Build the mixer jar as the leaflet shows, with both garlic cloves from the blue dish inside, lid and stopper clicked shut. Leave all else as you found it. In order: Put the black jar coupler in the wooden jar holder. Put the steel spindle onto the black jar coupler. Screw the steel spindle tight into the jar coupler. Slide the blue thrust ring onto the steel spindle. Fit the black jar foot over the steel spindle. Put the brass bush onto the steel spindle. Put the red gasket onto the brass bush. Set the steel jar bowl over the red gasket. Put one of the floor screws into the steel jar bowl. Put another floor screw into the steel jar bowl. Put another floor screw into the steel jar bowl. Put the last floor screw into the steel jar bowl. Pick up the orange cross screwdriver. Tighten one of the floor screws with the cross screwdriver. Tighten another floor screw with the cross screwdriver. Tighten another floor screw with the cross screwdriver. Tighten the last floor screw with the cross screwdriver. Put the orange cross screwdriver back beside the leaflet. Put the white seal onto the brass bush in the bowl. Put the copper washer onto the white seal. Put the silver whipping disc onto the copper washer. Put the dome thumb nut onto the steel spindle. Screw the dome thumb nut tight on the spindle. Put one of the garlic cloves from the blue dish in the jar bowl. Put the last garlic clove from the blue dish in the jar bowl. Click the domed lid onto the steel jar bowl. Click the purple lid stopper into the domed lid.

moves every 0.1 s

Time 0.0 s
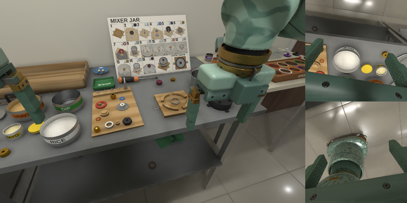C538 R536554305500600500598500518110e606517295 L435545294500600500402500482110e383507248 E489538

R500499499 L500499499
R500497499 L500497499
R500491498e501489495 L500490498e503485494
R500483498501500500500e501478491 L501482498501500500500e505473490
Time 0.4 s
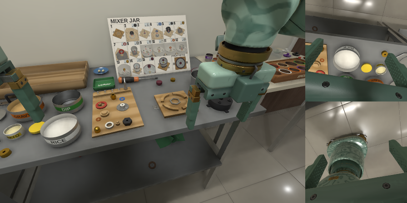C538 R536553306500600500598500518110e606517295 L435544295500600500402499481110e383506248 E489538

R501475497e501472489 L501475497e506468489
R501472498e500471490 L500472497e507467490
R500473500e499471490 L500473500e507468491
R500475500e499472491 L500475500e507471493
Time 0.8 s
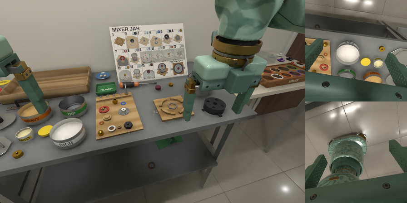C538 R535552310500600501598500518110e605513296 L434543299500600500402500482110e385501248 E489538

R500478499e499475492 L500479499e505475494
R500479500e499476492 L500479499e505475494
R500480500e499477493 L500480501e505476495
R500479500e499476493 L500479501e506476496
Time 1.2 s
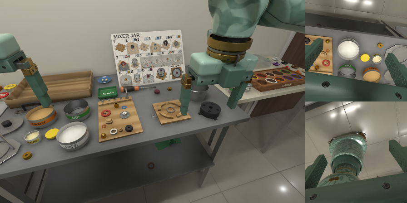C538 R534553315500600501598500518110e603514298 L433544305500600500402500482110e386501251 E489537

R500480500e499476493 L500480500e505477496
R500484501500500500500e499478494 L500484500e504478497
R500491501e499484496 L500491501500500500500e503483498
hold
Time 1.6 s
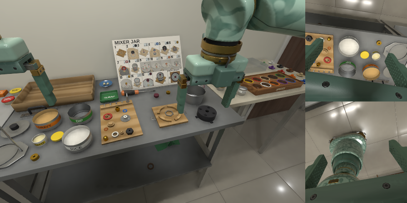C538 R534555320500600501598500518110e602513299 L433547309499600500402500482110e387501254 E489537

hold
L500500500
L500498499500500500500
hold
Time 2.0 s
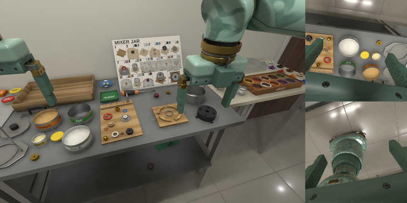C538 R534555320500600501598500518110e602512299 L433547309500600500402500482110e387500253 E489538

R500499499 L500499499
B502498500
B504496501
B507493502
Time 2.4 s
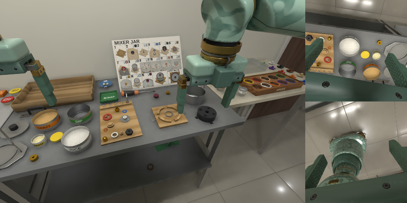C538 R534555320500600501598500518110e602512298 L432547309500600500402500482110e387500253 E489538

B509491502
B511488503
B514486503
B516484504
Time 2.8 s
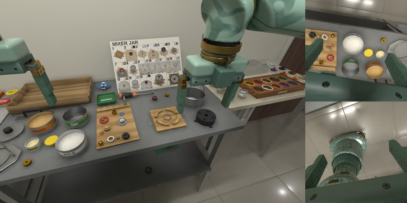C538 R534555320500600501598500518110e602512298 L432547309500600500402500482110e387500253 E489538

B518482504
B519480504
B521479505
B523477505
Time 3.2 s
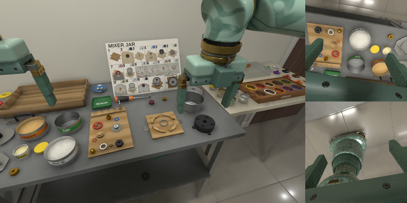C538 R534555320500600501598500518110e602512299 L432547309500600500402500482110e387500253 E489538

B524476505
B525475506
B525474506
B526474506
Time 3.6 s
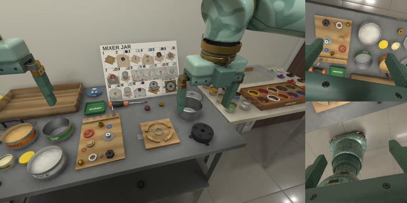C538 R534555320500600501598500518110e601512297 L432547309500600500402500482110e386500252 E489538

B526474506
B527473506
B527473506
B526474506
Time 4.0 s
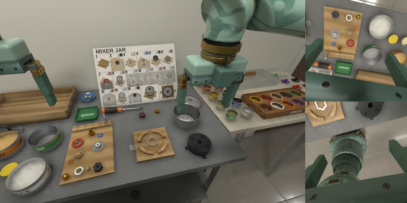C538 R534555320500600501598500518110e601512297 L432547309500600500402500482110e386500252 E489538

B525475506
B524475506
B523476505
B522478505
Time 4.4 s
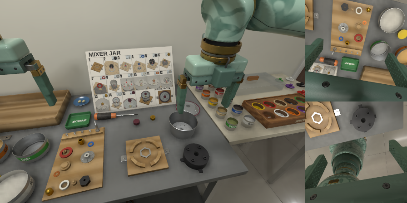C538 R534555320500600501598500518110e601512297 L432547309500600500402500482110e386500252 E489538

B521479504
B519481504
B517483504
B515485504
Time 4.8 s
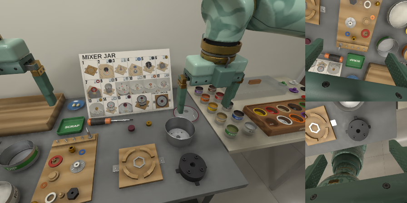C538 R534555320500600501598500518110e601512298 L432547309500600500402500482110e387500252 E489538

B513487503
B511489502
B508491502
B506494502
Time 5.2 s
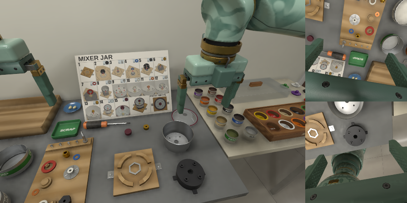C538 R534555320500600501598500518110e602512298 L432547309500600500402499482110e387500253 E489537

B503497501
hold
hold
hold
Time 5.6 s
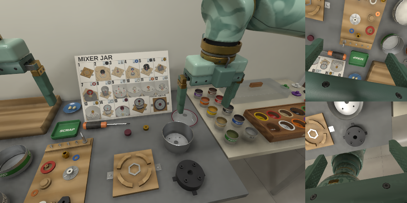C538 R534555320500600501598500518110e602512299 L432547309500600500402500482110e387500253 E489538

hold
hold
E510512
E527532
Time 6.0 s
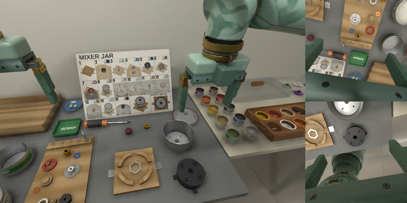C539 R535555319500600501599500516110e603512297 L434546310500600500401500483110e388500256 E490539

E542550
E542550
hold
hold
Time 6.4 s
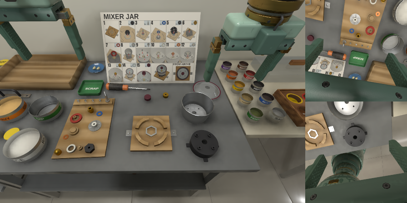C549 R549551316500600501600500501110e613508283 L448542323500600500400500499110e394496276 E499549

hold
hold
hold
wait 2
R506497501500505500500 L501498497500505500500
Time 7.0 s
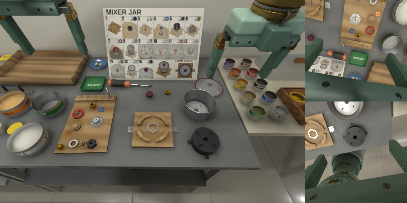C550 R550551316500600501600500500110e613508283 L448542323500600500400500500110e394496277 E500550

R513496503500512500500 L501499494500512500500
R524508506500524500500 L502507489500521500500
R533523508500533500460 L503517486500527500460
R537535509500535500460 L503524485500531500460
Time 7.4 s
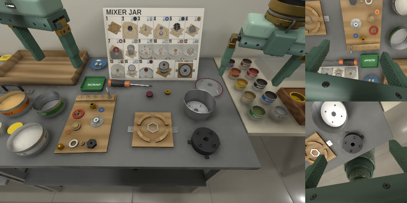C550 R561557319500600501592500462095e619512279 L449547319500600500406500533074e391499277 E500550

R535540509500534500460 L503528485500532500460
R530542507500530500480 L503530484500532500472
R524541505500524500500 L503532484500532500500
R515534503500514500500 L503534484500532500500
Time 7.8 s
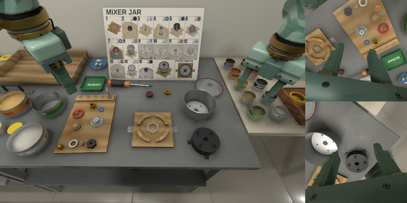C550 R573574322500600500570500428060e626523273 L451560312500600500432499573042e387510279 E500550

R506523502500506500500 L503536484500533500500
R501511500 L503538483500533500500
R500503499 L503540483500532500500
R500500499501500500500 L503543484500532500500
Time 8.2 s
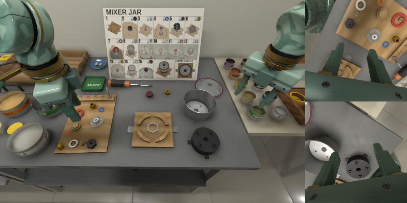C550 R574579322500600500568500427060e627526273 L452577305500600500474500597042e384522281 E500550

R500499500 L503546485500531500500
L502546487500526500500
L501543490500521500500
L501533493500513500500
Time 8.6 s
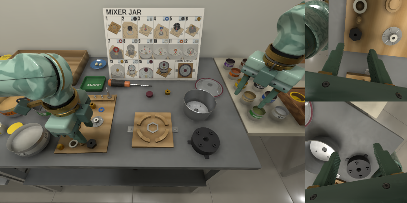C550 R574579322500600500568501426060e627526272 L453596300500600500511500599042e384536281 E500550

L501522496500506500500
L501510498
L500503500
hold
hold
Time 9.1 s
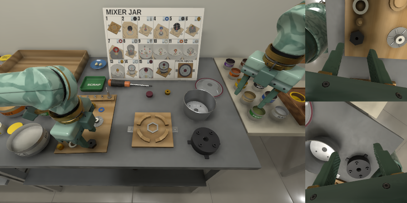C550 R574579322500600500568501426060e627526272 L453600300500600500513500599042e384541281 E500550

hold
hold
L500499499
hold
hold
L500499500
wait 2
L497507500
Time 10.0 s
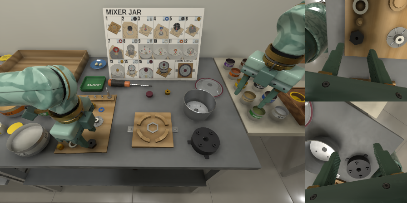C550 R574579322500600500568501426060e627526272 L453600300500600500513500599042e384540281 E500550

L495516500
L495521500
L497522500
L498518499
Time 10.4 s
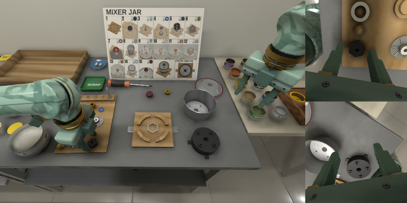C550 R574579322500600500568501426060e627526272 L452608300500600500513500599042e383545279 E500550

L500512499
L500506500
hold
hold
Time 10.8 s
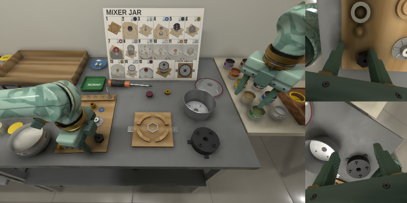C550 R574579322500600501568501426060e627526273 L452610300500600501513499599042e383547279 E500550

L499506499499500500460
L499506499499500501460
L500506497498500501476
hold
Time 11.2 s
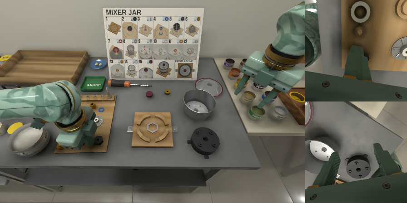C550 R574579322500600500568501426060e627526273 L452610300500600501513499599000e383547279 E500550

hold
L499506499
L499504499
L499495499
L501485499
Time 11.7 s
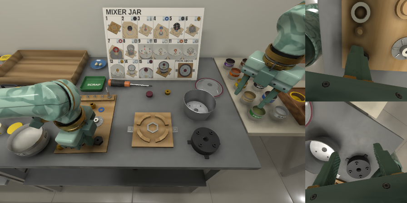C550 R574579322500600500568500426060e627526272 L451609300500600500513500599000e383546279 E500550

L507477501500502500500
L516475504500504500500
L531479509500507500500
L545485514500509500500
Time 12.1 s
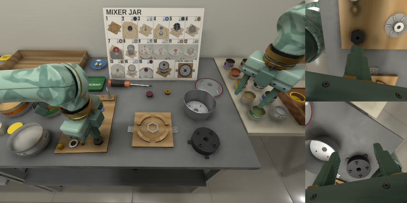C550 R574579322500600500568500426060e628526273 L461600303500600500521500598000e388541286 E500550

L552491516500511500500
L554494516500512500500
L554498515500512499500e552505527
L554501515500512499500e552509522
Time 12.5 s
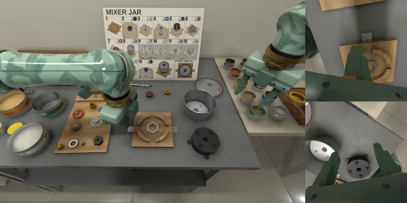C550 R574579322500600500568500426060e627526273 L484598310500600500537500593000e409540300 E500550

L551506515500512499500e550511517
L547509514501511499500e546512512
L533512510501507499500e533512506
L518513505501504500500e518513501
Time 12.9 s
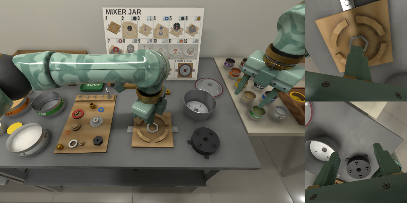C550 R574579322500600500568500426060e627526272 L500601314500600500549501587000e428544305 E500550

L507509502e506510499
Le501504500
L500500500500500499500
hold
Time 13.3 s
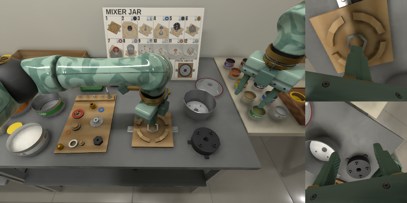C550 R574579322500600500568500426060e627526272 L502603315500600500550500586000e430547305 E500550

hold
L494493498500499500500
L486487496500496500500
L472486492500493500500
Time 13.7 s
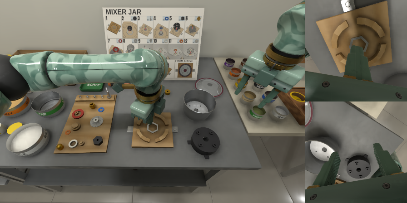C550 R574579322500600500568501426060e627526272 L499600314500600500548500588000e427544305 E500550

L459488488500490500540
L451492487500488500540
L449497486500487500530
L449501485499486501500
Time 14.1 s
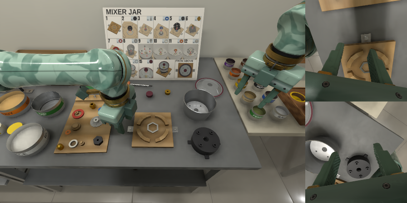C550 R574579322500600500568501426060e627526272 L478597308501600501531499595042e408540299 E500550

L450504485499487501500
L453508487499488501500
L458512488500489500500
L471513491500492500500
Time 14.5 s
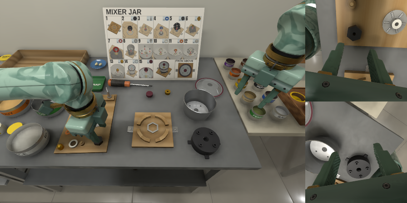C550 R574579322500600500568501426060e628526272 L459601303501600501514499599042e390541287 E500550

L484512495
L494508498499499501500
hold
hold
hold
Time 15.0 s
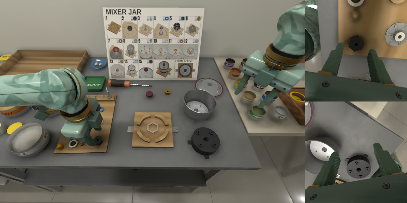C550 R574579322500600500568501426060e627526272 L456604302500600500512500599042e387542284 E500550

L500505500
L500511500501499500500
L500514499
L499514499
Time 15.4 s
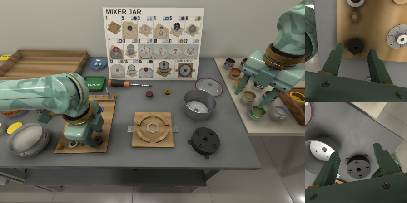C550 R574579322500600500568501426060e627526272 L456608302500600501511499599042e387545284 E500550

L500511500
L500507500
L500503500
hold
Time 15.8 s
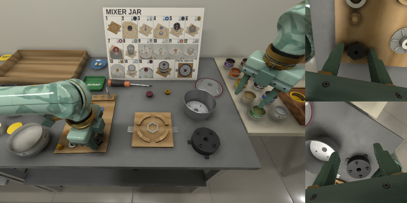C550 R574579322500600500568501426060e627526272 L456611302500600501511499599042e387547283 E500550

hold
L500500499500500500460
L500500499500500500460
L500500499500500500472
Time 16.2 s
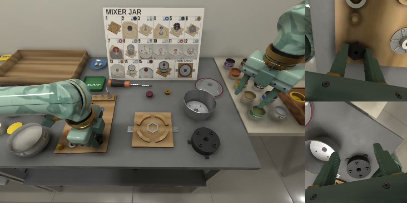C550 R574579322500600500568501426060e627526272 L456611302500600501511499599027e387547283 E500550

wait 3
L500498500
L500492500
L502484500
L510479502500503500500
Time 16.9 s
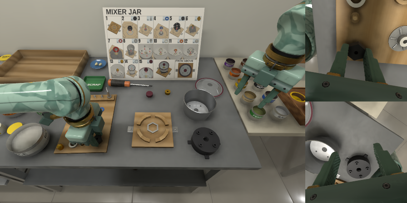C550 R574579322500600500568500426060e627526272 L457608302500600501511499599027e387545284 E500550

L520479505500506500500
L533482509500509500500e530493525
L542486511500511500500e539496529
L547489512500512500500e545497529
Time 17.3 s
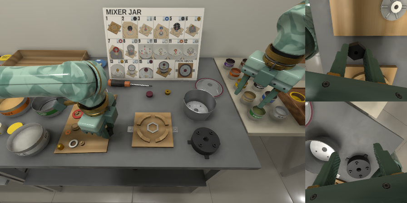C550 R574579322500600500568500426060e627526272 L467601305500600500521500598027e398542294 E500550

L548493513500512500500e545499525
L548496513500512500500e546502521
L547499512501512499500
L544504511501511499500
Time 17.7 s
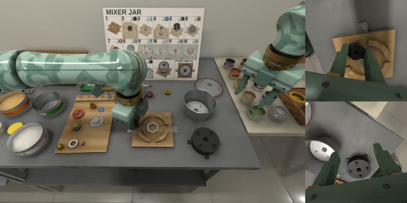C550 R574579322500600500568500426060e627526272 L490599312499600500540500592027e418542303 E500550

L538508510500510499500
L526510507500507499500
L514511504501504499500
L505508502
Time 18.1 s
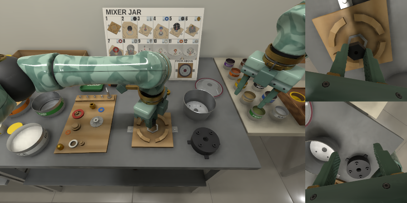C550 R574579322500600500568500426060e627526272 L502603315500600500550500587027e430546305 E500550

hold
hold
hold
L499507499
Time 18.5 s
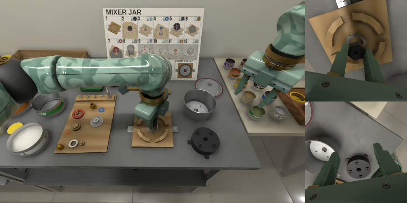C550 R574579322500600500568501426060e627526272 L502604316500600501550499586027e430547305 E500550

L499514499500501501500
L500515499
L500511500
L500508499
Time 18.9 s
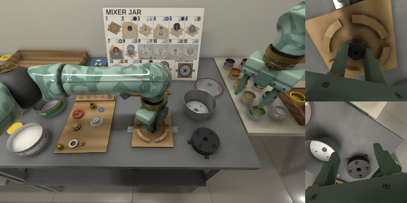C550 R574579322500600500568501426060e627526272 L502609315499600500551500586027e431550305 E500550

L499505499
L500503500
hold
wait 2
L499501499500500500511
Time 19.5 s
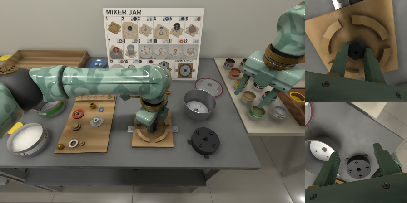C550 R574579322500600500568501426060e627526273 L502611315499600501551500586027e431551305 E500550

hold
hold
L500499500
hold
hold
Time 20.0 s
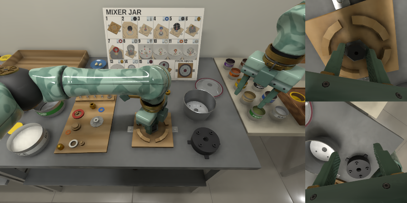C550 R574579322500600500568501426060e627526272 L502611315499600501551500586038e431551304 E500550

L500494500
L500485500
L497478502500494500500
L491474506500483500500
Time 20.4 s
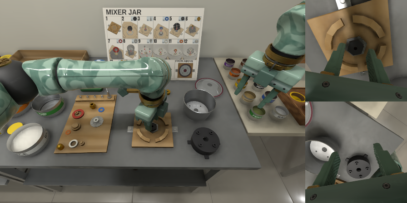C550 R574579322500600500568501426060e627526272 L501604316499600501545500589038e430547305 E500550

L484474512500471500500
L479478516500462500500
L476483518500456500490e481481497
L475487519500455499500
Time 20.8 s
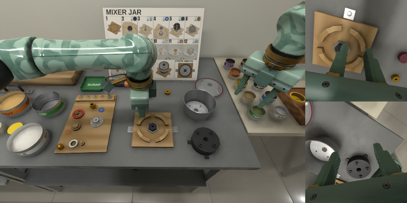C550 R574579322500600500568501426060e627526272 L493596322499600501497499600028e423537305 E500550

L475489519500455499500
L475490519500454500500
L475491519500454500500
L475492519500455500500
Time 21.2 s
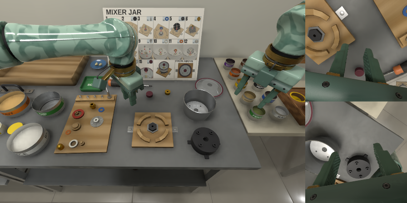C550 R574579322500600500568501426060e627526272 L481592332500600501429499570028e416530303 E500550

L475494519500455500500
L476495519500455500500
L476495519500455500500
L475496518500455500500
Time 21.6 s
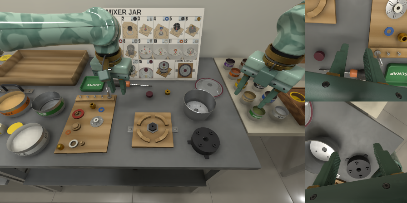C550 R574579322500600500568501426060e627526272 L471590340500600500401500511028e412525300 E500550

L475498518500455500500
L475499519500455500500
L477501518500457500500
L479503516500461500500
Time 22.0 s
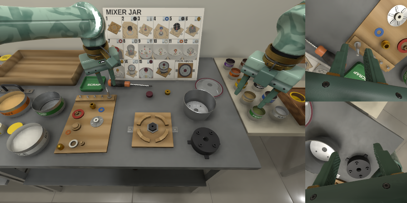C550 R574579322500600500568501426060e627526272 L461590347500600500411500454028e409521299 E500550

L484507512500470500500
L490511507501483500500
L496510503501492500500
hold
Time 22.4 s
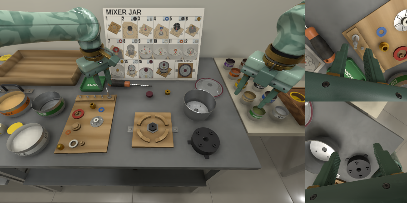C550 R574579322500600500568501426060e627526272 L457594351500600500429500429028e409522299 E500550

hold
hold
hold
L500509500
L500518500
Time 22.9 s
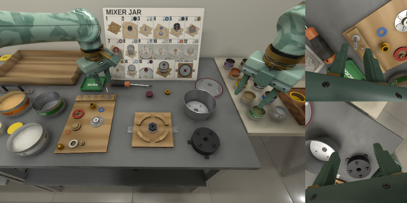C550 R574579322500600500568501426060e627526273 L457595351500600500429500429028e409523299 E500550

L500524500499501500500
L500524500
L500520500
L500513500
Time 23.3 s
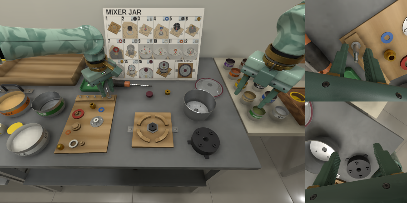C550 R574579322500600500568500426060e627526272 L457605351500600499429499430028e410529300 E500550

L500506499
hold
hold
L500500500
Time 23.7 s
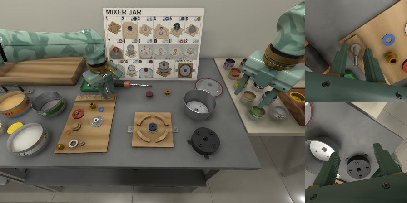C550 R574579322500600500568501426060e627526272 L457607351500600499429500430028e410530300 E500550

L500500500501500500472
hold
L500499500500500500500
hold
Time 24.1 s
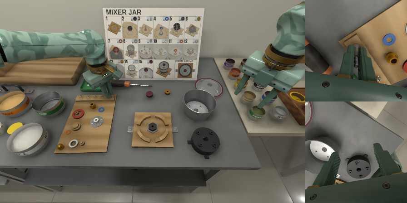C550 R574579322500600500568501426060e627526272 L457607351500600500429500430009e410530300 E500550

L500499499
hold
L500494499
L500486500
L503481498
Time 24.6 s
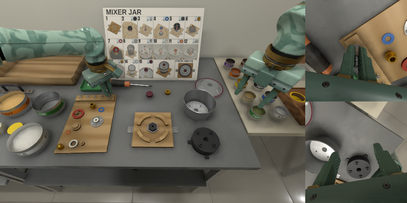C550 R574579322500600500568500426060e627526272 L457604351500600500429500430009e410529300 E500550

L508479493
L517480486500499500500
L529484477500498500500
L537487471500497500500
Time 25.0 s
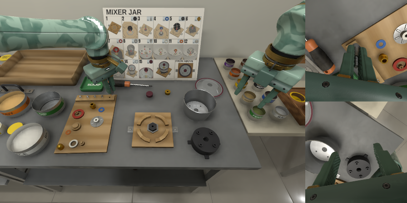C550 R574579322500600500568500426060e627526272 L462597347500600500429500429009e411523300 E500550

L539490469500497500500
L540494468499498500500
L540497468499498499500
L540499467500497499500
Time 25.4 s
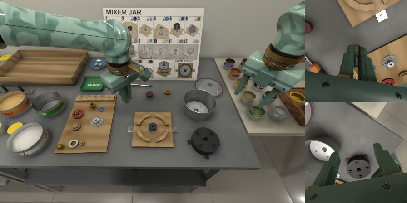C550 R574579322500600500568500426060e627526272 L479594334500600500432500427009e419517302 E500550

L540500467500497500500
L538503469499498500500
L535506472499498499500
L528509478500498499500
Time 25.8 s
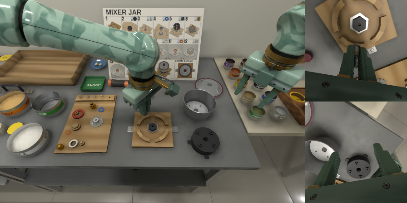C550 R574579322500600500568500426060e627526273 L497595319500600500435500424009e431515304 E500550

L517511486
L508509492
L503504497
hold
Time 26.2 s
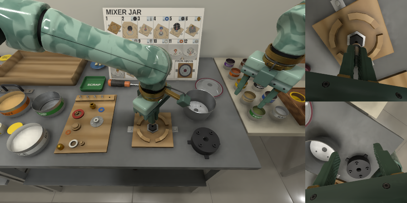C550 R574579322500600500568500426060e627526272 L502599315500600500436500423009e436516305 E500550

hold
hold
L499506500
L498512499501500501500
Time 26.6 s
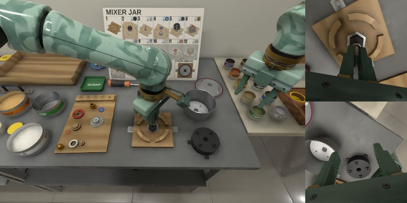C550 R574579322500600500568501426060e627526272 L502600315500600500436500423009e436517305 E500550

L498512499
L499508500
L500506500
L500505499
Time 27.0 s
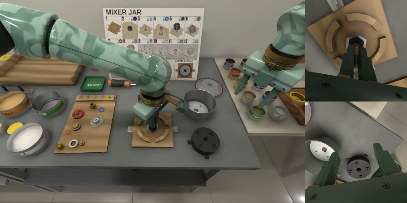C550 R574579322500600500568501426060e627526272 L502605315499600501436500423009e437519305 E500550

L500503499
hold
hold
L499502499500524500500
L499502499500549500500
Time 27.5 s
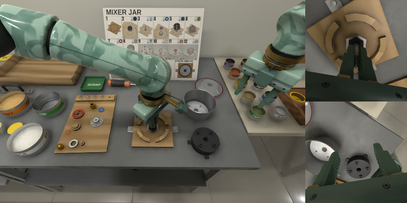C550 R574579322500600500568501426060e627526273 L502605315499600501433500425009e436521306 E500550

L499502499500560501500
L499502499500561501500
L499502500500561501500
L498502500500561501500
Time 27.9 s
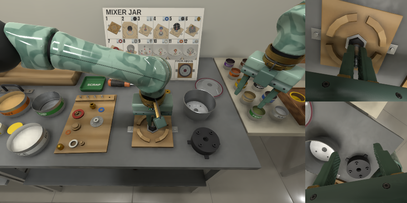C550 R574579322500600500568501426060e627526273 L502605315500600501401499513009e433528306 E500550

L498502500500561501500
L498502500500562501500
L498502500499562501500
L498502500500561501500
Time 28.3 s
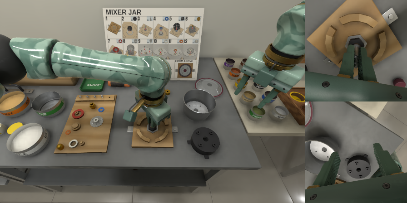C550 R574579322500600500568501426060e627526272 L501605315500600501449499586009e431535306 E500550

L498502500500561501500
L498502500500561501500
L498502500500561501500e498522498
L498502500500561501500
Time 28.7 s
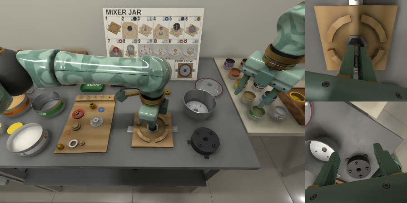C550 R574579322500600500568501426060e627526273 L502605315500600501535499594009e430543306 E500550

L498502500500561501500
L498502500500561501500
L498502500500562501500
L498502500500562501500
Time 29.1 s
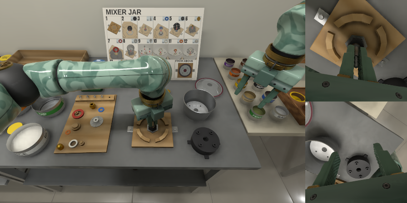C550 R574579322500600500568501426060e627526272 L502605315500600501595500531009e430550305 E500550

L498503500500561501500
L498503500500561501500e502521495
L498503500500561501500
L498503500500561501500
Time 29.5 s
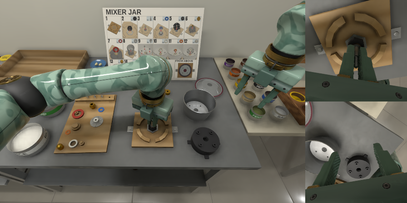C550 R574579322500600500568501426060e627526273 L502605316500600501584501445009e431557303 E500550

L498503500500561501500
L498503499500557501500e504519493
L498503499500537501500
hold
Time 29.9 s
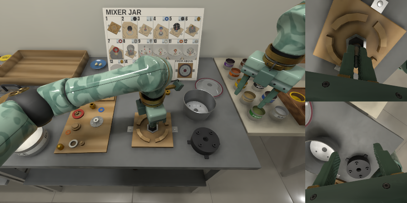C550 R574579322500600500568501426060e627526273 L502605316500600501524501403009e432563301 E500550

hold
hold
L498503500499500501515
hold
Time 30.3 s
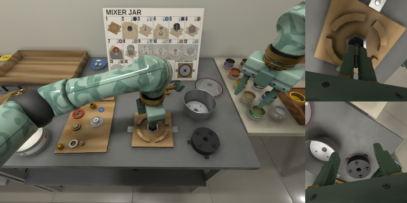C550 R574579322500600500568501426060e627526273 L502605316500600501522501402009e432564301 E500550

hold
hold
L500499499501488500500
L500499499501465500500
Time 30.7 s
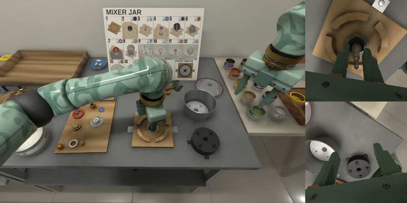C550 R574579322500600500568501426060e627526272 L502606315499600501528501404024e432563301 E500550

L499499500500448500500
L499499501500442500500
L500498500500441500500e497486504
L500498500501442500500
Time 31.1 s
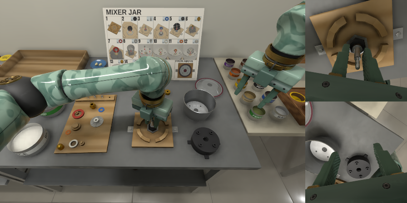C550 R574579322500600500568501426060e627526272 L501606316499600500589501455024e431557303 E500550

L500499500501442500500
L500499499500442499500
L500499499500442499500
L499499499500442500500
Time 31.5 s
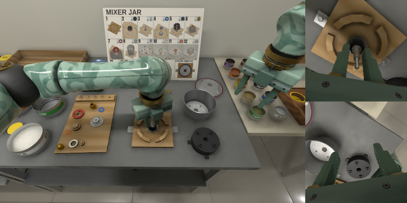C550 R574579322500600500568501426060e627526272 L501605316500600501592500538024e430549305 E500550

L499499500500442500500e500486503
L500499499500442500500
L500499499500442500500
L500498499500442500500
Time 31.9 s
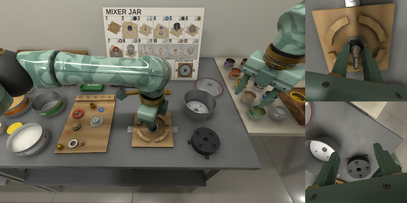C550 R574579322500600500568500426060e627526272 L501605315499600501521500598024e430542306 E500550

L500499499500442500500
L500499499500442499500
L501499499501442499500e502486500
L501499499500442500500
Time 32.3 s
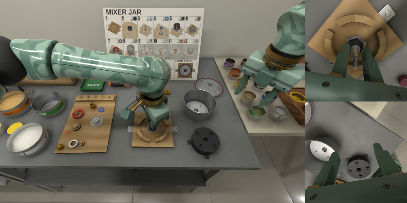C550 R574579322500600500568500426060e627526272 L501605315500600501448499586024e431535306 E500550

L500499499500442500500
L500499500500442500500
L500499500500442499500
L501499499500441499500
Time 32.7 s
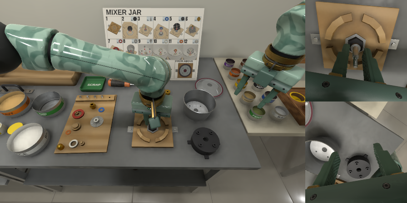C550 R574579322500600500568500426060e627526272 L501605315500600501400499506024e433528306 E500550

L501499499500454500500
L500499500500478500500
hold
hold
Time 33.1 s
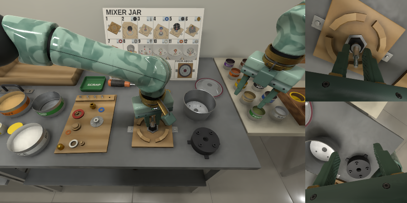C550 R574579322500600500568500426060e627526272 L502605315499600500403500475024e435524306 E500550

hold
L500499499500500500476
hold
hold
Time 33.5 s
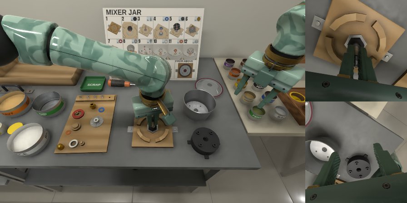C550 R574579322500600500568501426060e627526272 L502605315500600500403500475009e435524306 E500550

hold
L500500500500513500500
L499500500500537500500
L499500500500554501500
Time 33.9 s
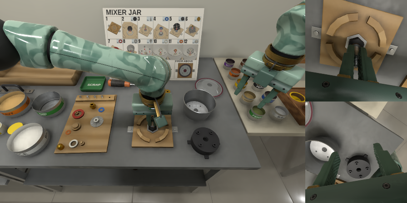C550 R574579322500600500568501426060e627526273 L501605315500600500401500510009e434526306 E500550

L499500499501560501500
L499500499500561501500
L499500499500560501500e495521500
L499500500500560501500
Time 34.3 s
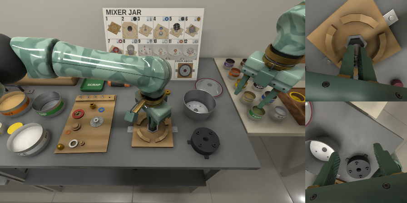C550 R574579322500600500568501426060e627526272 L502605315499600501446499584009e432534306 E500550

L499500499500561501500
L499500499500560501500
L499500499500560501500
L499501499500561501500
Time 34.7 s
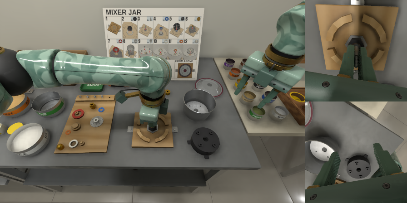C550 R574579322500600500568501426060e627526272 L502605315500600501532499595009e430541306 E500550

L499501499500561501500
L499501499500560501500e499520497
L498501499499560501500
L498501499499560501500
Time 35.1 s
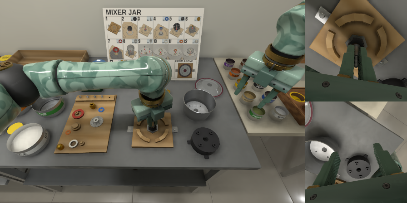C550 R574579322500600500568501426060e627526272 L502605315500600501594499535009e430549305 E500550

L498501499500561501500
L498501499500561501500
L498501499500561501500e502518496
L498501499500560501500
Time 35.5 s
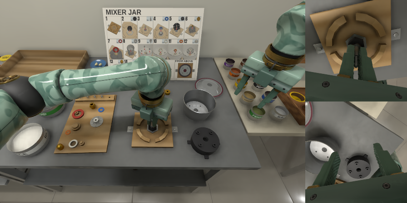C550 R574579322500600500568501426060e627526272 L502605315501600501591500458009e430556303 E500550

L498501499500560502500
L498501499499560502500e505517495
L498501499499561502500
L498502499500561501500
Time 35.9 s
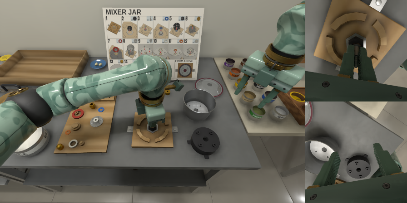C550 R574579322500600500568501426060e627526272 L502604315500600501524501403009e432563301 E500550

L498502499500560501500
L498502499500547501500
L498502499499524501500
hold
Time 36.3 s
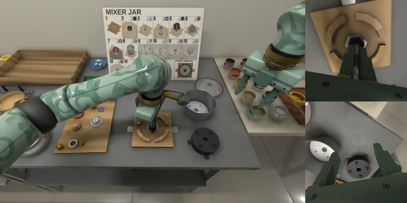C550 R574579322500600500568501426060e627526272 L502604315501600501459501409009e433568299 E500550

hold
L498502499500499501515
hold
hold
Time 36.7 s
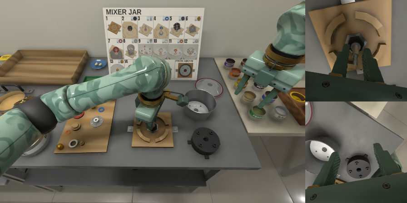C550 R574579322500600500568501426060e627526272 L501605315500600501460501408024e433568299 E500550

hold
L501499499500496501500
L501499499500475500500e500495502
L500499500500453500500
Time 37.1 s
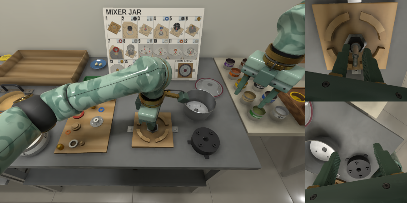C550 R574579322500600500568501426060e627526272 L502605315500600501484501401024e433567300 E500550

L500499500500442500500
L500499500500440499500e495484506
L500499499501439499500
L500499499500439500500
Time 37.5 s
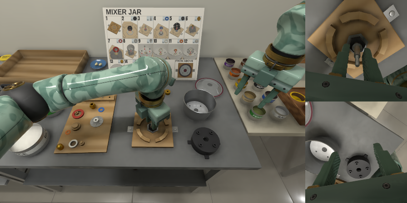C550 R574579322500600500568500426060e627526272 L502605315500600501566501425024e431560302 E500550

L500498500500440500500e498484504
L500498500500440499500
L500499499501440499500
L500500499500439500500
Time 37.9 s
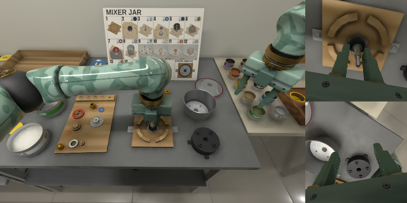C550 R574579322500600500568501426060e627526273 L502605315500600501600500505024e430553304 E500550

L500499500500439500500
L500499500500440500500
L500499499500440499500e501485503
L500499499500440499500
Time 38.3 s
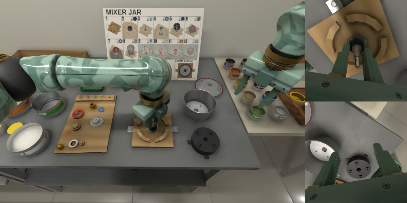C550 R574579322500600500568500426060e627526273 L502605315500600501567499574024e430545306 E500550

L500499500500440500500
L500498500500439500500
L500499499500439499500e502485501
L500499499500440499500
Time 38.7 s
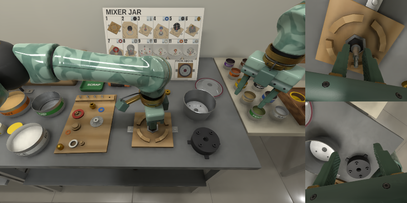C550 R574579322500600500568501426060e627526272 L501605315499600501484499599024e431538306 E500550

L500499500500440500500
L501499500500440500500
L501499499500440499500
L500499499500439499500
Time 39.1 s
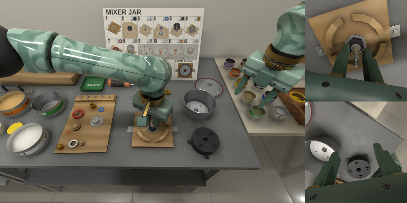C550 R574579322500600500568501426060e627526272 L502605315499600501408499539024e433530306 E500550

L499499500500439499500e504484499
L500499500500444500500
L500499499500465500500
L500499499500487500500
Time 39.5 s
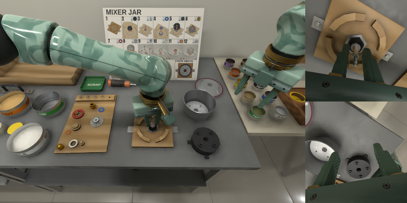C550 R574579322500600500568501426060e627526272 L501604315499600500403499476024e435524306 E500550

hold
hold
L501501500
L501502500500500500476
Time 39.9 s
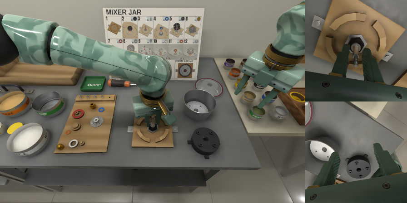C550 R574579322500600500568501426060e627526272 L502605315499600500403499475024e435524306 E500550

L500502500
hold
hold
L500501500500504500500
L500501500500525500500
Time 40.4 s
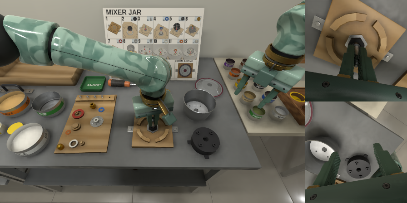C550 R574579322500600500568501426060e627526273 L502605316499600500403499477009e435524306 E500550

L500501500500547500500
L499501499500559500500
L499501499500561500500
L499501499500561501500
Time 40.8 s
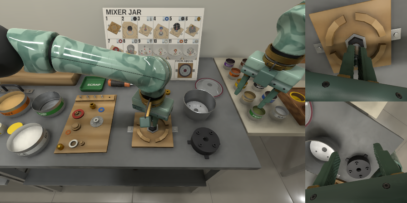C550 R574579322500600500568501426060e627526272 L502605315500600501414499552009e433531306 E500550

L499501499501561501500
L499501499500561501500
L499501500500561501500
L499502500500561501500e496522498
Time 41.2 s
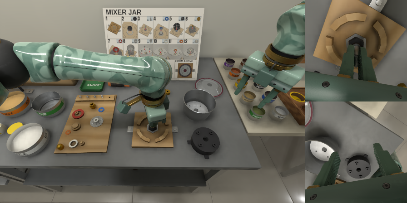C550 R574579322500600500568501426060e627526272 L502605315500600501487499599009e431538306 E500550

L499502500500561500500
L499502500500561500500
L499502500501562501500
L499502500501562501500
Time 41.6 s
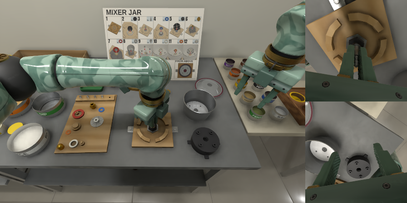C550 R574579322500600500568501426060e627526273 L502605315500600501569499572009e430546306 E500550

L498502500501561500500
L498502500500561500500
L499502500500561501500e500521496
L499502500501561501500
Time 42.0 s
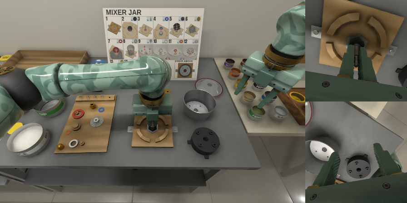C550 R574579322500600500568501426060e627526273 L502605315500600500600500491009e430553304 E500550

L499502500500561500500
L499502500500561500500
L499502500500562500500
L499502500500562500500
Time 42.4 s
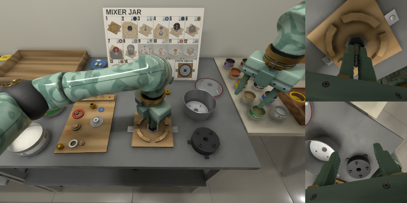C550 R574579322500600500568501426060e627526273 L502605315500600500555500417009e431559303 E500550

L499502500500561500500e504521493
L499502499500561500500
L499502499500557500500
L499502499500537500500
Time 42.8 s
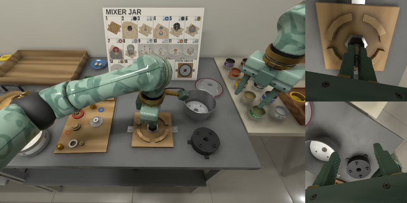C550 R574579322500600500568501426060e627526272 L502605315500600500471500404009e433566300 E500550

hold
hold
hold
L499502499500500501515
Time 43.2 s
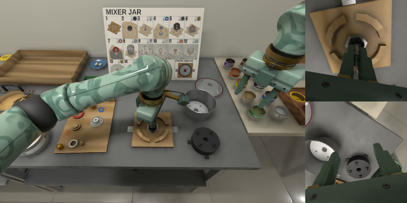C550 R574579322500600500568501426060e627526272 L502605315500600501460501408009e433567300 E500550

hold
hold
L499500500
L500500500500487500500
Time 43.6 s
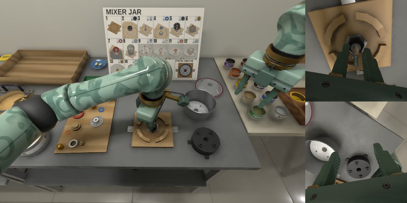C550 R574579322500600500568501426060e627526272 L502605315499600501460500408024e433567300 E500550

L500499500500463499500
L500499500500446499500e495488504
L500499499500441500500
L500499499500440500500
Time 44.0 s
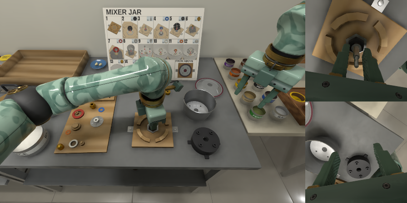C550 R574579322500600500568501426060e627526272 L502605315500600500538500407024e432562301 E500550

L500499500500439499500
L500499500500439499500e496486504
L500499500500440500500
L500499499500440500500
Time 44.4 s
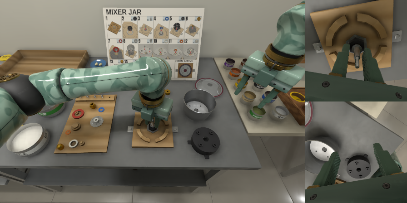C550 R574579322500600500568500426060e627526272 L502605315500600501596500472024e430555303 E500550

L500499499500439500500
L500499499500439499500e499486503
L500499500500440499500
L500499500500440500500
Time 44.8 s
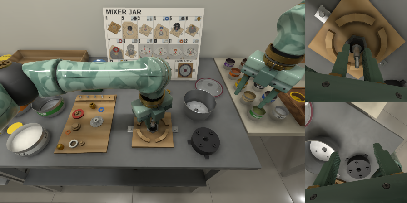C550 R574579322500600500568500426060e627526272 L502605315500600501582499557024e430548305 E500550

L500499500500439500500
L500499499500439499500
L500499499500440499500
L500499500500440500500
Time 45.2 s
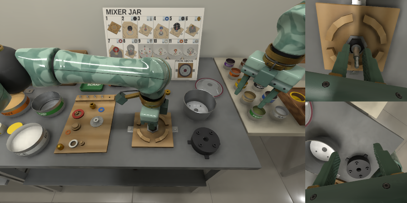C550 R574579322500600500568500426060e627526272 L502605315500600502506498600024e431540306 E500550

L500499500499440500500e503486501
L500499499500440499500
L500499499500439499500
L500499499500439499500
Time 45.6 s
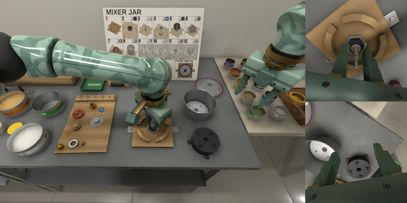C550 R574579322500600500568501426060e627526272 L502605315499600501426499567024e432533306 E500550

L500499500500440499500
L500499500500440499500
L500499499499440499500
L500499499499453500500
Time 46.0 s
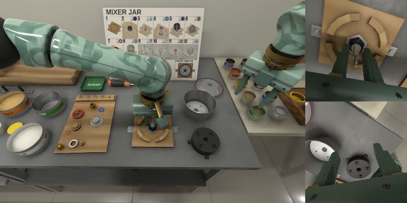C550 R574579322500600500568500426060e627526272 L502605315500600501401500486024e435525306 E500550

L500499500500477500500
L500499500500494500500
hold
hold
L500500499
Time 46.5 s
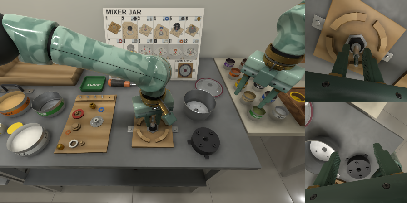C550 R574579322500600500568501426060e627526272 L502605315499600500403499475024e435523306 E500550

L500501499500500500476
hold
hold
hold
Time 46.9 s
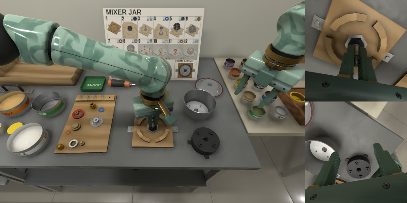C550 R574579322500600500568501426060e627526272 L502605315499600500403499475009e436524306 E500550

L500500499500504500500
L500500499500525500500
L500500499500547500500
L499500499500558500500
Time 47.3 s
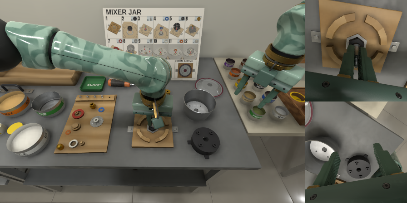C550 R574579322500600500568501426060e627526272 L502605315499600501402499521009e434527306 E500550

L499500499500560500500
L499500499500561501500
L499500499500561501500
L499501499500560501500e496521499
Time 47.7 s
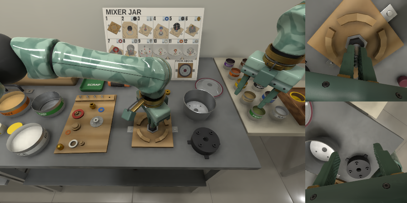C550 R574579322500600500568501426060e627526272 L502605315500600501446499584009e432534306 E500550

L499501499500560501500
L499501500500561501500
L499501500500561501500
L499501500500560501500
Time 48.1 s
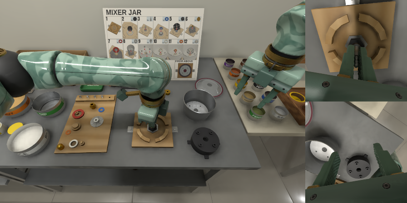C550 R574579322500600500568501426060e627526273 L502605315500600501542499591009e430542306 E500550

L499501499500560500500
L499501499500560500500
L499501499500561501500e500519497
L499501500501561501500
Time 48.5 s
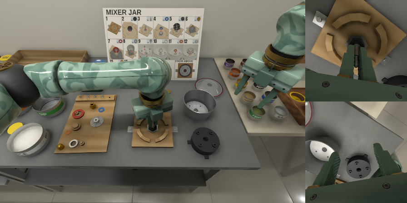C550 R574579322500600500568501426060e627526273 L502605315500600501597500524009e430549305 E500550

L499501500500560500500
L499501500500560500500
L499501500500560501500
L499501499500560501500e503518495
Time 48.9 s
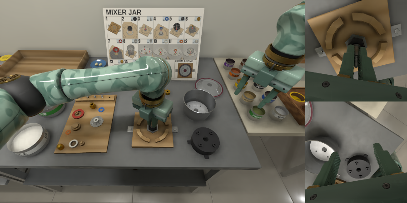C550 R574579322500600500568501426060e627526272 L502605315500600500580500439009e430556303 E500550

L499501499500561500500
L499501499500561500500
L499501499500561501500
L499502499500561501500
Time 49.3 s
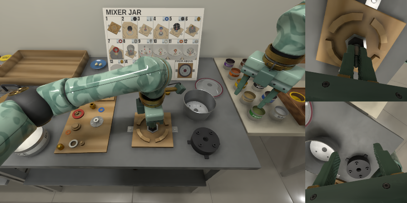C550 R574579322500600500568501426060e627526272 L502605315500600501513501401009e432563301 E500550

L499502499500556500500e505518493
L499502499500535500500
L499502499500513501500
hold
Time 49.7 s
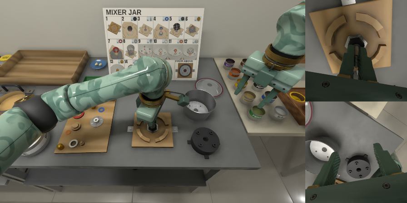C550 R574579322500600500568501426060e627526273 L502605316500600501460501408009e433567299 E500550

hold
L499501499499500500515
hold
hold
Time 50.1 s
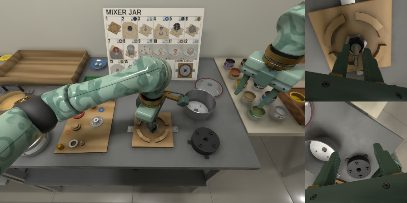C550 R574579322500600500568500426060e627526272 L502606315500600500460500409024e433568299 E500550

hold
L500500500500486500500
L500500500501463500500
L500499500501446500500e496486506
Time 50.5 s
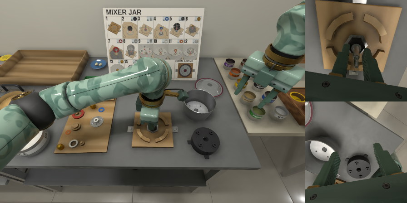C550 R574579322500600500568501426060e627526272 L502606315500600501494501400024e433565300 E500550

L500499499500440500500
L500499499500439499500
L500498500500439499500
L500499500500440500500e498486504
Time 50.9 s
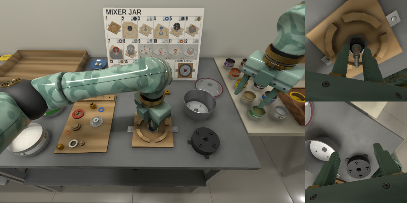C550 R574579322500600500568501426060e627526272 L502605315500600501575500433024e431558303 E500550

L500499500500439500500
L500499499500439499500
L500499499500440499500
L500499500500440500500
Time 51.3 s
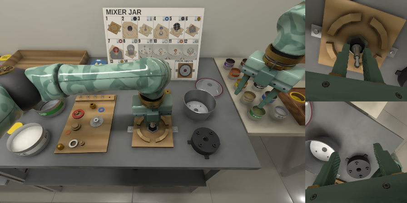C550 R574579322500600500568501426060e627526272 L502606315500600501599499516024e430551304 E500550

L500499500500439500500
L500499499500439499500e500486502
L500499499500440499500
L500499500500440500500
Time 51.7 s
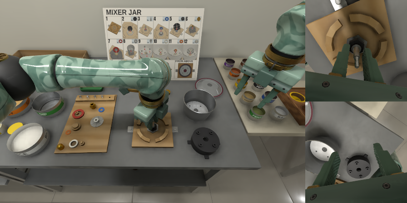C550 R574579322500600500568501426060e627526273 L502606315500600502549499587024e430545306 E500550

L500499500500439500500
L500499499500439499500
L500499499500440499500
L500499499500440499500
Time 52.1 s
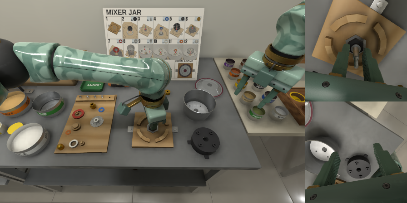C550 R574579322500600500568500426060e627526273 L502606315500600502473498596024e431537306 E500550

L501499500500439499500e504486501
L501499500499439499500
L500499500499440499500
L500499499500440500500
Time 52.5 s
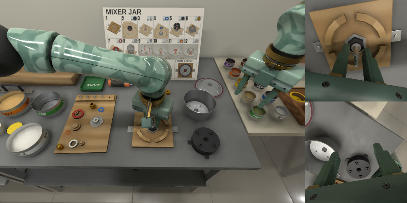C550 R574579322500600500568500426060e627526272 L502605315499600501404499528024e433530306 E500550

L500499499500440500500
L500499499500453499500
L499500500500476499500
hold
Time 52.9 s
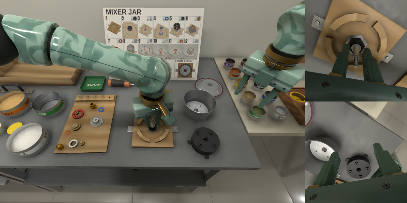C550 R574579322500600500568501426060e627526272 L502605315500600501404500474024e435524306 E500550

hold
hold
L500499499500501500476
hold
hold
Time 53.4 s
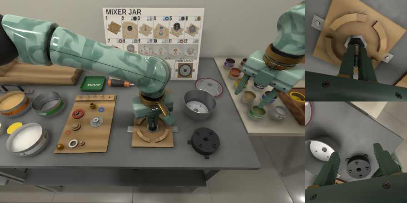C550 R574579322500600500568501426060e627526272 L502605315500600501403500474009e435524306 E500550

hold
L500500500500513500500
L500500500500537501500
L500500499500554501500
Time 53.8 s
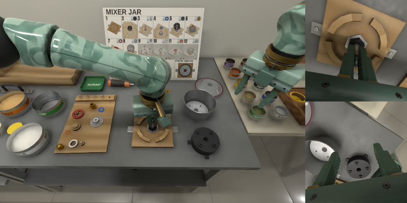C550 R574579322500600500568501426060e627526272 L502605315500600500401500489008e434526306 E500550

L499500499500559500500
L499500499499560500500
L499500499499561501500
L499500499500561501500
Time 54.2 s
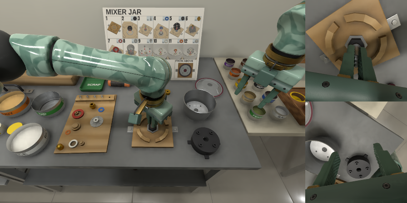C550 R574579322500600500568501426060e627526272 L502605315500600500436500577008e432533306 E500550

L499500499500560501500
L499500500500560501500e498520499
L499500500500561501500
L499500500500561500500
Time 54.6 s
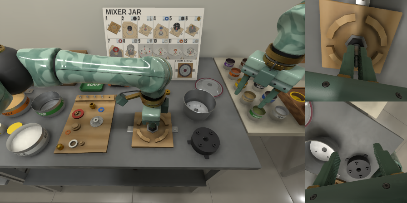C550 R574579322500600500568501426060e627526272 L502605315499600501520500598008e431541306 E500550

L499500500500560500500
L499500499500560501500
L499500499500560501500
L499500499500561501500
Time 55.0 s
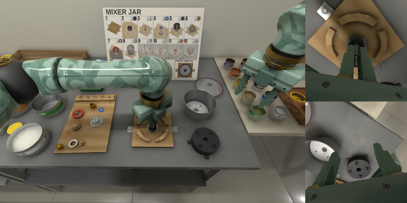C550 R574579322500600500568501426060e627526272 L502605315499600501583500555008e430548305 E500550

L499501500500561501500e501519496
L499501500500560501500
L499501500500560500500
L498501499500561501500
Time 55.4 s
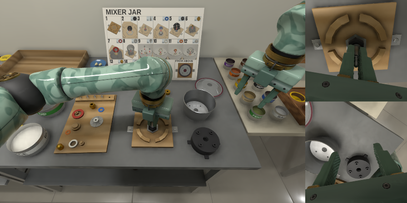C550 R574579322500600500568501426060e627526272 L502605315500600501591501459009e431556303 E500550

L498501499500561501500e503518495
L499501500500561501500
L499501500499561501500
L499501500500561501500
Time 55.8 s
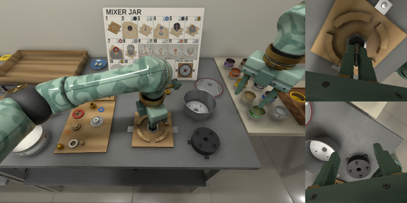C550 R574579322500600500568501426060e627526272 L502605315499600501525501403009e432562301 E500550

L500501500500561500500e505519492
L500501499499547500500
L500501499500524500500
L501501498500507500500
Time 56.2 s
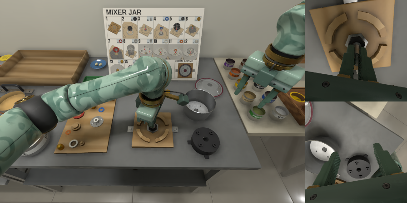C550 R574579322500600500568501426060e627526272 L501605316499600501461501408009e433568299 E500550

hold
hold
L501501498499500500515
hold
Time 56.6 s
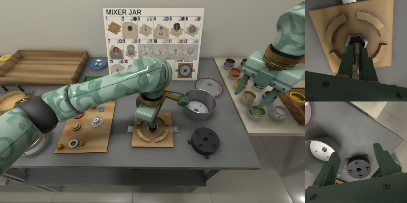C550 R574579322500600500568501426060e627526272 L502606316499600501460500408024e434568299 E500550

hold
hold
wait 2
L500494499501494500500
L500485499501485500500
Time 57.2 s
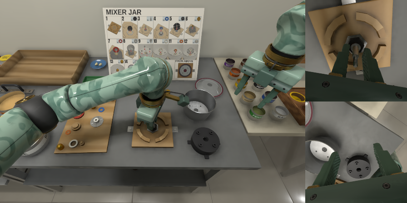C550 R574579322500600500568501426060e627526272 L502605315499600501464500407024e434567300 E500550

L500474500500480500500
L500466500500480500500
L498467500500483500500
L496474501500487500500
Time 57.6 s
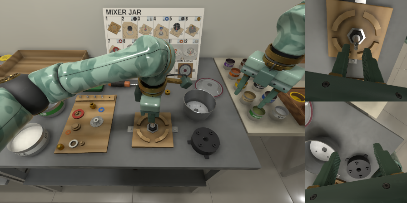C550 R574579322500600500568501426060e627526272 L501593315499600501491501400024e432554304 E500550

L490482504499486500500
L483489507499478500500
L478494509500471500510e479491498
L475498509501468499500
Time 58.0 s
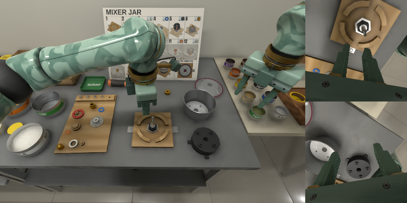C550 R574579322500600500568501426060e627526272 L495587318499600500522500402032e426547305 E500550

L474500510500468500500
L474501511500467500500
L475502510500467500500
L475503510500467500500
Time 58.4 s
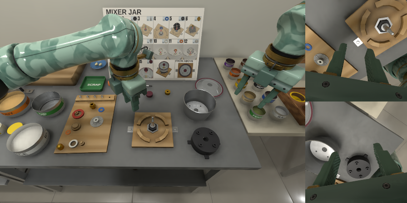C550 R574579322500600500568501426060e627526272 L484588323500600500566500424034e416544302 E500550

L475504510500467500500
L474505510500467500500
L474506510500467500500
L475507510500467500500
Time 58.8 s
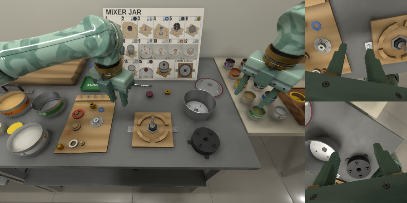C550 R574579322500600500568501426060e627526272 L475590327500600500591500459034e407541299 E500550

L475507510500467501500
L475508510500467501500
L475510510500467500500
L474512510500467500500
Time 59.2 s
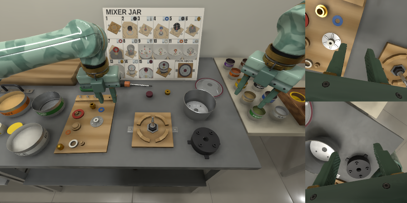C550 R574579322500600500568501426060e627526272 L462594332500600500599500514034e400541295 E500550

L475514510500468500500
L477517509501470500500
L481518507501476500500
L488517505500485500500
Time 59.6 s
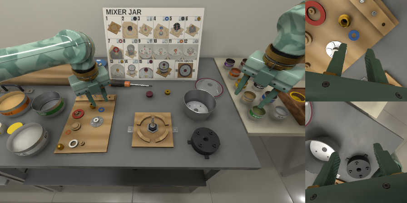C550 R574579322500600500568501426060e627526272 L453601336500600500584500555034e396543291 E500550

L495513502500493501500
L499506500
L500501499500500500500
hold
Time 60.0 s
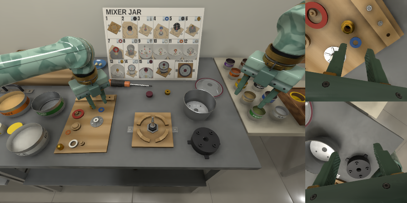C550 R574579322500600500568501426060e627526272 L451605336499600500580501560034e395544291 E500550

hold
L499506500
L499512500501499500500
L499516499
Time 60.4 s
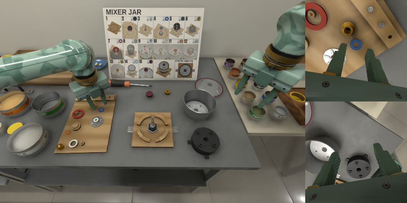C550 R574579322500600500568501426060e627526272 L451607336500600500580500560034e395546291 E500550

L499516500
L499514500
L500509500
L500504499
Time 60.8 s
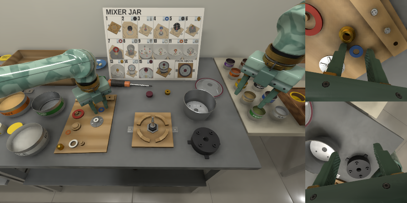C550 R574579322500600500568501426060e627526272 L451613336500600500580500561034e396549290 E500550

hold
hold
L500500499500500499500
L500499499500500499466
hold
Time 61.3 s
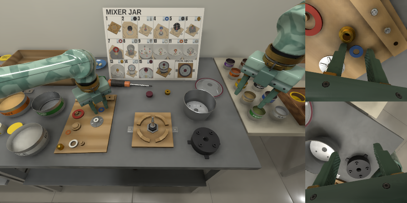C550 R574579322500600500568501426060e627526272 L451613336500600500580500560033e395549290 E500550

hold
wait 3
L500498500
L500490500
L501480499
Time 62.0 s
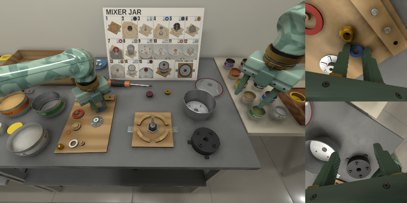C550 R574579322500600500568500426060e627526272 L451611336501600501580499561023e395548290 E500550

L503472498500501500500
L507467496500502500500
L519467492500504500500
L533470486500507500500
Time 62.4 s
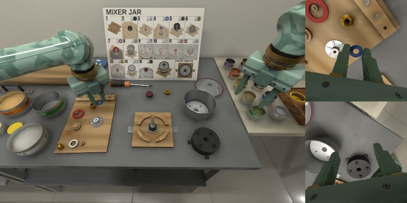C550 R574579322500600500568500426060e628526272 L455599335501600501581499558023e396541292 E500550

L542475483499509501500
L545480481499510500500
L546483480500510500500
L547486480500510499500
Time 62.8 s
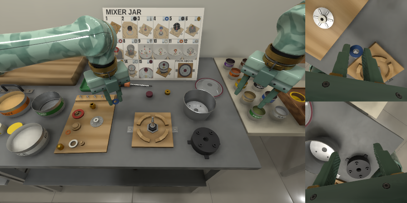C550 R574579322500600500568500426060e627526272 L473590327500600501589500546023e407535299 E500550

L548489480500511499500
L548492480500511500500
L545496481500510500500
L540500483500508499500
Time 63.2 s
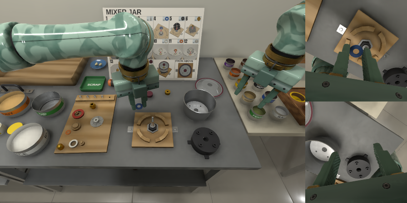C550 R574579322500600500568500426060e627526272 L491586320500600501594500533023e423532305 E500550

L528505488500506499500
L516508493500504499500
L507507497
hold
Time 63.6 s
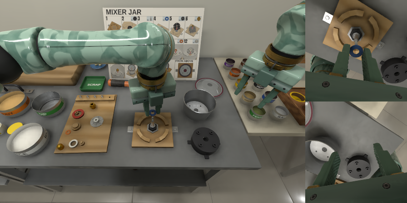C550 R574579322500600500568500426060e627526272 L502589315500600500597499525023e430534306 E500550

hold
hold
L499507500500500501500
L499515500
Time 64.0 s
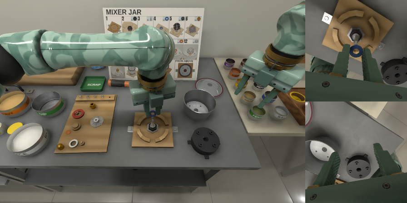C550 R574579322500600500568501426060e627526272 L502591316500600500597500525023e430535306 E500550

L499520500
L499521500
L500517499
L500512499500500500500
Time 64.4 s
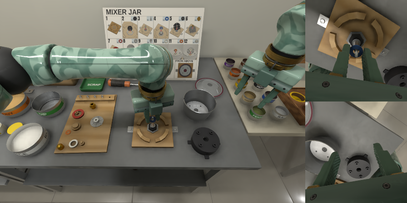C550 R574579322500600500568501426060e627526272 L502599316500600500597500525023e430541306 E500550

L500508499
L500506500
hold
hold
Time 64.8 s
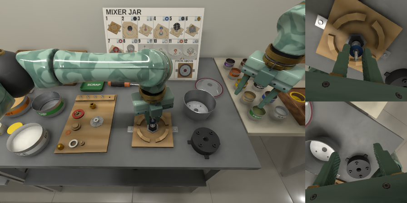C550 R574579322500600500568501426060e627526272 L502601316500600500597500525023e430543306 E500550

hold
R496495497500497500500 L499507499
R490492493500492500500 L499514499
R480497486500484500500 L499515499
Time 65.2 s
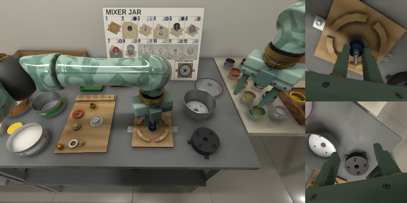C550 R572577321500600500572501430060e627525273 L502604315500600500597500525023e430545306 E500550

R472506480500477500540 L500512500500500500510
R467515476500473500540 L500507500
R465520475500472500539
R466525476500473500500
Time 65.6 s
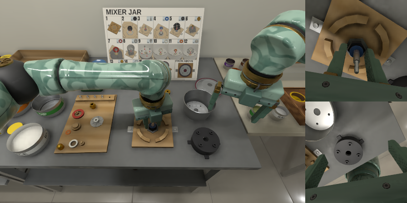C550 R559583312500600501592500461108e623526278 L502608316500600500597500525033e431547305 E500550

R468529477500474500500 L500498499
R473531480499478501500 L500490499
R479530485499483501500 L500479500e499489501
R488524491500490501500 L500466500
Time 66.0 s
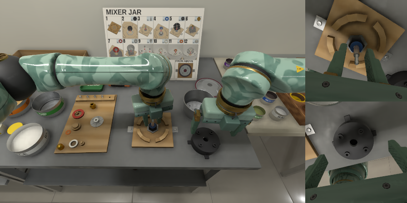C550 R547597303500600500600500495108e617532286 L502602316500600500597500525033e430545306 E500550

R494517495500495501500 L500459499
R498509498 L496460500500499500500
L488467501500496500500
L473473502500492500500
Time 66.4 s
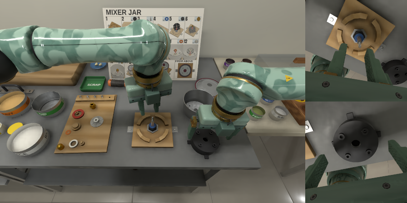C550 R546601303500600500600500498108e616534287 L499588316500600500596500528033e428533306 E500550

L460477503500488500500
L452481505499486500500
L449485505499485500500
L447489505500485501500
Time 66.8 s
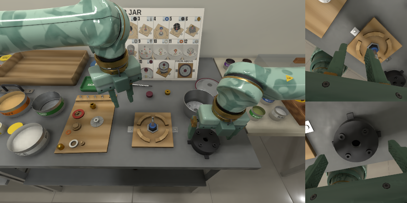C550 R546601303499600500600501498108e616534287 L478579318501600500587499549033e410526300 E500550

L446491506500485501500
L446493506500484501500
L446495505500484500500
L446497505500484500500
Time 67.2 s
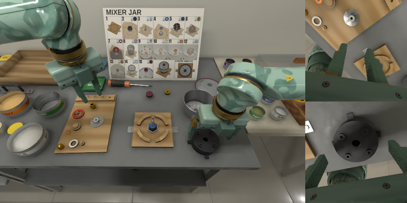C550 R546601303499600500600501498108e616534287 L455576320501600501574499567033e392525289 E500550

L447499505500484501500
L450502505499485501500
L455505505499487501500
L467509503500491501500
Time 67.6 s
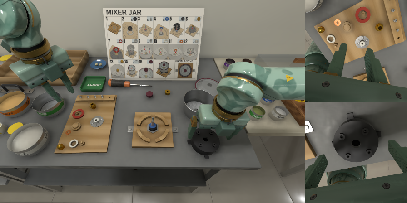C550 R546601303499600500600501498108e616534287 L435577323500600500559500581033e381527277 E500550

L481510502501495501500
L492506501500498500500
L498502500500499500500
hold
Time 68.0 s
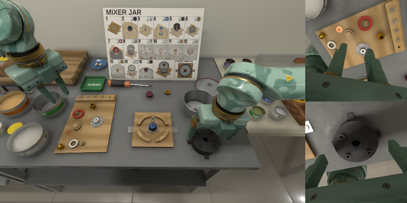C550 R546601303499600500600501498108e616534287 L432580323500600500556500583033e378528274 E500550

hold
R500507501
R501514502501500499500
R501519502 L500499500
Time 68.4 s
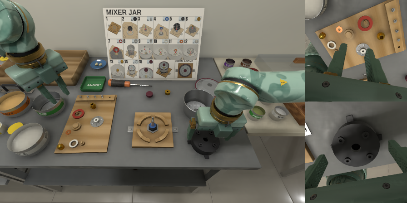C550 R546605303500600500600500498108e615536287 L432580323500600500556500583033e378528274 E500550

R500519501
R500515500
R500510500
R500505500
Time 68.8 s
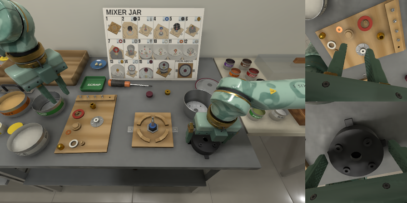C550 R546611304500600501600500498108e615539288 L432580323500600500556500583033e378528274 E500550

hold
hold
R500499499500500500460
R500499499500500500460
R500500499500500500460
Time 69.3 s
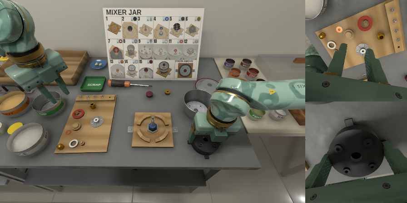C550 R546611304500600500600500498087e615539288 L432580323500600500556500583033e378528274 E500550

R500500500500500500490
R500500500500500500490
R500500500500500500490
R500498499
R500491499
R499482500
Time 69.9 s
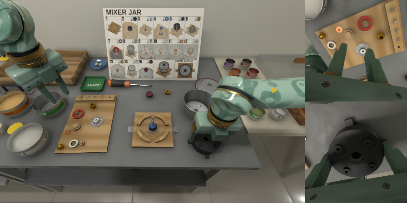C550 R546610304500600500600500498087e615539288 L432580323500600500556500583033e378528274 E500550

R495470503
R489461506
R480460510
R472464514500499500500
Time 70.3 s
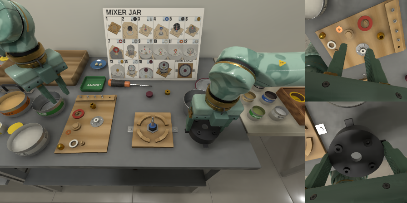C550 R540593307500600500600500498087e611531291 L432580323500600500556500583033e378528274 E500550

R467468517
R465473519
R466480518500499500500
R469488516
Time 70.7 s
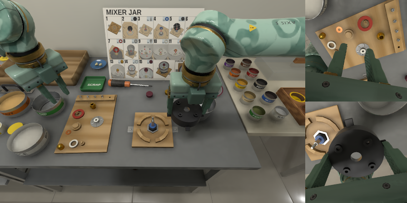C550 R525583315501600500600499499087e597524299 L432580323500600500556500583033e378528274 E500550

R478499511
R488506506
R496506502
hold
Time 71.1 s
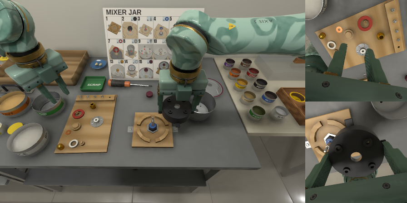C550 R520584317501600500600499499087e590524302 L432580323500600500556500583033e378528274 E500550

hold
hold
hold
R493502499
R484504499
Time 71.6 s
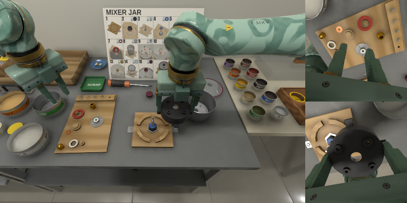C550 R519585317500600500600500499087e590525302 L432580323500600500556500583033e378528274 E500550

R477505499
R475504499
R475503498501500501500
R476504498
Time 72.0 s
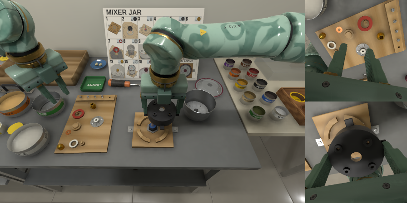C550 R508587317500600501600500499087e580526305 L432580323500600500556500583033e378528274 E500550

R480508499
R485512499
R492518500
R497523499
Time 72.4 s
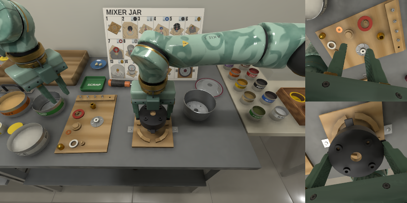C550 R502593317500600501600500499087e574530307 L432580323500600500556500583033e379528274 E500550

R500525499
R501524499e499519501
R500520500
R500516500
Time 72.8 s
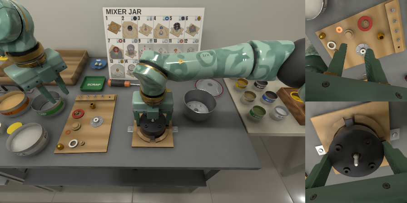C550 R502603316500600501600500499087e573536307 L432579323500600500556500583033e378528274 E500550

R500511500
R501508499
R500506499
R500505499
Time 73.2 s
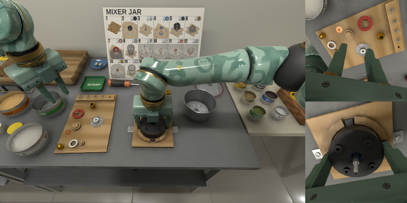C550 R502607317500600501600500499087e573539307 L432579323500600500556500583033e378528274 E500550

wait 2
R500500500
hold
R500501500500500500515 L500499500
L502495503500502500500
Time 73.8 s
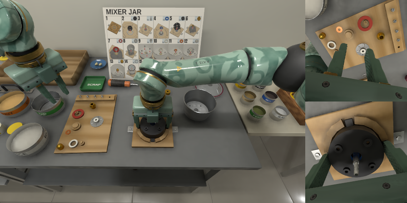C550 R502608317500600501600500499102e573539307 L432579323500600500556500583033e378528274 E500550

L505493507500505500500
L511503514500509500500
R500497499 L515516521500513500500
R500490500 L517529525500515500500
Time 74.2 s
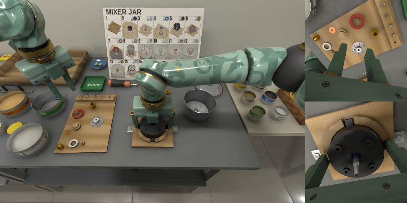C550 R502608317500600501600500499102e573539307 L435580328500600500564500577033e383530280 E500550

R500481500 L516536525500514500500
R500470499 L513539519501512500500
R502463499 L510537514501509500500
R509465500500503500500 L506529508501505500500
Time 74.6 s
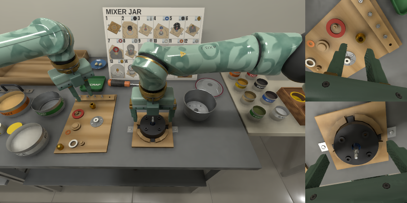C550 R502596316500600501600500500102e574532307 L441597338500600499578500562033e390539287 E500550

R519470502500506500500 L503520504501502500500
R532475502499510500500 L501510501501501500500
R542478503499514500460
R548482503500516500460e543495485
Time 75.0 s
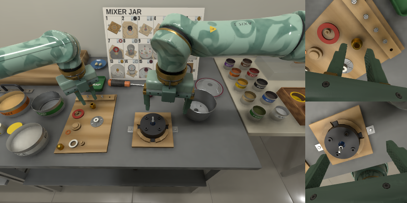C550 R515585317500600500599500485087e586525303 L442602339500600500580500560033e391542288 E500550

R550485503500516500473
R550488504500516500500
R550489504500517499500
R551491504499517499500
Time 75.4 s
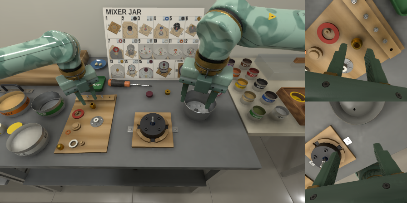C550 R536579319499600501592501462060e605524294 L442602339500600500580500560033e391542288 E500550

R552493504499517499500
R552495504500517499500
R551497504500516500500
R548500503500515500500
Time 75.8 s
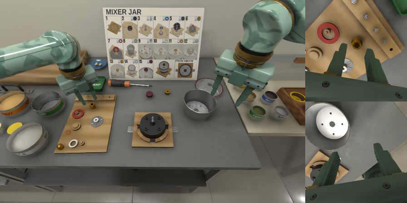C550 R558577321499600500580501441060e620524282 L442602339500600500580500560033e391542288 E500550

R543503503500514499500
R530507502500510499500
R517508501500506499500
R507506500
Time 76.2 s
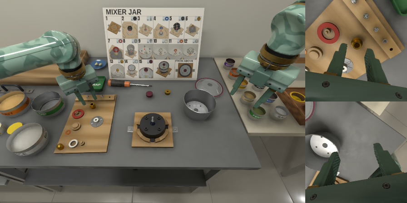C550 R571579322499600500570501429060e626526274 L442602339500600500580500560033e391542288 E500550

R502502500
R500500500500500500500
hold
L500501500
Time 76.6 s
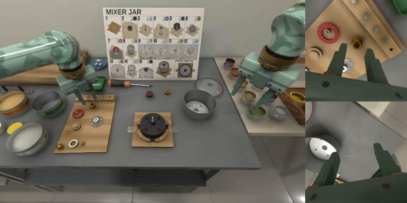C550 R572580323500600500570501428060e626526274 L442602339500600500580500560033e391542288 E500550

L500505500
L500510500
L501513500
L501514500
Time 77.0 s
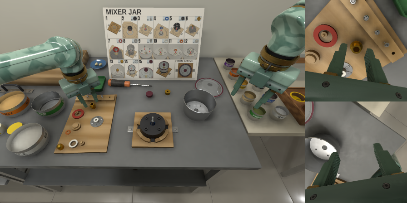C550 R572580323500600500570501428060e626526274 L442607339500600500580500560033e391545288 E500550

L500511499
L500507500
hold
hold
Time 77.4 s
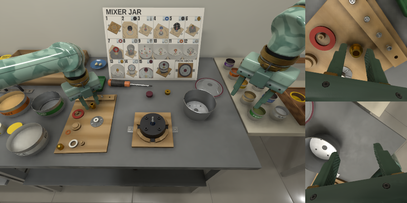C550 R572580323500600500570501428060e626526274 L443610339500600500580500560033e392547288 E500550

hold
L499500499500500500467
hold
hold
L500499500
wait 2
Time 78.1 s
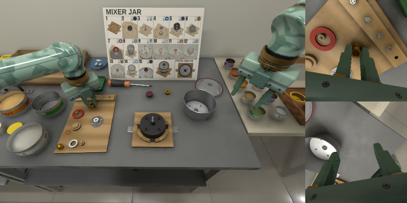C550 R572580323500600500570501428060e626526274 L442610339500600500580500560016e392547288 E500550

L500498499
L501490499
L503481499
L513473494500504500500
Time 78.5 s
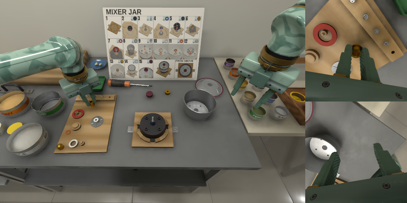C550 R572580322500600500570500428060e626526274 L443606339500600500580500560016e392544288 E500550

L526469489500508500500
L537471485500512500500
L543475483500514500500
L546479481500514500500
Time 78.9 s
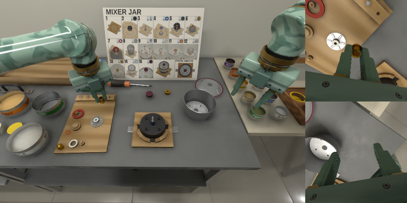C550 R572580323500600500570500428060e626526274 L457594333500600501588500547016e397538293 E500550

L547482480499515500500
L548484480499515499500
L549486480500515499500
L549489480500515499500
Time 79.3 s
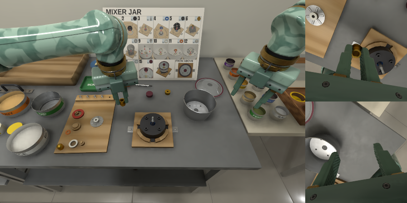C550 R572580323500600500570500428060e626526274 L480587324500600500597500523016e410534300 E500550

L549491480500515500500
L547494480500515500500
L543499482500514499500
L530504488500510499500
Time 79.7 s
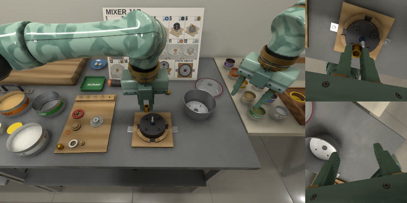C550 R572580323500600500570500428060e626526274 L497585317500600500600500505016e426532305 E500550

L517508493500505499500
L507506496
L502502498500501500500
hold
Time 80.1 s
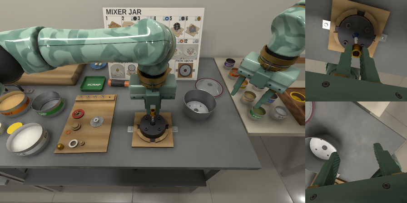C550 R572580322500600500570500428060e626526274 L502587315500600500600500499016e430534306 E500550

hold
L499506501501499500500
L499514502
L499519501501500500500
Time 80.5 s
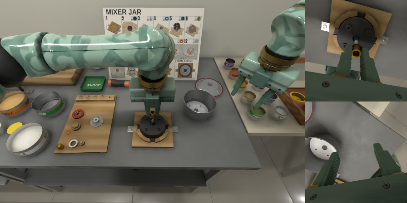C550 R572580323500600500570501428060e626526274 L502591316500600501600500500016e430536306 E500550

L499519500
L500515499
L500509500
L500506500
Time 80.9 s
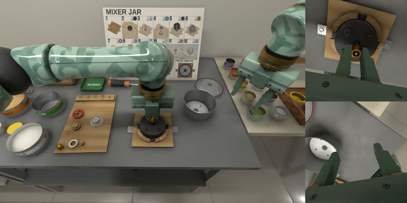C550 R572580323500600500570501428060e626526274 L502597316500600501600500500016e430541306 E500550

L499505500
hold
hold
R500500500
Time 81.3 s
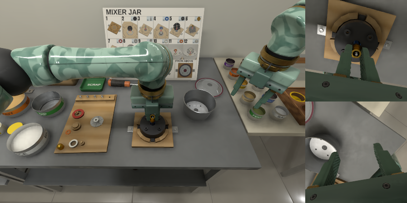C550 R572580323500600500570501428060e626526274 L502597316500600502600500500016e430541306 E500550

hold
hold
L500501499
L500499499499500501500
L500498499
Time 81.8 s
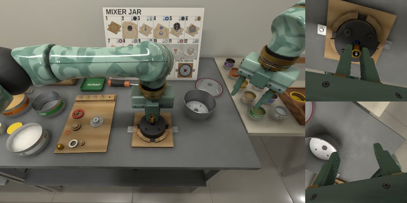C550 R572580322500600500570500428060e626526274 L502597316500600501600500500016e430541306 E500550

hold
L500500499
L500502499
L500504500
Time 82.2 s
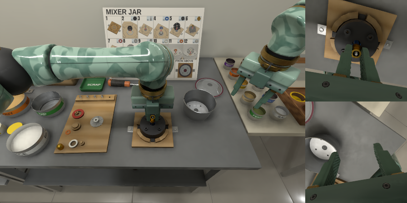C550 R572580322500600500570501428060e626526274 L502597316500600501600500500016e430541306 E500550

L500503500
hold
L500500499
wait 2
L500504499
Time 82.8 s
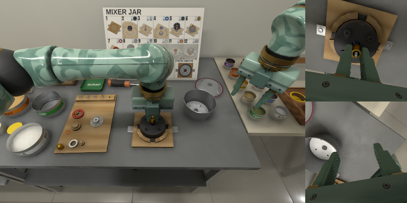C550 R572580322500600500570501428060e626526274 L502598316500600501600500500016e430542306 E500550

L500508499
L500509499
L500508500
L500508500
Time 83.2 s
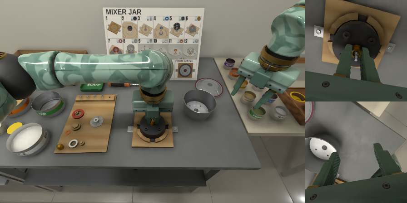C550 R572580322500600500570501428060e626526274 L502601315499600501600501500016e431544306 E500550

L500509499
L500511499
L499514499
L499516499
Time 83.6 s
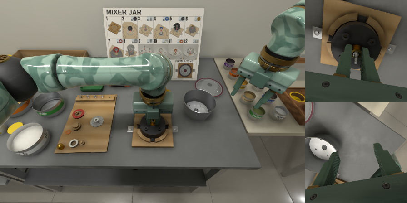C550 R572580323500600500570501428060e626526274 L502603316500600501600500500016e431546306 E500550

L499517499499499501500
hold
L499515499
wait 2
L499511499
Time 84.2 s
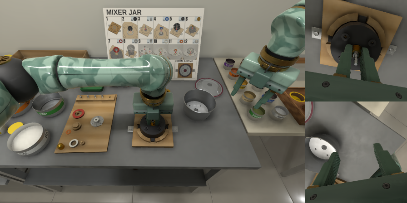C550 R572580323500600501570501428060e626526275 L502604316500600501600500500016e431546306 E500550

L499507499
L499503499
L499500499499500500510
L499499499499500500508
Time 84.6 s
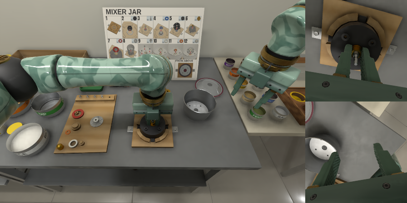C550 R572580322500600500570501428060e626526274 L502604315500600501600500500026e430546305 E500550

hold
hold
hold
hold
L500498500
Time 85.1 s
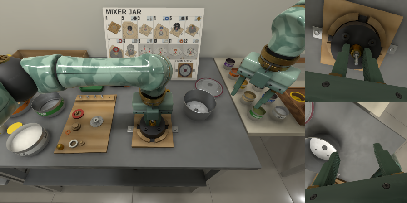C550 R572580322500600500570501428060e626526274 L502604315500600500600500500024e431546305 E500550

L500489500
L500479500
L500470499
L498467499500499500500
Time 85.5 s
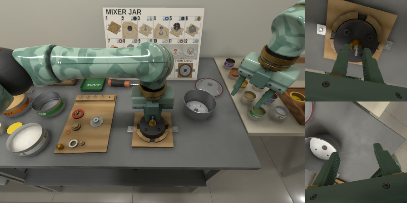C550 R572580322500600500570501428060e626526274 L502596315500600500600500500024e430540306 E500550

L490473501500496500500
L479482504500493500500
L465491507500488500500
L453497510500483500532
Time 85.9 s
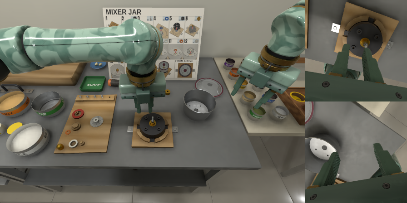C550 R572580322500600500570501428060e626526274 L493588317500600501599500511024e422533304 E500550

L447502511500480500500
L446505511500480500500
L446507510499481501500
L447509511499481501500
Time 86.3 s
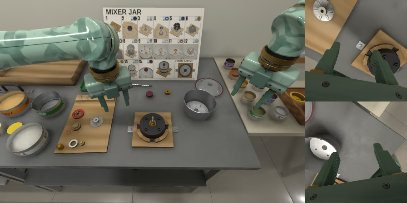C550 R572580322500600500570501428060e626526274 L471589322500600500592500539056e403533297 E500550

L447510511500481500500
L447512511500481500500
L448514510500481500500
L450517510500482501500
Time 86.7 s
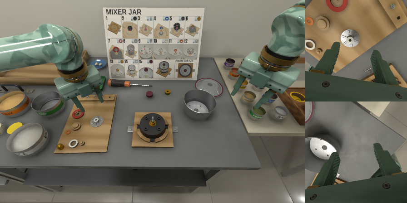C550 R572580322500600500570501428060e627526274 L448594327501600500577499563056e388536286 E500550

L453519509500483501500
L459521508500485500500
L472520506500490500500
L485517503500495501500
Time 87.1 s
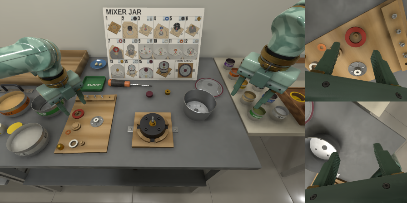C550 R572580322500600500570501428060e627526274 L431603330501600500562500578056e382540278 E500550

L495509500
L499502500
hold
hold
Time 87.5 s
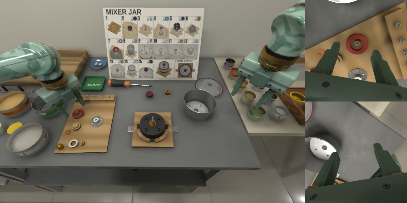C550 R572580322500600500570501428060e626526274 L430606331500600500561500579056e381541278 E500550

L501509500501500500500
L501517500
L500517500
L500512500
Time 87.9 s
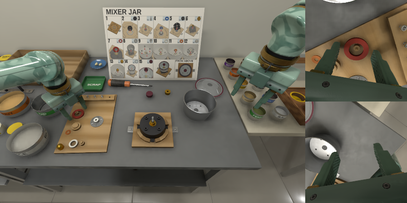C550 R572580322500600500570501428060e626526274 L430611331500600500561500579056e382544278 E500550

L500507500
hold
hold
L500499499500500499460
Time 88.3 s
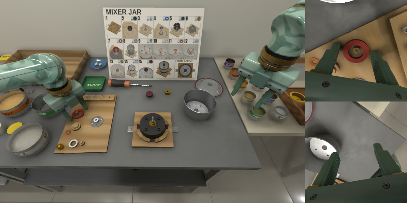C550 R572580322500600500570501428060e626526274 L430613331500600501561500579056e382545278 E500550

L500499499500500500460
L500499499500500500460
L500499500500500500490
L500500500500500500490
L500500499500500500490
L500498499
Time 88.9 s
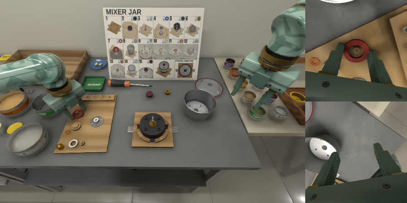C550 R572580322500600500570501428060e626526274 L430613331500600500561499579042e382545278 E500550

L500489500
L502478500
L509472498500503500500
L518470495500507500500
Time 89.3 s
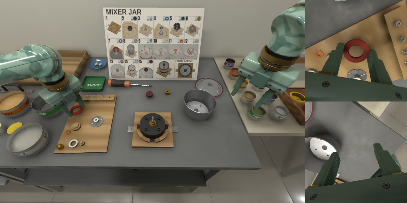C550 R572580322500600500570501428060e627526274 L432605331500600501562499578042e382542278 E500550

L532471493500512500500
L545474490500516500500
L552479489500519500500
L554483488500519500500
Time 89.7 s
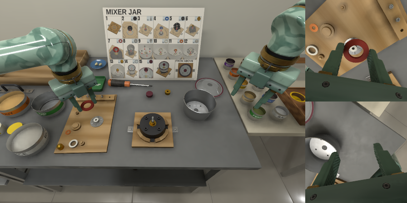C550 R572580322500600500570500428060e626526274 L449594327500600501578499562042e389537286 E500550

L554486488500519500500
L555487487500520500500
L555489488500520499500
L555491488500520499500
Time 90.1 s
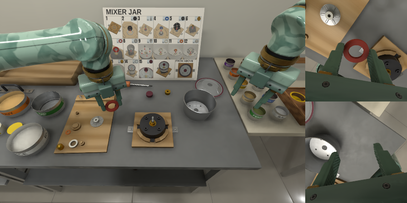C550 R572580322500600500570500428060e626526274 L472589322500600501593500537042e404534297 E500550

L555493488500520500500
L555495487500520500500
L550500488500518499500
L542505490500515499500
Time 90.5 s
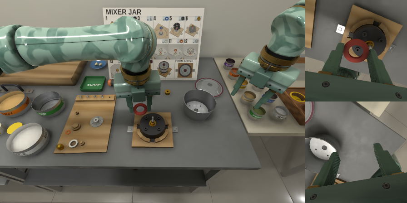C550 R572580322500600500570500428060e626526274 L495587317500600500600500509042e423533305 E500550

L526510494500510499500
L511513498
L502509499
L500503500
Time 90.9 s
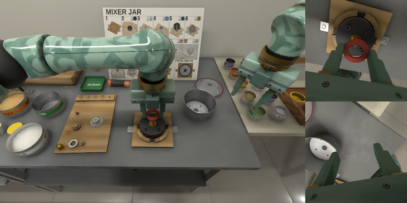C550 R572580322500600500570500428060e626526274 L502592315500600500600500500042e430537306 E500550

hold
hold
L499507500501500501500
L499515500
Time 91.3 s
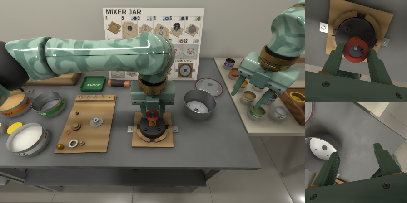C550 R572580322500600500570501428060e626526274 L502593316500600501600500500042e430538306 E500550

L499520499
L499521499501500501500
L499519499
L500514500
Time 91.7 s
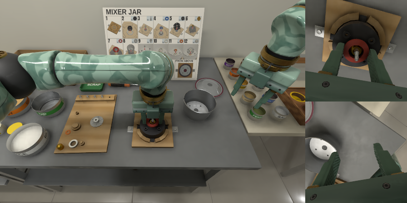C550 R572580322500600500570501428060e626526274 L502602315499600502600501500042e431544306 E500550

L500509500
L500506499
L500503499
hold
hold
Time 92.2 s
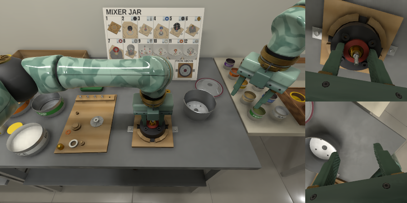C550 R572580322500600500570501428060e626526274 L502604316499600502600501500042e431546306 E500550

R498494502500497501500 L499501499500500500510
R495490505500492502500 L499501499500500500508
R490495510501483503500
R485503515501476504475 L500499500
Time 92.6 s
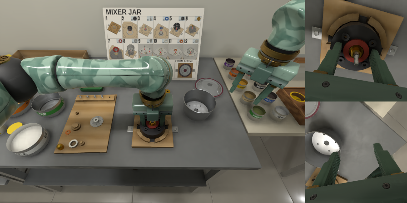C550 R570578325497600500579503438060e625525276 L502604315499600502600501500050e430546305 E500550

R482512518502472505500 L500491500
R481518519503470505500 L499480500
R483524518503471505500 L500470499
R485528515503474505500 L499464499
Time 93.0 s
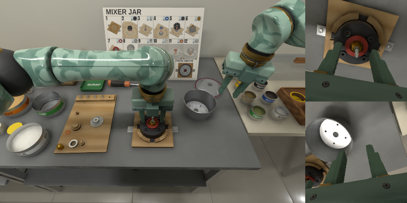C550 R562585333490599500597510476035e620528282 L502597315499600502600501500050e430540306 E500550

R490526510503483503500 L492465500500498500500
R494519505502491502500 L481469502500495500500
R497509501 L468475503499490500500
R499502500 L457479504499487500500
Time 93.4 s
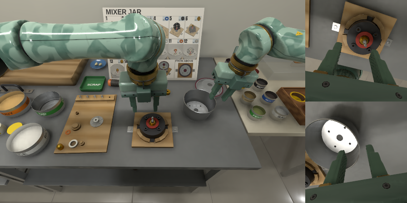C550 R559593336486599501599514494035e618532284 L494584316499600502600501508050e423530305 E500550

L452484505500486500500
L450487505500485500500
L449490505499484500500
L448492505499484500500
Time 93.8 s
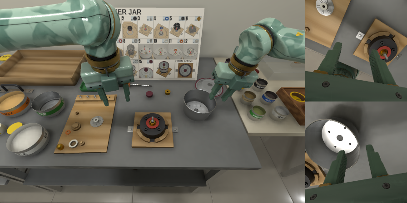C550 R559594336486599501599514494035e618532284 L476579318500600502596500527050e404525297 E500550

L448494506500485500500
L448495506500485500500
L448497505499484500500
L449499505499484500500
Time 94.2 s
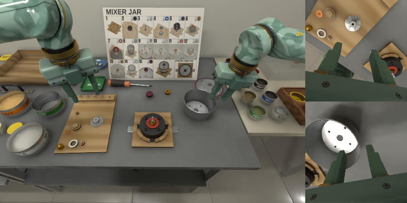C550 R559594336486599501599514494035e618532284 L451576321501600501586499551050e388525285 E500550

L452502505500486501500
L457505505500487501500
L470508503500491500500
L482509502500495500500
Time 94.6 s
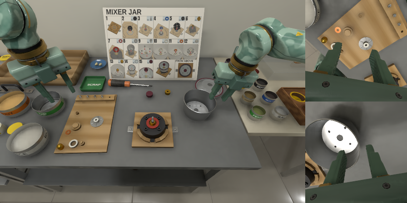C550 R559593336486599501599514494035e618532284 L434578323501600501575499566050e379528275 E500550

L492506500
L498502500500499501500
hold
hold
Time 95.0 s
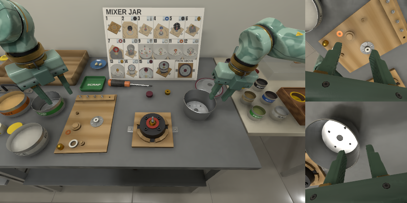C550 R559593336486599501599514493035e618532284 L432580323500600501574500567050e378529274 E500550

R500507503500498499500
R501515505500497499500
R501520504
R501520502
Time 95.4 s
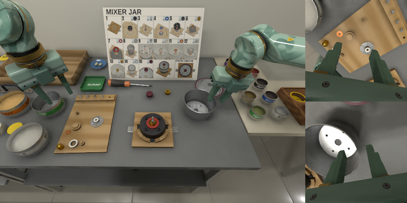C550 R560599337487599500599513496035e617535286 L432580323500600501574500567050e378529274 E500550

R500517500
R500511499
R500506499
hold
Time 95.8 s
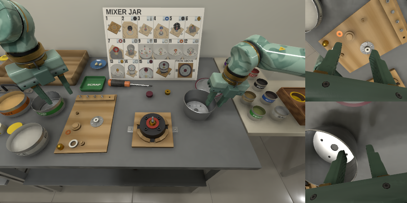C550 R560604338487599500599513496035e617537286 L432580323500600501574500567050e378529274 E500550

hold
R500499500501500500465
hold
R500499499500500500500
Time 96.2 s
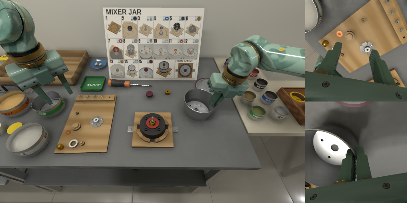C550 R560604338487599501599513496004e617537286 L432580323500600501574500567050e378529274 E500550

hold
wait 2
R500498499
R500489499
R498478499
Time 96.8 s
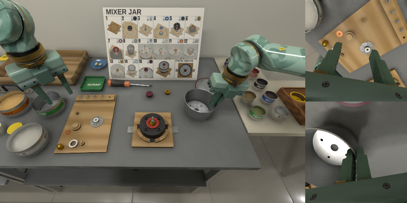C550 R560603337488599501599512496004e617536286 L432580323500600501574500567050e378529274 E500550

R490468495
R480462490500499500500
R468464485
R460469481
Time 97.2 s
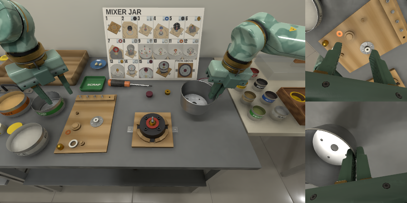C550 R552589334488599501599512497004e614530288 L432580323500600501574500567050e378529274 E500550

R456474478500499500500
R454477478
R452482477500499501500
R452486476499498501500
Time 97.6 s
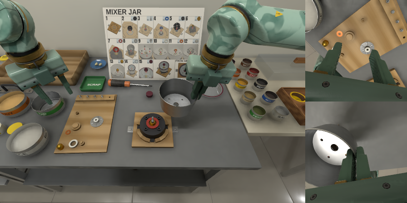C550 R535580326489599501599511498004e605525295 L432580323500600501574500567050e378529274 E500550

R456492478
R462499481500499500500
R475506488
R489511494
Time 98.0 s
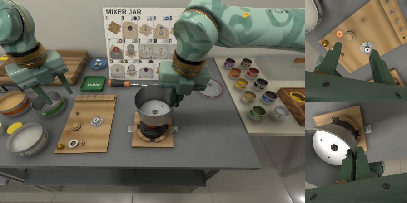C550 R516579317490600500600510500004e593524301 L432580323500600501574500567050e379529274 E500550

R498508498
R500502499
hold
R500498500500500501500
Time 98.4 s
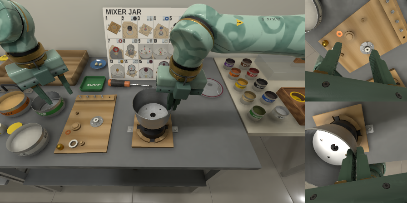C550 R516582316490599500599510500004e592526301 L432580323500600501574500567050e378529274 E500550

R500499500
R500503500500498501500
R499507500501497500500
R499510500
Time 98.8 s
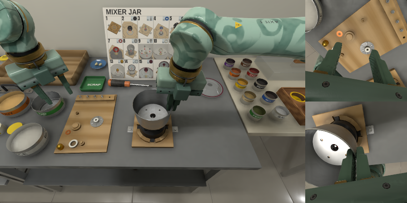C550 R516583317489599500599511502004e592527301 L432580323500600501574500567050e378529274 E500550

R499510499501499501500
R500506499
hold
L500499499
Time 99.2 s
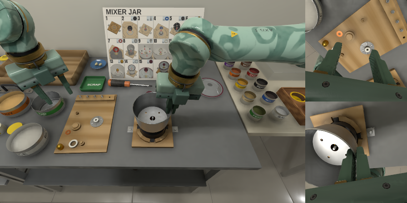C550 R515587317489599501599511503004e592529301 L432580323500600501574500567050e378529274 E500550

hold
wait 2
R500504499
R501509499500500500500
R501509499
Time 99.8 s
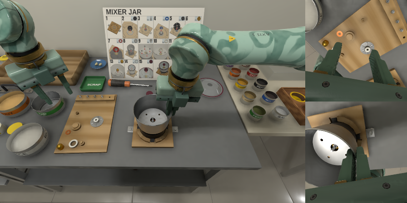C550 R516589316490599501599510503004e592530301 L432580323500600501574500567050e378529274 E500550

R500505500
R500504499
R500503499
R500501499
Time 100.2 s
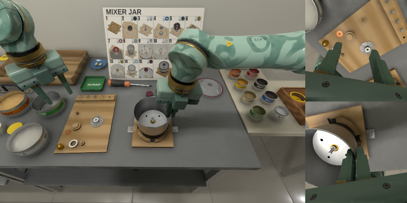C550 R516591316490599501599510503004e592531302 L432580323500600501574500567050e378529274 E500550

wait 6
R500498499
hold
hold
hold
R500500499 L503495503500497500500
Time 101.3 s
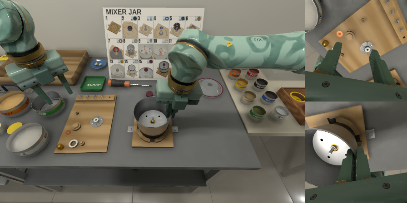C550 R516592316490599501599510503004e592531302 L432580323500600501574500567050e378529274 E500550

R500503499500501500526 L506492509500493500500
L513499519500486500500
L519509527500480500469
L522517532500476500500
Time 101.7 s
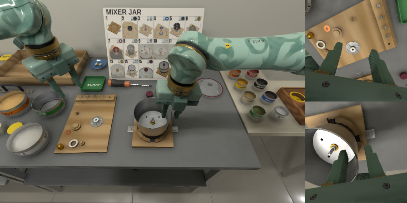C550 R515592316490599501599510502030e592532302 L437580331500600500560500580048e384527281 E500550

R500498500 L523523534500475499500
R500489499 L522528533500476499500
R500480499 L520531530501478500500
R501474500 L517532525501481500500
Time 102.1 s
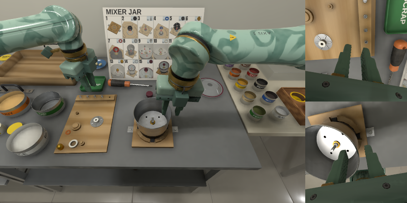C550 R516587316490599501599510502030e592529301 L447593346500600500525500597019e396531292 E500550

R505473501500502500500 L513532519501485500500
R519476502499508499500 L508526511501491500500
R534480503498514498500 L504518505
R545484503498518498500 L501509501501499500500
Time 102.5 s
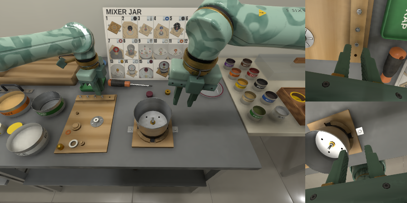C550 R526577318491600501599509488030e598523298 L450603351500600500514500599019e403537297 E500550

R551488504498521497500
R553493505498523497500
R554496505498523497500
R554499504498523496500
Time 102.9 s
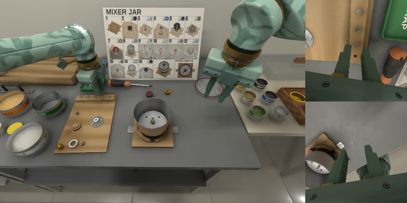C550 R545575320494600501591506460030e614522287 L450603351500600500514500599019e403538296 E500550

R554500505498522496500
R551504505499521497500
R546508504499519497500
R532511503500514497500
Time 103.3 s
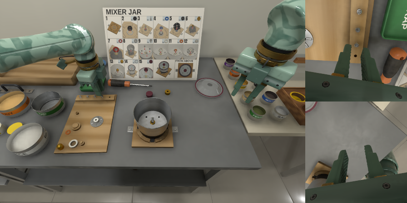C550 R569577322499600500573501431030e624524276 L450603351500600500514500599019e402538296 E500550

R518511501500508498500
R508507500
hold
hold
hold
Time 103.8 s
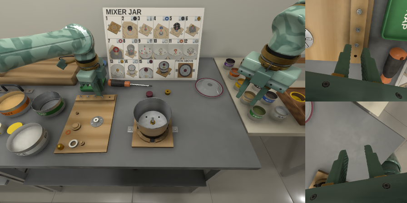C550 R572579322500600500570500428030e626525274 L450603351500600500514500599019e403538296 E500550

L500508500
L500515500
L500516500
L500511500
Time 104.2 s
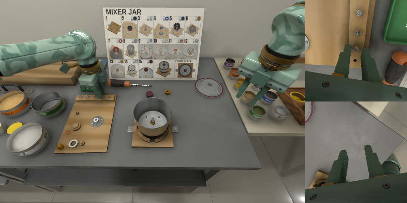C550 R572579322500600500570500428030e626525274 L450608351500600500514500599019e403540297 E500550

L500506499
hold
hold
L500499500500500500481
hold
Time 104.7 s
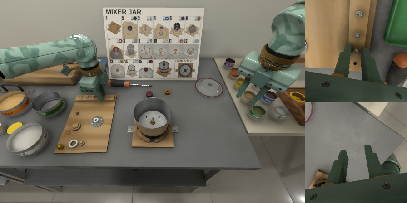C550 R572579322500600500570500428030e626525274 L450610351500600500514500599019e403541297 E500550

hold
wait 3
L500498499
L500490499
L501480499
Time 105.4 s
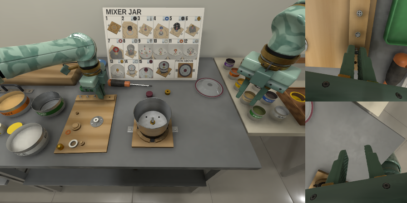C550 R572579322500600500570500428030e626525274 L450608351500600500514500599008e403541296 E500550

L509471493500503500500
L520467485500506500500
L530468478500509500500
L537471474499512500500
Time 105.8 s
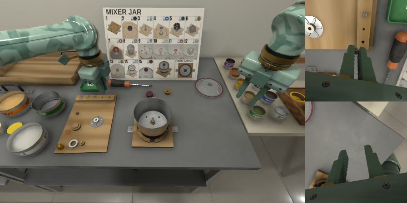C550 R572579322500600500570500428030e626525274 L457595346500600501522499598008e403533297 E500550

L540474471499513500500
L542477470499514500500
L543479469500514500500
L543481469500514499500
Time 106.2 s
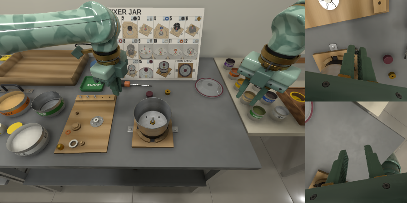C550 R572579322500600500570500428030e626525274 L472586335500600501539500592008e410527300 E500550

L543482469499514499500
L544484469499514500500
L545488468500514500500
L544491468500514500500
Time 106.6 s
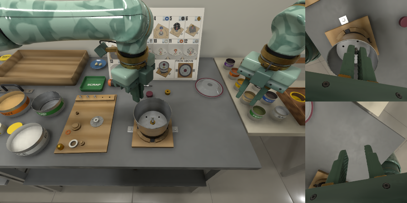C550 R572579322500600500570500428030e626525274 L493579320500600501559500581008e423521304 E500550

L539498471500513499500
L532506477500511499500
L519518486
L508527494500502500500
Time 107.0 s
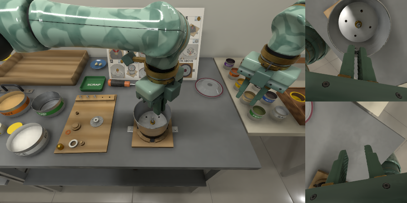C550 R572579322500600500570500428030e626525274 L507581310500600501570500571008e435522306 E500550

L501527498
L499522500
L499512500
hold
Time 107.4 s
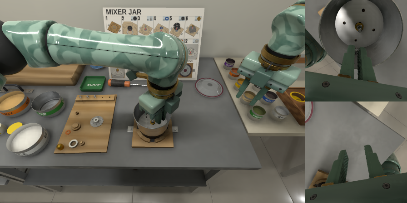C550 R572579322500600500570500428030e626525274 L507591310500600500571500571008e435529307 E500550

hold
hold
L500508500
L500516499499500500500
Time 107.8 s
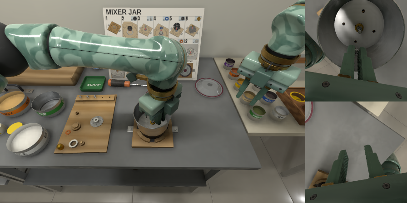C550 R572579322500600500570500428030e626525274 L507592310500600501571500571008e435530307 E500550

L500520499
L500519499
L500514500
L500509500
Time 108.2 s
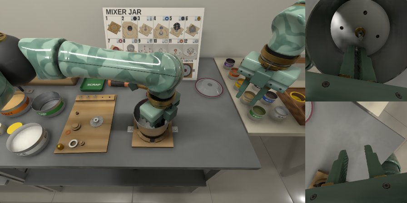C550 R572579322500600500570500428030e626525274 L507600310500600500571500571008e436536307 E500550

L500506499
L499505499
L499504500
L500501500
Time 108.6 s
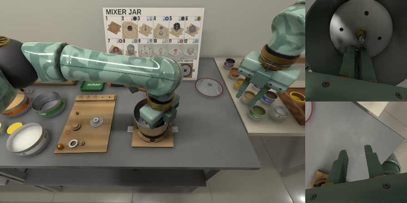C550 R572579322500600500570500428030e626525274 L507602310500600500571500571008e436537307 E500550

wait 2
L500500500
L500500500500500501510
L500500500500500501508
R500500500
hold
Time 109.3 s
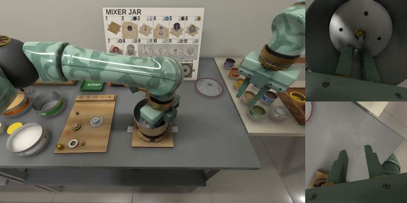C550 R572579322500600500570500428030e626525274 L507602310499600499571501571016e436537307 E500550

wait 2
L500498499
L500490499
L500479499
L500466499
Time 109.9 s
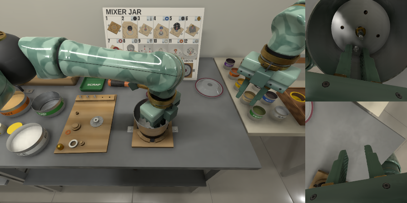C550 R572579322500600500570500428030e626525274 L507598310499600500571501571016e436534307 E500550

L499458500
L498462501
L494472503500498500500
L482483510500491500500
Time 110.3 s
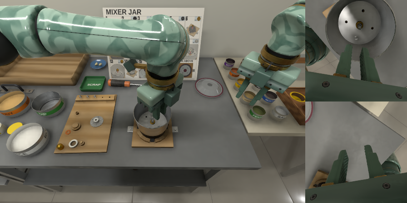C550 R572579322500600500570500428030e626525274 L506583311499600500570501571016e434523306 E500550

L469492518500484500503
L460499525500479500500
L456504528500477500500
L454507528500477500500
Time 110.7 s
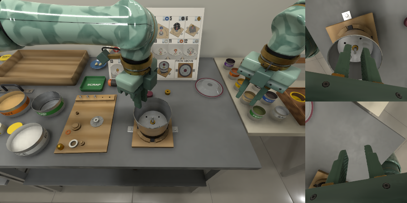C550 R572579322500600500570500428030e626525274 L491582320500600500547500588019e421521303 E500550

L454509528500477500500
L454511528500477500500
L455512528500477500500
L456514527500477501500
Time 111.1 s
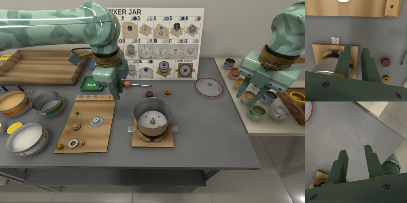C550 R572579322500600500570500428030e626525274 L471586332501600499515501599019e408524298 E500550

L456515527500477501500
L456516526501477500500
L457518526501478500500
L461521524500480500500
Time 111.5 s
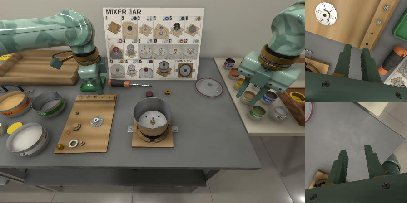C550 R572579322500600500570500428030e626525274 L453594344501600500481500598019e400529295 E500550

L467523521500483501500
L478521514501488501500
L488517507501494500500
L496509502
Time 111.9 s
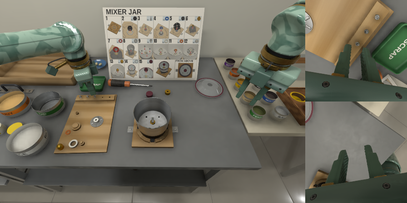C550 R572579322500600500570500428030e626525274 L442603351501600500463501593019e399534294 E500550

L499502500
hold
hold
L501507499500499501500
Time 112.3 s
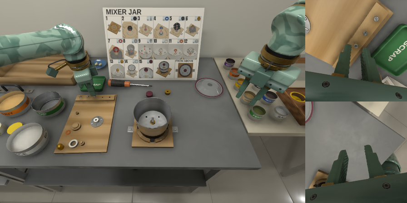C550 R572579322500600500570500428030e626525274 L442604351500600500463500593019e399534294 E500550

L501515499
L500516499
L500510500
L500505500
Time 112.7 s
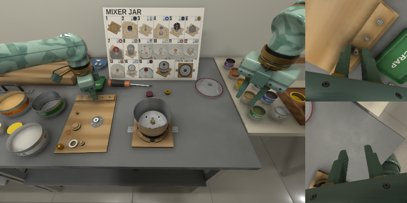C550 R572579322500600500570500428030e626525274 L442609351500600500462500592019e400537295 E500550

hold
hold
L500499499501500500481
hold
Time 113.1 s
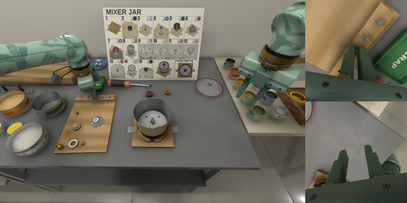C550 R572579322500600500570500428030e626525274 L442610351500600501462499592008e399538294 E500550

L500499499500500500500
hold
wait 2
L500498500
L500490500
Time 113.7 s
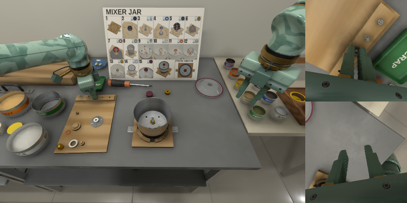C550 R572579322500600500570500428030e626525274 L442610351500600500462500592008e399538295 E500550

L502479499
L512471494500498500500
L523468489500496500500
L535470484500494500500
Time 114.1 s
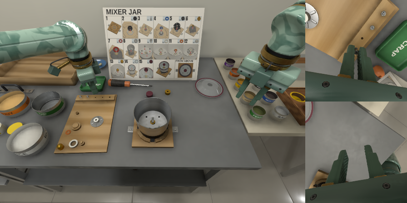C550 R572579322500600500570500428030e626525274 L447599349500600501459499591008e400531295 E500550

L543473480499493500500
L547476478499492500500e520476508
L548479478500492500500
L548481477500492500500
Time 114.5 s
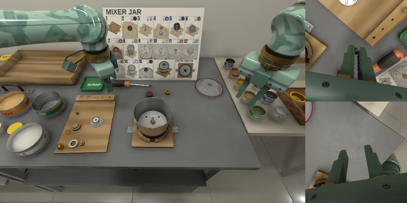C550 R572579322500600500570500428030e626525274 L466588340499600501449499586008e408522298 E500550

L549482477499492499500
L550484477499492499500
L550486477500491499500
L550488477500491499500
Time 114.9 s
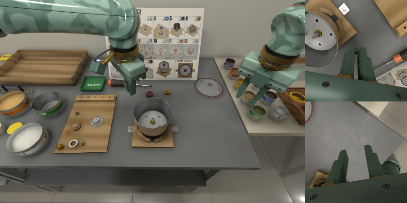C550 R572580322500600500570500428030e626525274 L487582330499600500438499579008e422514302 E500550

L549491477500492500500
L543497480500493500500
L535503484500494499500
L521514490
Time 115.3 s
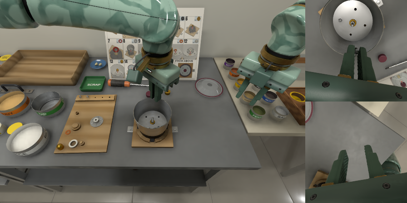C550 R572580322500600500570500428030e626525274 L506580322499600500430499572008e438510303 E500550

L507524496500499499500
L501526499
L499521500
L500511500
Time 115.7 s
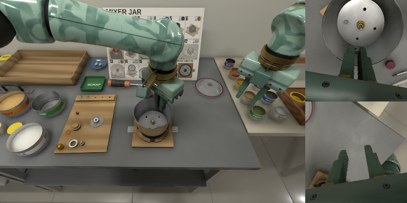C550 R572579322500600500570500428030e626525274 L508590321500600500430500571008e440516305 E500550

hold
hold
hold
L498508499500500501500
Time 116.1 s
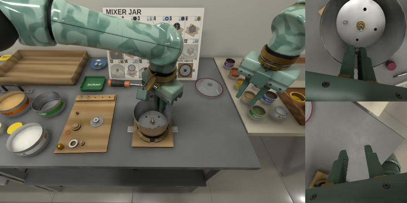C550 R572579322500600500570500428030e626525274 L508591321500600500430500571008e440517305 E500550

L498516500
L498520500
L499518500499500500500
L499514499
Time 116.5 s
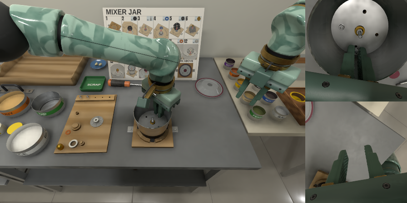C550 R572579322500600500570500428030e626525274 L507599321499600499429500571008e441521306 E500550

L500509499
L500506499
L500505500
hold
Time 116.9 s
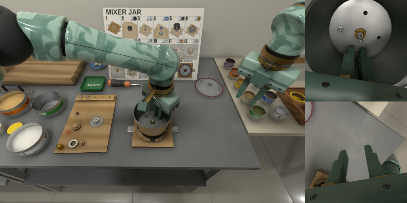C550 R572579322500600500570500428030e626525274 L507602321499600499430500571008e441524306 E500550

hold
L500499499
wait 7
L500500499500500500510
L500500499500500500508
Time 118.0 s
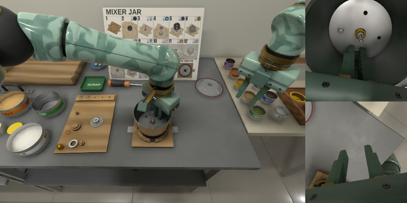C550 R572579322500600500570500428030e626525274 L507602321499600499430500571010e441524306 E500550

hold
hold
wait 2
L499498499
L500489499
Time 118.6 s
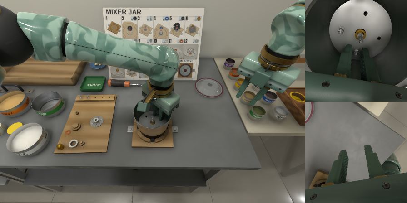C550 R572580322500600500570500428030e626525274 L507602321499600499430500571016e441524306 E500550

L500478499
L500465500
L500458500
L498462500500499500500
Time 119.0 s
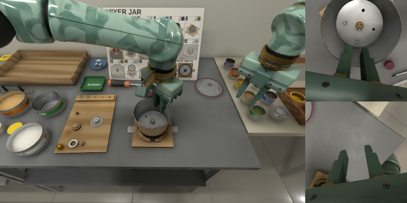C550 R572579322500600500570500428030e626525274 L507589321499600499430500571016e440515305 E500550

L493472502500497500500
L479484508500492500500
L465493514500488500503
L455499517500484500500
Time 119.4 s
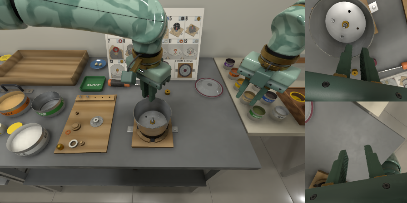C550 R572580322500600500570500428030e626525274 L496581325499600500421500561019e432510302 E500550

L451503519500482500500
L449506520500482501500
L449508520500482501500
L450510520501482500500e469503490
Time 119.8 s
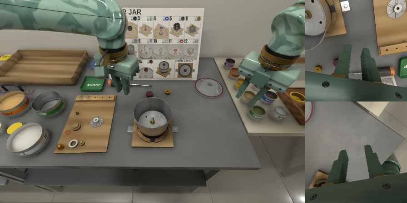C550 R572579322500600500570500428030e626525274 L475584334500600499407500537019e416511299 E500550

L450512520501482500500
L450513519500482500500
L450515519500483501500
L451516519501483501500
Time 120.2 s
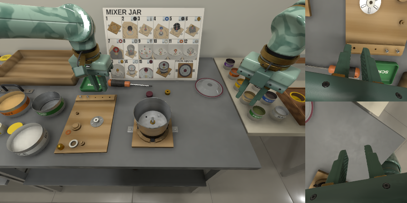C550 R572580322500600500570500428030e626525274 L454590342500600500401500512019e405515295 E500550

L453518518501483500500
L457520517500484500500
L462522514500486500500
L474521510501491501500
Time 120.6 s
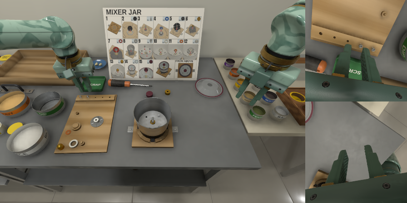C550 R572580322500600500570500428030e626525274 L436599349500600500401500489019e398521292 E500550

L486517505501495501500
L495509502
hold
hold
hold
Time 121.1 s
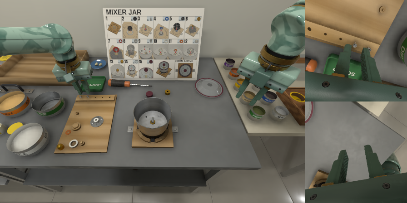C550 R572580322500600500570500428030e626525274 L434603350499600500401499487019e397524292 E500550

L501508500
L502516500500501499500
L501517500
L501511500
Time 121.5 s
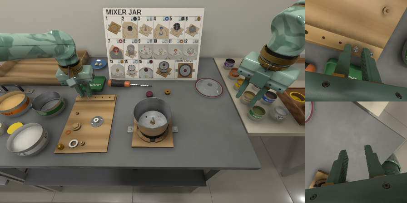C550 R572580322500600500570500428030e626525274 L434607350500600500401500487019e398527293 E500550

L500505500
hold
L500500499
L500500499500500500481
hold
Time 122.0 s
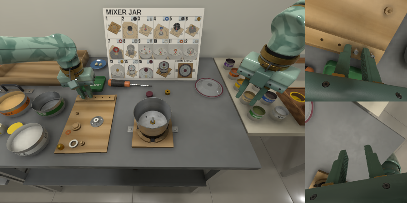C550 R572580322500600500570500428030e626525274 L434610350500600500401500488019e398528293 E500550

hold
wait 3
L501498500
L501490500
L502480499500499500500e500486498
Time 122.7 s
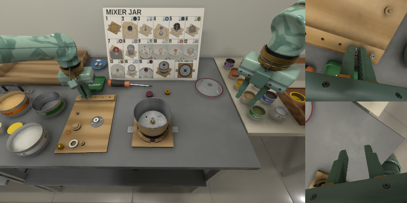C550 R572580322500600500570500428030e626525274 L435608351500600500401500488008e398527293 E500550

L510472494500497500500
L520468489500494500500
L532469484499491500500
L540472481499488500500
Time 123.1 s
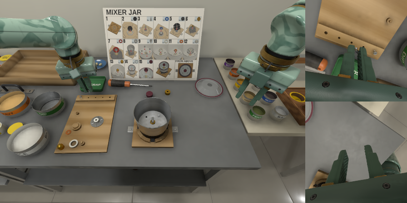C550 R572580322500600500570500428030e626525274 L443596347500600500402500479008e400518293 E500550

L544475479500487500500
L546477477500486500500
L547480476499486499500
L547482477499486499500e530475504
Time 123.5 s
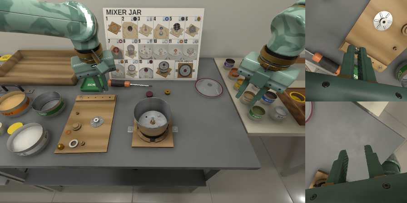C550 R572580322500600500570500428030e626525274 L462586337500600500408500460008e408508294 E500550

L547484477500486499500
L548486477500486500500
L549488476500485499500
L547491477499485499500
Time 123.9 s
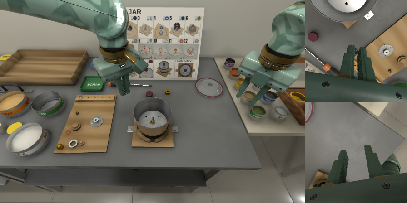C550 R572579322500600500570500428030e626525274 L482580327500600500419500441008e424497295 E500550

L541496480499488499500
L532503485500491500500
L518515491500495500500
L506525496500498499500
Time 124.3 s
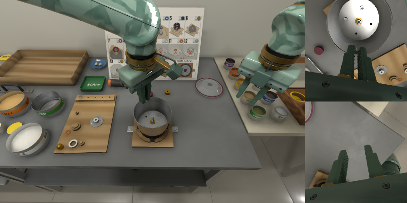C550 R572579322500600500570500428030e626525274 L496582321499600500428499430008e436495296 E500550

L500526499
L500520500
L500510499
L500503499
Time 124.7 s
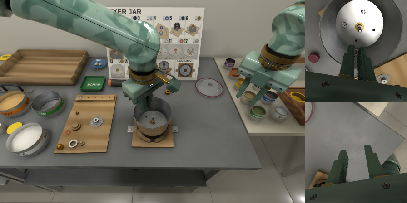C550 R572579322500600500570500428030e626525274 L496590321500600500429500430008e437500299 E500550

hold
hold
hold
L500508500500500501500
L499516500
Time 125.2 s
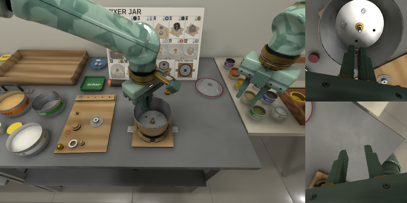C550 R572579322500600500570500428030e626525274 L496591321500600500429500430008e437501299 E500550

L499520501
L499520500
L500515500
L500509499500500500500
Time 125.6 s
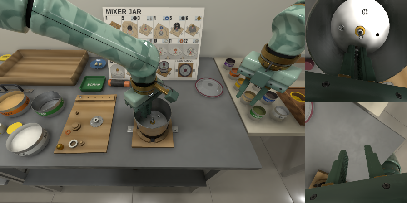C550 R572579322500600500570500428030e626525274 L496600321499600500429499430008e439505301 E500550

L500506499
L500507499
L500508499
hold
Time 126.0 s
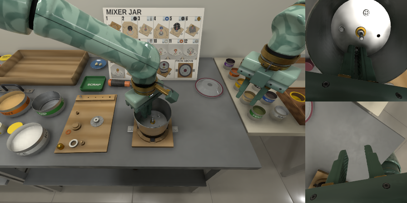C550 R572579322500600500570500428030e626525274 L496600322499600500429500430008e439506302 E500550

hold
hold
L499503500
L499498500
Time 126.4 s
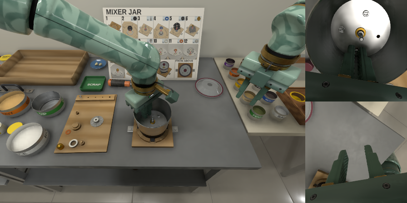C550 R572579322500600500570500428030e626525274 L496600321500600500429500430008e439506302 E500550

hold
L499498499
hold
hold
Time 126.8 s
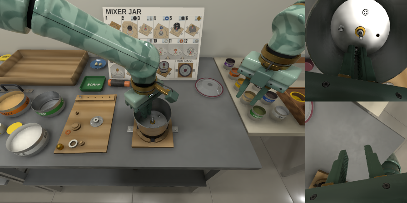C550 R572579322500600500570500428030e626525274 L496600321499600500429499430008e439505301 E500550

L500501500
L500503499
L500503499
hold
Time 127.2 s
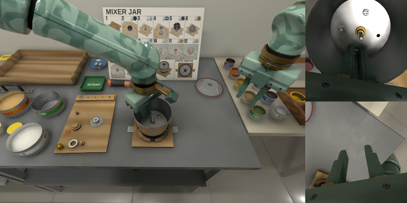C550 R572579322500600500570500428030e626525274 L496600321499600500429499430008e439505301 E500550

hold
L500500499
L500498499
L501497499
L501498498
hold
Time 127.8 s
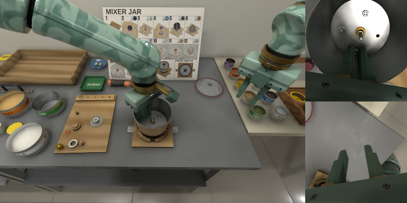C550 R572579322500600500570500428030e626525274 L496599321499600499429499430008e439505301 E500550

hold
L500502500
L500504500
hold
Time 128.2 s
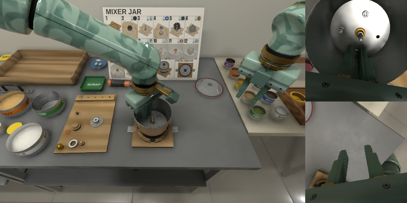C550 R572579322500600500570500428030e626525274 L496600321499600499429499430008e439506301 E500550

hold
hold
L500502499
L500504499
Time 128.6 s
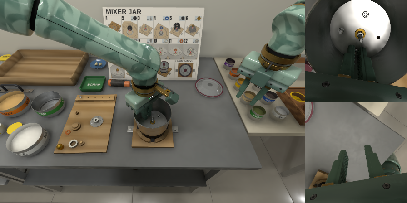C550 R572579322500600500570500428030e626525274 L496601321499600499429499430008e440506302 E500550

hold
hold
hold
L500500500
L500500500500500501510
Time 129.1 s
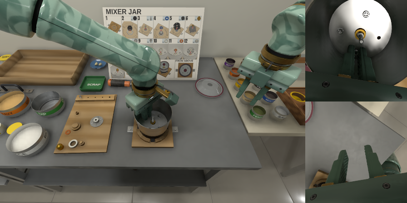C550 R572579322500600500570500428030e626525274 L496602321499600499429499430008e440507302 E500550

L500500499500500501508
hold
hold
L499498500
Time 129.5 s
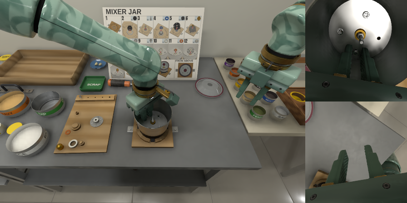C550 R572579322500600500570500428030e626525274 L496602320499600499429499430016e440507302 E500550

L500488500
L500477499
L500465499
L500457499
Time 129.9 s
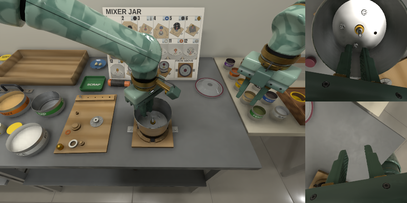C550 R572579322500600500570500428030e626525274 L496593321499600500429499430016e439501300 E500550

L497462501500502500500
L492473503500506500500
L479485509500515500500
L466494514500525500503
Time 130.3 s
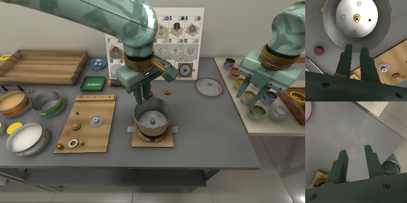C550 R572579322500600500570500428030e626525274 L492581322499600500421499438016e432497296 E500550

L457501517499531500500
L454504519500534500500
L453507519500535500500
L454508519500535500500
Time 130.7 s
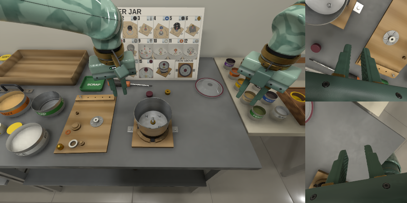C550 R572579322500600500570500428030e626525274 L473582330500600500402500482019e414506296 E500550

L454510519500534501500
L454511519500534501500
L454513519500535500500e473523491
L453514519500535500500e477521491
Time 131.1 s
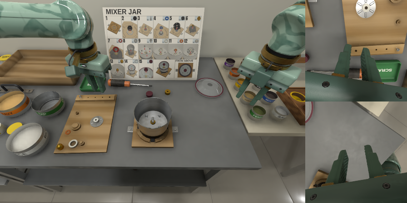C550 R572579322500600500570500428030e626525274 L454587339500600499406500533019e400517293 E500550

L453516519501535500500
L455519518501534500500
L457522518501533501500
L462523516501530501500
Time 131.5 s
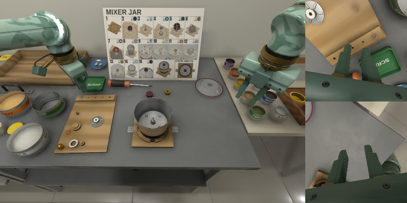C550 R572580322500600500570500428030e626525274 L434596347500600500433500574019e393527289 E500550

L474521511500521500500
L486517506500511500500
L495510502
L500503500501501500500
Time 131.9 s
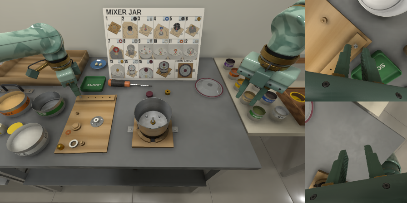C550 R572580322500600500570500428030e626525274 L427603350500600499450500587019e392533289 E500550

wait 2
L500499500
hold
L501503500
L501511500
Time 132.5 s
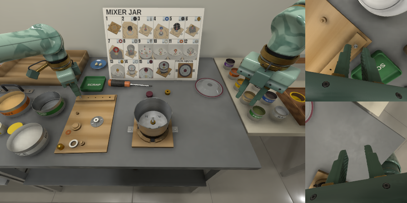C550 R572580322500600500570500428030e626525274 L427604350500600500450500587019e392533289 E500550

L501516500500501501500
L500514500
L500509500
hold
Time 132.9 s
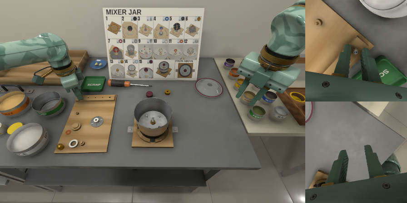C550 R572580322500600500570500428030e626525274 L427610351499600500451500587019e393536290 E500550

hold
hold
L500499499501500500481
hold
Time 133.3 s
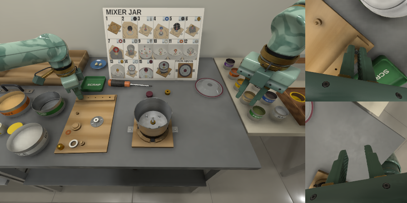C550 R572580322500600500570500428030e626525274 L427610350499600501451499587008e392536290 E500550

hold
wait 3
L500495500
L500486500
L505477497500505500500
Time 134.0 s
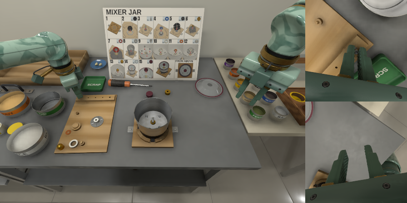C550 R572580322500600500570500428030e626525274 L427608351499600501451499587008e392535289 E500550

L512473492499514500500
L520474487499523500500
L526478485500530500500
L528482484500533500500e503491502
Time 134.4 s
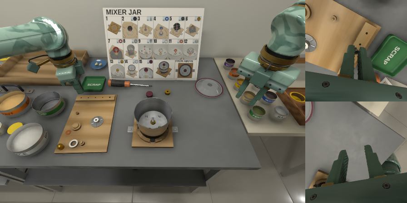C550 R572580322500600500570500428030e626525274 L433598347499600501474499596008e392531289 E500550

L529484483499534500500
L529486483499534500500
L528487483499534500500
L528488482500534500500
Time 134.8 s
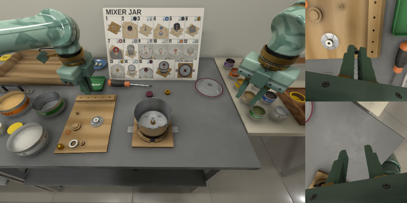C550 R572580322500600500570500428030e626525274 L447590339499600500530500595008e394528290 E500550

L529489483500533500500
L529490483499533500500
L528490483499534500500
L528491483500534499500
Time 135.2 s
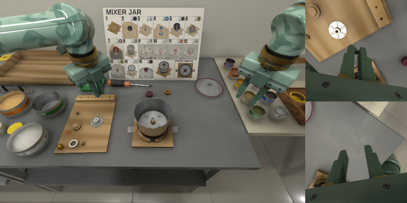C550 R572580322500600500570500428030e626525274 L459586332499600500573501569008e398528293 E500550

L528491483500533499500
L528491483500533500500
L529492483500533500500
L529493483500534500500
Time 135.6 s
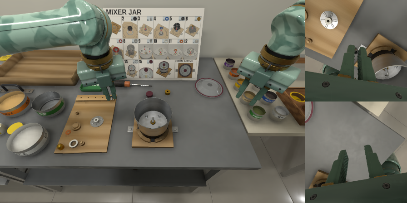C550 R572580322500600500570500428030e626525274 L470583326499600501595500531008e404528297 E500550

L529493483499534500500
L528494483499533500500
L528495483500533500500
L528496483500534500500
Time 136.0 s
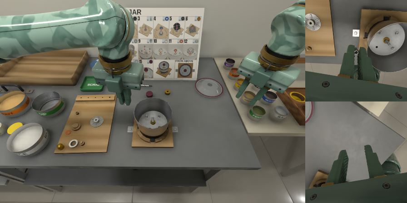C550 R572580322500600500570500428030e626525274 L483580318499600500597501475008e413530302 E500550

L528497483500534500500
L526500484500531499500
L522503486500526499500
L515510490500518500500
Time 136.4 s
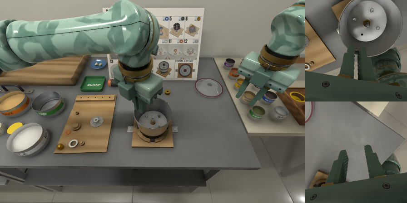C550 R572580322500600500570500428030e626525274 L494580311499600500576501435008e423533305 E500550

L507520495500509500500
L502525499
L500523500
L500516500
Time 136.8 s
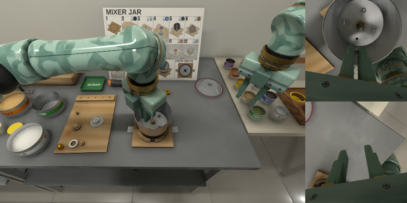C550 R572580322500600500570500428030e626525274 L496589310500600500570500429008e425541305 E500550

L500507499
hold
hold
hold
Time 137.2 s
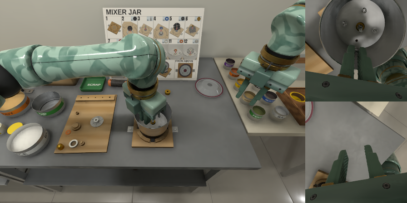C550 R572580322500600500570500428030e626525274 L496591310500600500570501429008e425542305 E500550

L500508500
L500516499
L500519499
L500518499
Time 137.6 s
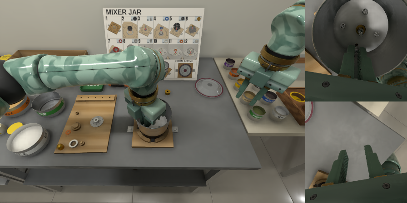C550 R572580322500600500570500428030e626525274 L496597310500600500570501429008e425546304 E500550

L500514499
L500509499
L499506500
L499507500
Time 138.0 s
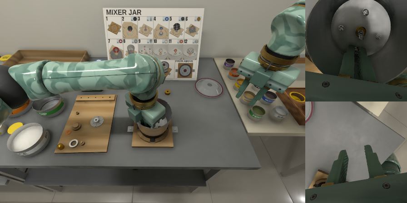C550 R572580322500600500570500428030e626525274 L497600310500600501570501429008e425550304 E500550

L499508500499500500500
hold
hold
L499502499
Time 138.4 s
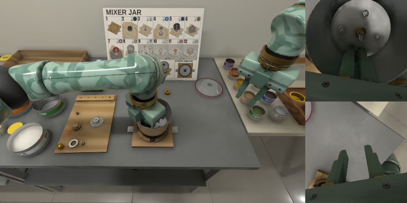C550 R572580322500600500570500428030e626525274 L497600310500600501570500429008e425550304 E500550

L499498499
hold
L500498499500500499500
hold
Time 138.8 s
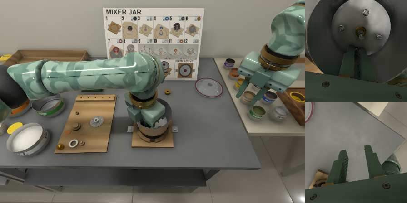C550 R572579322500600500570500428030e626525274 L497600310501600500570499429008e424549304 E500550

hold
L500501500
L500503499
hold
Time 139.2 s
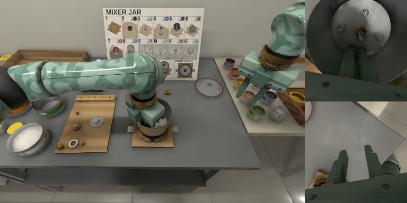C550 R572580322500600500570500428030e626525274 L497600310501600500570500429008e424550304 E500550

L500502499
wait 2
L500500499
L500498499
L500497500
L501498501
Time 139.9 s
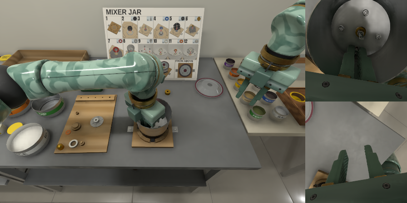C550 R572580322500600500570500428030e626525274 L497600310501600500570499429008e424549304 E500550

hold
hold
L500502500
L500504499
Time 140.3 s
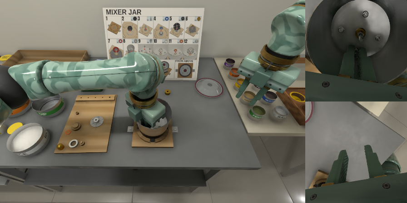C550 R572580322500600500570500428030e626525274 L497600310501600500570499429008e425550304 E500550

hold
hold
hold
L500502500
L500504500
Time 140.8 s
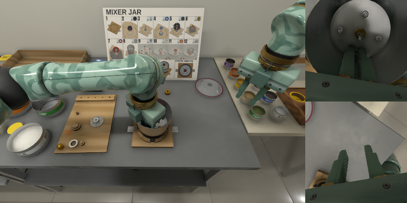C550 R572580322500600500570500428030e626525274 L497601310501600500570499429008e425550304 E500550

hold
hold
hold
L500500499
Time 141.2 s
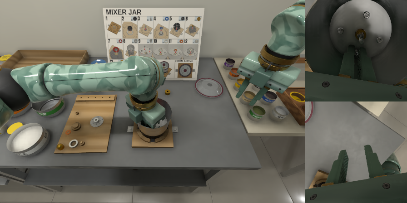C550 R572580322500600500570500428030e626525274 L497602310501600500570499429008e425551303 E500550

L500501499500500499510
L500501499500500499508
hold
hold
L500498500
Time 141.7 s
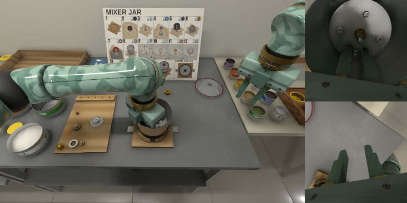C550 R572580322500600500570500428030e626525274 L497602310502600500570499429016e424552303 E500550

L500492500
L500483500
L500472499
L500464499
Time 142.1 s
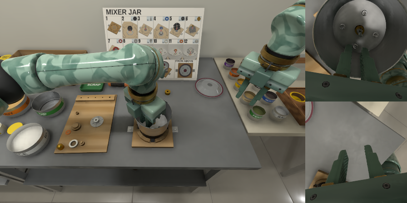C550 R572580322500600500570500428030e626525274 L497594310502600500570499429016e424546304 E500550

L500462499
L500465500
L500473500
L500482499
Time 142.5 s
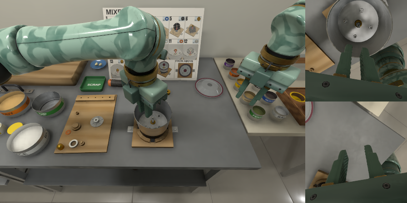C550 R572580322500600500570500428030e626525274 L497581310502600500570499429016e424535305 E500550

L500491499
hold
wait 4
L499500500
L499501501
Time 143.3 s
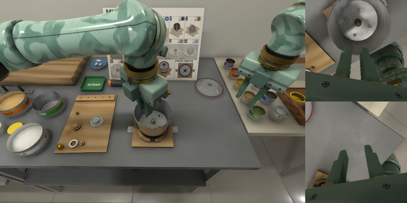C550 R572580322500600500570500428030e626525274 L497579310501600500570499429016e424533305 E500550

hold
hold
L500499499
hold
B504501500
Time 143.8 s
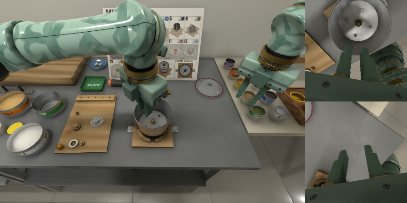C550 R572580322500600500570500428030e626525274 L497579310501600500570499429016e424533305 E500550

B509502500
L500500501 B513503500
B515503500
B513503500
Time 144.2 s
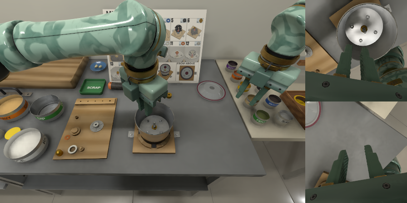C550 R572580322500600500570500428030e626525274 L497579310501600500570499429016e425533305 E500550

B507502500
hold
hold
hold
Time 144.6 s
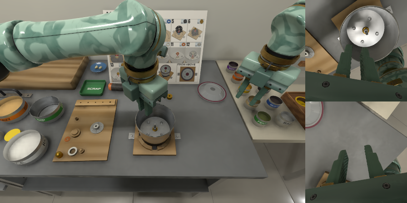C550 R572579322500600500570500428030e626525274 L497579310501600500570499429016e424533305 E500550

hold
hold
hold
L500499499500499500500
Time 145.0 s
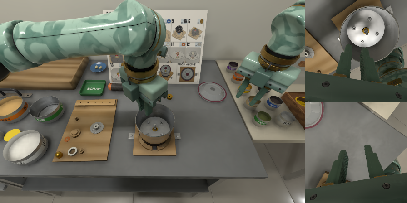C550 R572580322500600500570500428030e626525274 L497579310501600500570499429016e424533305 E500550

L500497502500491499500
L499494504499481498500
L498494507498468496500
L498496509497458495514
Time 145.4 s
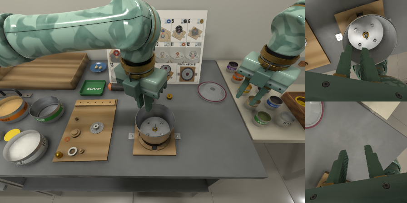C550 R572580322500600500570500428030e626525274 L496578313506600499591495458021e422530305 E500550

L498498510496453494500
L498499510495452494500
L498499511494452494500
L498500511493452495500
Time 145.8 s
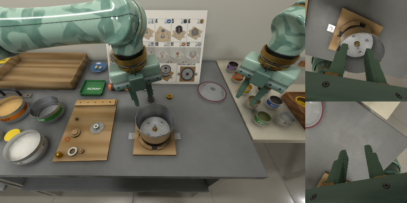C550 R572580322500600500570500428030e626525274 L496577317515599499595486528030e417527303 E500550

L498501511492452495500
L499501511491452495500
L498501511489453495500
L498501510488453494500
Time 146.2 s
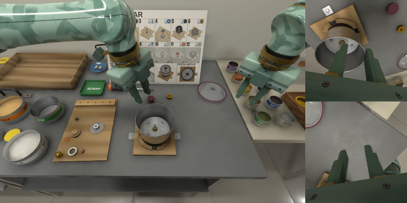C550 R572580322500600500570500428030e626525274 L495578322524597498552489585030e414524301 E500550

L498502510488453494500
L498502511487453495500
L498502511485454495500
L498502510484454495500
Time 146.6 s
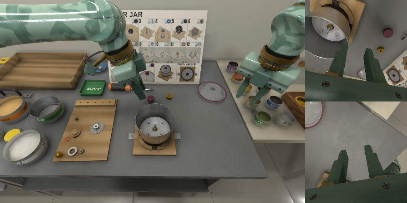C550 R572580322500600500570500428030e626525274 L494579327532595498485507599030e411522299 E500550

L498503510483454495500
L498502510482455495500
L498502510481456495500
L498502511480456495500e496495497
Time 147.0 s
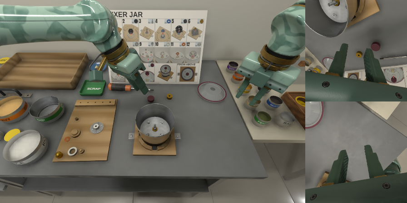C550 R572580322500600500570500428030e626525274 L494581332541591497430533563030e409521298 E500550

L498503511479456495500e497493497
L498503511478456495500e499493498
L498503510477457495500
L498503510477458496500
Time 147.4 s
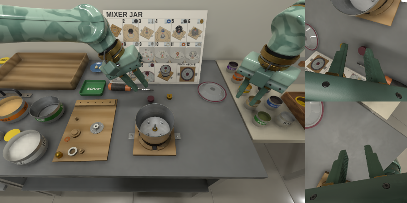C550 R572580322500600500570500428030e626525274 L493582336549587497413549494030e408518298 E500550

L498503510476459496500
L498503511475459495500
L498503511473459495500e497511501
L498503511472460496500e495517501
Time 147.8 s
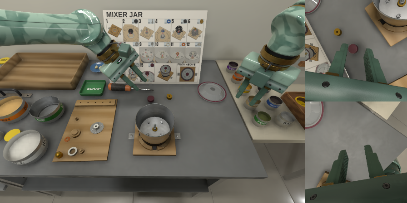C550 R572580322500600500570500428030e626525274 L492584341557582496440538429030e408520298 E500550

L497504510472461496500e495518501
L498504510472463496500e495518500
L498504510475468496500e497519501
L496506513480475497500e501515502
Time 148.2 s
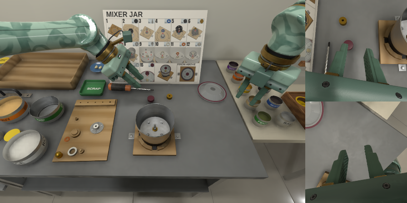C550 R572579322500600500570500428030e626525274 L491586346563577496486506401030e406527298 E500550

L493512524489486498500e507523505
L490519534e516535509
L488528538e523542509
L489531536e529539508
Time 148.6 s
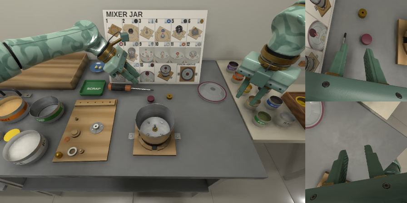C550 R572579322500600500570500428030e626525274 L487595360564576496494499400030e412540301 E500550

L492528524e525528505
L496521511
L499511504501500501500
L500504501
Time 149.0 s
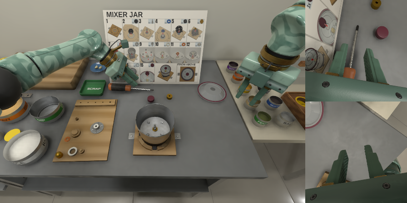C550 R572580322500600500570500428030e626525274 L485602366564577496494500400030e420549303 E500550

hold
hold
L500507500
L500516500
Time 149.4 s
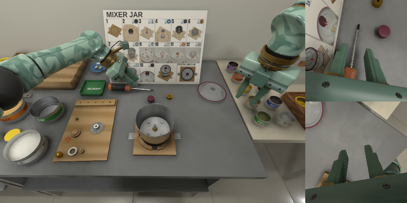C550 R572580322500600500570500428030e626525274 L485605366564577496494500400030e421549303 E500550

L501522499
L501522500e508518498
L500518499
L500512499
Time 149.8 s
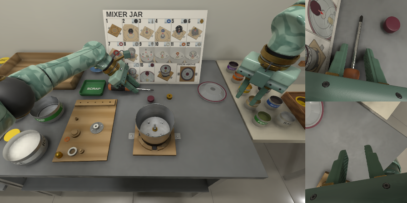C550 R572580322500600500570500428030e626525274 L485613365564577496494500400030e423556302 E500550

L500505500
hold
L500502500500500500500
L500502500500500500470
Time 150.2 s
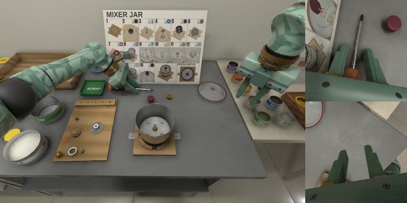C550 R572580322500600500570500428030e626525274 L485613366564576496494500400030e424556302 E500550

hold
hold
hold
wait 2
L501500499
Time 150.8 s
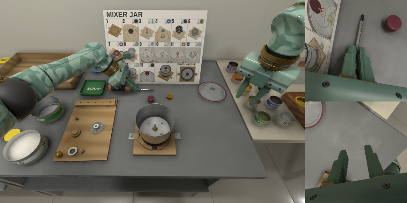C550 R572580322500600500570500428030e626525274 L485613366564576496494500400005e424556302 E500550

L501491499
L501479499
L501464497
R499498499500501500500 L502458493
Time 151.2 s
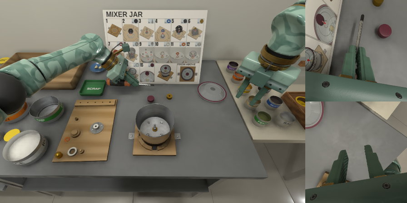C550 R572579322500600500570500428030e626525274 L486605365564577496494500400005e420552302 E500550

R496491500500507500500 L502464490502503499500
R492484501500515500500 L503474489505506499500
R485480503500527500500 L503480489511513498500
R479479505500538499530 L503483489518521498500
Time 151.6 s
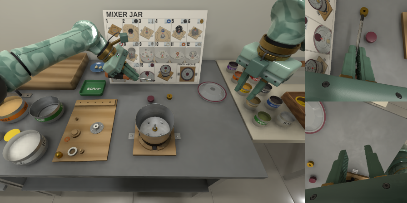C550 R567573323500600500545500411030e624523276 L487592360565576497480513403005e414548301 E500550

R476481505500543499500 L504484489522526497500
R476483505500545500500 L504484489523527497500e491499496
R476485505500546500500 L504485488524527497500
R475486505500546500500 L503485488525527498500
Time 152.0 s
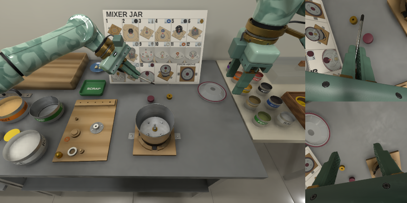C550 R557566326500600499480499402060e617521284 L489586356567574497447545428005e410548299 E500550

R475487505501546500500 L503486488525527498500
R475488505501546500500 L504486489525527497500
R476489505500546500500 L504486488525527497500
R476490506500546500500 L504487488525526498500
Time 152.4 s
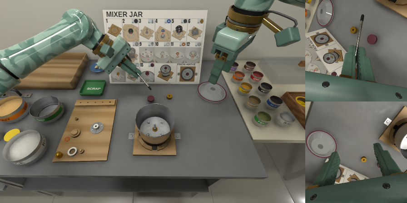C550 R547561328500600500429500430060e609521291 L490581351568573498430564469005e407550297 E500550

R475490505500546500500 L504487489525526498500
R475490505500546500500 L504488489525526498500
R475491505500546500500 L503488488525526498500
R476491505500546499500 L503489488526526498500
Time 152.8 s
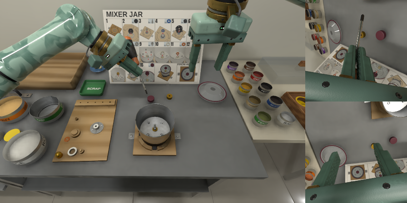C550 R537557330500600500400500491060e599521297 L492576347569572498430568522005e405552296 E500550

R476492505500546499500 L504489489526526498500
R475492505501546500500e475507512 L504490488526526498500
R475493505501546500500e474505511 L504490488526526497500
R475494505500546500500e475497508 L504491488526525498500
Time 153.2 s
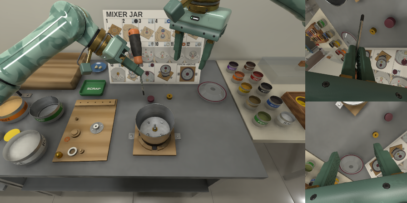C550 R525554333500600500422500563060e588522302 L493571341572570499454548575005e405556294 E500550

R475495505500546500500e477496506 L504491488526525498500
R476496505501545500500e476497506 L504492488526525498500
R477498505501543500500e477498505 L504495489526524498500
R479500504500539500500e481498503 L504497490524521498500
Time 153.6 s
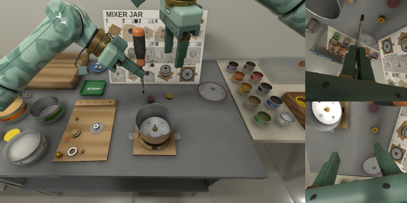C550 R516553335500600500470500595060e578520305 L495569337573569499483519597005e405560293 E500550

R485503503500529500500 L502501492518516499500
R491505502500519500500 L501504495511511500500
R496504500500509500500 L501503497505505500500
L501501499
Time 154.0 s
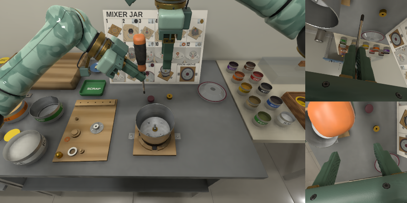C550 R511554336500600500501500600060e573521306 L496570335573568499500500600005e406563292 E500550

R500500499
L500499499500500500500
hold
hold
R492500499
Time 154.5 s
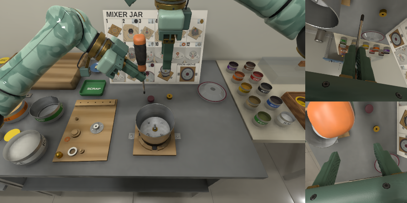C550 R511555336500600500500500600060e573522306 L496570335573568499500500600005e406563292 E500550

R484500499 L500499500
R477500499501500501500
R474501499
R474501499
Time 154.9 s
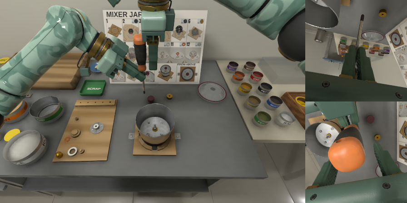C550 R501555336500600500500500600060e565522306 L496570335573568500500500600005e406563292 E500550

R476501499
R482500499
R489500500
hold
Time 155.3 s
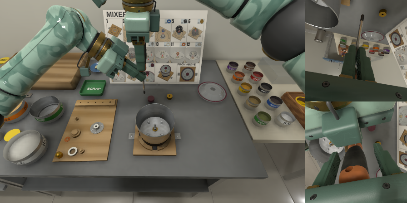C550 R494555336500600500500500600060e558521306 L496570335573568500500500600005e406563292 E500550

hold
R500499499
hold
R500499499500500500460
R500500499500500500460
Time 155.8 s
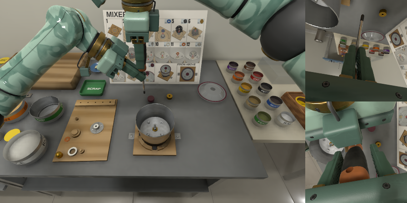C550 R494555336500600500500500600034e557521306 L496570335573568500500500600005e406563292 E500550

R500500499500500500460
R501500500500500500490
R501499500500500500490
R500499500500500500490
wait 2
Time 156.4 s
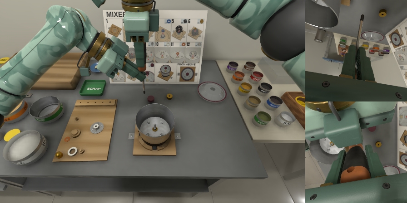C550 R494555336500600500500500600032e557521306 L496570335573568499500501600005e406563292 E500550

hold
hold
L500500499501500500525
hold
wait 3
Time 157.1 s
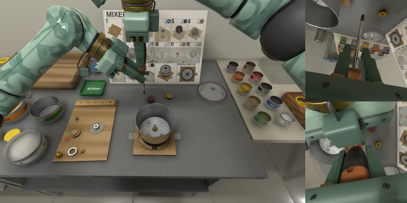C550 R494555336500600500500500600032e557521306 L496570335573568500500500600030e406563292 E500550

hold
hold
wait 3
L496495499
L489488499
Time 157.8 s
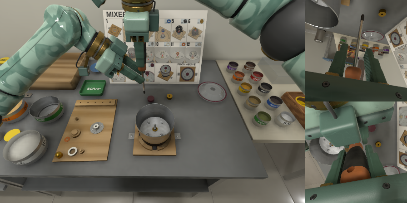C550 R494555336499600500500500600032e557521306 L494569335573568500500500600030e405562292 E500550

L482482499
L478478499
R501497498500496500500 L475479497500501503500
R501492497500487500500 L472485493500501508500
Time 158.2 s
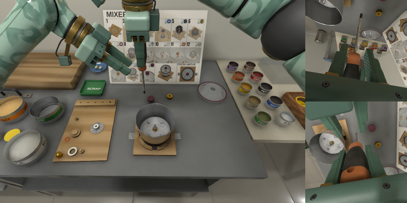C550 R494555336499600500498500600032e557521306 L486561335572569500500500600030e399556291 E500550

R501489496500475500500 L465493487500500515500
R501488494501463500500 L454502482500500521500
R501490492501455500500 L446509480500500525500
R501492492500452500500 L444514480500500526500
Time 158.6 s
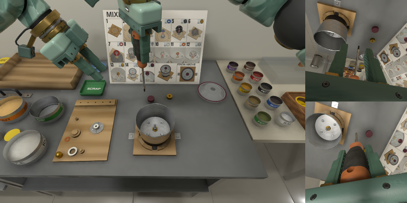C550 R494551333500600501442499582032e559515305 L464562327546589501500499600030e389545286 E500550

R502493493500451500500e505493498 L444518480500500526500
R502494493500451500500e504492498 L444521480500501525500
R502495493500451500500e506491497 L448524481500501524500
R501495492500451500500 L453527483500500522500
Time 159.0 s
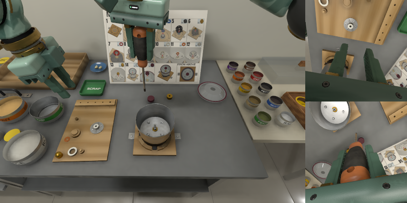C550 R495548330500600500403500523032e561511304 L442572319514599501501499600030e381539277 E500550

R501496492500451500500 L465527487499500517500
R502497493500451500500 L479522492499500510500
R502497493500451501500 L491515497500500505500
R502497493500452501500 L497507499
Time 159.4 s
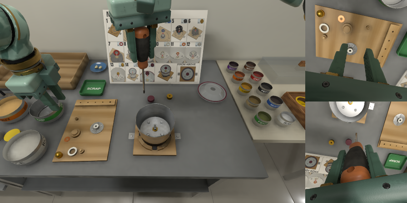C550 R496547328499600500412499452032e562507303 L434580317501600501500499600030e377540273 E500550

R502497492500451500500
R502498492501451500500
R501498492500451500500e504496498
R502498493500451500500e504498499
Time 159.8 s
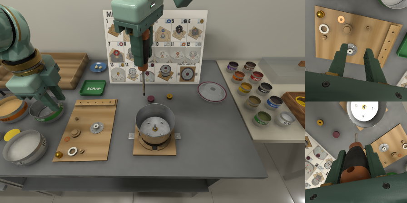C550 R496547325500600500466500406032e564505301 L434580317500600501500499600030e377540273 E500550

R502499493500451500500
R501499493500451500500
R501499492500451500500
R502500492500451500500
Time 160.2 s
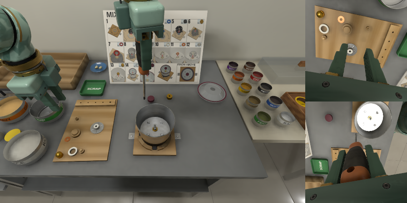C550 R497547322500600500529500404032e566503301 L434580317500600501500499600030e377541273 E500550

R502500493500452500500
R502500493500451500500
R502501493500451500500
R501502493500451500500
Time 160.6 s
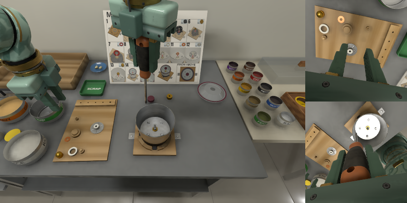C550 R498548319500600500590500456032e567501300 L434580317500600501500499600030e377541273 E500550

R501503492500452500500
R502504492500452500500
R502506493500458500500
R501509495500467500500e503507503
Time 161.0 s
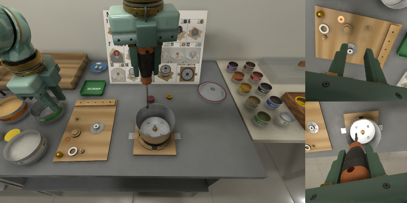C550 R498550316500600501598500519032e569500299 L434580317500600501500499600030e377541273 E500550

R501518497500479500500e504514506
R500530498500490500500e503519508
R500533499e501517507
R500527499e502516506
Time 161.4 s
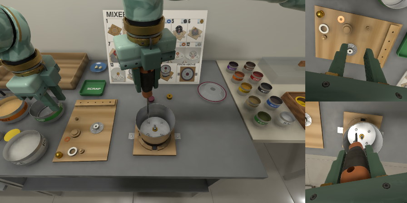C550 R498562316500600500594500533032e570506302 L434580317500600501500499600030e377540273 E500550

R500517499e501511504
Re500503501
R500501499
R500499499
hold
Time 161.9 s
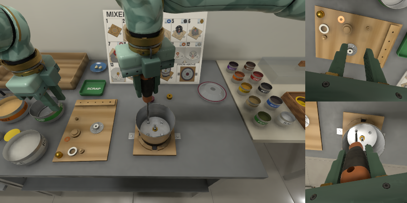C550 R498565316500600500595500533032e570509303 L434580317500600501500499600030e377540273 E500550

R500501500
R499505500
R499509500500500499500
R499509500
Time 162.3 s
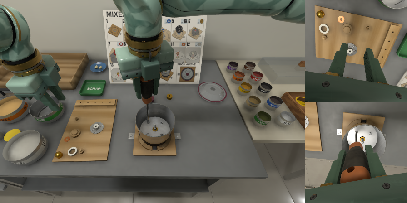C550 R498568316500600500595499533032e569510303 L434580317500600501500499600030e377540273 E500550

R500507499500513500500
R501503498500535500500
R502503498500551501500
R502504498499557501500
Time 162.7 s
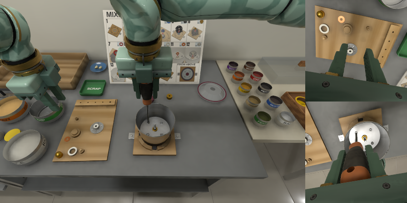C550 R498569316501600501599499490032e569511304 L434580317500600501500499600030e377540273 E500550

R501504498499557501500e503515504
R500504498500557501500
R500504498500558501500
R500504498499558501500
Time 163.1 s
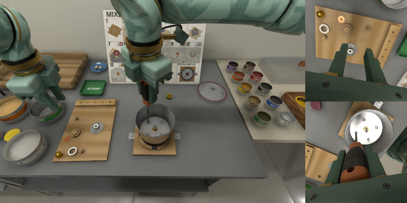C550 R499569315502600501559500419032e570515305 L434580317500600501500499600030e377540273 E500550

R499504499500558501500
R499504499500558501500e502516503
R499504499500557502500e501519504
R499504499501557502500e502518503
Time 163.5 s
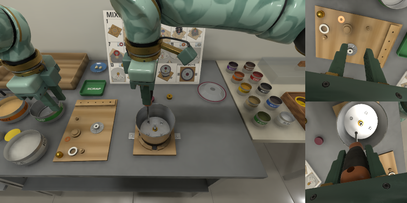C550 R499569315502600500489501401032e569520306 L434580317500600501500499600030e377541273 E500550

R498504499501558502500e500517503
R498504500501558501500e501516502
R498504500501558501500e500517502
R499504501501558501500e499518502
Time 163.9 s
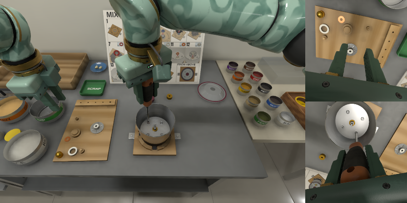C550 R498569314502600500413502451032e569525307 L434580317500600501500499600030e377540273 E500550

R499504501501558501500
R499504502501558501500
R499504502501557501500
R499504502501557501500
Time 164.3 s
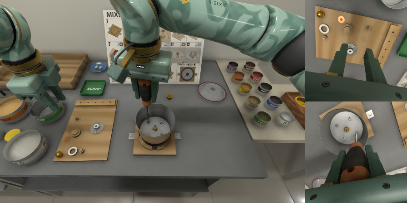C550 R498569315501600500406501533032e567531307 L434580317500600501500499600030e377540273 E500550

R500504502501558500500
R500504502501558500500e500506500
R500504502501558500500e502500500
R501504502501558500500e501501500
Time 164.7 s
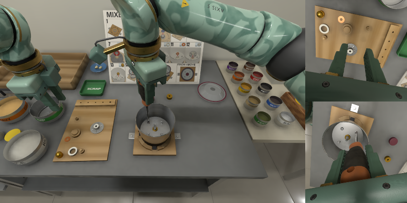C550 R497569315500600500462500592032e567533308 L434580317500600501500499600030e377540273 E500550

R501504501500558500500e501504500
R501504501500558500500
R501504501500545500500
R501504500500523500500
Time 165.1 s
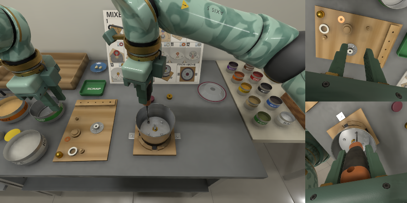C550 R497569315500600501532499595032e566535308 L434580317500600501500499600030e377540273 E500550

hold
hold
hold
R500498500
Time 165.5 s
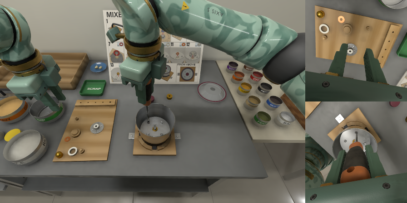C550 R498569316500600501543499590032e566535308 L434580317500600501500499600030e377540273 E500550

R500494500499496500500
R499493500499475500500
R499496498500453500500
R500498498500442500500
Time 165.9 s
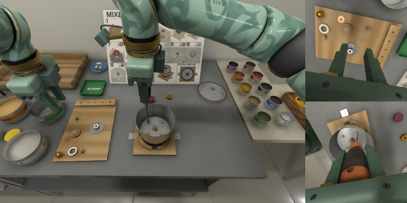C550 R497567315501600500498500600032e567531307 L434580317500600501500499600030e377540273 E500550

R501499498500440500500
R501499498500440500500
R501499497500440500500e502490499
R501499497500440500500
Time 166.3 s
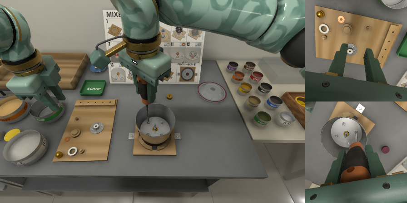C550 R497567314501600500421500561032e568525307 L434580317500600501500499600030e377540273 E500550

R501499498499440500500
R502499499499440500500
R502499499500440500500
R502499500500440501500
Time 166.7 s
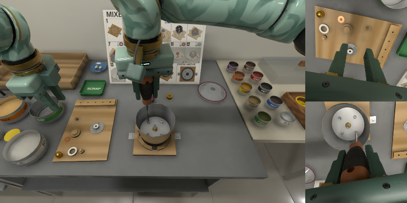C550 R498567314501600500403501477032e569519306 L434580317500600501500499600030e377540273 E500550

R502500500500440500500
R502500500500440500500
R501499500500440500500
R501499501499439500500e501493498
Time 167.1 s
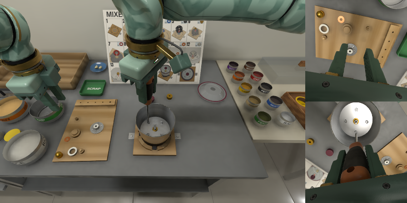C550 R499567314501600501457501410032e570514304 L434580317500600501500499600030e377540273 E500550

R501499501499439500500
R501499501499440500500
R500499502500440501500
R500499501500440501500
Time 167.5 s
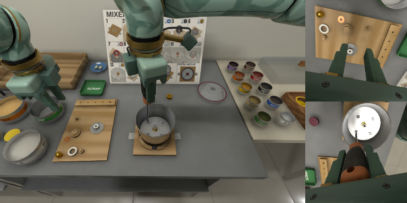C550 R499567315501600500534500406032e570511303 L434580317500600501500499600030e377540273 E500550

R500499501500440500500
R499499501500440500500
R499500501500443500500
R499500500500464500500
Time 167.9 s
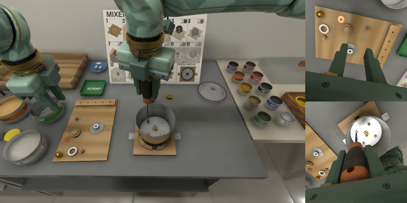C550 R499567316500600501596500472032e570508302 L434580317500600501500499600030e377540273 E500550

R500499499500487500500
hold
hold
R500505500500500499500
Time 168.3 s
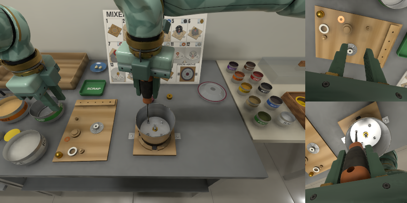C550 R499567316500600501597500476032e570508302 L434580317500600501500499600030e377540273 E500550

R501509500501504499500
R501507499501524500500
R501504498501547500500e503511503
R500504498500558500500
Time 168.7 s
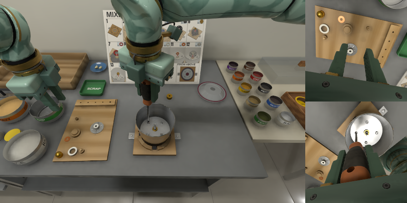C550 R499569316502600502577500436033e569510303 L434580317500600501500499600030e377540273 E500550

R500504499500561501500
R500504499500561501500
R500504499501561501500
R499504499501561501500
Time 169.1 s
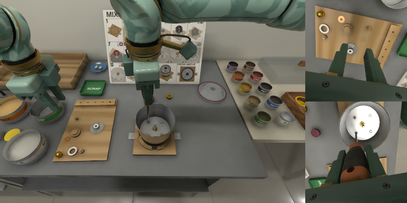C550 R499569315502600501499501400033e569513304 L434580317500600501500499600030e377540273 E500550

R499504499501561501500
R499504500501561501500e502517504
R499504501502561501500
R499504501502561501500
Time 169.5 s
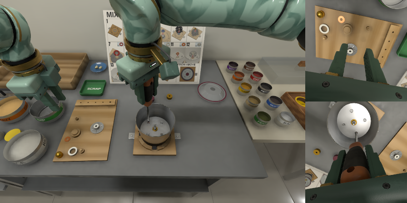C550 R499569315502600500429502430033e569518306 L434580317500600501500499600030e377540273 E500550

R499504501502561501500
R499504502502561501500
R499504502502561501500
R500504502502561500500
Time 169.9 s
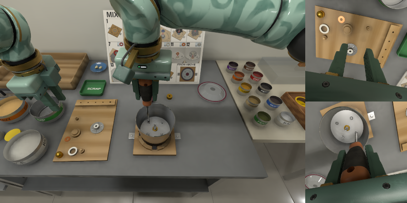C550 R498569315501600500402501522032e569522306 L434580317500600501500499600030e377540273 E500550

R500504502502561500500e497519503
R501504503502561500500
R501504503502561500500
R501504503501561500500
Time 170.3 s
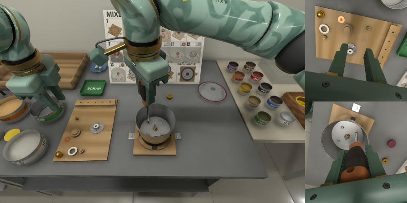C550 R498569315501600500456500590032e568529307 L434580317500600501500499600030e377540273 E500550

R501504502501562500500
R502504502502562499500 L501500500
R502503502501557499500
R501498502501536499500
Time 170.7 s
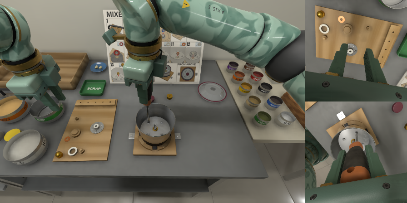C550 R498569315501600501530499595032e567534308 L434580317501600501500499600030e378540273 E500550

R501494501501510499500
R500493500501478499500
R500496498500453500500e502488499
R500498498499442500500e503489499
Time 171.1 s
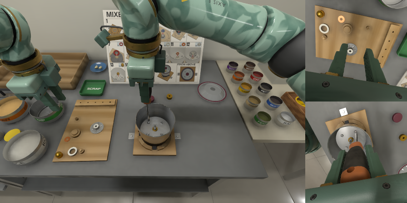C550 R498567315501600501496499600032e567531307 L434580317500600501500499600030e378541273 E500550

R500499498499441500500
R500500498500440499500
R501499498500440500500
R501499498499440500500
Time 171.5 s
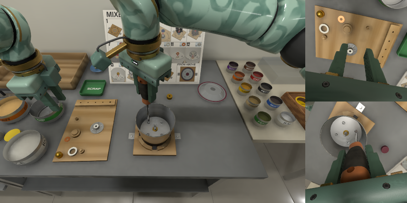C550 R498567315501600501420500560032e568525307 L434580317500600501500499600030e378540273 E500550

R501499499499440500500
R502499499499440500500
R502499499500440500500e503490498
R502499499500440500500
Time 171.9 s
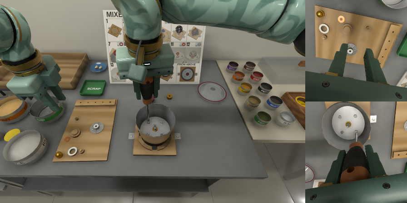C550 R498567315501600501403501475032e570520306 L434580317500600501500499600030e377540273 E500550

R502499500500439499500
R501499500499439499500
R501499500499440500500
R501499500499440500500
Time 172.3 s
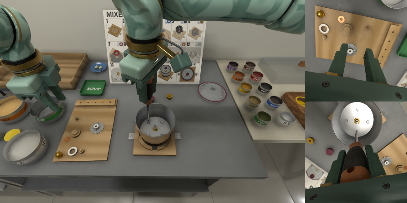C550 R499567315501600501449501414032e570514304 L434580317500600501500499600030e378540273 E500550

R501499501499440500500
R500499501499440500500e501494498
R500499501500440500500
R500500501500440500500
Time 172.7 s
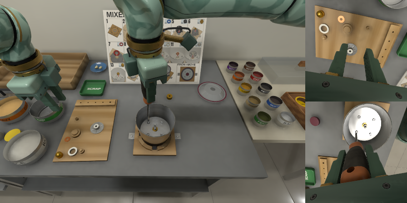C550 R499567315501600501535501406032e570511303 L434580317500600501500499600030e378540273 E500550

R500500501499439500500
R499499501499439500500
R499499500500444499500
R499499500500465499500
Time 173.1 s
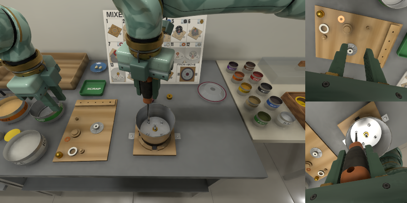C550 R499567316501600501596499473032e569508302 L434580317500600501500499600030e378540273 E500550

R500499499500487500500
hold
R501499499500500500500
hold
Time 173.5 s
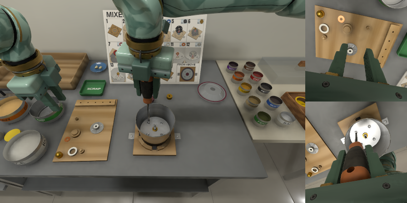C550 R499567316501600501598499478032e569508302 L434580317500600501500499600030e377540273 E500550

R500500500
R500505499
R501509498499504501500
R501507498500524501500
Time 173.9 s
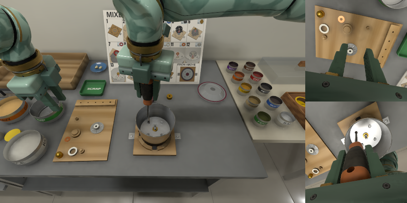C550 R499569316500600501596500472033e570509303 L434580317500600501500499600030e378541273 E500550

R501504498500547500500e502510503
R500503499499558500500e501513504
R500503499499560501500
R500503499500561501500
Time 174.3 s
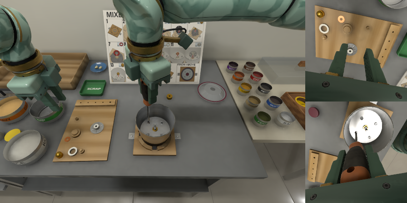C550 R499569316501600501553500415033e570512304 L434580317500600501500499600030e378541273 E500550

R499503499500561501500
R499503499500561501500
R499503500500561501500
R499504500501561501500
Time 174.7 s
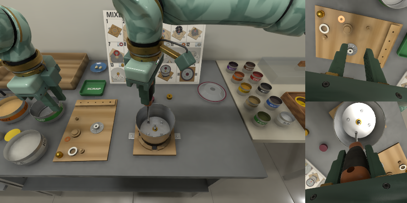C550 R499569315501600500457500410032e570515305 L434580317500600501500499600030e377541273 E500550

R499504500501561501500e500517504
R499504501501561500500
R499504502501561501500
R500504502501562501500
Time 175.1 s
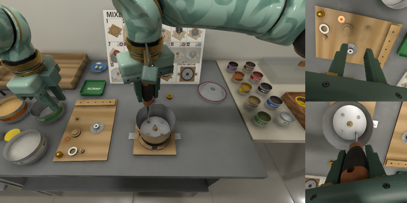C550 R499569315501600499403500477032e570520306 L434580317500600501500499600030e378540273 E500550

R500504502501561500500
R500504502501561500500
R500504502502561499500
R500504502502561499500e497518502
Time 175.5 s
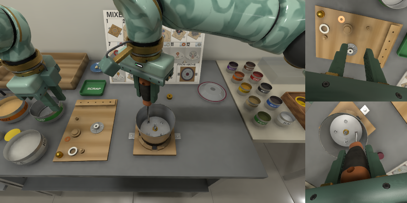C550 R498569315500600500421500561032e570525307 L434580317500600501500499600030e378541273 E500550

R501504502501562499500
R501504502501562500500
R501504502501561500500
R501504501501561499500
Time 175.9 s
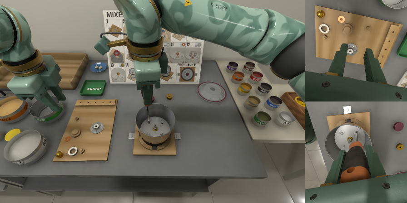C550 R498569315500600500487500599032e568532307 L434580317500600501500499600030e378541273 E500550

R501503501501557499500
R501498501500537500500
R501494501500510500500
R501493500500478500500
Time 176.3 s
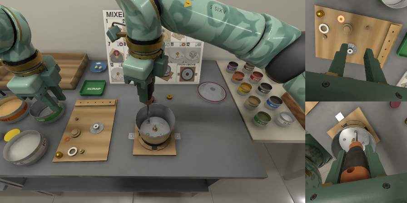C550 R498568316500600500535500594032e567535307 L434580317500600501500499600030e377540273 E500550

R499496499501453500500e501488500
R499498499500442500500e501488500
R500499499500440500500
R501499499500440500500
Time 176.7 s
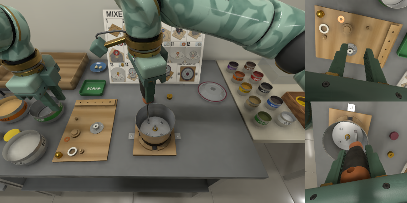C550 R498567315500600500453500588032e568529307 L434580316500600501500499600030e378540273 E500550

R501499498500440500500
R501499498500440500500
R501499499500440500500
R501499499500440500500
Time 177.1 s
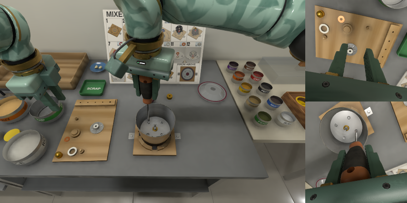C550 R498567315500600500402500519032e570522306 L434580316500600501500499600030e377540273 E500550

R501499499500440500500
R501499499500440500500e501491498
R500499500500440500500
R501500500500440500500
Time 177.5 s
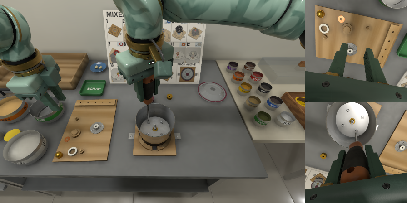C550 R499567315501600501424501435032e570518305 L434580317500600501500499600030e377540273 E500550

R501500500500440500500
R501499500500439500500
R500499500499439500500
R500499500499440500500
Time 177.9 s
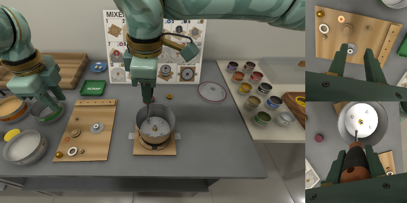C550 R499567315501600500503500400032e570513304 L434580317500600501500499600030e377540273 E500550

R500499500500440500500
R500499500500440501500e499496499
R500499500500440500500
R500499501500440500500
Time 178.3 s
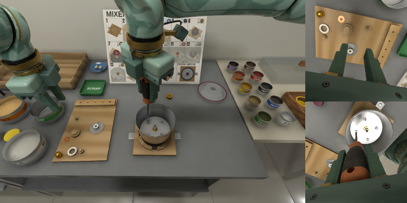C550 R499567315500600501572500431032e570510303 L434580316500600501500499600030e377540273 E500550

R500499500500443500500
R500500499500464500500
R500499499500487500500
hold
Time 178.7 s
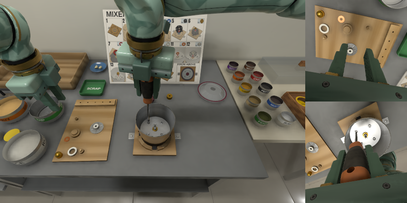C550 R499567316500600501598500479032e570508302 L434580316500600501500499600030e377540273 E500550

hold
R500505499500500500500
R500509499500504500500
R500507499500525500500
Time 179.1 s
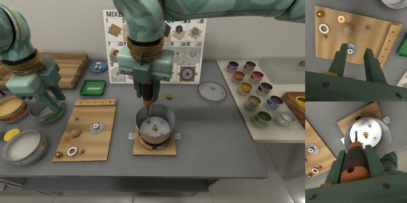C550 R499569316500600501596500472032e570509303 L434580316500600501500499600030e377540273 E500550

R500504499500547500500
R500504499500558500500
R500504499500560500500e502514504
R500504499500561500500e502514504
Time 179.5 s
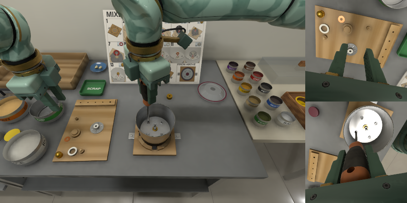C550 R499569315501600501544500410032e570512304 L434580317500600501500499600030e378540273 E500550

R500504500500561501500
R500504500500562501500
R500504500500561501500
R500504500501561501500
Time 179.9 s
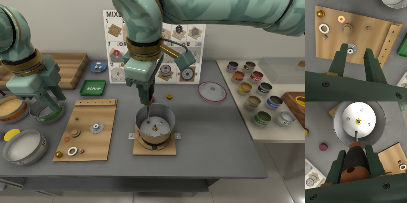C550 R499569315501600500468500405032e570515305 L434580316500600501500499600030e377540273 E500550

R500504500501561500500
R500504501501562500500e501515503
R500504501501562500500e501517503
R500504501501561500500e500517503
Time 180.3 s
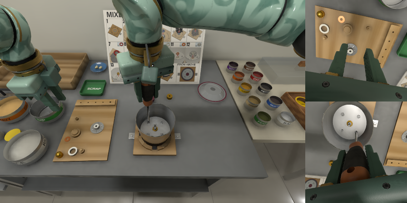C550 R499569315501600500403501477032e570521306 L434580317501600501500499600030e378541273 E500550

R500504501501561500500
R500504502501561500500
R501504502501562500500
R501504501501562500500
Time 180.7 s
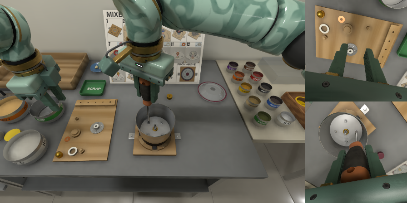C550 R498569315500600500415500553032e570526307 L434580317500600501500499600030e378540273 E500550

R501504501501561500500
R501504501501561499500e498519501
R501504501501561499500
R501504501500561500500
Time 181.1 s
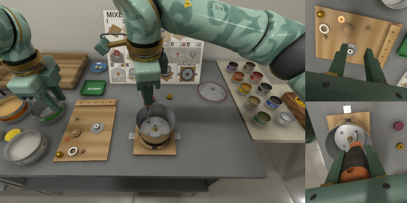C550 R498569315500600500499500600032e568533308 L434580317501600501500499600030e378541273 E500550

R501503501500557500500
R501499501500537500500
R501494501500510500500
R501493500501478500500
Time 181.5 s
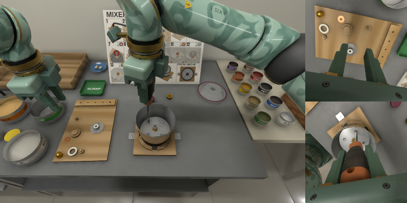C550 R498568316500600500535500594032e567535307 L434580317500600501500499600030e378540273 E500550

R500496499501453499500
R500499499500442500500
R500499499500440500500e504487499
R500499499500440500500
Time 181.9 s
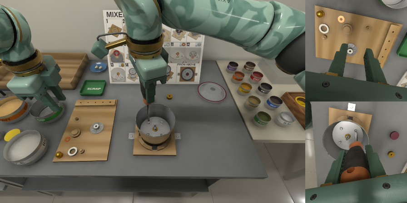C550 R498568315500600501453499588032e569529307 L434580317500600501500499600030e377540273 E500550

R500499499500440500500
R500499500500440500500
R501499500500440500500
R501499499499440500500e503489498
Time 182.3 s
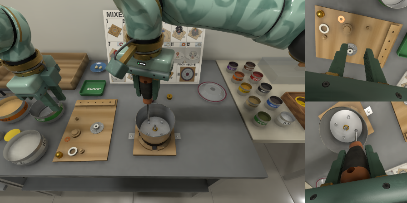C550 R499568315500600501402500519032e570523306 L434580317500600501500499600030e378540273 E500550

R501499499500440500500
R500499499500440500500
R500499499500440500500
R500499499500440500500
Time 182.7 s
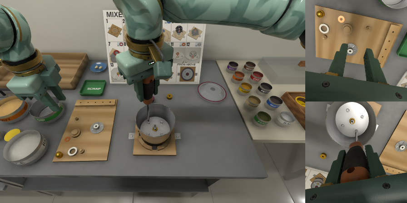C550 R499568315500600501424501435032e570517305 L434580317500600501500499600030e378540273 E500550

R501500500500440500500e501492498
R501499500500440500500
R501499500499439500500
R500499500500439500500
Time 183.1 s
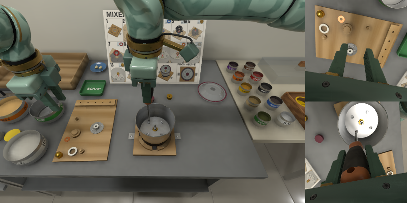C550 R499568315500600500503500400032e570513304 L434580317500600501500499600030e377540273 E500550

R500500500500440500500
R500499499500440500500
R500499499499440500500
R500499500500439500500e499496499
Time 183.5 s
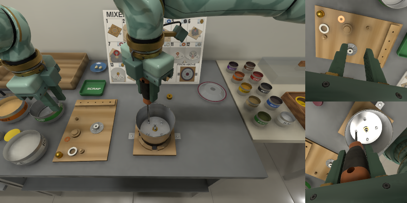C550 R499568315500600500572500431032e570510303 L434580317500600501500499600030e377540273 E500550

R500499500500443500500
R500500500500464500500
hold
R500499499500498500500
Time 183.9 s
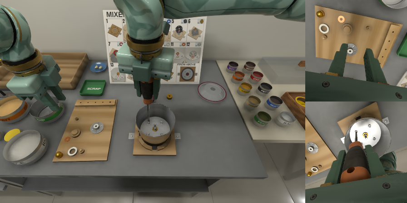C550 R499568316500600501598500479032e570509303 L434580317500600501500499600030e378540273 E500550

hold
hold
R500504499
R500508498500504500500
R500507498500525500500
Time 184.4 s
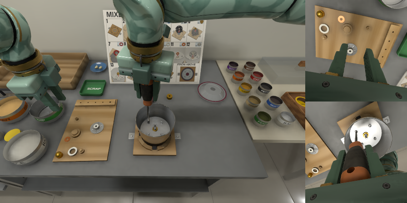C550 R499569315500600501596500472032e570510303 L434580317500600501500499600030e378540273 E500550

R500503499500547500500
R500503500500558500500
R500503500499561500500
R500504500500561500500
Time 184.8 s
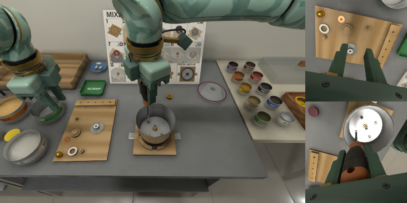C550 R499569315501600500553500415032e570512304 L434580317500600501500499600030e378540273 E500550

R500504500500561500500e502515504
R500504500500561500500
R500504500500561501500
R500504500501561501500
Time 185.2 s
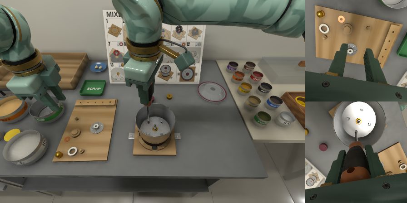C550 R499569315501600500457501410032e570516305 L434580317500600501500499600030e377540273 E500550

R500504500501561500500
R500504501500561500500
R500504501500561500500
R501504501501562500500e501518503
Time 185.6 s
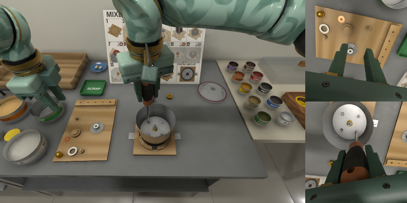C550 R499569315501600500406500466032e570520306 L434580317500600501500499600030e378540273 E500550

R501504500501561500500
R501504501501561500500
R501504501500561500500
R501504501500562500500
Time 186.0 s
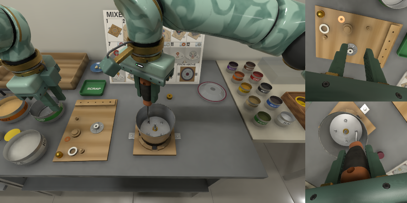C550 R499569315500600500415500552032e570526307 L434580317500600501500499600030e378540273 E500550

R501504500501561500500
R500504500501561499500
R500504501500561499500e495520501
R501504501500562500500
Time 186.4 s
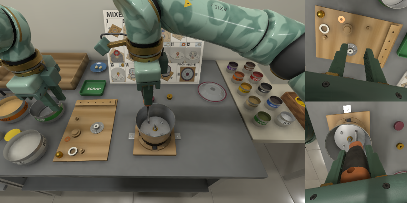C550 R499569315501600500499500600032e568532307 L434580317501600501500499600030e378540273 E500550

R501503501500558500500
R501498500501536500500
R501494500501510500500
R501493500500478500500
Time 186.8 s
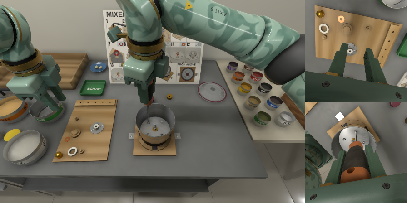C550 R499568315500600501539499592032e567536307 L434580317500600501500499600030e378540273 E500550

R500496500500453500500
R500499500500442500500
R500500500500440500500
R500499499500440500500
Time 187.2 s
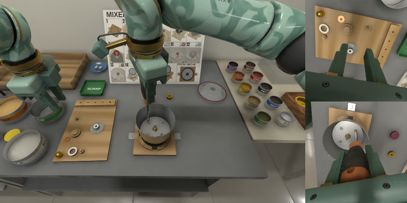C550 R499568315500600500453500588032e569529307 L434580317500600501500499600030e378540273 E500550

R500498499500440500500e502489499
R500499499500440500500
R500500500500440500500
R500499500500440500500
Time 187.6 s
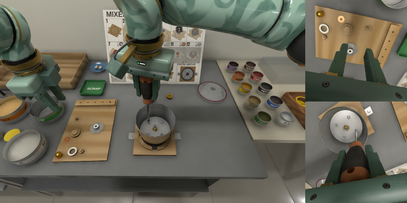C550 R499568315501600500402500519032e570523306 L434580316500600501500499600030e378540273 E500550

R500499499500440500500
R500499499500440500500
R500499499500440501500
R500499499500439500500
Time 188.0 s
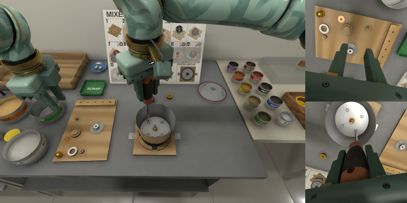C550 R498568315500600501424500436032e570518305 L434580316500600501500499600030e378540273 E500550

R501499499500439500500
R500499500500440500500e501493498
R500499500499440500500
R500499499500440500500
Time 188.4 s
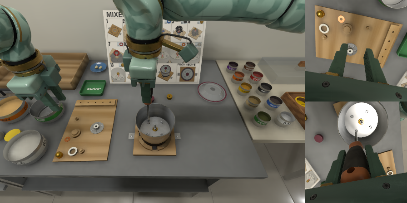C550 R498568315500600500503500400032e570514304 L434580317500600501500499600030e377540273 E500550

R500499499500440500500
R501500499500440500500
R501499499500440500500
R500499499500439500500
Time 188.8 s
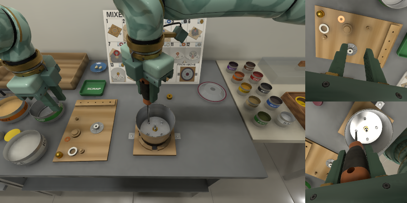C550 R499568315500600501572500431032e570510303 L434580317500600501500499600030e378540273 E500550

R500499500500443500500
R500500500500464500500
hold
R500499499500498500500
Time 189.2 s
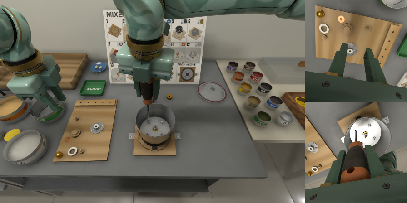C550 R499568315500600501598500478032e570508303 L434580317500600501500499600030e377540273 E500550

hold
hold
R500504500
R500509500500504500500e499510503
R501507500500525500500
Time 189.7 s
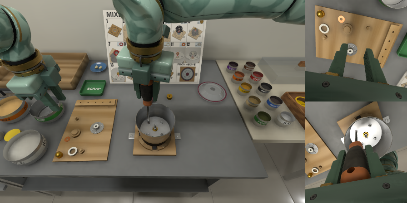C550 R498569315500600501596500472032e570510303 L434580317500600501500499600030e377540273 E500550

R501504500500547500500
R501504500500558500500
R501504500500561500500
R501504500500561500500
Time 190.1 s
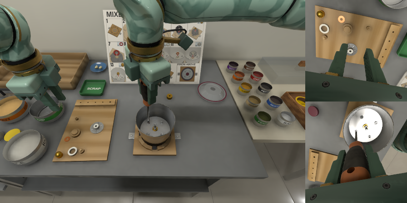C550 R499569315500600501543501410032e570512304 L434580317500600501500499600030e377540273 E500550

R500504500500561500500
R500504500500561500500e499515504
R501504500500561500500
R501504501500561500500
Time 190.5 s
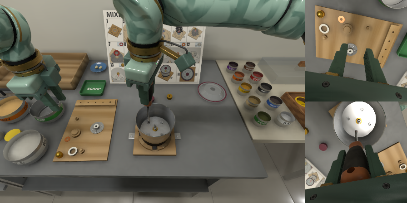C550 R499569315500600501457501410032e570517305 L434580317500600501500499600030e378540273 E500550

R501504501500561500500
R501504500500561500500
R501504500500561500500
R501504500500561500500
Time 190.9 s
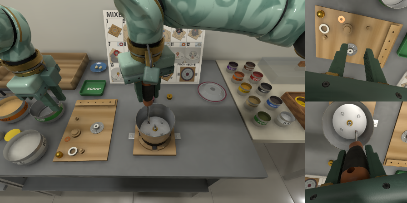C550 R499569315500600500403500476032e571521306 L434580317500600501500499600030e378541273 E500550

R501504500500561500500e498517503
R500504500500561499500e497519503
R501504500500562499500
R501504500500562500500
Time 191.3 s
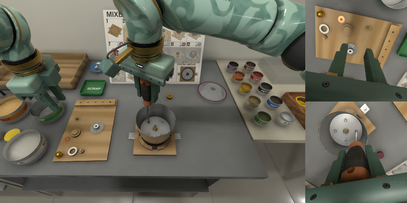C550 R499569315500600500421500561032e570527307 L434580317501600501500499600030e378540273 E500550

R501504500500561500500
R501504500500561500500
R501504500500561500500
R501504501500561500500
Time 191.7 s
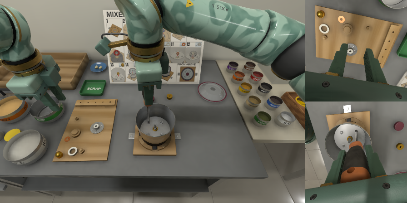C550 R499569315500600500498500600032e569532307 L434580317500600501500499600030e378540273 E500550

R501503501500557500500
R501498500500537500500
R501494500501510500500
R501493500501478499500e500492500
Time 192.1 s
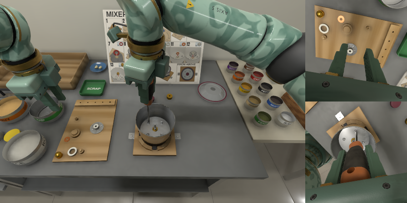C550 R499568315500600501534499594032e568535307 L434580316500600501500499600030e377540273 E500550

R500496499500453499500
R500499500500442500500
R500500500500440500500
R501499500500440500500
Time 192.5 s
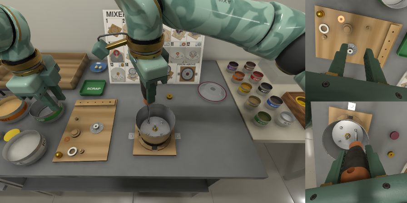C550 R499568315501600501452500588032e569529307 L434580316500600501500499600030e377540273 E500550

R500498500500440500500
R500499500500440500500
R500499500500440500500e503489498
R500499499499440500500
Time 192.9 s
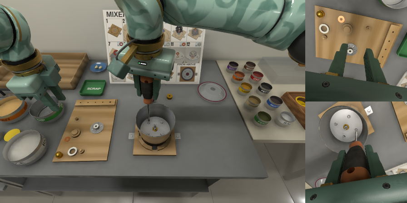C550 R499568316500600501402500518032e570523306 L434580317500600501500499600030e377540273 E500550

R500499499500440500500
R499500499500440500500
R500499499500440500500
R500499499500440500500
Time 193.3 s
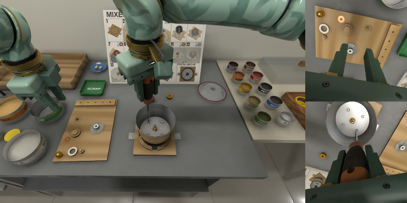C550 R499568315500600501424501435032e570518305 L434580317500600501500499600030e378540273 E500550

R500499499500440500500e501492498
R500499499500439500500
R500499499499439500500
R500499499499440500500
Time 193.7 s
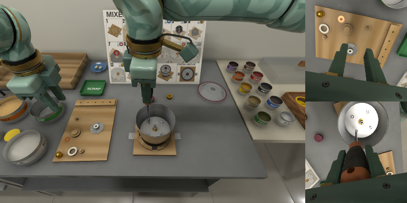C550 R499568315500600500504500400032e570514304 L434580317500600501500499600030e377540273 E500550

R500499499500440500500
R500500499500439500500
R500500499500440500500
R500499500500440500500
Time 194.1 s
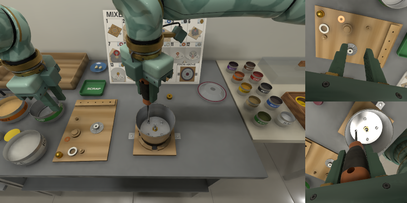C550 R499568315500600501580500440032e570510303 L434580317500600501500499600030e378540273 E500550

R501499499500444500500e501497499
R501499499500464500500
hold
R500499500500498500500
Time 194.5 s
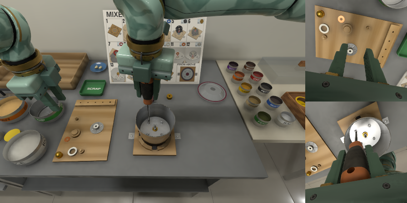C550 R499568315500600501598500479032e570509303 L434580317500600501500499600030e377540273 E500550

hold
hold
R499502498
R499505498
R499506498500500499500
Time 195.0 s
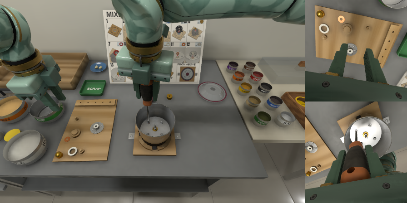C550 R498569315500600501598500479032e570510303 L434580317500600501500499600030e378540273 E500550

R500505499500503499500
R500504499500523500500
R501504500500546501500
R501504500500557501500
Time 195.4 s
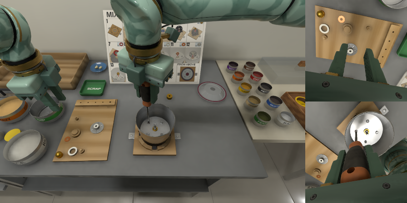C550 R498570315501600501580500439032e569511304 L434580317500600501500499600030e377540273 E500550

R500504500500558500500
R500504500500558500500
R500504500500559500500e500514504
R501504500500559501500
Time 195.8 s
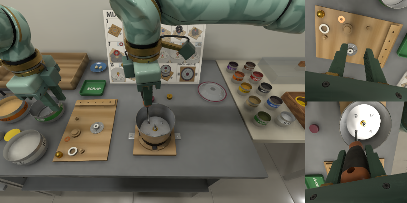C550 R498569315501600501506501400032e569514305 L434580316500600501500499600030e378540273 E500550

R501504500500559501500
R501504500500559501500
R500504499500559500500
R500504499500559500500
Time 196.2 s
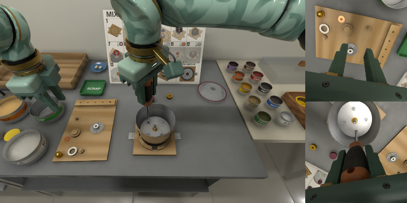C550 R498569315501600501428502430032e570518305 L434580316500600501500499600030e377540273 E500550

R501504500500559500500
R501504500500559501500e501518503
R501504500500559501500e500519503
R500504500500559501500e500516502
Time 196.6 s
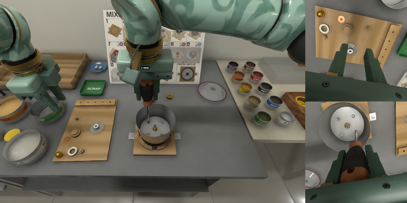C550 R498570315501600501400501508032e570523306 L434580317500600501500499600030e377540273 E500550

R500504499500559500500e499517502
R500504499500559500500
R501504500500560501500
R501504500500561501500
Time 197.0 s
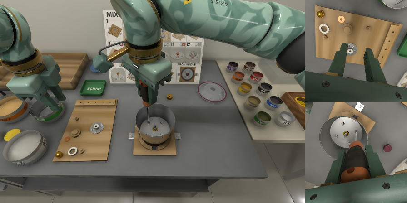C550 R498570315501600501432500573032e569529307 L434580317501600501500499600030e378540273 E500550

R501504500500557501500
R501504500500537501500
R501504500500516500500
hold
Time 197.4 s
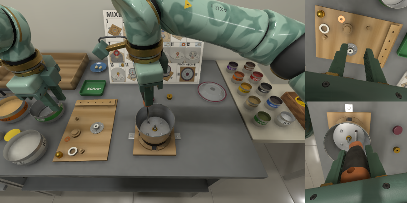C550 R498570315501600501477499597032e568532307 L434580317500600501500499600030e377540273 E500550

hold
R500504501500497500500
R501504500500492500500
R501504500500492500500
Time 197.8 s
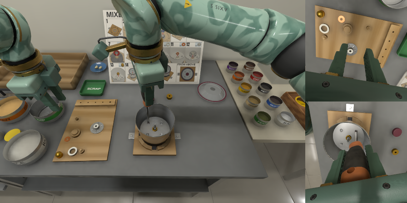C550 R498570315500600501471499596032e568532307 L434580317500600501500499600030e377540273 E500550

hold
R500501500
R500497500
R500493500
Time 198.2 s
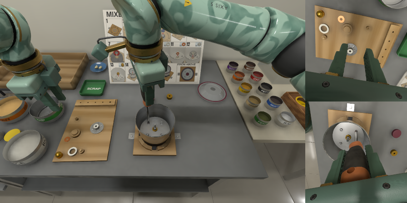C550 R498569315501600501469499595032e568531307 L434580316500600501500499600030e378540273 E500550

R501491500500496500500
R503494500500476500500
R505498500500454500500e506492499
R506499500500443501500
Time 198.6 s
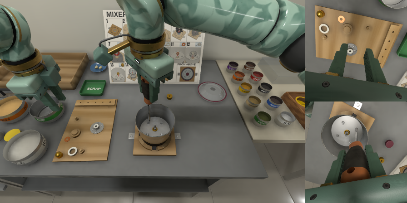C550 R500567315500600501430499572032e570528307 L434580316500600501500499600030e378540273 E500550

R506499500500441501500
R505499500500441500500
R505499499500442500500
R505499500500441501500
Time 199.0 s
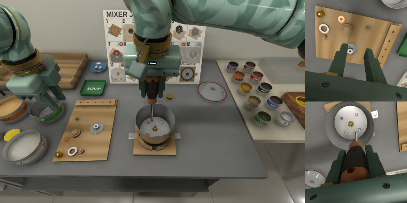C550 R502567315499600501400499493032e573522306 L434580316500600501500499600030e378540273 E500550

R505499500500441501500
R505499500500441501500
R505500500500441501500
R505500500501441501500e503494498
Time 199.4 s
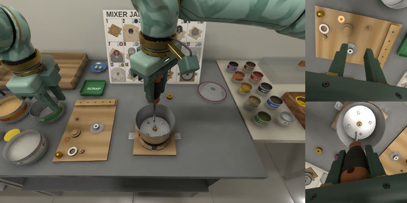C550 R504567315498600499442498419032e576517304 L434580316500600501500499600030e378540273 E500550

R504499500501441500500
R504499500500441500500
R504499500500441500500
R504499500500441501500
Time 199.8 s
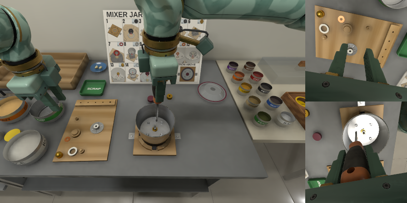C550 R506567316499600499525499403032e577514303 L434580317500600501500499600030e378540273 E500550

R504499499500441501500
R504499499500441500500
R505499499500441500500
R504499499500441500500
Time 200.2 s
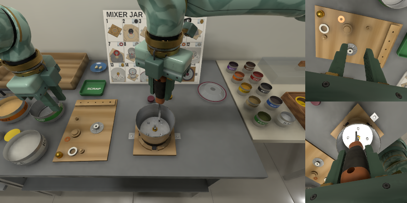C550 R507567316500600498590499457032e578510302 L434580317500600501500499600030e378540273 E500550

R505500499500441500500
R505499499500441500500
R505499499500445501500
R503499499500465500500
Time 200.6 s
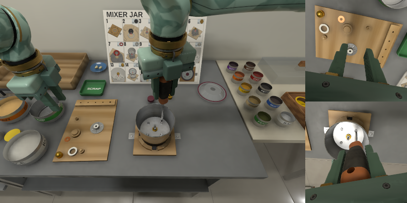C550 R509567315501600499593499536032e579507301 L434580317500600501500499600030e378540273 E500550

R501499499500487500500
hold
hold
R500502498501500501500
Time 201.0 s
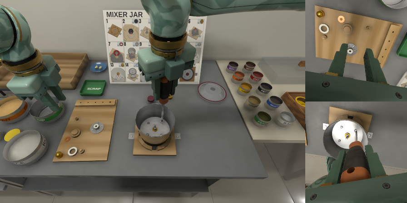C550 R509567315501600499591499541032e579506300 L434580317500600501500499600030e377540273 E500550

R500504497502499501500
R500506498
R500506499500504501500
R500505500500524500500e502511504
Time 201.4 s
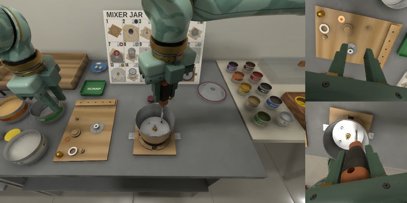C550 R509568315500600501592500539032e580508301 L434580317500600501500499600030e378541273 E500550

R500506501500545500500e502512504
R500505501500556501500
R500505501500559501500
R500505500501559500500
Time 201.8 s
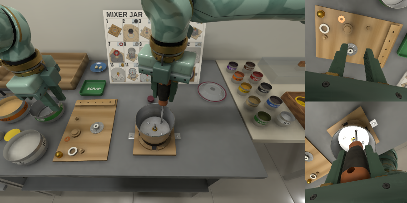C550 R509569315500600500590500457032e580511302 L434580317500600501500499600030e377540273 E500550

R500505501500559500500
R501505501500559501500
R501505501500559501500
R500505500501559500500e500515504
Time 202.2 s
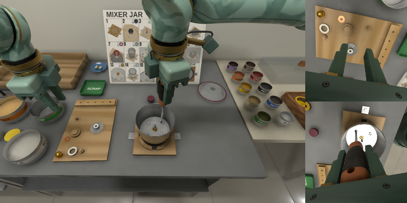C550 R509569315500600500526500403032e581514303 L434580317500600501500499600030e377540273 E500550

R500505500500559500500
R500505501500559500500
R501505501500559501500
R501505500500559501500
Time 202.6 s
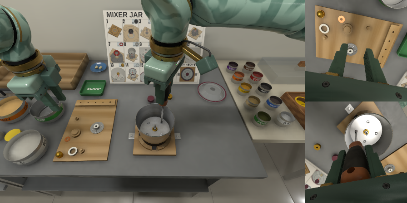C550 R509569315500600501444501417032e581518304 L434580317500600501500499600030e378541273 E500550

R501505500500558500500
R500505500500558500500
R500505500500559500500
R500505500500559500500e499519503
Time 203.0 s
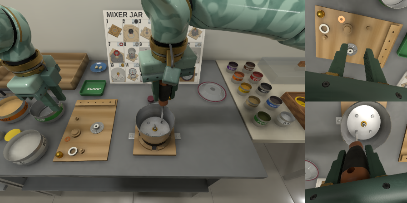C550 R509569315500600501402501478032e581523305 L434580317500600501500499600030e378541273 E500550

R501505501500559501500
R501505501500559501500
R500505500500559501500
R500505500500559500500
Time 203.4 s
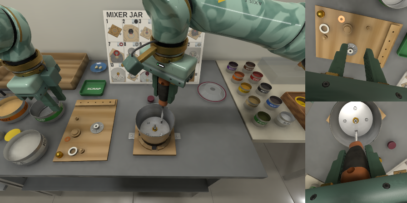C550 R509569315500600501427500568032e580529306 L434580317500600501500499600030e377541273 E500550

R500505500500559500500
R500505501500559501500
R500505501500559501500
R500505501500559501500
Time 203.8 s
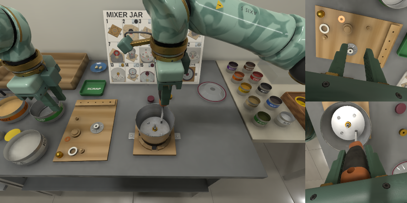C550 R509569315500600500493500600032e578534306 L434580317500600501500499600030e377541273 E500550

R500505501501555500500
R500505500501535500500
hold
hold
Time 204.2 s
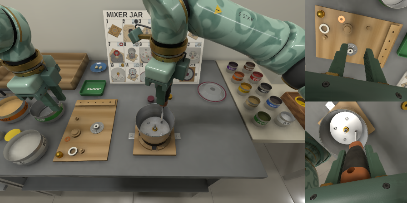C550 R509569315500600501544499590032e577538306 L434580317500600501500499600030e378541273 E500550

R500505501
R500504501500501500500
R500499501
R501494500501496501500
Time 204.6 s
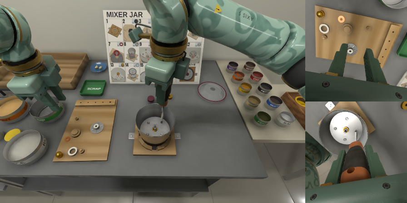C550 R509569315500600500544500590032e577538306 L434580317500600501500499600030e378541273 E500550

R501493500501475500500
R501496499500453500500
R500498500500442500500
R500499500500440500500
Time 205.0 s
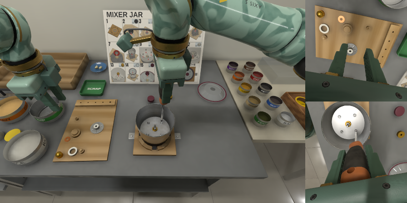C550 R510567315500600501477499597032e579532306 L434580317500600501500499600030e378540273 E500550

R500499500500440500500
R500499500500440500500
R500499500501440500500
R500499500501440500500
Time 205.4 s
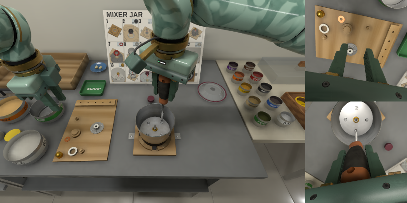C550 R509567315500600501410499543032e580525305 L434580317500600501500499600030e377540273 E500550

R500499500500440500500
R500499500500440500500
R500500499500439500500e501490498
R500500499500440500500
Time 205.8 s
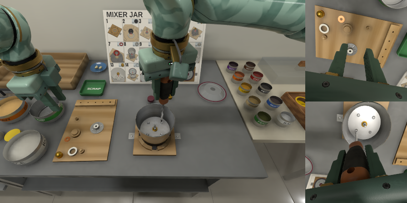C550 R509567315500600501410500456032e581519304 L434580317500600501500499600030e378540273 E500550

R499499499500440500500
R499499499501440500500
R500499499501440500500
R500499499500440500500
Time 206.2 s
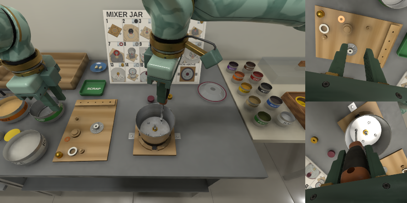C550 R509567315500600501477501403032e581515303 L434580317500600501500499600030e378540273 E500550

R500499499500439500500
R500499499500439500500
R501499499500440500500e500494498
R501500499500440499500
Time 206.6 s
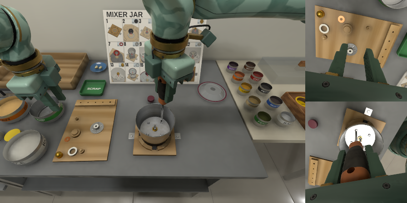C550 R509567315500600501562501421032e581511302 L434580317500600501500499600030e378540273 E500550

R500500499500440500500
R500499499500444500500
R500499499500464500500
hold
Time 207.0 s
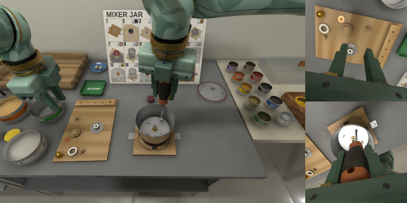C550 R509567315500600501596500474032e581508301 L434580317500600501500499600030e377540273 E500550

R500499500500498500500
hold
hold
R501505498501500499500
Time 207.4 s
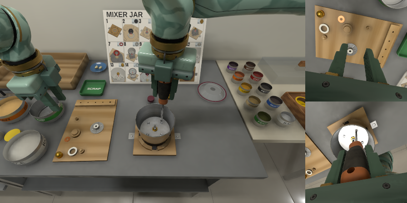C550 R509567315500600501597500475032e581508301 L434580317500600501500499600030e377540273 E500550

R501509498501504499500
R500507499501525500500
R501504500500547500500
R501504501500558500500
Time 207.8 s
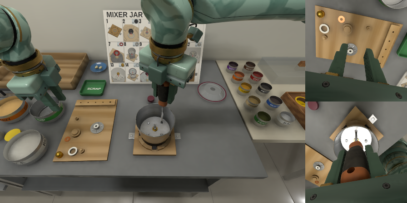C550 R509569315500600502583501444032e581510302 L434580317500600501500499600030e378541273 E500550

R501504501500560500500e502514504
R501504500500561500500
R501504500500561501500
R501504500500561500500
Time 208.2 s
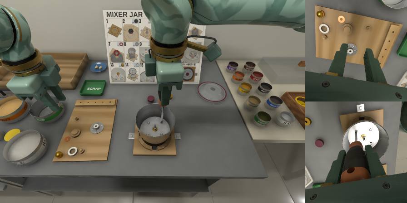C550 R509569315500600501509501400032e581514303 L434580317500600501500499600030e378540273 E500550

R501504500500561500500
R501504500500561500500
R501504500500561500500
R501504500500561500500
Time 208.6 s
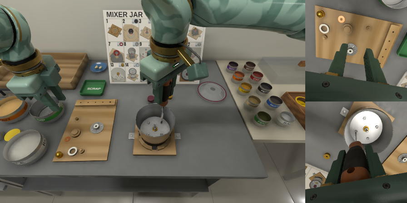C550 R509569315500600501428501431032e581518304 L434580317500600501500499600030e378540273 E500550

R501504499500561500500e500516503
R501504499500561500500e500517503
R501504500500561500500e499518503
R501504500500561500500
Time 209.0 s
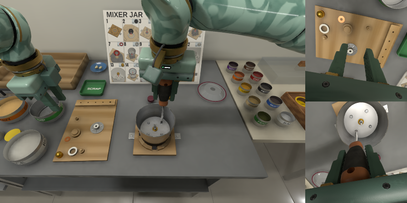C550 R509569315501600502403500524032e581524305 L434580317500600501500499600030e378541273 E500550

R500504500500561500500
R500504500500561500500
R501504500500561501500
R501504500501561501500
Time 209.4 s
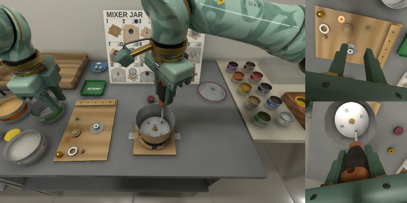C550 R510569315501600501457499590032e580530306 L434580317501600501500499600030e378541273 E500550

R500504500501561501500
R500504500500561500500
R500503500500557501500
R501498500500536501500
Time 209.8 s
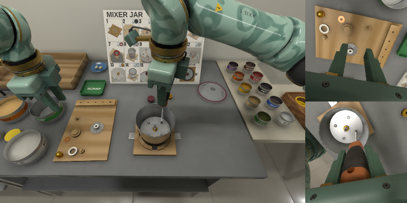C550 R509569314501600501538498593032e578535306 L434580317501600501500499600030e378540273 E500550

R501494500500510500500
R501493500500478500500
R500496499500453500500
R500499500500442499500
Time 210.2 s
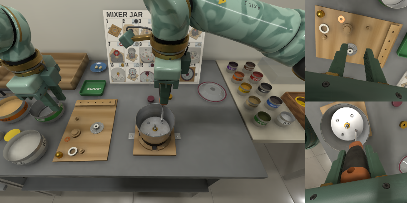C550 R510567315500600501508499600032e579532306 L434580317500600501500499600030e378540273 E500550

R500499500500441499500
R500499500500440500500
R500499500500440500500
R500499500500440499500
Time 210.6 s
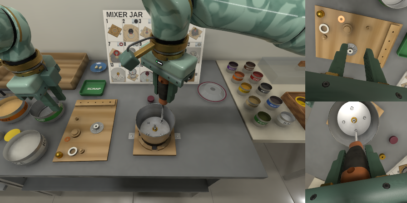C550 R509567315501600502421499561032e580525305 L434580317500600501500499600030e377540273 E500550

R500499500500440499500
R500499500499439500500
R500499499499440500500
R500499499500440499500
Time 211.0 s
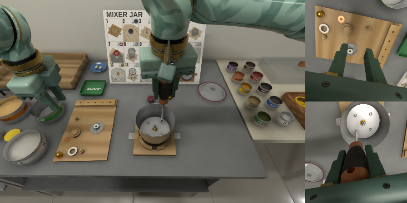C550 R509567315501600501401501487032e581519304 L434580317500600501500499600030e377540273 E500550

R499499499500440499500
R499499499500440500500
R500499499499439500500e501493498
R501500499500439500500
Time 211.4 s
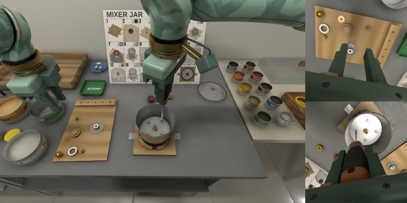C550 R509567315501600501448502415032e581514303 L434580317500600501500499600030e378540273 E500550

R500500500500440500500
R500499499500440499500
R500499499500440499500
R500499499499440499500
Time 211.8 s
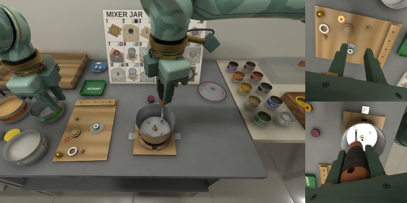C550 R509567315501600502544501410032e581511302 L434580317500600501500499600030e378540273 E500550

R500499499499439499500
R500499499500439500500
R500499499500444500500
R501499499500465499500
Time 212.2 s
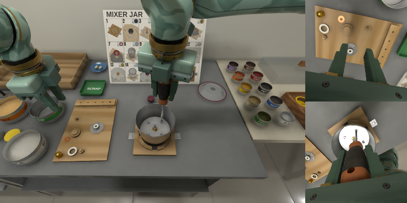C550 R509567314501600502596500472032e580507300 L434580317500600501500499600030e377540273 E500550

R501500499500487499500
hold
R500499500
R500500500500500501500
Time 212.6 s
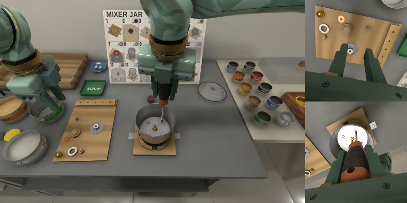C550 R509567314501600502597499477032e580507300 L434580316500600501500499600030e377540273 E500550

R499504500
R500508499499504501500
R500506500499524501500
R500503500500546500500
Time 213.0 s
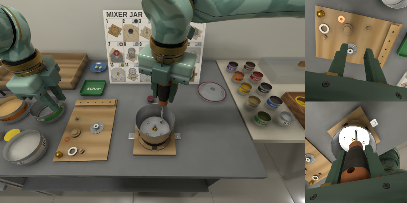C550 R509569315500600501593501463032e580509301 L434580317500600501500499600030e377540273 E500550

R500503500500558500500e500513504
R501503500500561501500
R501503500500561501500
R501503500500561501500
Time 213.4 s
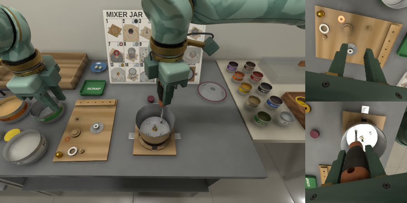C550 R509569315500600501522501402032e581513302 L434580317500600501500499600030e377540273 E500550

R500503499500561500500
R500503499499561500500
R501503500499561501500
R501503499500561501500
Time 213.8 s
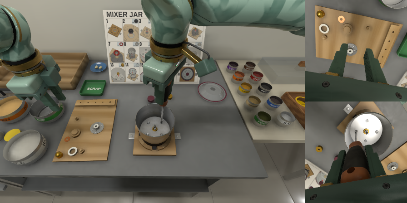C550 R509569315500600501438501422032e581516303 L434580317500600501500499600030e378540273 E500550

R500503499500561501500
R500503499499561500500
R500503500499561501500
R500503499499561501500e500518503
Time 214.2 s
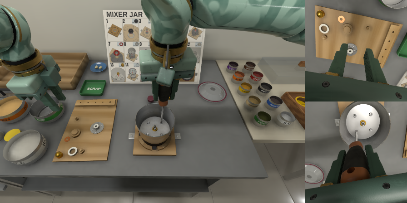C550 R509569315500600502401500488032e581520304 L434580317500600501500499600030e378540273 E500550

R500503499499561501500
R500503499500561501500
R500503499500561501500
R500503500499561501500
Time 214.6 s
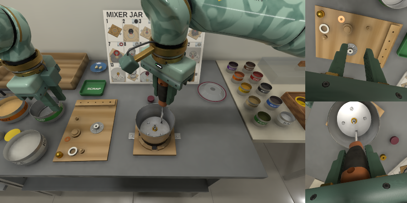C550 R509569315501600502429499570032e580526305 L434580317500600501500499600030e378540273 E500550

R500503500499561501500
R500503500500561501500e497522502
R500503500500561501500
R500502500500557502500
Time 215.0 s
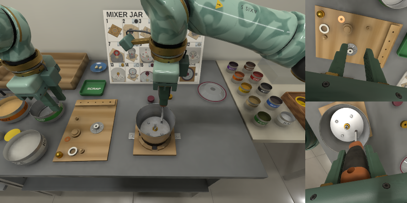C550 R509569315501600501520499598032e579533306 L434580317500600501500499600030e378540273 E500550

R500498500500536502500
R500493500500510501500
R500493499500478500500
R500496499500453500500
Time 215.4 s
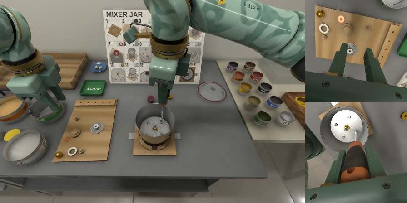C550 R509567315500600501517499599032e579533306 L434580317500600501500499600030e378540273 E500550

R501499500500442500500
R501499500500441500500
R500499499500440499500
R500499499501440499500
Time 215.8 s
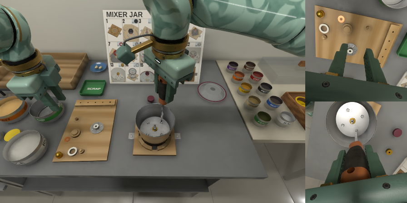C550 R509567315500600501434500575032e580526305 L434580317500600501500499600030e377540273 E500550

R500499500500440500500
R500499500500440500500e502490498
R500499500500440500500
R499499499500439500500
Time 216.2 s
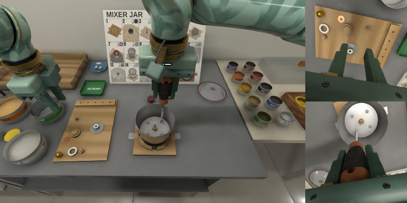C550 R509567315500600501400500496032e581521304 L434580317500600501500499600030e377540273 E500550

R499499500500440500500
R500499499500440500500
R500499499500439500500
R500499499500439500500
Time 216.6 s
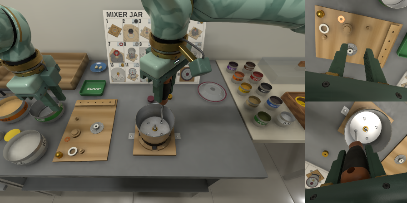C550 R509567315500600501441501419032e581516303 L434580317500600501500499600030e377540273 E500550

R500499499500440500500
R500499499500440500500
R500500499500440500500
R500499499500440500500e499496499
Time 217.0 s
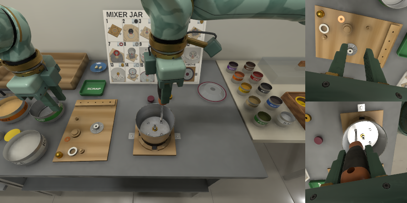C550 R509567315500600501525501403032e581511302 L434580317500600501500499600030e378540273 E500550

R501499499500439500500
R501499500500439500500
R500499500500440500500
R500499499500444500500
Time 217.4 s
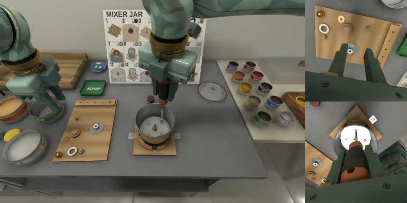C550 R509567315500600501586500449032e580509301 L434580316500600501500499600030e377540273 E500550

R500499499501464500500
hold
R500500499500498500500
hold
hold
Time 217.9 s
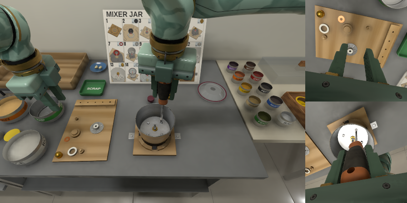C550 R509567314500600501598500479032e581508300 L434580316500600501500499600030e377540273 E500550

R500505499
R501509499501504499500
R501507500501525499500
R501503500500547500500
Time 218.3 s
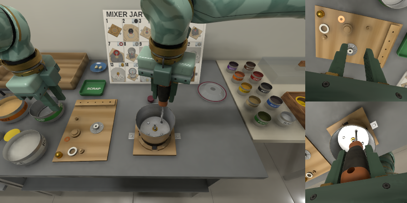C550 R509569314501600502594500465032e580509301 L434580317500600501500499600030e378540273 E500550

R501503500500558501500
R501503500500561501500
R501503500500561501500
R501503499500561500500
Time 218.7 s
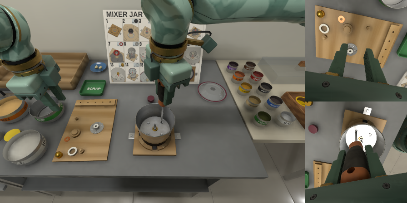C550 R509569315500600502534502406032e581512302 L434580316500600501500499600030e377540273 E500550

R501503499500561500500e501515504
R501503499500562500500
R501503499500562501500
R501504499500561501500
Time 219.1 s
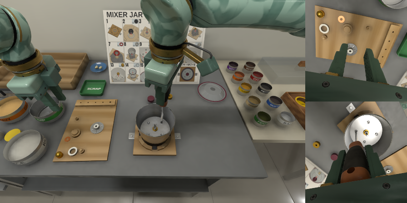C550 R509569315500600503447502415032e581517303 L434580317500600501500499600030e378541273 E500550

R501504499499561501500
R500504499499561501500
R500504499499561501500
R500504499500561501500
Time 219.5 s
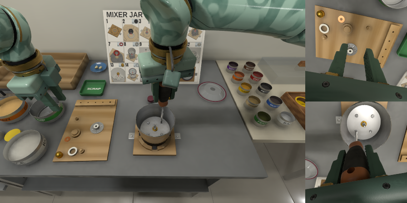C550 R509569315501600503401501488032e581521304 L434580317500600501500499600030e378541273 E500550

R500504499500561501500
R500504499499562502500
R500504500499562502500e498522503
R500504500500561502500
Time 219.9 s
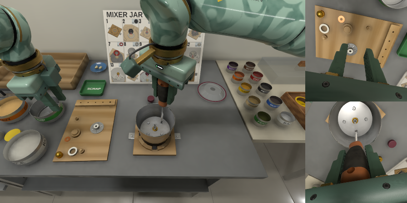C550 R509569315501600503422499562032e580527305 L434580317500600501500499600030e378541273 E500550

R500504499500561502500
R500504500500561502500
R500504500500561502500
R500503500500557502500
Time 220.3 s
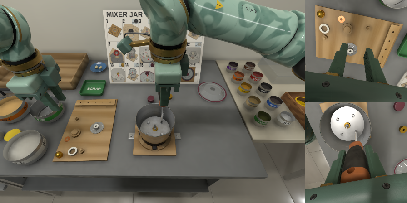C550 R509569314501600502510498599032e578533306 L434580317500600501500499600030e378540273 E500550

R500498500500537501500
R500494500500510501500
R500493500500478500500
R501496499500453499500
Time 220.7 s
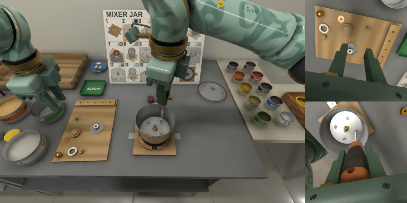C550 R509568314501600502527498596032e578533306 L434580316500600501500499600030e377540273 E500550

R501498499500442499500e503489499
R500499500500440500500
R500500500499440499500
R500499500500440499500
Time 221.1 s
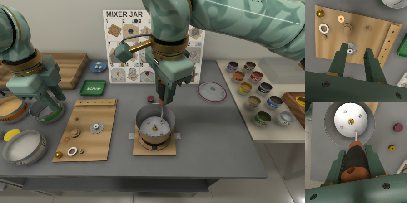C550 R509567314501600502444499583032e579528305 L434580316500600501500499600030e377540273 E500550

R500499499500440499500
R500499499500440499500
R500499500500440499500
R500499500499440500500
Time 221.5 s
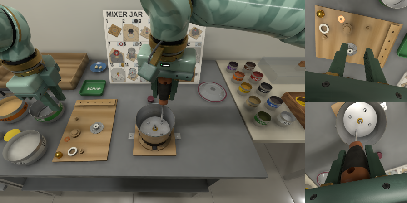C550 R509567314501600502400501508032e580521304 L434580316500600501500499600030e377540273 E500550

R500499499499440499500
R501499499500440499500
R500499500500439500500
R500499500500440500500
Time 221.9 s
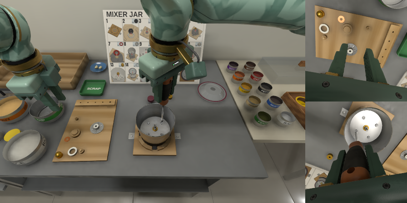C550 R509567314501600502424502436032e581516303 L434580316500600501500499600030e378540273 E500550

R500499499500440499500e499492498
R500499499500440499500
R500500499500439499500
R500500500499439499500
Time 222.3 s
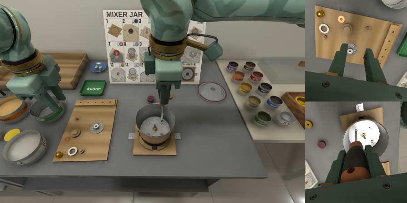C550 R509567315501600502514502401032e581512302 L434580317500600501500499600030e378540273 E500550

R500499500499440499500
R500499499500440499500
R500499499500440499500
R500499499500444499500
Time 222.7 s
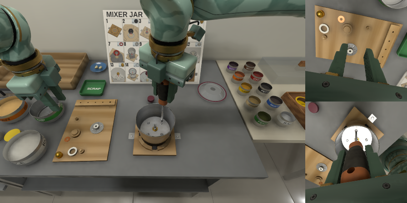C550 R509568314501600502579501439032e580508301 L434580317500600501500499600030e378540273 E500550

R500499499500464500500
hold
R501499500500498500500
hold
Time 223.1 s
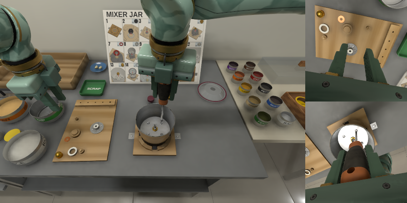C550 R509567315500600502598500478032e580507300 L434580317500600501500499600030e377540273 E500550

R500499499
R500500499500500500500
R500505499
R501509499499504500500
R501507499499524501500
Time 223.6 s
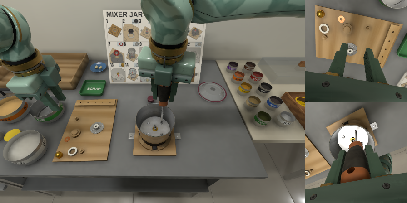C550 R509569314500600502597500476032e580508301 L434580317500600501500499600030e378540273 E500550

R501503500500547501500e502512503
R501503500499558500500
R501503500499561501500
R501504499500561500500
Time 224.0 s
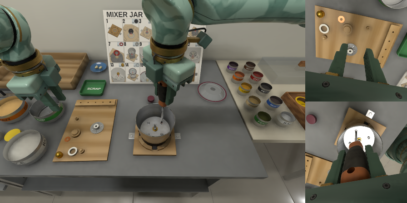C550 R509569315500600501553501415032e581512302 L434580317501600501500499600030e378540273 E500550

R501504499500561500500
R501504499499561500500
R501504499499561500500
R501504498499561500500
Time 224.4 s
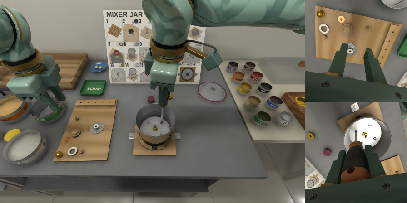C550 R509569315500600502468502405032e581516303 L434580317500600501500499600030e378540273 E500550

R501504498499561500500
R501504498499561501500e499518504
R501504498499561501500
R500504499498561501500
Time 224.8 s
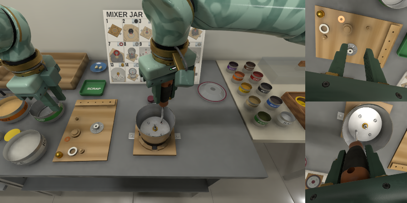C550 R509569314500600503406501466032e581521304 L434580317500600501500499600030e378540273 E500550

R500504499498561501500
R500504498499561501500
R500504498499561501500
R500504499498561501500
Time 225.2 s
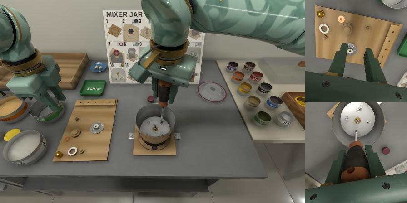C550 R509569314500600503409499542032e581526305 L434580317500600501500499600030e378540273 E500550

R500504499498561501500
R500504499499561501500e497522502
R500504499499561501500
R500504500499561502500
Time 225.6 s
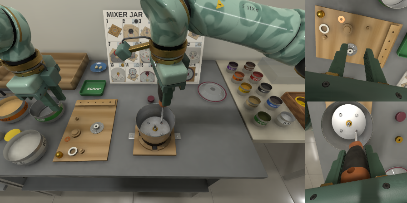C550 R509569315501600502487498599032e579532306 L434580317500600501500499600030e378540273 E500550

R500503500499557502500
R500498500499536502500
R500494499500510501500
R500493499500478500500
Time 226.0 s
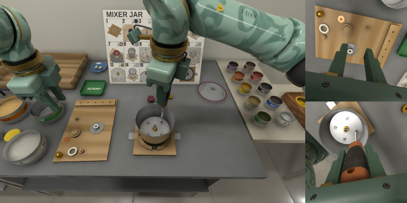C550 R509568314500600501538499592032e578536306 L434580317500600501500499600030e377540273 E500550

R500496499500453500500
R501499500500442500500
R501499500500440499500
R500499499500440499500
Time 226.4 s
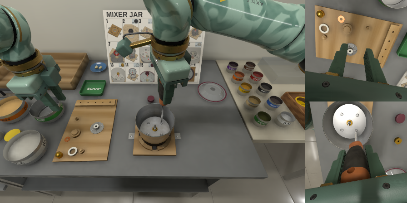C550 R510568315500600501473499596032e580529305 L434580317500600501500499600030e377540273 E500550

R499499499500440500500e503487498
R500499500500440500500
R501499500500440500500
R500499500500440500500
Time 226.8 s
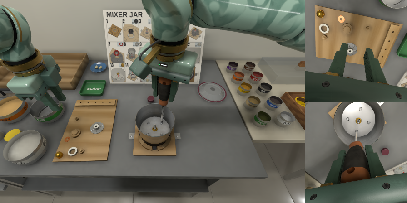C550 R509568315500600501404500529032e581523304 L434580317500600501500499600030e377541273 E500550

R500499500501440500500
R500499500501440500500e501491498
R500499499500440500500
R500499499500439499500
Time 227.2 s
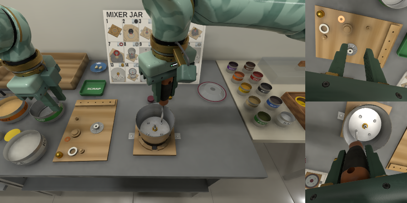C550 R509568315500600501417501443032e581518303 L434580317500600501500499600030e377541273 E500550

R500499499500439499500
R500499499500440500500
R500500500500440500500
R500499500500440500500
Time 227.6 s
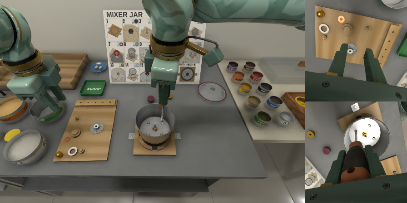C550 R509568315500600501493501400032e581513302 L434580317500600501500499600030e378541273 E500550

R500499499500440499500
R500499499500440499500
R500500499500439500500
R500499499500439500500
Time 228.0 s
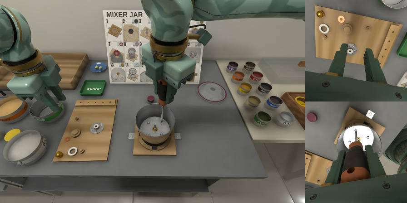C550 R509568315500600501573501432032e581510301 L434580317500600501500499600030e378541273 E500550

R500499499500444499500
R500499499500465499500
R500499499500487500500
hold
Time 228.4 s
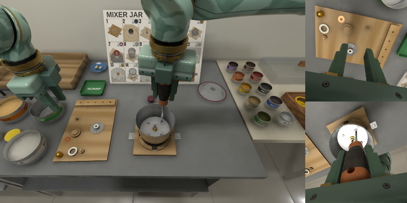C550 R509568314500600501598500479032e581508301 L434580317500600501500499600030e378541273 E500550

R501499500500500500500
hold
hold
R499505499e500508503
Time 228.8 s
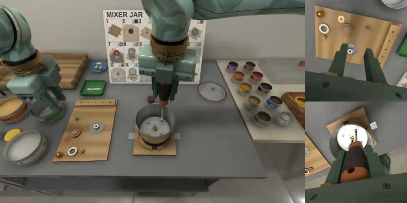C550 R509568315500600501598500479032e581508300 L434580317500600501500499600030e378540273 E500550

R499510499501504500500e500510504
R500508500500524500500
R501504500500547501500
R501504500500558501500
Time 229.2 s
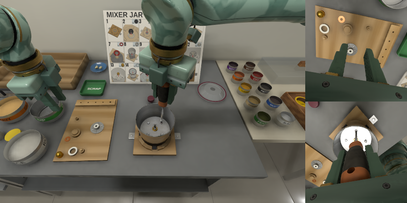C550 R509569315500600502579501438032e581511302 L434580317500600501500499600030e378541273 E500550

R501504500500561501500
R501504499500561500500
R501504499500561500500
R502504499499561500500
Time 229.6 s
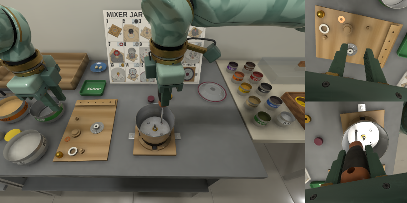C550 R509569315500600503502503400032e581514303 L434580317501600501500499600030e378541273 E500550

R502504499499562501500
R501504498499562500500e500516504
R501504498499561500500
R500504498499561500500
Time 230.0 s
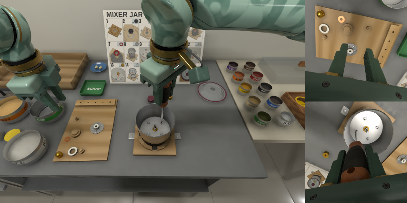C550 R509569314500600503423502437032e581519304 L434580317501600501500499600030e378540273 E500550

R501504498498561501500
R500504498498561501500
R500504498498561502500
R500504498499561502500
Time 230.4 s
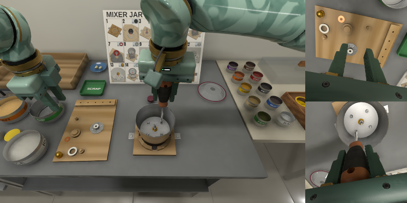C550 R509569314501600503402500521032e581523305 L434580317500600501500499600030e377540273 E500550

R500504498499561502500
R499504499498561502500e497522503
R499504499498561502500
R499504499499561502500
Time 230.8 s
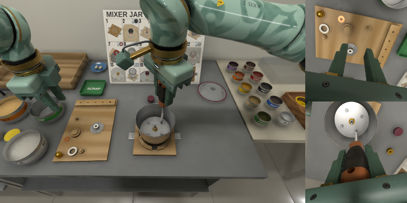C550 R509569314501600503455498589032e579529306 L434580317500600501500499600030e377540273 E500550

R499504499499561502500
R499504500499562503500
R499503500499557503500
R500499500500536502500
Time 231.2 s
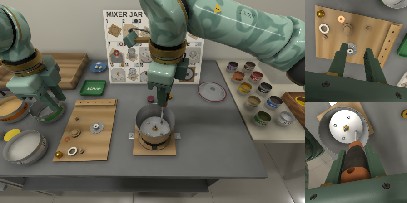C550 R509569314501600502529498596032e578535306 L434580317500600501500499600030e377540273 E500550

R500494499500510502500
R500493499500478501500
R500496499500453500500e502488499
R500499500500442499500e503487499
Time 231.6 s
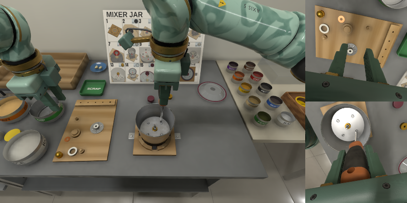C550 R509568314500600502495498600032e579533306 L434580317500600501500499600030e377540273 E500550

R500499500500440499500
R501499500500440499500
R501499499500440499500
R500499499500440499500
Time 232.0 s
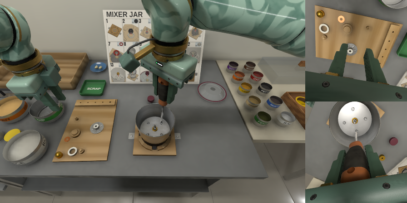C550 R509568314500600501419499559032e580526305 L434580317500600501500499600030e377540273 E500550

R500499499500440500500
R500499500500440500500
R500499500500440499500e501490498
R500499499500440499500
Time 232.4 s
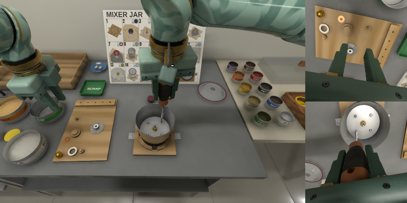C550 R509568314500600501403501474032e581521304 L434580317500600501500499600030e377541273 E500550

R500500499500440500500
R500500500500440500500
R501499500500439500500
R500499500500439499500
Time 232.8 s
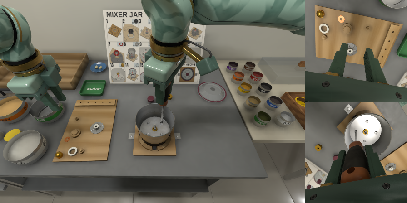C550 R509568314500600501450501414032e581516303 L434580317500600501500499600030e377541273 E500550

R500499499501440499500
R500499499500440500500
R500499499500440500500
R500499500500440499500
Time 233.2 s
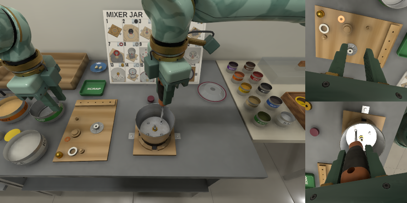C550 R509568314500600502546502411032e581512302 L434580317500600501500499600030e377541273 E500550

R500500500500440499500
R500499499500440499500e498496499
R500499499500443499500
R500499499500464500500
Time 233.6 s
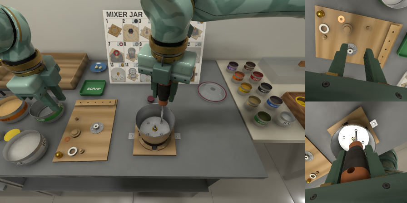C550 R509568314500600502597500474032e580509301 L434580317500600501500499600030e377540273 E500550

R500499500500487500500
hold
hold
R500504499500500500500
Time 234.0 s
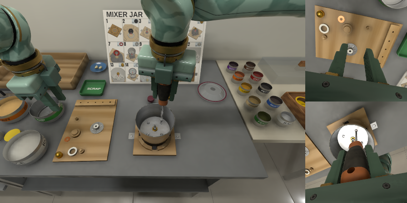C550 R509568314500600502598500479032e581509301 L434580317500600501500499600030e377540273 E500550

R501508499500504500500
R501507499500523500500
R501503500500544501500
R501503500499555501500
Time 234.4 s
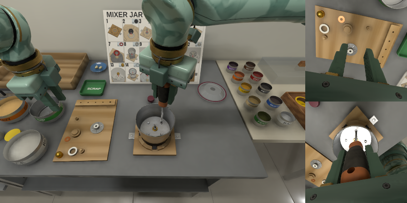C550 R509570314500600502586501449032e581511302 L434580317500600501500499600030e378540273 E500550

R502503500499557500500
R502503499500557500500
R502503498500558500500
R502503498499558500500
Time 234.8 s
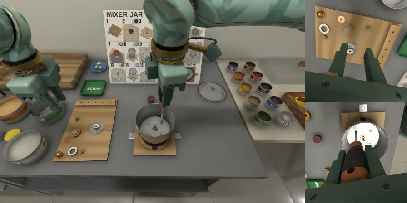C550 R509569314499600503509503400032e582514302 L434580317501600501500499600030e378540273 E500550

R501504499499557500500e499514504
R501504498498557500500
R501504498498558500500
R501504498498558500500
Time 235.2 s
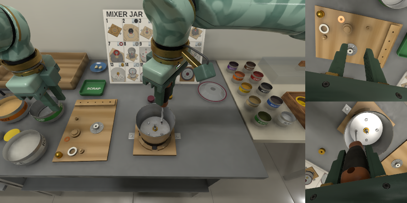C550 R509569314499600503432502427032e582518303 L434580316500600501500499600030e378540273 E500550

R500504497498557500500
R500504497498557500500
R500504498498558501500
R500504498498558501500
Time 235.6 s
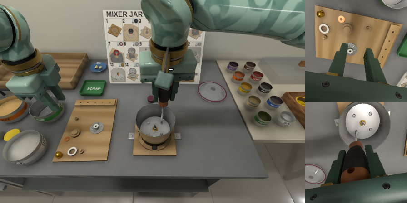C550 R509569314500600503400501491032e581522304 L434580316500600501500499600030e378540273 E500550

R500504498498558502500e498520503
R500504499498558502500e497522503
R500504499499558502500
R499504499499559502500
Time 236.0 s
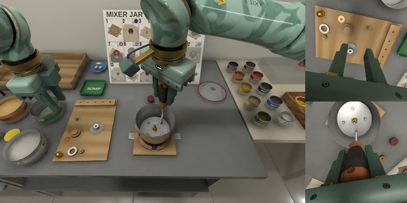C550 R509569314501600503434498575032e580528305 L434580317500600501500499600030e377540273 E500550

R499504499499555502500
R499504499499536502500
hold
R499504500499505501500
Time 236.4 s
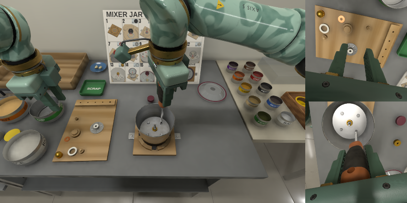C550 R509569314501600503468498595032e579531306 L434580317500600501500499600030e377540273 E500550

hold
hold
R500504499499497502500
R500504499499493502500
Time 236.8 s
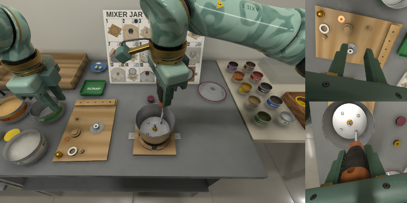C550 R509569314501600502466498594032e579531306 L434580317500600501500499600030e377540273 E500550

R499504499499494501500
R499503499
R499500499
R500496499499499501500
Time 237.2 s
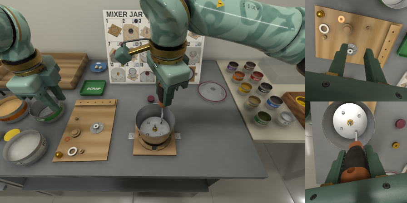C550 R509569314501600502462498593032e579531306 L434580316500600501500499600030e377540273 E500550

R500492499
R500490499500496501500
R500494498500476500500
R500498497500455500500
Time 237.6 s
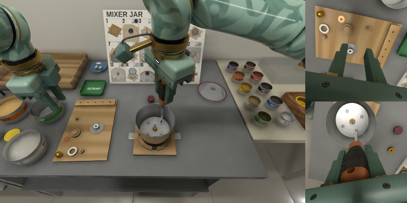C550 R509567314500600501441499581032e580528305 L434580316500600501500499600030e377540273 E500550

R500499496500444500500
R501499496500442500500
R501499497500442501500e503492498
R500499497500442501500
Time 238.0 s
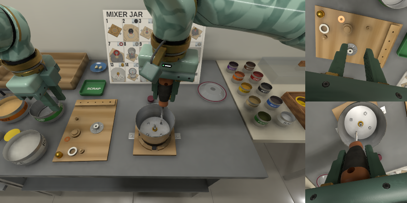C550 R509567312499600501400498508032e581523304 L434580316500600501500499600030e377540273 E500550

R500500496500442500500
R499499496500442500500
R499499496500442501500
R499499496500442501500
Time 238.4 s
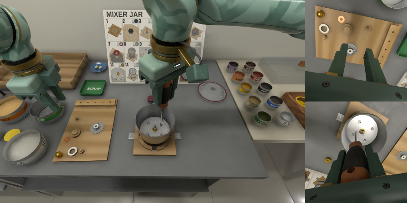C550 R509567311498600499429498430032e582518303 L434580316500600501500499600030e378540273 E500550

R500499495500442501500
R499499495500442500500
R499500495500442500500
R499500494500442501500
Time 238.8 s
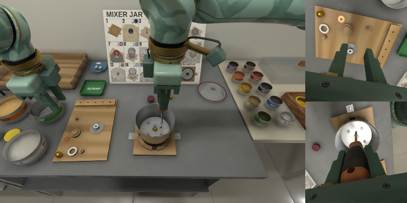C550 R509567309500600498507498400032e581514302 L434580316500600501500499600030e378540273 E500550

R500499494500442501500
R501498495500442501500
R500499494500442500500e499494499
R500500494500442500500
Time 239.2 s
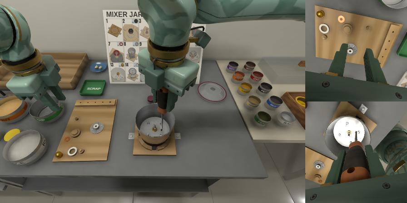C550 R509567307501600499580499440032e581510301 L434580316500600501500499600030e377540273 E500550

R501500494500441500500
R501499494500441500500
R501499494500442500500
R501499495500446501500
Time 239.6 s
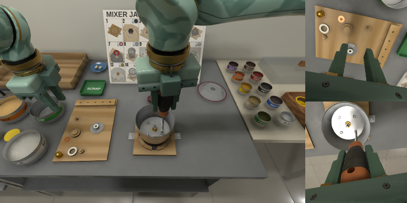C550 R509567305502600499599498512032e580507300 L434580316500600501500499600030e377540273 E500550

R501499497500466500500
R501499498500487500500
hold
hold
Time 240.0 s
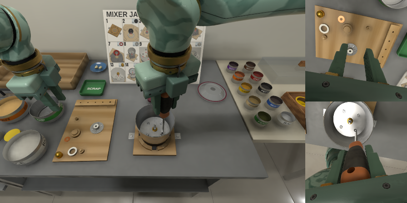C550 R509567304502600500591499542032e581506300 L434580316500600501500499600030e378540273 E500550

R500502500500501501500
R501505499501500502500
R501506499
R500506499500504500500
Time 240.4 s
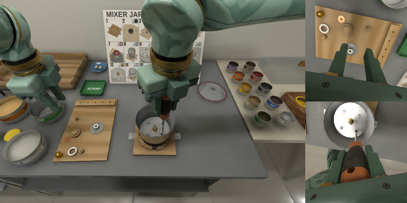C550 R509568304500600501591500542032e582507300 L434580317500600501500499600030e377540273 E500550

R500505500500524500500
R501505501500544500500
R501505501500554500500
R501505501500557500500
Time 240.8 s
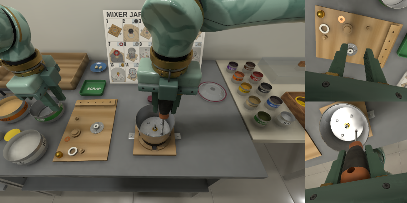C550 R509568304499600500598501480032e582509301 L434580317500600501500499600030e377540273 E500550

R501505500500558500500e502514504
R502505500500557499500
R502505500500557499500
R502505500500558499500
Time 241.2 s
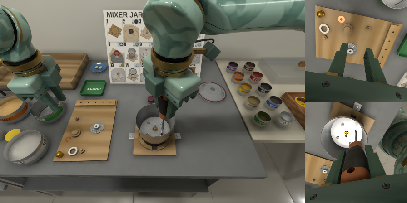C550 R509569304499600501550501414032e583514302 L434580317501600501500499600030e378541273 E500550

R502505499499558499500
R502505499499557499500
R501505499499557499500
R501505498499558499500
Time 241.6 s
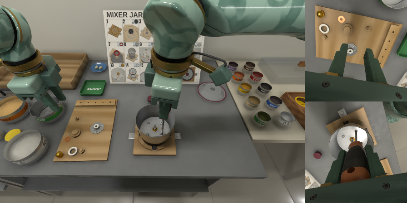C550 R509569304499600501469501405032e583517303 L434580317500600501500499600030e378541273 E500550

R501505498499557499500e497515504
R501505498499557499500e497516504
R501505499498557499500e497517504
R501505499498557500500
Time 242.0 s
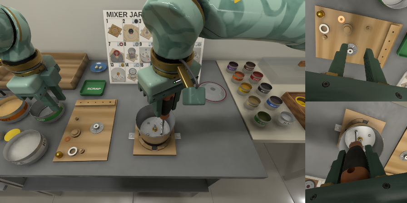C550 R509568304499600502409500459032e582522304 L434580317500600501500499600030e378540273 E500550

R500505498498557500500
R500505498498558499500
R500505498498557500500
R500505499498557500500
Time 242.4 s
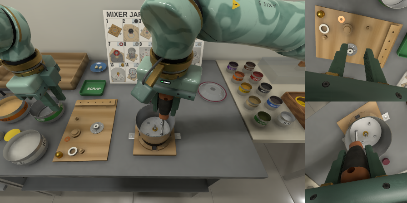C550 R509568304500600502408499540032e581527305 L434580317500600501500499600030e378540273 E500550

R500505499498557500500
R499505499498558500500e495522502
R499505499499558501500e495524502
R500505500499557501500e497518501
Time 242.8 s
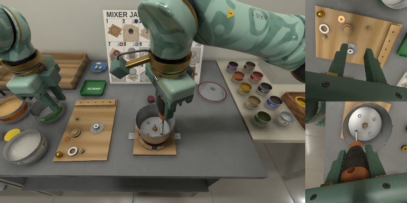C550 R509568304501600502469498595032e579533306 L434580317500600501500499600030e378540273 E500550

R500506500499557501500e499514500
R500506500499554501500
R500505500499534501500
R500505500499513501500
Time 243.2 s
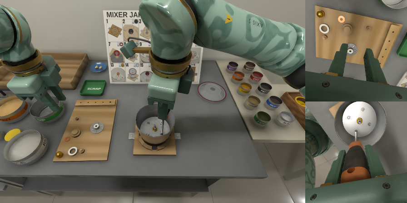C550 R509569304500600501529499596032e578538306 L434580317500600501500499600030e378541273 E500550

hold
hold
R499499500
R500494500500496500500
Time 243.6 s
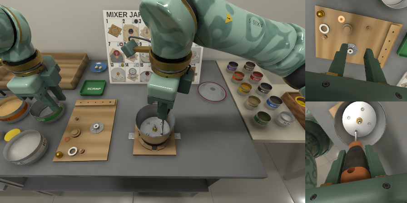C550 R509568304500600500529500596032e578538306 L434580317500600501500499600030e378540273 E500550

R500493499500475500500
R500496498500453500500
R500499499500442500500
R501499500500440500500
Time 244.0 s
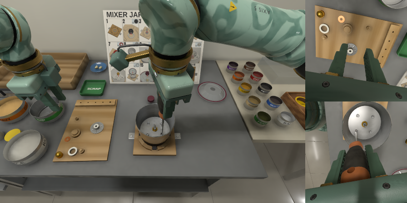C550 R509567304500600500462500592032e579532306 L434580317500600501500499600030e378540273 E500550

R501499500500440500500
R500499499500440500500
R500499499500440500500e504487498
R501499499500440500500
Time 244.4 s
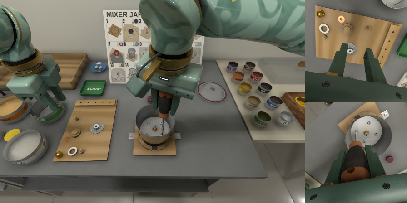C550 R509567303500600500404500528032e581525305 L434580317500600501500499600030e378540273 E500550

R501499499500440500500
R500499500500440501500
R500500500500440501500
R501500500501440500500
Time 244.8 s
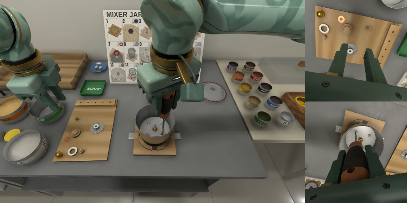C550 R509567303500600500418500443032e582519303 L434580317500600501500499600030e377540273 E500550

R501499500501440500500
R500499499500440500500e502493498
R500499499500440500500
R500499500500439500500
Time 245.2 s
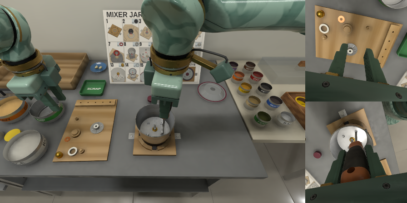C550 R510567304500600501492501400032e582515302 L434580317500600501500499600030e377540273 E500550

R500499500500439500500
R500499500500440500500
R500499500500440500500
R500500500500440500500
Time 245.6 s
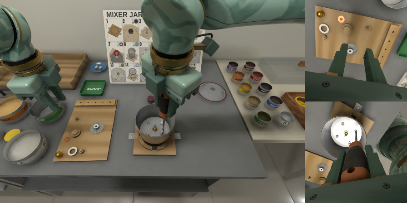C550 R509567304500600500573501432032e582511301 L434580317500600501500499600030e378540273 E500550

R500500500500439500500
R500499499500443500500
R500499499500464500500
hold
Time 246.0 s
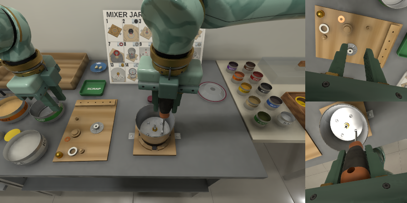C550 R510567304500600500600500490032e582508300 L434580317500600501500499600030e378540273 E500550

hold
R500499500501500500500
hold
R500500499
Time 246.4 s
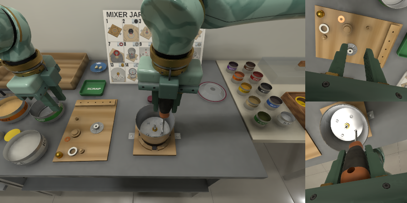C550 R509567304500600501600500491032e582508300 L434580317500600501500499600030e378540273 E500550

R499504499
R499508499500504500500
R500506500500524500500
R501504500500547500500
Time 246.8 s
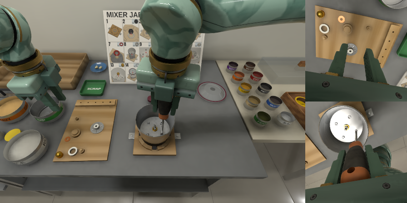C550 R509569304500600501597500477032e582509301 L434580317500600501500499600030e378541273 E500550

R501504500500558500500e502513504 L500500500
R502503500500560500500
R502503499500561500500
R502503499500561500500
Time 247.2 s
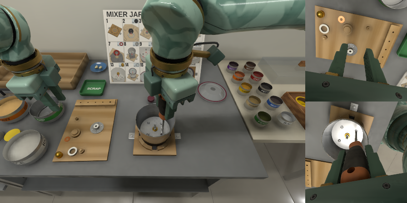C550 R509569304499600501545501411032e582513302 L434580316500600501500499600030e378540273 E500550

R501503498500561500500
R501503498499561500500
R501503498499561500500
R501503498499561500500e499516504
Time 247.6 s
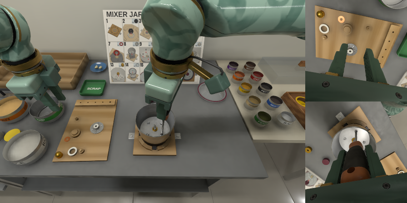C550 R509569303499600502449502414032e582517303 L434580316500600501500499600030e378540273 E500550

R501503498499561500500
R500503498498561500500
R500503498498561500500
R500503498498561501500
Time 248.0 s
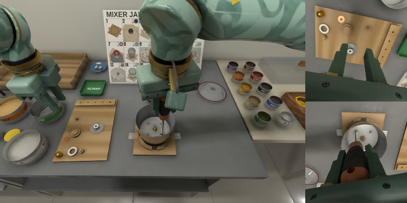C550 R509569303500600503401501486032e581522304 L434580316500600501500499600030e377540273 E500550

R500503498498561501500
R499503498498561501500e497521503
R499503499498561501500
R499503499499560502500
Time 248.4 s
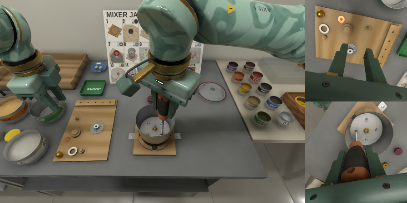C550 R509569303501600502420499560032e580529305 L434580317500600501500499600030e377541273 E500550

R499503499499560502500
R499503500499561502500
R499503500499561502500
R499503500499557502500e496523501
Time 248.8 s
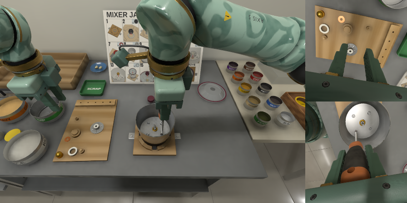C550 R509569304501600502507498600032e578534306 L434580317500600501500499600030e378541273 E500550

R500498500499536502500
R500493500499510502500
R500493499499478501500
R500496499500453500500
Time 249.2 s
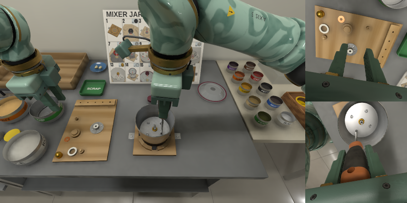C550 R509567303500600501503499600032e577536306 L434580316500600501500499600030e377540273 E500550

R500499499501442500500
R501499499501440500500
R501499499500440499500
R501499499500440499500
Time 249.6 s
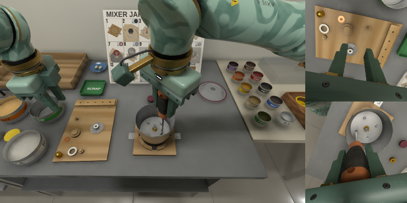C550 R509567303500600501425500566032e580528305 L434580316500600501500499600030e377540273 E500550

R500499499500440500500e503488498
R501499499500440500500
R501499499500440500500
R501500499500440500500
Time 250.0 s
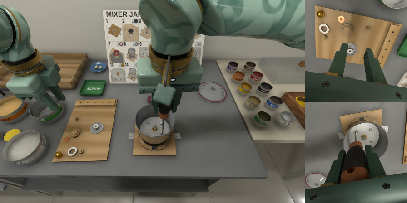C550 R509567303500600501401500483032e581522304 L434580316500600501500499600030e377540273 E500550

R501500500500440500500
R501499500501440500500
R500499500501439500500
R500499500500439500500
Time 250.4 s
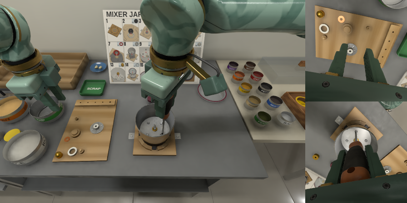C550 R509567303500600502452501412032e582516303 L434580316500600501500499600030e377540273 E500550

R500499500500440500500e499493498
R500499500500440500500
R500499500500440499500
R500499500500440500500
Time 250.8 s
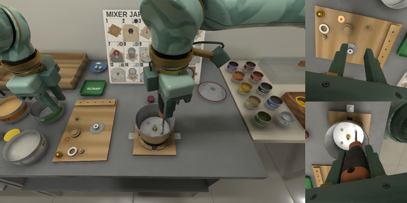C550 R509567303500600501538501407032e582513302 L434580316500600501500499600030e377540273 E500550

R500499500500440500500
R500500500500439500500
R500499500501439500500
R500499499500444500500
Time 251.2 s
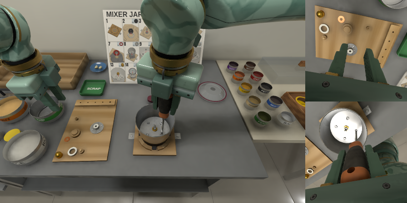C550 R509567304499600501596501471032e582509300 L434580316500600501500499600030e377540273 E500550

R500499500500465499500
R500500500500487499500
hold
R500499499
R500500499
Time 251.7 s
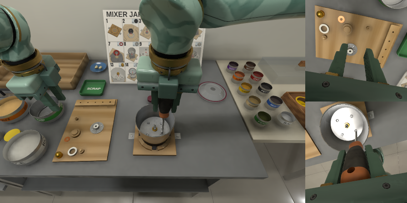C550 R509567304500600501600500492032e581507300 L434580316500600501500499600030e377540273 E500550

R500504499500499501500
R500508499500503501500
R500507499500525500500
R501503499499547500500
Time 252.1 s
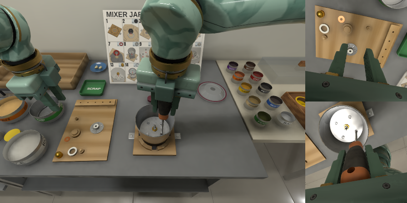C550 R509569304500600501595501469032e582509301 L434580317500600501500499600030e377540273 E500550

R501503500499558500500
R502503499499561500500e501514504
R502503498499562500500
R501503498499561500500
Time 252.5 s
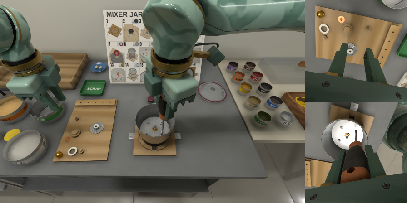C550 R509569304499600501536502407032e583514302 L434580317500600501500499600030e378540273 E500550

R501503498499561500500
R501503498498561500500
R501503498498561500500
R501503497498561500500
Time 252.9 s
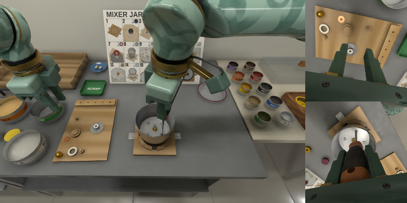C550 R509569303499600502450501414032e583517303 L434580316500600501500499600030e377540273 E500550

R500503497498561500500e497517504
R500503497498561500500
R499503497497561500500
R499503498497561500500
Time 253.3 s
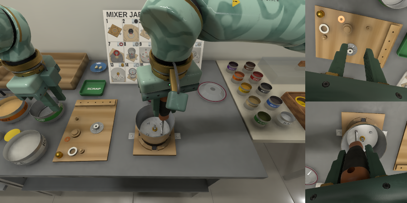C550 R509569303500600503403500474032e581523304 L434580317500600501500499600030e377541273 E500550

R499503498498561501500
R499503498498561501500
R499503498498562501500e497523503
R499503499498561502500
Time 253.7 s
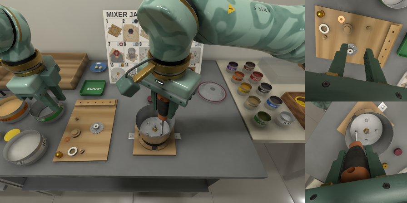C550 R509569303501600502420499560032e579529306 L434580317500600501500499600030e377540273 E500550

R499503499498561502500
R499503500498561502500
R499503500499561502500
R499502500499557502500
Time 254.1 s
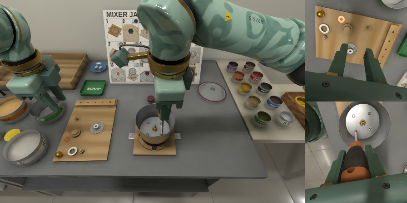C550 R509569303501600502507498600032e578535306 L434580317500600501500499600030e377540273 E500550

R499498500499536502500
R500493499499510501500
R500493499499478501500
R500496499500453500500e504489499
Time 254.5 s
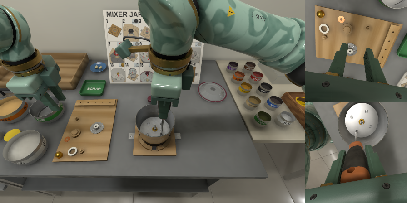C550 R509567303500600500513500599032e578536306 L434580316500600501500499600030e377540273 E500550

R500499499501442500500
R500499498501440500500
R501499498500440500500
R501499499500440500500
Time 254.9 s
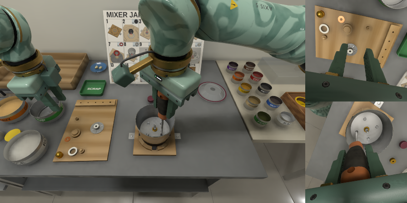C550 R509567303500600500425499566032e580530306 L434580317500600501500499600030e377541273 E500550

R501499499500440500500
R501499499501440500500
R501499499501440500500e503489498
R501499500500440500500
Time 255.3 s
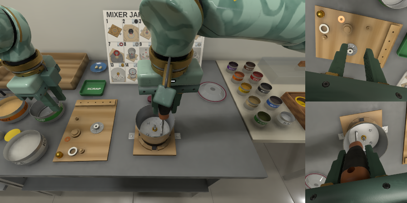C550 R509567303500600501402500482032e581523304 L434580317500600501500499600030e377540273 E500550

R501500500500440500500
R501499500500440500500
R501499500501440500500
R500499500501440500500
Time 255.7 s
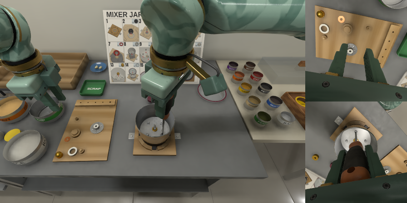C550 R509567303500600501452501412032e582517303 L434580317500600501500499600030e377540273 E500550

R500500500500440500500
R500499500500440500500
R501499500500439500500
R500499500500439500500
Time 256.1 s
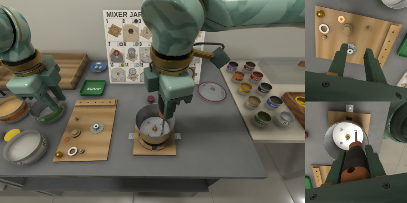C550 R509567303500600501539501408032e582513302 L434580317500600501500499600030e377540273 E500550

R500499500500440500500e501494498
R499499500500440500500
R499499500501440500500
R500499500501444500500
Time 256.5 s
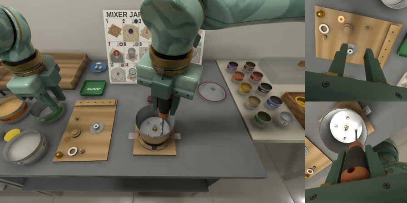C550 R509567304499600501596501471032e582509301 L434580317500600501500499600030e377541273 E500550

R500500500500464500500
hold
R500499499500498500500
hold
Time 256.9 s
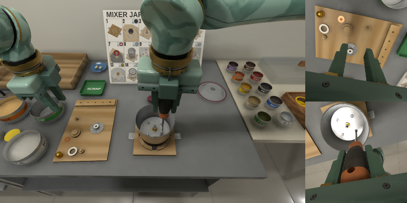C550 R509567304499600501600501492032e582508300 L434580317500600501500499600030e377541273 E500550

R500500499
R500505500
R500509500500504500500
R501506500500524500500
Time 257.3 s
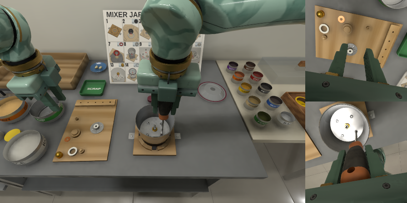C550 R509569304500600501599500486032e582509301 L434580317500600501500499600030e377541273 E500550

R501503499500547500500
R501503499499558500500
R502503499499561500500
R502503498499561500500e502515504
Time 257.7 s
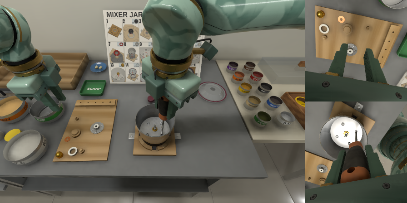C550 R509569304499600501556501417032e582512302 L434580317501600501500499600030e378541273 E500550

R502503498499561499500
R501503498499561499500
R501503497499561499500
R501503497499561500500
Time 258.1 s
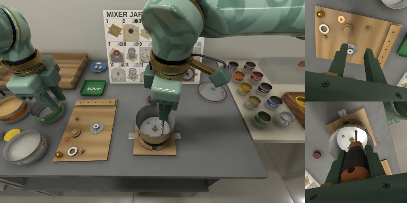C550 R509569303499600502470502405032e582517303 L434580316500600501500499600030e378540273 E500550

R501503497498561500500
R500503498498561500500
R500503497498561500500e497518504
R500503497498562500500
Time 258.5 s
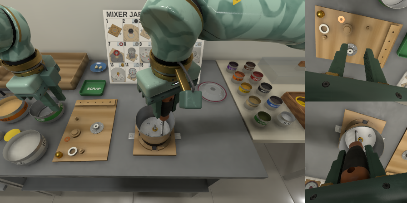C550 R509569303500600503407501463032e582522304 L434580316500600501500499600030e378540273 E500550

R499503498498562500500
R499503498498561501500
R499503498498561501500
R499503499498561501500
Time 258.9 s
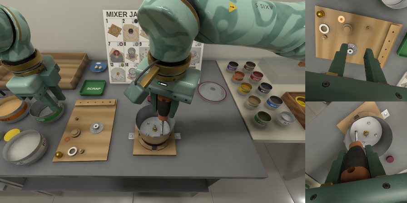C550 R509569303501600502413499550032e580527305 L434580316500600501500499600030e377540273 E500550

R499503499498561501500e496523502
R499503499498561501500
R499503499499561502500
R500503500499561502500e499517501
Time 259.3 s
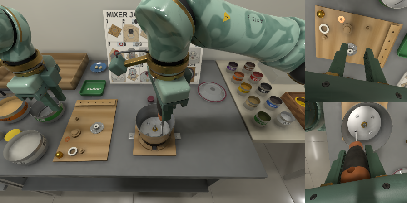C550 R509569303501600502485498599032e578534306 L434580317500600501500499600030e377541273 E500550

R500502500499557502500
R500498500499537502500
R500493499499510501500
R500493498499478501500
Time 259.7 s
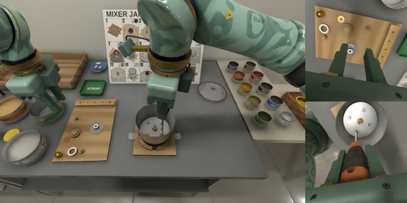C550 R509567303500600500521500598032e577536306 L434580316500600501500499600030e377540273 E500550

R500496498500453500500
R500499499500442500500
R500499499500440500500
R501499499500440500500
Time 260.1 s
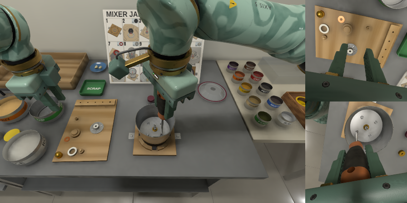C550 R509567303500600500450500587032e579530306 L434580316500600501500499600030e377540273 E500550

R501499499500440500500
R501499499500440500500
R501499499500440501500
R501499499500440501500
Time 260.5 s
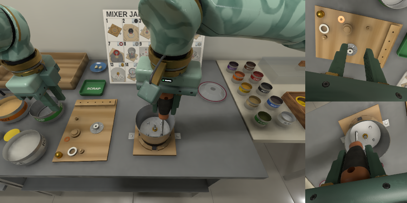C550 R509567303500600500401500516032e581523304 L434580316500600501500499600030e377540273 E500550

R502499499501440500500
R501499500501440500500
R501499500500440500500
R501499500500440500500e501493498
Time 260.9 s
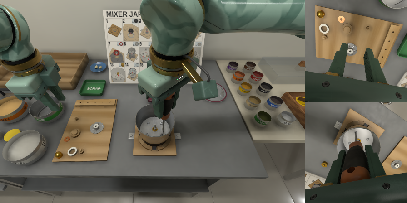C550 R510567303500600501434500425032e582517303 L434580316500600501500499600030e377540273 E500550

R501499500500440500500
R501500500500439500500
R500499501500439500500
R500499500500440500500
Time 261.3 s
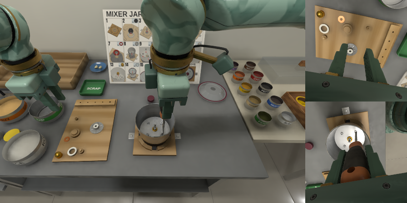C550 R510567303500600500517500401032e582513302 L434580316500600501500499600030e377540273 E500550

R499499500500440500500
R500500501500440500500
R499499501500439500500
R499499500500439500500
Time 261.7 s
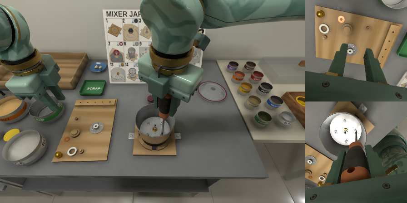C550 R509567303500600500588500452032e582509301 L434580316500600501500499600030e377540273 E500550

R499499500500444500500
R500499499500465500500
R500499499500487500500
hold
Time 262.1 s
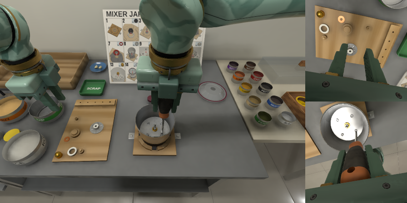C550 R509567303500600500600500492032e581507300 L434580316500600501500499600030e377540273 E500550

R500500500500500500500
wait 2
R501504499
R501509500500504500500
R501508500500524500500
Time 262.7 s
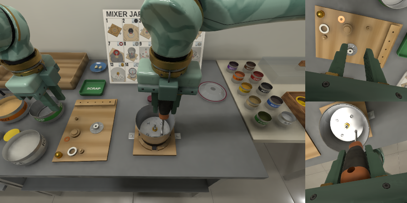C550 R509569304500600501600500490032e582508300 L434580316500600501500499600030e377540273 E500550

R501503500500547500500
R502504499500558500500
R502504499500561500500e501514504
R502504499500561500500
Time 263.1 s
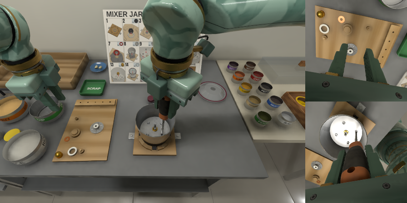C550 R510569304499600501573501432032e583512301 L434580316500600501500499600030e377540273 E500550

R501504498499561500500
R501504498499561500500
R501504498499561499500
R501504498499561500500
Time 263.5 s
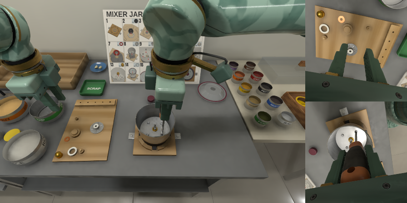C550 R510569303499600501481501402032e583516303 L434580316500600501500499600030e377540273 E500550

R501504498499561500500
R500504498498561500500
R500504498498561500500e496517504
R499504498498561500500e496519504
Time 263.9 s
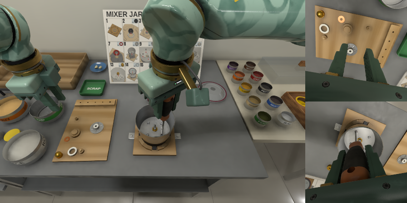C550 R509569303499600502417500444032e582521304 L434580316500600501500499600030e377540273 E500550

R499504498498561500500e495519504
R499504498498561500500
R499504498498561501500
R499504499498561501500
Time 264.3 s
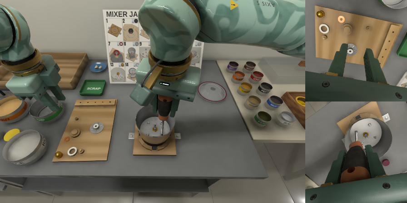C550 R509569303500600502408499540032e580526305 L434580316500600501500499600030e377540273 E500550

R499504499499561501500
R499504500499561501500
R499504500499561501500
R500504501499561502500e496524501
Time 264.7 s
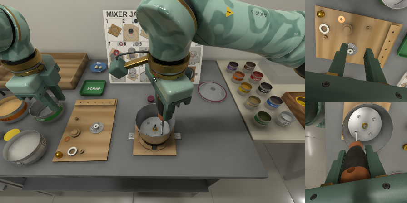C550 R509569303501600502474499596032e578532306 L434580316500600501500499600030e377540273 E500550

R500503501499557502500
R500498500499537502500
R499494499499510501500
R499494499500478501500
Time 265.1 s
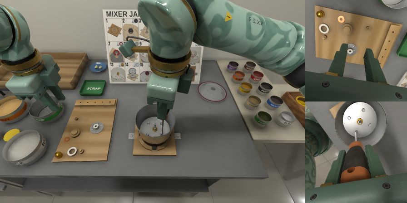C550 R509568303500600501526500597032e577537306 L434580316500600501500499600030e377540273 E500550

R500496498500453500500
R501499498500442500500
R501499499500440500500
R501499499500440500500
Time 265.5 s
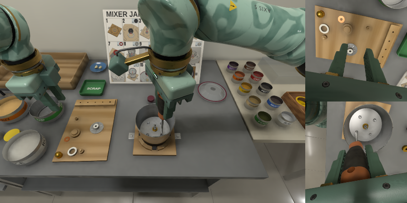C550 R509567303500600500461499592032e579530306 L434580316500600501500499600030e377540273 E500550

R501499498501440500500
R501499498501440500500e502489498
R501499499500440500500
R501499500500440500500
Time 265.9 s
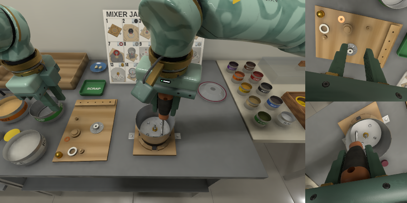C550 R509567303500600501401500516032e581524305 L434580316500600501500499600030e377540273 E500550

R501499500500440500500
R502499500500440500500
R501499500500440500500
R501499500500440500500
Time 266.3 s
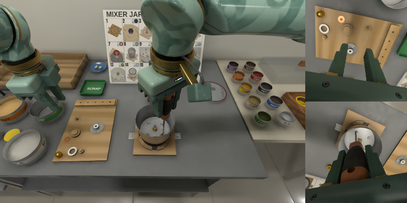C550 R510567303500600501425500433032e582518303 L434580316500600501500499600030e377540273 E500550

R501499500500439500500
R501499500500439501500
R500500501500440501500
R500500501501440500500
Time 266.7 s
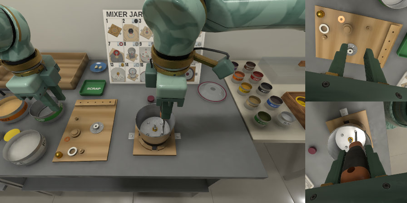C550 R510567303499600500506500400032e583513302 L434580316500600501500499600030e377540273 E500550

R499499500501440500500
R499499500500439500500
R500499500500439500500
R500499500500440500500
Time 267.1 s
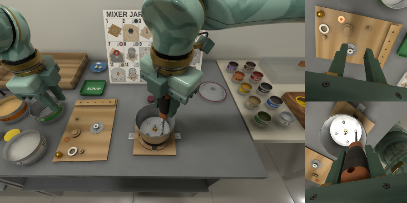C550 R510567304499600500582501442032e582509301 L434580316500600501500499600030e377540273 E500550

R499499500500444500500
R499499500500464500500
hold
hold
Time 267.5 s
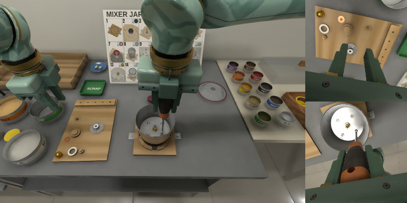C550 R509567304499600500600501492032e582507300 L434580316500600501500499600030e377540273 E500550

R500500499501500500500
hold
R500499500
R500500500
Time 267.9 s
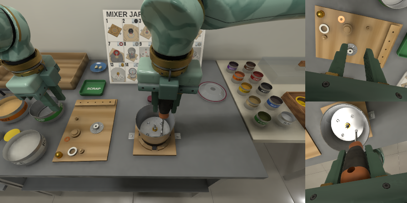C550 R509567304499600501600501492032e582507300 L434580316500600501500499600030e377540273 E500550

R501504500499500499500
R501508499499504499500
R501506499500525500500e501510505
R502503499500547500500
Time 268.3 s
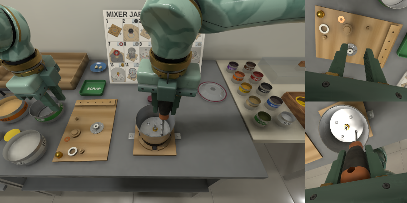C550 R509569304500600500599500486032e582509301 L434580316500600501500499600030e378540273 E500550

R502503499500558500500
R502503499499560500500
R502503499499561499500
R501503498499561499500
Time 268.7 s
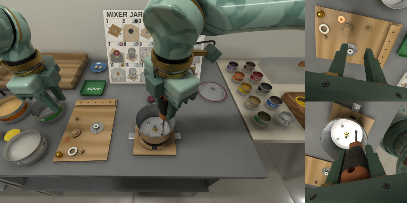C550 R510569304499600500546501411032e583513302 L434580317501600501500499600030e378540273 E500550

R501503497500561499500
R501503497500561499500
R501503498499561499500e500515504
R501503498499561499500
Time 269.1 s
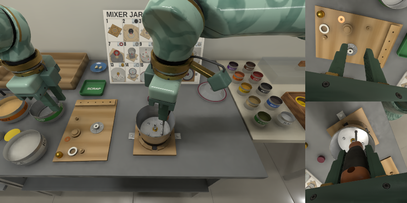C550 R510569303500600501470501405032e583517303 L434580317501600501500499600030e378540273 E500550

R500503497499561500500
R500503497499561500500
R499503498498560500500
R499503498498560500500
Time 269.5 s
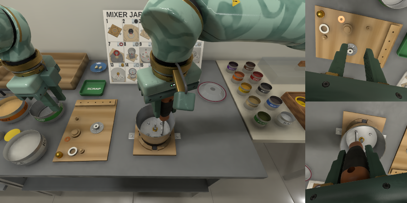C550 R509569303500600502403500474032e582522304 L434580317500600501500499600030e377541273 E500550

R499503498498561500500e496521504
R499503498498561500500
R499503499498561501500
R499503499499561501500
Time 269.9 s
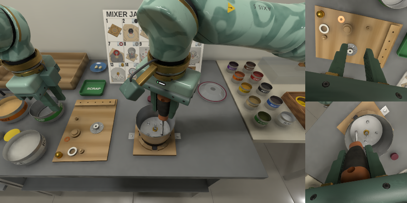C550 R509569303501600502413500550032e580528305 L434580316500600501500499600030e377540273 E500550

R499503500499561501500
R499503500499561501500
R500503501499561502500
R500503501499557502500
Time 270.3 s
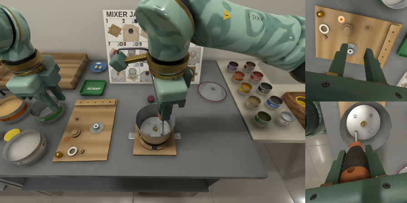C550 R509569303501600501495499600032e578534306 L434580316500600501500499600030e378540273 E500550

R500498500499536501500
R499493499499509501500
R499493499500478501500e501494500
R500496498500453500500e503489499
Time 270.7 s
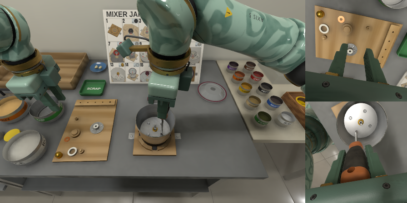C550 R509567304500600500513500599032e577535306 L434580316500600501500499600030e377540273 E500550

R501499498500442500500
R501499498500440500500
R501500498500440500500
R501499499500440500500
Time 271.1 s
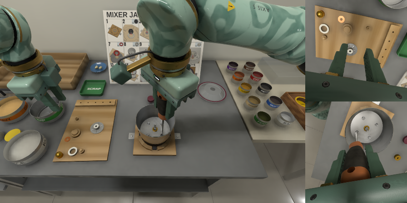C550 R509568303501600500432500573032e579529306 L434580317500600501500499600030e377541273 E500550

R501499499500440501500
R501499499500440500500
R502499499500440500500e503489498
R501499500500440500500
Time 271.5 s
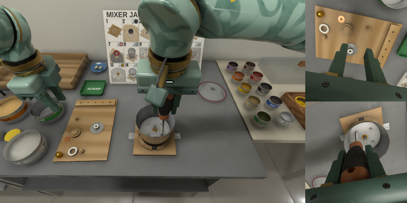C550 R509568303501600500400501493032e581523304 L434580317500600501500499600030e377541273 E500550

R501499500500440501500
R501499500500440500500
R502499500500440500500
R501499501500440500500
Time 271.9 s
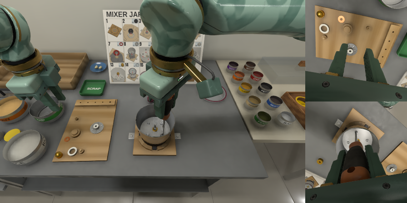C550 R510568303500600501443501418032e582517303 L434580316500600501500499600030e377540273 E500550

R500499501500439500500
R500499501500439500500
R500499500499440500500
R500499500499440500500
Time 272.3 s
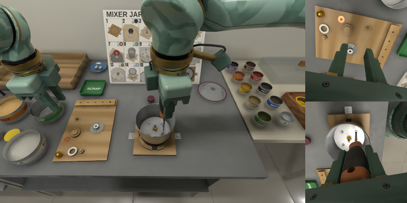C550 R510567304500600501518501402032e582512302 L434580316500600501500499600030e377540273 E500550

R500500501500440501500
R499500501500439501500
R499499500500439500500e497495499
R499499500500444500500
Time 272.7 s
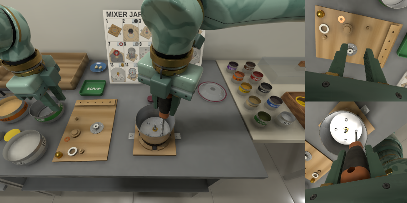C550 R509568304500600500593500462032e582509301 L434580317500600501500499600030e377540273 E500550

R500499499500465500500
R500499499500487500500
hold
hold
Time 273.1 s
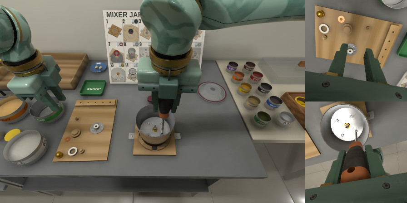C550 R509568304500600500600500493032e582509301 L434580317500600501500499600030e377541273 E500550

R500505499501500500500
R501510499501503500500
R501508499500524500500
R502504500500546500500
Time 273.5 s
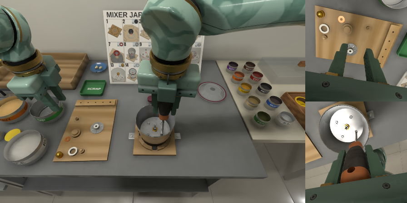C550 R509570304500600501599500487032e582510301 L434580317500600501500499600030e377541273 E500550

R502504499500557500500
R502504499500559500500
R502504499500559500500
R502504498499559500500
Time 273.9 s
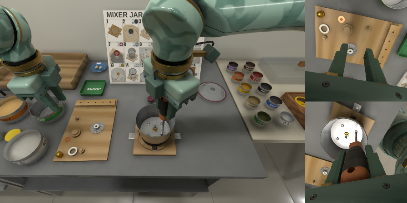C550 R510570304500600501559501419032e583513302 L434580317500600501500499600030e378541273 E500550

R502504498499560500500e501516504
R501504498499560499500
R501504498499559499500
R501504498499559500500
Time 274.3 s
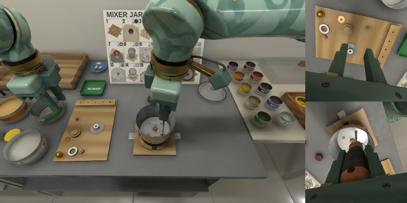C550 R510570303500600502466501406032e583518303 L434580317501600501500499600030e378541273 E500550

R501504497499560500500
R500504498498560500500
R500504498498559500500
R500504498498559500500e496520504
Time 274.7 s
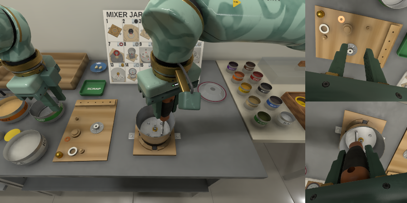C550 R510570303499600502406500465032e582523304 L434580317500600501500499600030e378541273 E500550

R499504498498560500500
R499504499498560500500
R499504499498559501500
R499504499499559501500
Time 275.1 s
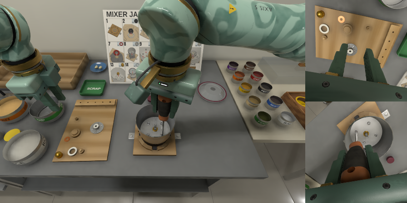C550 R509569303501600502413499549032e580529305 L434580316500600501500499600030e377540273 E500550

R499504499499560501500
R499504500498556501500
R500504500498536501500
hold
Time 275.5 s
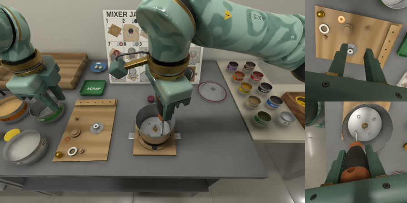C550 R509569303501600502467499594032e578533306 L434580316500600501500499600030e377540273 E500550

hold
hold
R500504499499518501500
R500504500499534501500
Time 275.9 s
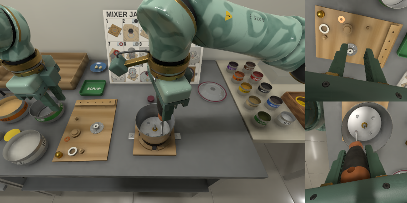C550 R509569303501600502472498596032e578534306 L434580316500600501500499600030e377540273 E500550

R500504500499541501500e499511500
R500504500499539501500
R501504500499526501500
hold
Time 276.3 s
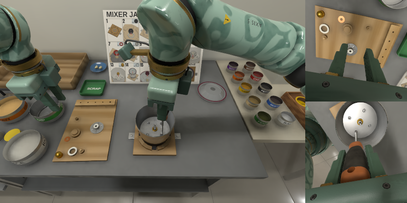C550 R509569304500600502526498597032e578537306 L434580316500600501500499600030e377540273 E500550

R500504500499504500500
hold
R500504499499501500500
R500504499499497500500
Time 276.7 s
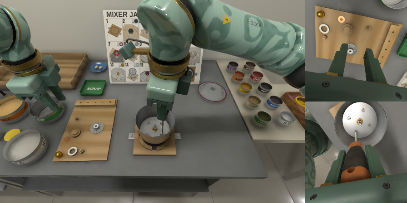C550 R509569304500600501527499596032e577537306 L434580316500600501500499600030e377540273 E500550

R500504499499493500500
R500504499499494500500
R501503499
R501499499
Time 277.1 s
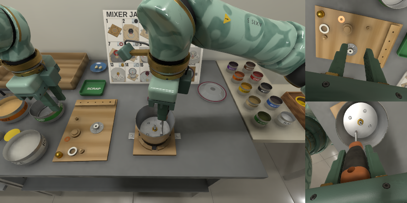C550 R509569304500600501521499598032e578537306 L434580316500600501500499600030e377540273 E500550

R501494499499495500500
R500494498500475500500
R500496498500453500500
R500499498500443500500
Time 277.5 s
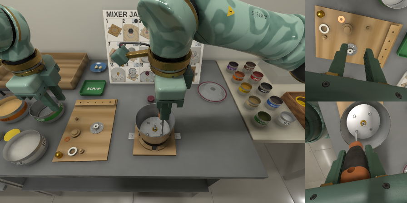C550 R509568303500600501484499599032e579533306 L434580316500600501500499600030e377540273 E500550

R501499499500441500500
R501499498500440500500
R501499498500440500500
R501500499500440500500
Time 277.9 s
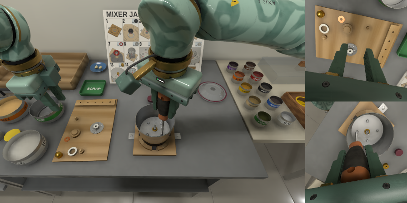C550 R509568303500600501420500560032e580525305 L434580316500600501500499600030e377540273 E500550

R502499499500444500500e502491498
R501499499500465500500
R500499500500487500500
R500500500
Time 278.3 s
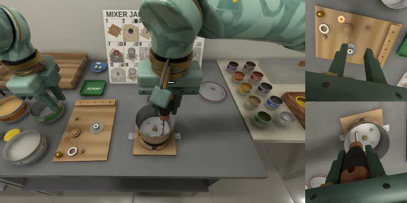C550 R509568303500600500400500499032e581523304 L434580316500600501500499600030e377540273 E500550

hold
hold
hold
R500501501
R500504503501500501500
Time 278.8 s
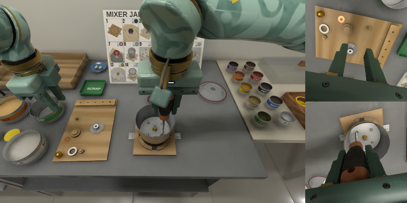C550 R509569303500600501400500499032e581523304 L434580316500600501500499600030e377540273 E500550

R500506503
R501505501500504500500
R500505500500522500500
R499505500500538500500
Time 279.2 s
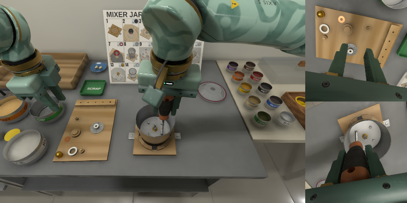C550 R509569304499600501401499513032e582525305 L434580317500600501500499600030e377540273 E500550

R499504500500529500500
R500504500500512500500
hold
hold
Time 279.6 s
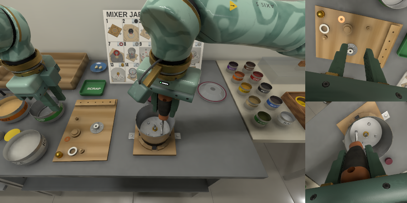C550 R509569304500600501407499536032e581526305 L434580317500600501500499600030e377540273 E500550

R500504500500497500500
R500504500500492500500
R501504500500493500500
R501503500
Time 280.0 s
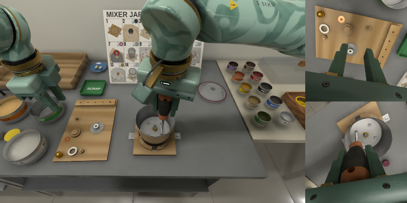C550 R509569304499600501404499529032e581526305 L434580317500600501500499600030e378540273 E500550

R500500500
R500496500
R500493500
R500491499500496500500
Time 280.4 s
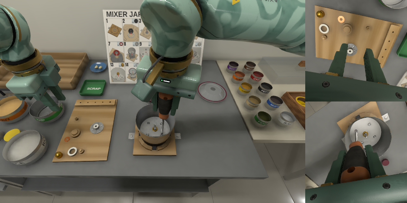C550 R509568304500600501404499528032e581525305 L434580316500600501500499600030e377540273 E500550

R498494499500477500500
R496498500500457500500
R496499501500447500500
R496499501500445500500
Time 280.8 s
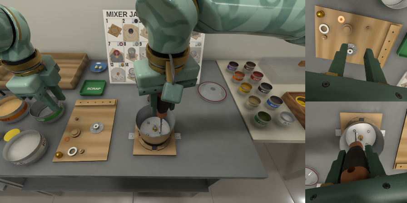C550 R508567304500600500406500467032e580520304 L434580316500600501500499600030e377540273 E500550

R495499500500445500500
R495499500500445501500
R495500500500445501500
R495500500500445500500
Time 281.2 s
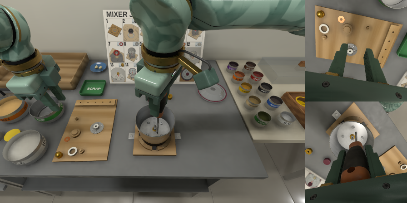C550 R505567304499600500460500408032e579515303 L434580316500600501500499600030e377540273 E500550

R495499500500445500500
R495499500500445501500
R495499500500445501500
R495499500500445500500e492496500
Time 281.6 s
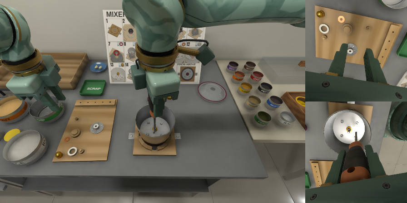C550 R503567304500600500539500408032e576511303 L434580316500600501500499600030e377540273 E500550

R494499500500445500500e493495500
R494500500500445500500e493494499
R495499499501445500500
R495499499500445500500
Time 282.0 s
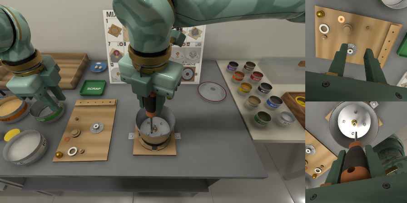C550 R501567304501600500590499456032e573509302 L434580317500600501500499600030e377540273 E500550

R495499500500445500500
R495500500500445500500
R496500499500445500500
R496499499500448500500
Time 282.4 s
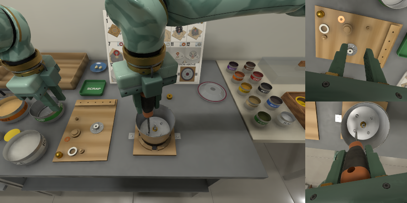C550 R499567304501600500590499544032e571506302 L434580316500600501500499600030e377540273 E500550

R498499500500467500500
R499499499500488500500
hold
R500499499
R500500500
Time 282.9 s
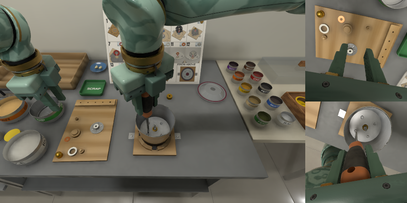C550 R498567304501600501579499561032e570505301 L434580316500600501500499600030e377540273 E500550

R500502499500500501500
R500505499
R500506499
R500506500500504500500
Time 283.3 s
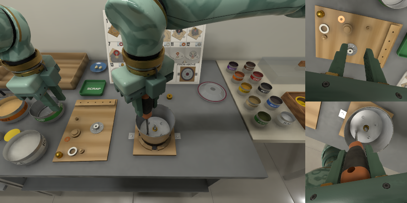C550 R498568304500600501579500561032e570506302 L434580317500600501500499600030e377540273 E500550

R501506500500524500500
R502506500500546500500
R502506500499556500500
R502506500499559500500e503512505
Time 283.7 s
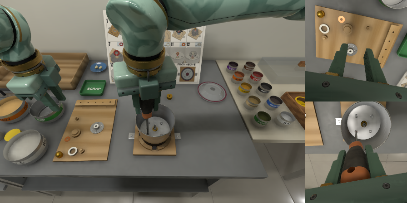C550 R498568305500600501599500511032e571507302 L434580317500600501500499600030e377541273 E500550

R502506500500559500500e502513504
R503506500500559500500e502513504
R503506500499560500500
R503506499499560499500
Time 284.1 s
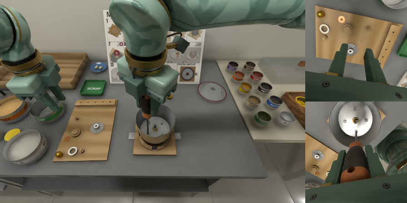C550 R499568304499600501572502431032e572512304 L434580316500600501500499600030e378540273 E500550

R502506499499559499500
R502506498499559499500
R502506498499559499500
R501506498499560498500
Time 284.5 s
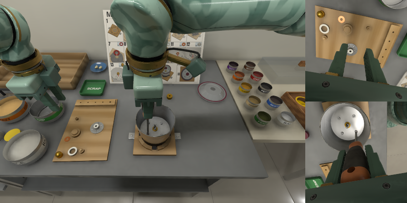C550 R499568304498600501495501400032e573515304 L434580316500600501500499600030e377540273 E500550

R501506498498560498500e496515504
R501506498498560499500e497517504
R501506498498559499500e498518504
R501506498498559499500
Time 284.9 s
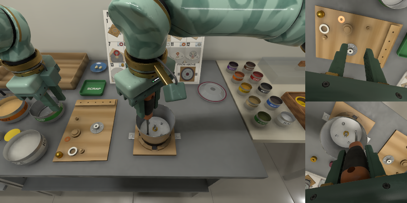C550 R499568304499600502420500440032e572520306 L434580317500600501500499600030e377540273 E500550

R500506498498559499500
R500506498498559499500
R500506498498560500500
R500506499498560500500
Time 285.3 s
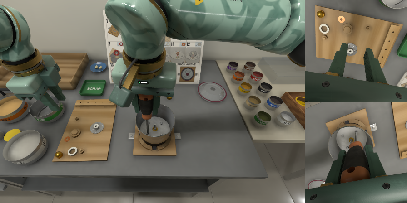C550 R498568303499600502402499522032e570525307 L434580316500600501500499600030e377540273 E500550

R499506499498559500500
R499506500498559500500e495523502
R500506500498559501500
R500506501498560501500
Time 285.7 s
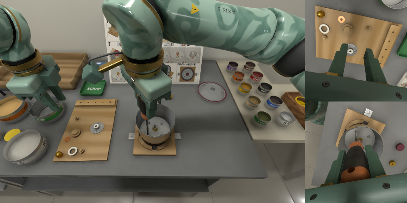C550 R498568304500600502444498583032e568532307 L434580317500600501500499600030e378540273 E500550

R500505501498560501500
R500505501499555501500
R500505500499535501500
hold
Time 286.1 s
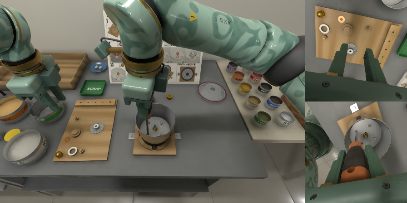C550 R498569304500600501521499598032e567537308 L434580317500600501500499600030e378540273 E500550

R500505500499503500500
hold
hold
R500499499
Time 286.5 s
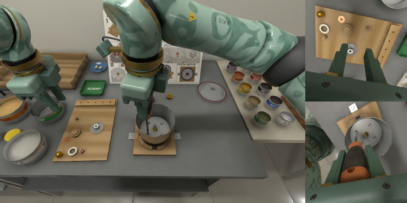C550 R498569304500600501526499596032e567537308 L434580317500600501500499600030e377540273 E500550

R501494499500496501500
R500493499500475500500
R500495498500453500500
R500498498500442500500e504486499
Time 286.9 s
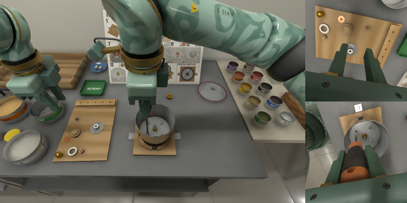C550 R498567304500600501491499600032e567533307 L434580316500600501500499600030e377540273 E500550

R501500498500440500500
R501500498500440500500
R501499498500440500500
R502499499500440500500
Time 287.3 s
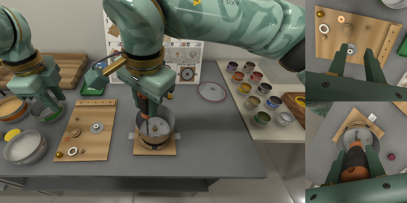C550 R498567303500600500417500556032e569527307 L434580317500600501500499600030e377541273 E500550

R502499499500440500500e504487498
R502499499501440500500
R501499500501440501500
R501499500500440500500
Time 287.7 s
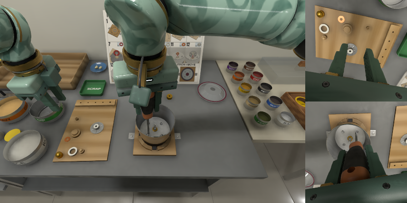C550 R499567303500600501405500470032e571521306 L434580317500600501500499600030e378541273 E500550

R502499500500439500500
R501500501500440500500e501491498
R501500501500440500500
R501499501500439500500
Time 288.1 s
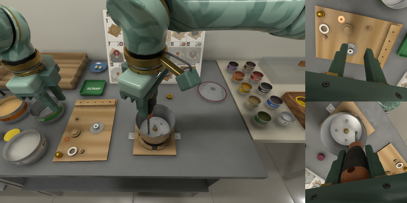C550 R499567303500600500453500412032e572515305 L434580316500600501500499600030e377540273 E500550

R501499501500439500500
R500499500500440500500
R499499501500440500500
R499499501500440500500
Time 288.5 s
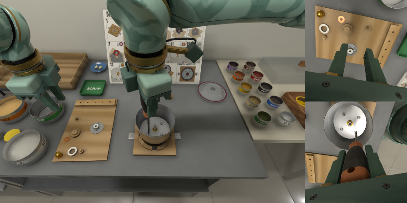C550 R499567304500600501550500413032e572511303 L434580316500600501500499600030e377540273 E500550

R499499501500440500500
R499499500500440500500
R499499500500443501500
R500500500500464500500
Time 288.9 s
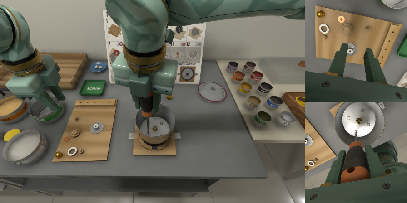C550 R499567304500600501596500473032e571507302 L434580316500600501500499600030e377540273 E500550

R500500500500487500500
R500499499500498500500
hold
hold
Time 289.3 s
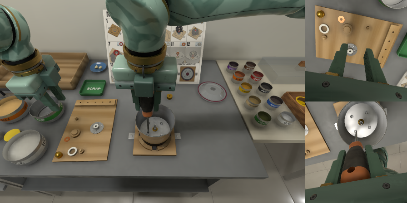C550 R499567304500600500600500494032e571507302 L434580316500600501500499600030e377540273 E500550

R499502499
R499505499
R499506499
R500505499500504500500e499507503
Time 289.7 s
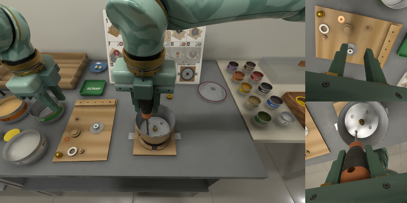C550 R498568304500600501600500493032e571508302 L434580316500600501500499600030e377540273 E500550

R501504499500524500500e500509503
R501504499500547500500e501510503
R502504499499559500500
R502503499499561500500
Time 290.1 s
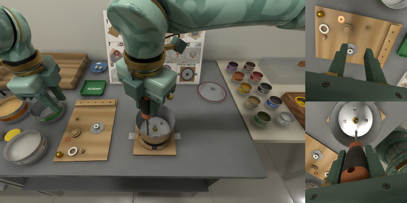C550 R499569304500600501574501432032e571511304 L434580317500600501500499600030e378541273 E500550

R502503498500561500500
R501503498500561500500
R501503498499561499500
R501503498499561500500e499515504
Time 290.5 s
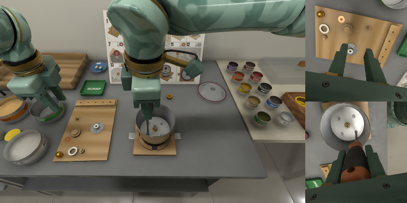C550 R499569304499600501504501400032e572515304 L434580317500600501500499600030e378541273 E500550

R501503497499562500500
R500503497499562500500
R500503497498561500500
R499503498498561500500
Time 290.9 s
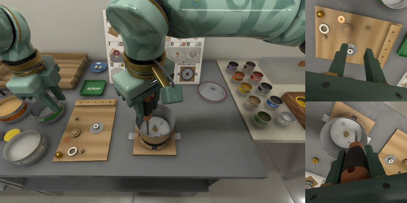C550 R499569303499600502418501443032e571519306 L434580316500600501500499600030e377540273 E500550

R499503498498561500500
R499503498498561500500e496519503
R499503498498561500500
R499503498498562501500
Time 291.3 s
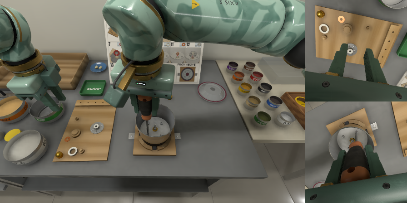C550 R498569303501600502404500529032e569525307 L434580317500600501500499600030e377541273 E500550

R499503499499562501500
R498503499499561501500
R499503500499561501500e495523502
R499502500499557502500
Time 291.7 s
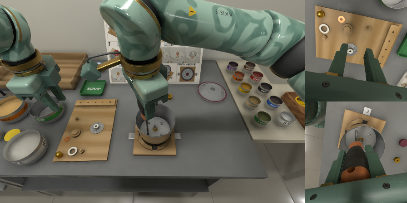C550 R498569303501600502463498593032e567531307 L434580316500600501500499600030e378540273 E500550

R499498500498536502500
R499493500499510501500
R500493498499478501500
R500496498500453500500
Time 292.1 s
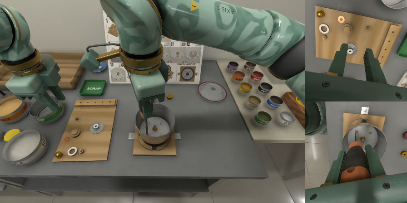C550 R497567303500600500469500595032e567532307 L434580316500600501500499600030e378540273 E500550

R501499498500442500500
R501499498500440500500
R502499498500440500500
R502499499500440500500
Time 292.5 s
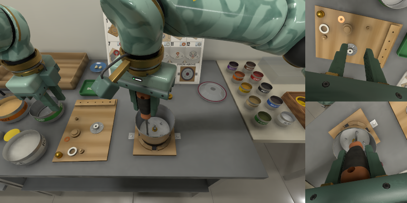C550 R498567303500600500404500527032e569525307 L434580316500600501500499600030e377540273 E500550

R502499500500440500500e504489498
R501499500500440500500
R501500500500440500500
R502499500500440501500
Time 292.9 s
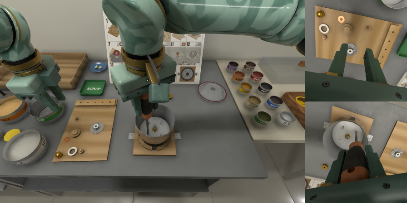C550 R498567303500600500419501442032e570520306 L434580316500600501500499600030e377540273 E500550

R502499500500440501500
R501499500500439500500
R500499501500439500500
R500499501500440500500
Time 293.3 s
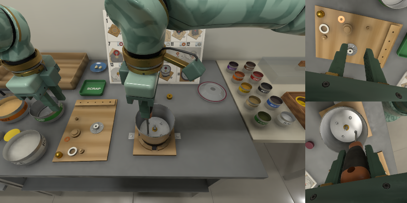C550 R499567303500600500495500400032e571514304 L434580316500600501500499600030e378540273 E500550

R501499501500440500500e500493498
R501499501500440500500
R500499501500440500500
R499499501500440500500
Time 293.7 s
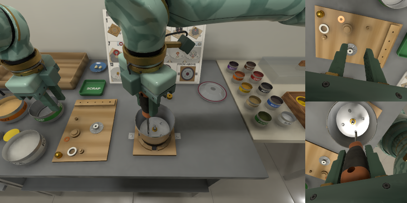C550 R499566304500600500574500433032e571510303 L434580316500600501500499600030e377540273 E500550

R498499500500440500500
R499500500500439500500
R499500500500439501500
R499499499500444500500
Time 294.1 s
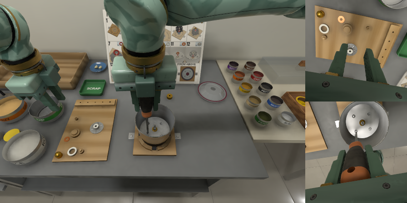C550 R498567304500600500599500516032e571507302 L434580316500600501500499600030e377540273 E500550

R499499499500465500500
R499499499500487500500
hold
hold
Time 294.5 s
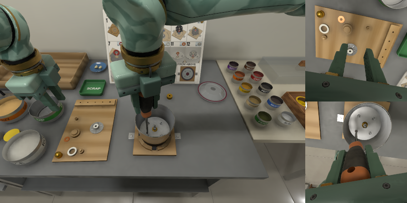C550 R498567304500600500593500536032e570506302 L434580316500600501500499600030e377540273 E500550

R501505500501500500500
R501509500501503500500
R501507500500524500500
R502503500500548500500e502509504
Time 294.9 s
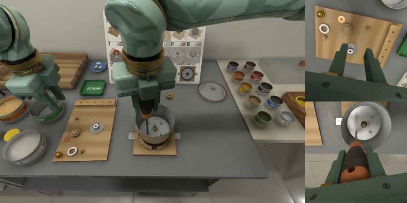C550 R498568304500600501599500513032e570507302 L434580316500600501500499600030e377540273 E500550

R502503499500559500500
R502503499500561500500
R502503499500561500500
R503503499500562500500
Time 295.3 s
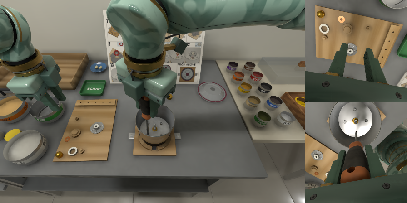C550 R499569304500600502573501431032e571511304 L434580317501600501500499600030e378541273 E500550

R502503499499562500500
R502503498499562500500e500515504
R502503498500561499500
R501503497500561499500
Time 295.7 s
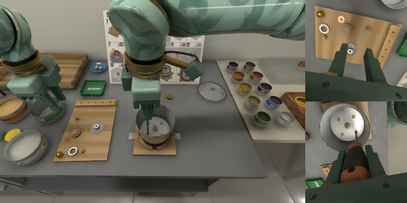C550 R499569304499600502492502400032e572516305 L434580317501600501500499600030e378541273 E500550

R501503498499562500500
R501503498499562500500
R500503498499562500500
R500503498499561500500e496518504
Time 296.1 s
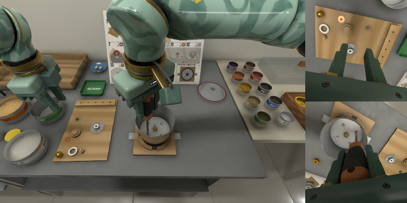C550 R498569303499600502417501445032e571520306 L434580317500600501500499600030e378541273 E500550

R500503498499561500500
R499503499498562500500
R499504499498562500500
R499504499499561500500
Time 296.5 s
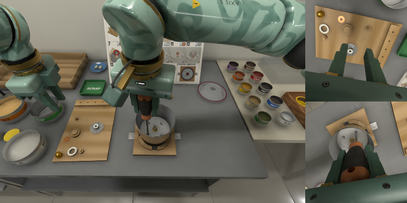C550 R498569303500600502402500520032e569526307 L434580316500600501500499600030e377540273 E500550

R499504499499561501500
R500504500499562501500e496523501
R500504500499562501500
R499503500499558501500e498514500
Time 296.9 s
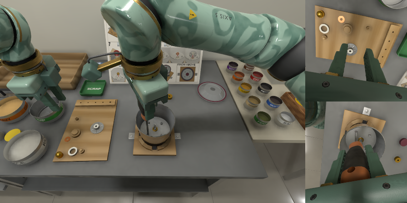C550 R498569304501600502455498589032e567533307 L434580317500600501500499600030e377541273 E500550

R500498500499536501500
R500494500499510501500
R500493499499478500500
R500496498500453500500
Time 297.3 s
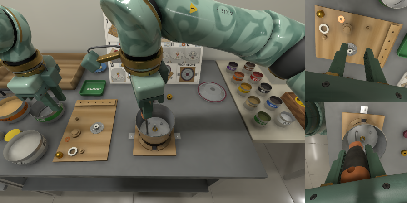C550 R498568304500600501471499596032e567532307 L434580317500600501500499600030e377541273 E500550

R501498498500442500500
R502499498500441500500
R502499498500440500500
R501499498500439500500
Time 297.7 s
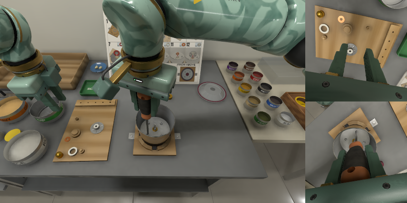C550 R498568303500600501408500539032e570525307 L434580317500600501500499600030e377541273 E500550

R501499499500440499500
R502499500500440499500
R502499500500440500500e504490498
R502499500500440500500
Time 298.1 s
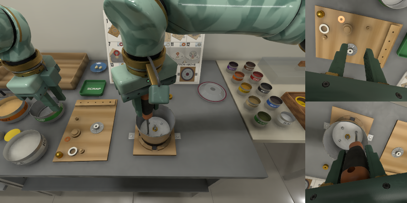C550 R499567303500600501412501453032e571519305 L434580317501600501500499600030e378541273 E500550

R502500500500440500500
R501499501500440500500
R501499501500439500500
R500499501500439500500
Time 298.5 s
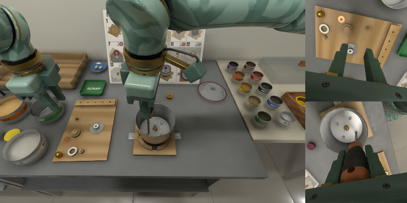C550 R499567303500600501493501400032e572513304 L434580316500600501500499600030e377540273 E500550

R500500501500440500500
R500499501500440500500
R500499501500440499500e499493498
R499499501500440499500
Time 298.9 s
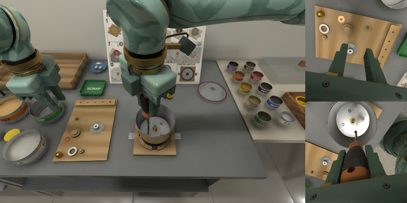C550 R499567304500600501573501432032e571510303 L434580316500600501500499600030e377540273 E500550

R499500500500440500500
R498499500500439500500
R499499500500439500500
R499499500500444500500
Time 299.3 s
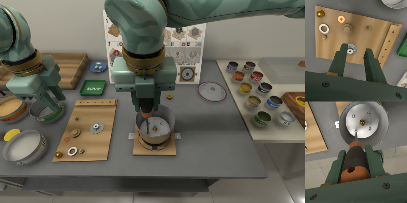C550 R498567304500600501599500514032e571507302 L434580316500600501500499600030e377540273 E500550

R499499500500465500500
R499499499500487499500
hold
R500500499500500500500
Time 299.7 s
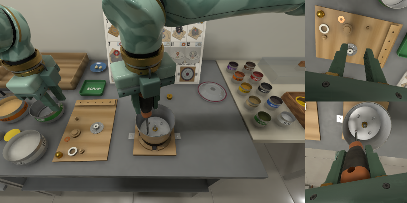C550 R498567304501600501594499534032e570505301 L434580316500600501500499600030e378540273 E500550

hold
R501505500
R501509500500504501500
R501507500500524501500
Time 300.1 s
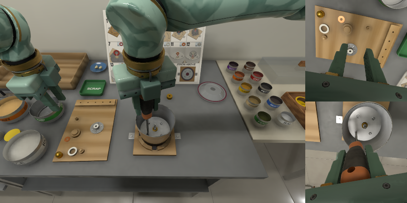C550 R498569304500600501595500532032e571507302 L434580316500600501500499600030e377540273 E500550

R502503500500547500500e503510504
R502504500500559500500
R502504500500561500500
R502504499500561500500
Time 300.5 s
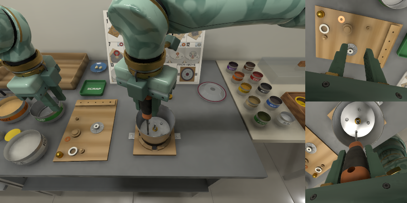C550 R499569305500600501590501457032e571510303 L434580317500600501500499600030e378541273 E500550

R502504499500562500500
R502504499500562500500
R502504498500561500500
R502504498500561500500
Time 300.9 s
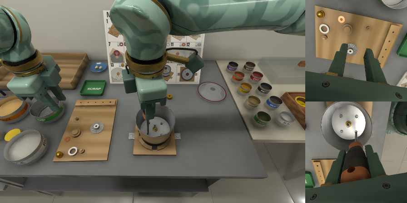C550 R499569304499600501523502403032e572514304 L434580317501600501500499600030e378541273 E500550

R501504498499562500500e499515504
R501504498499562500500e499516504
R500504498499561499500e497516504
R500504498499561500500
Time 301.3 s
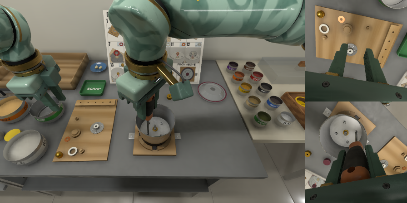C550 R499569303499600502430501429032e572519305 L434580317500600501500499600030e377541273 E500550

R500504498499561500500
R500504499498562500500
R499504499498562500500
R499504499499561500500
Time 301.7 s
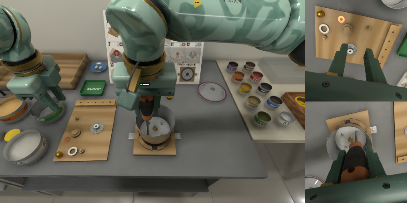C550 R498569303500600502401500511032e571524306 L434580317500600501500499600030e377541273 E500550

R499504499499561501500
R499504500499562501500e496521502
R499504501498562501500e495523502
R499504501498561501500e496522502
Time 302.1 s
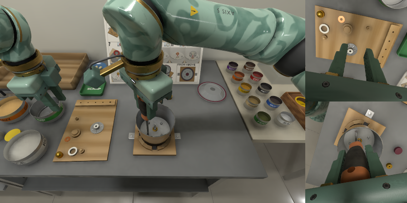C550 R498569304500600502438499578032e568530307 L434580317500600501500499600030e377541273 E500550

R500503501499557501500e497520501
R500498500500537501500
R500494499500510501500
R500493498500478501500
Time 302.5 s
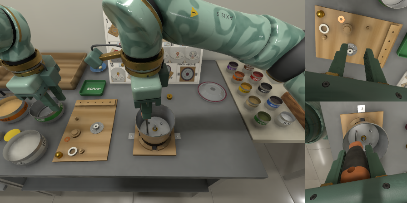C550 R498568304500600501481499598032e567534307 L434580316500600501500499600030e377540273 E500550

R500496498500453500500
R501499498500442499500
R501499499500441499500
R502499499500440500500
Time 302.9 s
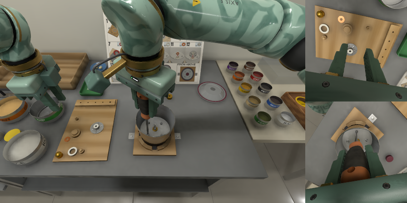C550 R498568303500600501414500551032e569527307 L434580317500600501500499600030e377540273 E500550

R502499499500440500500
R502499498500440500500e504489498
R502499499500440500500
R502500500500440500500
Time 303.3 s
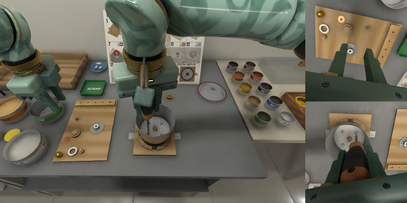C550 R499568303500600501406500465032e571521306 L434580317500600501500499600030e378540273 E500550

R502499500501440500500
R501499500501439500500
R501499501500439500500
R501499502500440500500
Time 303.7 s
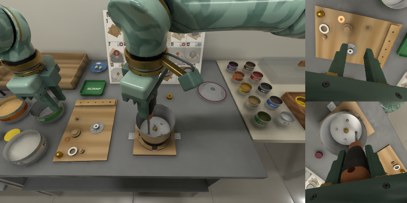C550 R499568303500600501459501409032e572515305 L434580317500600501500499600030e377541273 E500550

R501499501500440500500e501493498
R500499501500440500500
R499499501500440499500
R499499501501439500500
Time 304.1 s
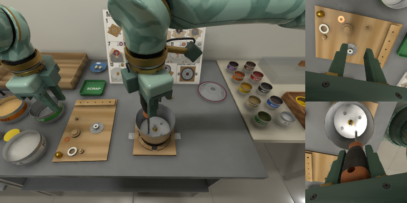C550 R499567304500600501545501410032e572511303 L434580316500600501500499600030e377540273 E500550

R499500500501439500500
R499499501500440500500
R499499500500440499500
R499499500500439499500
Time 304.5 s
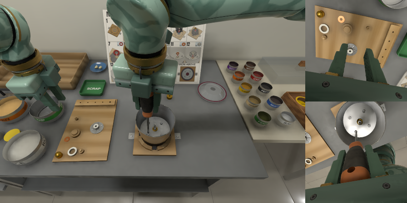C550 R499567304500600501600500490032e571508302 L434580316500600501500499600030e377540273 E500550

R499500500500443500500
R499499500500465500500
R500499500501487500500
R500499499
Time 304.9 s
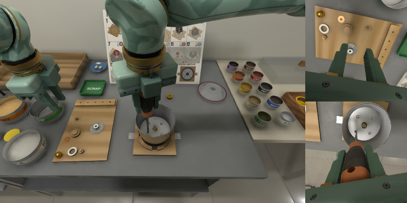C550 R498567305500600501594500533032e571506301 L434580316500600501500499600030e377540273 E500550

R500500499500500500500
hold
R500505499
R500508499499504500500
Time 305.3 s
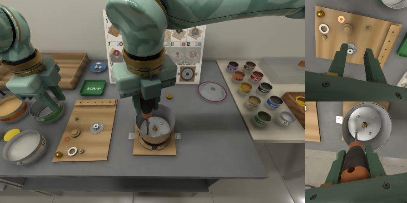C550 R498568304500600501594500533032e571506302 L434580316500600501500499600030e377540273 E500550

R501506499499525500500
R501503499500547500500e501510504
R502503499500558500500
R502503499499561500500
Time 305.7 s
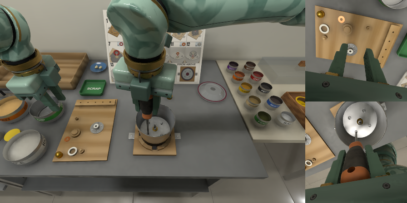C550 R499569304500600501594501466032e571509303 L434580316500600501500499600030e378540273 E500550

R502503499499562500500
R502504498499562499500
R502504497499561499500
R502504497499561499500e500515504
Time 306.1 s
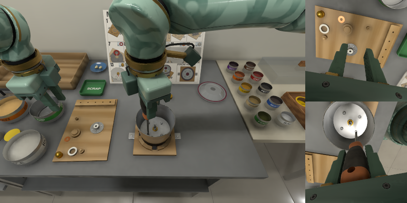C550 R499569304499600501532501405032e572513304 L434580316500600501500499600030e378540273 E500550

R502504497499561499500
R501504497499561499500
R501504497499561499500
R500504497498562499500
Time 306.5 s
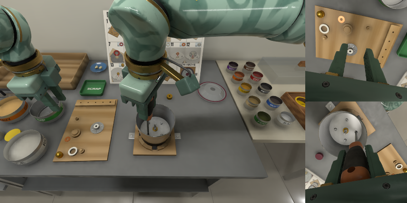C550 R499569304499600502456501410032e572518305 L434580317501600501500499600030e378541273 E500550

R500504498498562500500
R500504497498561500500
R500504497498561500500e497518503
R499504498498561500500e496519503
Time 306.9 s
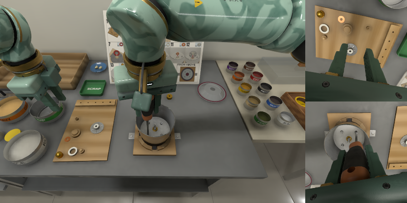C550 R498570303500600502400500490032e571523306 L434580317500600501500499600030e378541273 E500550

R499504498498562500500e495520503
R499504499498562500500e496520503
R499504499498561501500e496520502
R499504500498561501500e496520501
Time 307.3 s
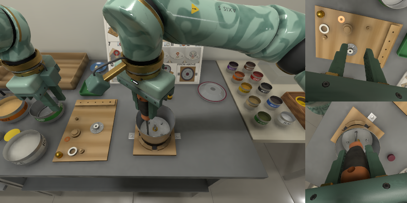C550 R498569303500600502423499564032e569529307 L434580316500600501500499600030e378540273 E500550

R500504500499561501500e496521501
R500503500499557501500
R500498500498536501500
R500494499499510501500
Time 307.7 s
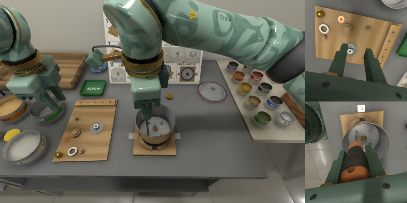C550 R498569304500600500488500599032e567535307 L434580316500600501500499600030e377540273 E500550

R500493498500479500500
R500496498500453500500
R500499498500442500500
R501499499500440500500
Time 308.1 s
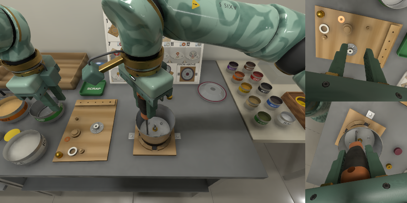C550 R498568303500600500437500577032e568529307 L434580316500600501500499600030e377540273 E500550

R502499499500440500500
R502499499500440500500e504487498
R502499499500440500500
R501499499500440500500
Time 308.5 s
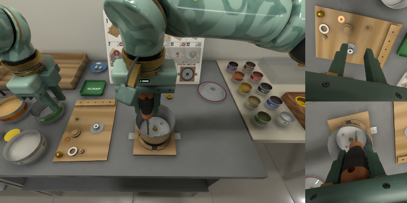C550 R499568303500600500401500488032e570523306 L434580317500600501500499600030e377540273 E500550

R501499499500440500500
R502499500500440500500
R502499500500439501500e503492498
R501500501500439501500
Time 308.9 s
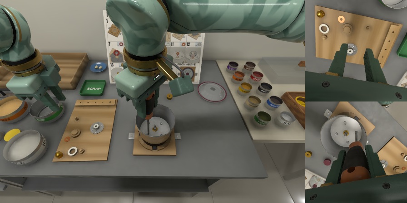C550 R499567303500600500447500415032e571517305 L434580316500600501500499600030e377540273 E500550

R501500501500440500500
R500499501500440500500
R500499500500440500500
R500499501500440500500
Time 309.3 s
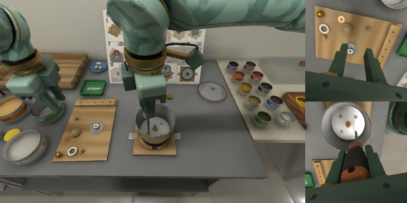C550 R499567304500600500533500406032e572513304 L434580316500600501500499600030e377540273 E500550

R500499501500440500500
R499499501500440500500
R499499501500439500500
R499499500500439500500
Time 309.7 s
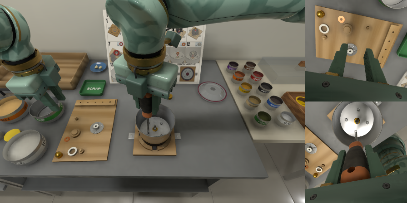C550 R499567304500600500594500467032e571509303 L434580316500600501500499600030e377540273 E500550

R499499500500440501500
R499499499500444500500
R499499499500465500500
R499500500500487500500
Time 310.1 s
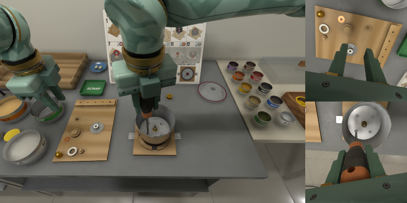C550 R498567304500600500596500529032e571506302 L434580316500600501500499600030e377540273 E500550

R500500500
hold
hold
R500504499501499500500
R501508499501503500500e500508503
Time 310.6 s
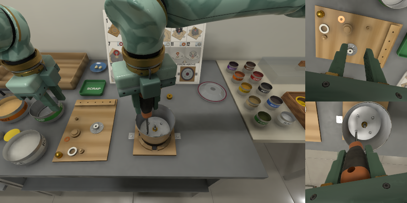C550 R498568304500600500595500531032e570506302 L434580316500600501500499600030e377540273 E500550

R501507499500525500500
R502503500500548500500
R502503500500559500500
R502503499500561500500
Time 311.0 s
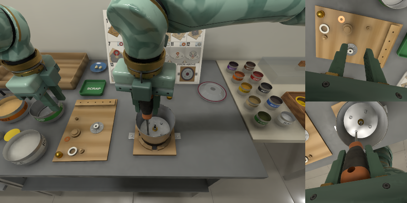C550 R499569304500600501597500474032e571509303 L434580316500600501500499600030e377540273 E500550

R502503499500561500500
R502503499500561500500e503514504
R502503498500562500500
R502503498499562500500
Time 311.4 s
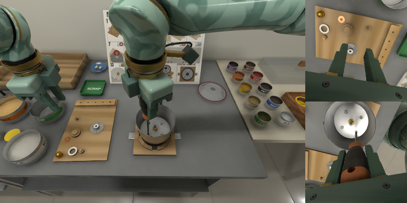C550 R499569304500600501551501414032e572514304 L434580317500600501500499600030e378540273 E500550

R501503498499561500500
R501503498499561499500
R501503497499562499500
R500503497499562500500
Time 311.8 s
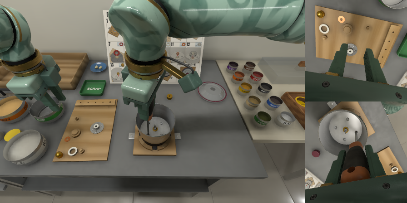C550 R499569304499600502453501412032e572518305 L434580317501600501500499600030e378541273 E500550

R500503498499561500500e498518504
R500503498499561500500
R499503498498562500500
R499503499498562500500
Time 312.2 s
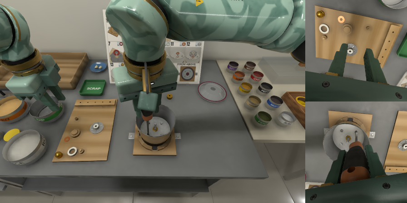C550 R499569303500600502402500481032e571524306 L434580316500600501500499600030e377540273 E500550

R499503499499561500500
R499503499499561500500
R499503499499561501500e496522502
R500503500499561501500
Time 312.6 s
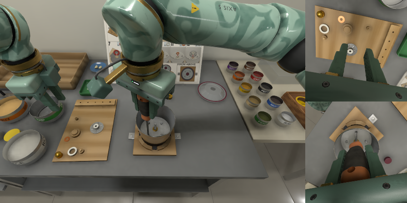C550 R498569303501600502417499556032e569530307 L434580316500600501500499600030e377540273 E500550

R500503500499562501500
R500503501499558501500e498512500
R500498500499536501500
R500493499499510501500
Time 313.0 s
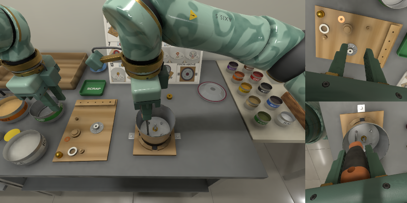C550 R498569304500600501489499599032e567534307 L434580316500600501500499600030e377540273 E500550

R500493498499478500500
R500496498500453500500
R500499498500442500500
R501499498500440500500
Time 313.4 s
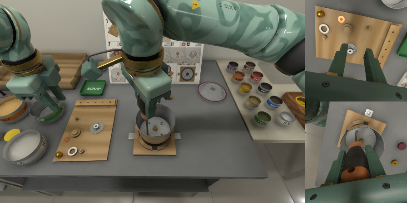C550 R498568303500600501438500579032e569529307 L434580316500600501500499600030e377540273 E500550

R502499499500440500500
R502499499500440500500
R502499499500440500500
R502499499500440500500
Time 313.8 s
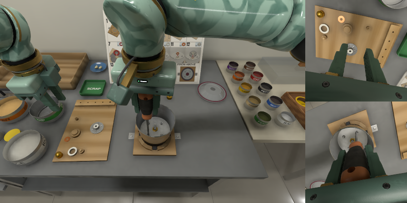C550 R498568303500600500401500512032e570522306 L434580316500600501500499600030e377540273 E500550

R501499500500440500500e503490498
R501499500500440500500
R502499500500440500500
R502499501500439500500
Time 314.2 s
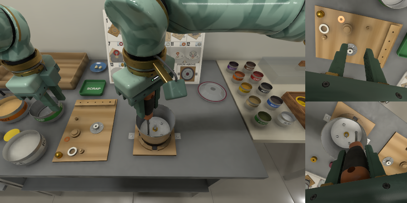C550 R499567303500600500436501423032e571516305 L434580316500600501500499600030e377540273 E500550

R501499501500439500500
R500499501500440500500
R500500501500440500500
R500499501500440500500
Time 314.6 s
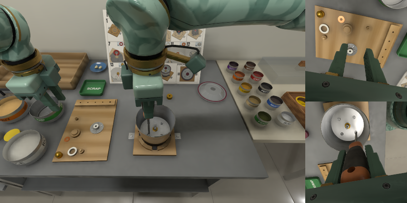C550 R499567304500600501520501402032e572511303 L434580316500600501500499600030e377540273 E500550

R500499501500440500500
R499499501500440500500
R499500500500440500500
R499499500500439500500e499497499
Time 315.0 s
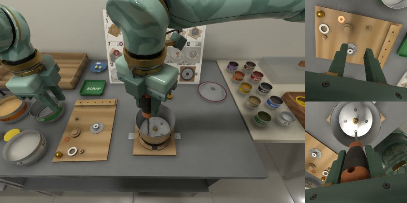C550 R499567304500600501589500454032e571508302 L434580316500600501500499600030e377540273 E500550

R499499500500439500500
R498499500500444500500
R499499500500465499500
R500499499500487499500
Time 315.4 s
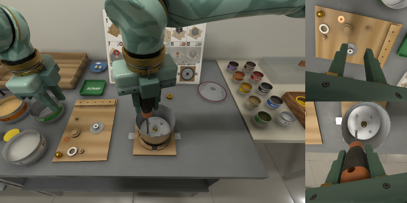C550 R498567304500600501597500524032e571506302 L434580316500600501500499600030e377540273 E500550

hold
hold
R500505500500500501500
R500510500500504501500
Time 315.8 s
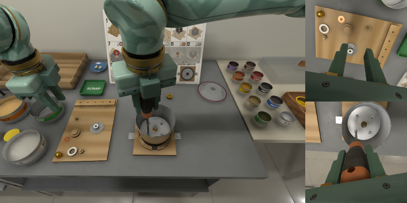C550 R498568304500600501596500529032e571507302 L434580316500600501500499600030e377540273 E500550

R501508500500525501500
R501504499500547501500
R502504499500558500500
R502504499499560500500
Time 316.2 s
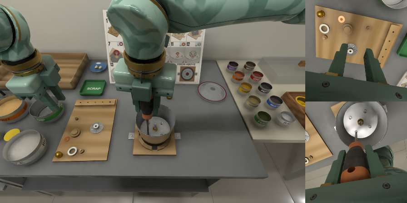C550 R499569304500600501596501473032e571509303 L434580316500600501500499600030e377540273 E500550

R502504499499561500500
R502504498499561500500e502514504
R502504498500561500500
R501504498499561500500
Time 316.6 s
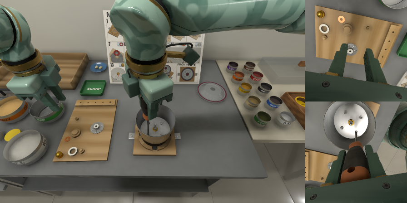C550 R499570304499600501549501413032e572513304 L434580317500600501500499600030e378540273 E500550

R501504498499562500500
R500504498499562500500
R500504498499561500500
R500504498499561500500e498517504
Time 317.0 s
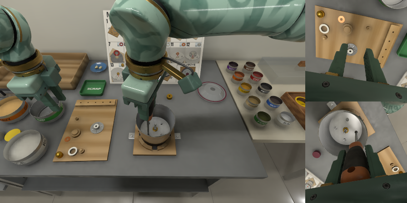C550 R499570304499600502452501412032e572517305 L434580317500600501500499600030e378541273 E500550

R500504498499561500500
R499504498499561500500
R499504498499561500500
R499504499499561501500
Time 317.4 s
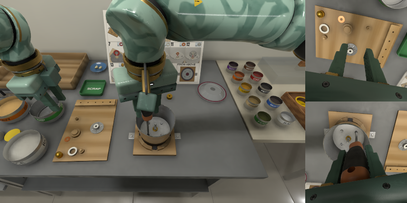C550 R499570303500600502402500482032e571522306 L434580317500600501500499600030e377540273 E500550

R499504500498561501500
R499504500498562501500e496523503
R499504500499562501500
R499504500499558501500
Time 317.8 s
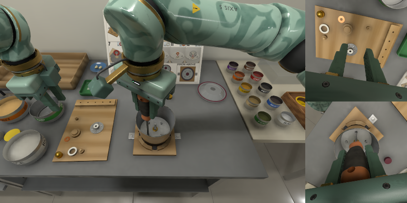C550 R498569303500600502424498565032e569529307 L434580316500600501500499600030e378540273 E500550

R500504500498538501500
hold
hold
R500504499499502500500
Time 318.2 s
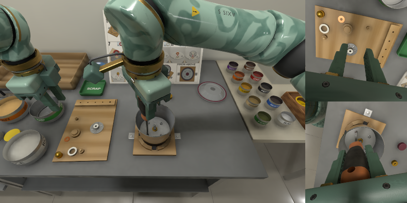C550 R498569304499600502448498585032e569531307 L434580316500600501500499600030e377540273 E500550

R500504499499506500500
R500504499499526500500
R500504500499544500500
R500504500499535501500
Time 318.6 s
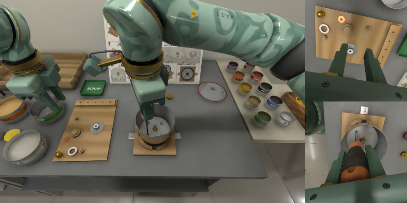C550 R498569304500600502469498595032e568533307 L434580316500600501500499600030e377540273 E500550

R501504500499516501500
hold
hold
R500504499499497500500
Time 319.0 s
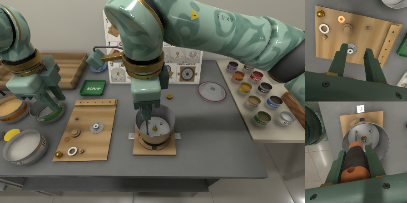C550 R498569304499600502489498599032e568534307 L434580316500600501500499600030e377540273 E500550

R500504499499492500500
R500504499499492500500
hold
R500500499
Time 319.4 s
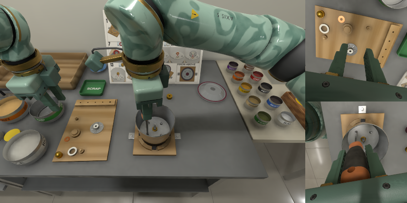C550 R498569304499600501480499598032e568534307 L434580316500600501500499600030e377540273 E500550

R500496499 L501498500
R500487499 L503491501500500499500
R500478499 L508484502500500496500
R500467499 L521477506500500491500
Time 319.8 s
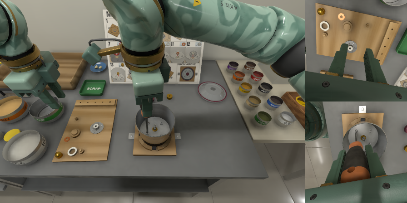C550 R498564304499600500480499598032e568530307 L435576317503600501500499600030e378539274 E500550

R500460500 L533474511500500485500
R501462503500501500500 L541475514500500481500
R500470509500502500500 L546477515500500479500
R499480524500504500500 L548480516500500478500
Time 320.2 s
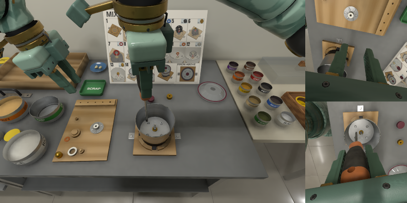C550 R498549305499600500481500598032e567519306 L452566323528596500500500600030e383539281 E500550

R498488538500507500500 L549482517500500478500e519518517
R497496547500509500500e491495499 L549485518500500477500
R497503549501509500500 L549488517500500477500
R498511546501508500500 L546493516500500478500
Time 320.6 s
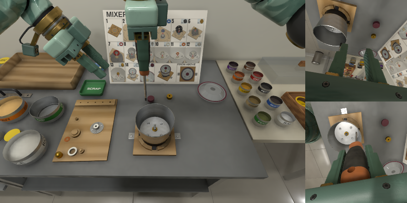C550 R497547321500600499491501600032e563515305 L470560329554584500501500600030e392547288 E500550

R498515540501507500500 L541497514501500480500
R499517527501505500500 L529503510501500486500
R499515514 L516507505501499492500
R499509504 L507505502
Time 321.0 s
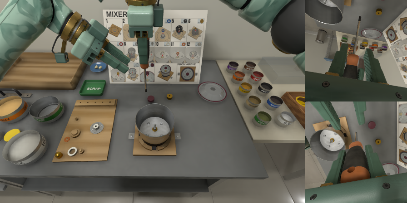C550 R496554336500600500500500600032e559518305 L485560335573568500501500600030e399556290 E500550

R500503500 L502502500500500499500
hold
hold
L505504500
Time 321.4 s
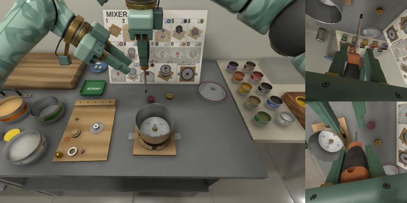C550 R496554336500600500500500600032e559519306 L486560335574568500501500600030e399556291 E500550

L512508500
L517512500
L520514500
L519513500
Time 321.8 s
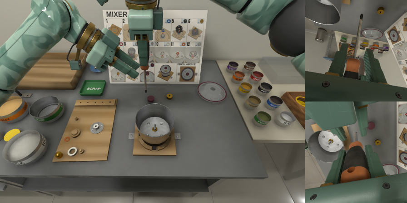C550 R496555336500600500500500600032e559519306 L492565335574568500501500600030e403559292 E500550

L517512500
L513509500500499499500
L508505500
hold
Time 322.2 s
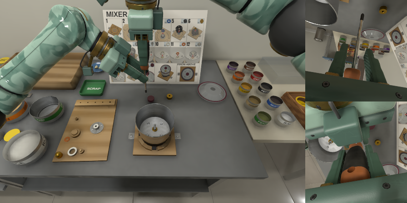C550 R496555336500600500500500600032e559519306 L498569336574567500500500600030e407562293 E500550

L501500499
hold
L500500499500500500470
hold
hold
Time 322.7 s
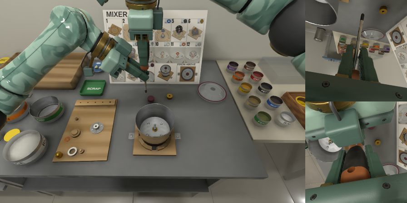C550 R496555336500600500500500600032e559519306 L498570336574567500500500600005e407563293 E500550

hold
hold
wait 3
R500499499500500500528
hold
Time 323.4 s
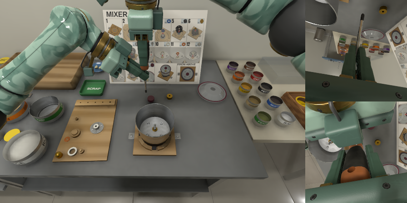C550 R496554336500600500500500600047e559519306 L498570336574567500500499600004e407562293 E500550

hold
hold
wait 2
R505500499
R515500499
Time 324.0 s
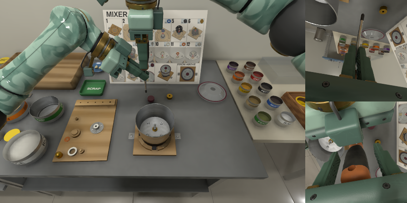C550 R497554336500600500500500600060e560519306 L498570336574567500500500600005e407563293 E500550

R526499499
R535499499
R534498498
R527494497
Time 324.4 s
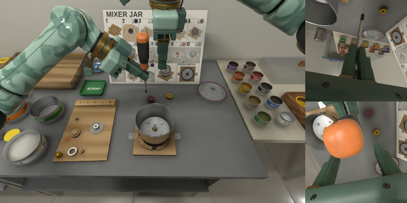C550 R509554336499600500500500600060e572519305 L498570336574567500500500600005e407563293 E500550

R527494493500499500500
R536499488500498500500
R546506485499498500480 L500497500498498500500
R549510483499498500500 L500495502493494501500
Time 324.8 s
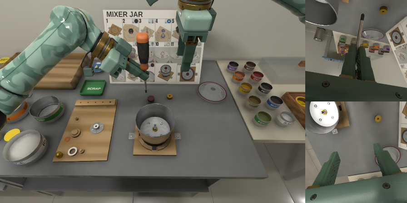C550 R522553333499600501498499600060e588520302 L498570336574567500500500600005e407562293 E500550

R549514483500497499500 L498496505487488501500
R549516483500497499500e544515479 L496499508480482501500
R548518483 L495502509476478500500
R548519484499498500500 L496505510475477501500
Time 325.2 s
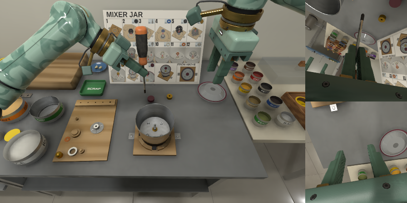C550 R545561325499600501494499600040e608527293 L497569339573568500475527593005e406558294 E500550

R547521484499497500500 L496508510474477501500
R546523485 L495508510474476501500
R542525485500498499500 L494508510474476501500
R538527486500498499500 L495509510475476501500
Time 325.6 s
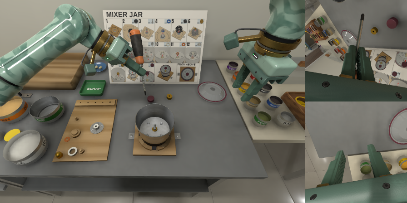C550 R563570320499600500492500600040e623533278 L495573343573569499449555566005e406555295 E500550

R529525490 L495510510475476502500
R517520494 L495510510475476502500
R507513497 L495510510474476501500
R502506499500499500500 L495511510474475501500
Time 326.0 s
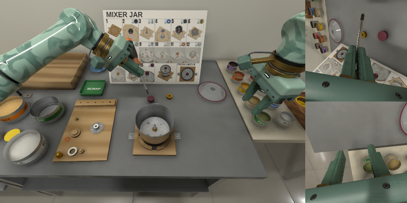C550 R573580316499600500490500599040e629537270 L493578348571570498431571513005e406553296 E500550

L495512510475475502500
L495511510475476502500
L496512510475476502500
L496512510475475502500
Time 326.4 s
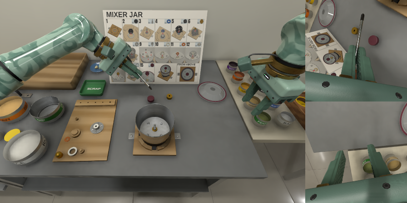C550 R574581316499600500489500599040e629537270 L491583353570571497434564461005e408551297 E500550

L495513510476475502500
L495513510476475502500
L495514510475475502500
L496514510475475502500
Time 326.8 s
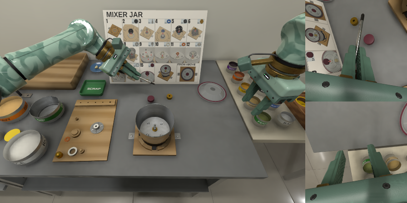C550 R574580316499600500489500599040e629537270 L489589357569572496455540420005e411550299 E500550

L496515510476475502500
L495515510477476502500
L496515508481480502500
L496514508486485502500
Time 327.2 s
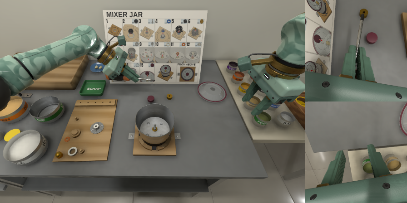C550 R574580316499600500489500599040e629537270 L487596362569572496486508401005e415550300 E500550

L496520508492491501500
L495529510
L496532509
L498527505
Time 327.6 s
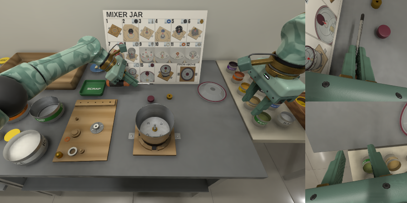C550 R574581316499600500489500599040e629537270 L485607366569572496493501400005e421555301 E500550

L499519501
L499512499
L499507499
hold
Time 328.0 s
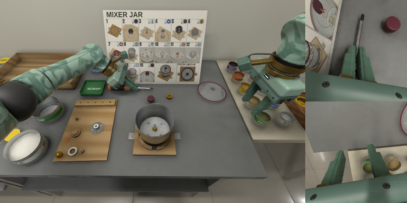C550 R574580316499600500489500599040e629537270 L485613366568573496494501400005e424558301 E500550

hold
hold
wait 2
R499500501
hold
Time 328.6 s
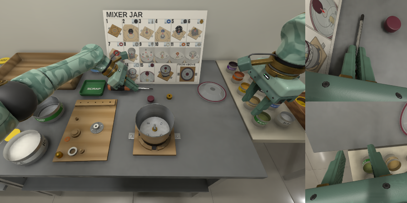C550 R574581316499600500489500599040e629537271 L485613366568573496494501400005e424558301 E500550

hold
hold
L500501500499500500521
hold
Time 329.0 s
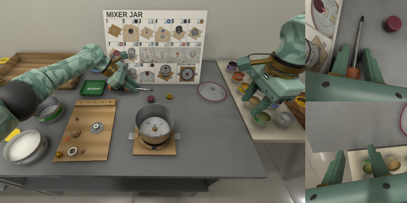C550 R573581317499600500489500599040e629537271 L485613366568573496494500400026e424558301 E500550

hold
hold
hold
hold
L500495498
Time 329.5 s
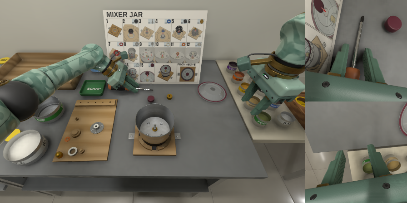C550 R573581317499600500489500599040e629537271 L485613366568573496494500400026e425558302 E500550

L501485498
R500499499 L500474500
L499468499
L495468493505505501500
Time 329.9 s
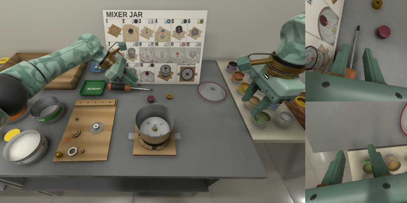C550 R573581316499600500489500599040e629537271 L485602366568573496493501400026e421554302 E500550

L489473482513514504500e468483493
L481480470520523507514
L475486461524531510500
L472492457526536511500
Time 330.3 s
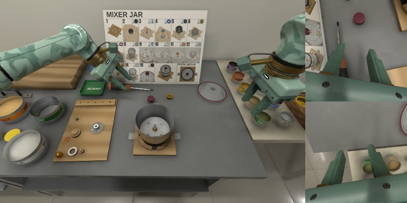C550 R573581316499600500489500599040e629537271 L478595355559581497463524410040e405548296 E500550

L471495456525538512500
L471497455523539512500
L471499455521541512500
L471501455519542512500
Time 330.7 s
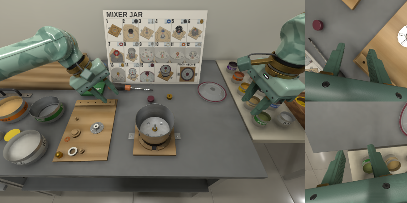C550 R573581316499600500489500599040e629537271 L464594334541591499414538464040e390546286 E500550

L471502455517542513500
L470503455514543513500
L470504455512544513500
L470506456510544513500
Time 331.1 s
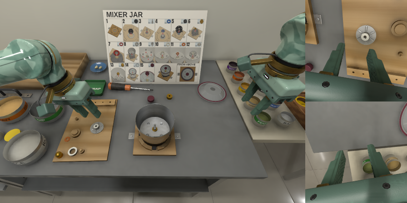C550 R573581316499600500489500599040e629537271 L452595315522597499407521530040e380544276 E500550

L471508456509544513500
L471511457506544513500
L473514459504541513500
L479516468502532510500
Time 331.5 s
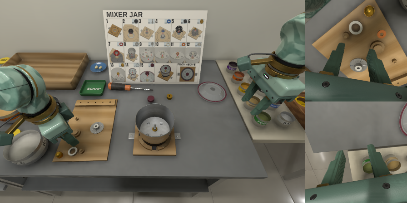C550 R573581316499600500489500599040e629537271 L441600299506600501434504575040e373544266 E500550

L486517480500521507500
L493513490499511504500
hold
hold
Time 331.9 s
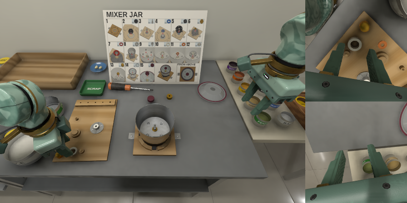C550 R573581316499600500489500599040e629537271 L438605294500600500451500587040e372546263 E500550

L500500499
hold
L500503499
L501508499
L502513499
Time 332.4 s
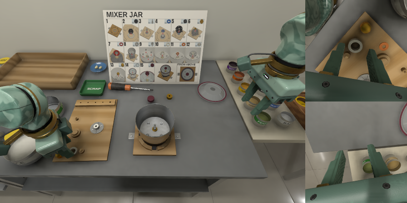C550 R573581316499600500489500599040e629537271 L438607293500600500451500587040e372547263 E500550

L502516499
L501515499
L501510499
L500505500
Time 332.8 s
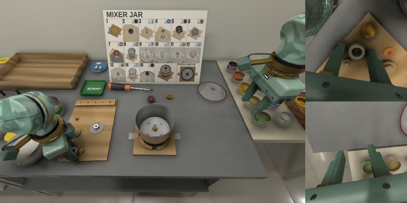C550 R573581316499600500489500599040e629537271 L438613293500600500451500587040e373550263 E500550

L500502500
hold
hold
L500499500500500500460
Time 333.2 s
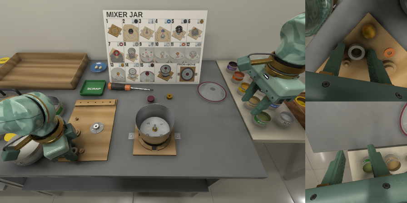C550 R573581316499600500489500599040e629537271 L438613293500600500450500587035e373550263 E500550

hold
hold
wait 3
L500498499
L500490499
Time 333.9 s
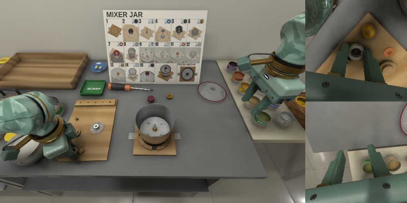C550 R573581316499600500489500599040e629537271 L438612293500600500450500587026e373550263 E500550

L501480500
L508472501500501500500
L516468503500504500500
L529469507500507500500
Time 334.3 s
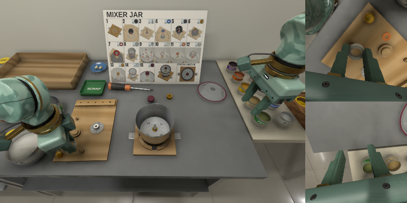C550 R573581316499600500489500599040e629537271 L443600295500600501454499589026e374546267 E500550

L540471509500509500500
L547474510500510500500
L549477511500511500500
L550480511500512499500
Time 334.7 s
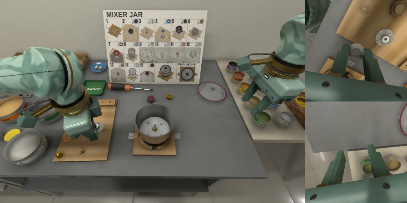C550 R573581316499600500489500599040e629537271 L463590299499600500468499595026e389540287 E500550

L550482511500512499500
L551484511500512499500
L552485512500512499500
L552488512500512499500
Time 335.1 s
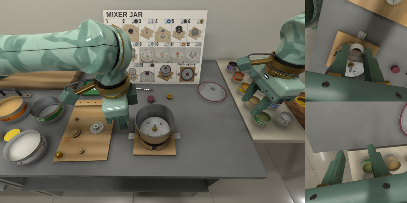C550 R573581316499600500489500599040e629537271 L484583304499600500486500599026e410535300 E500550

L551491511500511499500e550499517
L545496510501510499500e544505512
L536503509501509499500
L522514505
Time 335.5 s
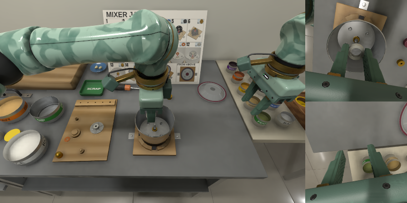C550 R573581316499600500489500599040e629537271 L502583308499600500500500600026e429535306 E500550

L509523502500502499500
L501524501
L499520501
L499511500
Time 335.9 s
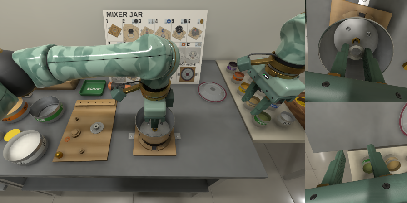C550 R573581316499600500489500599040e629537271 L503592309500600500501500600026e431543306 E500550

hold
L500500499
hold
L500501500
L500507500
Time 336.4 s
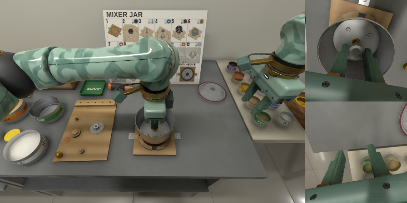C550 R573581316499600500489500599040e629537271 L503592309500600500500500600026e431544306 E500550

L501514500
L501518500
L500519500e501518497
L500516499e500516497
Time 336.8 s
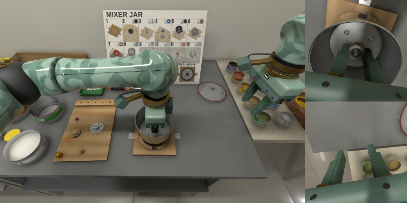C550 R573581316499600500489500599040e629537271 L504599309500600500501500600026e431549305 E500550

L500512499e500511498
L500509500e500508498
L499509500
L499511500
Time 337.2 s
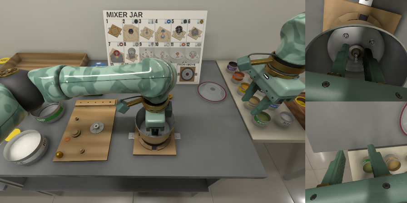C550 R573581317499600500489500599040e629537271 L504603309501600500501500600026e431553305 E500550

L499513500500500501500
L499514500
hold
hold
L499510500
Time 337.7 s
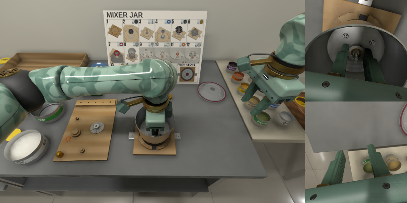C550 R573581317499600500489500599040e629537271 L504603310500600501501499600026e432553305 E500550

L499506500
L499503500
L499500500500499500510
hold
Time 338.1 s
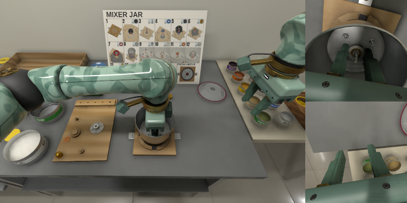C550 R573581316499600500489500599040e629537271 L504603309500600501501499600036e431552304 E500550

hold
hold
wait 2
L500498499
L500490499
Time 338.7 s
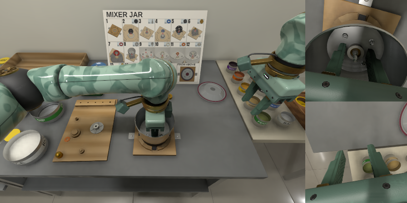C550 R573581316499600500489500599040e629537271 L504602309500600500500500600036e432552304 E500550

L500479499
L500466499
L500459499e501469504
L499463499e500473503
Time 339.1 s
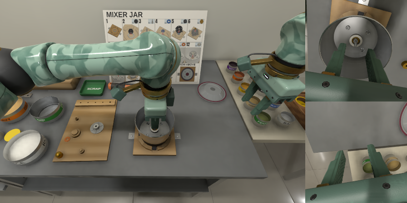C550 R573581316499600500489500599040e629537271 L503588309500600501500499600036e432542306 E500550

L494472499500499500500e496479501
L481483499499494500500
L466492498499489500494
L454500497500486500500
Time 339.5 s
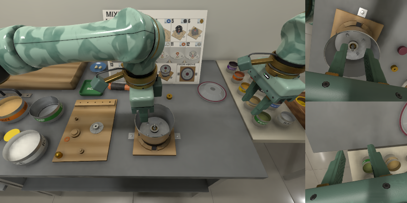C550 R573580316499600500489500599040e629537270 L493581308500600500489500599030e424534305 E500550

L449505497500485500500
L447509496500484500500e450506479
L447511496500484501500e452509476
L447512497500484501500
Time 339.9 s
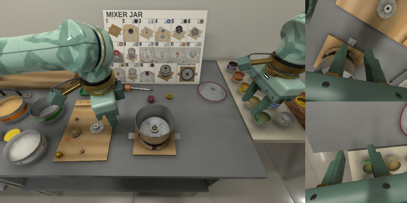C550 R573580316499600500489500599040e629537271 L471585307500600501467499594030e402536296 E500550

L447514497499484501500
L447515497499485500500
L448516496500485500500
L449519496500485501500
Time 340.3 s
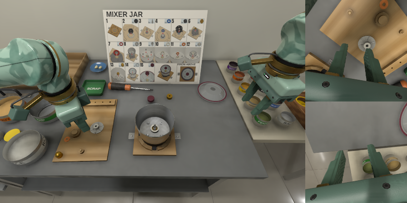C550 R573580316499600500489500599040e629537271 L449592305501600501446500584030e383539281 E500550

L452521497500485501500
L456522497500486501500
L461523497500488501500
L474521498500493501500
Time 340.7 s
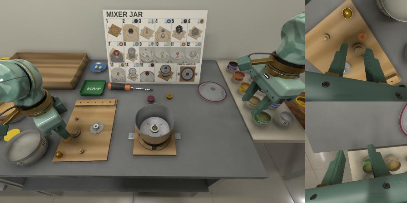C550 R573580316499600500489500599040e629537271 L431602304500600500431500572030e373542264 E500550

L486517499500496500500
L495509500
hold
hold
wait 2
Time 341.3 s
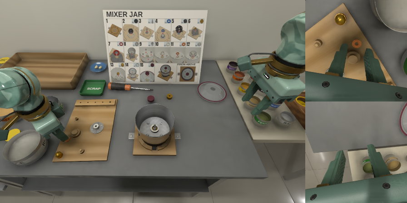C550 R573580316499600500489500599040e629537271 L429605304500600500429500571030e371544261 E500550

L500506500
L500513500
L500516500
L500516500
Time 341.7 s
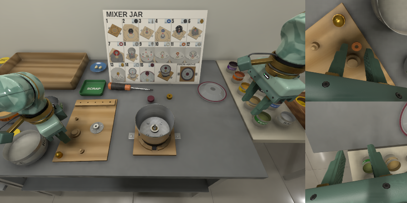C550 R573580316499600500489500599040e629537271 L429609304500600500429500571030e372546262 E500550

L499513500
L500509500
hold
hold
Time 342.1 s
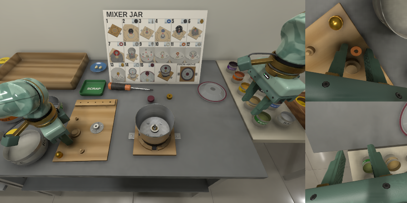C550 R573580316499600500489500599040e629537271 L429613305500600500429500571030e372547262 E500550

hold
L500501500
L500500500501500501470
hold
hold
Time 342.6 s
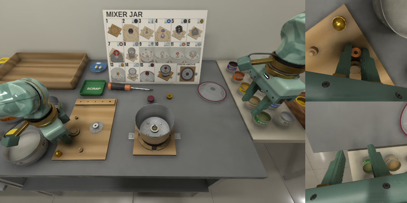C550 R573580316499600500489500599040e629537271 L429613305499600501429499571017e372547262 E500550

hold
hold
hold
L500498499
L500490499
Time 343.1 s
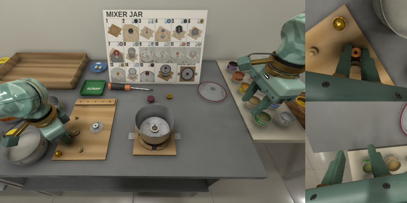C550 R573580316499600500489500599040e629537271 L429612304499600501429499571017e372547262 E500550

L502480500500501500500
L508472500500502500500
L517469500500503500500
L531470501499506500500
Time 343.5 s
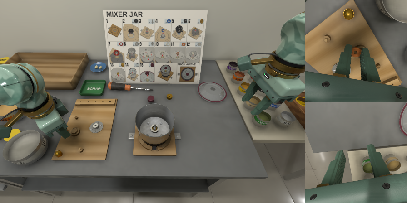C550 R573580316499600500489500599040e629537271 L433602305499600501431499573017e373543264 E500550

L543472502499508500500
L549476503500510500500
L552479503500511499500
L552481502500510499500
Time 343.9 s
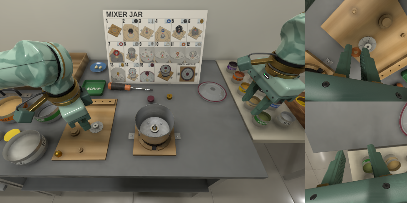C550 R573580316499600500489500599040e629537271 L455591306499600500444499583017e384540282 E500550

L553482502500510499500
L553484502500511499500
L554486502500511499500
L554488502500511499500e551494527
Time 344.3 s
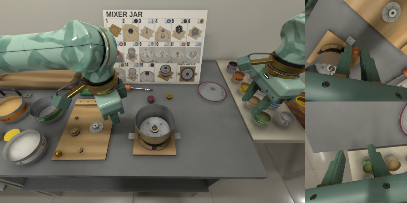C550 R573580316499600500489500599040e629537271 L478584307499600500457499591017e404534297 E500550

L554489502500511500500e552497523
L553492503500510499500
L550496503500510499500
L538503502501508499500
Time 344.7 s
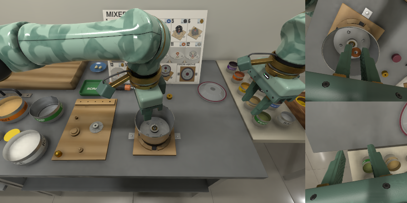C550 R573580316499600500489500599040e629537271 L499582308499600500472500596017e426533305 E500550

L525510501501505499500
L511516500
L503517501
L499511500
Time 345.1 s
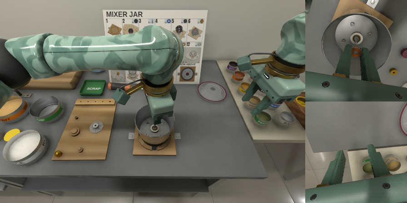C550 R573580316499600500489500599040e629537270 L504588309500600500475499597017e432537306 E500550

L499504500
hold
hold
L498507499
L496514498499500500500e497515498
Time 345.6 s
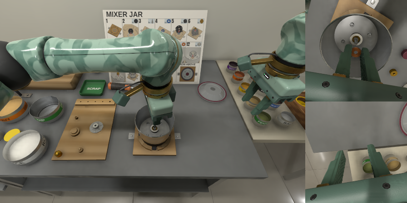C550 R573580316499600500489500599040e629537271 L504590309500600501474499597017e432539306 E500550

L497515498
L499511499
L500508500
L500506500
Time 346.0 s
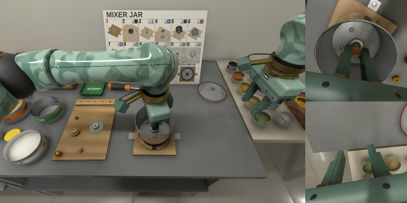C550 R573581316499600500489500599040e629537271 L503595309500600500474500597017e431544306 E500550

hold
hold
L500500499
hold
L500501500
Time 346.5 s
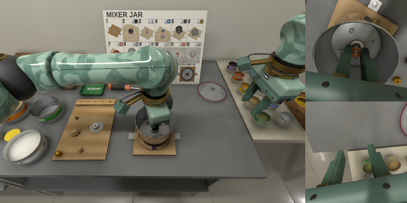C550 R573581316499600500489500599040e629537271 L503596308500600500474500597017e431545306 E500550

L500505500
L500509499
L500510499
L499508500500500500510
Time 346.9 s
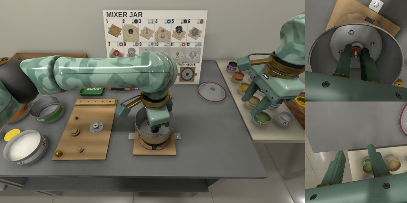C550 R573581316499600500489500599040e629537271 L503599308500600500475500597017e431547305 E500550

L499504500
L500501500
hold
L500498499
L500490499
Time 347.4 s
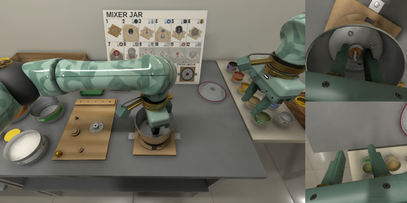C550 R573581316499600500489500599040e629537271 L503601309500600499475500597027e431548305 E500550

L500479500
L500466500
L499459499e500470503
L495463499500501500500e496474501
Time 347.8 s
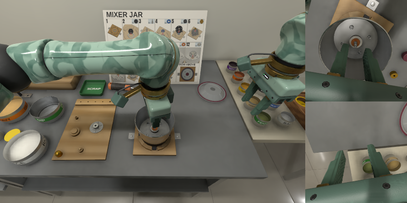C550 R573581316499600500489500599040e629537271 L503588309500600500475500597027e431538306 E500550

L488472501e491481499
L474485504500502500500
L460497506500503500505
L452507507500503500500
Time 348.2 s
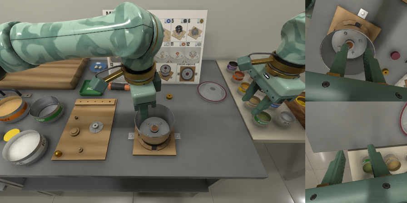C550 R573580316499600500489500599040e629537270 L492580310500600500477500597032e421533304 E500550

L450513506500504500500
L450518506500504501500e456521480
L452521506500503501500e460523477
L453524507500503501500e463523475
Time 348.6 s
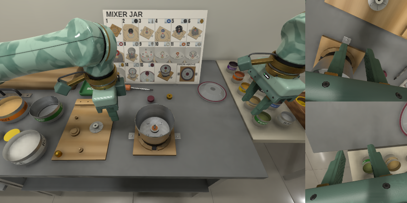C550 R573580316499600500489500599040e629537270 L474586312500600500482500598032e402542296 E500550

L455526506500503500500
L460529505500503500500
L467529504500502501500
L479525503500501501500
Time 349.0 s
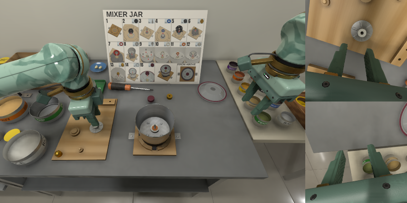C550 R573580316499600500489500599040e629537270 L455599315500600500487500599032e389551285 E500550

L490518501
L496509500
L499503500
hold
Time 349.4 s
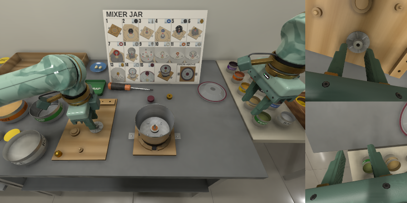C550 R573580316499600500489500599040e629537270 L452604316500600500487500599032e388554282 E500550

hold
L499508501501501500500
L499516502
L499517501
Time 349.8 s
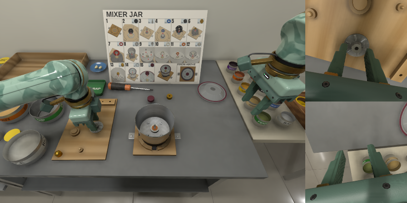C550 R573580316499600500489500599040e629537271 L452609316500600500488500599032e388556282 E500550

L500513500
L500507499
hold
hold
L499499500500500500468
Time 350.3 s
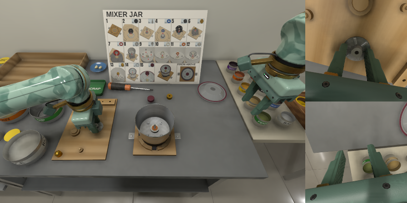C550 R573580316499600500489500599040e629537271 L452612316500600501488499599032e388558281 E500550

hold
hold
hold
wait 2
L501498499
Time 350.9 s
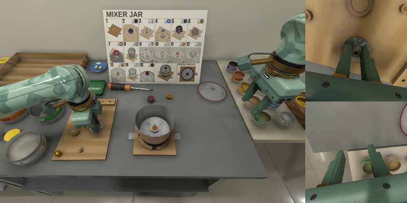C550 R573580316499600500489500599040e629537271 L451612316500600500488500599017e388558281 E500550

L501490499
L502479499
L509468498500502500500
L519461497500504500500
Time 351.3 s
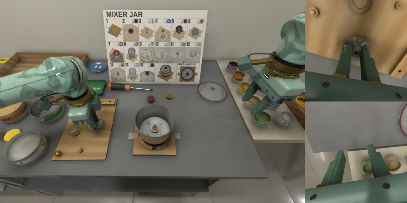C550 R573580316499600500489500599040e629537271 L453604316500600501489499599017e389553283 E500550

L530460495500507500500
L538464494500508500500
L542469493500509500500e533482527
L545472493500510500500
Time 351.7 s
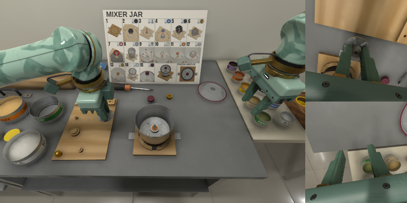C550 R573580316499600500489500599040e629537271 L468588314500600501500499600017e399544294 E500550

L547476492499510500500
L548480492500510500500
L550484492500510499500
L550489492500511499500e546495514
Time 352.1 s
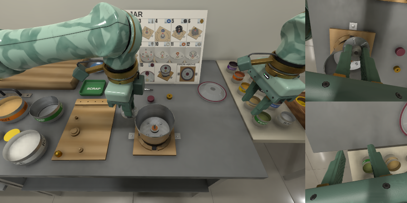C550 R573580316499600500489500599040e629537271 L488580311499600500515500599017e418536303 E500550

L544497492500510499500e542503510
L535506493500508499500e534509506
L521513496
L508514499
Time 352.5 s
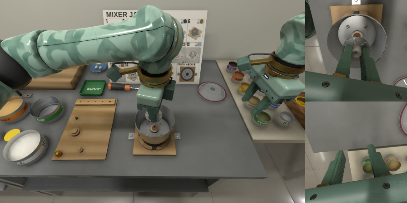C550 R573581316499600500489500599040e629537271 L503582308499600500526500596017e432538306 E500550

L501509500
L500503500
L500500500
hold
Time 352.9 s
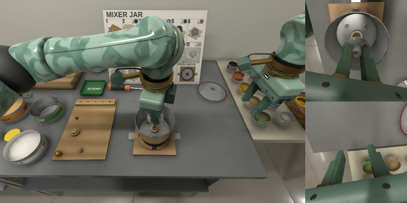C550 R573581316499600500489500599040e629537271 L504584308500600500526500596017e433541306 E500550

L499501499
L499506500500501500500
L499513500
L498518500
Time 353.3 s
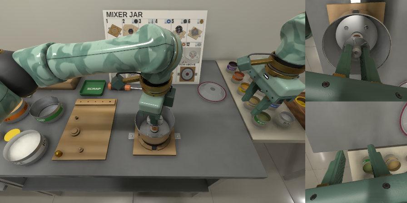C550 R573581316499600500489500599040e629537271 L504587309500600500527500596017e432543306 E500550

L498519501
L499515500
L500509499
L500506499
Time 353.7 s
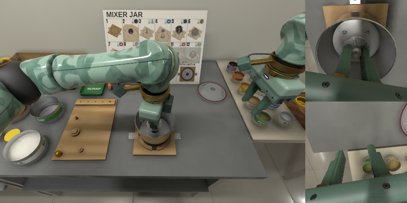C550 R573581316499600500489500599040e629537271 L503594309500600500527500596017e432548305 E500550

L500505500
hold
hold
hold
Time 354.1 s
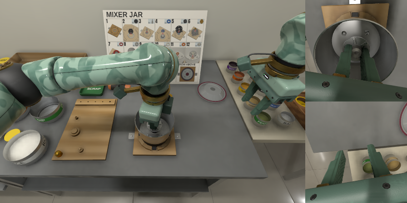C550 R573581316499600500489500599040e629537271 L503595309500600500527500596017e432549305 E500550

L500504499e501507499
L500509499
L500510499
L500508500500500500511
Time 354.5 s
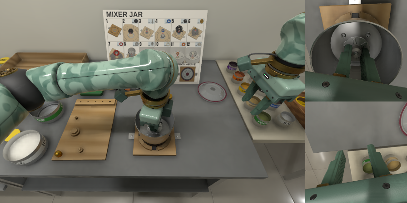C550 R573580316499600500489500599040e629537270 L504598309500600500527500596017e432552304 E500550

hold
hold
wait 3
L499498499
L500490499
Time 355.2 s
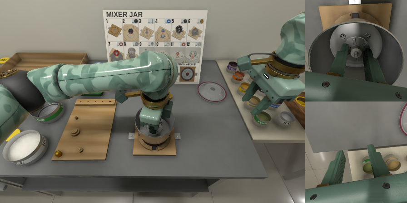C550 R573580316499600500489500599040e629537271 L503599309500600500527500596028e432553304 E500550

L500480499
L500469499
L499464499500499500500
L495469499500497500500e496476502
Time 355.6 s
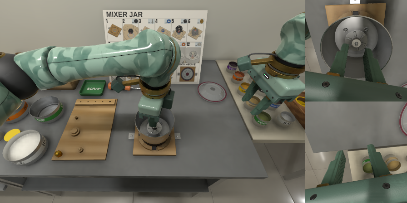C550 R573580316499600500489500599040e629537271 L503587309500600500527499596028e432543306 E500550

L488479497499493500500
L473489494499484500500
L459496491500476500503
L451502489500472500500
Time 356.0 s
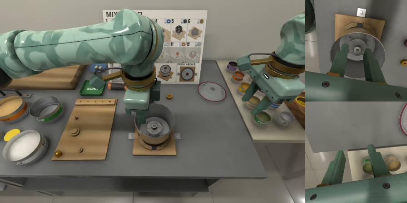C550 R573581316499600500489500599040e629537270 L495581307500600500510500599028e421536304 E500550

L448506489500470501500e449496481
L448508489500469501500e449499477
L448510489499469500500e451500472
L448511489499470500500e451501467
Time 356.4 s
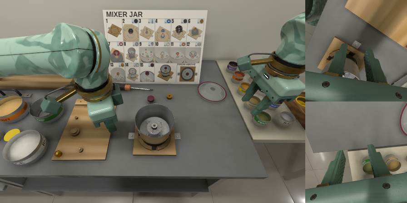C550 R573580316499600500489500599040e629537271 L474584302500600501467499594031e399535294 E500550

L448512489500470501500e454503463
L449514488500470501500
L449516489500470501500
L450518489499471501500
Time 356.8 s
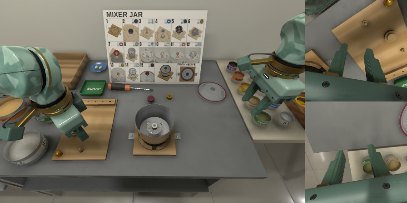C550 R573581316499600500489500599040e629537271 L449590297500600501425500567031e380537277 E500550

L451519489500472500500
L455521490500474500500
L462522491500478501500
L474521495500485501500
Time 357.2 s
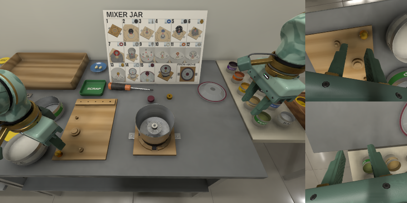C550 R573580316499600500489500599040e629537271 L431599293500600501406500534031e369539256 E500550

L486516497500492501500
L495509499
hold
hold
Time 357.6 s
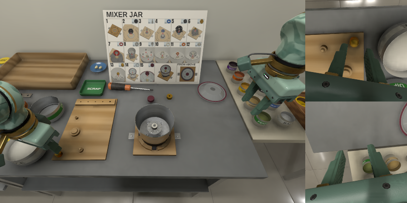C550 R573581316499600500489500599040e629537271 L427604292499600501404499527031e367540252 E500550

hold
L501505498500500499500
L502512497
L502516497
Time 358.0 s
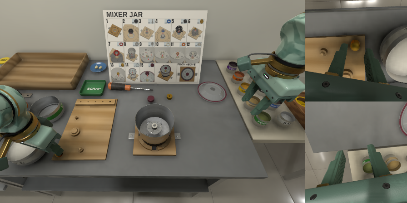C550 R573580316499600500489500599040e629537271 L428607292500600500404500527031e367541252 E500550

L502516499500499500500
L501512500
L500508499500500500500
L500504499
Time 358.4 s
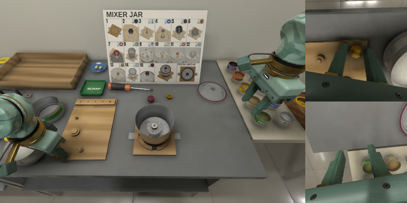C550 R573581316499600500489500599040e629537271 L428612291500600500404500526031e368543253 E500550

hold
hold
L500499500500500500469
hold
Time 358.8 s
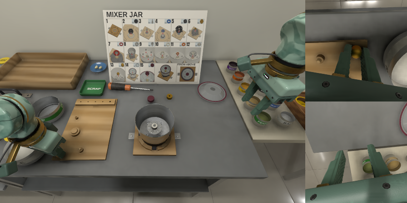C550 R573581316499600500489500599040e629537271 L428612292500600500404500526018e368543253 E500550

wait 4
L500498499
L500490499
L503481500500499500500
L514474503500494500500
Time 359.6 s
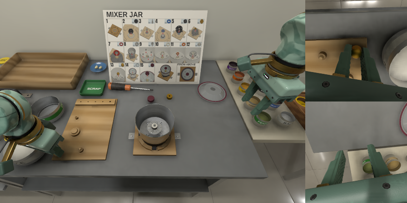C550 R573580316499600500489500599040e629537271 L428608292500600500403500526017e368542253 E500550

L527470506500489500500
L539470509500485500500
L546473510500482500500
L549476511499480499500
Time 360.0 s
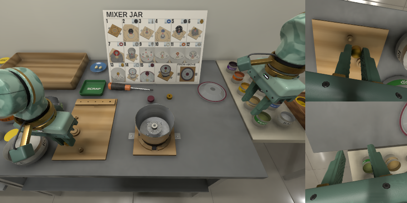C550 R573581316499600500489500599040e629537271 L443596295500600500400500505017e375539270 E500550

L550479511500480499500
L551481511500479499500
L551482511500479499500
L551483511500479499500
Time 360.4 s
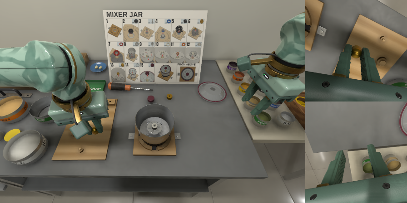C550 R573581316499600500489500599040e629537271 L464588300500600500403500475017e393531290 E500550

L552484511500479499500
L553486511500478499500
L552488511500478499500
L551491511500479499500
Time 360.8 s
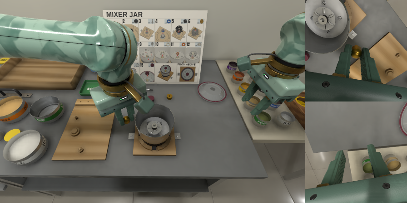C550 R573581316499600500489500599040e629537271 L486582305499600500416499446017e415521301 E500550

L548495510500481499500
L536502508501485499500e535487505
L523510506501490499500e523491502
L511515503e513496501
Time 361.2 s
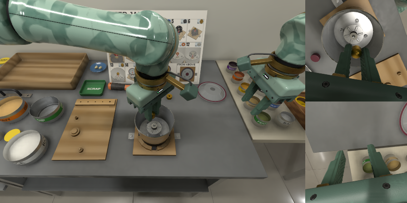C550 R573581316499600500489500599040e629537271 L502583308499600500430499429017e431516304 E500550

L503516502e503502501
L499510501e499505501
L499504499e498501500
Le499500500
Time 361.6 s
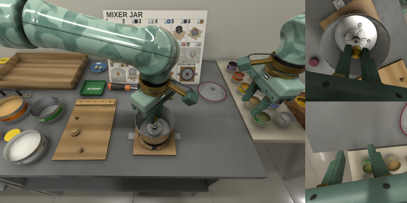C550 R573581316499600500489500599040e629537271 L503588309500600500430500428017e433516304 E500550

hold
hold
L500508500
L500516500
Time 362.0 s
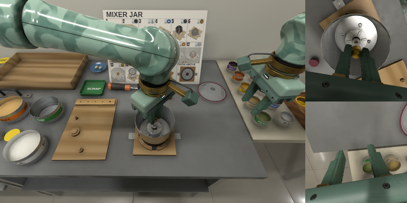C550 R573580316499600500489500599040e629537271 L503589309500600500430500428017e433517305 E500550

L501516500
L500512500
L500509500
L500506499
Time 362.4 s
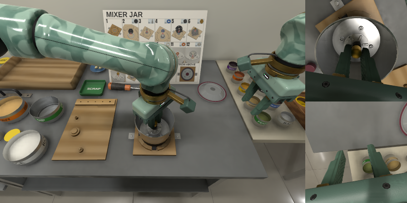C550 R573581316499600500489500599040e629537271 L503595309500600500430500428017e434521305 E500550

L500503499
hold
hold
L500501500500523500500
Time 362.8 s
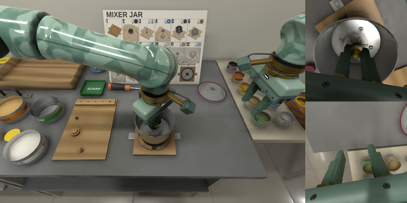C550 R573581316499600500489500599040e629537271 L503595309500600500430500428017e434521306 E500550

L499501500500547500500
L499501500500557500500
L499501500500558500500e495524502
L499501500500558500500
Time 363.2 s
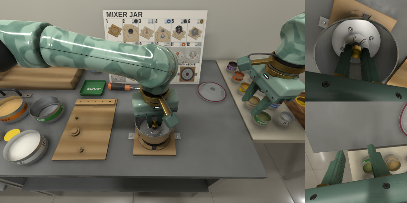C550 R573580316499600500489500599040e629537271 L503595309500600500400500495017e432529306 E500550

L499501500500557500500
L499501499500557500500
L499502499500558500500e499523499
L499502500500558500500
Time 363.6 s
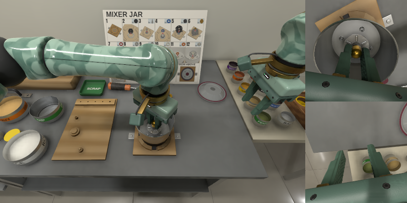C550 R573580316499600500489500599040e629537271 L503595309500600500430500572017e431537306 E500550

L499502500500558500500
L498502500501558500500e501522498
L498502500501558501500
L499502500500558501500e503522497
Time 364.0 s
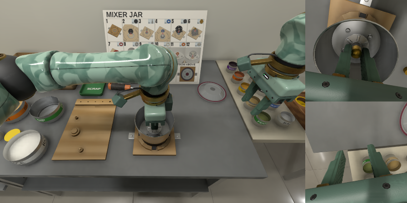C550 R573581316499600500489500599040e629537271 L503595309501600500508500600017e431546306 E500550

L499502500500558501500
L499502500500558500500
L499502500500558500500e503523495
L499502499500557500500
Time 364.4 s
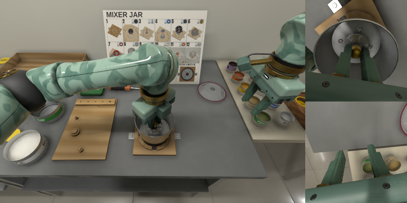C550 R573581316499600500489500599040e629537271 L503595309500600500580500560017e432554304 E500550

L498502499500557500500
L498502500500558500500
L499502500500558501500
L499503500500558501500e503507498
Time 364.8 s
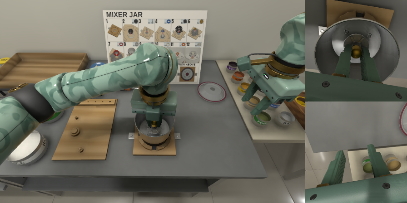C550 R573581316499600500489500599040e629537271 L503595309500600500598500480017e434561302 E500550

L499502500500558500500e500501500
L498502500500558500500e499503499
L498502499500558500500e500504499
L499503499500558500500e500502499
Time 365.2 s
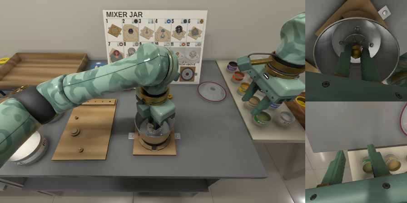C550 R573580316499600500489500599040e629537271 L503595309500600500550500413017e434562302 E500550

L499502500500554500500e499500500
L499502500500534500500
L499502500500513500500
hold
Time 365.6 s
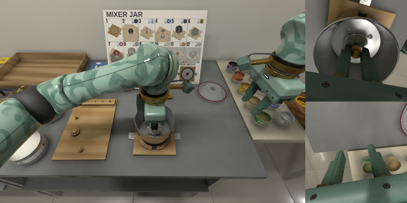C550 R573580316499600500489500599040e629537271 L503595309500600500500500400017e434562302 E500550

hold
L499502500500500500510
hold
L499501499500496500500
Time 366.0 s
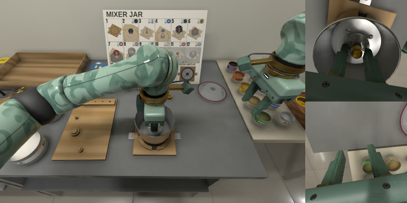C550 R573580316499600500489500599040e629537271 L503596309500600500500500400027e434562302 E500550

L500499499500475500500
L500499500500453501500
L500499500500443501500
L500499500500441500500e495480505
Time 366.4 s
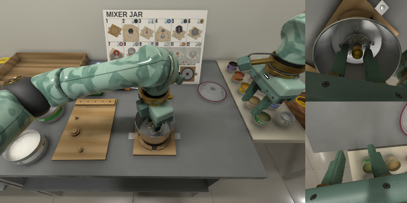C550 R573580316499600500489500599040e629537270 L503596309499600500554500416027e433555304 E500550

L500499500500440500500
L500499500500440500500
L500498499500441500500e497481503
L500498499500441500500
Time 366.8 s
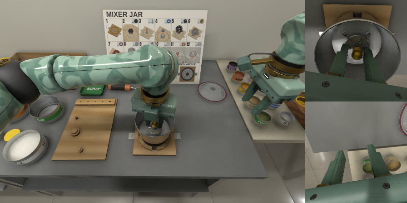C550 R573580316499600500489500599040e629537271 L503596309500600500598500478027e431547305 E500550

L500499499500440500500
L500499500500440500500
L500499500500441500500
L500499499500441500500e500482501
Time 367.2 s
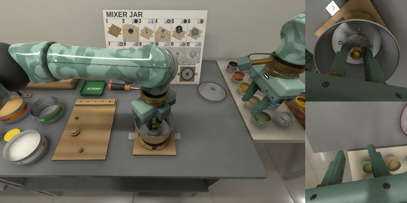C550 R573580316499600500489500599040e629537271 L503596309500600500579500561027e431537306 E500550

L500499499500441500500
L500499499499440500500
L500499500500440500500
L500499499500441500500
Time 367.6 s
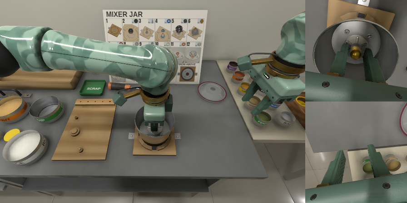C550 R573580316499600500489500599040e629537270 L503595309500600500502500600027e432529306 E500550

L500499499500441500500
L500499500499440500500
L500499500499440500500e504481497
L501499499500441500500
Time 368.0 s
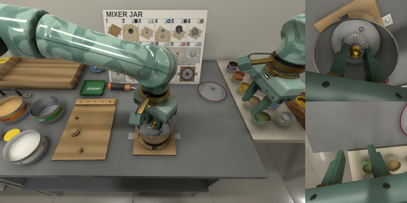C550 R573580316499600500489500599040e629537270 L503595309500600500418500557027e434520305 E500550

L501499499500441500500
L500499499500445500500
L500499500500465500500
L500499500500487500500
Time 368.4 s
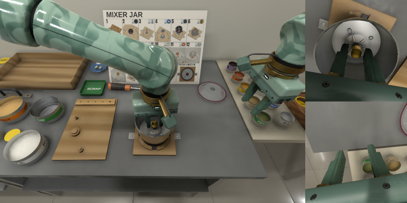C550 R573581316499600500489500599040e629537271 L503596309500600500401500487027e437512304 E500550

hold
hold
L500500499500500500473
hold
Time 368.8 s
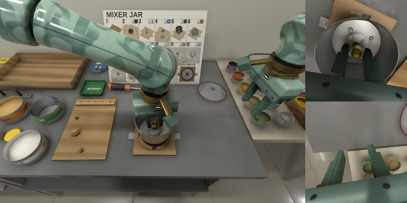C550 R573581316499600500489500599040e629537271 L503595309500600500401500484017e437512304 E500550

hold
hold
L499500500500504500500
L499500499500523500500
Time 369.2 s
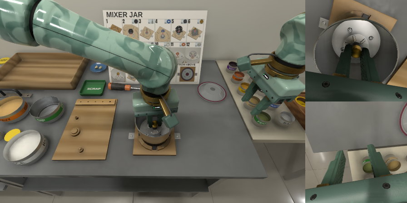C550 R573581316499600500489500599040e629537271 L503596309500600500400500491017e437512304 E500550

L499500499500544500500
L499500500500555500500
L499500500500557500500
L499500500500556500500
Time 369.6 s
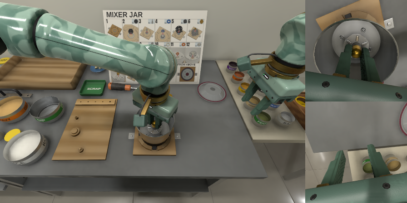C550 R573581316499600500489500599040e629537271 L503595309500600500424501565017e434520305 E500550

L499500500501556501500
L500500499501557501500e496523503
L499500500500557500500
L499500500500556500500
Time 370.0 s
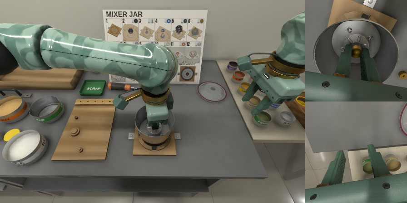C550 R573580316499600500489500599040e629537270 L503595309500600499497501600017e432529306 E500550

L499501500500556500500
L500501499501556500500
L500501499501556500500
L499501499500557500500
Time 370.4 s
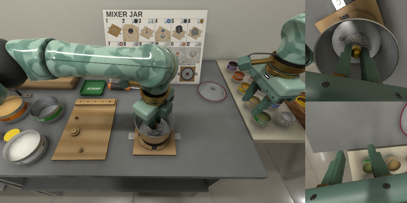C550 R573580316499600500489500599040e629537270 L503595309500600500572500569017e431537306 E500550

L499501499500557501500e500522498
L499501499500556501500
L499501499500556500500
L499501499500556500500
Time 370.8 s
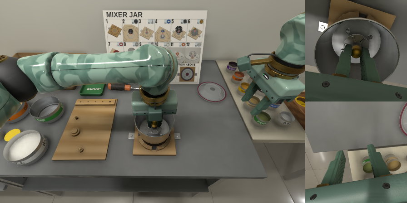C550 R573581316499600500489500599040e629537271 L503595309501600500600499493017e431546306 E500550

L499501499500557501500
L499501499500557501500e504521497
L499501499500556501500
L499501499500556500500
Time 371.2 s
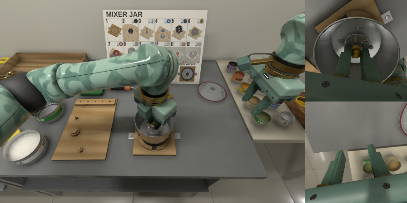C550 R573580316499600500489500599040e629537271 L503595309500600500570500428017e432554304 E500550

L499501499500556500500e505521494
L499502499500557501500
L500502499500557501500e505512496
L500502499499556500500
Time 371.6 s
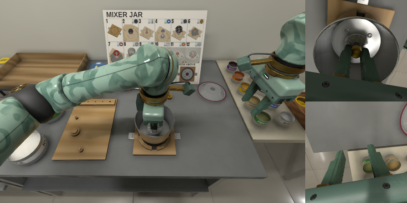C550 R573581316499600500489500599040e629537271 L503595309500600501483501401017e434561302 E500550

L499502499499552500500
L499502499500534500500
hold
L499502499499502501500
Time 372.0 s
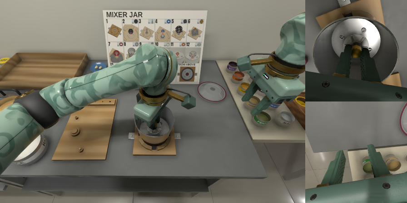C550 R573581316499600500489500599040e629537271 L503595309501600501446501416017e435565301 E500550

hold
hold
L499502499500499500510
hold
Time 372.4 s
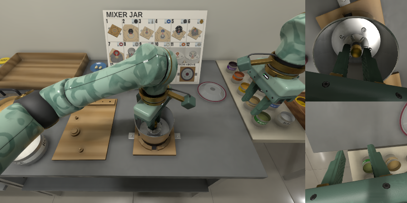C550 R573581316499600500489500599040e629537271 L503596309501600500446501416027e435565301 E500550

L500501499
hold
L500499499500496501500
L500499499500477501500
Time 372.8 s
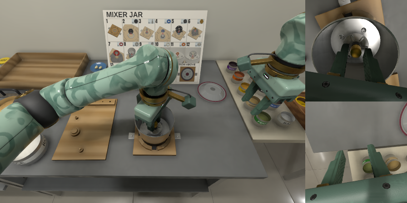C550 R573581316499600500489500599040e629537271 L503596309500600500451500413027e435565301 E500550

L500499499500456500500
L500499500500445500500e494484505
L500499500500443500500
L500499499500444500500
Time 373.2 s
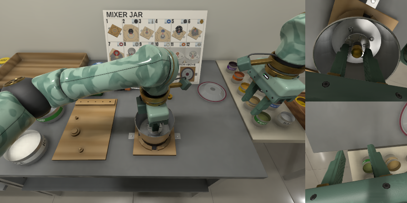C550 R573581316499600500489500599040e629537271 L503596309500600500528500404027e433557303 E500550

L500499499500444500500
L500499500500444500500e496483504
L500499500500443500500
L500500499500443500500
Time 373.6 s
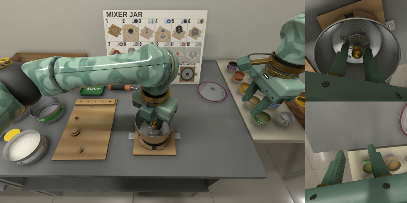C550 R573580316499600500489500599040e629537270 L503596309500600500590500457027e432549305 E500550

L500499499500444500500
L500499499500444500500
L500499500500443500500e499483501
L500499500500443500500
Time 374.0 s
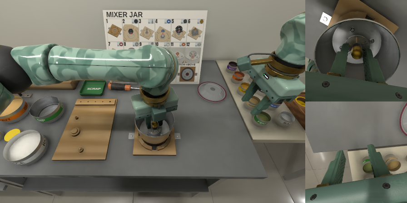C550 R573581316499600500489500599040e629537271 L503596309500600500592500539027e431540306 E500550

L500499500500444500500
L500499499500444500500
L500499499500444500500
L501499499500444500500
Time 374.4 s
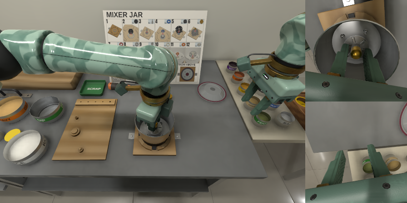C550 R573581317499600500489500599040e629537271 L503596309500600500543500590027e432532306 E500550

L500499500500444500500
L500499500500443500500e503483499
L500499500500443500500
L500499499500444500500
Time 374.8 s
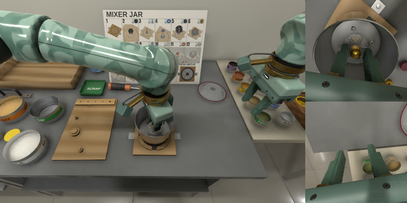C550 R573580316499600500489500599040e629537270 L503595309499600500452499588027e433523306 E500550

L500499499500444500500
L500499499500443499500
L500499500500443499500
L500499499499444500500
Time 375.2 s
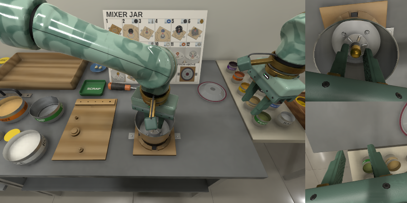C550 R573580316499600500489500599040e629537271 L503595309500600500405500533027e436514304 E500550

L500499499499448500500
L500499500500467500500
L500499500500488500500
hold
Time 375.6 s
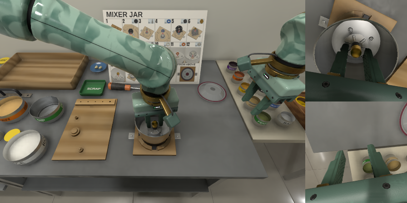C550 R573580316499600500489500599040e629537271 L503595309500600500402500483027e439509303 E500550

hold
L500501499
L500501499500500500473
L500501499
hold
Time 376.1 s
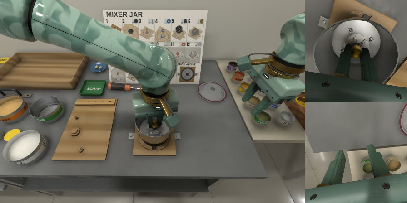C550 R573580316499600500489500599040e629537271 L503596309500600500401499483017e439509303 E500550

hold
L500500499500504500500
L500500499500524499500
L500500499500545499500
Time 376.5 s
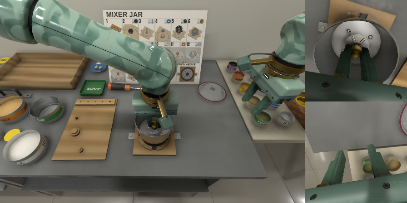C550 R573580316499600500489500599040e629537271 L503596309500600500400500507017e438510303 E500550

L500500499500555500500
L500500499500557500500
L500500500500557500500
L500501500500557500500
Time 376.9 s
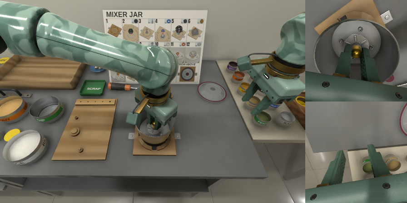C550 R573580316499600500489500599040e629537271 L503596309500600500439500579017e435519305 E500550

L499501500500557500500
L499501499500558500500
L499501499500558500500
L499501499500557500500
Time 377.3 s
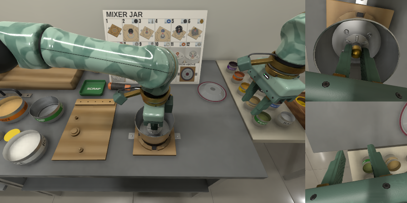C550 R573580316499600500489500599040e629537270 L503596309500600500509500600017e432528306 E500550

L499501500500557500500e497523501
L499501500500557501500
L499501499500558501500
L499501499500558500500
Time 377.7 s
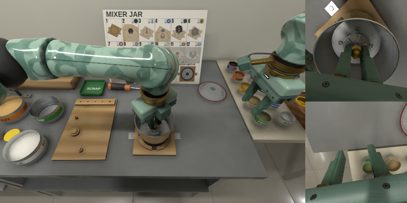C550 R573580316499600500489500599040e629537270 L503595309500600500587500550017e431536306 E500550

L499501499500557500500
L499501499500557500500e501523498
L499501499500558501500
L499501499500558501500
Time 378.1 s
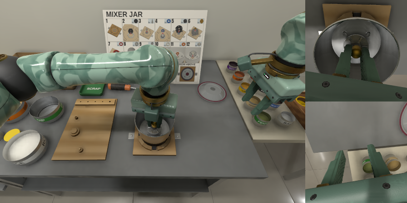C550 R573580316499600500489500599040e629537271 L503595309500600501595500468017e431545306 E500550

L499501499500557500500
L499501499500557500500e503522496
L499502499500558500500
L500502499500558501500
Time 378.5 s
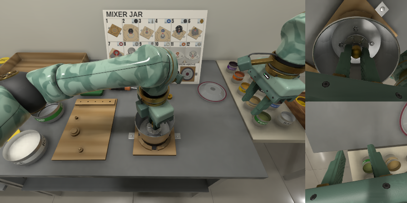C550 R573580316499600500489500599040e629537271 L503595309501600501538500408017e432554304 E500550

L499502499500558501500
L499502499499558500500e506522493
L499502499499557500500
L500502499500553500500
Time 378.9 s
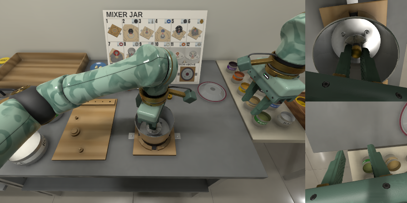C550 R573580316499600500489500599040e629537271 L503596309501600501456501410017e434562302 E500550

L500502499500534501500
L500502499499513501500
L499502499
hold
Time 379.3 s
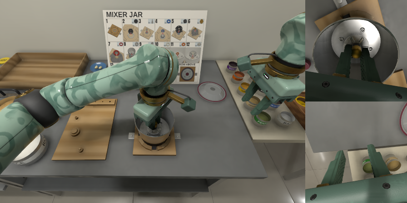C550 R573581316499600500489500599040e629537271 L503596309500600500439501421017e435564301 E500550

L499502499500499500510
hold
hold
L500499499499500500500
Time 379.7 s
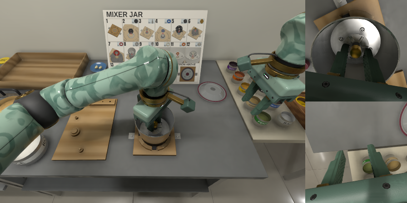C550 R573580316499600500489500599040e629537271 L503596309500600501439501421027e435565301 E500550

L500499499499496500500
L500499499500476500500e499495502
L500499500500455500500
L500499500500445500500
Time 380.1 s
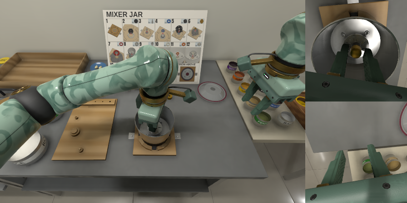C550 R573580316499600500489500599040e629537271 L503596309500600500479500402027e434562302 E500550

L500499500500443500500
L500499499500442500500e496481505
L500499499500442500500
L500499499500442500500
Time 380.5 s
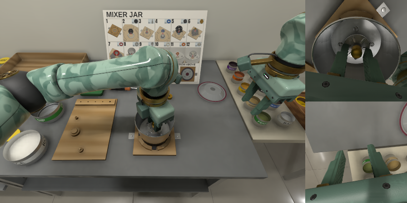C550 R573581316499600500489500599040e629537271 L503596309500600500551500414027e432554304 E500550

L500499500500443500500e498481504
L500499500500443500500
L500499500500443500500
L500499500500443500500
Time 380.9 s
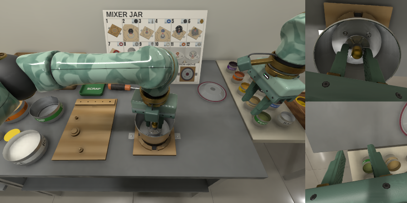C550 R573580316499600500489500599040e629537271 L503596309500600501600500492027e431545306 E500550

L500499499500442500500e500482502
L500499499500442500500
L500499499500443500500
L500499500500443500500
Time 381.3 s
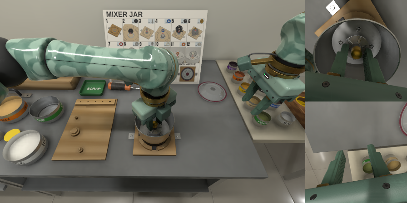C550 R573580316499600500489500599040e629537270 L503596309500600501578500562027e431536306 E500550

L500499500500443500500
L500499499500442500500
L500499499500442500500
L500499499500443499500e503482498
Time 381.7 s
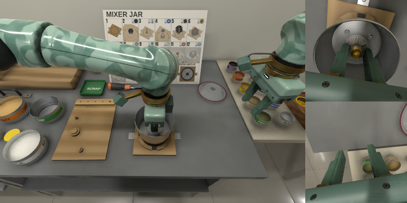C550 R573580316499600500489500599040e629537271 L503596309499600500494499600027e433527306 E500550

L500499500500443499500
L500499500500443500500
L500499499499443500500
L501499499499442499500
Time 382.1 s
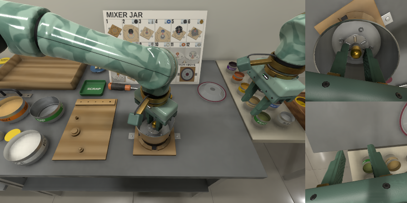C550 R573581317499600500489500599040e629537271 L503596309499600500428500569027e435519305 E500550

L500499500500442500500
L500499500500443500500
L500499499500447500500
L500500499500466500500
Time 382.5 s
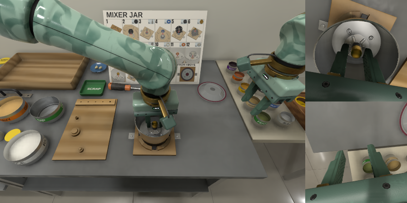C550 R573581317499600500489500599040e629537271 L503596309500600500401500486027e438510303 E500550

hold
hold
hold
L499499500
L499499501500500500473
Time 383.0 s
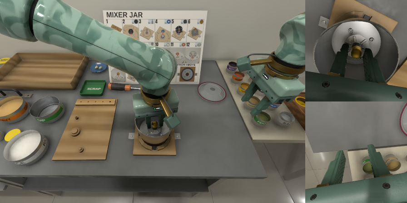C550 R573581317499600500489500599040e629537271 L503596309500600500402500482027e439509303 E500550

L499500500
hold
hold
L500500500500504500500
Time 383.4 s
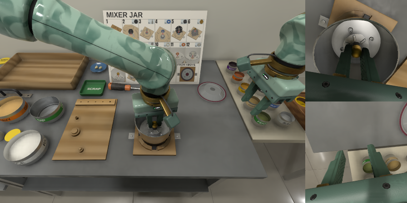C550 R573581317499600500489500599040e629537271 L503596309500600500402500482017e439509303 E500550

L500500500500524500500
L499500500500545500500
L499500500500555500500
L499500500500557500500
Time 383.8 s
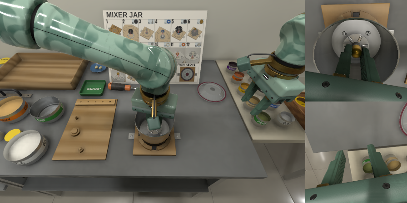C550 R573581317499600500489500599040e629537271 L503596309500600500403500526017e436515304 E500550

L499501499500557500500
L499501499501557500500
L499501500500558500500
L499501500500558501500e496524503
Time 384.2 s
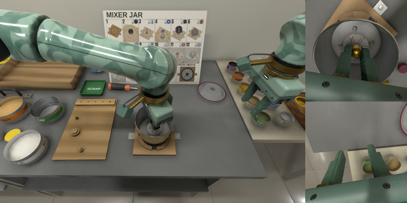C550 R573581317499600500489500599040e629537271 L503596309501600500466501594017e433524306 E500550

L499501500501557501500
L499501500501557500500
L499501500500558500500
L499501500500558500500
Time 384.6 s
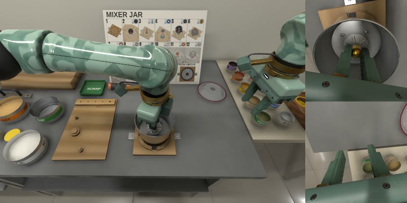C550 R573581316499600500489500599040e629537271 L503596309500600500548500588017e431533306 E500550

L499501500500557500500
L499501499500557500500
L499501499500557500500e500522499
L498501499500558501500
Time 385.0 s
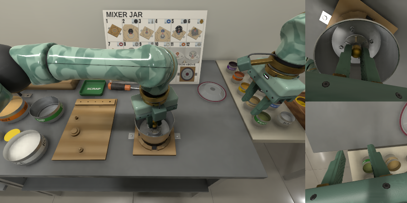C550 R573581316499600500489500599040e629537271 L503596309500600500598500522017e431541306 E500550

L498502499500558501500
L499502499500558500500
L499502499500558500500e503522496
L499502499500557501500
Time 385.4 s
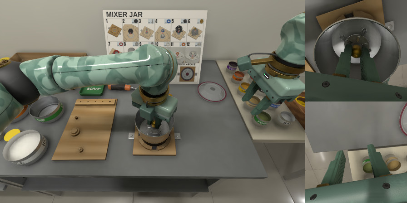C550 R573580316499600500489500599040e629537271 L503596309501600500580499440017e431550305 E500550

L499502499500557501500
L499502500500558500500e504522495
L499502500500558500500
L499502499500558500500
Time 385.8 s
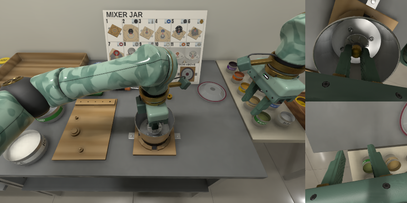C550 R573581316499600500489500599040e629537271 L503596309501600500508500400017e433558303 E500550

L499502499500558501500e507522493
L499502499500553501500
L499502499499534500500
L499502499499513500500
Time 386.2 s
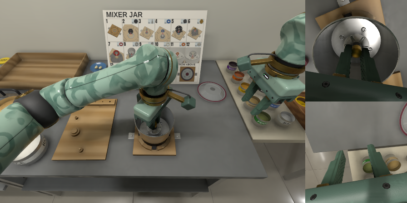C550 R573581316499600500489500599040e629537271 L503596309500600500441501419017e435565301 E500550

hold
hold
L499502499500499501510
hold
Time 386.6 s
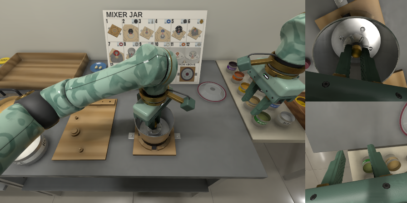C550 R573581316499600500489500599040e629537271 L503596309500600501440500420025e435565301 E500550

L499502499499500500500
hold
L501499499500487500500
L501499499500464500500
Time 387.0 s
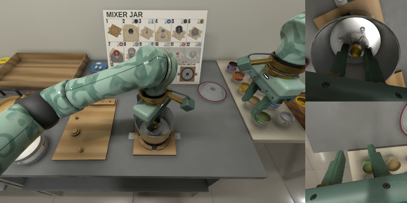C550 R573581316499600500489500599040e629537271 L503596309500600500445500416027e435565301 E500550

L500499499500448500500
L500499499500443500500e495481506
L500498500500443500500
L500499500500443500500
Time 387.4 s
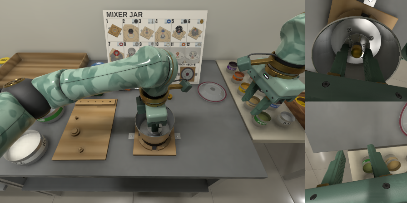C550 R573581316499600500489500599040e629537271 L503596309500600500522500402027e433557303 E500550

L500499500500443500500e497481505
L500499499500443500500
L500499499500443500500
L500499499500443500500
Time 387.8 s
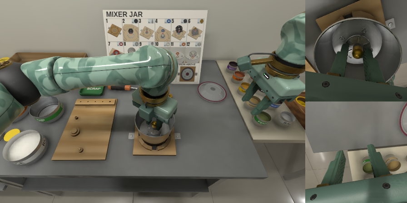C550 R573580316499600500489500599040e629537270 L503596309500600500588500452027e431548305 E500550

L500499499500442500500e499482502
L500499500499442500500
L500499500499443500500
L500499500500443500500
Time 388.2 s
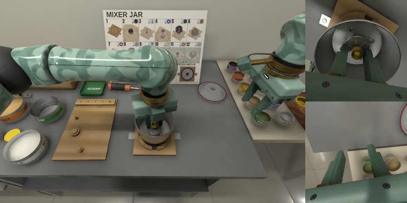C550 R573581316499600500489500599040e629537271 L503596309500600500594500535027e431539306 E500550

L500499499500443500500
L500499499500443500500
L500499499500443500500e503482500
L500499499499443500500
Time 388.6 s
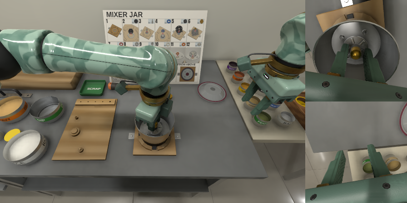C550 R573581316499600500489500599040e629537271 L503596309500600500546500589027e431531306 E500550

L500499499499443500500
L500499500500442500500
L500499500500442500500
L500499499500443500500
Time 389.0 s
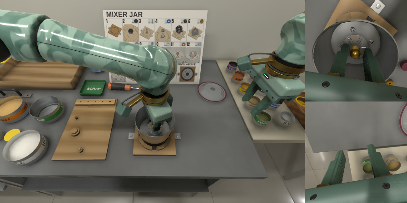C550 R573580316499600500489500599040e629537271 L503596309500600500453500588027e433522306 E500550

L501499499500443500500
L500499499499443500500
L500499500499443500500
L500499500500443500500
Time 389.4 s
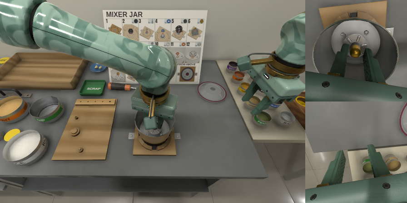C550 R573580316499600500489500599040e629537271 L503596309500600500406500533027e437512304 E500550

L500499500500455500500
L500499499500478500500
hold
hold
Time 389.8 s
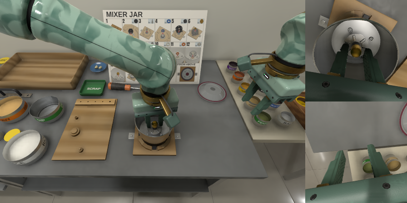C550 R573580316499600500489500599040e629537271 L503596309500600500402500482027e439508302 E500550

L500500499
L500501499500500500473
hold
hold
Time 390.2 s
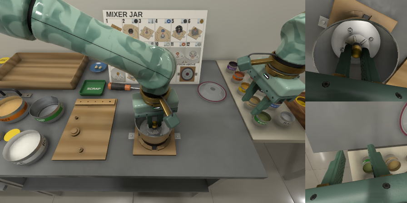C550 R573580316499600500489500599040e629537271 L503596309500600500402500482017e439508302 E500550

hold
L500500500500504500500
L500500499500524500500
L500500499500545500500
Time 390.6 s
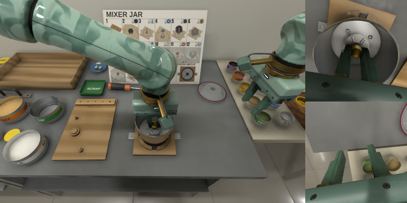C550 R573580316499600500489500599040e629537271 L503596309499600500400499497017e438510303 E500550

L500501500500555499500
L499501500500557500500
L499501499500557500500
L499501499500557500500
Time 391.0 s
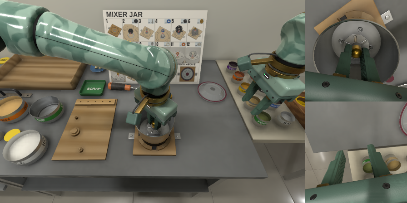C550 R573580316499600500489500599040e629537271 L503596309500600500430500572017e434519305 E500550

L499501500500558500500
L499501500500558500500
L499501500500557501500e496524502
L499501499500557501500
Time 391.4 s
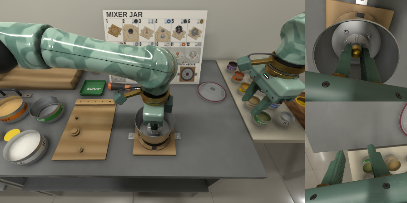C550 R573581316499600500489500599040e629537271 L503596309500600500519500598017e432528306 E500550

L499501499500558500500
L499501499500558500500
L499501499500557500500
L499501499500557500500
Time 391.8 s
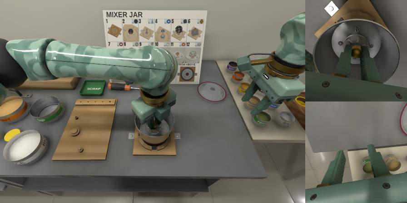C550 R573581316499600500489500599040e629537271 L503596309500600500580500560017e431537306 E500550

L499501499500558500500
L499502499500558501500
L499502499500558501500e502523498
L499502499500558501500
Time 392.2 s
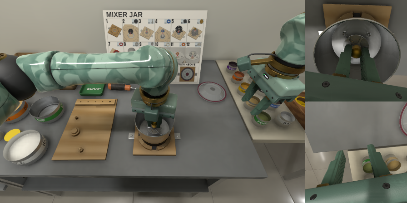C550 R573581316499600500489500599040e629537271 L503596309500600501595500469017e431545306 E500550

L499502499500558500500
L499502499500559500500
L499502499500559501500e504523495
L499502500500559501500
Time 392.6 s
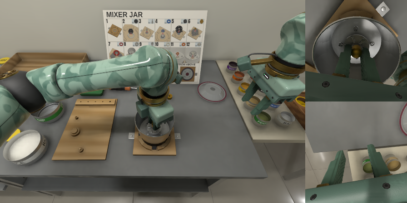C550 R573581316499600500489500599040e629537271 L503596309500600500539500408017e432554304 E500550

L500502500500559500500
L499501499500559500500
L499501499500558500500e506521494
L500501499500554500500
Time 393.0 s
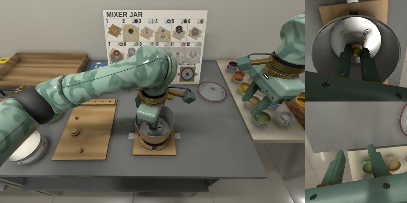C550 R573581316499600500489500599040e629537271 L503596309500600500466500406017e434562302 E500550

L501501499500535500500
hold
hold
hold
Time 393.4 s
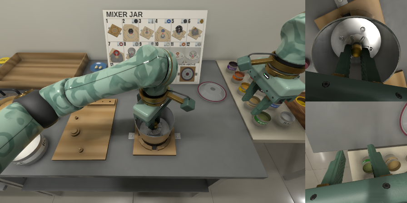C550 R573580316499600500489500599040e629537271 L503596309500600500440500420018e435564301 E500550

L500501498500501500510
hold
hold
hold
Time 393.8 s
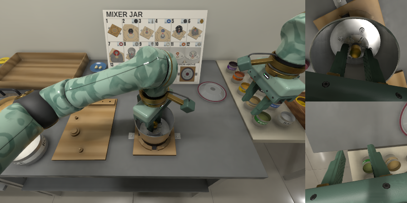C550 R573580316499600500489500599040e629537271 L503596309500600500439500421028e435565301 E500550

L500499500500488500500
L500499500500468500500
L500499500499454500500e496486505
L500499499500449500500
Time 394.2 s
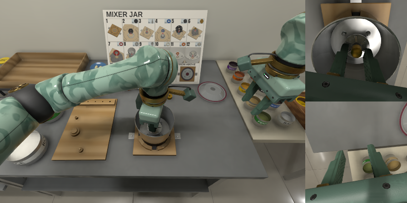C550 R573580316499600500489500599040e629537271 L503596309500600500484500401028e434561302 E500550

L500500499500448500500
L500499499500448500500
L500499500500448500500e497484504
L500499500500449500500
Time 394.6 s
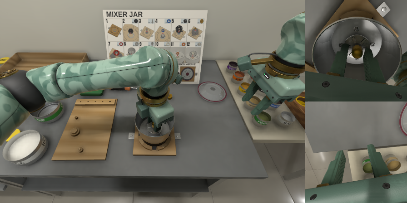C550 R573580316499600500489500599040e629537271 L503596309500600500558500418028e432553304 E500550

L500500499500449500500
L500499500500448500500
L500499500500460500472
L500499500500480500500
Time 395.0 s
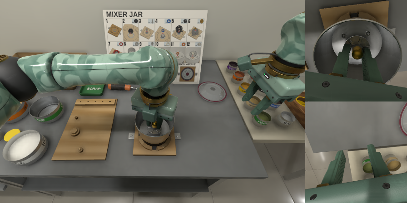C550 R573580316499600500489500599040e629537271 L503596309500600500594500466022e431546306 E500550

hold
hold
L499499499500512500500
L499499499500532500500e501515497
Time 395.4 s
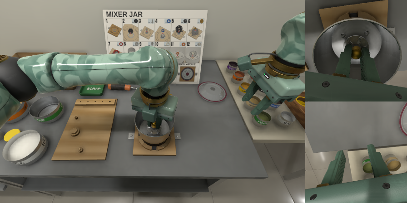C550 R573580316499600500489500599040e629537271 L503596309500600500594500465017e431546306 E500550

L499500500500547500500
L499500500500553500500
L499500499500553500500
L499500500501553500500
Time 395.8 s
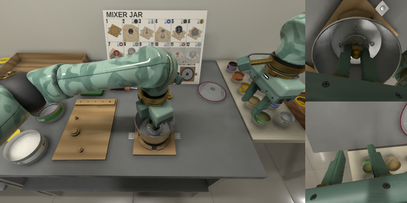C550 R573581316499600500489500599040e629537271 L503596309500600500538500408017e432554304 E500550

L500500500501552500500
L500500500500553500500e505520495
L500500499500553500500
L500500499500552500500
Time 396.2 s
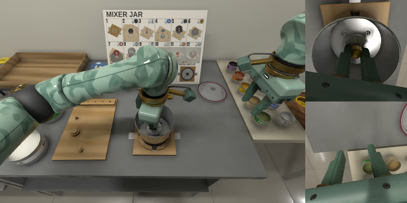C550 R573580316499600500489500599040e629537270 L503596309500600500463500407017e434561302 E500550

L500500499500541500500
L500500499500521500500
hold
hold
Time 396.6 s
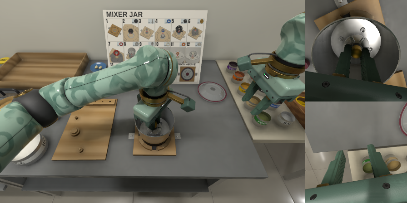C550 R573580316499600500489500599040e629537271 L503596309500600500440500420017e435564301 E500550

L499500499500501500510
hold
L500500499
hold
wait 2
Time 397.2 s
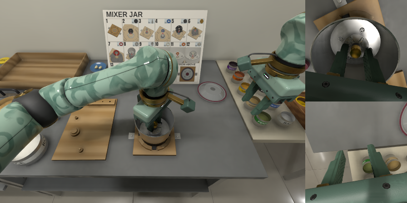C550 R573580316499600500489500599040e629537271 L503596309500600500439500421028e435564301 E500550

L499498500500498500500
L500490500500490500500
L500480499500482500500
L500471499500479500500e498469509
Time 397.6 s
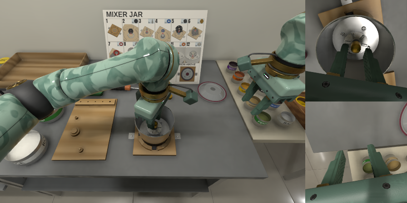C550 R573580316499600500489500599040e629537270 L503591309500600500454500411028e434559303 E500550

L499467500499480500500
L496472503499480500500
L491480506500477500500
L485485510500468500500
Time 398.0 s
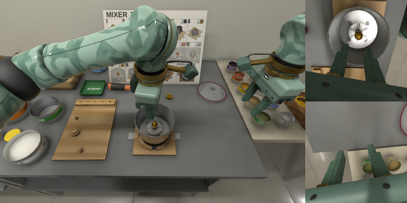C550 R573581316499600500489500599040e629537271 L500580311500600500487500401028e432546306 E500550

L481488514500460500500
L479491515500455500500
L479492516500454500500e478482496
L479493516500453500500e479484495
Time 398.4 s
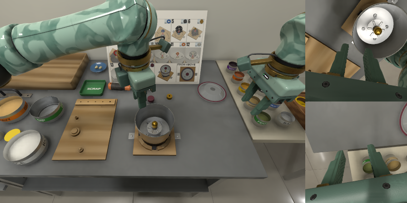C550 R573581316499600500489500599040e629537271 L492577318500600500551500414028e423536305 E500550

L478495515500453500500
L478496515500454500500
L479496515500454500500
L479497515500453500500
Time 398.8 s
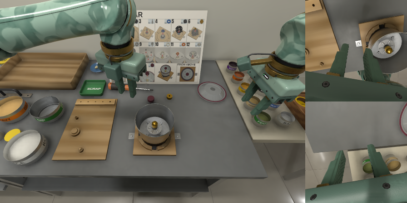C550 R573581316499600500489500599040e629537271 L482575324501600500594500467028e415529302 E500550

L478497516499453500500
L478498516499454500500
L479499515500454501500
L479499515500454501500
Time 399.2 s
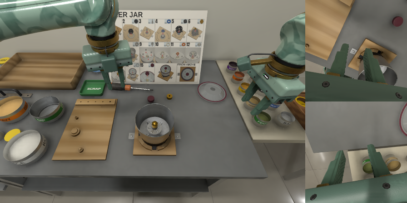C550 R573581316499600500489500599040e629537271 L473575331500600500594500535028e409523299 E500550

L479500515500453500500
L478501515500453500500
L478502515500454500500
L480504515500456500500
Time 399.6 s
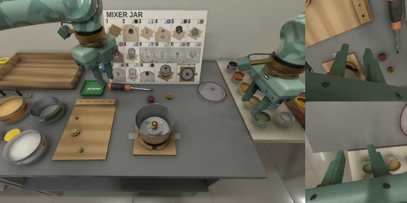C550 R573581316499600500489500599040e629537271 L464576338501600500550500587028e405519296 E500550

L482506513500460500500
L486508509500470500500
L491509506500481500500
L496506503500491501500
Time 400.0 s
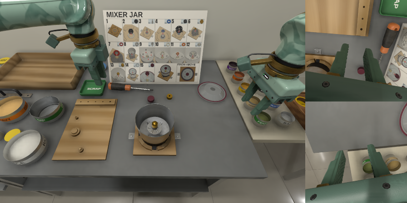C550 R573581316499600500489500599040e629537271 L459579341501600500514500599028e403519295 E500550

hold
L501499499
hold
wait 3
L499500499 B500500499
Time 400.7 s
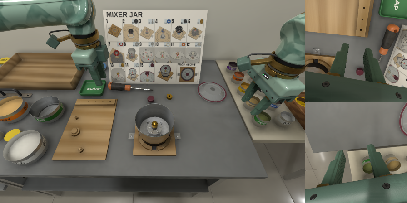C550 R573581316499600500489500599040e629537271 L459580342500600500512500599028e404519295 E500550

L498500499 B500501498
L497500499500499500500 B499501496
L496499498 B499501495
L496499498500499500500 B499502494
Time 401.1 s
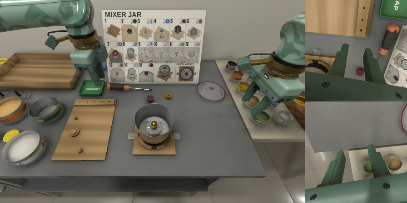C550 R573581316499600500489500599040e629537271 L458580341500600500511500599028e403519295 E500550

L496499498500498500500 B500502493
L494500498 B499503491
L493499498500498500500 B499503490
L493499497500498500500 B499503489
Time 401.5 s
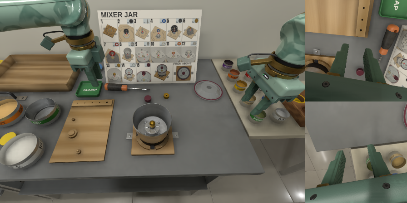C550 R573581316499600500489500599040e629537270 L456580341500600500509500600028e401519294 E500550

L493499496500498500500 B499503489
L492500497500497500500 B498504487
L491500496500497500500 B498504486
L490500495500497500500 B498504485
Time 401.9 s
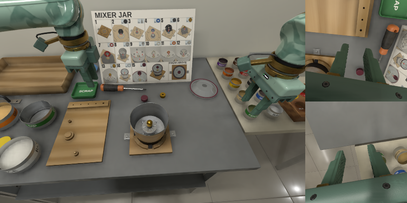C550 R573581316499600500489500599040e629537271 L452580339500600500505500600028e398518292 E500550

L490500496500497500500 B498505484
L490499496500497500500 B498505483
L488499495500496500500 B498505482
L488499494500496500500 B498505481
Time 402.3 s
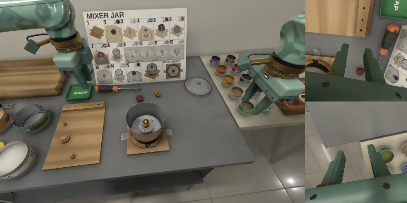C550 R573581316499600500489500599040e629537271 L447580338500600500500500600028e394519289 E500550

L488499494500496500500 B498506480
L488499494500496500500 B498506480
L487500493500496500500 B498506479
L487500493500496500500 B497506478
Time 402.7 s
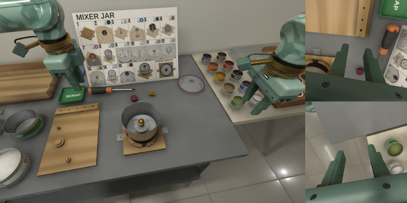C550 R573581316499600500489500599040e629537271 L442579335500600500494500600028e390519285 E500550

L487500493500495500500 B497507478
L486500492500495500500 B497507477
L485499492500495500500 B498507477
L486499491500495500500 B498507476
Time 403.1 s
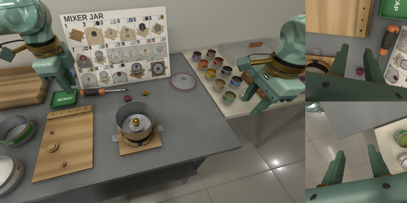C550 R573581316499600500489500599040e629537269 L437580332501600500487500599028e385519282 E500550

L487499491500495501500 B497507476
L486500490500495501500 B497507475
L486500490500495500500 B497507475
L486500490500495500500 B497507475
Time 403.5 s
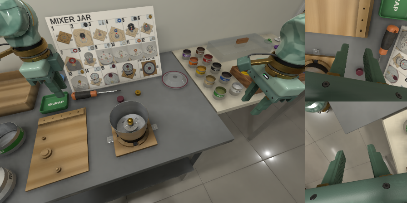C550 R573581316499600500489500599040e629537271 L430580328500600501479499598028e381520275 E500550

L486499490499495500500 B497507475
L487499489499495500500 B497507475
L487500489500495500500 B497508475
L487500488500495500500 B497508475
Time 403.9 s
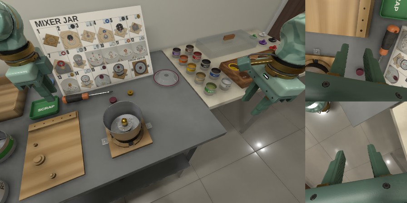C550 R573581316499600500489500599040e629537271 L425580324500600500472500596028e376521270 E500550

L486499488500495500500 B498507474
L487499488500495500500 B498507475
L489500489500495500500 B497507475
L488500488500495500500 B497507475
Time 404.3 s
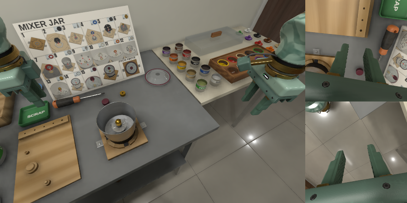C550 R573581316499600500489500599040e629537270 L419580319500600501464500593028e372522263 E500550

L488499488500495500500 B497507476
L489499488499495500500 B497507477
L489500488499495500500 B497507477
L490500488500496501500 B498507477
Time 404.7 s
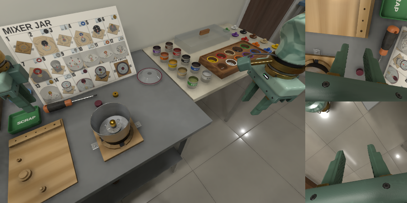C550 R573581316499600500489500599040e629537271 L414579314501600500457500590028e369524257 E500550

L491500488500496501500 B498507477
L491500489500495500500 B497506478
L491499489500496500500 B497506479
L491499489500496500500 B498506480
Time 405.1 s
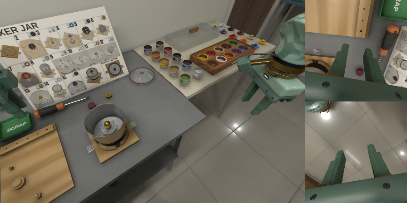C550 R573581316499600500489500599040e629537271 L411579309500600501452499588028e367526251 E500550

L492500489500496500500 B498506480
L492500490499496500500 B498505481
L493499490500497500500 B498505482
L494499490500497500500 B498505483
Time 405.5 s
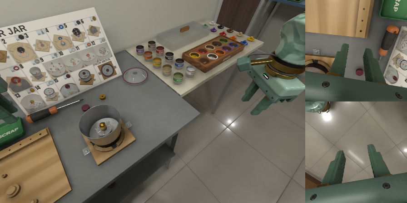C550 R573581316499600500489500599040e629537271 L407579305500600501447500585028e365529245 E500550

L494500491500497500500 B498505484
L494500491500497500500 B498504485
L495500492500497500500 B498504486
L496499492500497500500 B499504488
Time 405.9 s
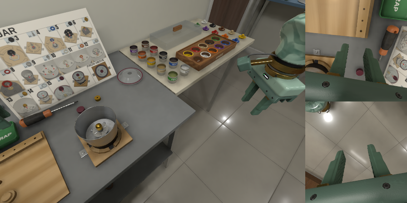C550 R573581316499600500489500599040e629537271 L405580301500600501443500582028e364531241 E500550

L496500493499497500500 B499504489
L496500494 B499503489
L497500494500498500500 B499502490
L498499494 B499502492
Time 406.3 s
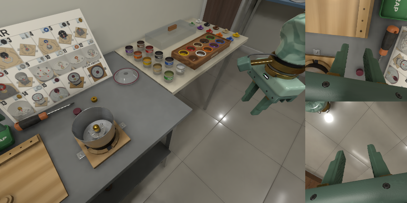C550 R573581316499600500489500599040e629537271 L403580298500600500440500580028e364532238 E500550

L498499495500499500500 B499502493
L498500497500499500500 B499502494
L498500497 B499502495
L499500498500499500500 B500501496
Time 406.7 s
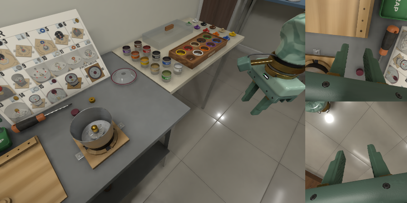C550 R573581316499600500489500599040e629537271 L402580297500600500439500579028e364533236 E500550

L499499498
hold
hold
hold
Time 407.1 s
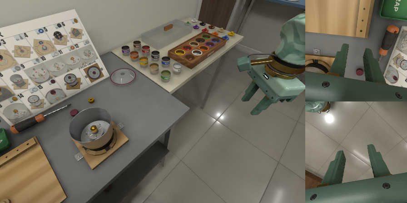C550 R573581316499600500489500599040e629537271 L402579297500600500439500579028e364534235 E500550

L496496492
L490493484
L478497474
L467504471500499500505
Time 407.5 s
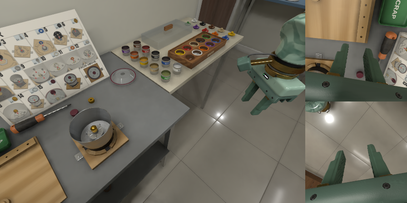C550 R573581316499600500489500599040e629537271 L397578290500600501439500579028e363538228 E500550

L457511479
L452515493e505517479
L451517507499499501500e502511495
L452517517e499502507
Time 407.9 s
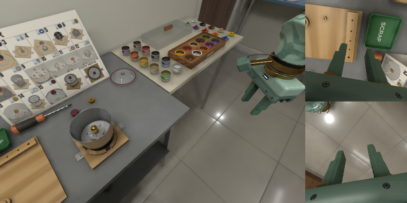C550 R573581317499600500489500599040e629537271 L378584287501600500438500578033e365545217 E500550

L454516525e498497517
L456515530
L458514532
L460516534
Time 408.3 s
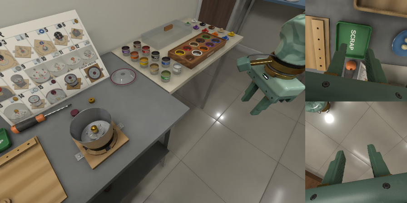C550 R573581317499600500489500599040e629537271 L360591299501600500437501578033e364541227 E500550

L461515537
L463516537e505478546
Re499502501 L466517536e508486548
L470517533e511497548
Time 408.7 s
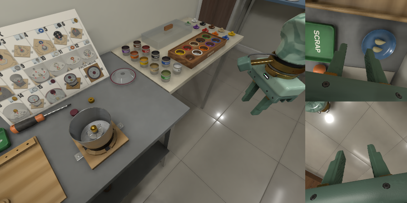C550 R573580316499600500489500599040e629537271 L346596311501600499437501578033e365531245 E500550

L480517524
L488515514
L495508507
hold
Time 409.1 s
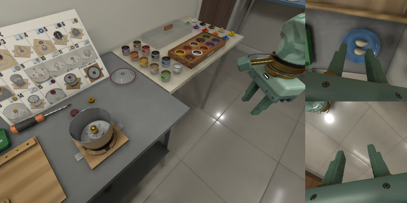C550 R573581316499600500489500599040e629537271 L338603320501600499437501578033e369533257 E500550

hold
hold
L499504502500497500500
L498508505500494500500
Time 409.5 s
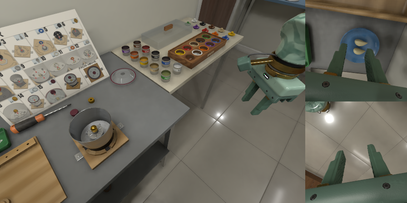C550 R573580316499600500489500599040e629537271 L338604321500600500436500577033e369533257 E500550

L497511507500491500500
L498511507501490500500
L498514504500493501500
L499517502500497501500
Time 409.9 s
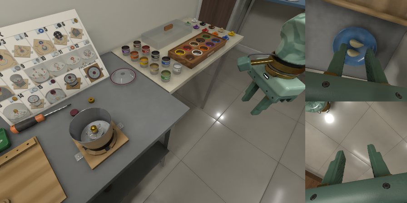C550 R573581316499600500489500599040e629537271 L337609323500600500427500569033e371535262 E500550

L500515500
L500510500
hold
hold
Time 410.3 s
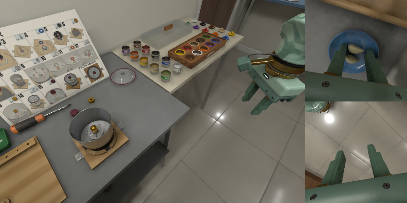C550 R573580316499600500489500599040e629537271 L337614324499600500427500568033e372537264 E500550

L500500499
L500500499500500500497
L500500499500500500496
hold
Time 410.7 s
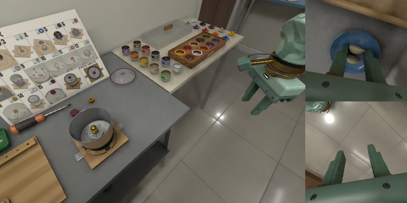C550 R573581316499600500489500599040e629537271 L337614324499600500427500568028e372537264 E500550

L500500500500500500497
hold
hold
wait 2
L500498499
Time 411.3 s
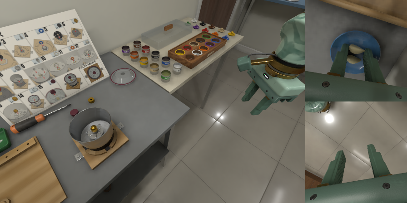C550 R573581316499600500489500599040e629537271 L337614324500600500427500568027e372537264 E500550

L500490499
L501482499
L504477495
L508477487
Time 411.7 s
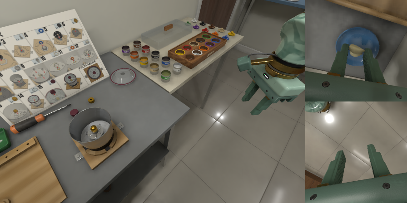C550 R573581316499600500489500599040e629537271 L338608323499600500427499568027e370535260 E500550

L517478475
L526479466
L532480462
L535482462
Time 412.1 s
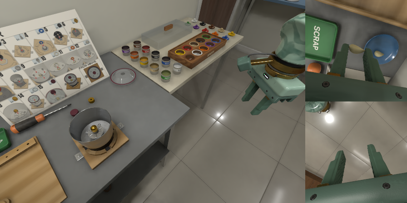C550 R573581316499600500489500599040e629537271 L348599310499600501427499568027e364534240 E500550

L538485464
L541486467
L544486470e502513471
L546486473e502510478
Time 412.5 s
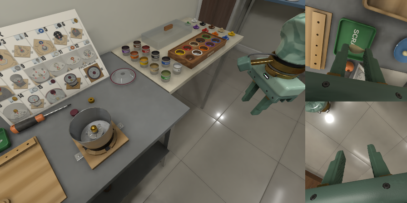C550 R573580316499600500489500599040e629537271 L367592295499600501427498568027e364540223 E500550

L548487478e502507486
L550488482
L552489486
L554490490
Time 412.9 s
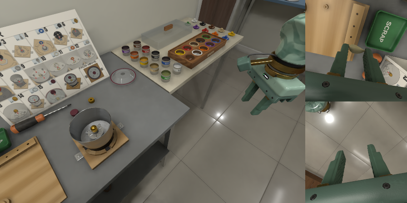C550 R573581316499600500489500599040e629537271 L385587289498600501427498568027e364541219 E500550

L555490496
L555491500
L555492504
L555493508
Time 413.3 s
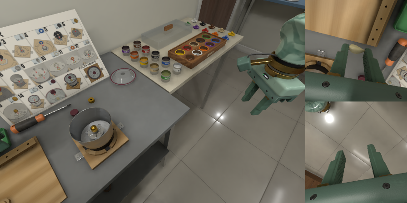C550 R573581316499600500489500599040e629537271 L411583289498600501427498568027e364535232 E500550

L555493512
Re500501500 L554494514e514476558
L554495516e520474559
L553496519e527476559
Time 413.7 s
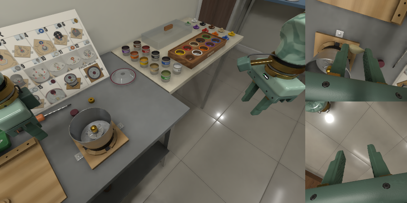C550 R573581316499600500489500599040e629538271 L430581294498600500427499568027e369525257 E500550

L552498521
L550499523
L548502523500500498500
L543505522
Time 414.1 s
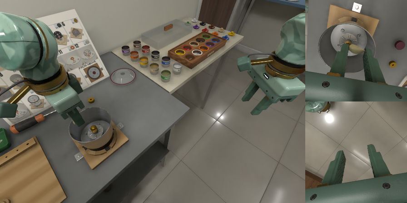C550 R573580316499600500489500599040e629538271 L451581303499600500427499568027e384519279 E500550

L531508516
L519509510
L509506504
L503502501
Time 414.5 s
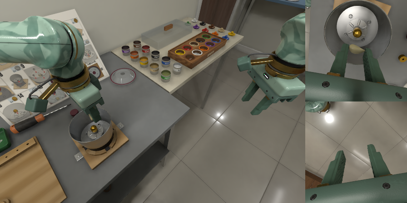C550 R573580316499600500489500599040e629538271 L460584308500600500427500568027e392519287 E500550

hold
hold
L501507501
L502514502
L503521502
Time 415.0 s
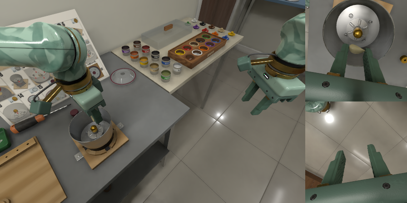C550 R573580316499600500489500599040e629538271 L460587309500600500427500568027e392521288 E500550

L503524501
L502522500
L500517500
L500512500
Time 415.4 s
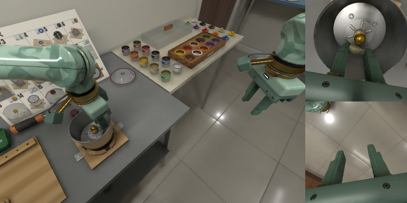C550 R573580316499600500489500599040e629538271 L461595309500600500427500568027e393527290 E500550

L500508500500500500508
hold
hold
hold
L500500499
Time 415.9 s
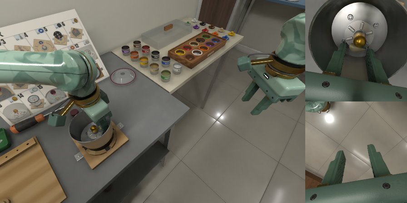C550 R573580316499600500489500599040e629538271 L461598310500600500427500568035e393528290 E500550

hold
L500498500
L500489500
L500479499
L500469499
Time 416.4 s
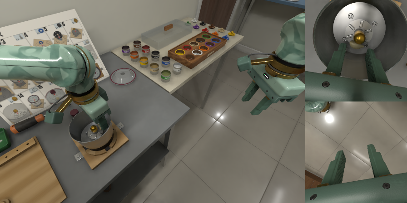C550 R573580316499600500489500599040e629538271 L461594309500600500427500568035e393526289 E500550

L499465499
L494470496500497500500
L487479492500494500500
L473487485501488499500
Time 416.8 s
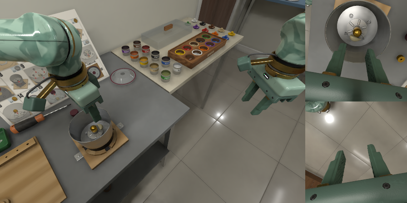C550 R573581316499600500489500599040e629538271 L459582308500600500424500565035e390518285 E500550

L461493479501483499497
L454496476501479499500
L452499476500478499500
L450501478500477499497
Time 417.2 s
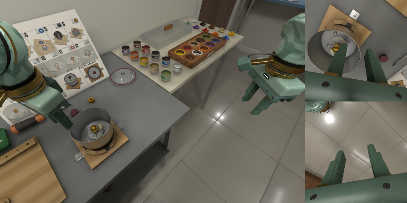C550 R573580316499600500489500599040e629538271 L443580300502600503410500545032e374520266 E500550

L449502480500476498500
L449503482501475498497
L448504484500474498500
L447505487500473498497
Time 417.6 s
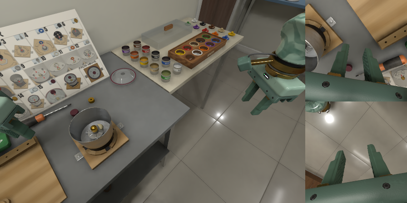C550 R573580316499600500489500599040e629538271 L419581291505600505400505506026e364532239 E500550

L446506491500472498500
L446507494500472498500
L446508498499471497500e504518466
L446509503499470497500e504515477
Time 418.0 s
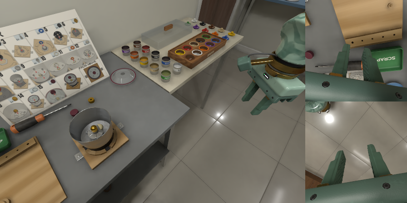C550 R573581316499600500489500599040e629538271 L397584289508599508407510465023e364542220 E500550

L446509507499470497500
L447510511499470497500
L449511516500473497500
L451511521500484499500e498497513
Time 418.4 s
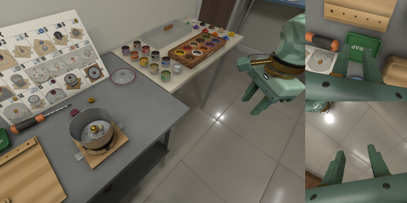C550 R573581317499600500489500599040e629538271 L375588294510599510430514430023e365544217 E500550

L452512525500494500500
L455512529
L458513532
L461514535
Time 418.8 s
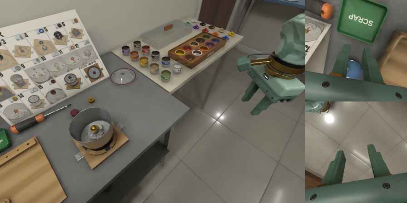C550 R573581316499600500489500599040e629538271 L357593306511599510434515426023e364538229 E500550

L463515537
L467517537
L472518534
L481516525
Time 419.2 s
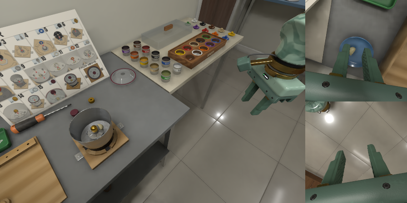C550 R573581316499600500489500599040e629538271 L343601320511599510434514426023e367532250 E500550

L489514515e508507524
L495508506e503508510
L498503502
hold
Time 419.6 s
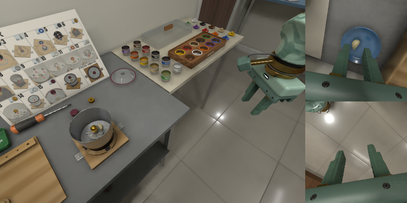C550 R573581316499600500489500599040e629538271 L340604324510599510434514426023e369534257 E500550

hold
L500504500500503501500
L500508501500506500500
L500509503500508500500
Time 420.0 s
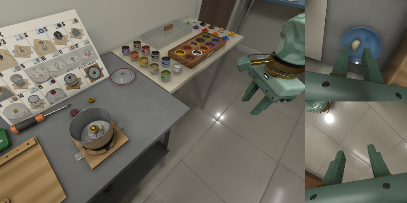C550 R573581316499600500489500599040e629538271 L340606325510599510431514429023e369535258 E500550

L500510503500509501500
L501513503500507501500
L500516501
L500514500501501500500
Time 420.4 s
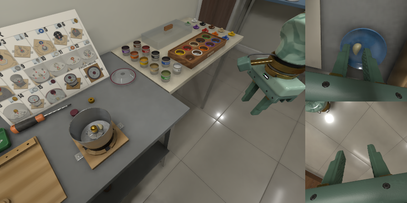C550 R573581316499600500489500599040e629538271 L340612326510599509424513436023e371537262 E500550

L500509499
L500504499500500500500
hold
hold
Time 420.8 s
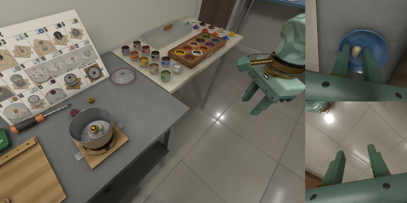C550 R573581316499600500489500599040e629538271 L340614326510599509424514436023e371538262 E500550

hold
hold
L500502499500500500497
hold
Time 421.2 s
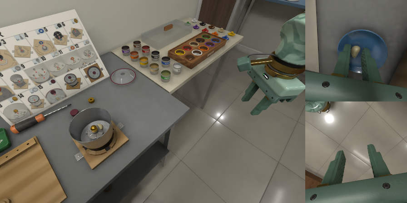C550 R573581316499600500489500599040e629538271 L340614326510599509424513436020e371538262 E500550

L500502499500500500497
hold
L499501499500500499497
hold
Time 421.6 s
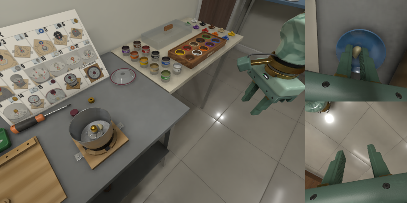C550 R573581316499600500489500599040e629538271 L340614326510599509424514436014e371538262 E500550

L500501500500500500497
hold
hold
L500501500500500500496
L500496500500500500509
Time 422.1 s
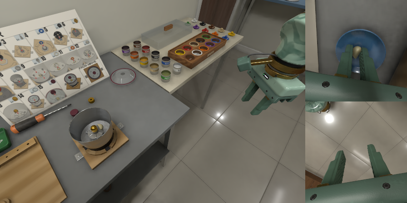C550 R573581316499600500489500599040e629538271 L340614326510599509424513437014e371538263 E500550

L500487500
L503478496
L507475489
L515476479
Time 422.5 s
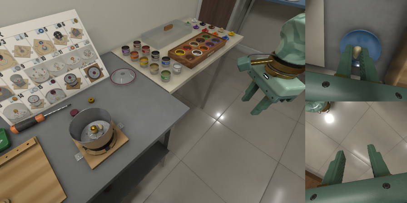C550 R573581316499600500489500599040e629538271 L341606324510599509424513437014e369535257 E500550

L524478468
L532479462
L537481461
L540483462
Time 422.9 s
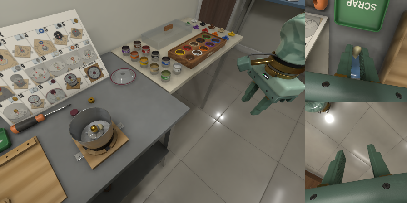C550 R573581316499600500489500599040e629538271 L356597308509599510424513437014e364536234 E500550

L542485464e501513459
L544486467e502512466
L546486470498500500500e503509474
L549487473e503505483
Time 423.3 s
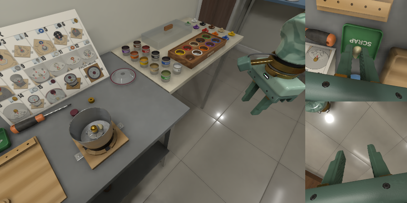C550 R573581316499600500489500599040e629538271 L375591294508599509424512436014e364541218 E500550

L551488478498500501500e501500489
L553489482497500501500e499496500
L554489486497500501500e498494510
L555490491497500501500e496492521
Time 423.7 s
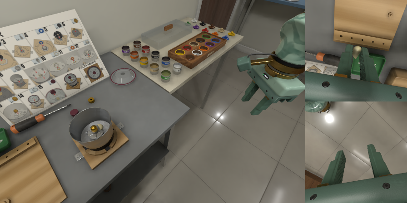C550 R573581316499600500489500599040e629538271 L397586288505600507424508436014e365540217 E500550

L557491495
L557492499498501501500
L557492502498501501500
L557493506498500500500
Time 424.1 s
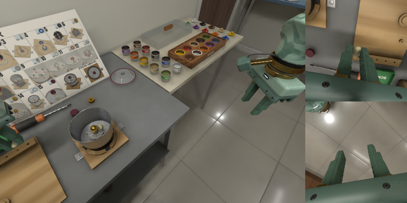C550 R573581316499600500489500599040e629538271 L418583287503600505423505436014e364534235 E500550

L557495509498500500500
L557496512498500501500e523477573
L557497515498500501500e533476572
L555500517498500500500
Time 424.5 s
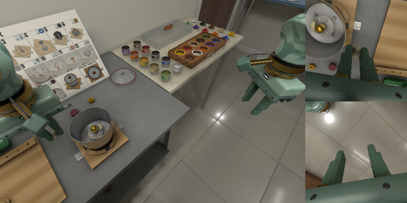C550 R573581316499600500489500599040e629538271 L441581292500600502423502436014e373525265 E500550

L551503517498500500500
L541506515
L528510511
L515510505
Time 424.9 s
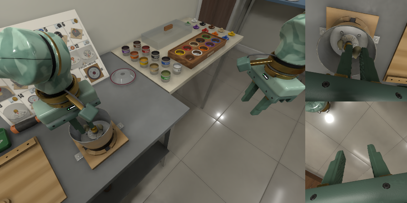C550 R573581317499600500489500599040e629538271 L458584299499600501423500436014e387522284 E500550

hold
hold
hold
L503509502
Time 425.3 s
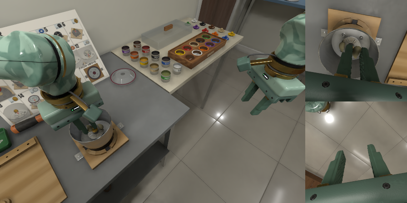C550 R573581317499600500489500599040e629538271 L459585299500600501424501436014e388523285 E500550

L505519504
L503526503
L501527502500500500500
L500521500
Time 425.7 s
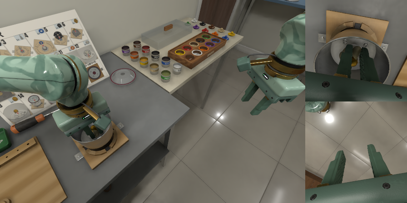C550 R573581317499600500489500599040e629538271 L460596300500600500424500436014e390529287 E500550

L500513499500500500510
L500506499500500500508
hold
hold
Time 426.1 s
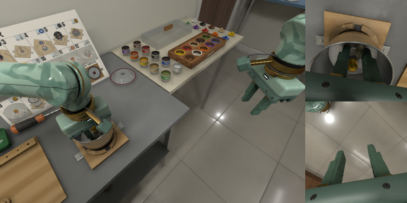C550 R573581317499600500489500599040e629538271 L460598300500600500423500436022e390531288 E500550

hold
hold
L500498500
L500490500
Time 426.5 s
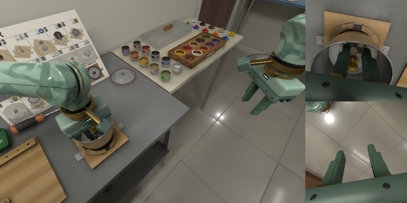C550 R573581317499600500489500599040e629538271 L460598300500600500423500436022e390531288 E500550

L501479500
L501467500
L500460499
L500466499
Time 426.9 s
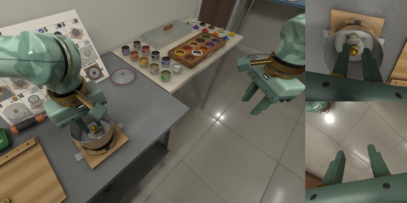C550 R573581317499600500489500599040e629538271 L461584300500600501424500436022e390522286 E500550

L500477499
L500488500
hold
hold
hold
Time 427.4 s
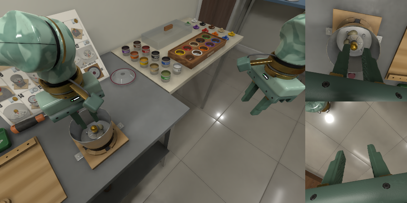C550 R573581317499600500489500599040e629538271 L461580300500600500424500436022e390518285 E500550

B500499502
B501497510
B501494521
B502490533
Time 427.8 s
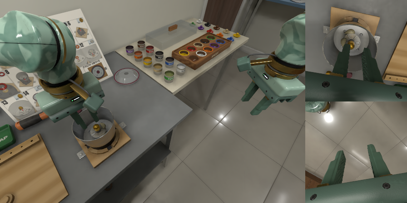C550 R573581317499600500489500599040e629538269 L461580300500600500424500436022e391518287 E500550

B503487544
B503484553
B504481561
B504479568
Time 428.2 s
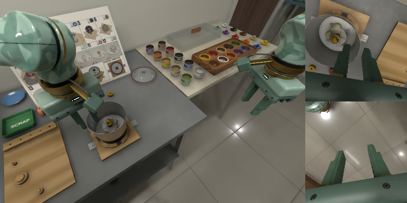C550 R573581317499600500489500599040e629538267 L461580300500600500424500436022e391518288 E500550

B505478573
B505477577
B506476579
B506476580
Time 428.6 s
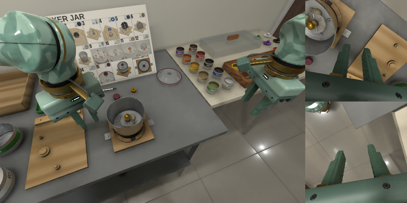C550 R573581317499600500489500599040e630538267 L461580300500600500424500436022e391518289 E500550

B506476578
B505477575
B505479570
B504481563
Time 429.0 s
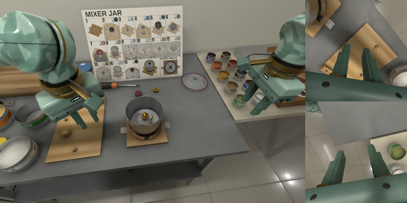C550 R573581317499600500489500599040e629538271 L461580300500600500424500436022e390518285 E500550

B503484555
B503486547
B503489537
B502492526
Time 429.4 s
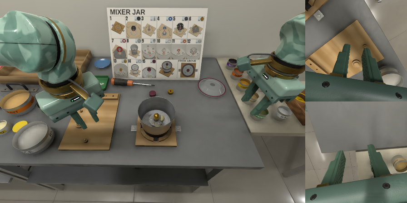C550 R573581317499600500489500599040e629538269 L461580300500600500424500436022e391518286 E500550

B500496514
hold
hold
hold
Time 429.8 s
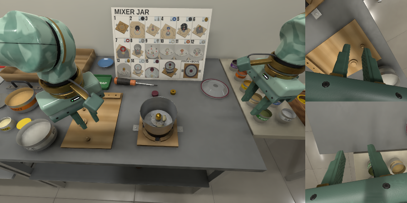C550 R573581317499600500489500599040e629538271 L461580300500600500424500436022e390518286 E500550

hold
R499495504502495500500 L496492504500501500500
R498492509504488500500 L491485509500502500500
R497494517506480499500 L481485521500504500500
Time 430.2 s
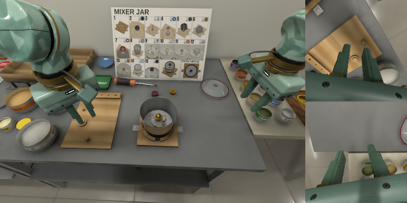C550 R573579319499600503481497598040e629537271 L459577302500600500423500437022e389517284 E500550

R496499523508473499525 L473489531500507500508
R495503526509469498500 L467494538500508500500
R495505526510468497500 L466500538500508500500
R495506526510468495500 L468507536500508500500
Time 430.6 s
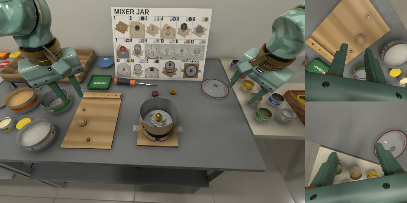C550 R571580331498599516436486576065e627537274 L444574319500600499415500447030e384520280 E500550

R495507526510469494500 L472512532500507500500
R495508527510469494500 L481515521501505501500
R496510526510469493500 L490514511501503501500
R496511526511469491500 L496509504
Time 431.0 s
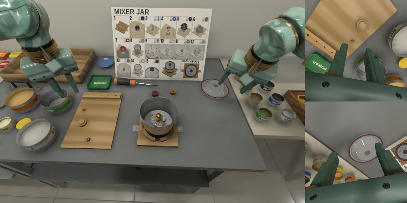C550 R569584342498596530408487537065e624538277 L437580327500600499412500452030e383525280 E500550

R495511526511469490500
R495512526511470489500
R496514526510471489500
R496516526510471488500
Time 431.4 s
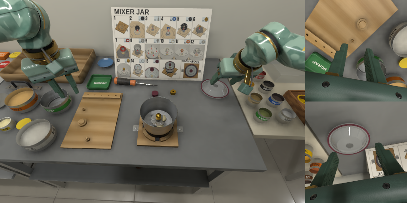C550 R567590354497591542400501492065e622540280 L437580327500600500412500452030e383526280 E500550

R495517526511472486500
R495521524511473486500
R496524521509476487500
R498522514506485491500
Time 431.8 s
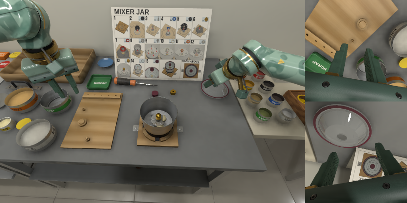C550 R565599364497585553412523458065e618544283 L437580327500600500412500452030e383526280 E500550

R499519506503493496500e497506502
R499511502502497499500
hold
hold
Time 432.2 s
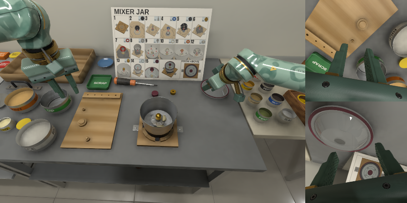C550 R565603365497584555415526455065e617546284 L437580327500600500412500452030e383526280 E500550

hold
R500505500500501500500
R499511501
R499513501
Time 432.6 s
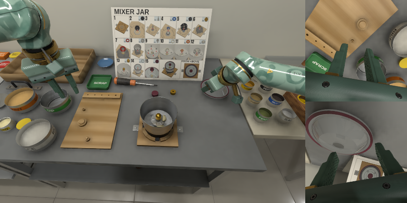C550 R564607365497584555414526456065e617547284 L437580327500600500412500452030e383526280 E500550

R499512500
R500510499
R500507499
R500503500
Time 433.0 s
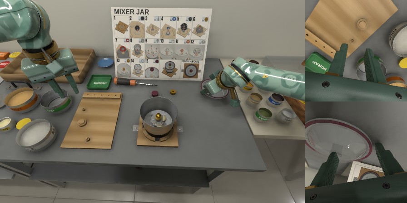C550 R564610365497584555414526456065e616549285 L437580327500600500412500452030e383526280 E500550

hold
hold
R500499499500500500496
hold
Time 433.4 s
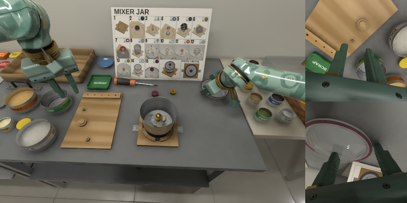C550 R564611365497584555414526456061e616549285 L437580327500600500412500452030e383526280 E500550

R500500499500500500496
hold
R500500499500500500496
hold
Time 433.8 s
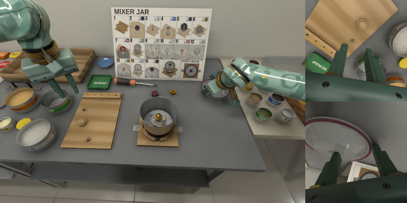C550 R564610365497583555414526456054e616549285 L437580327500600500412500452030e383526280 E500550

R500500500500500500496
hold
R500500500500500500496
hold
R500498500
R500490500
R499480499
R492473494
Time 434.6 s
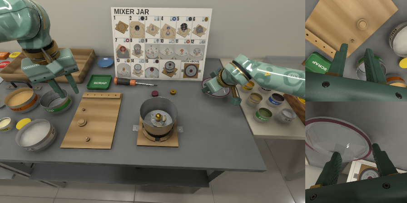C550 R564608365497584555414526456054e617548284 L437580327500600500412500452030e383526280 E500550

R484469487
R475469480
R467471475
R462473471
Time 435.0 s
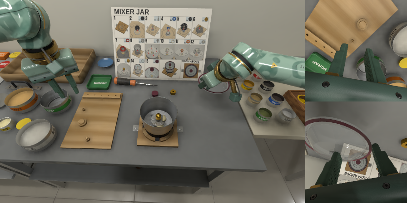C550 R554594357497583555414526456054e616542286 L437580327500600500412500452030e383526280 E500550

R460475470
R460478469e482483516
R459480469
R459481468
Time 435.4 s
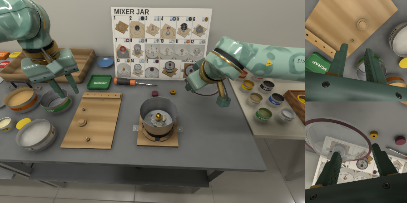C550 R537584344497583555414526456054e608535293 L437580327500600500412500452030e383526280 E500550

R458481468
R458483468e463476519
R458485468e460473517
R458487468e456474515
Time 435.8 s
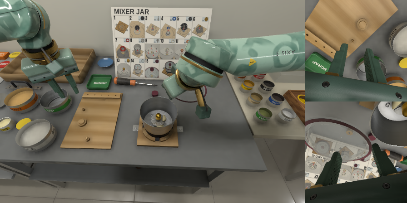C550 R519577331497583555414526456054e593526301 L437580327500600500412500452030e383526280 E500550

R458488467499500500500e453475512
R460493469e452481509
R463497472e455487506
R474505479e467491503
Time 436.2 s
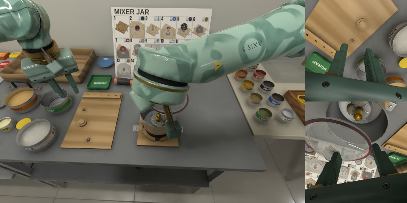C550 R502574318498584555414526456054e573518305 L437580327500600500412500452030e383526280 E500550

R486509488e480496501
R495507495 L501499500
hold
hold
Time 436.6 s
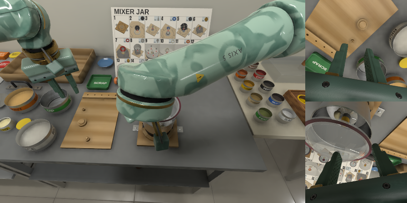C550 R498577315497584555414526456054e568517305 L437580327500600500412500452030e383526280 E500550

hold
R499504498502500500500
R498510497503500501500e493499500
R499511498e496498500
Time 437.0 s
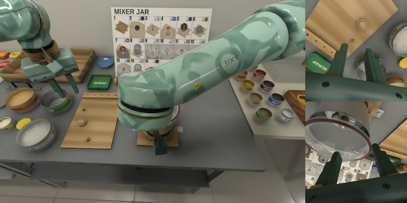C550 R498580314496582557414526457054e567517305 L437580327500600500412500452030e383526280 E500550

R500509499e498499500
R501507500
R500504500
R500502499
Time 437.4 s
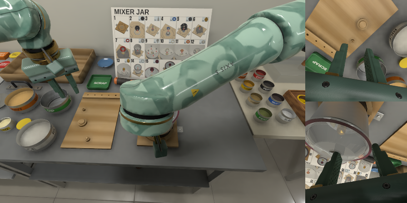C550 R498583314496582557414526457054e566517305 L437580328500600500412500452030e383526280 E500550

hold
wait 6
R501500499
R501501499500500500510
R500501499
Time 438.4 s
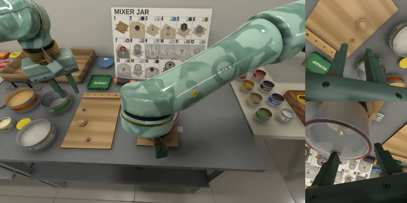C550 R498583314496582557414526456062e566518306 L437580328500600500412500452030e383526280 E500550

hold
R500500499
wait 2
R500498500
R500494500
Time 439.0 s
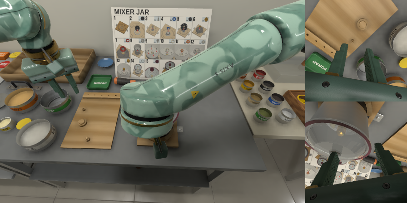C550 R498583314496582557414526456064e566518306 L437580328500600500412500452030e383526280 E500550

R500489500
R502485500496501500500
R504482501491501500500
R507485503487501500500
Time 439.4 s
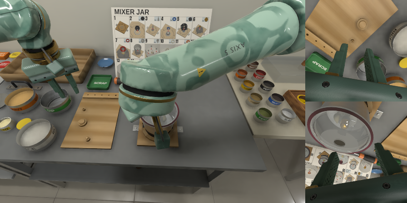C550 R499577314497587550414522455064e569515305 L437580328500600500412500452030e383526280 E500550

R509489503483502500500
R509494503481502499500
R509497503481502499500
R509501503481502499500
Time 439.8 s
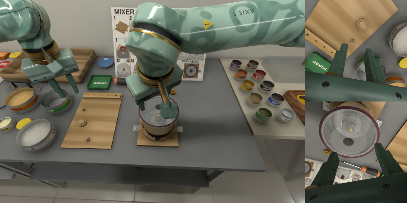C550 R503575316499597524412511453064e576517304 L437580328500600500412500452030e383526280 E500550

R509504503482503499500
R508508503484503499500
R506511502487502500500
R504512501492501500500
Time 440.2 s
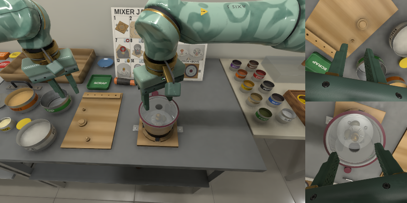C550 R506578317500600502411501455064e578522305 L437580327500600500412500452030e383526280 E500550

R502511500
R501509499
R500507499500500500500
hold
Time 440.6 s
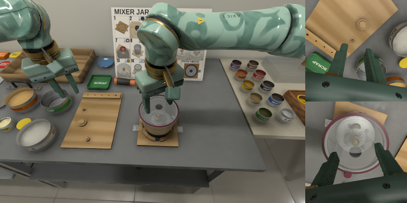C550 R506582317500600500411500455064e578525305 L437580328500600500412500452030e383526280 E500550

R500501500
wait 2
R500505500
R500508500
R500512500
R500515500
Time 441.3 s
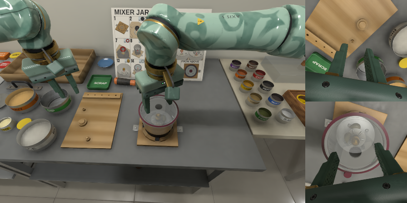C550 R506582318500600501411500455064e578525306 L437580328500600500412500452030e383526280 E500550

R500516500
R500515500
hold
hold
R500505500 L508496505500504500500
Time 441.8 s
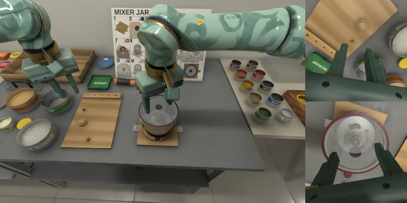C550 R506582318500600501411500455064e578525306 L437580328500600500412500452030e383526281 E500550

R501495500 L519493510500510500500
R504486500500501500500 L534496516500517500500
R511479500500502500500 L545501519500522500514
R527480500500506500500 L551507521500525500500
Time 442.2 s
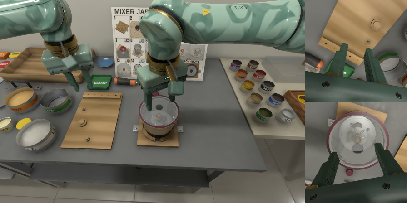C550 R508578317500600500410501456064e580522304 L448579332500600499405500469030e394525289 E500550

R541484502500509500500 L552511523501526500500
R550489503500511500500 L552514523501526499500
R553492502500512500500 L551515522500526499500e547521523
R554495501500513499500 L550517521500525500500
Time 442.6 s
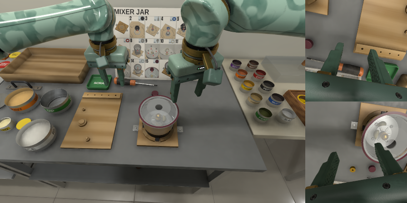C550 R528572318500600501404500471064e598519297 L472584343500600499401500512044e413531302 E500550

R555497502500513499500 L550519521501525500500
R555498503500513500500 L549521522501525499500
R554500502500512500500 L547524521501524499500
R554503502500512499500 L544527519501522500500
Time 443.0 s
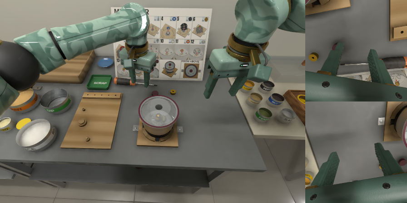C550 R551571320500600501401500489064e616520285 L493593353500600499411501546044e437540307 E500550

R553506502500512499500 L539528517501520500500
R550510502500512499500 L526525511502514500500
R544514502500510499500 L513519506502507499500
R529515501500507500500 L504511503501503499500
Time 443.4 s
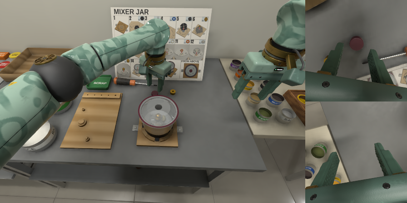C550 R573576321500600501400500506064e627524272 L505603358500600499423500564044e455546305 E500550

R515514500
R506509500500501499500
hold
hold
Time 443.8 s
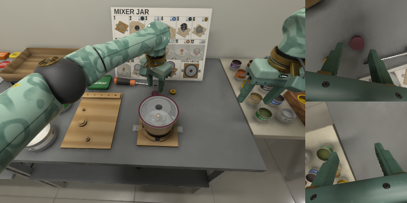C550 R577580321500600501400500509064e629526270 L505604358500600500424500564044e456546305 E500550

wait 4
R499499500
hold
hold
hold
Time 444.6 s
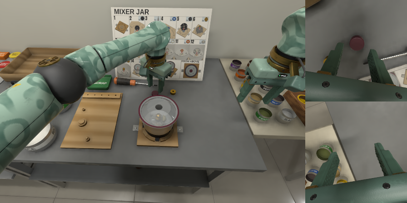C550 R577580321501600501400501509064e629526270 L505604358500600500423500564044e456546305 E500550

L500506500
L499513500501500501500
L499516500
L499516500
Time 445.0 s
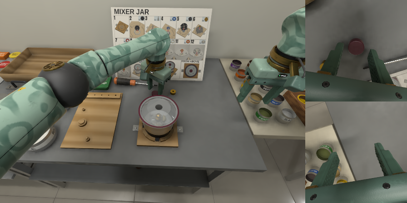C550 R577580321501600501400501509064e629526270 L505609358499600500423499564044e457548304 E500550

L500513499
L500508499
L500503500
hold
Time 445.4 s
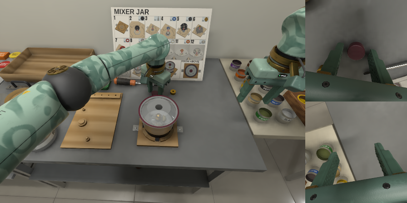C550 R577580321501600501400501509064e629526270 L505613359499600501423499564044e458551304 E500550

L500500499
L500500499500500500460
L500500500500500500460
L500499500500500500460
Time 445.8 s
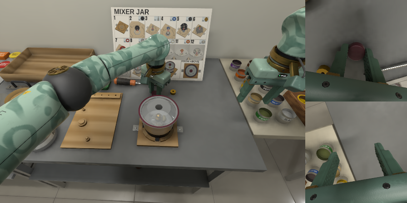C550 R577580321501600501400501509064e629526270 L505613359499600500423499564028e458551304 E500550

L500499499500500500490
L500499499500500500490
L499500499500500500490
L500498500
L500488500
L500476499
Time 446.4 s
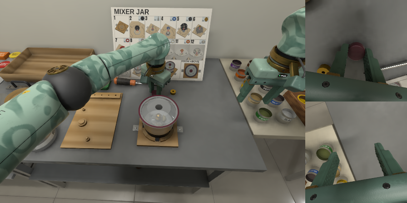C550 R577580321501600501400501509064e629526270 L505611358499600500423499564028e458550304 E500550

L500462494500502500500
L501452488500505500500
L502448480500509500500
L503451471499513500500e478474504
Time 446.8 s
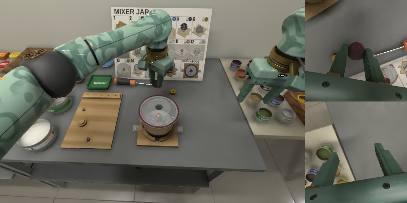C550 R577580321501600501400500509064e629526270 L505593354500600501428499570028e450542306 E500550

L503456463499516500500e478474503
L503461457499519500500
L504467453499521500500
L505473451499522500500
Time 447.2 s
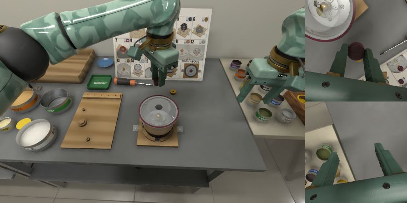C550 R577580321501600501400500509064e629526270 L507576337500600502449499586028e441532307 E500550

L505482450499522501500
L504491453499521501500
L503503466498515500500
L501510481499508500500
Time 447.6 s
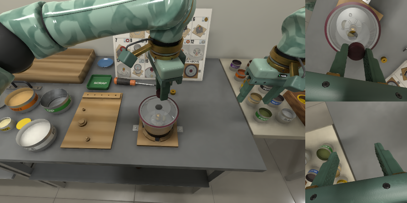C550 R577580321501600501400500509064e629526271 L508572319500600501475499597028e438529307 E500550

L500509493499503500500
hold
L501500499
hold
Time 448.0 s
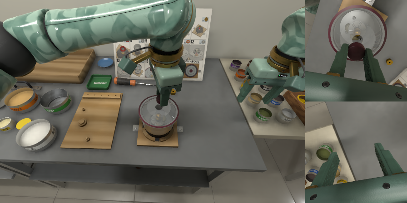C550 R577580321501600501400501509064e629526270 L509575317500600500478500597028e438530307 E500550

hold
hold
L495506499e496509500
L492512499
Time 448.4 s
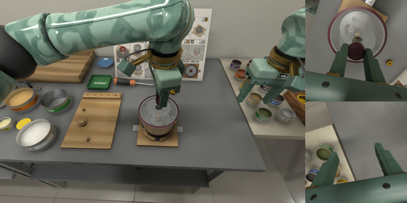C550 R577580321501600501400500509064e629526270 L507577316500600500478500598028e437532307 E500550

L494513500
L498510500
L500507499
L500505499
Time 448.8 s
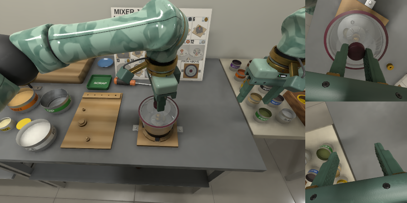C550 R577580321501600501400501509064e629526270 L506581317500600500478500597028e436536307 E500550

L499503500
hold
L499501500
hold
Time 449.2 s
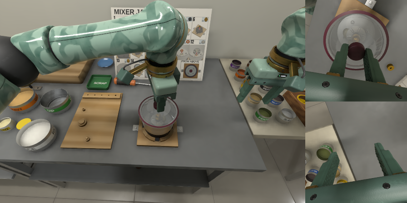C550 R577580321501600501400501509064e629526270 L506581317500600500478500597028e435536307 E500550

hold
L499503499
L499506499
L499507500
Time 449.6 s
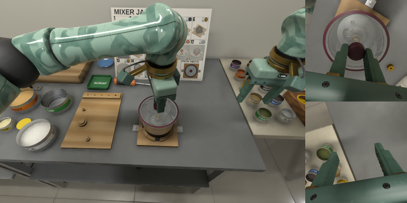C550 R577580321501600501400501509064e629526271 L507582317500600500478500597028e435537307 E500550

L499509500
L499512500500500501500
L498514500
hold
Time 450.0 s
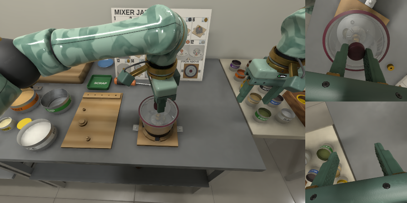C550 R577580322501600501400501509064e629526271 L507583317500600501478499598028e436538307 E500550

hold
L498510499
L498505499
L498502499
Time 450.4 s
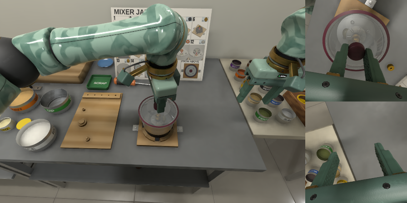C550 R577580321501600501400501509064e629526270 L507582317500600501478499598028e435537307 E500550

L499499499
L499497499
L499495500
L499495500
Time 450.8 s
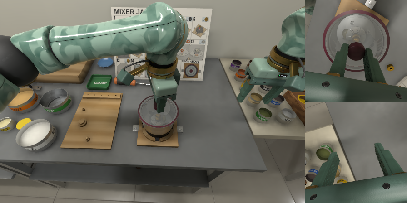C550 R577580321501600501400501509064e629526270 L506582316500600500478500597028e436536307 E500550

hold
hold
L500498499
L500499499500500500514
hold
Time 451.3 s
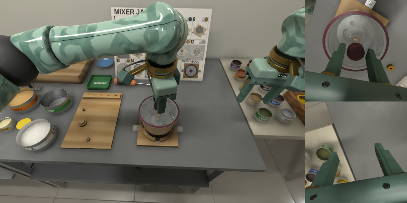C550 R577580321501600501400501509064e629526270 L506582317500600500478500597036e436536307 E500550

L500499499
hold
hold
hold
L500499499
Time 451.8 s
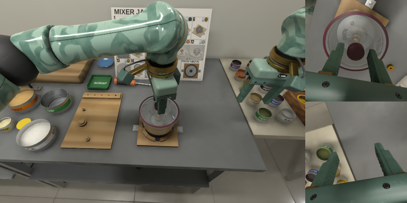C550 R577580321501600501400501509064e629526270 L507582317500600500478500597042e436536307 E500550

L500491499
L499482499
L495478500500499500500e497486500
L487479502500496500500
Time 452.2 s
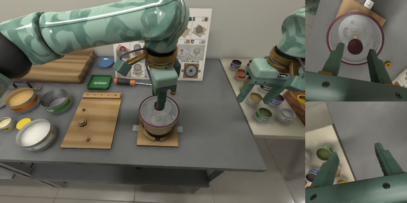C550 R577579321501600501400501509064e629526270 L505574317500600500477500597042e435531307 E500550

L472483504500490500500
L458487506500485500500
L449492507500483500500
L447495508500482500500e455496486
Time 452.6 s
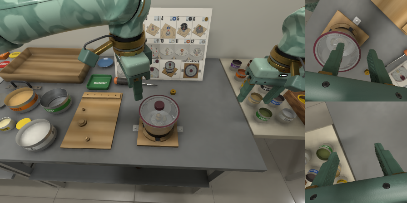C550 R577579321501600501400500509064e629526270 L487569319500600501456499590042e420526304 E500550

L447498508500482500500e455500483
L447500508500482500500e456501480
L447501508500481501500e459501478
L447503508500481501500
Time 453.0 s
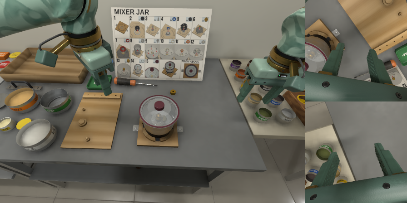C550 R577580321501600501400500509064e629526270 L465570323500600501433499574042e401526295 E500550

L447506508499482501500
L448509508499482500500
L452513507500483500500
L458516506500486501500
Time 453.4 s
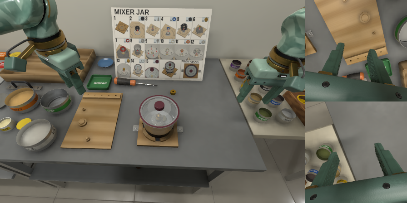C550 R577580321501600501400500509064e629526270 L443575326500600500416500555042e387529284 E500550

L471516504500490501500
L485514502
L495509500500498500500
hold
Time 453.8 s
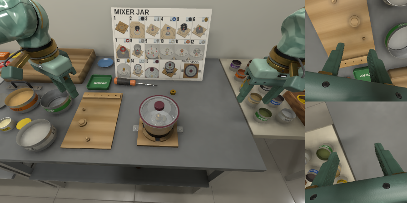C550 R577580321501600501400501509064e629526270 L437580327500600500413500549042e383532280 E500550

hold
hold
hold
hold
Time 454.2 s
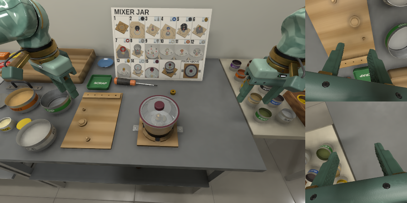C550 R577580321501600501400501509064e629526270 L437580327500600500413500549042e383532280 E500550

hold
hold
hold
hold
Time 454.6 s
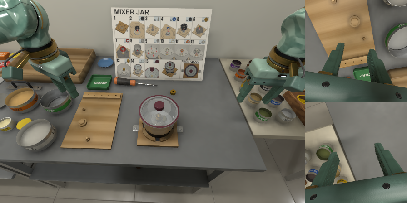C550 R577580321501600501400501509064e629526270 L437580327500600500413500549042e383532280 E500550

done
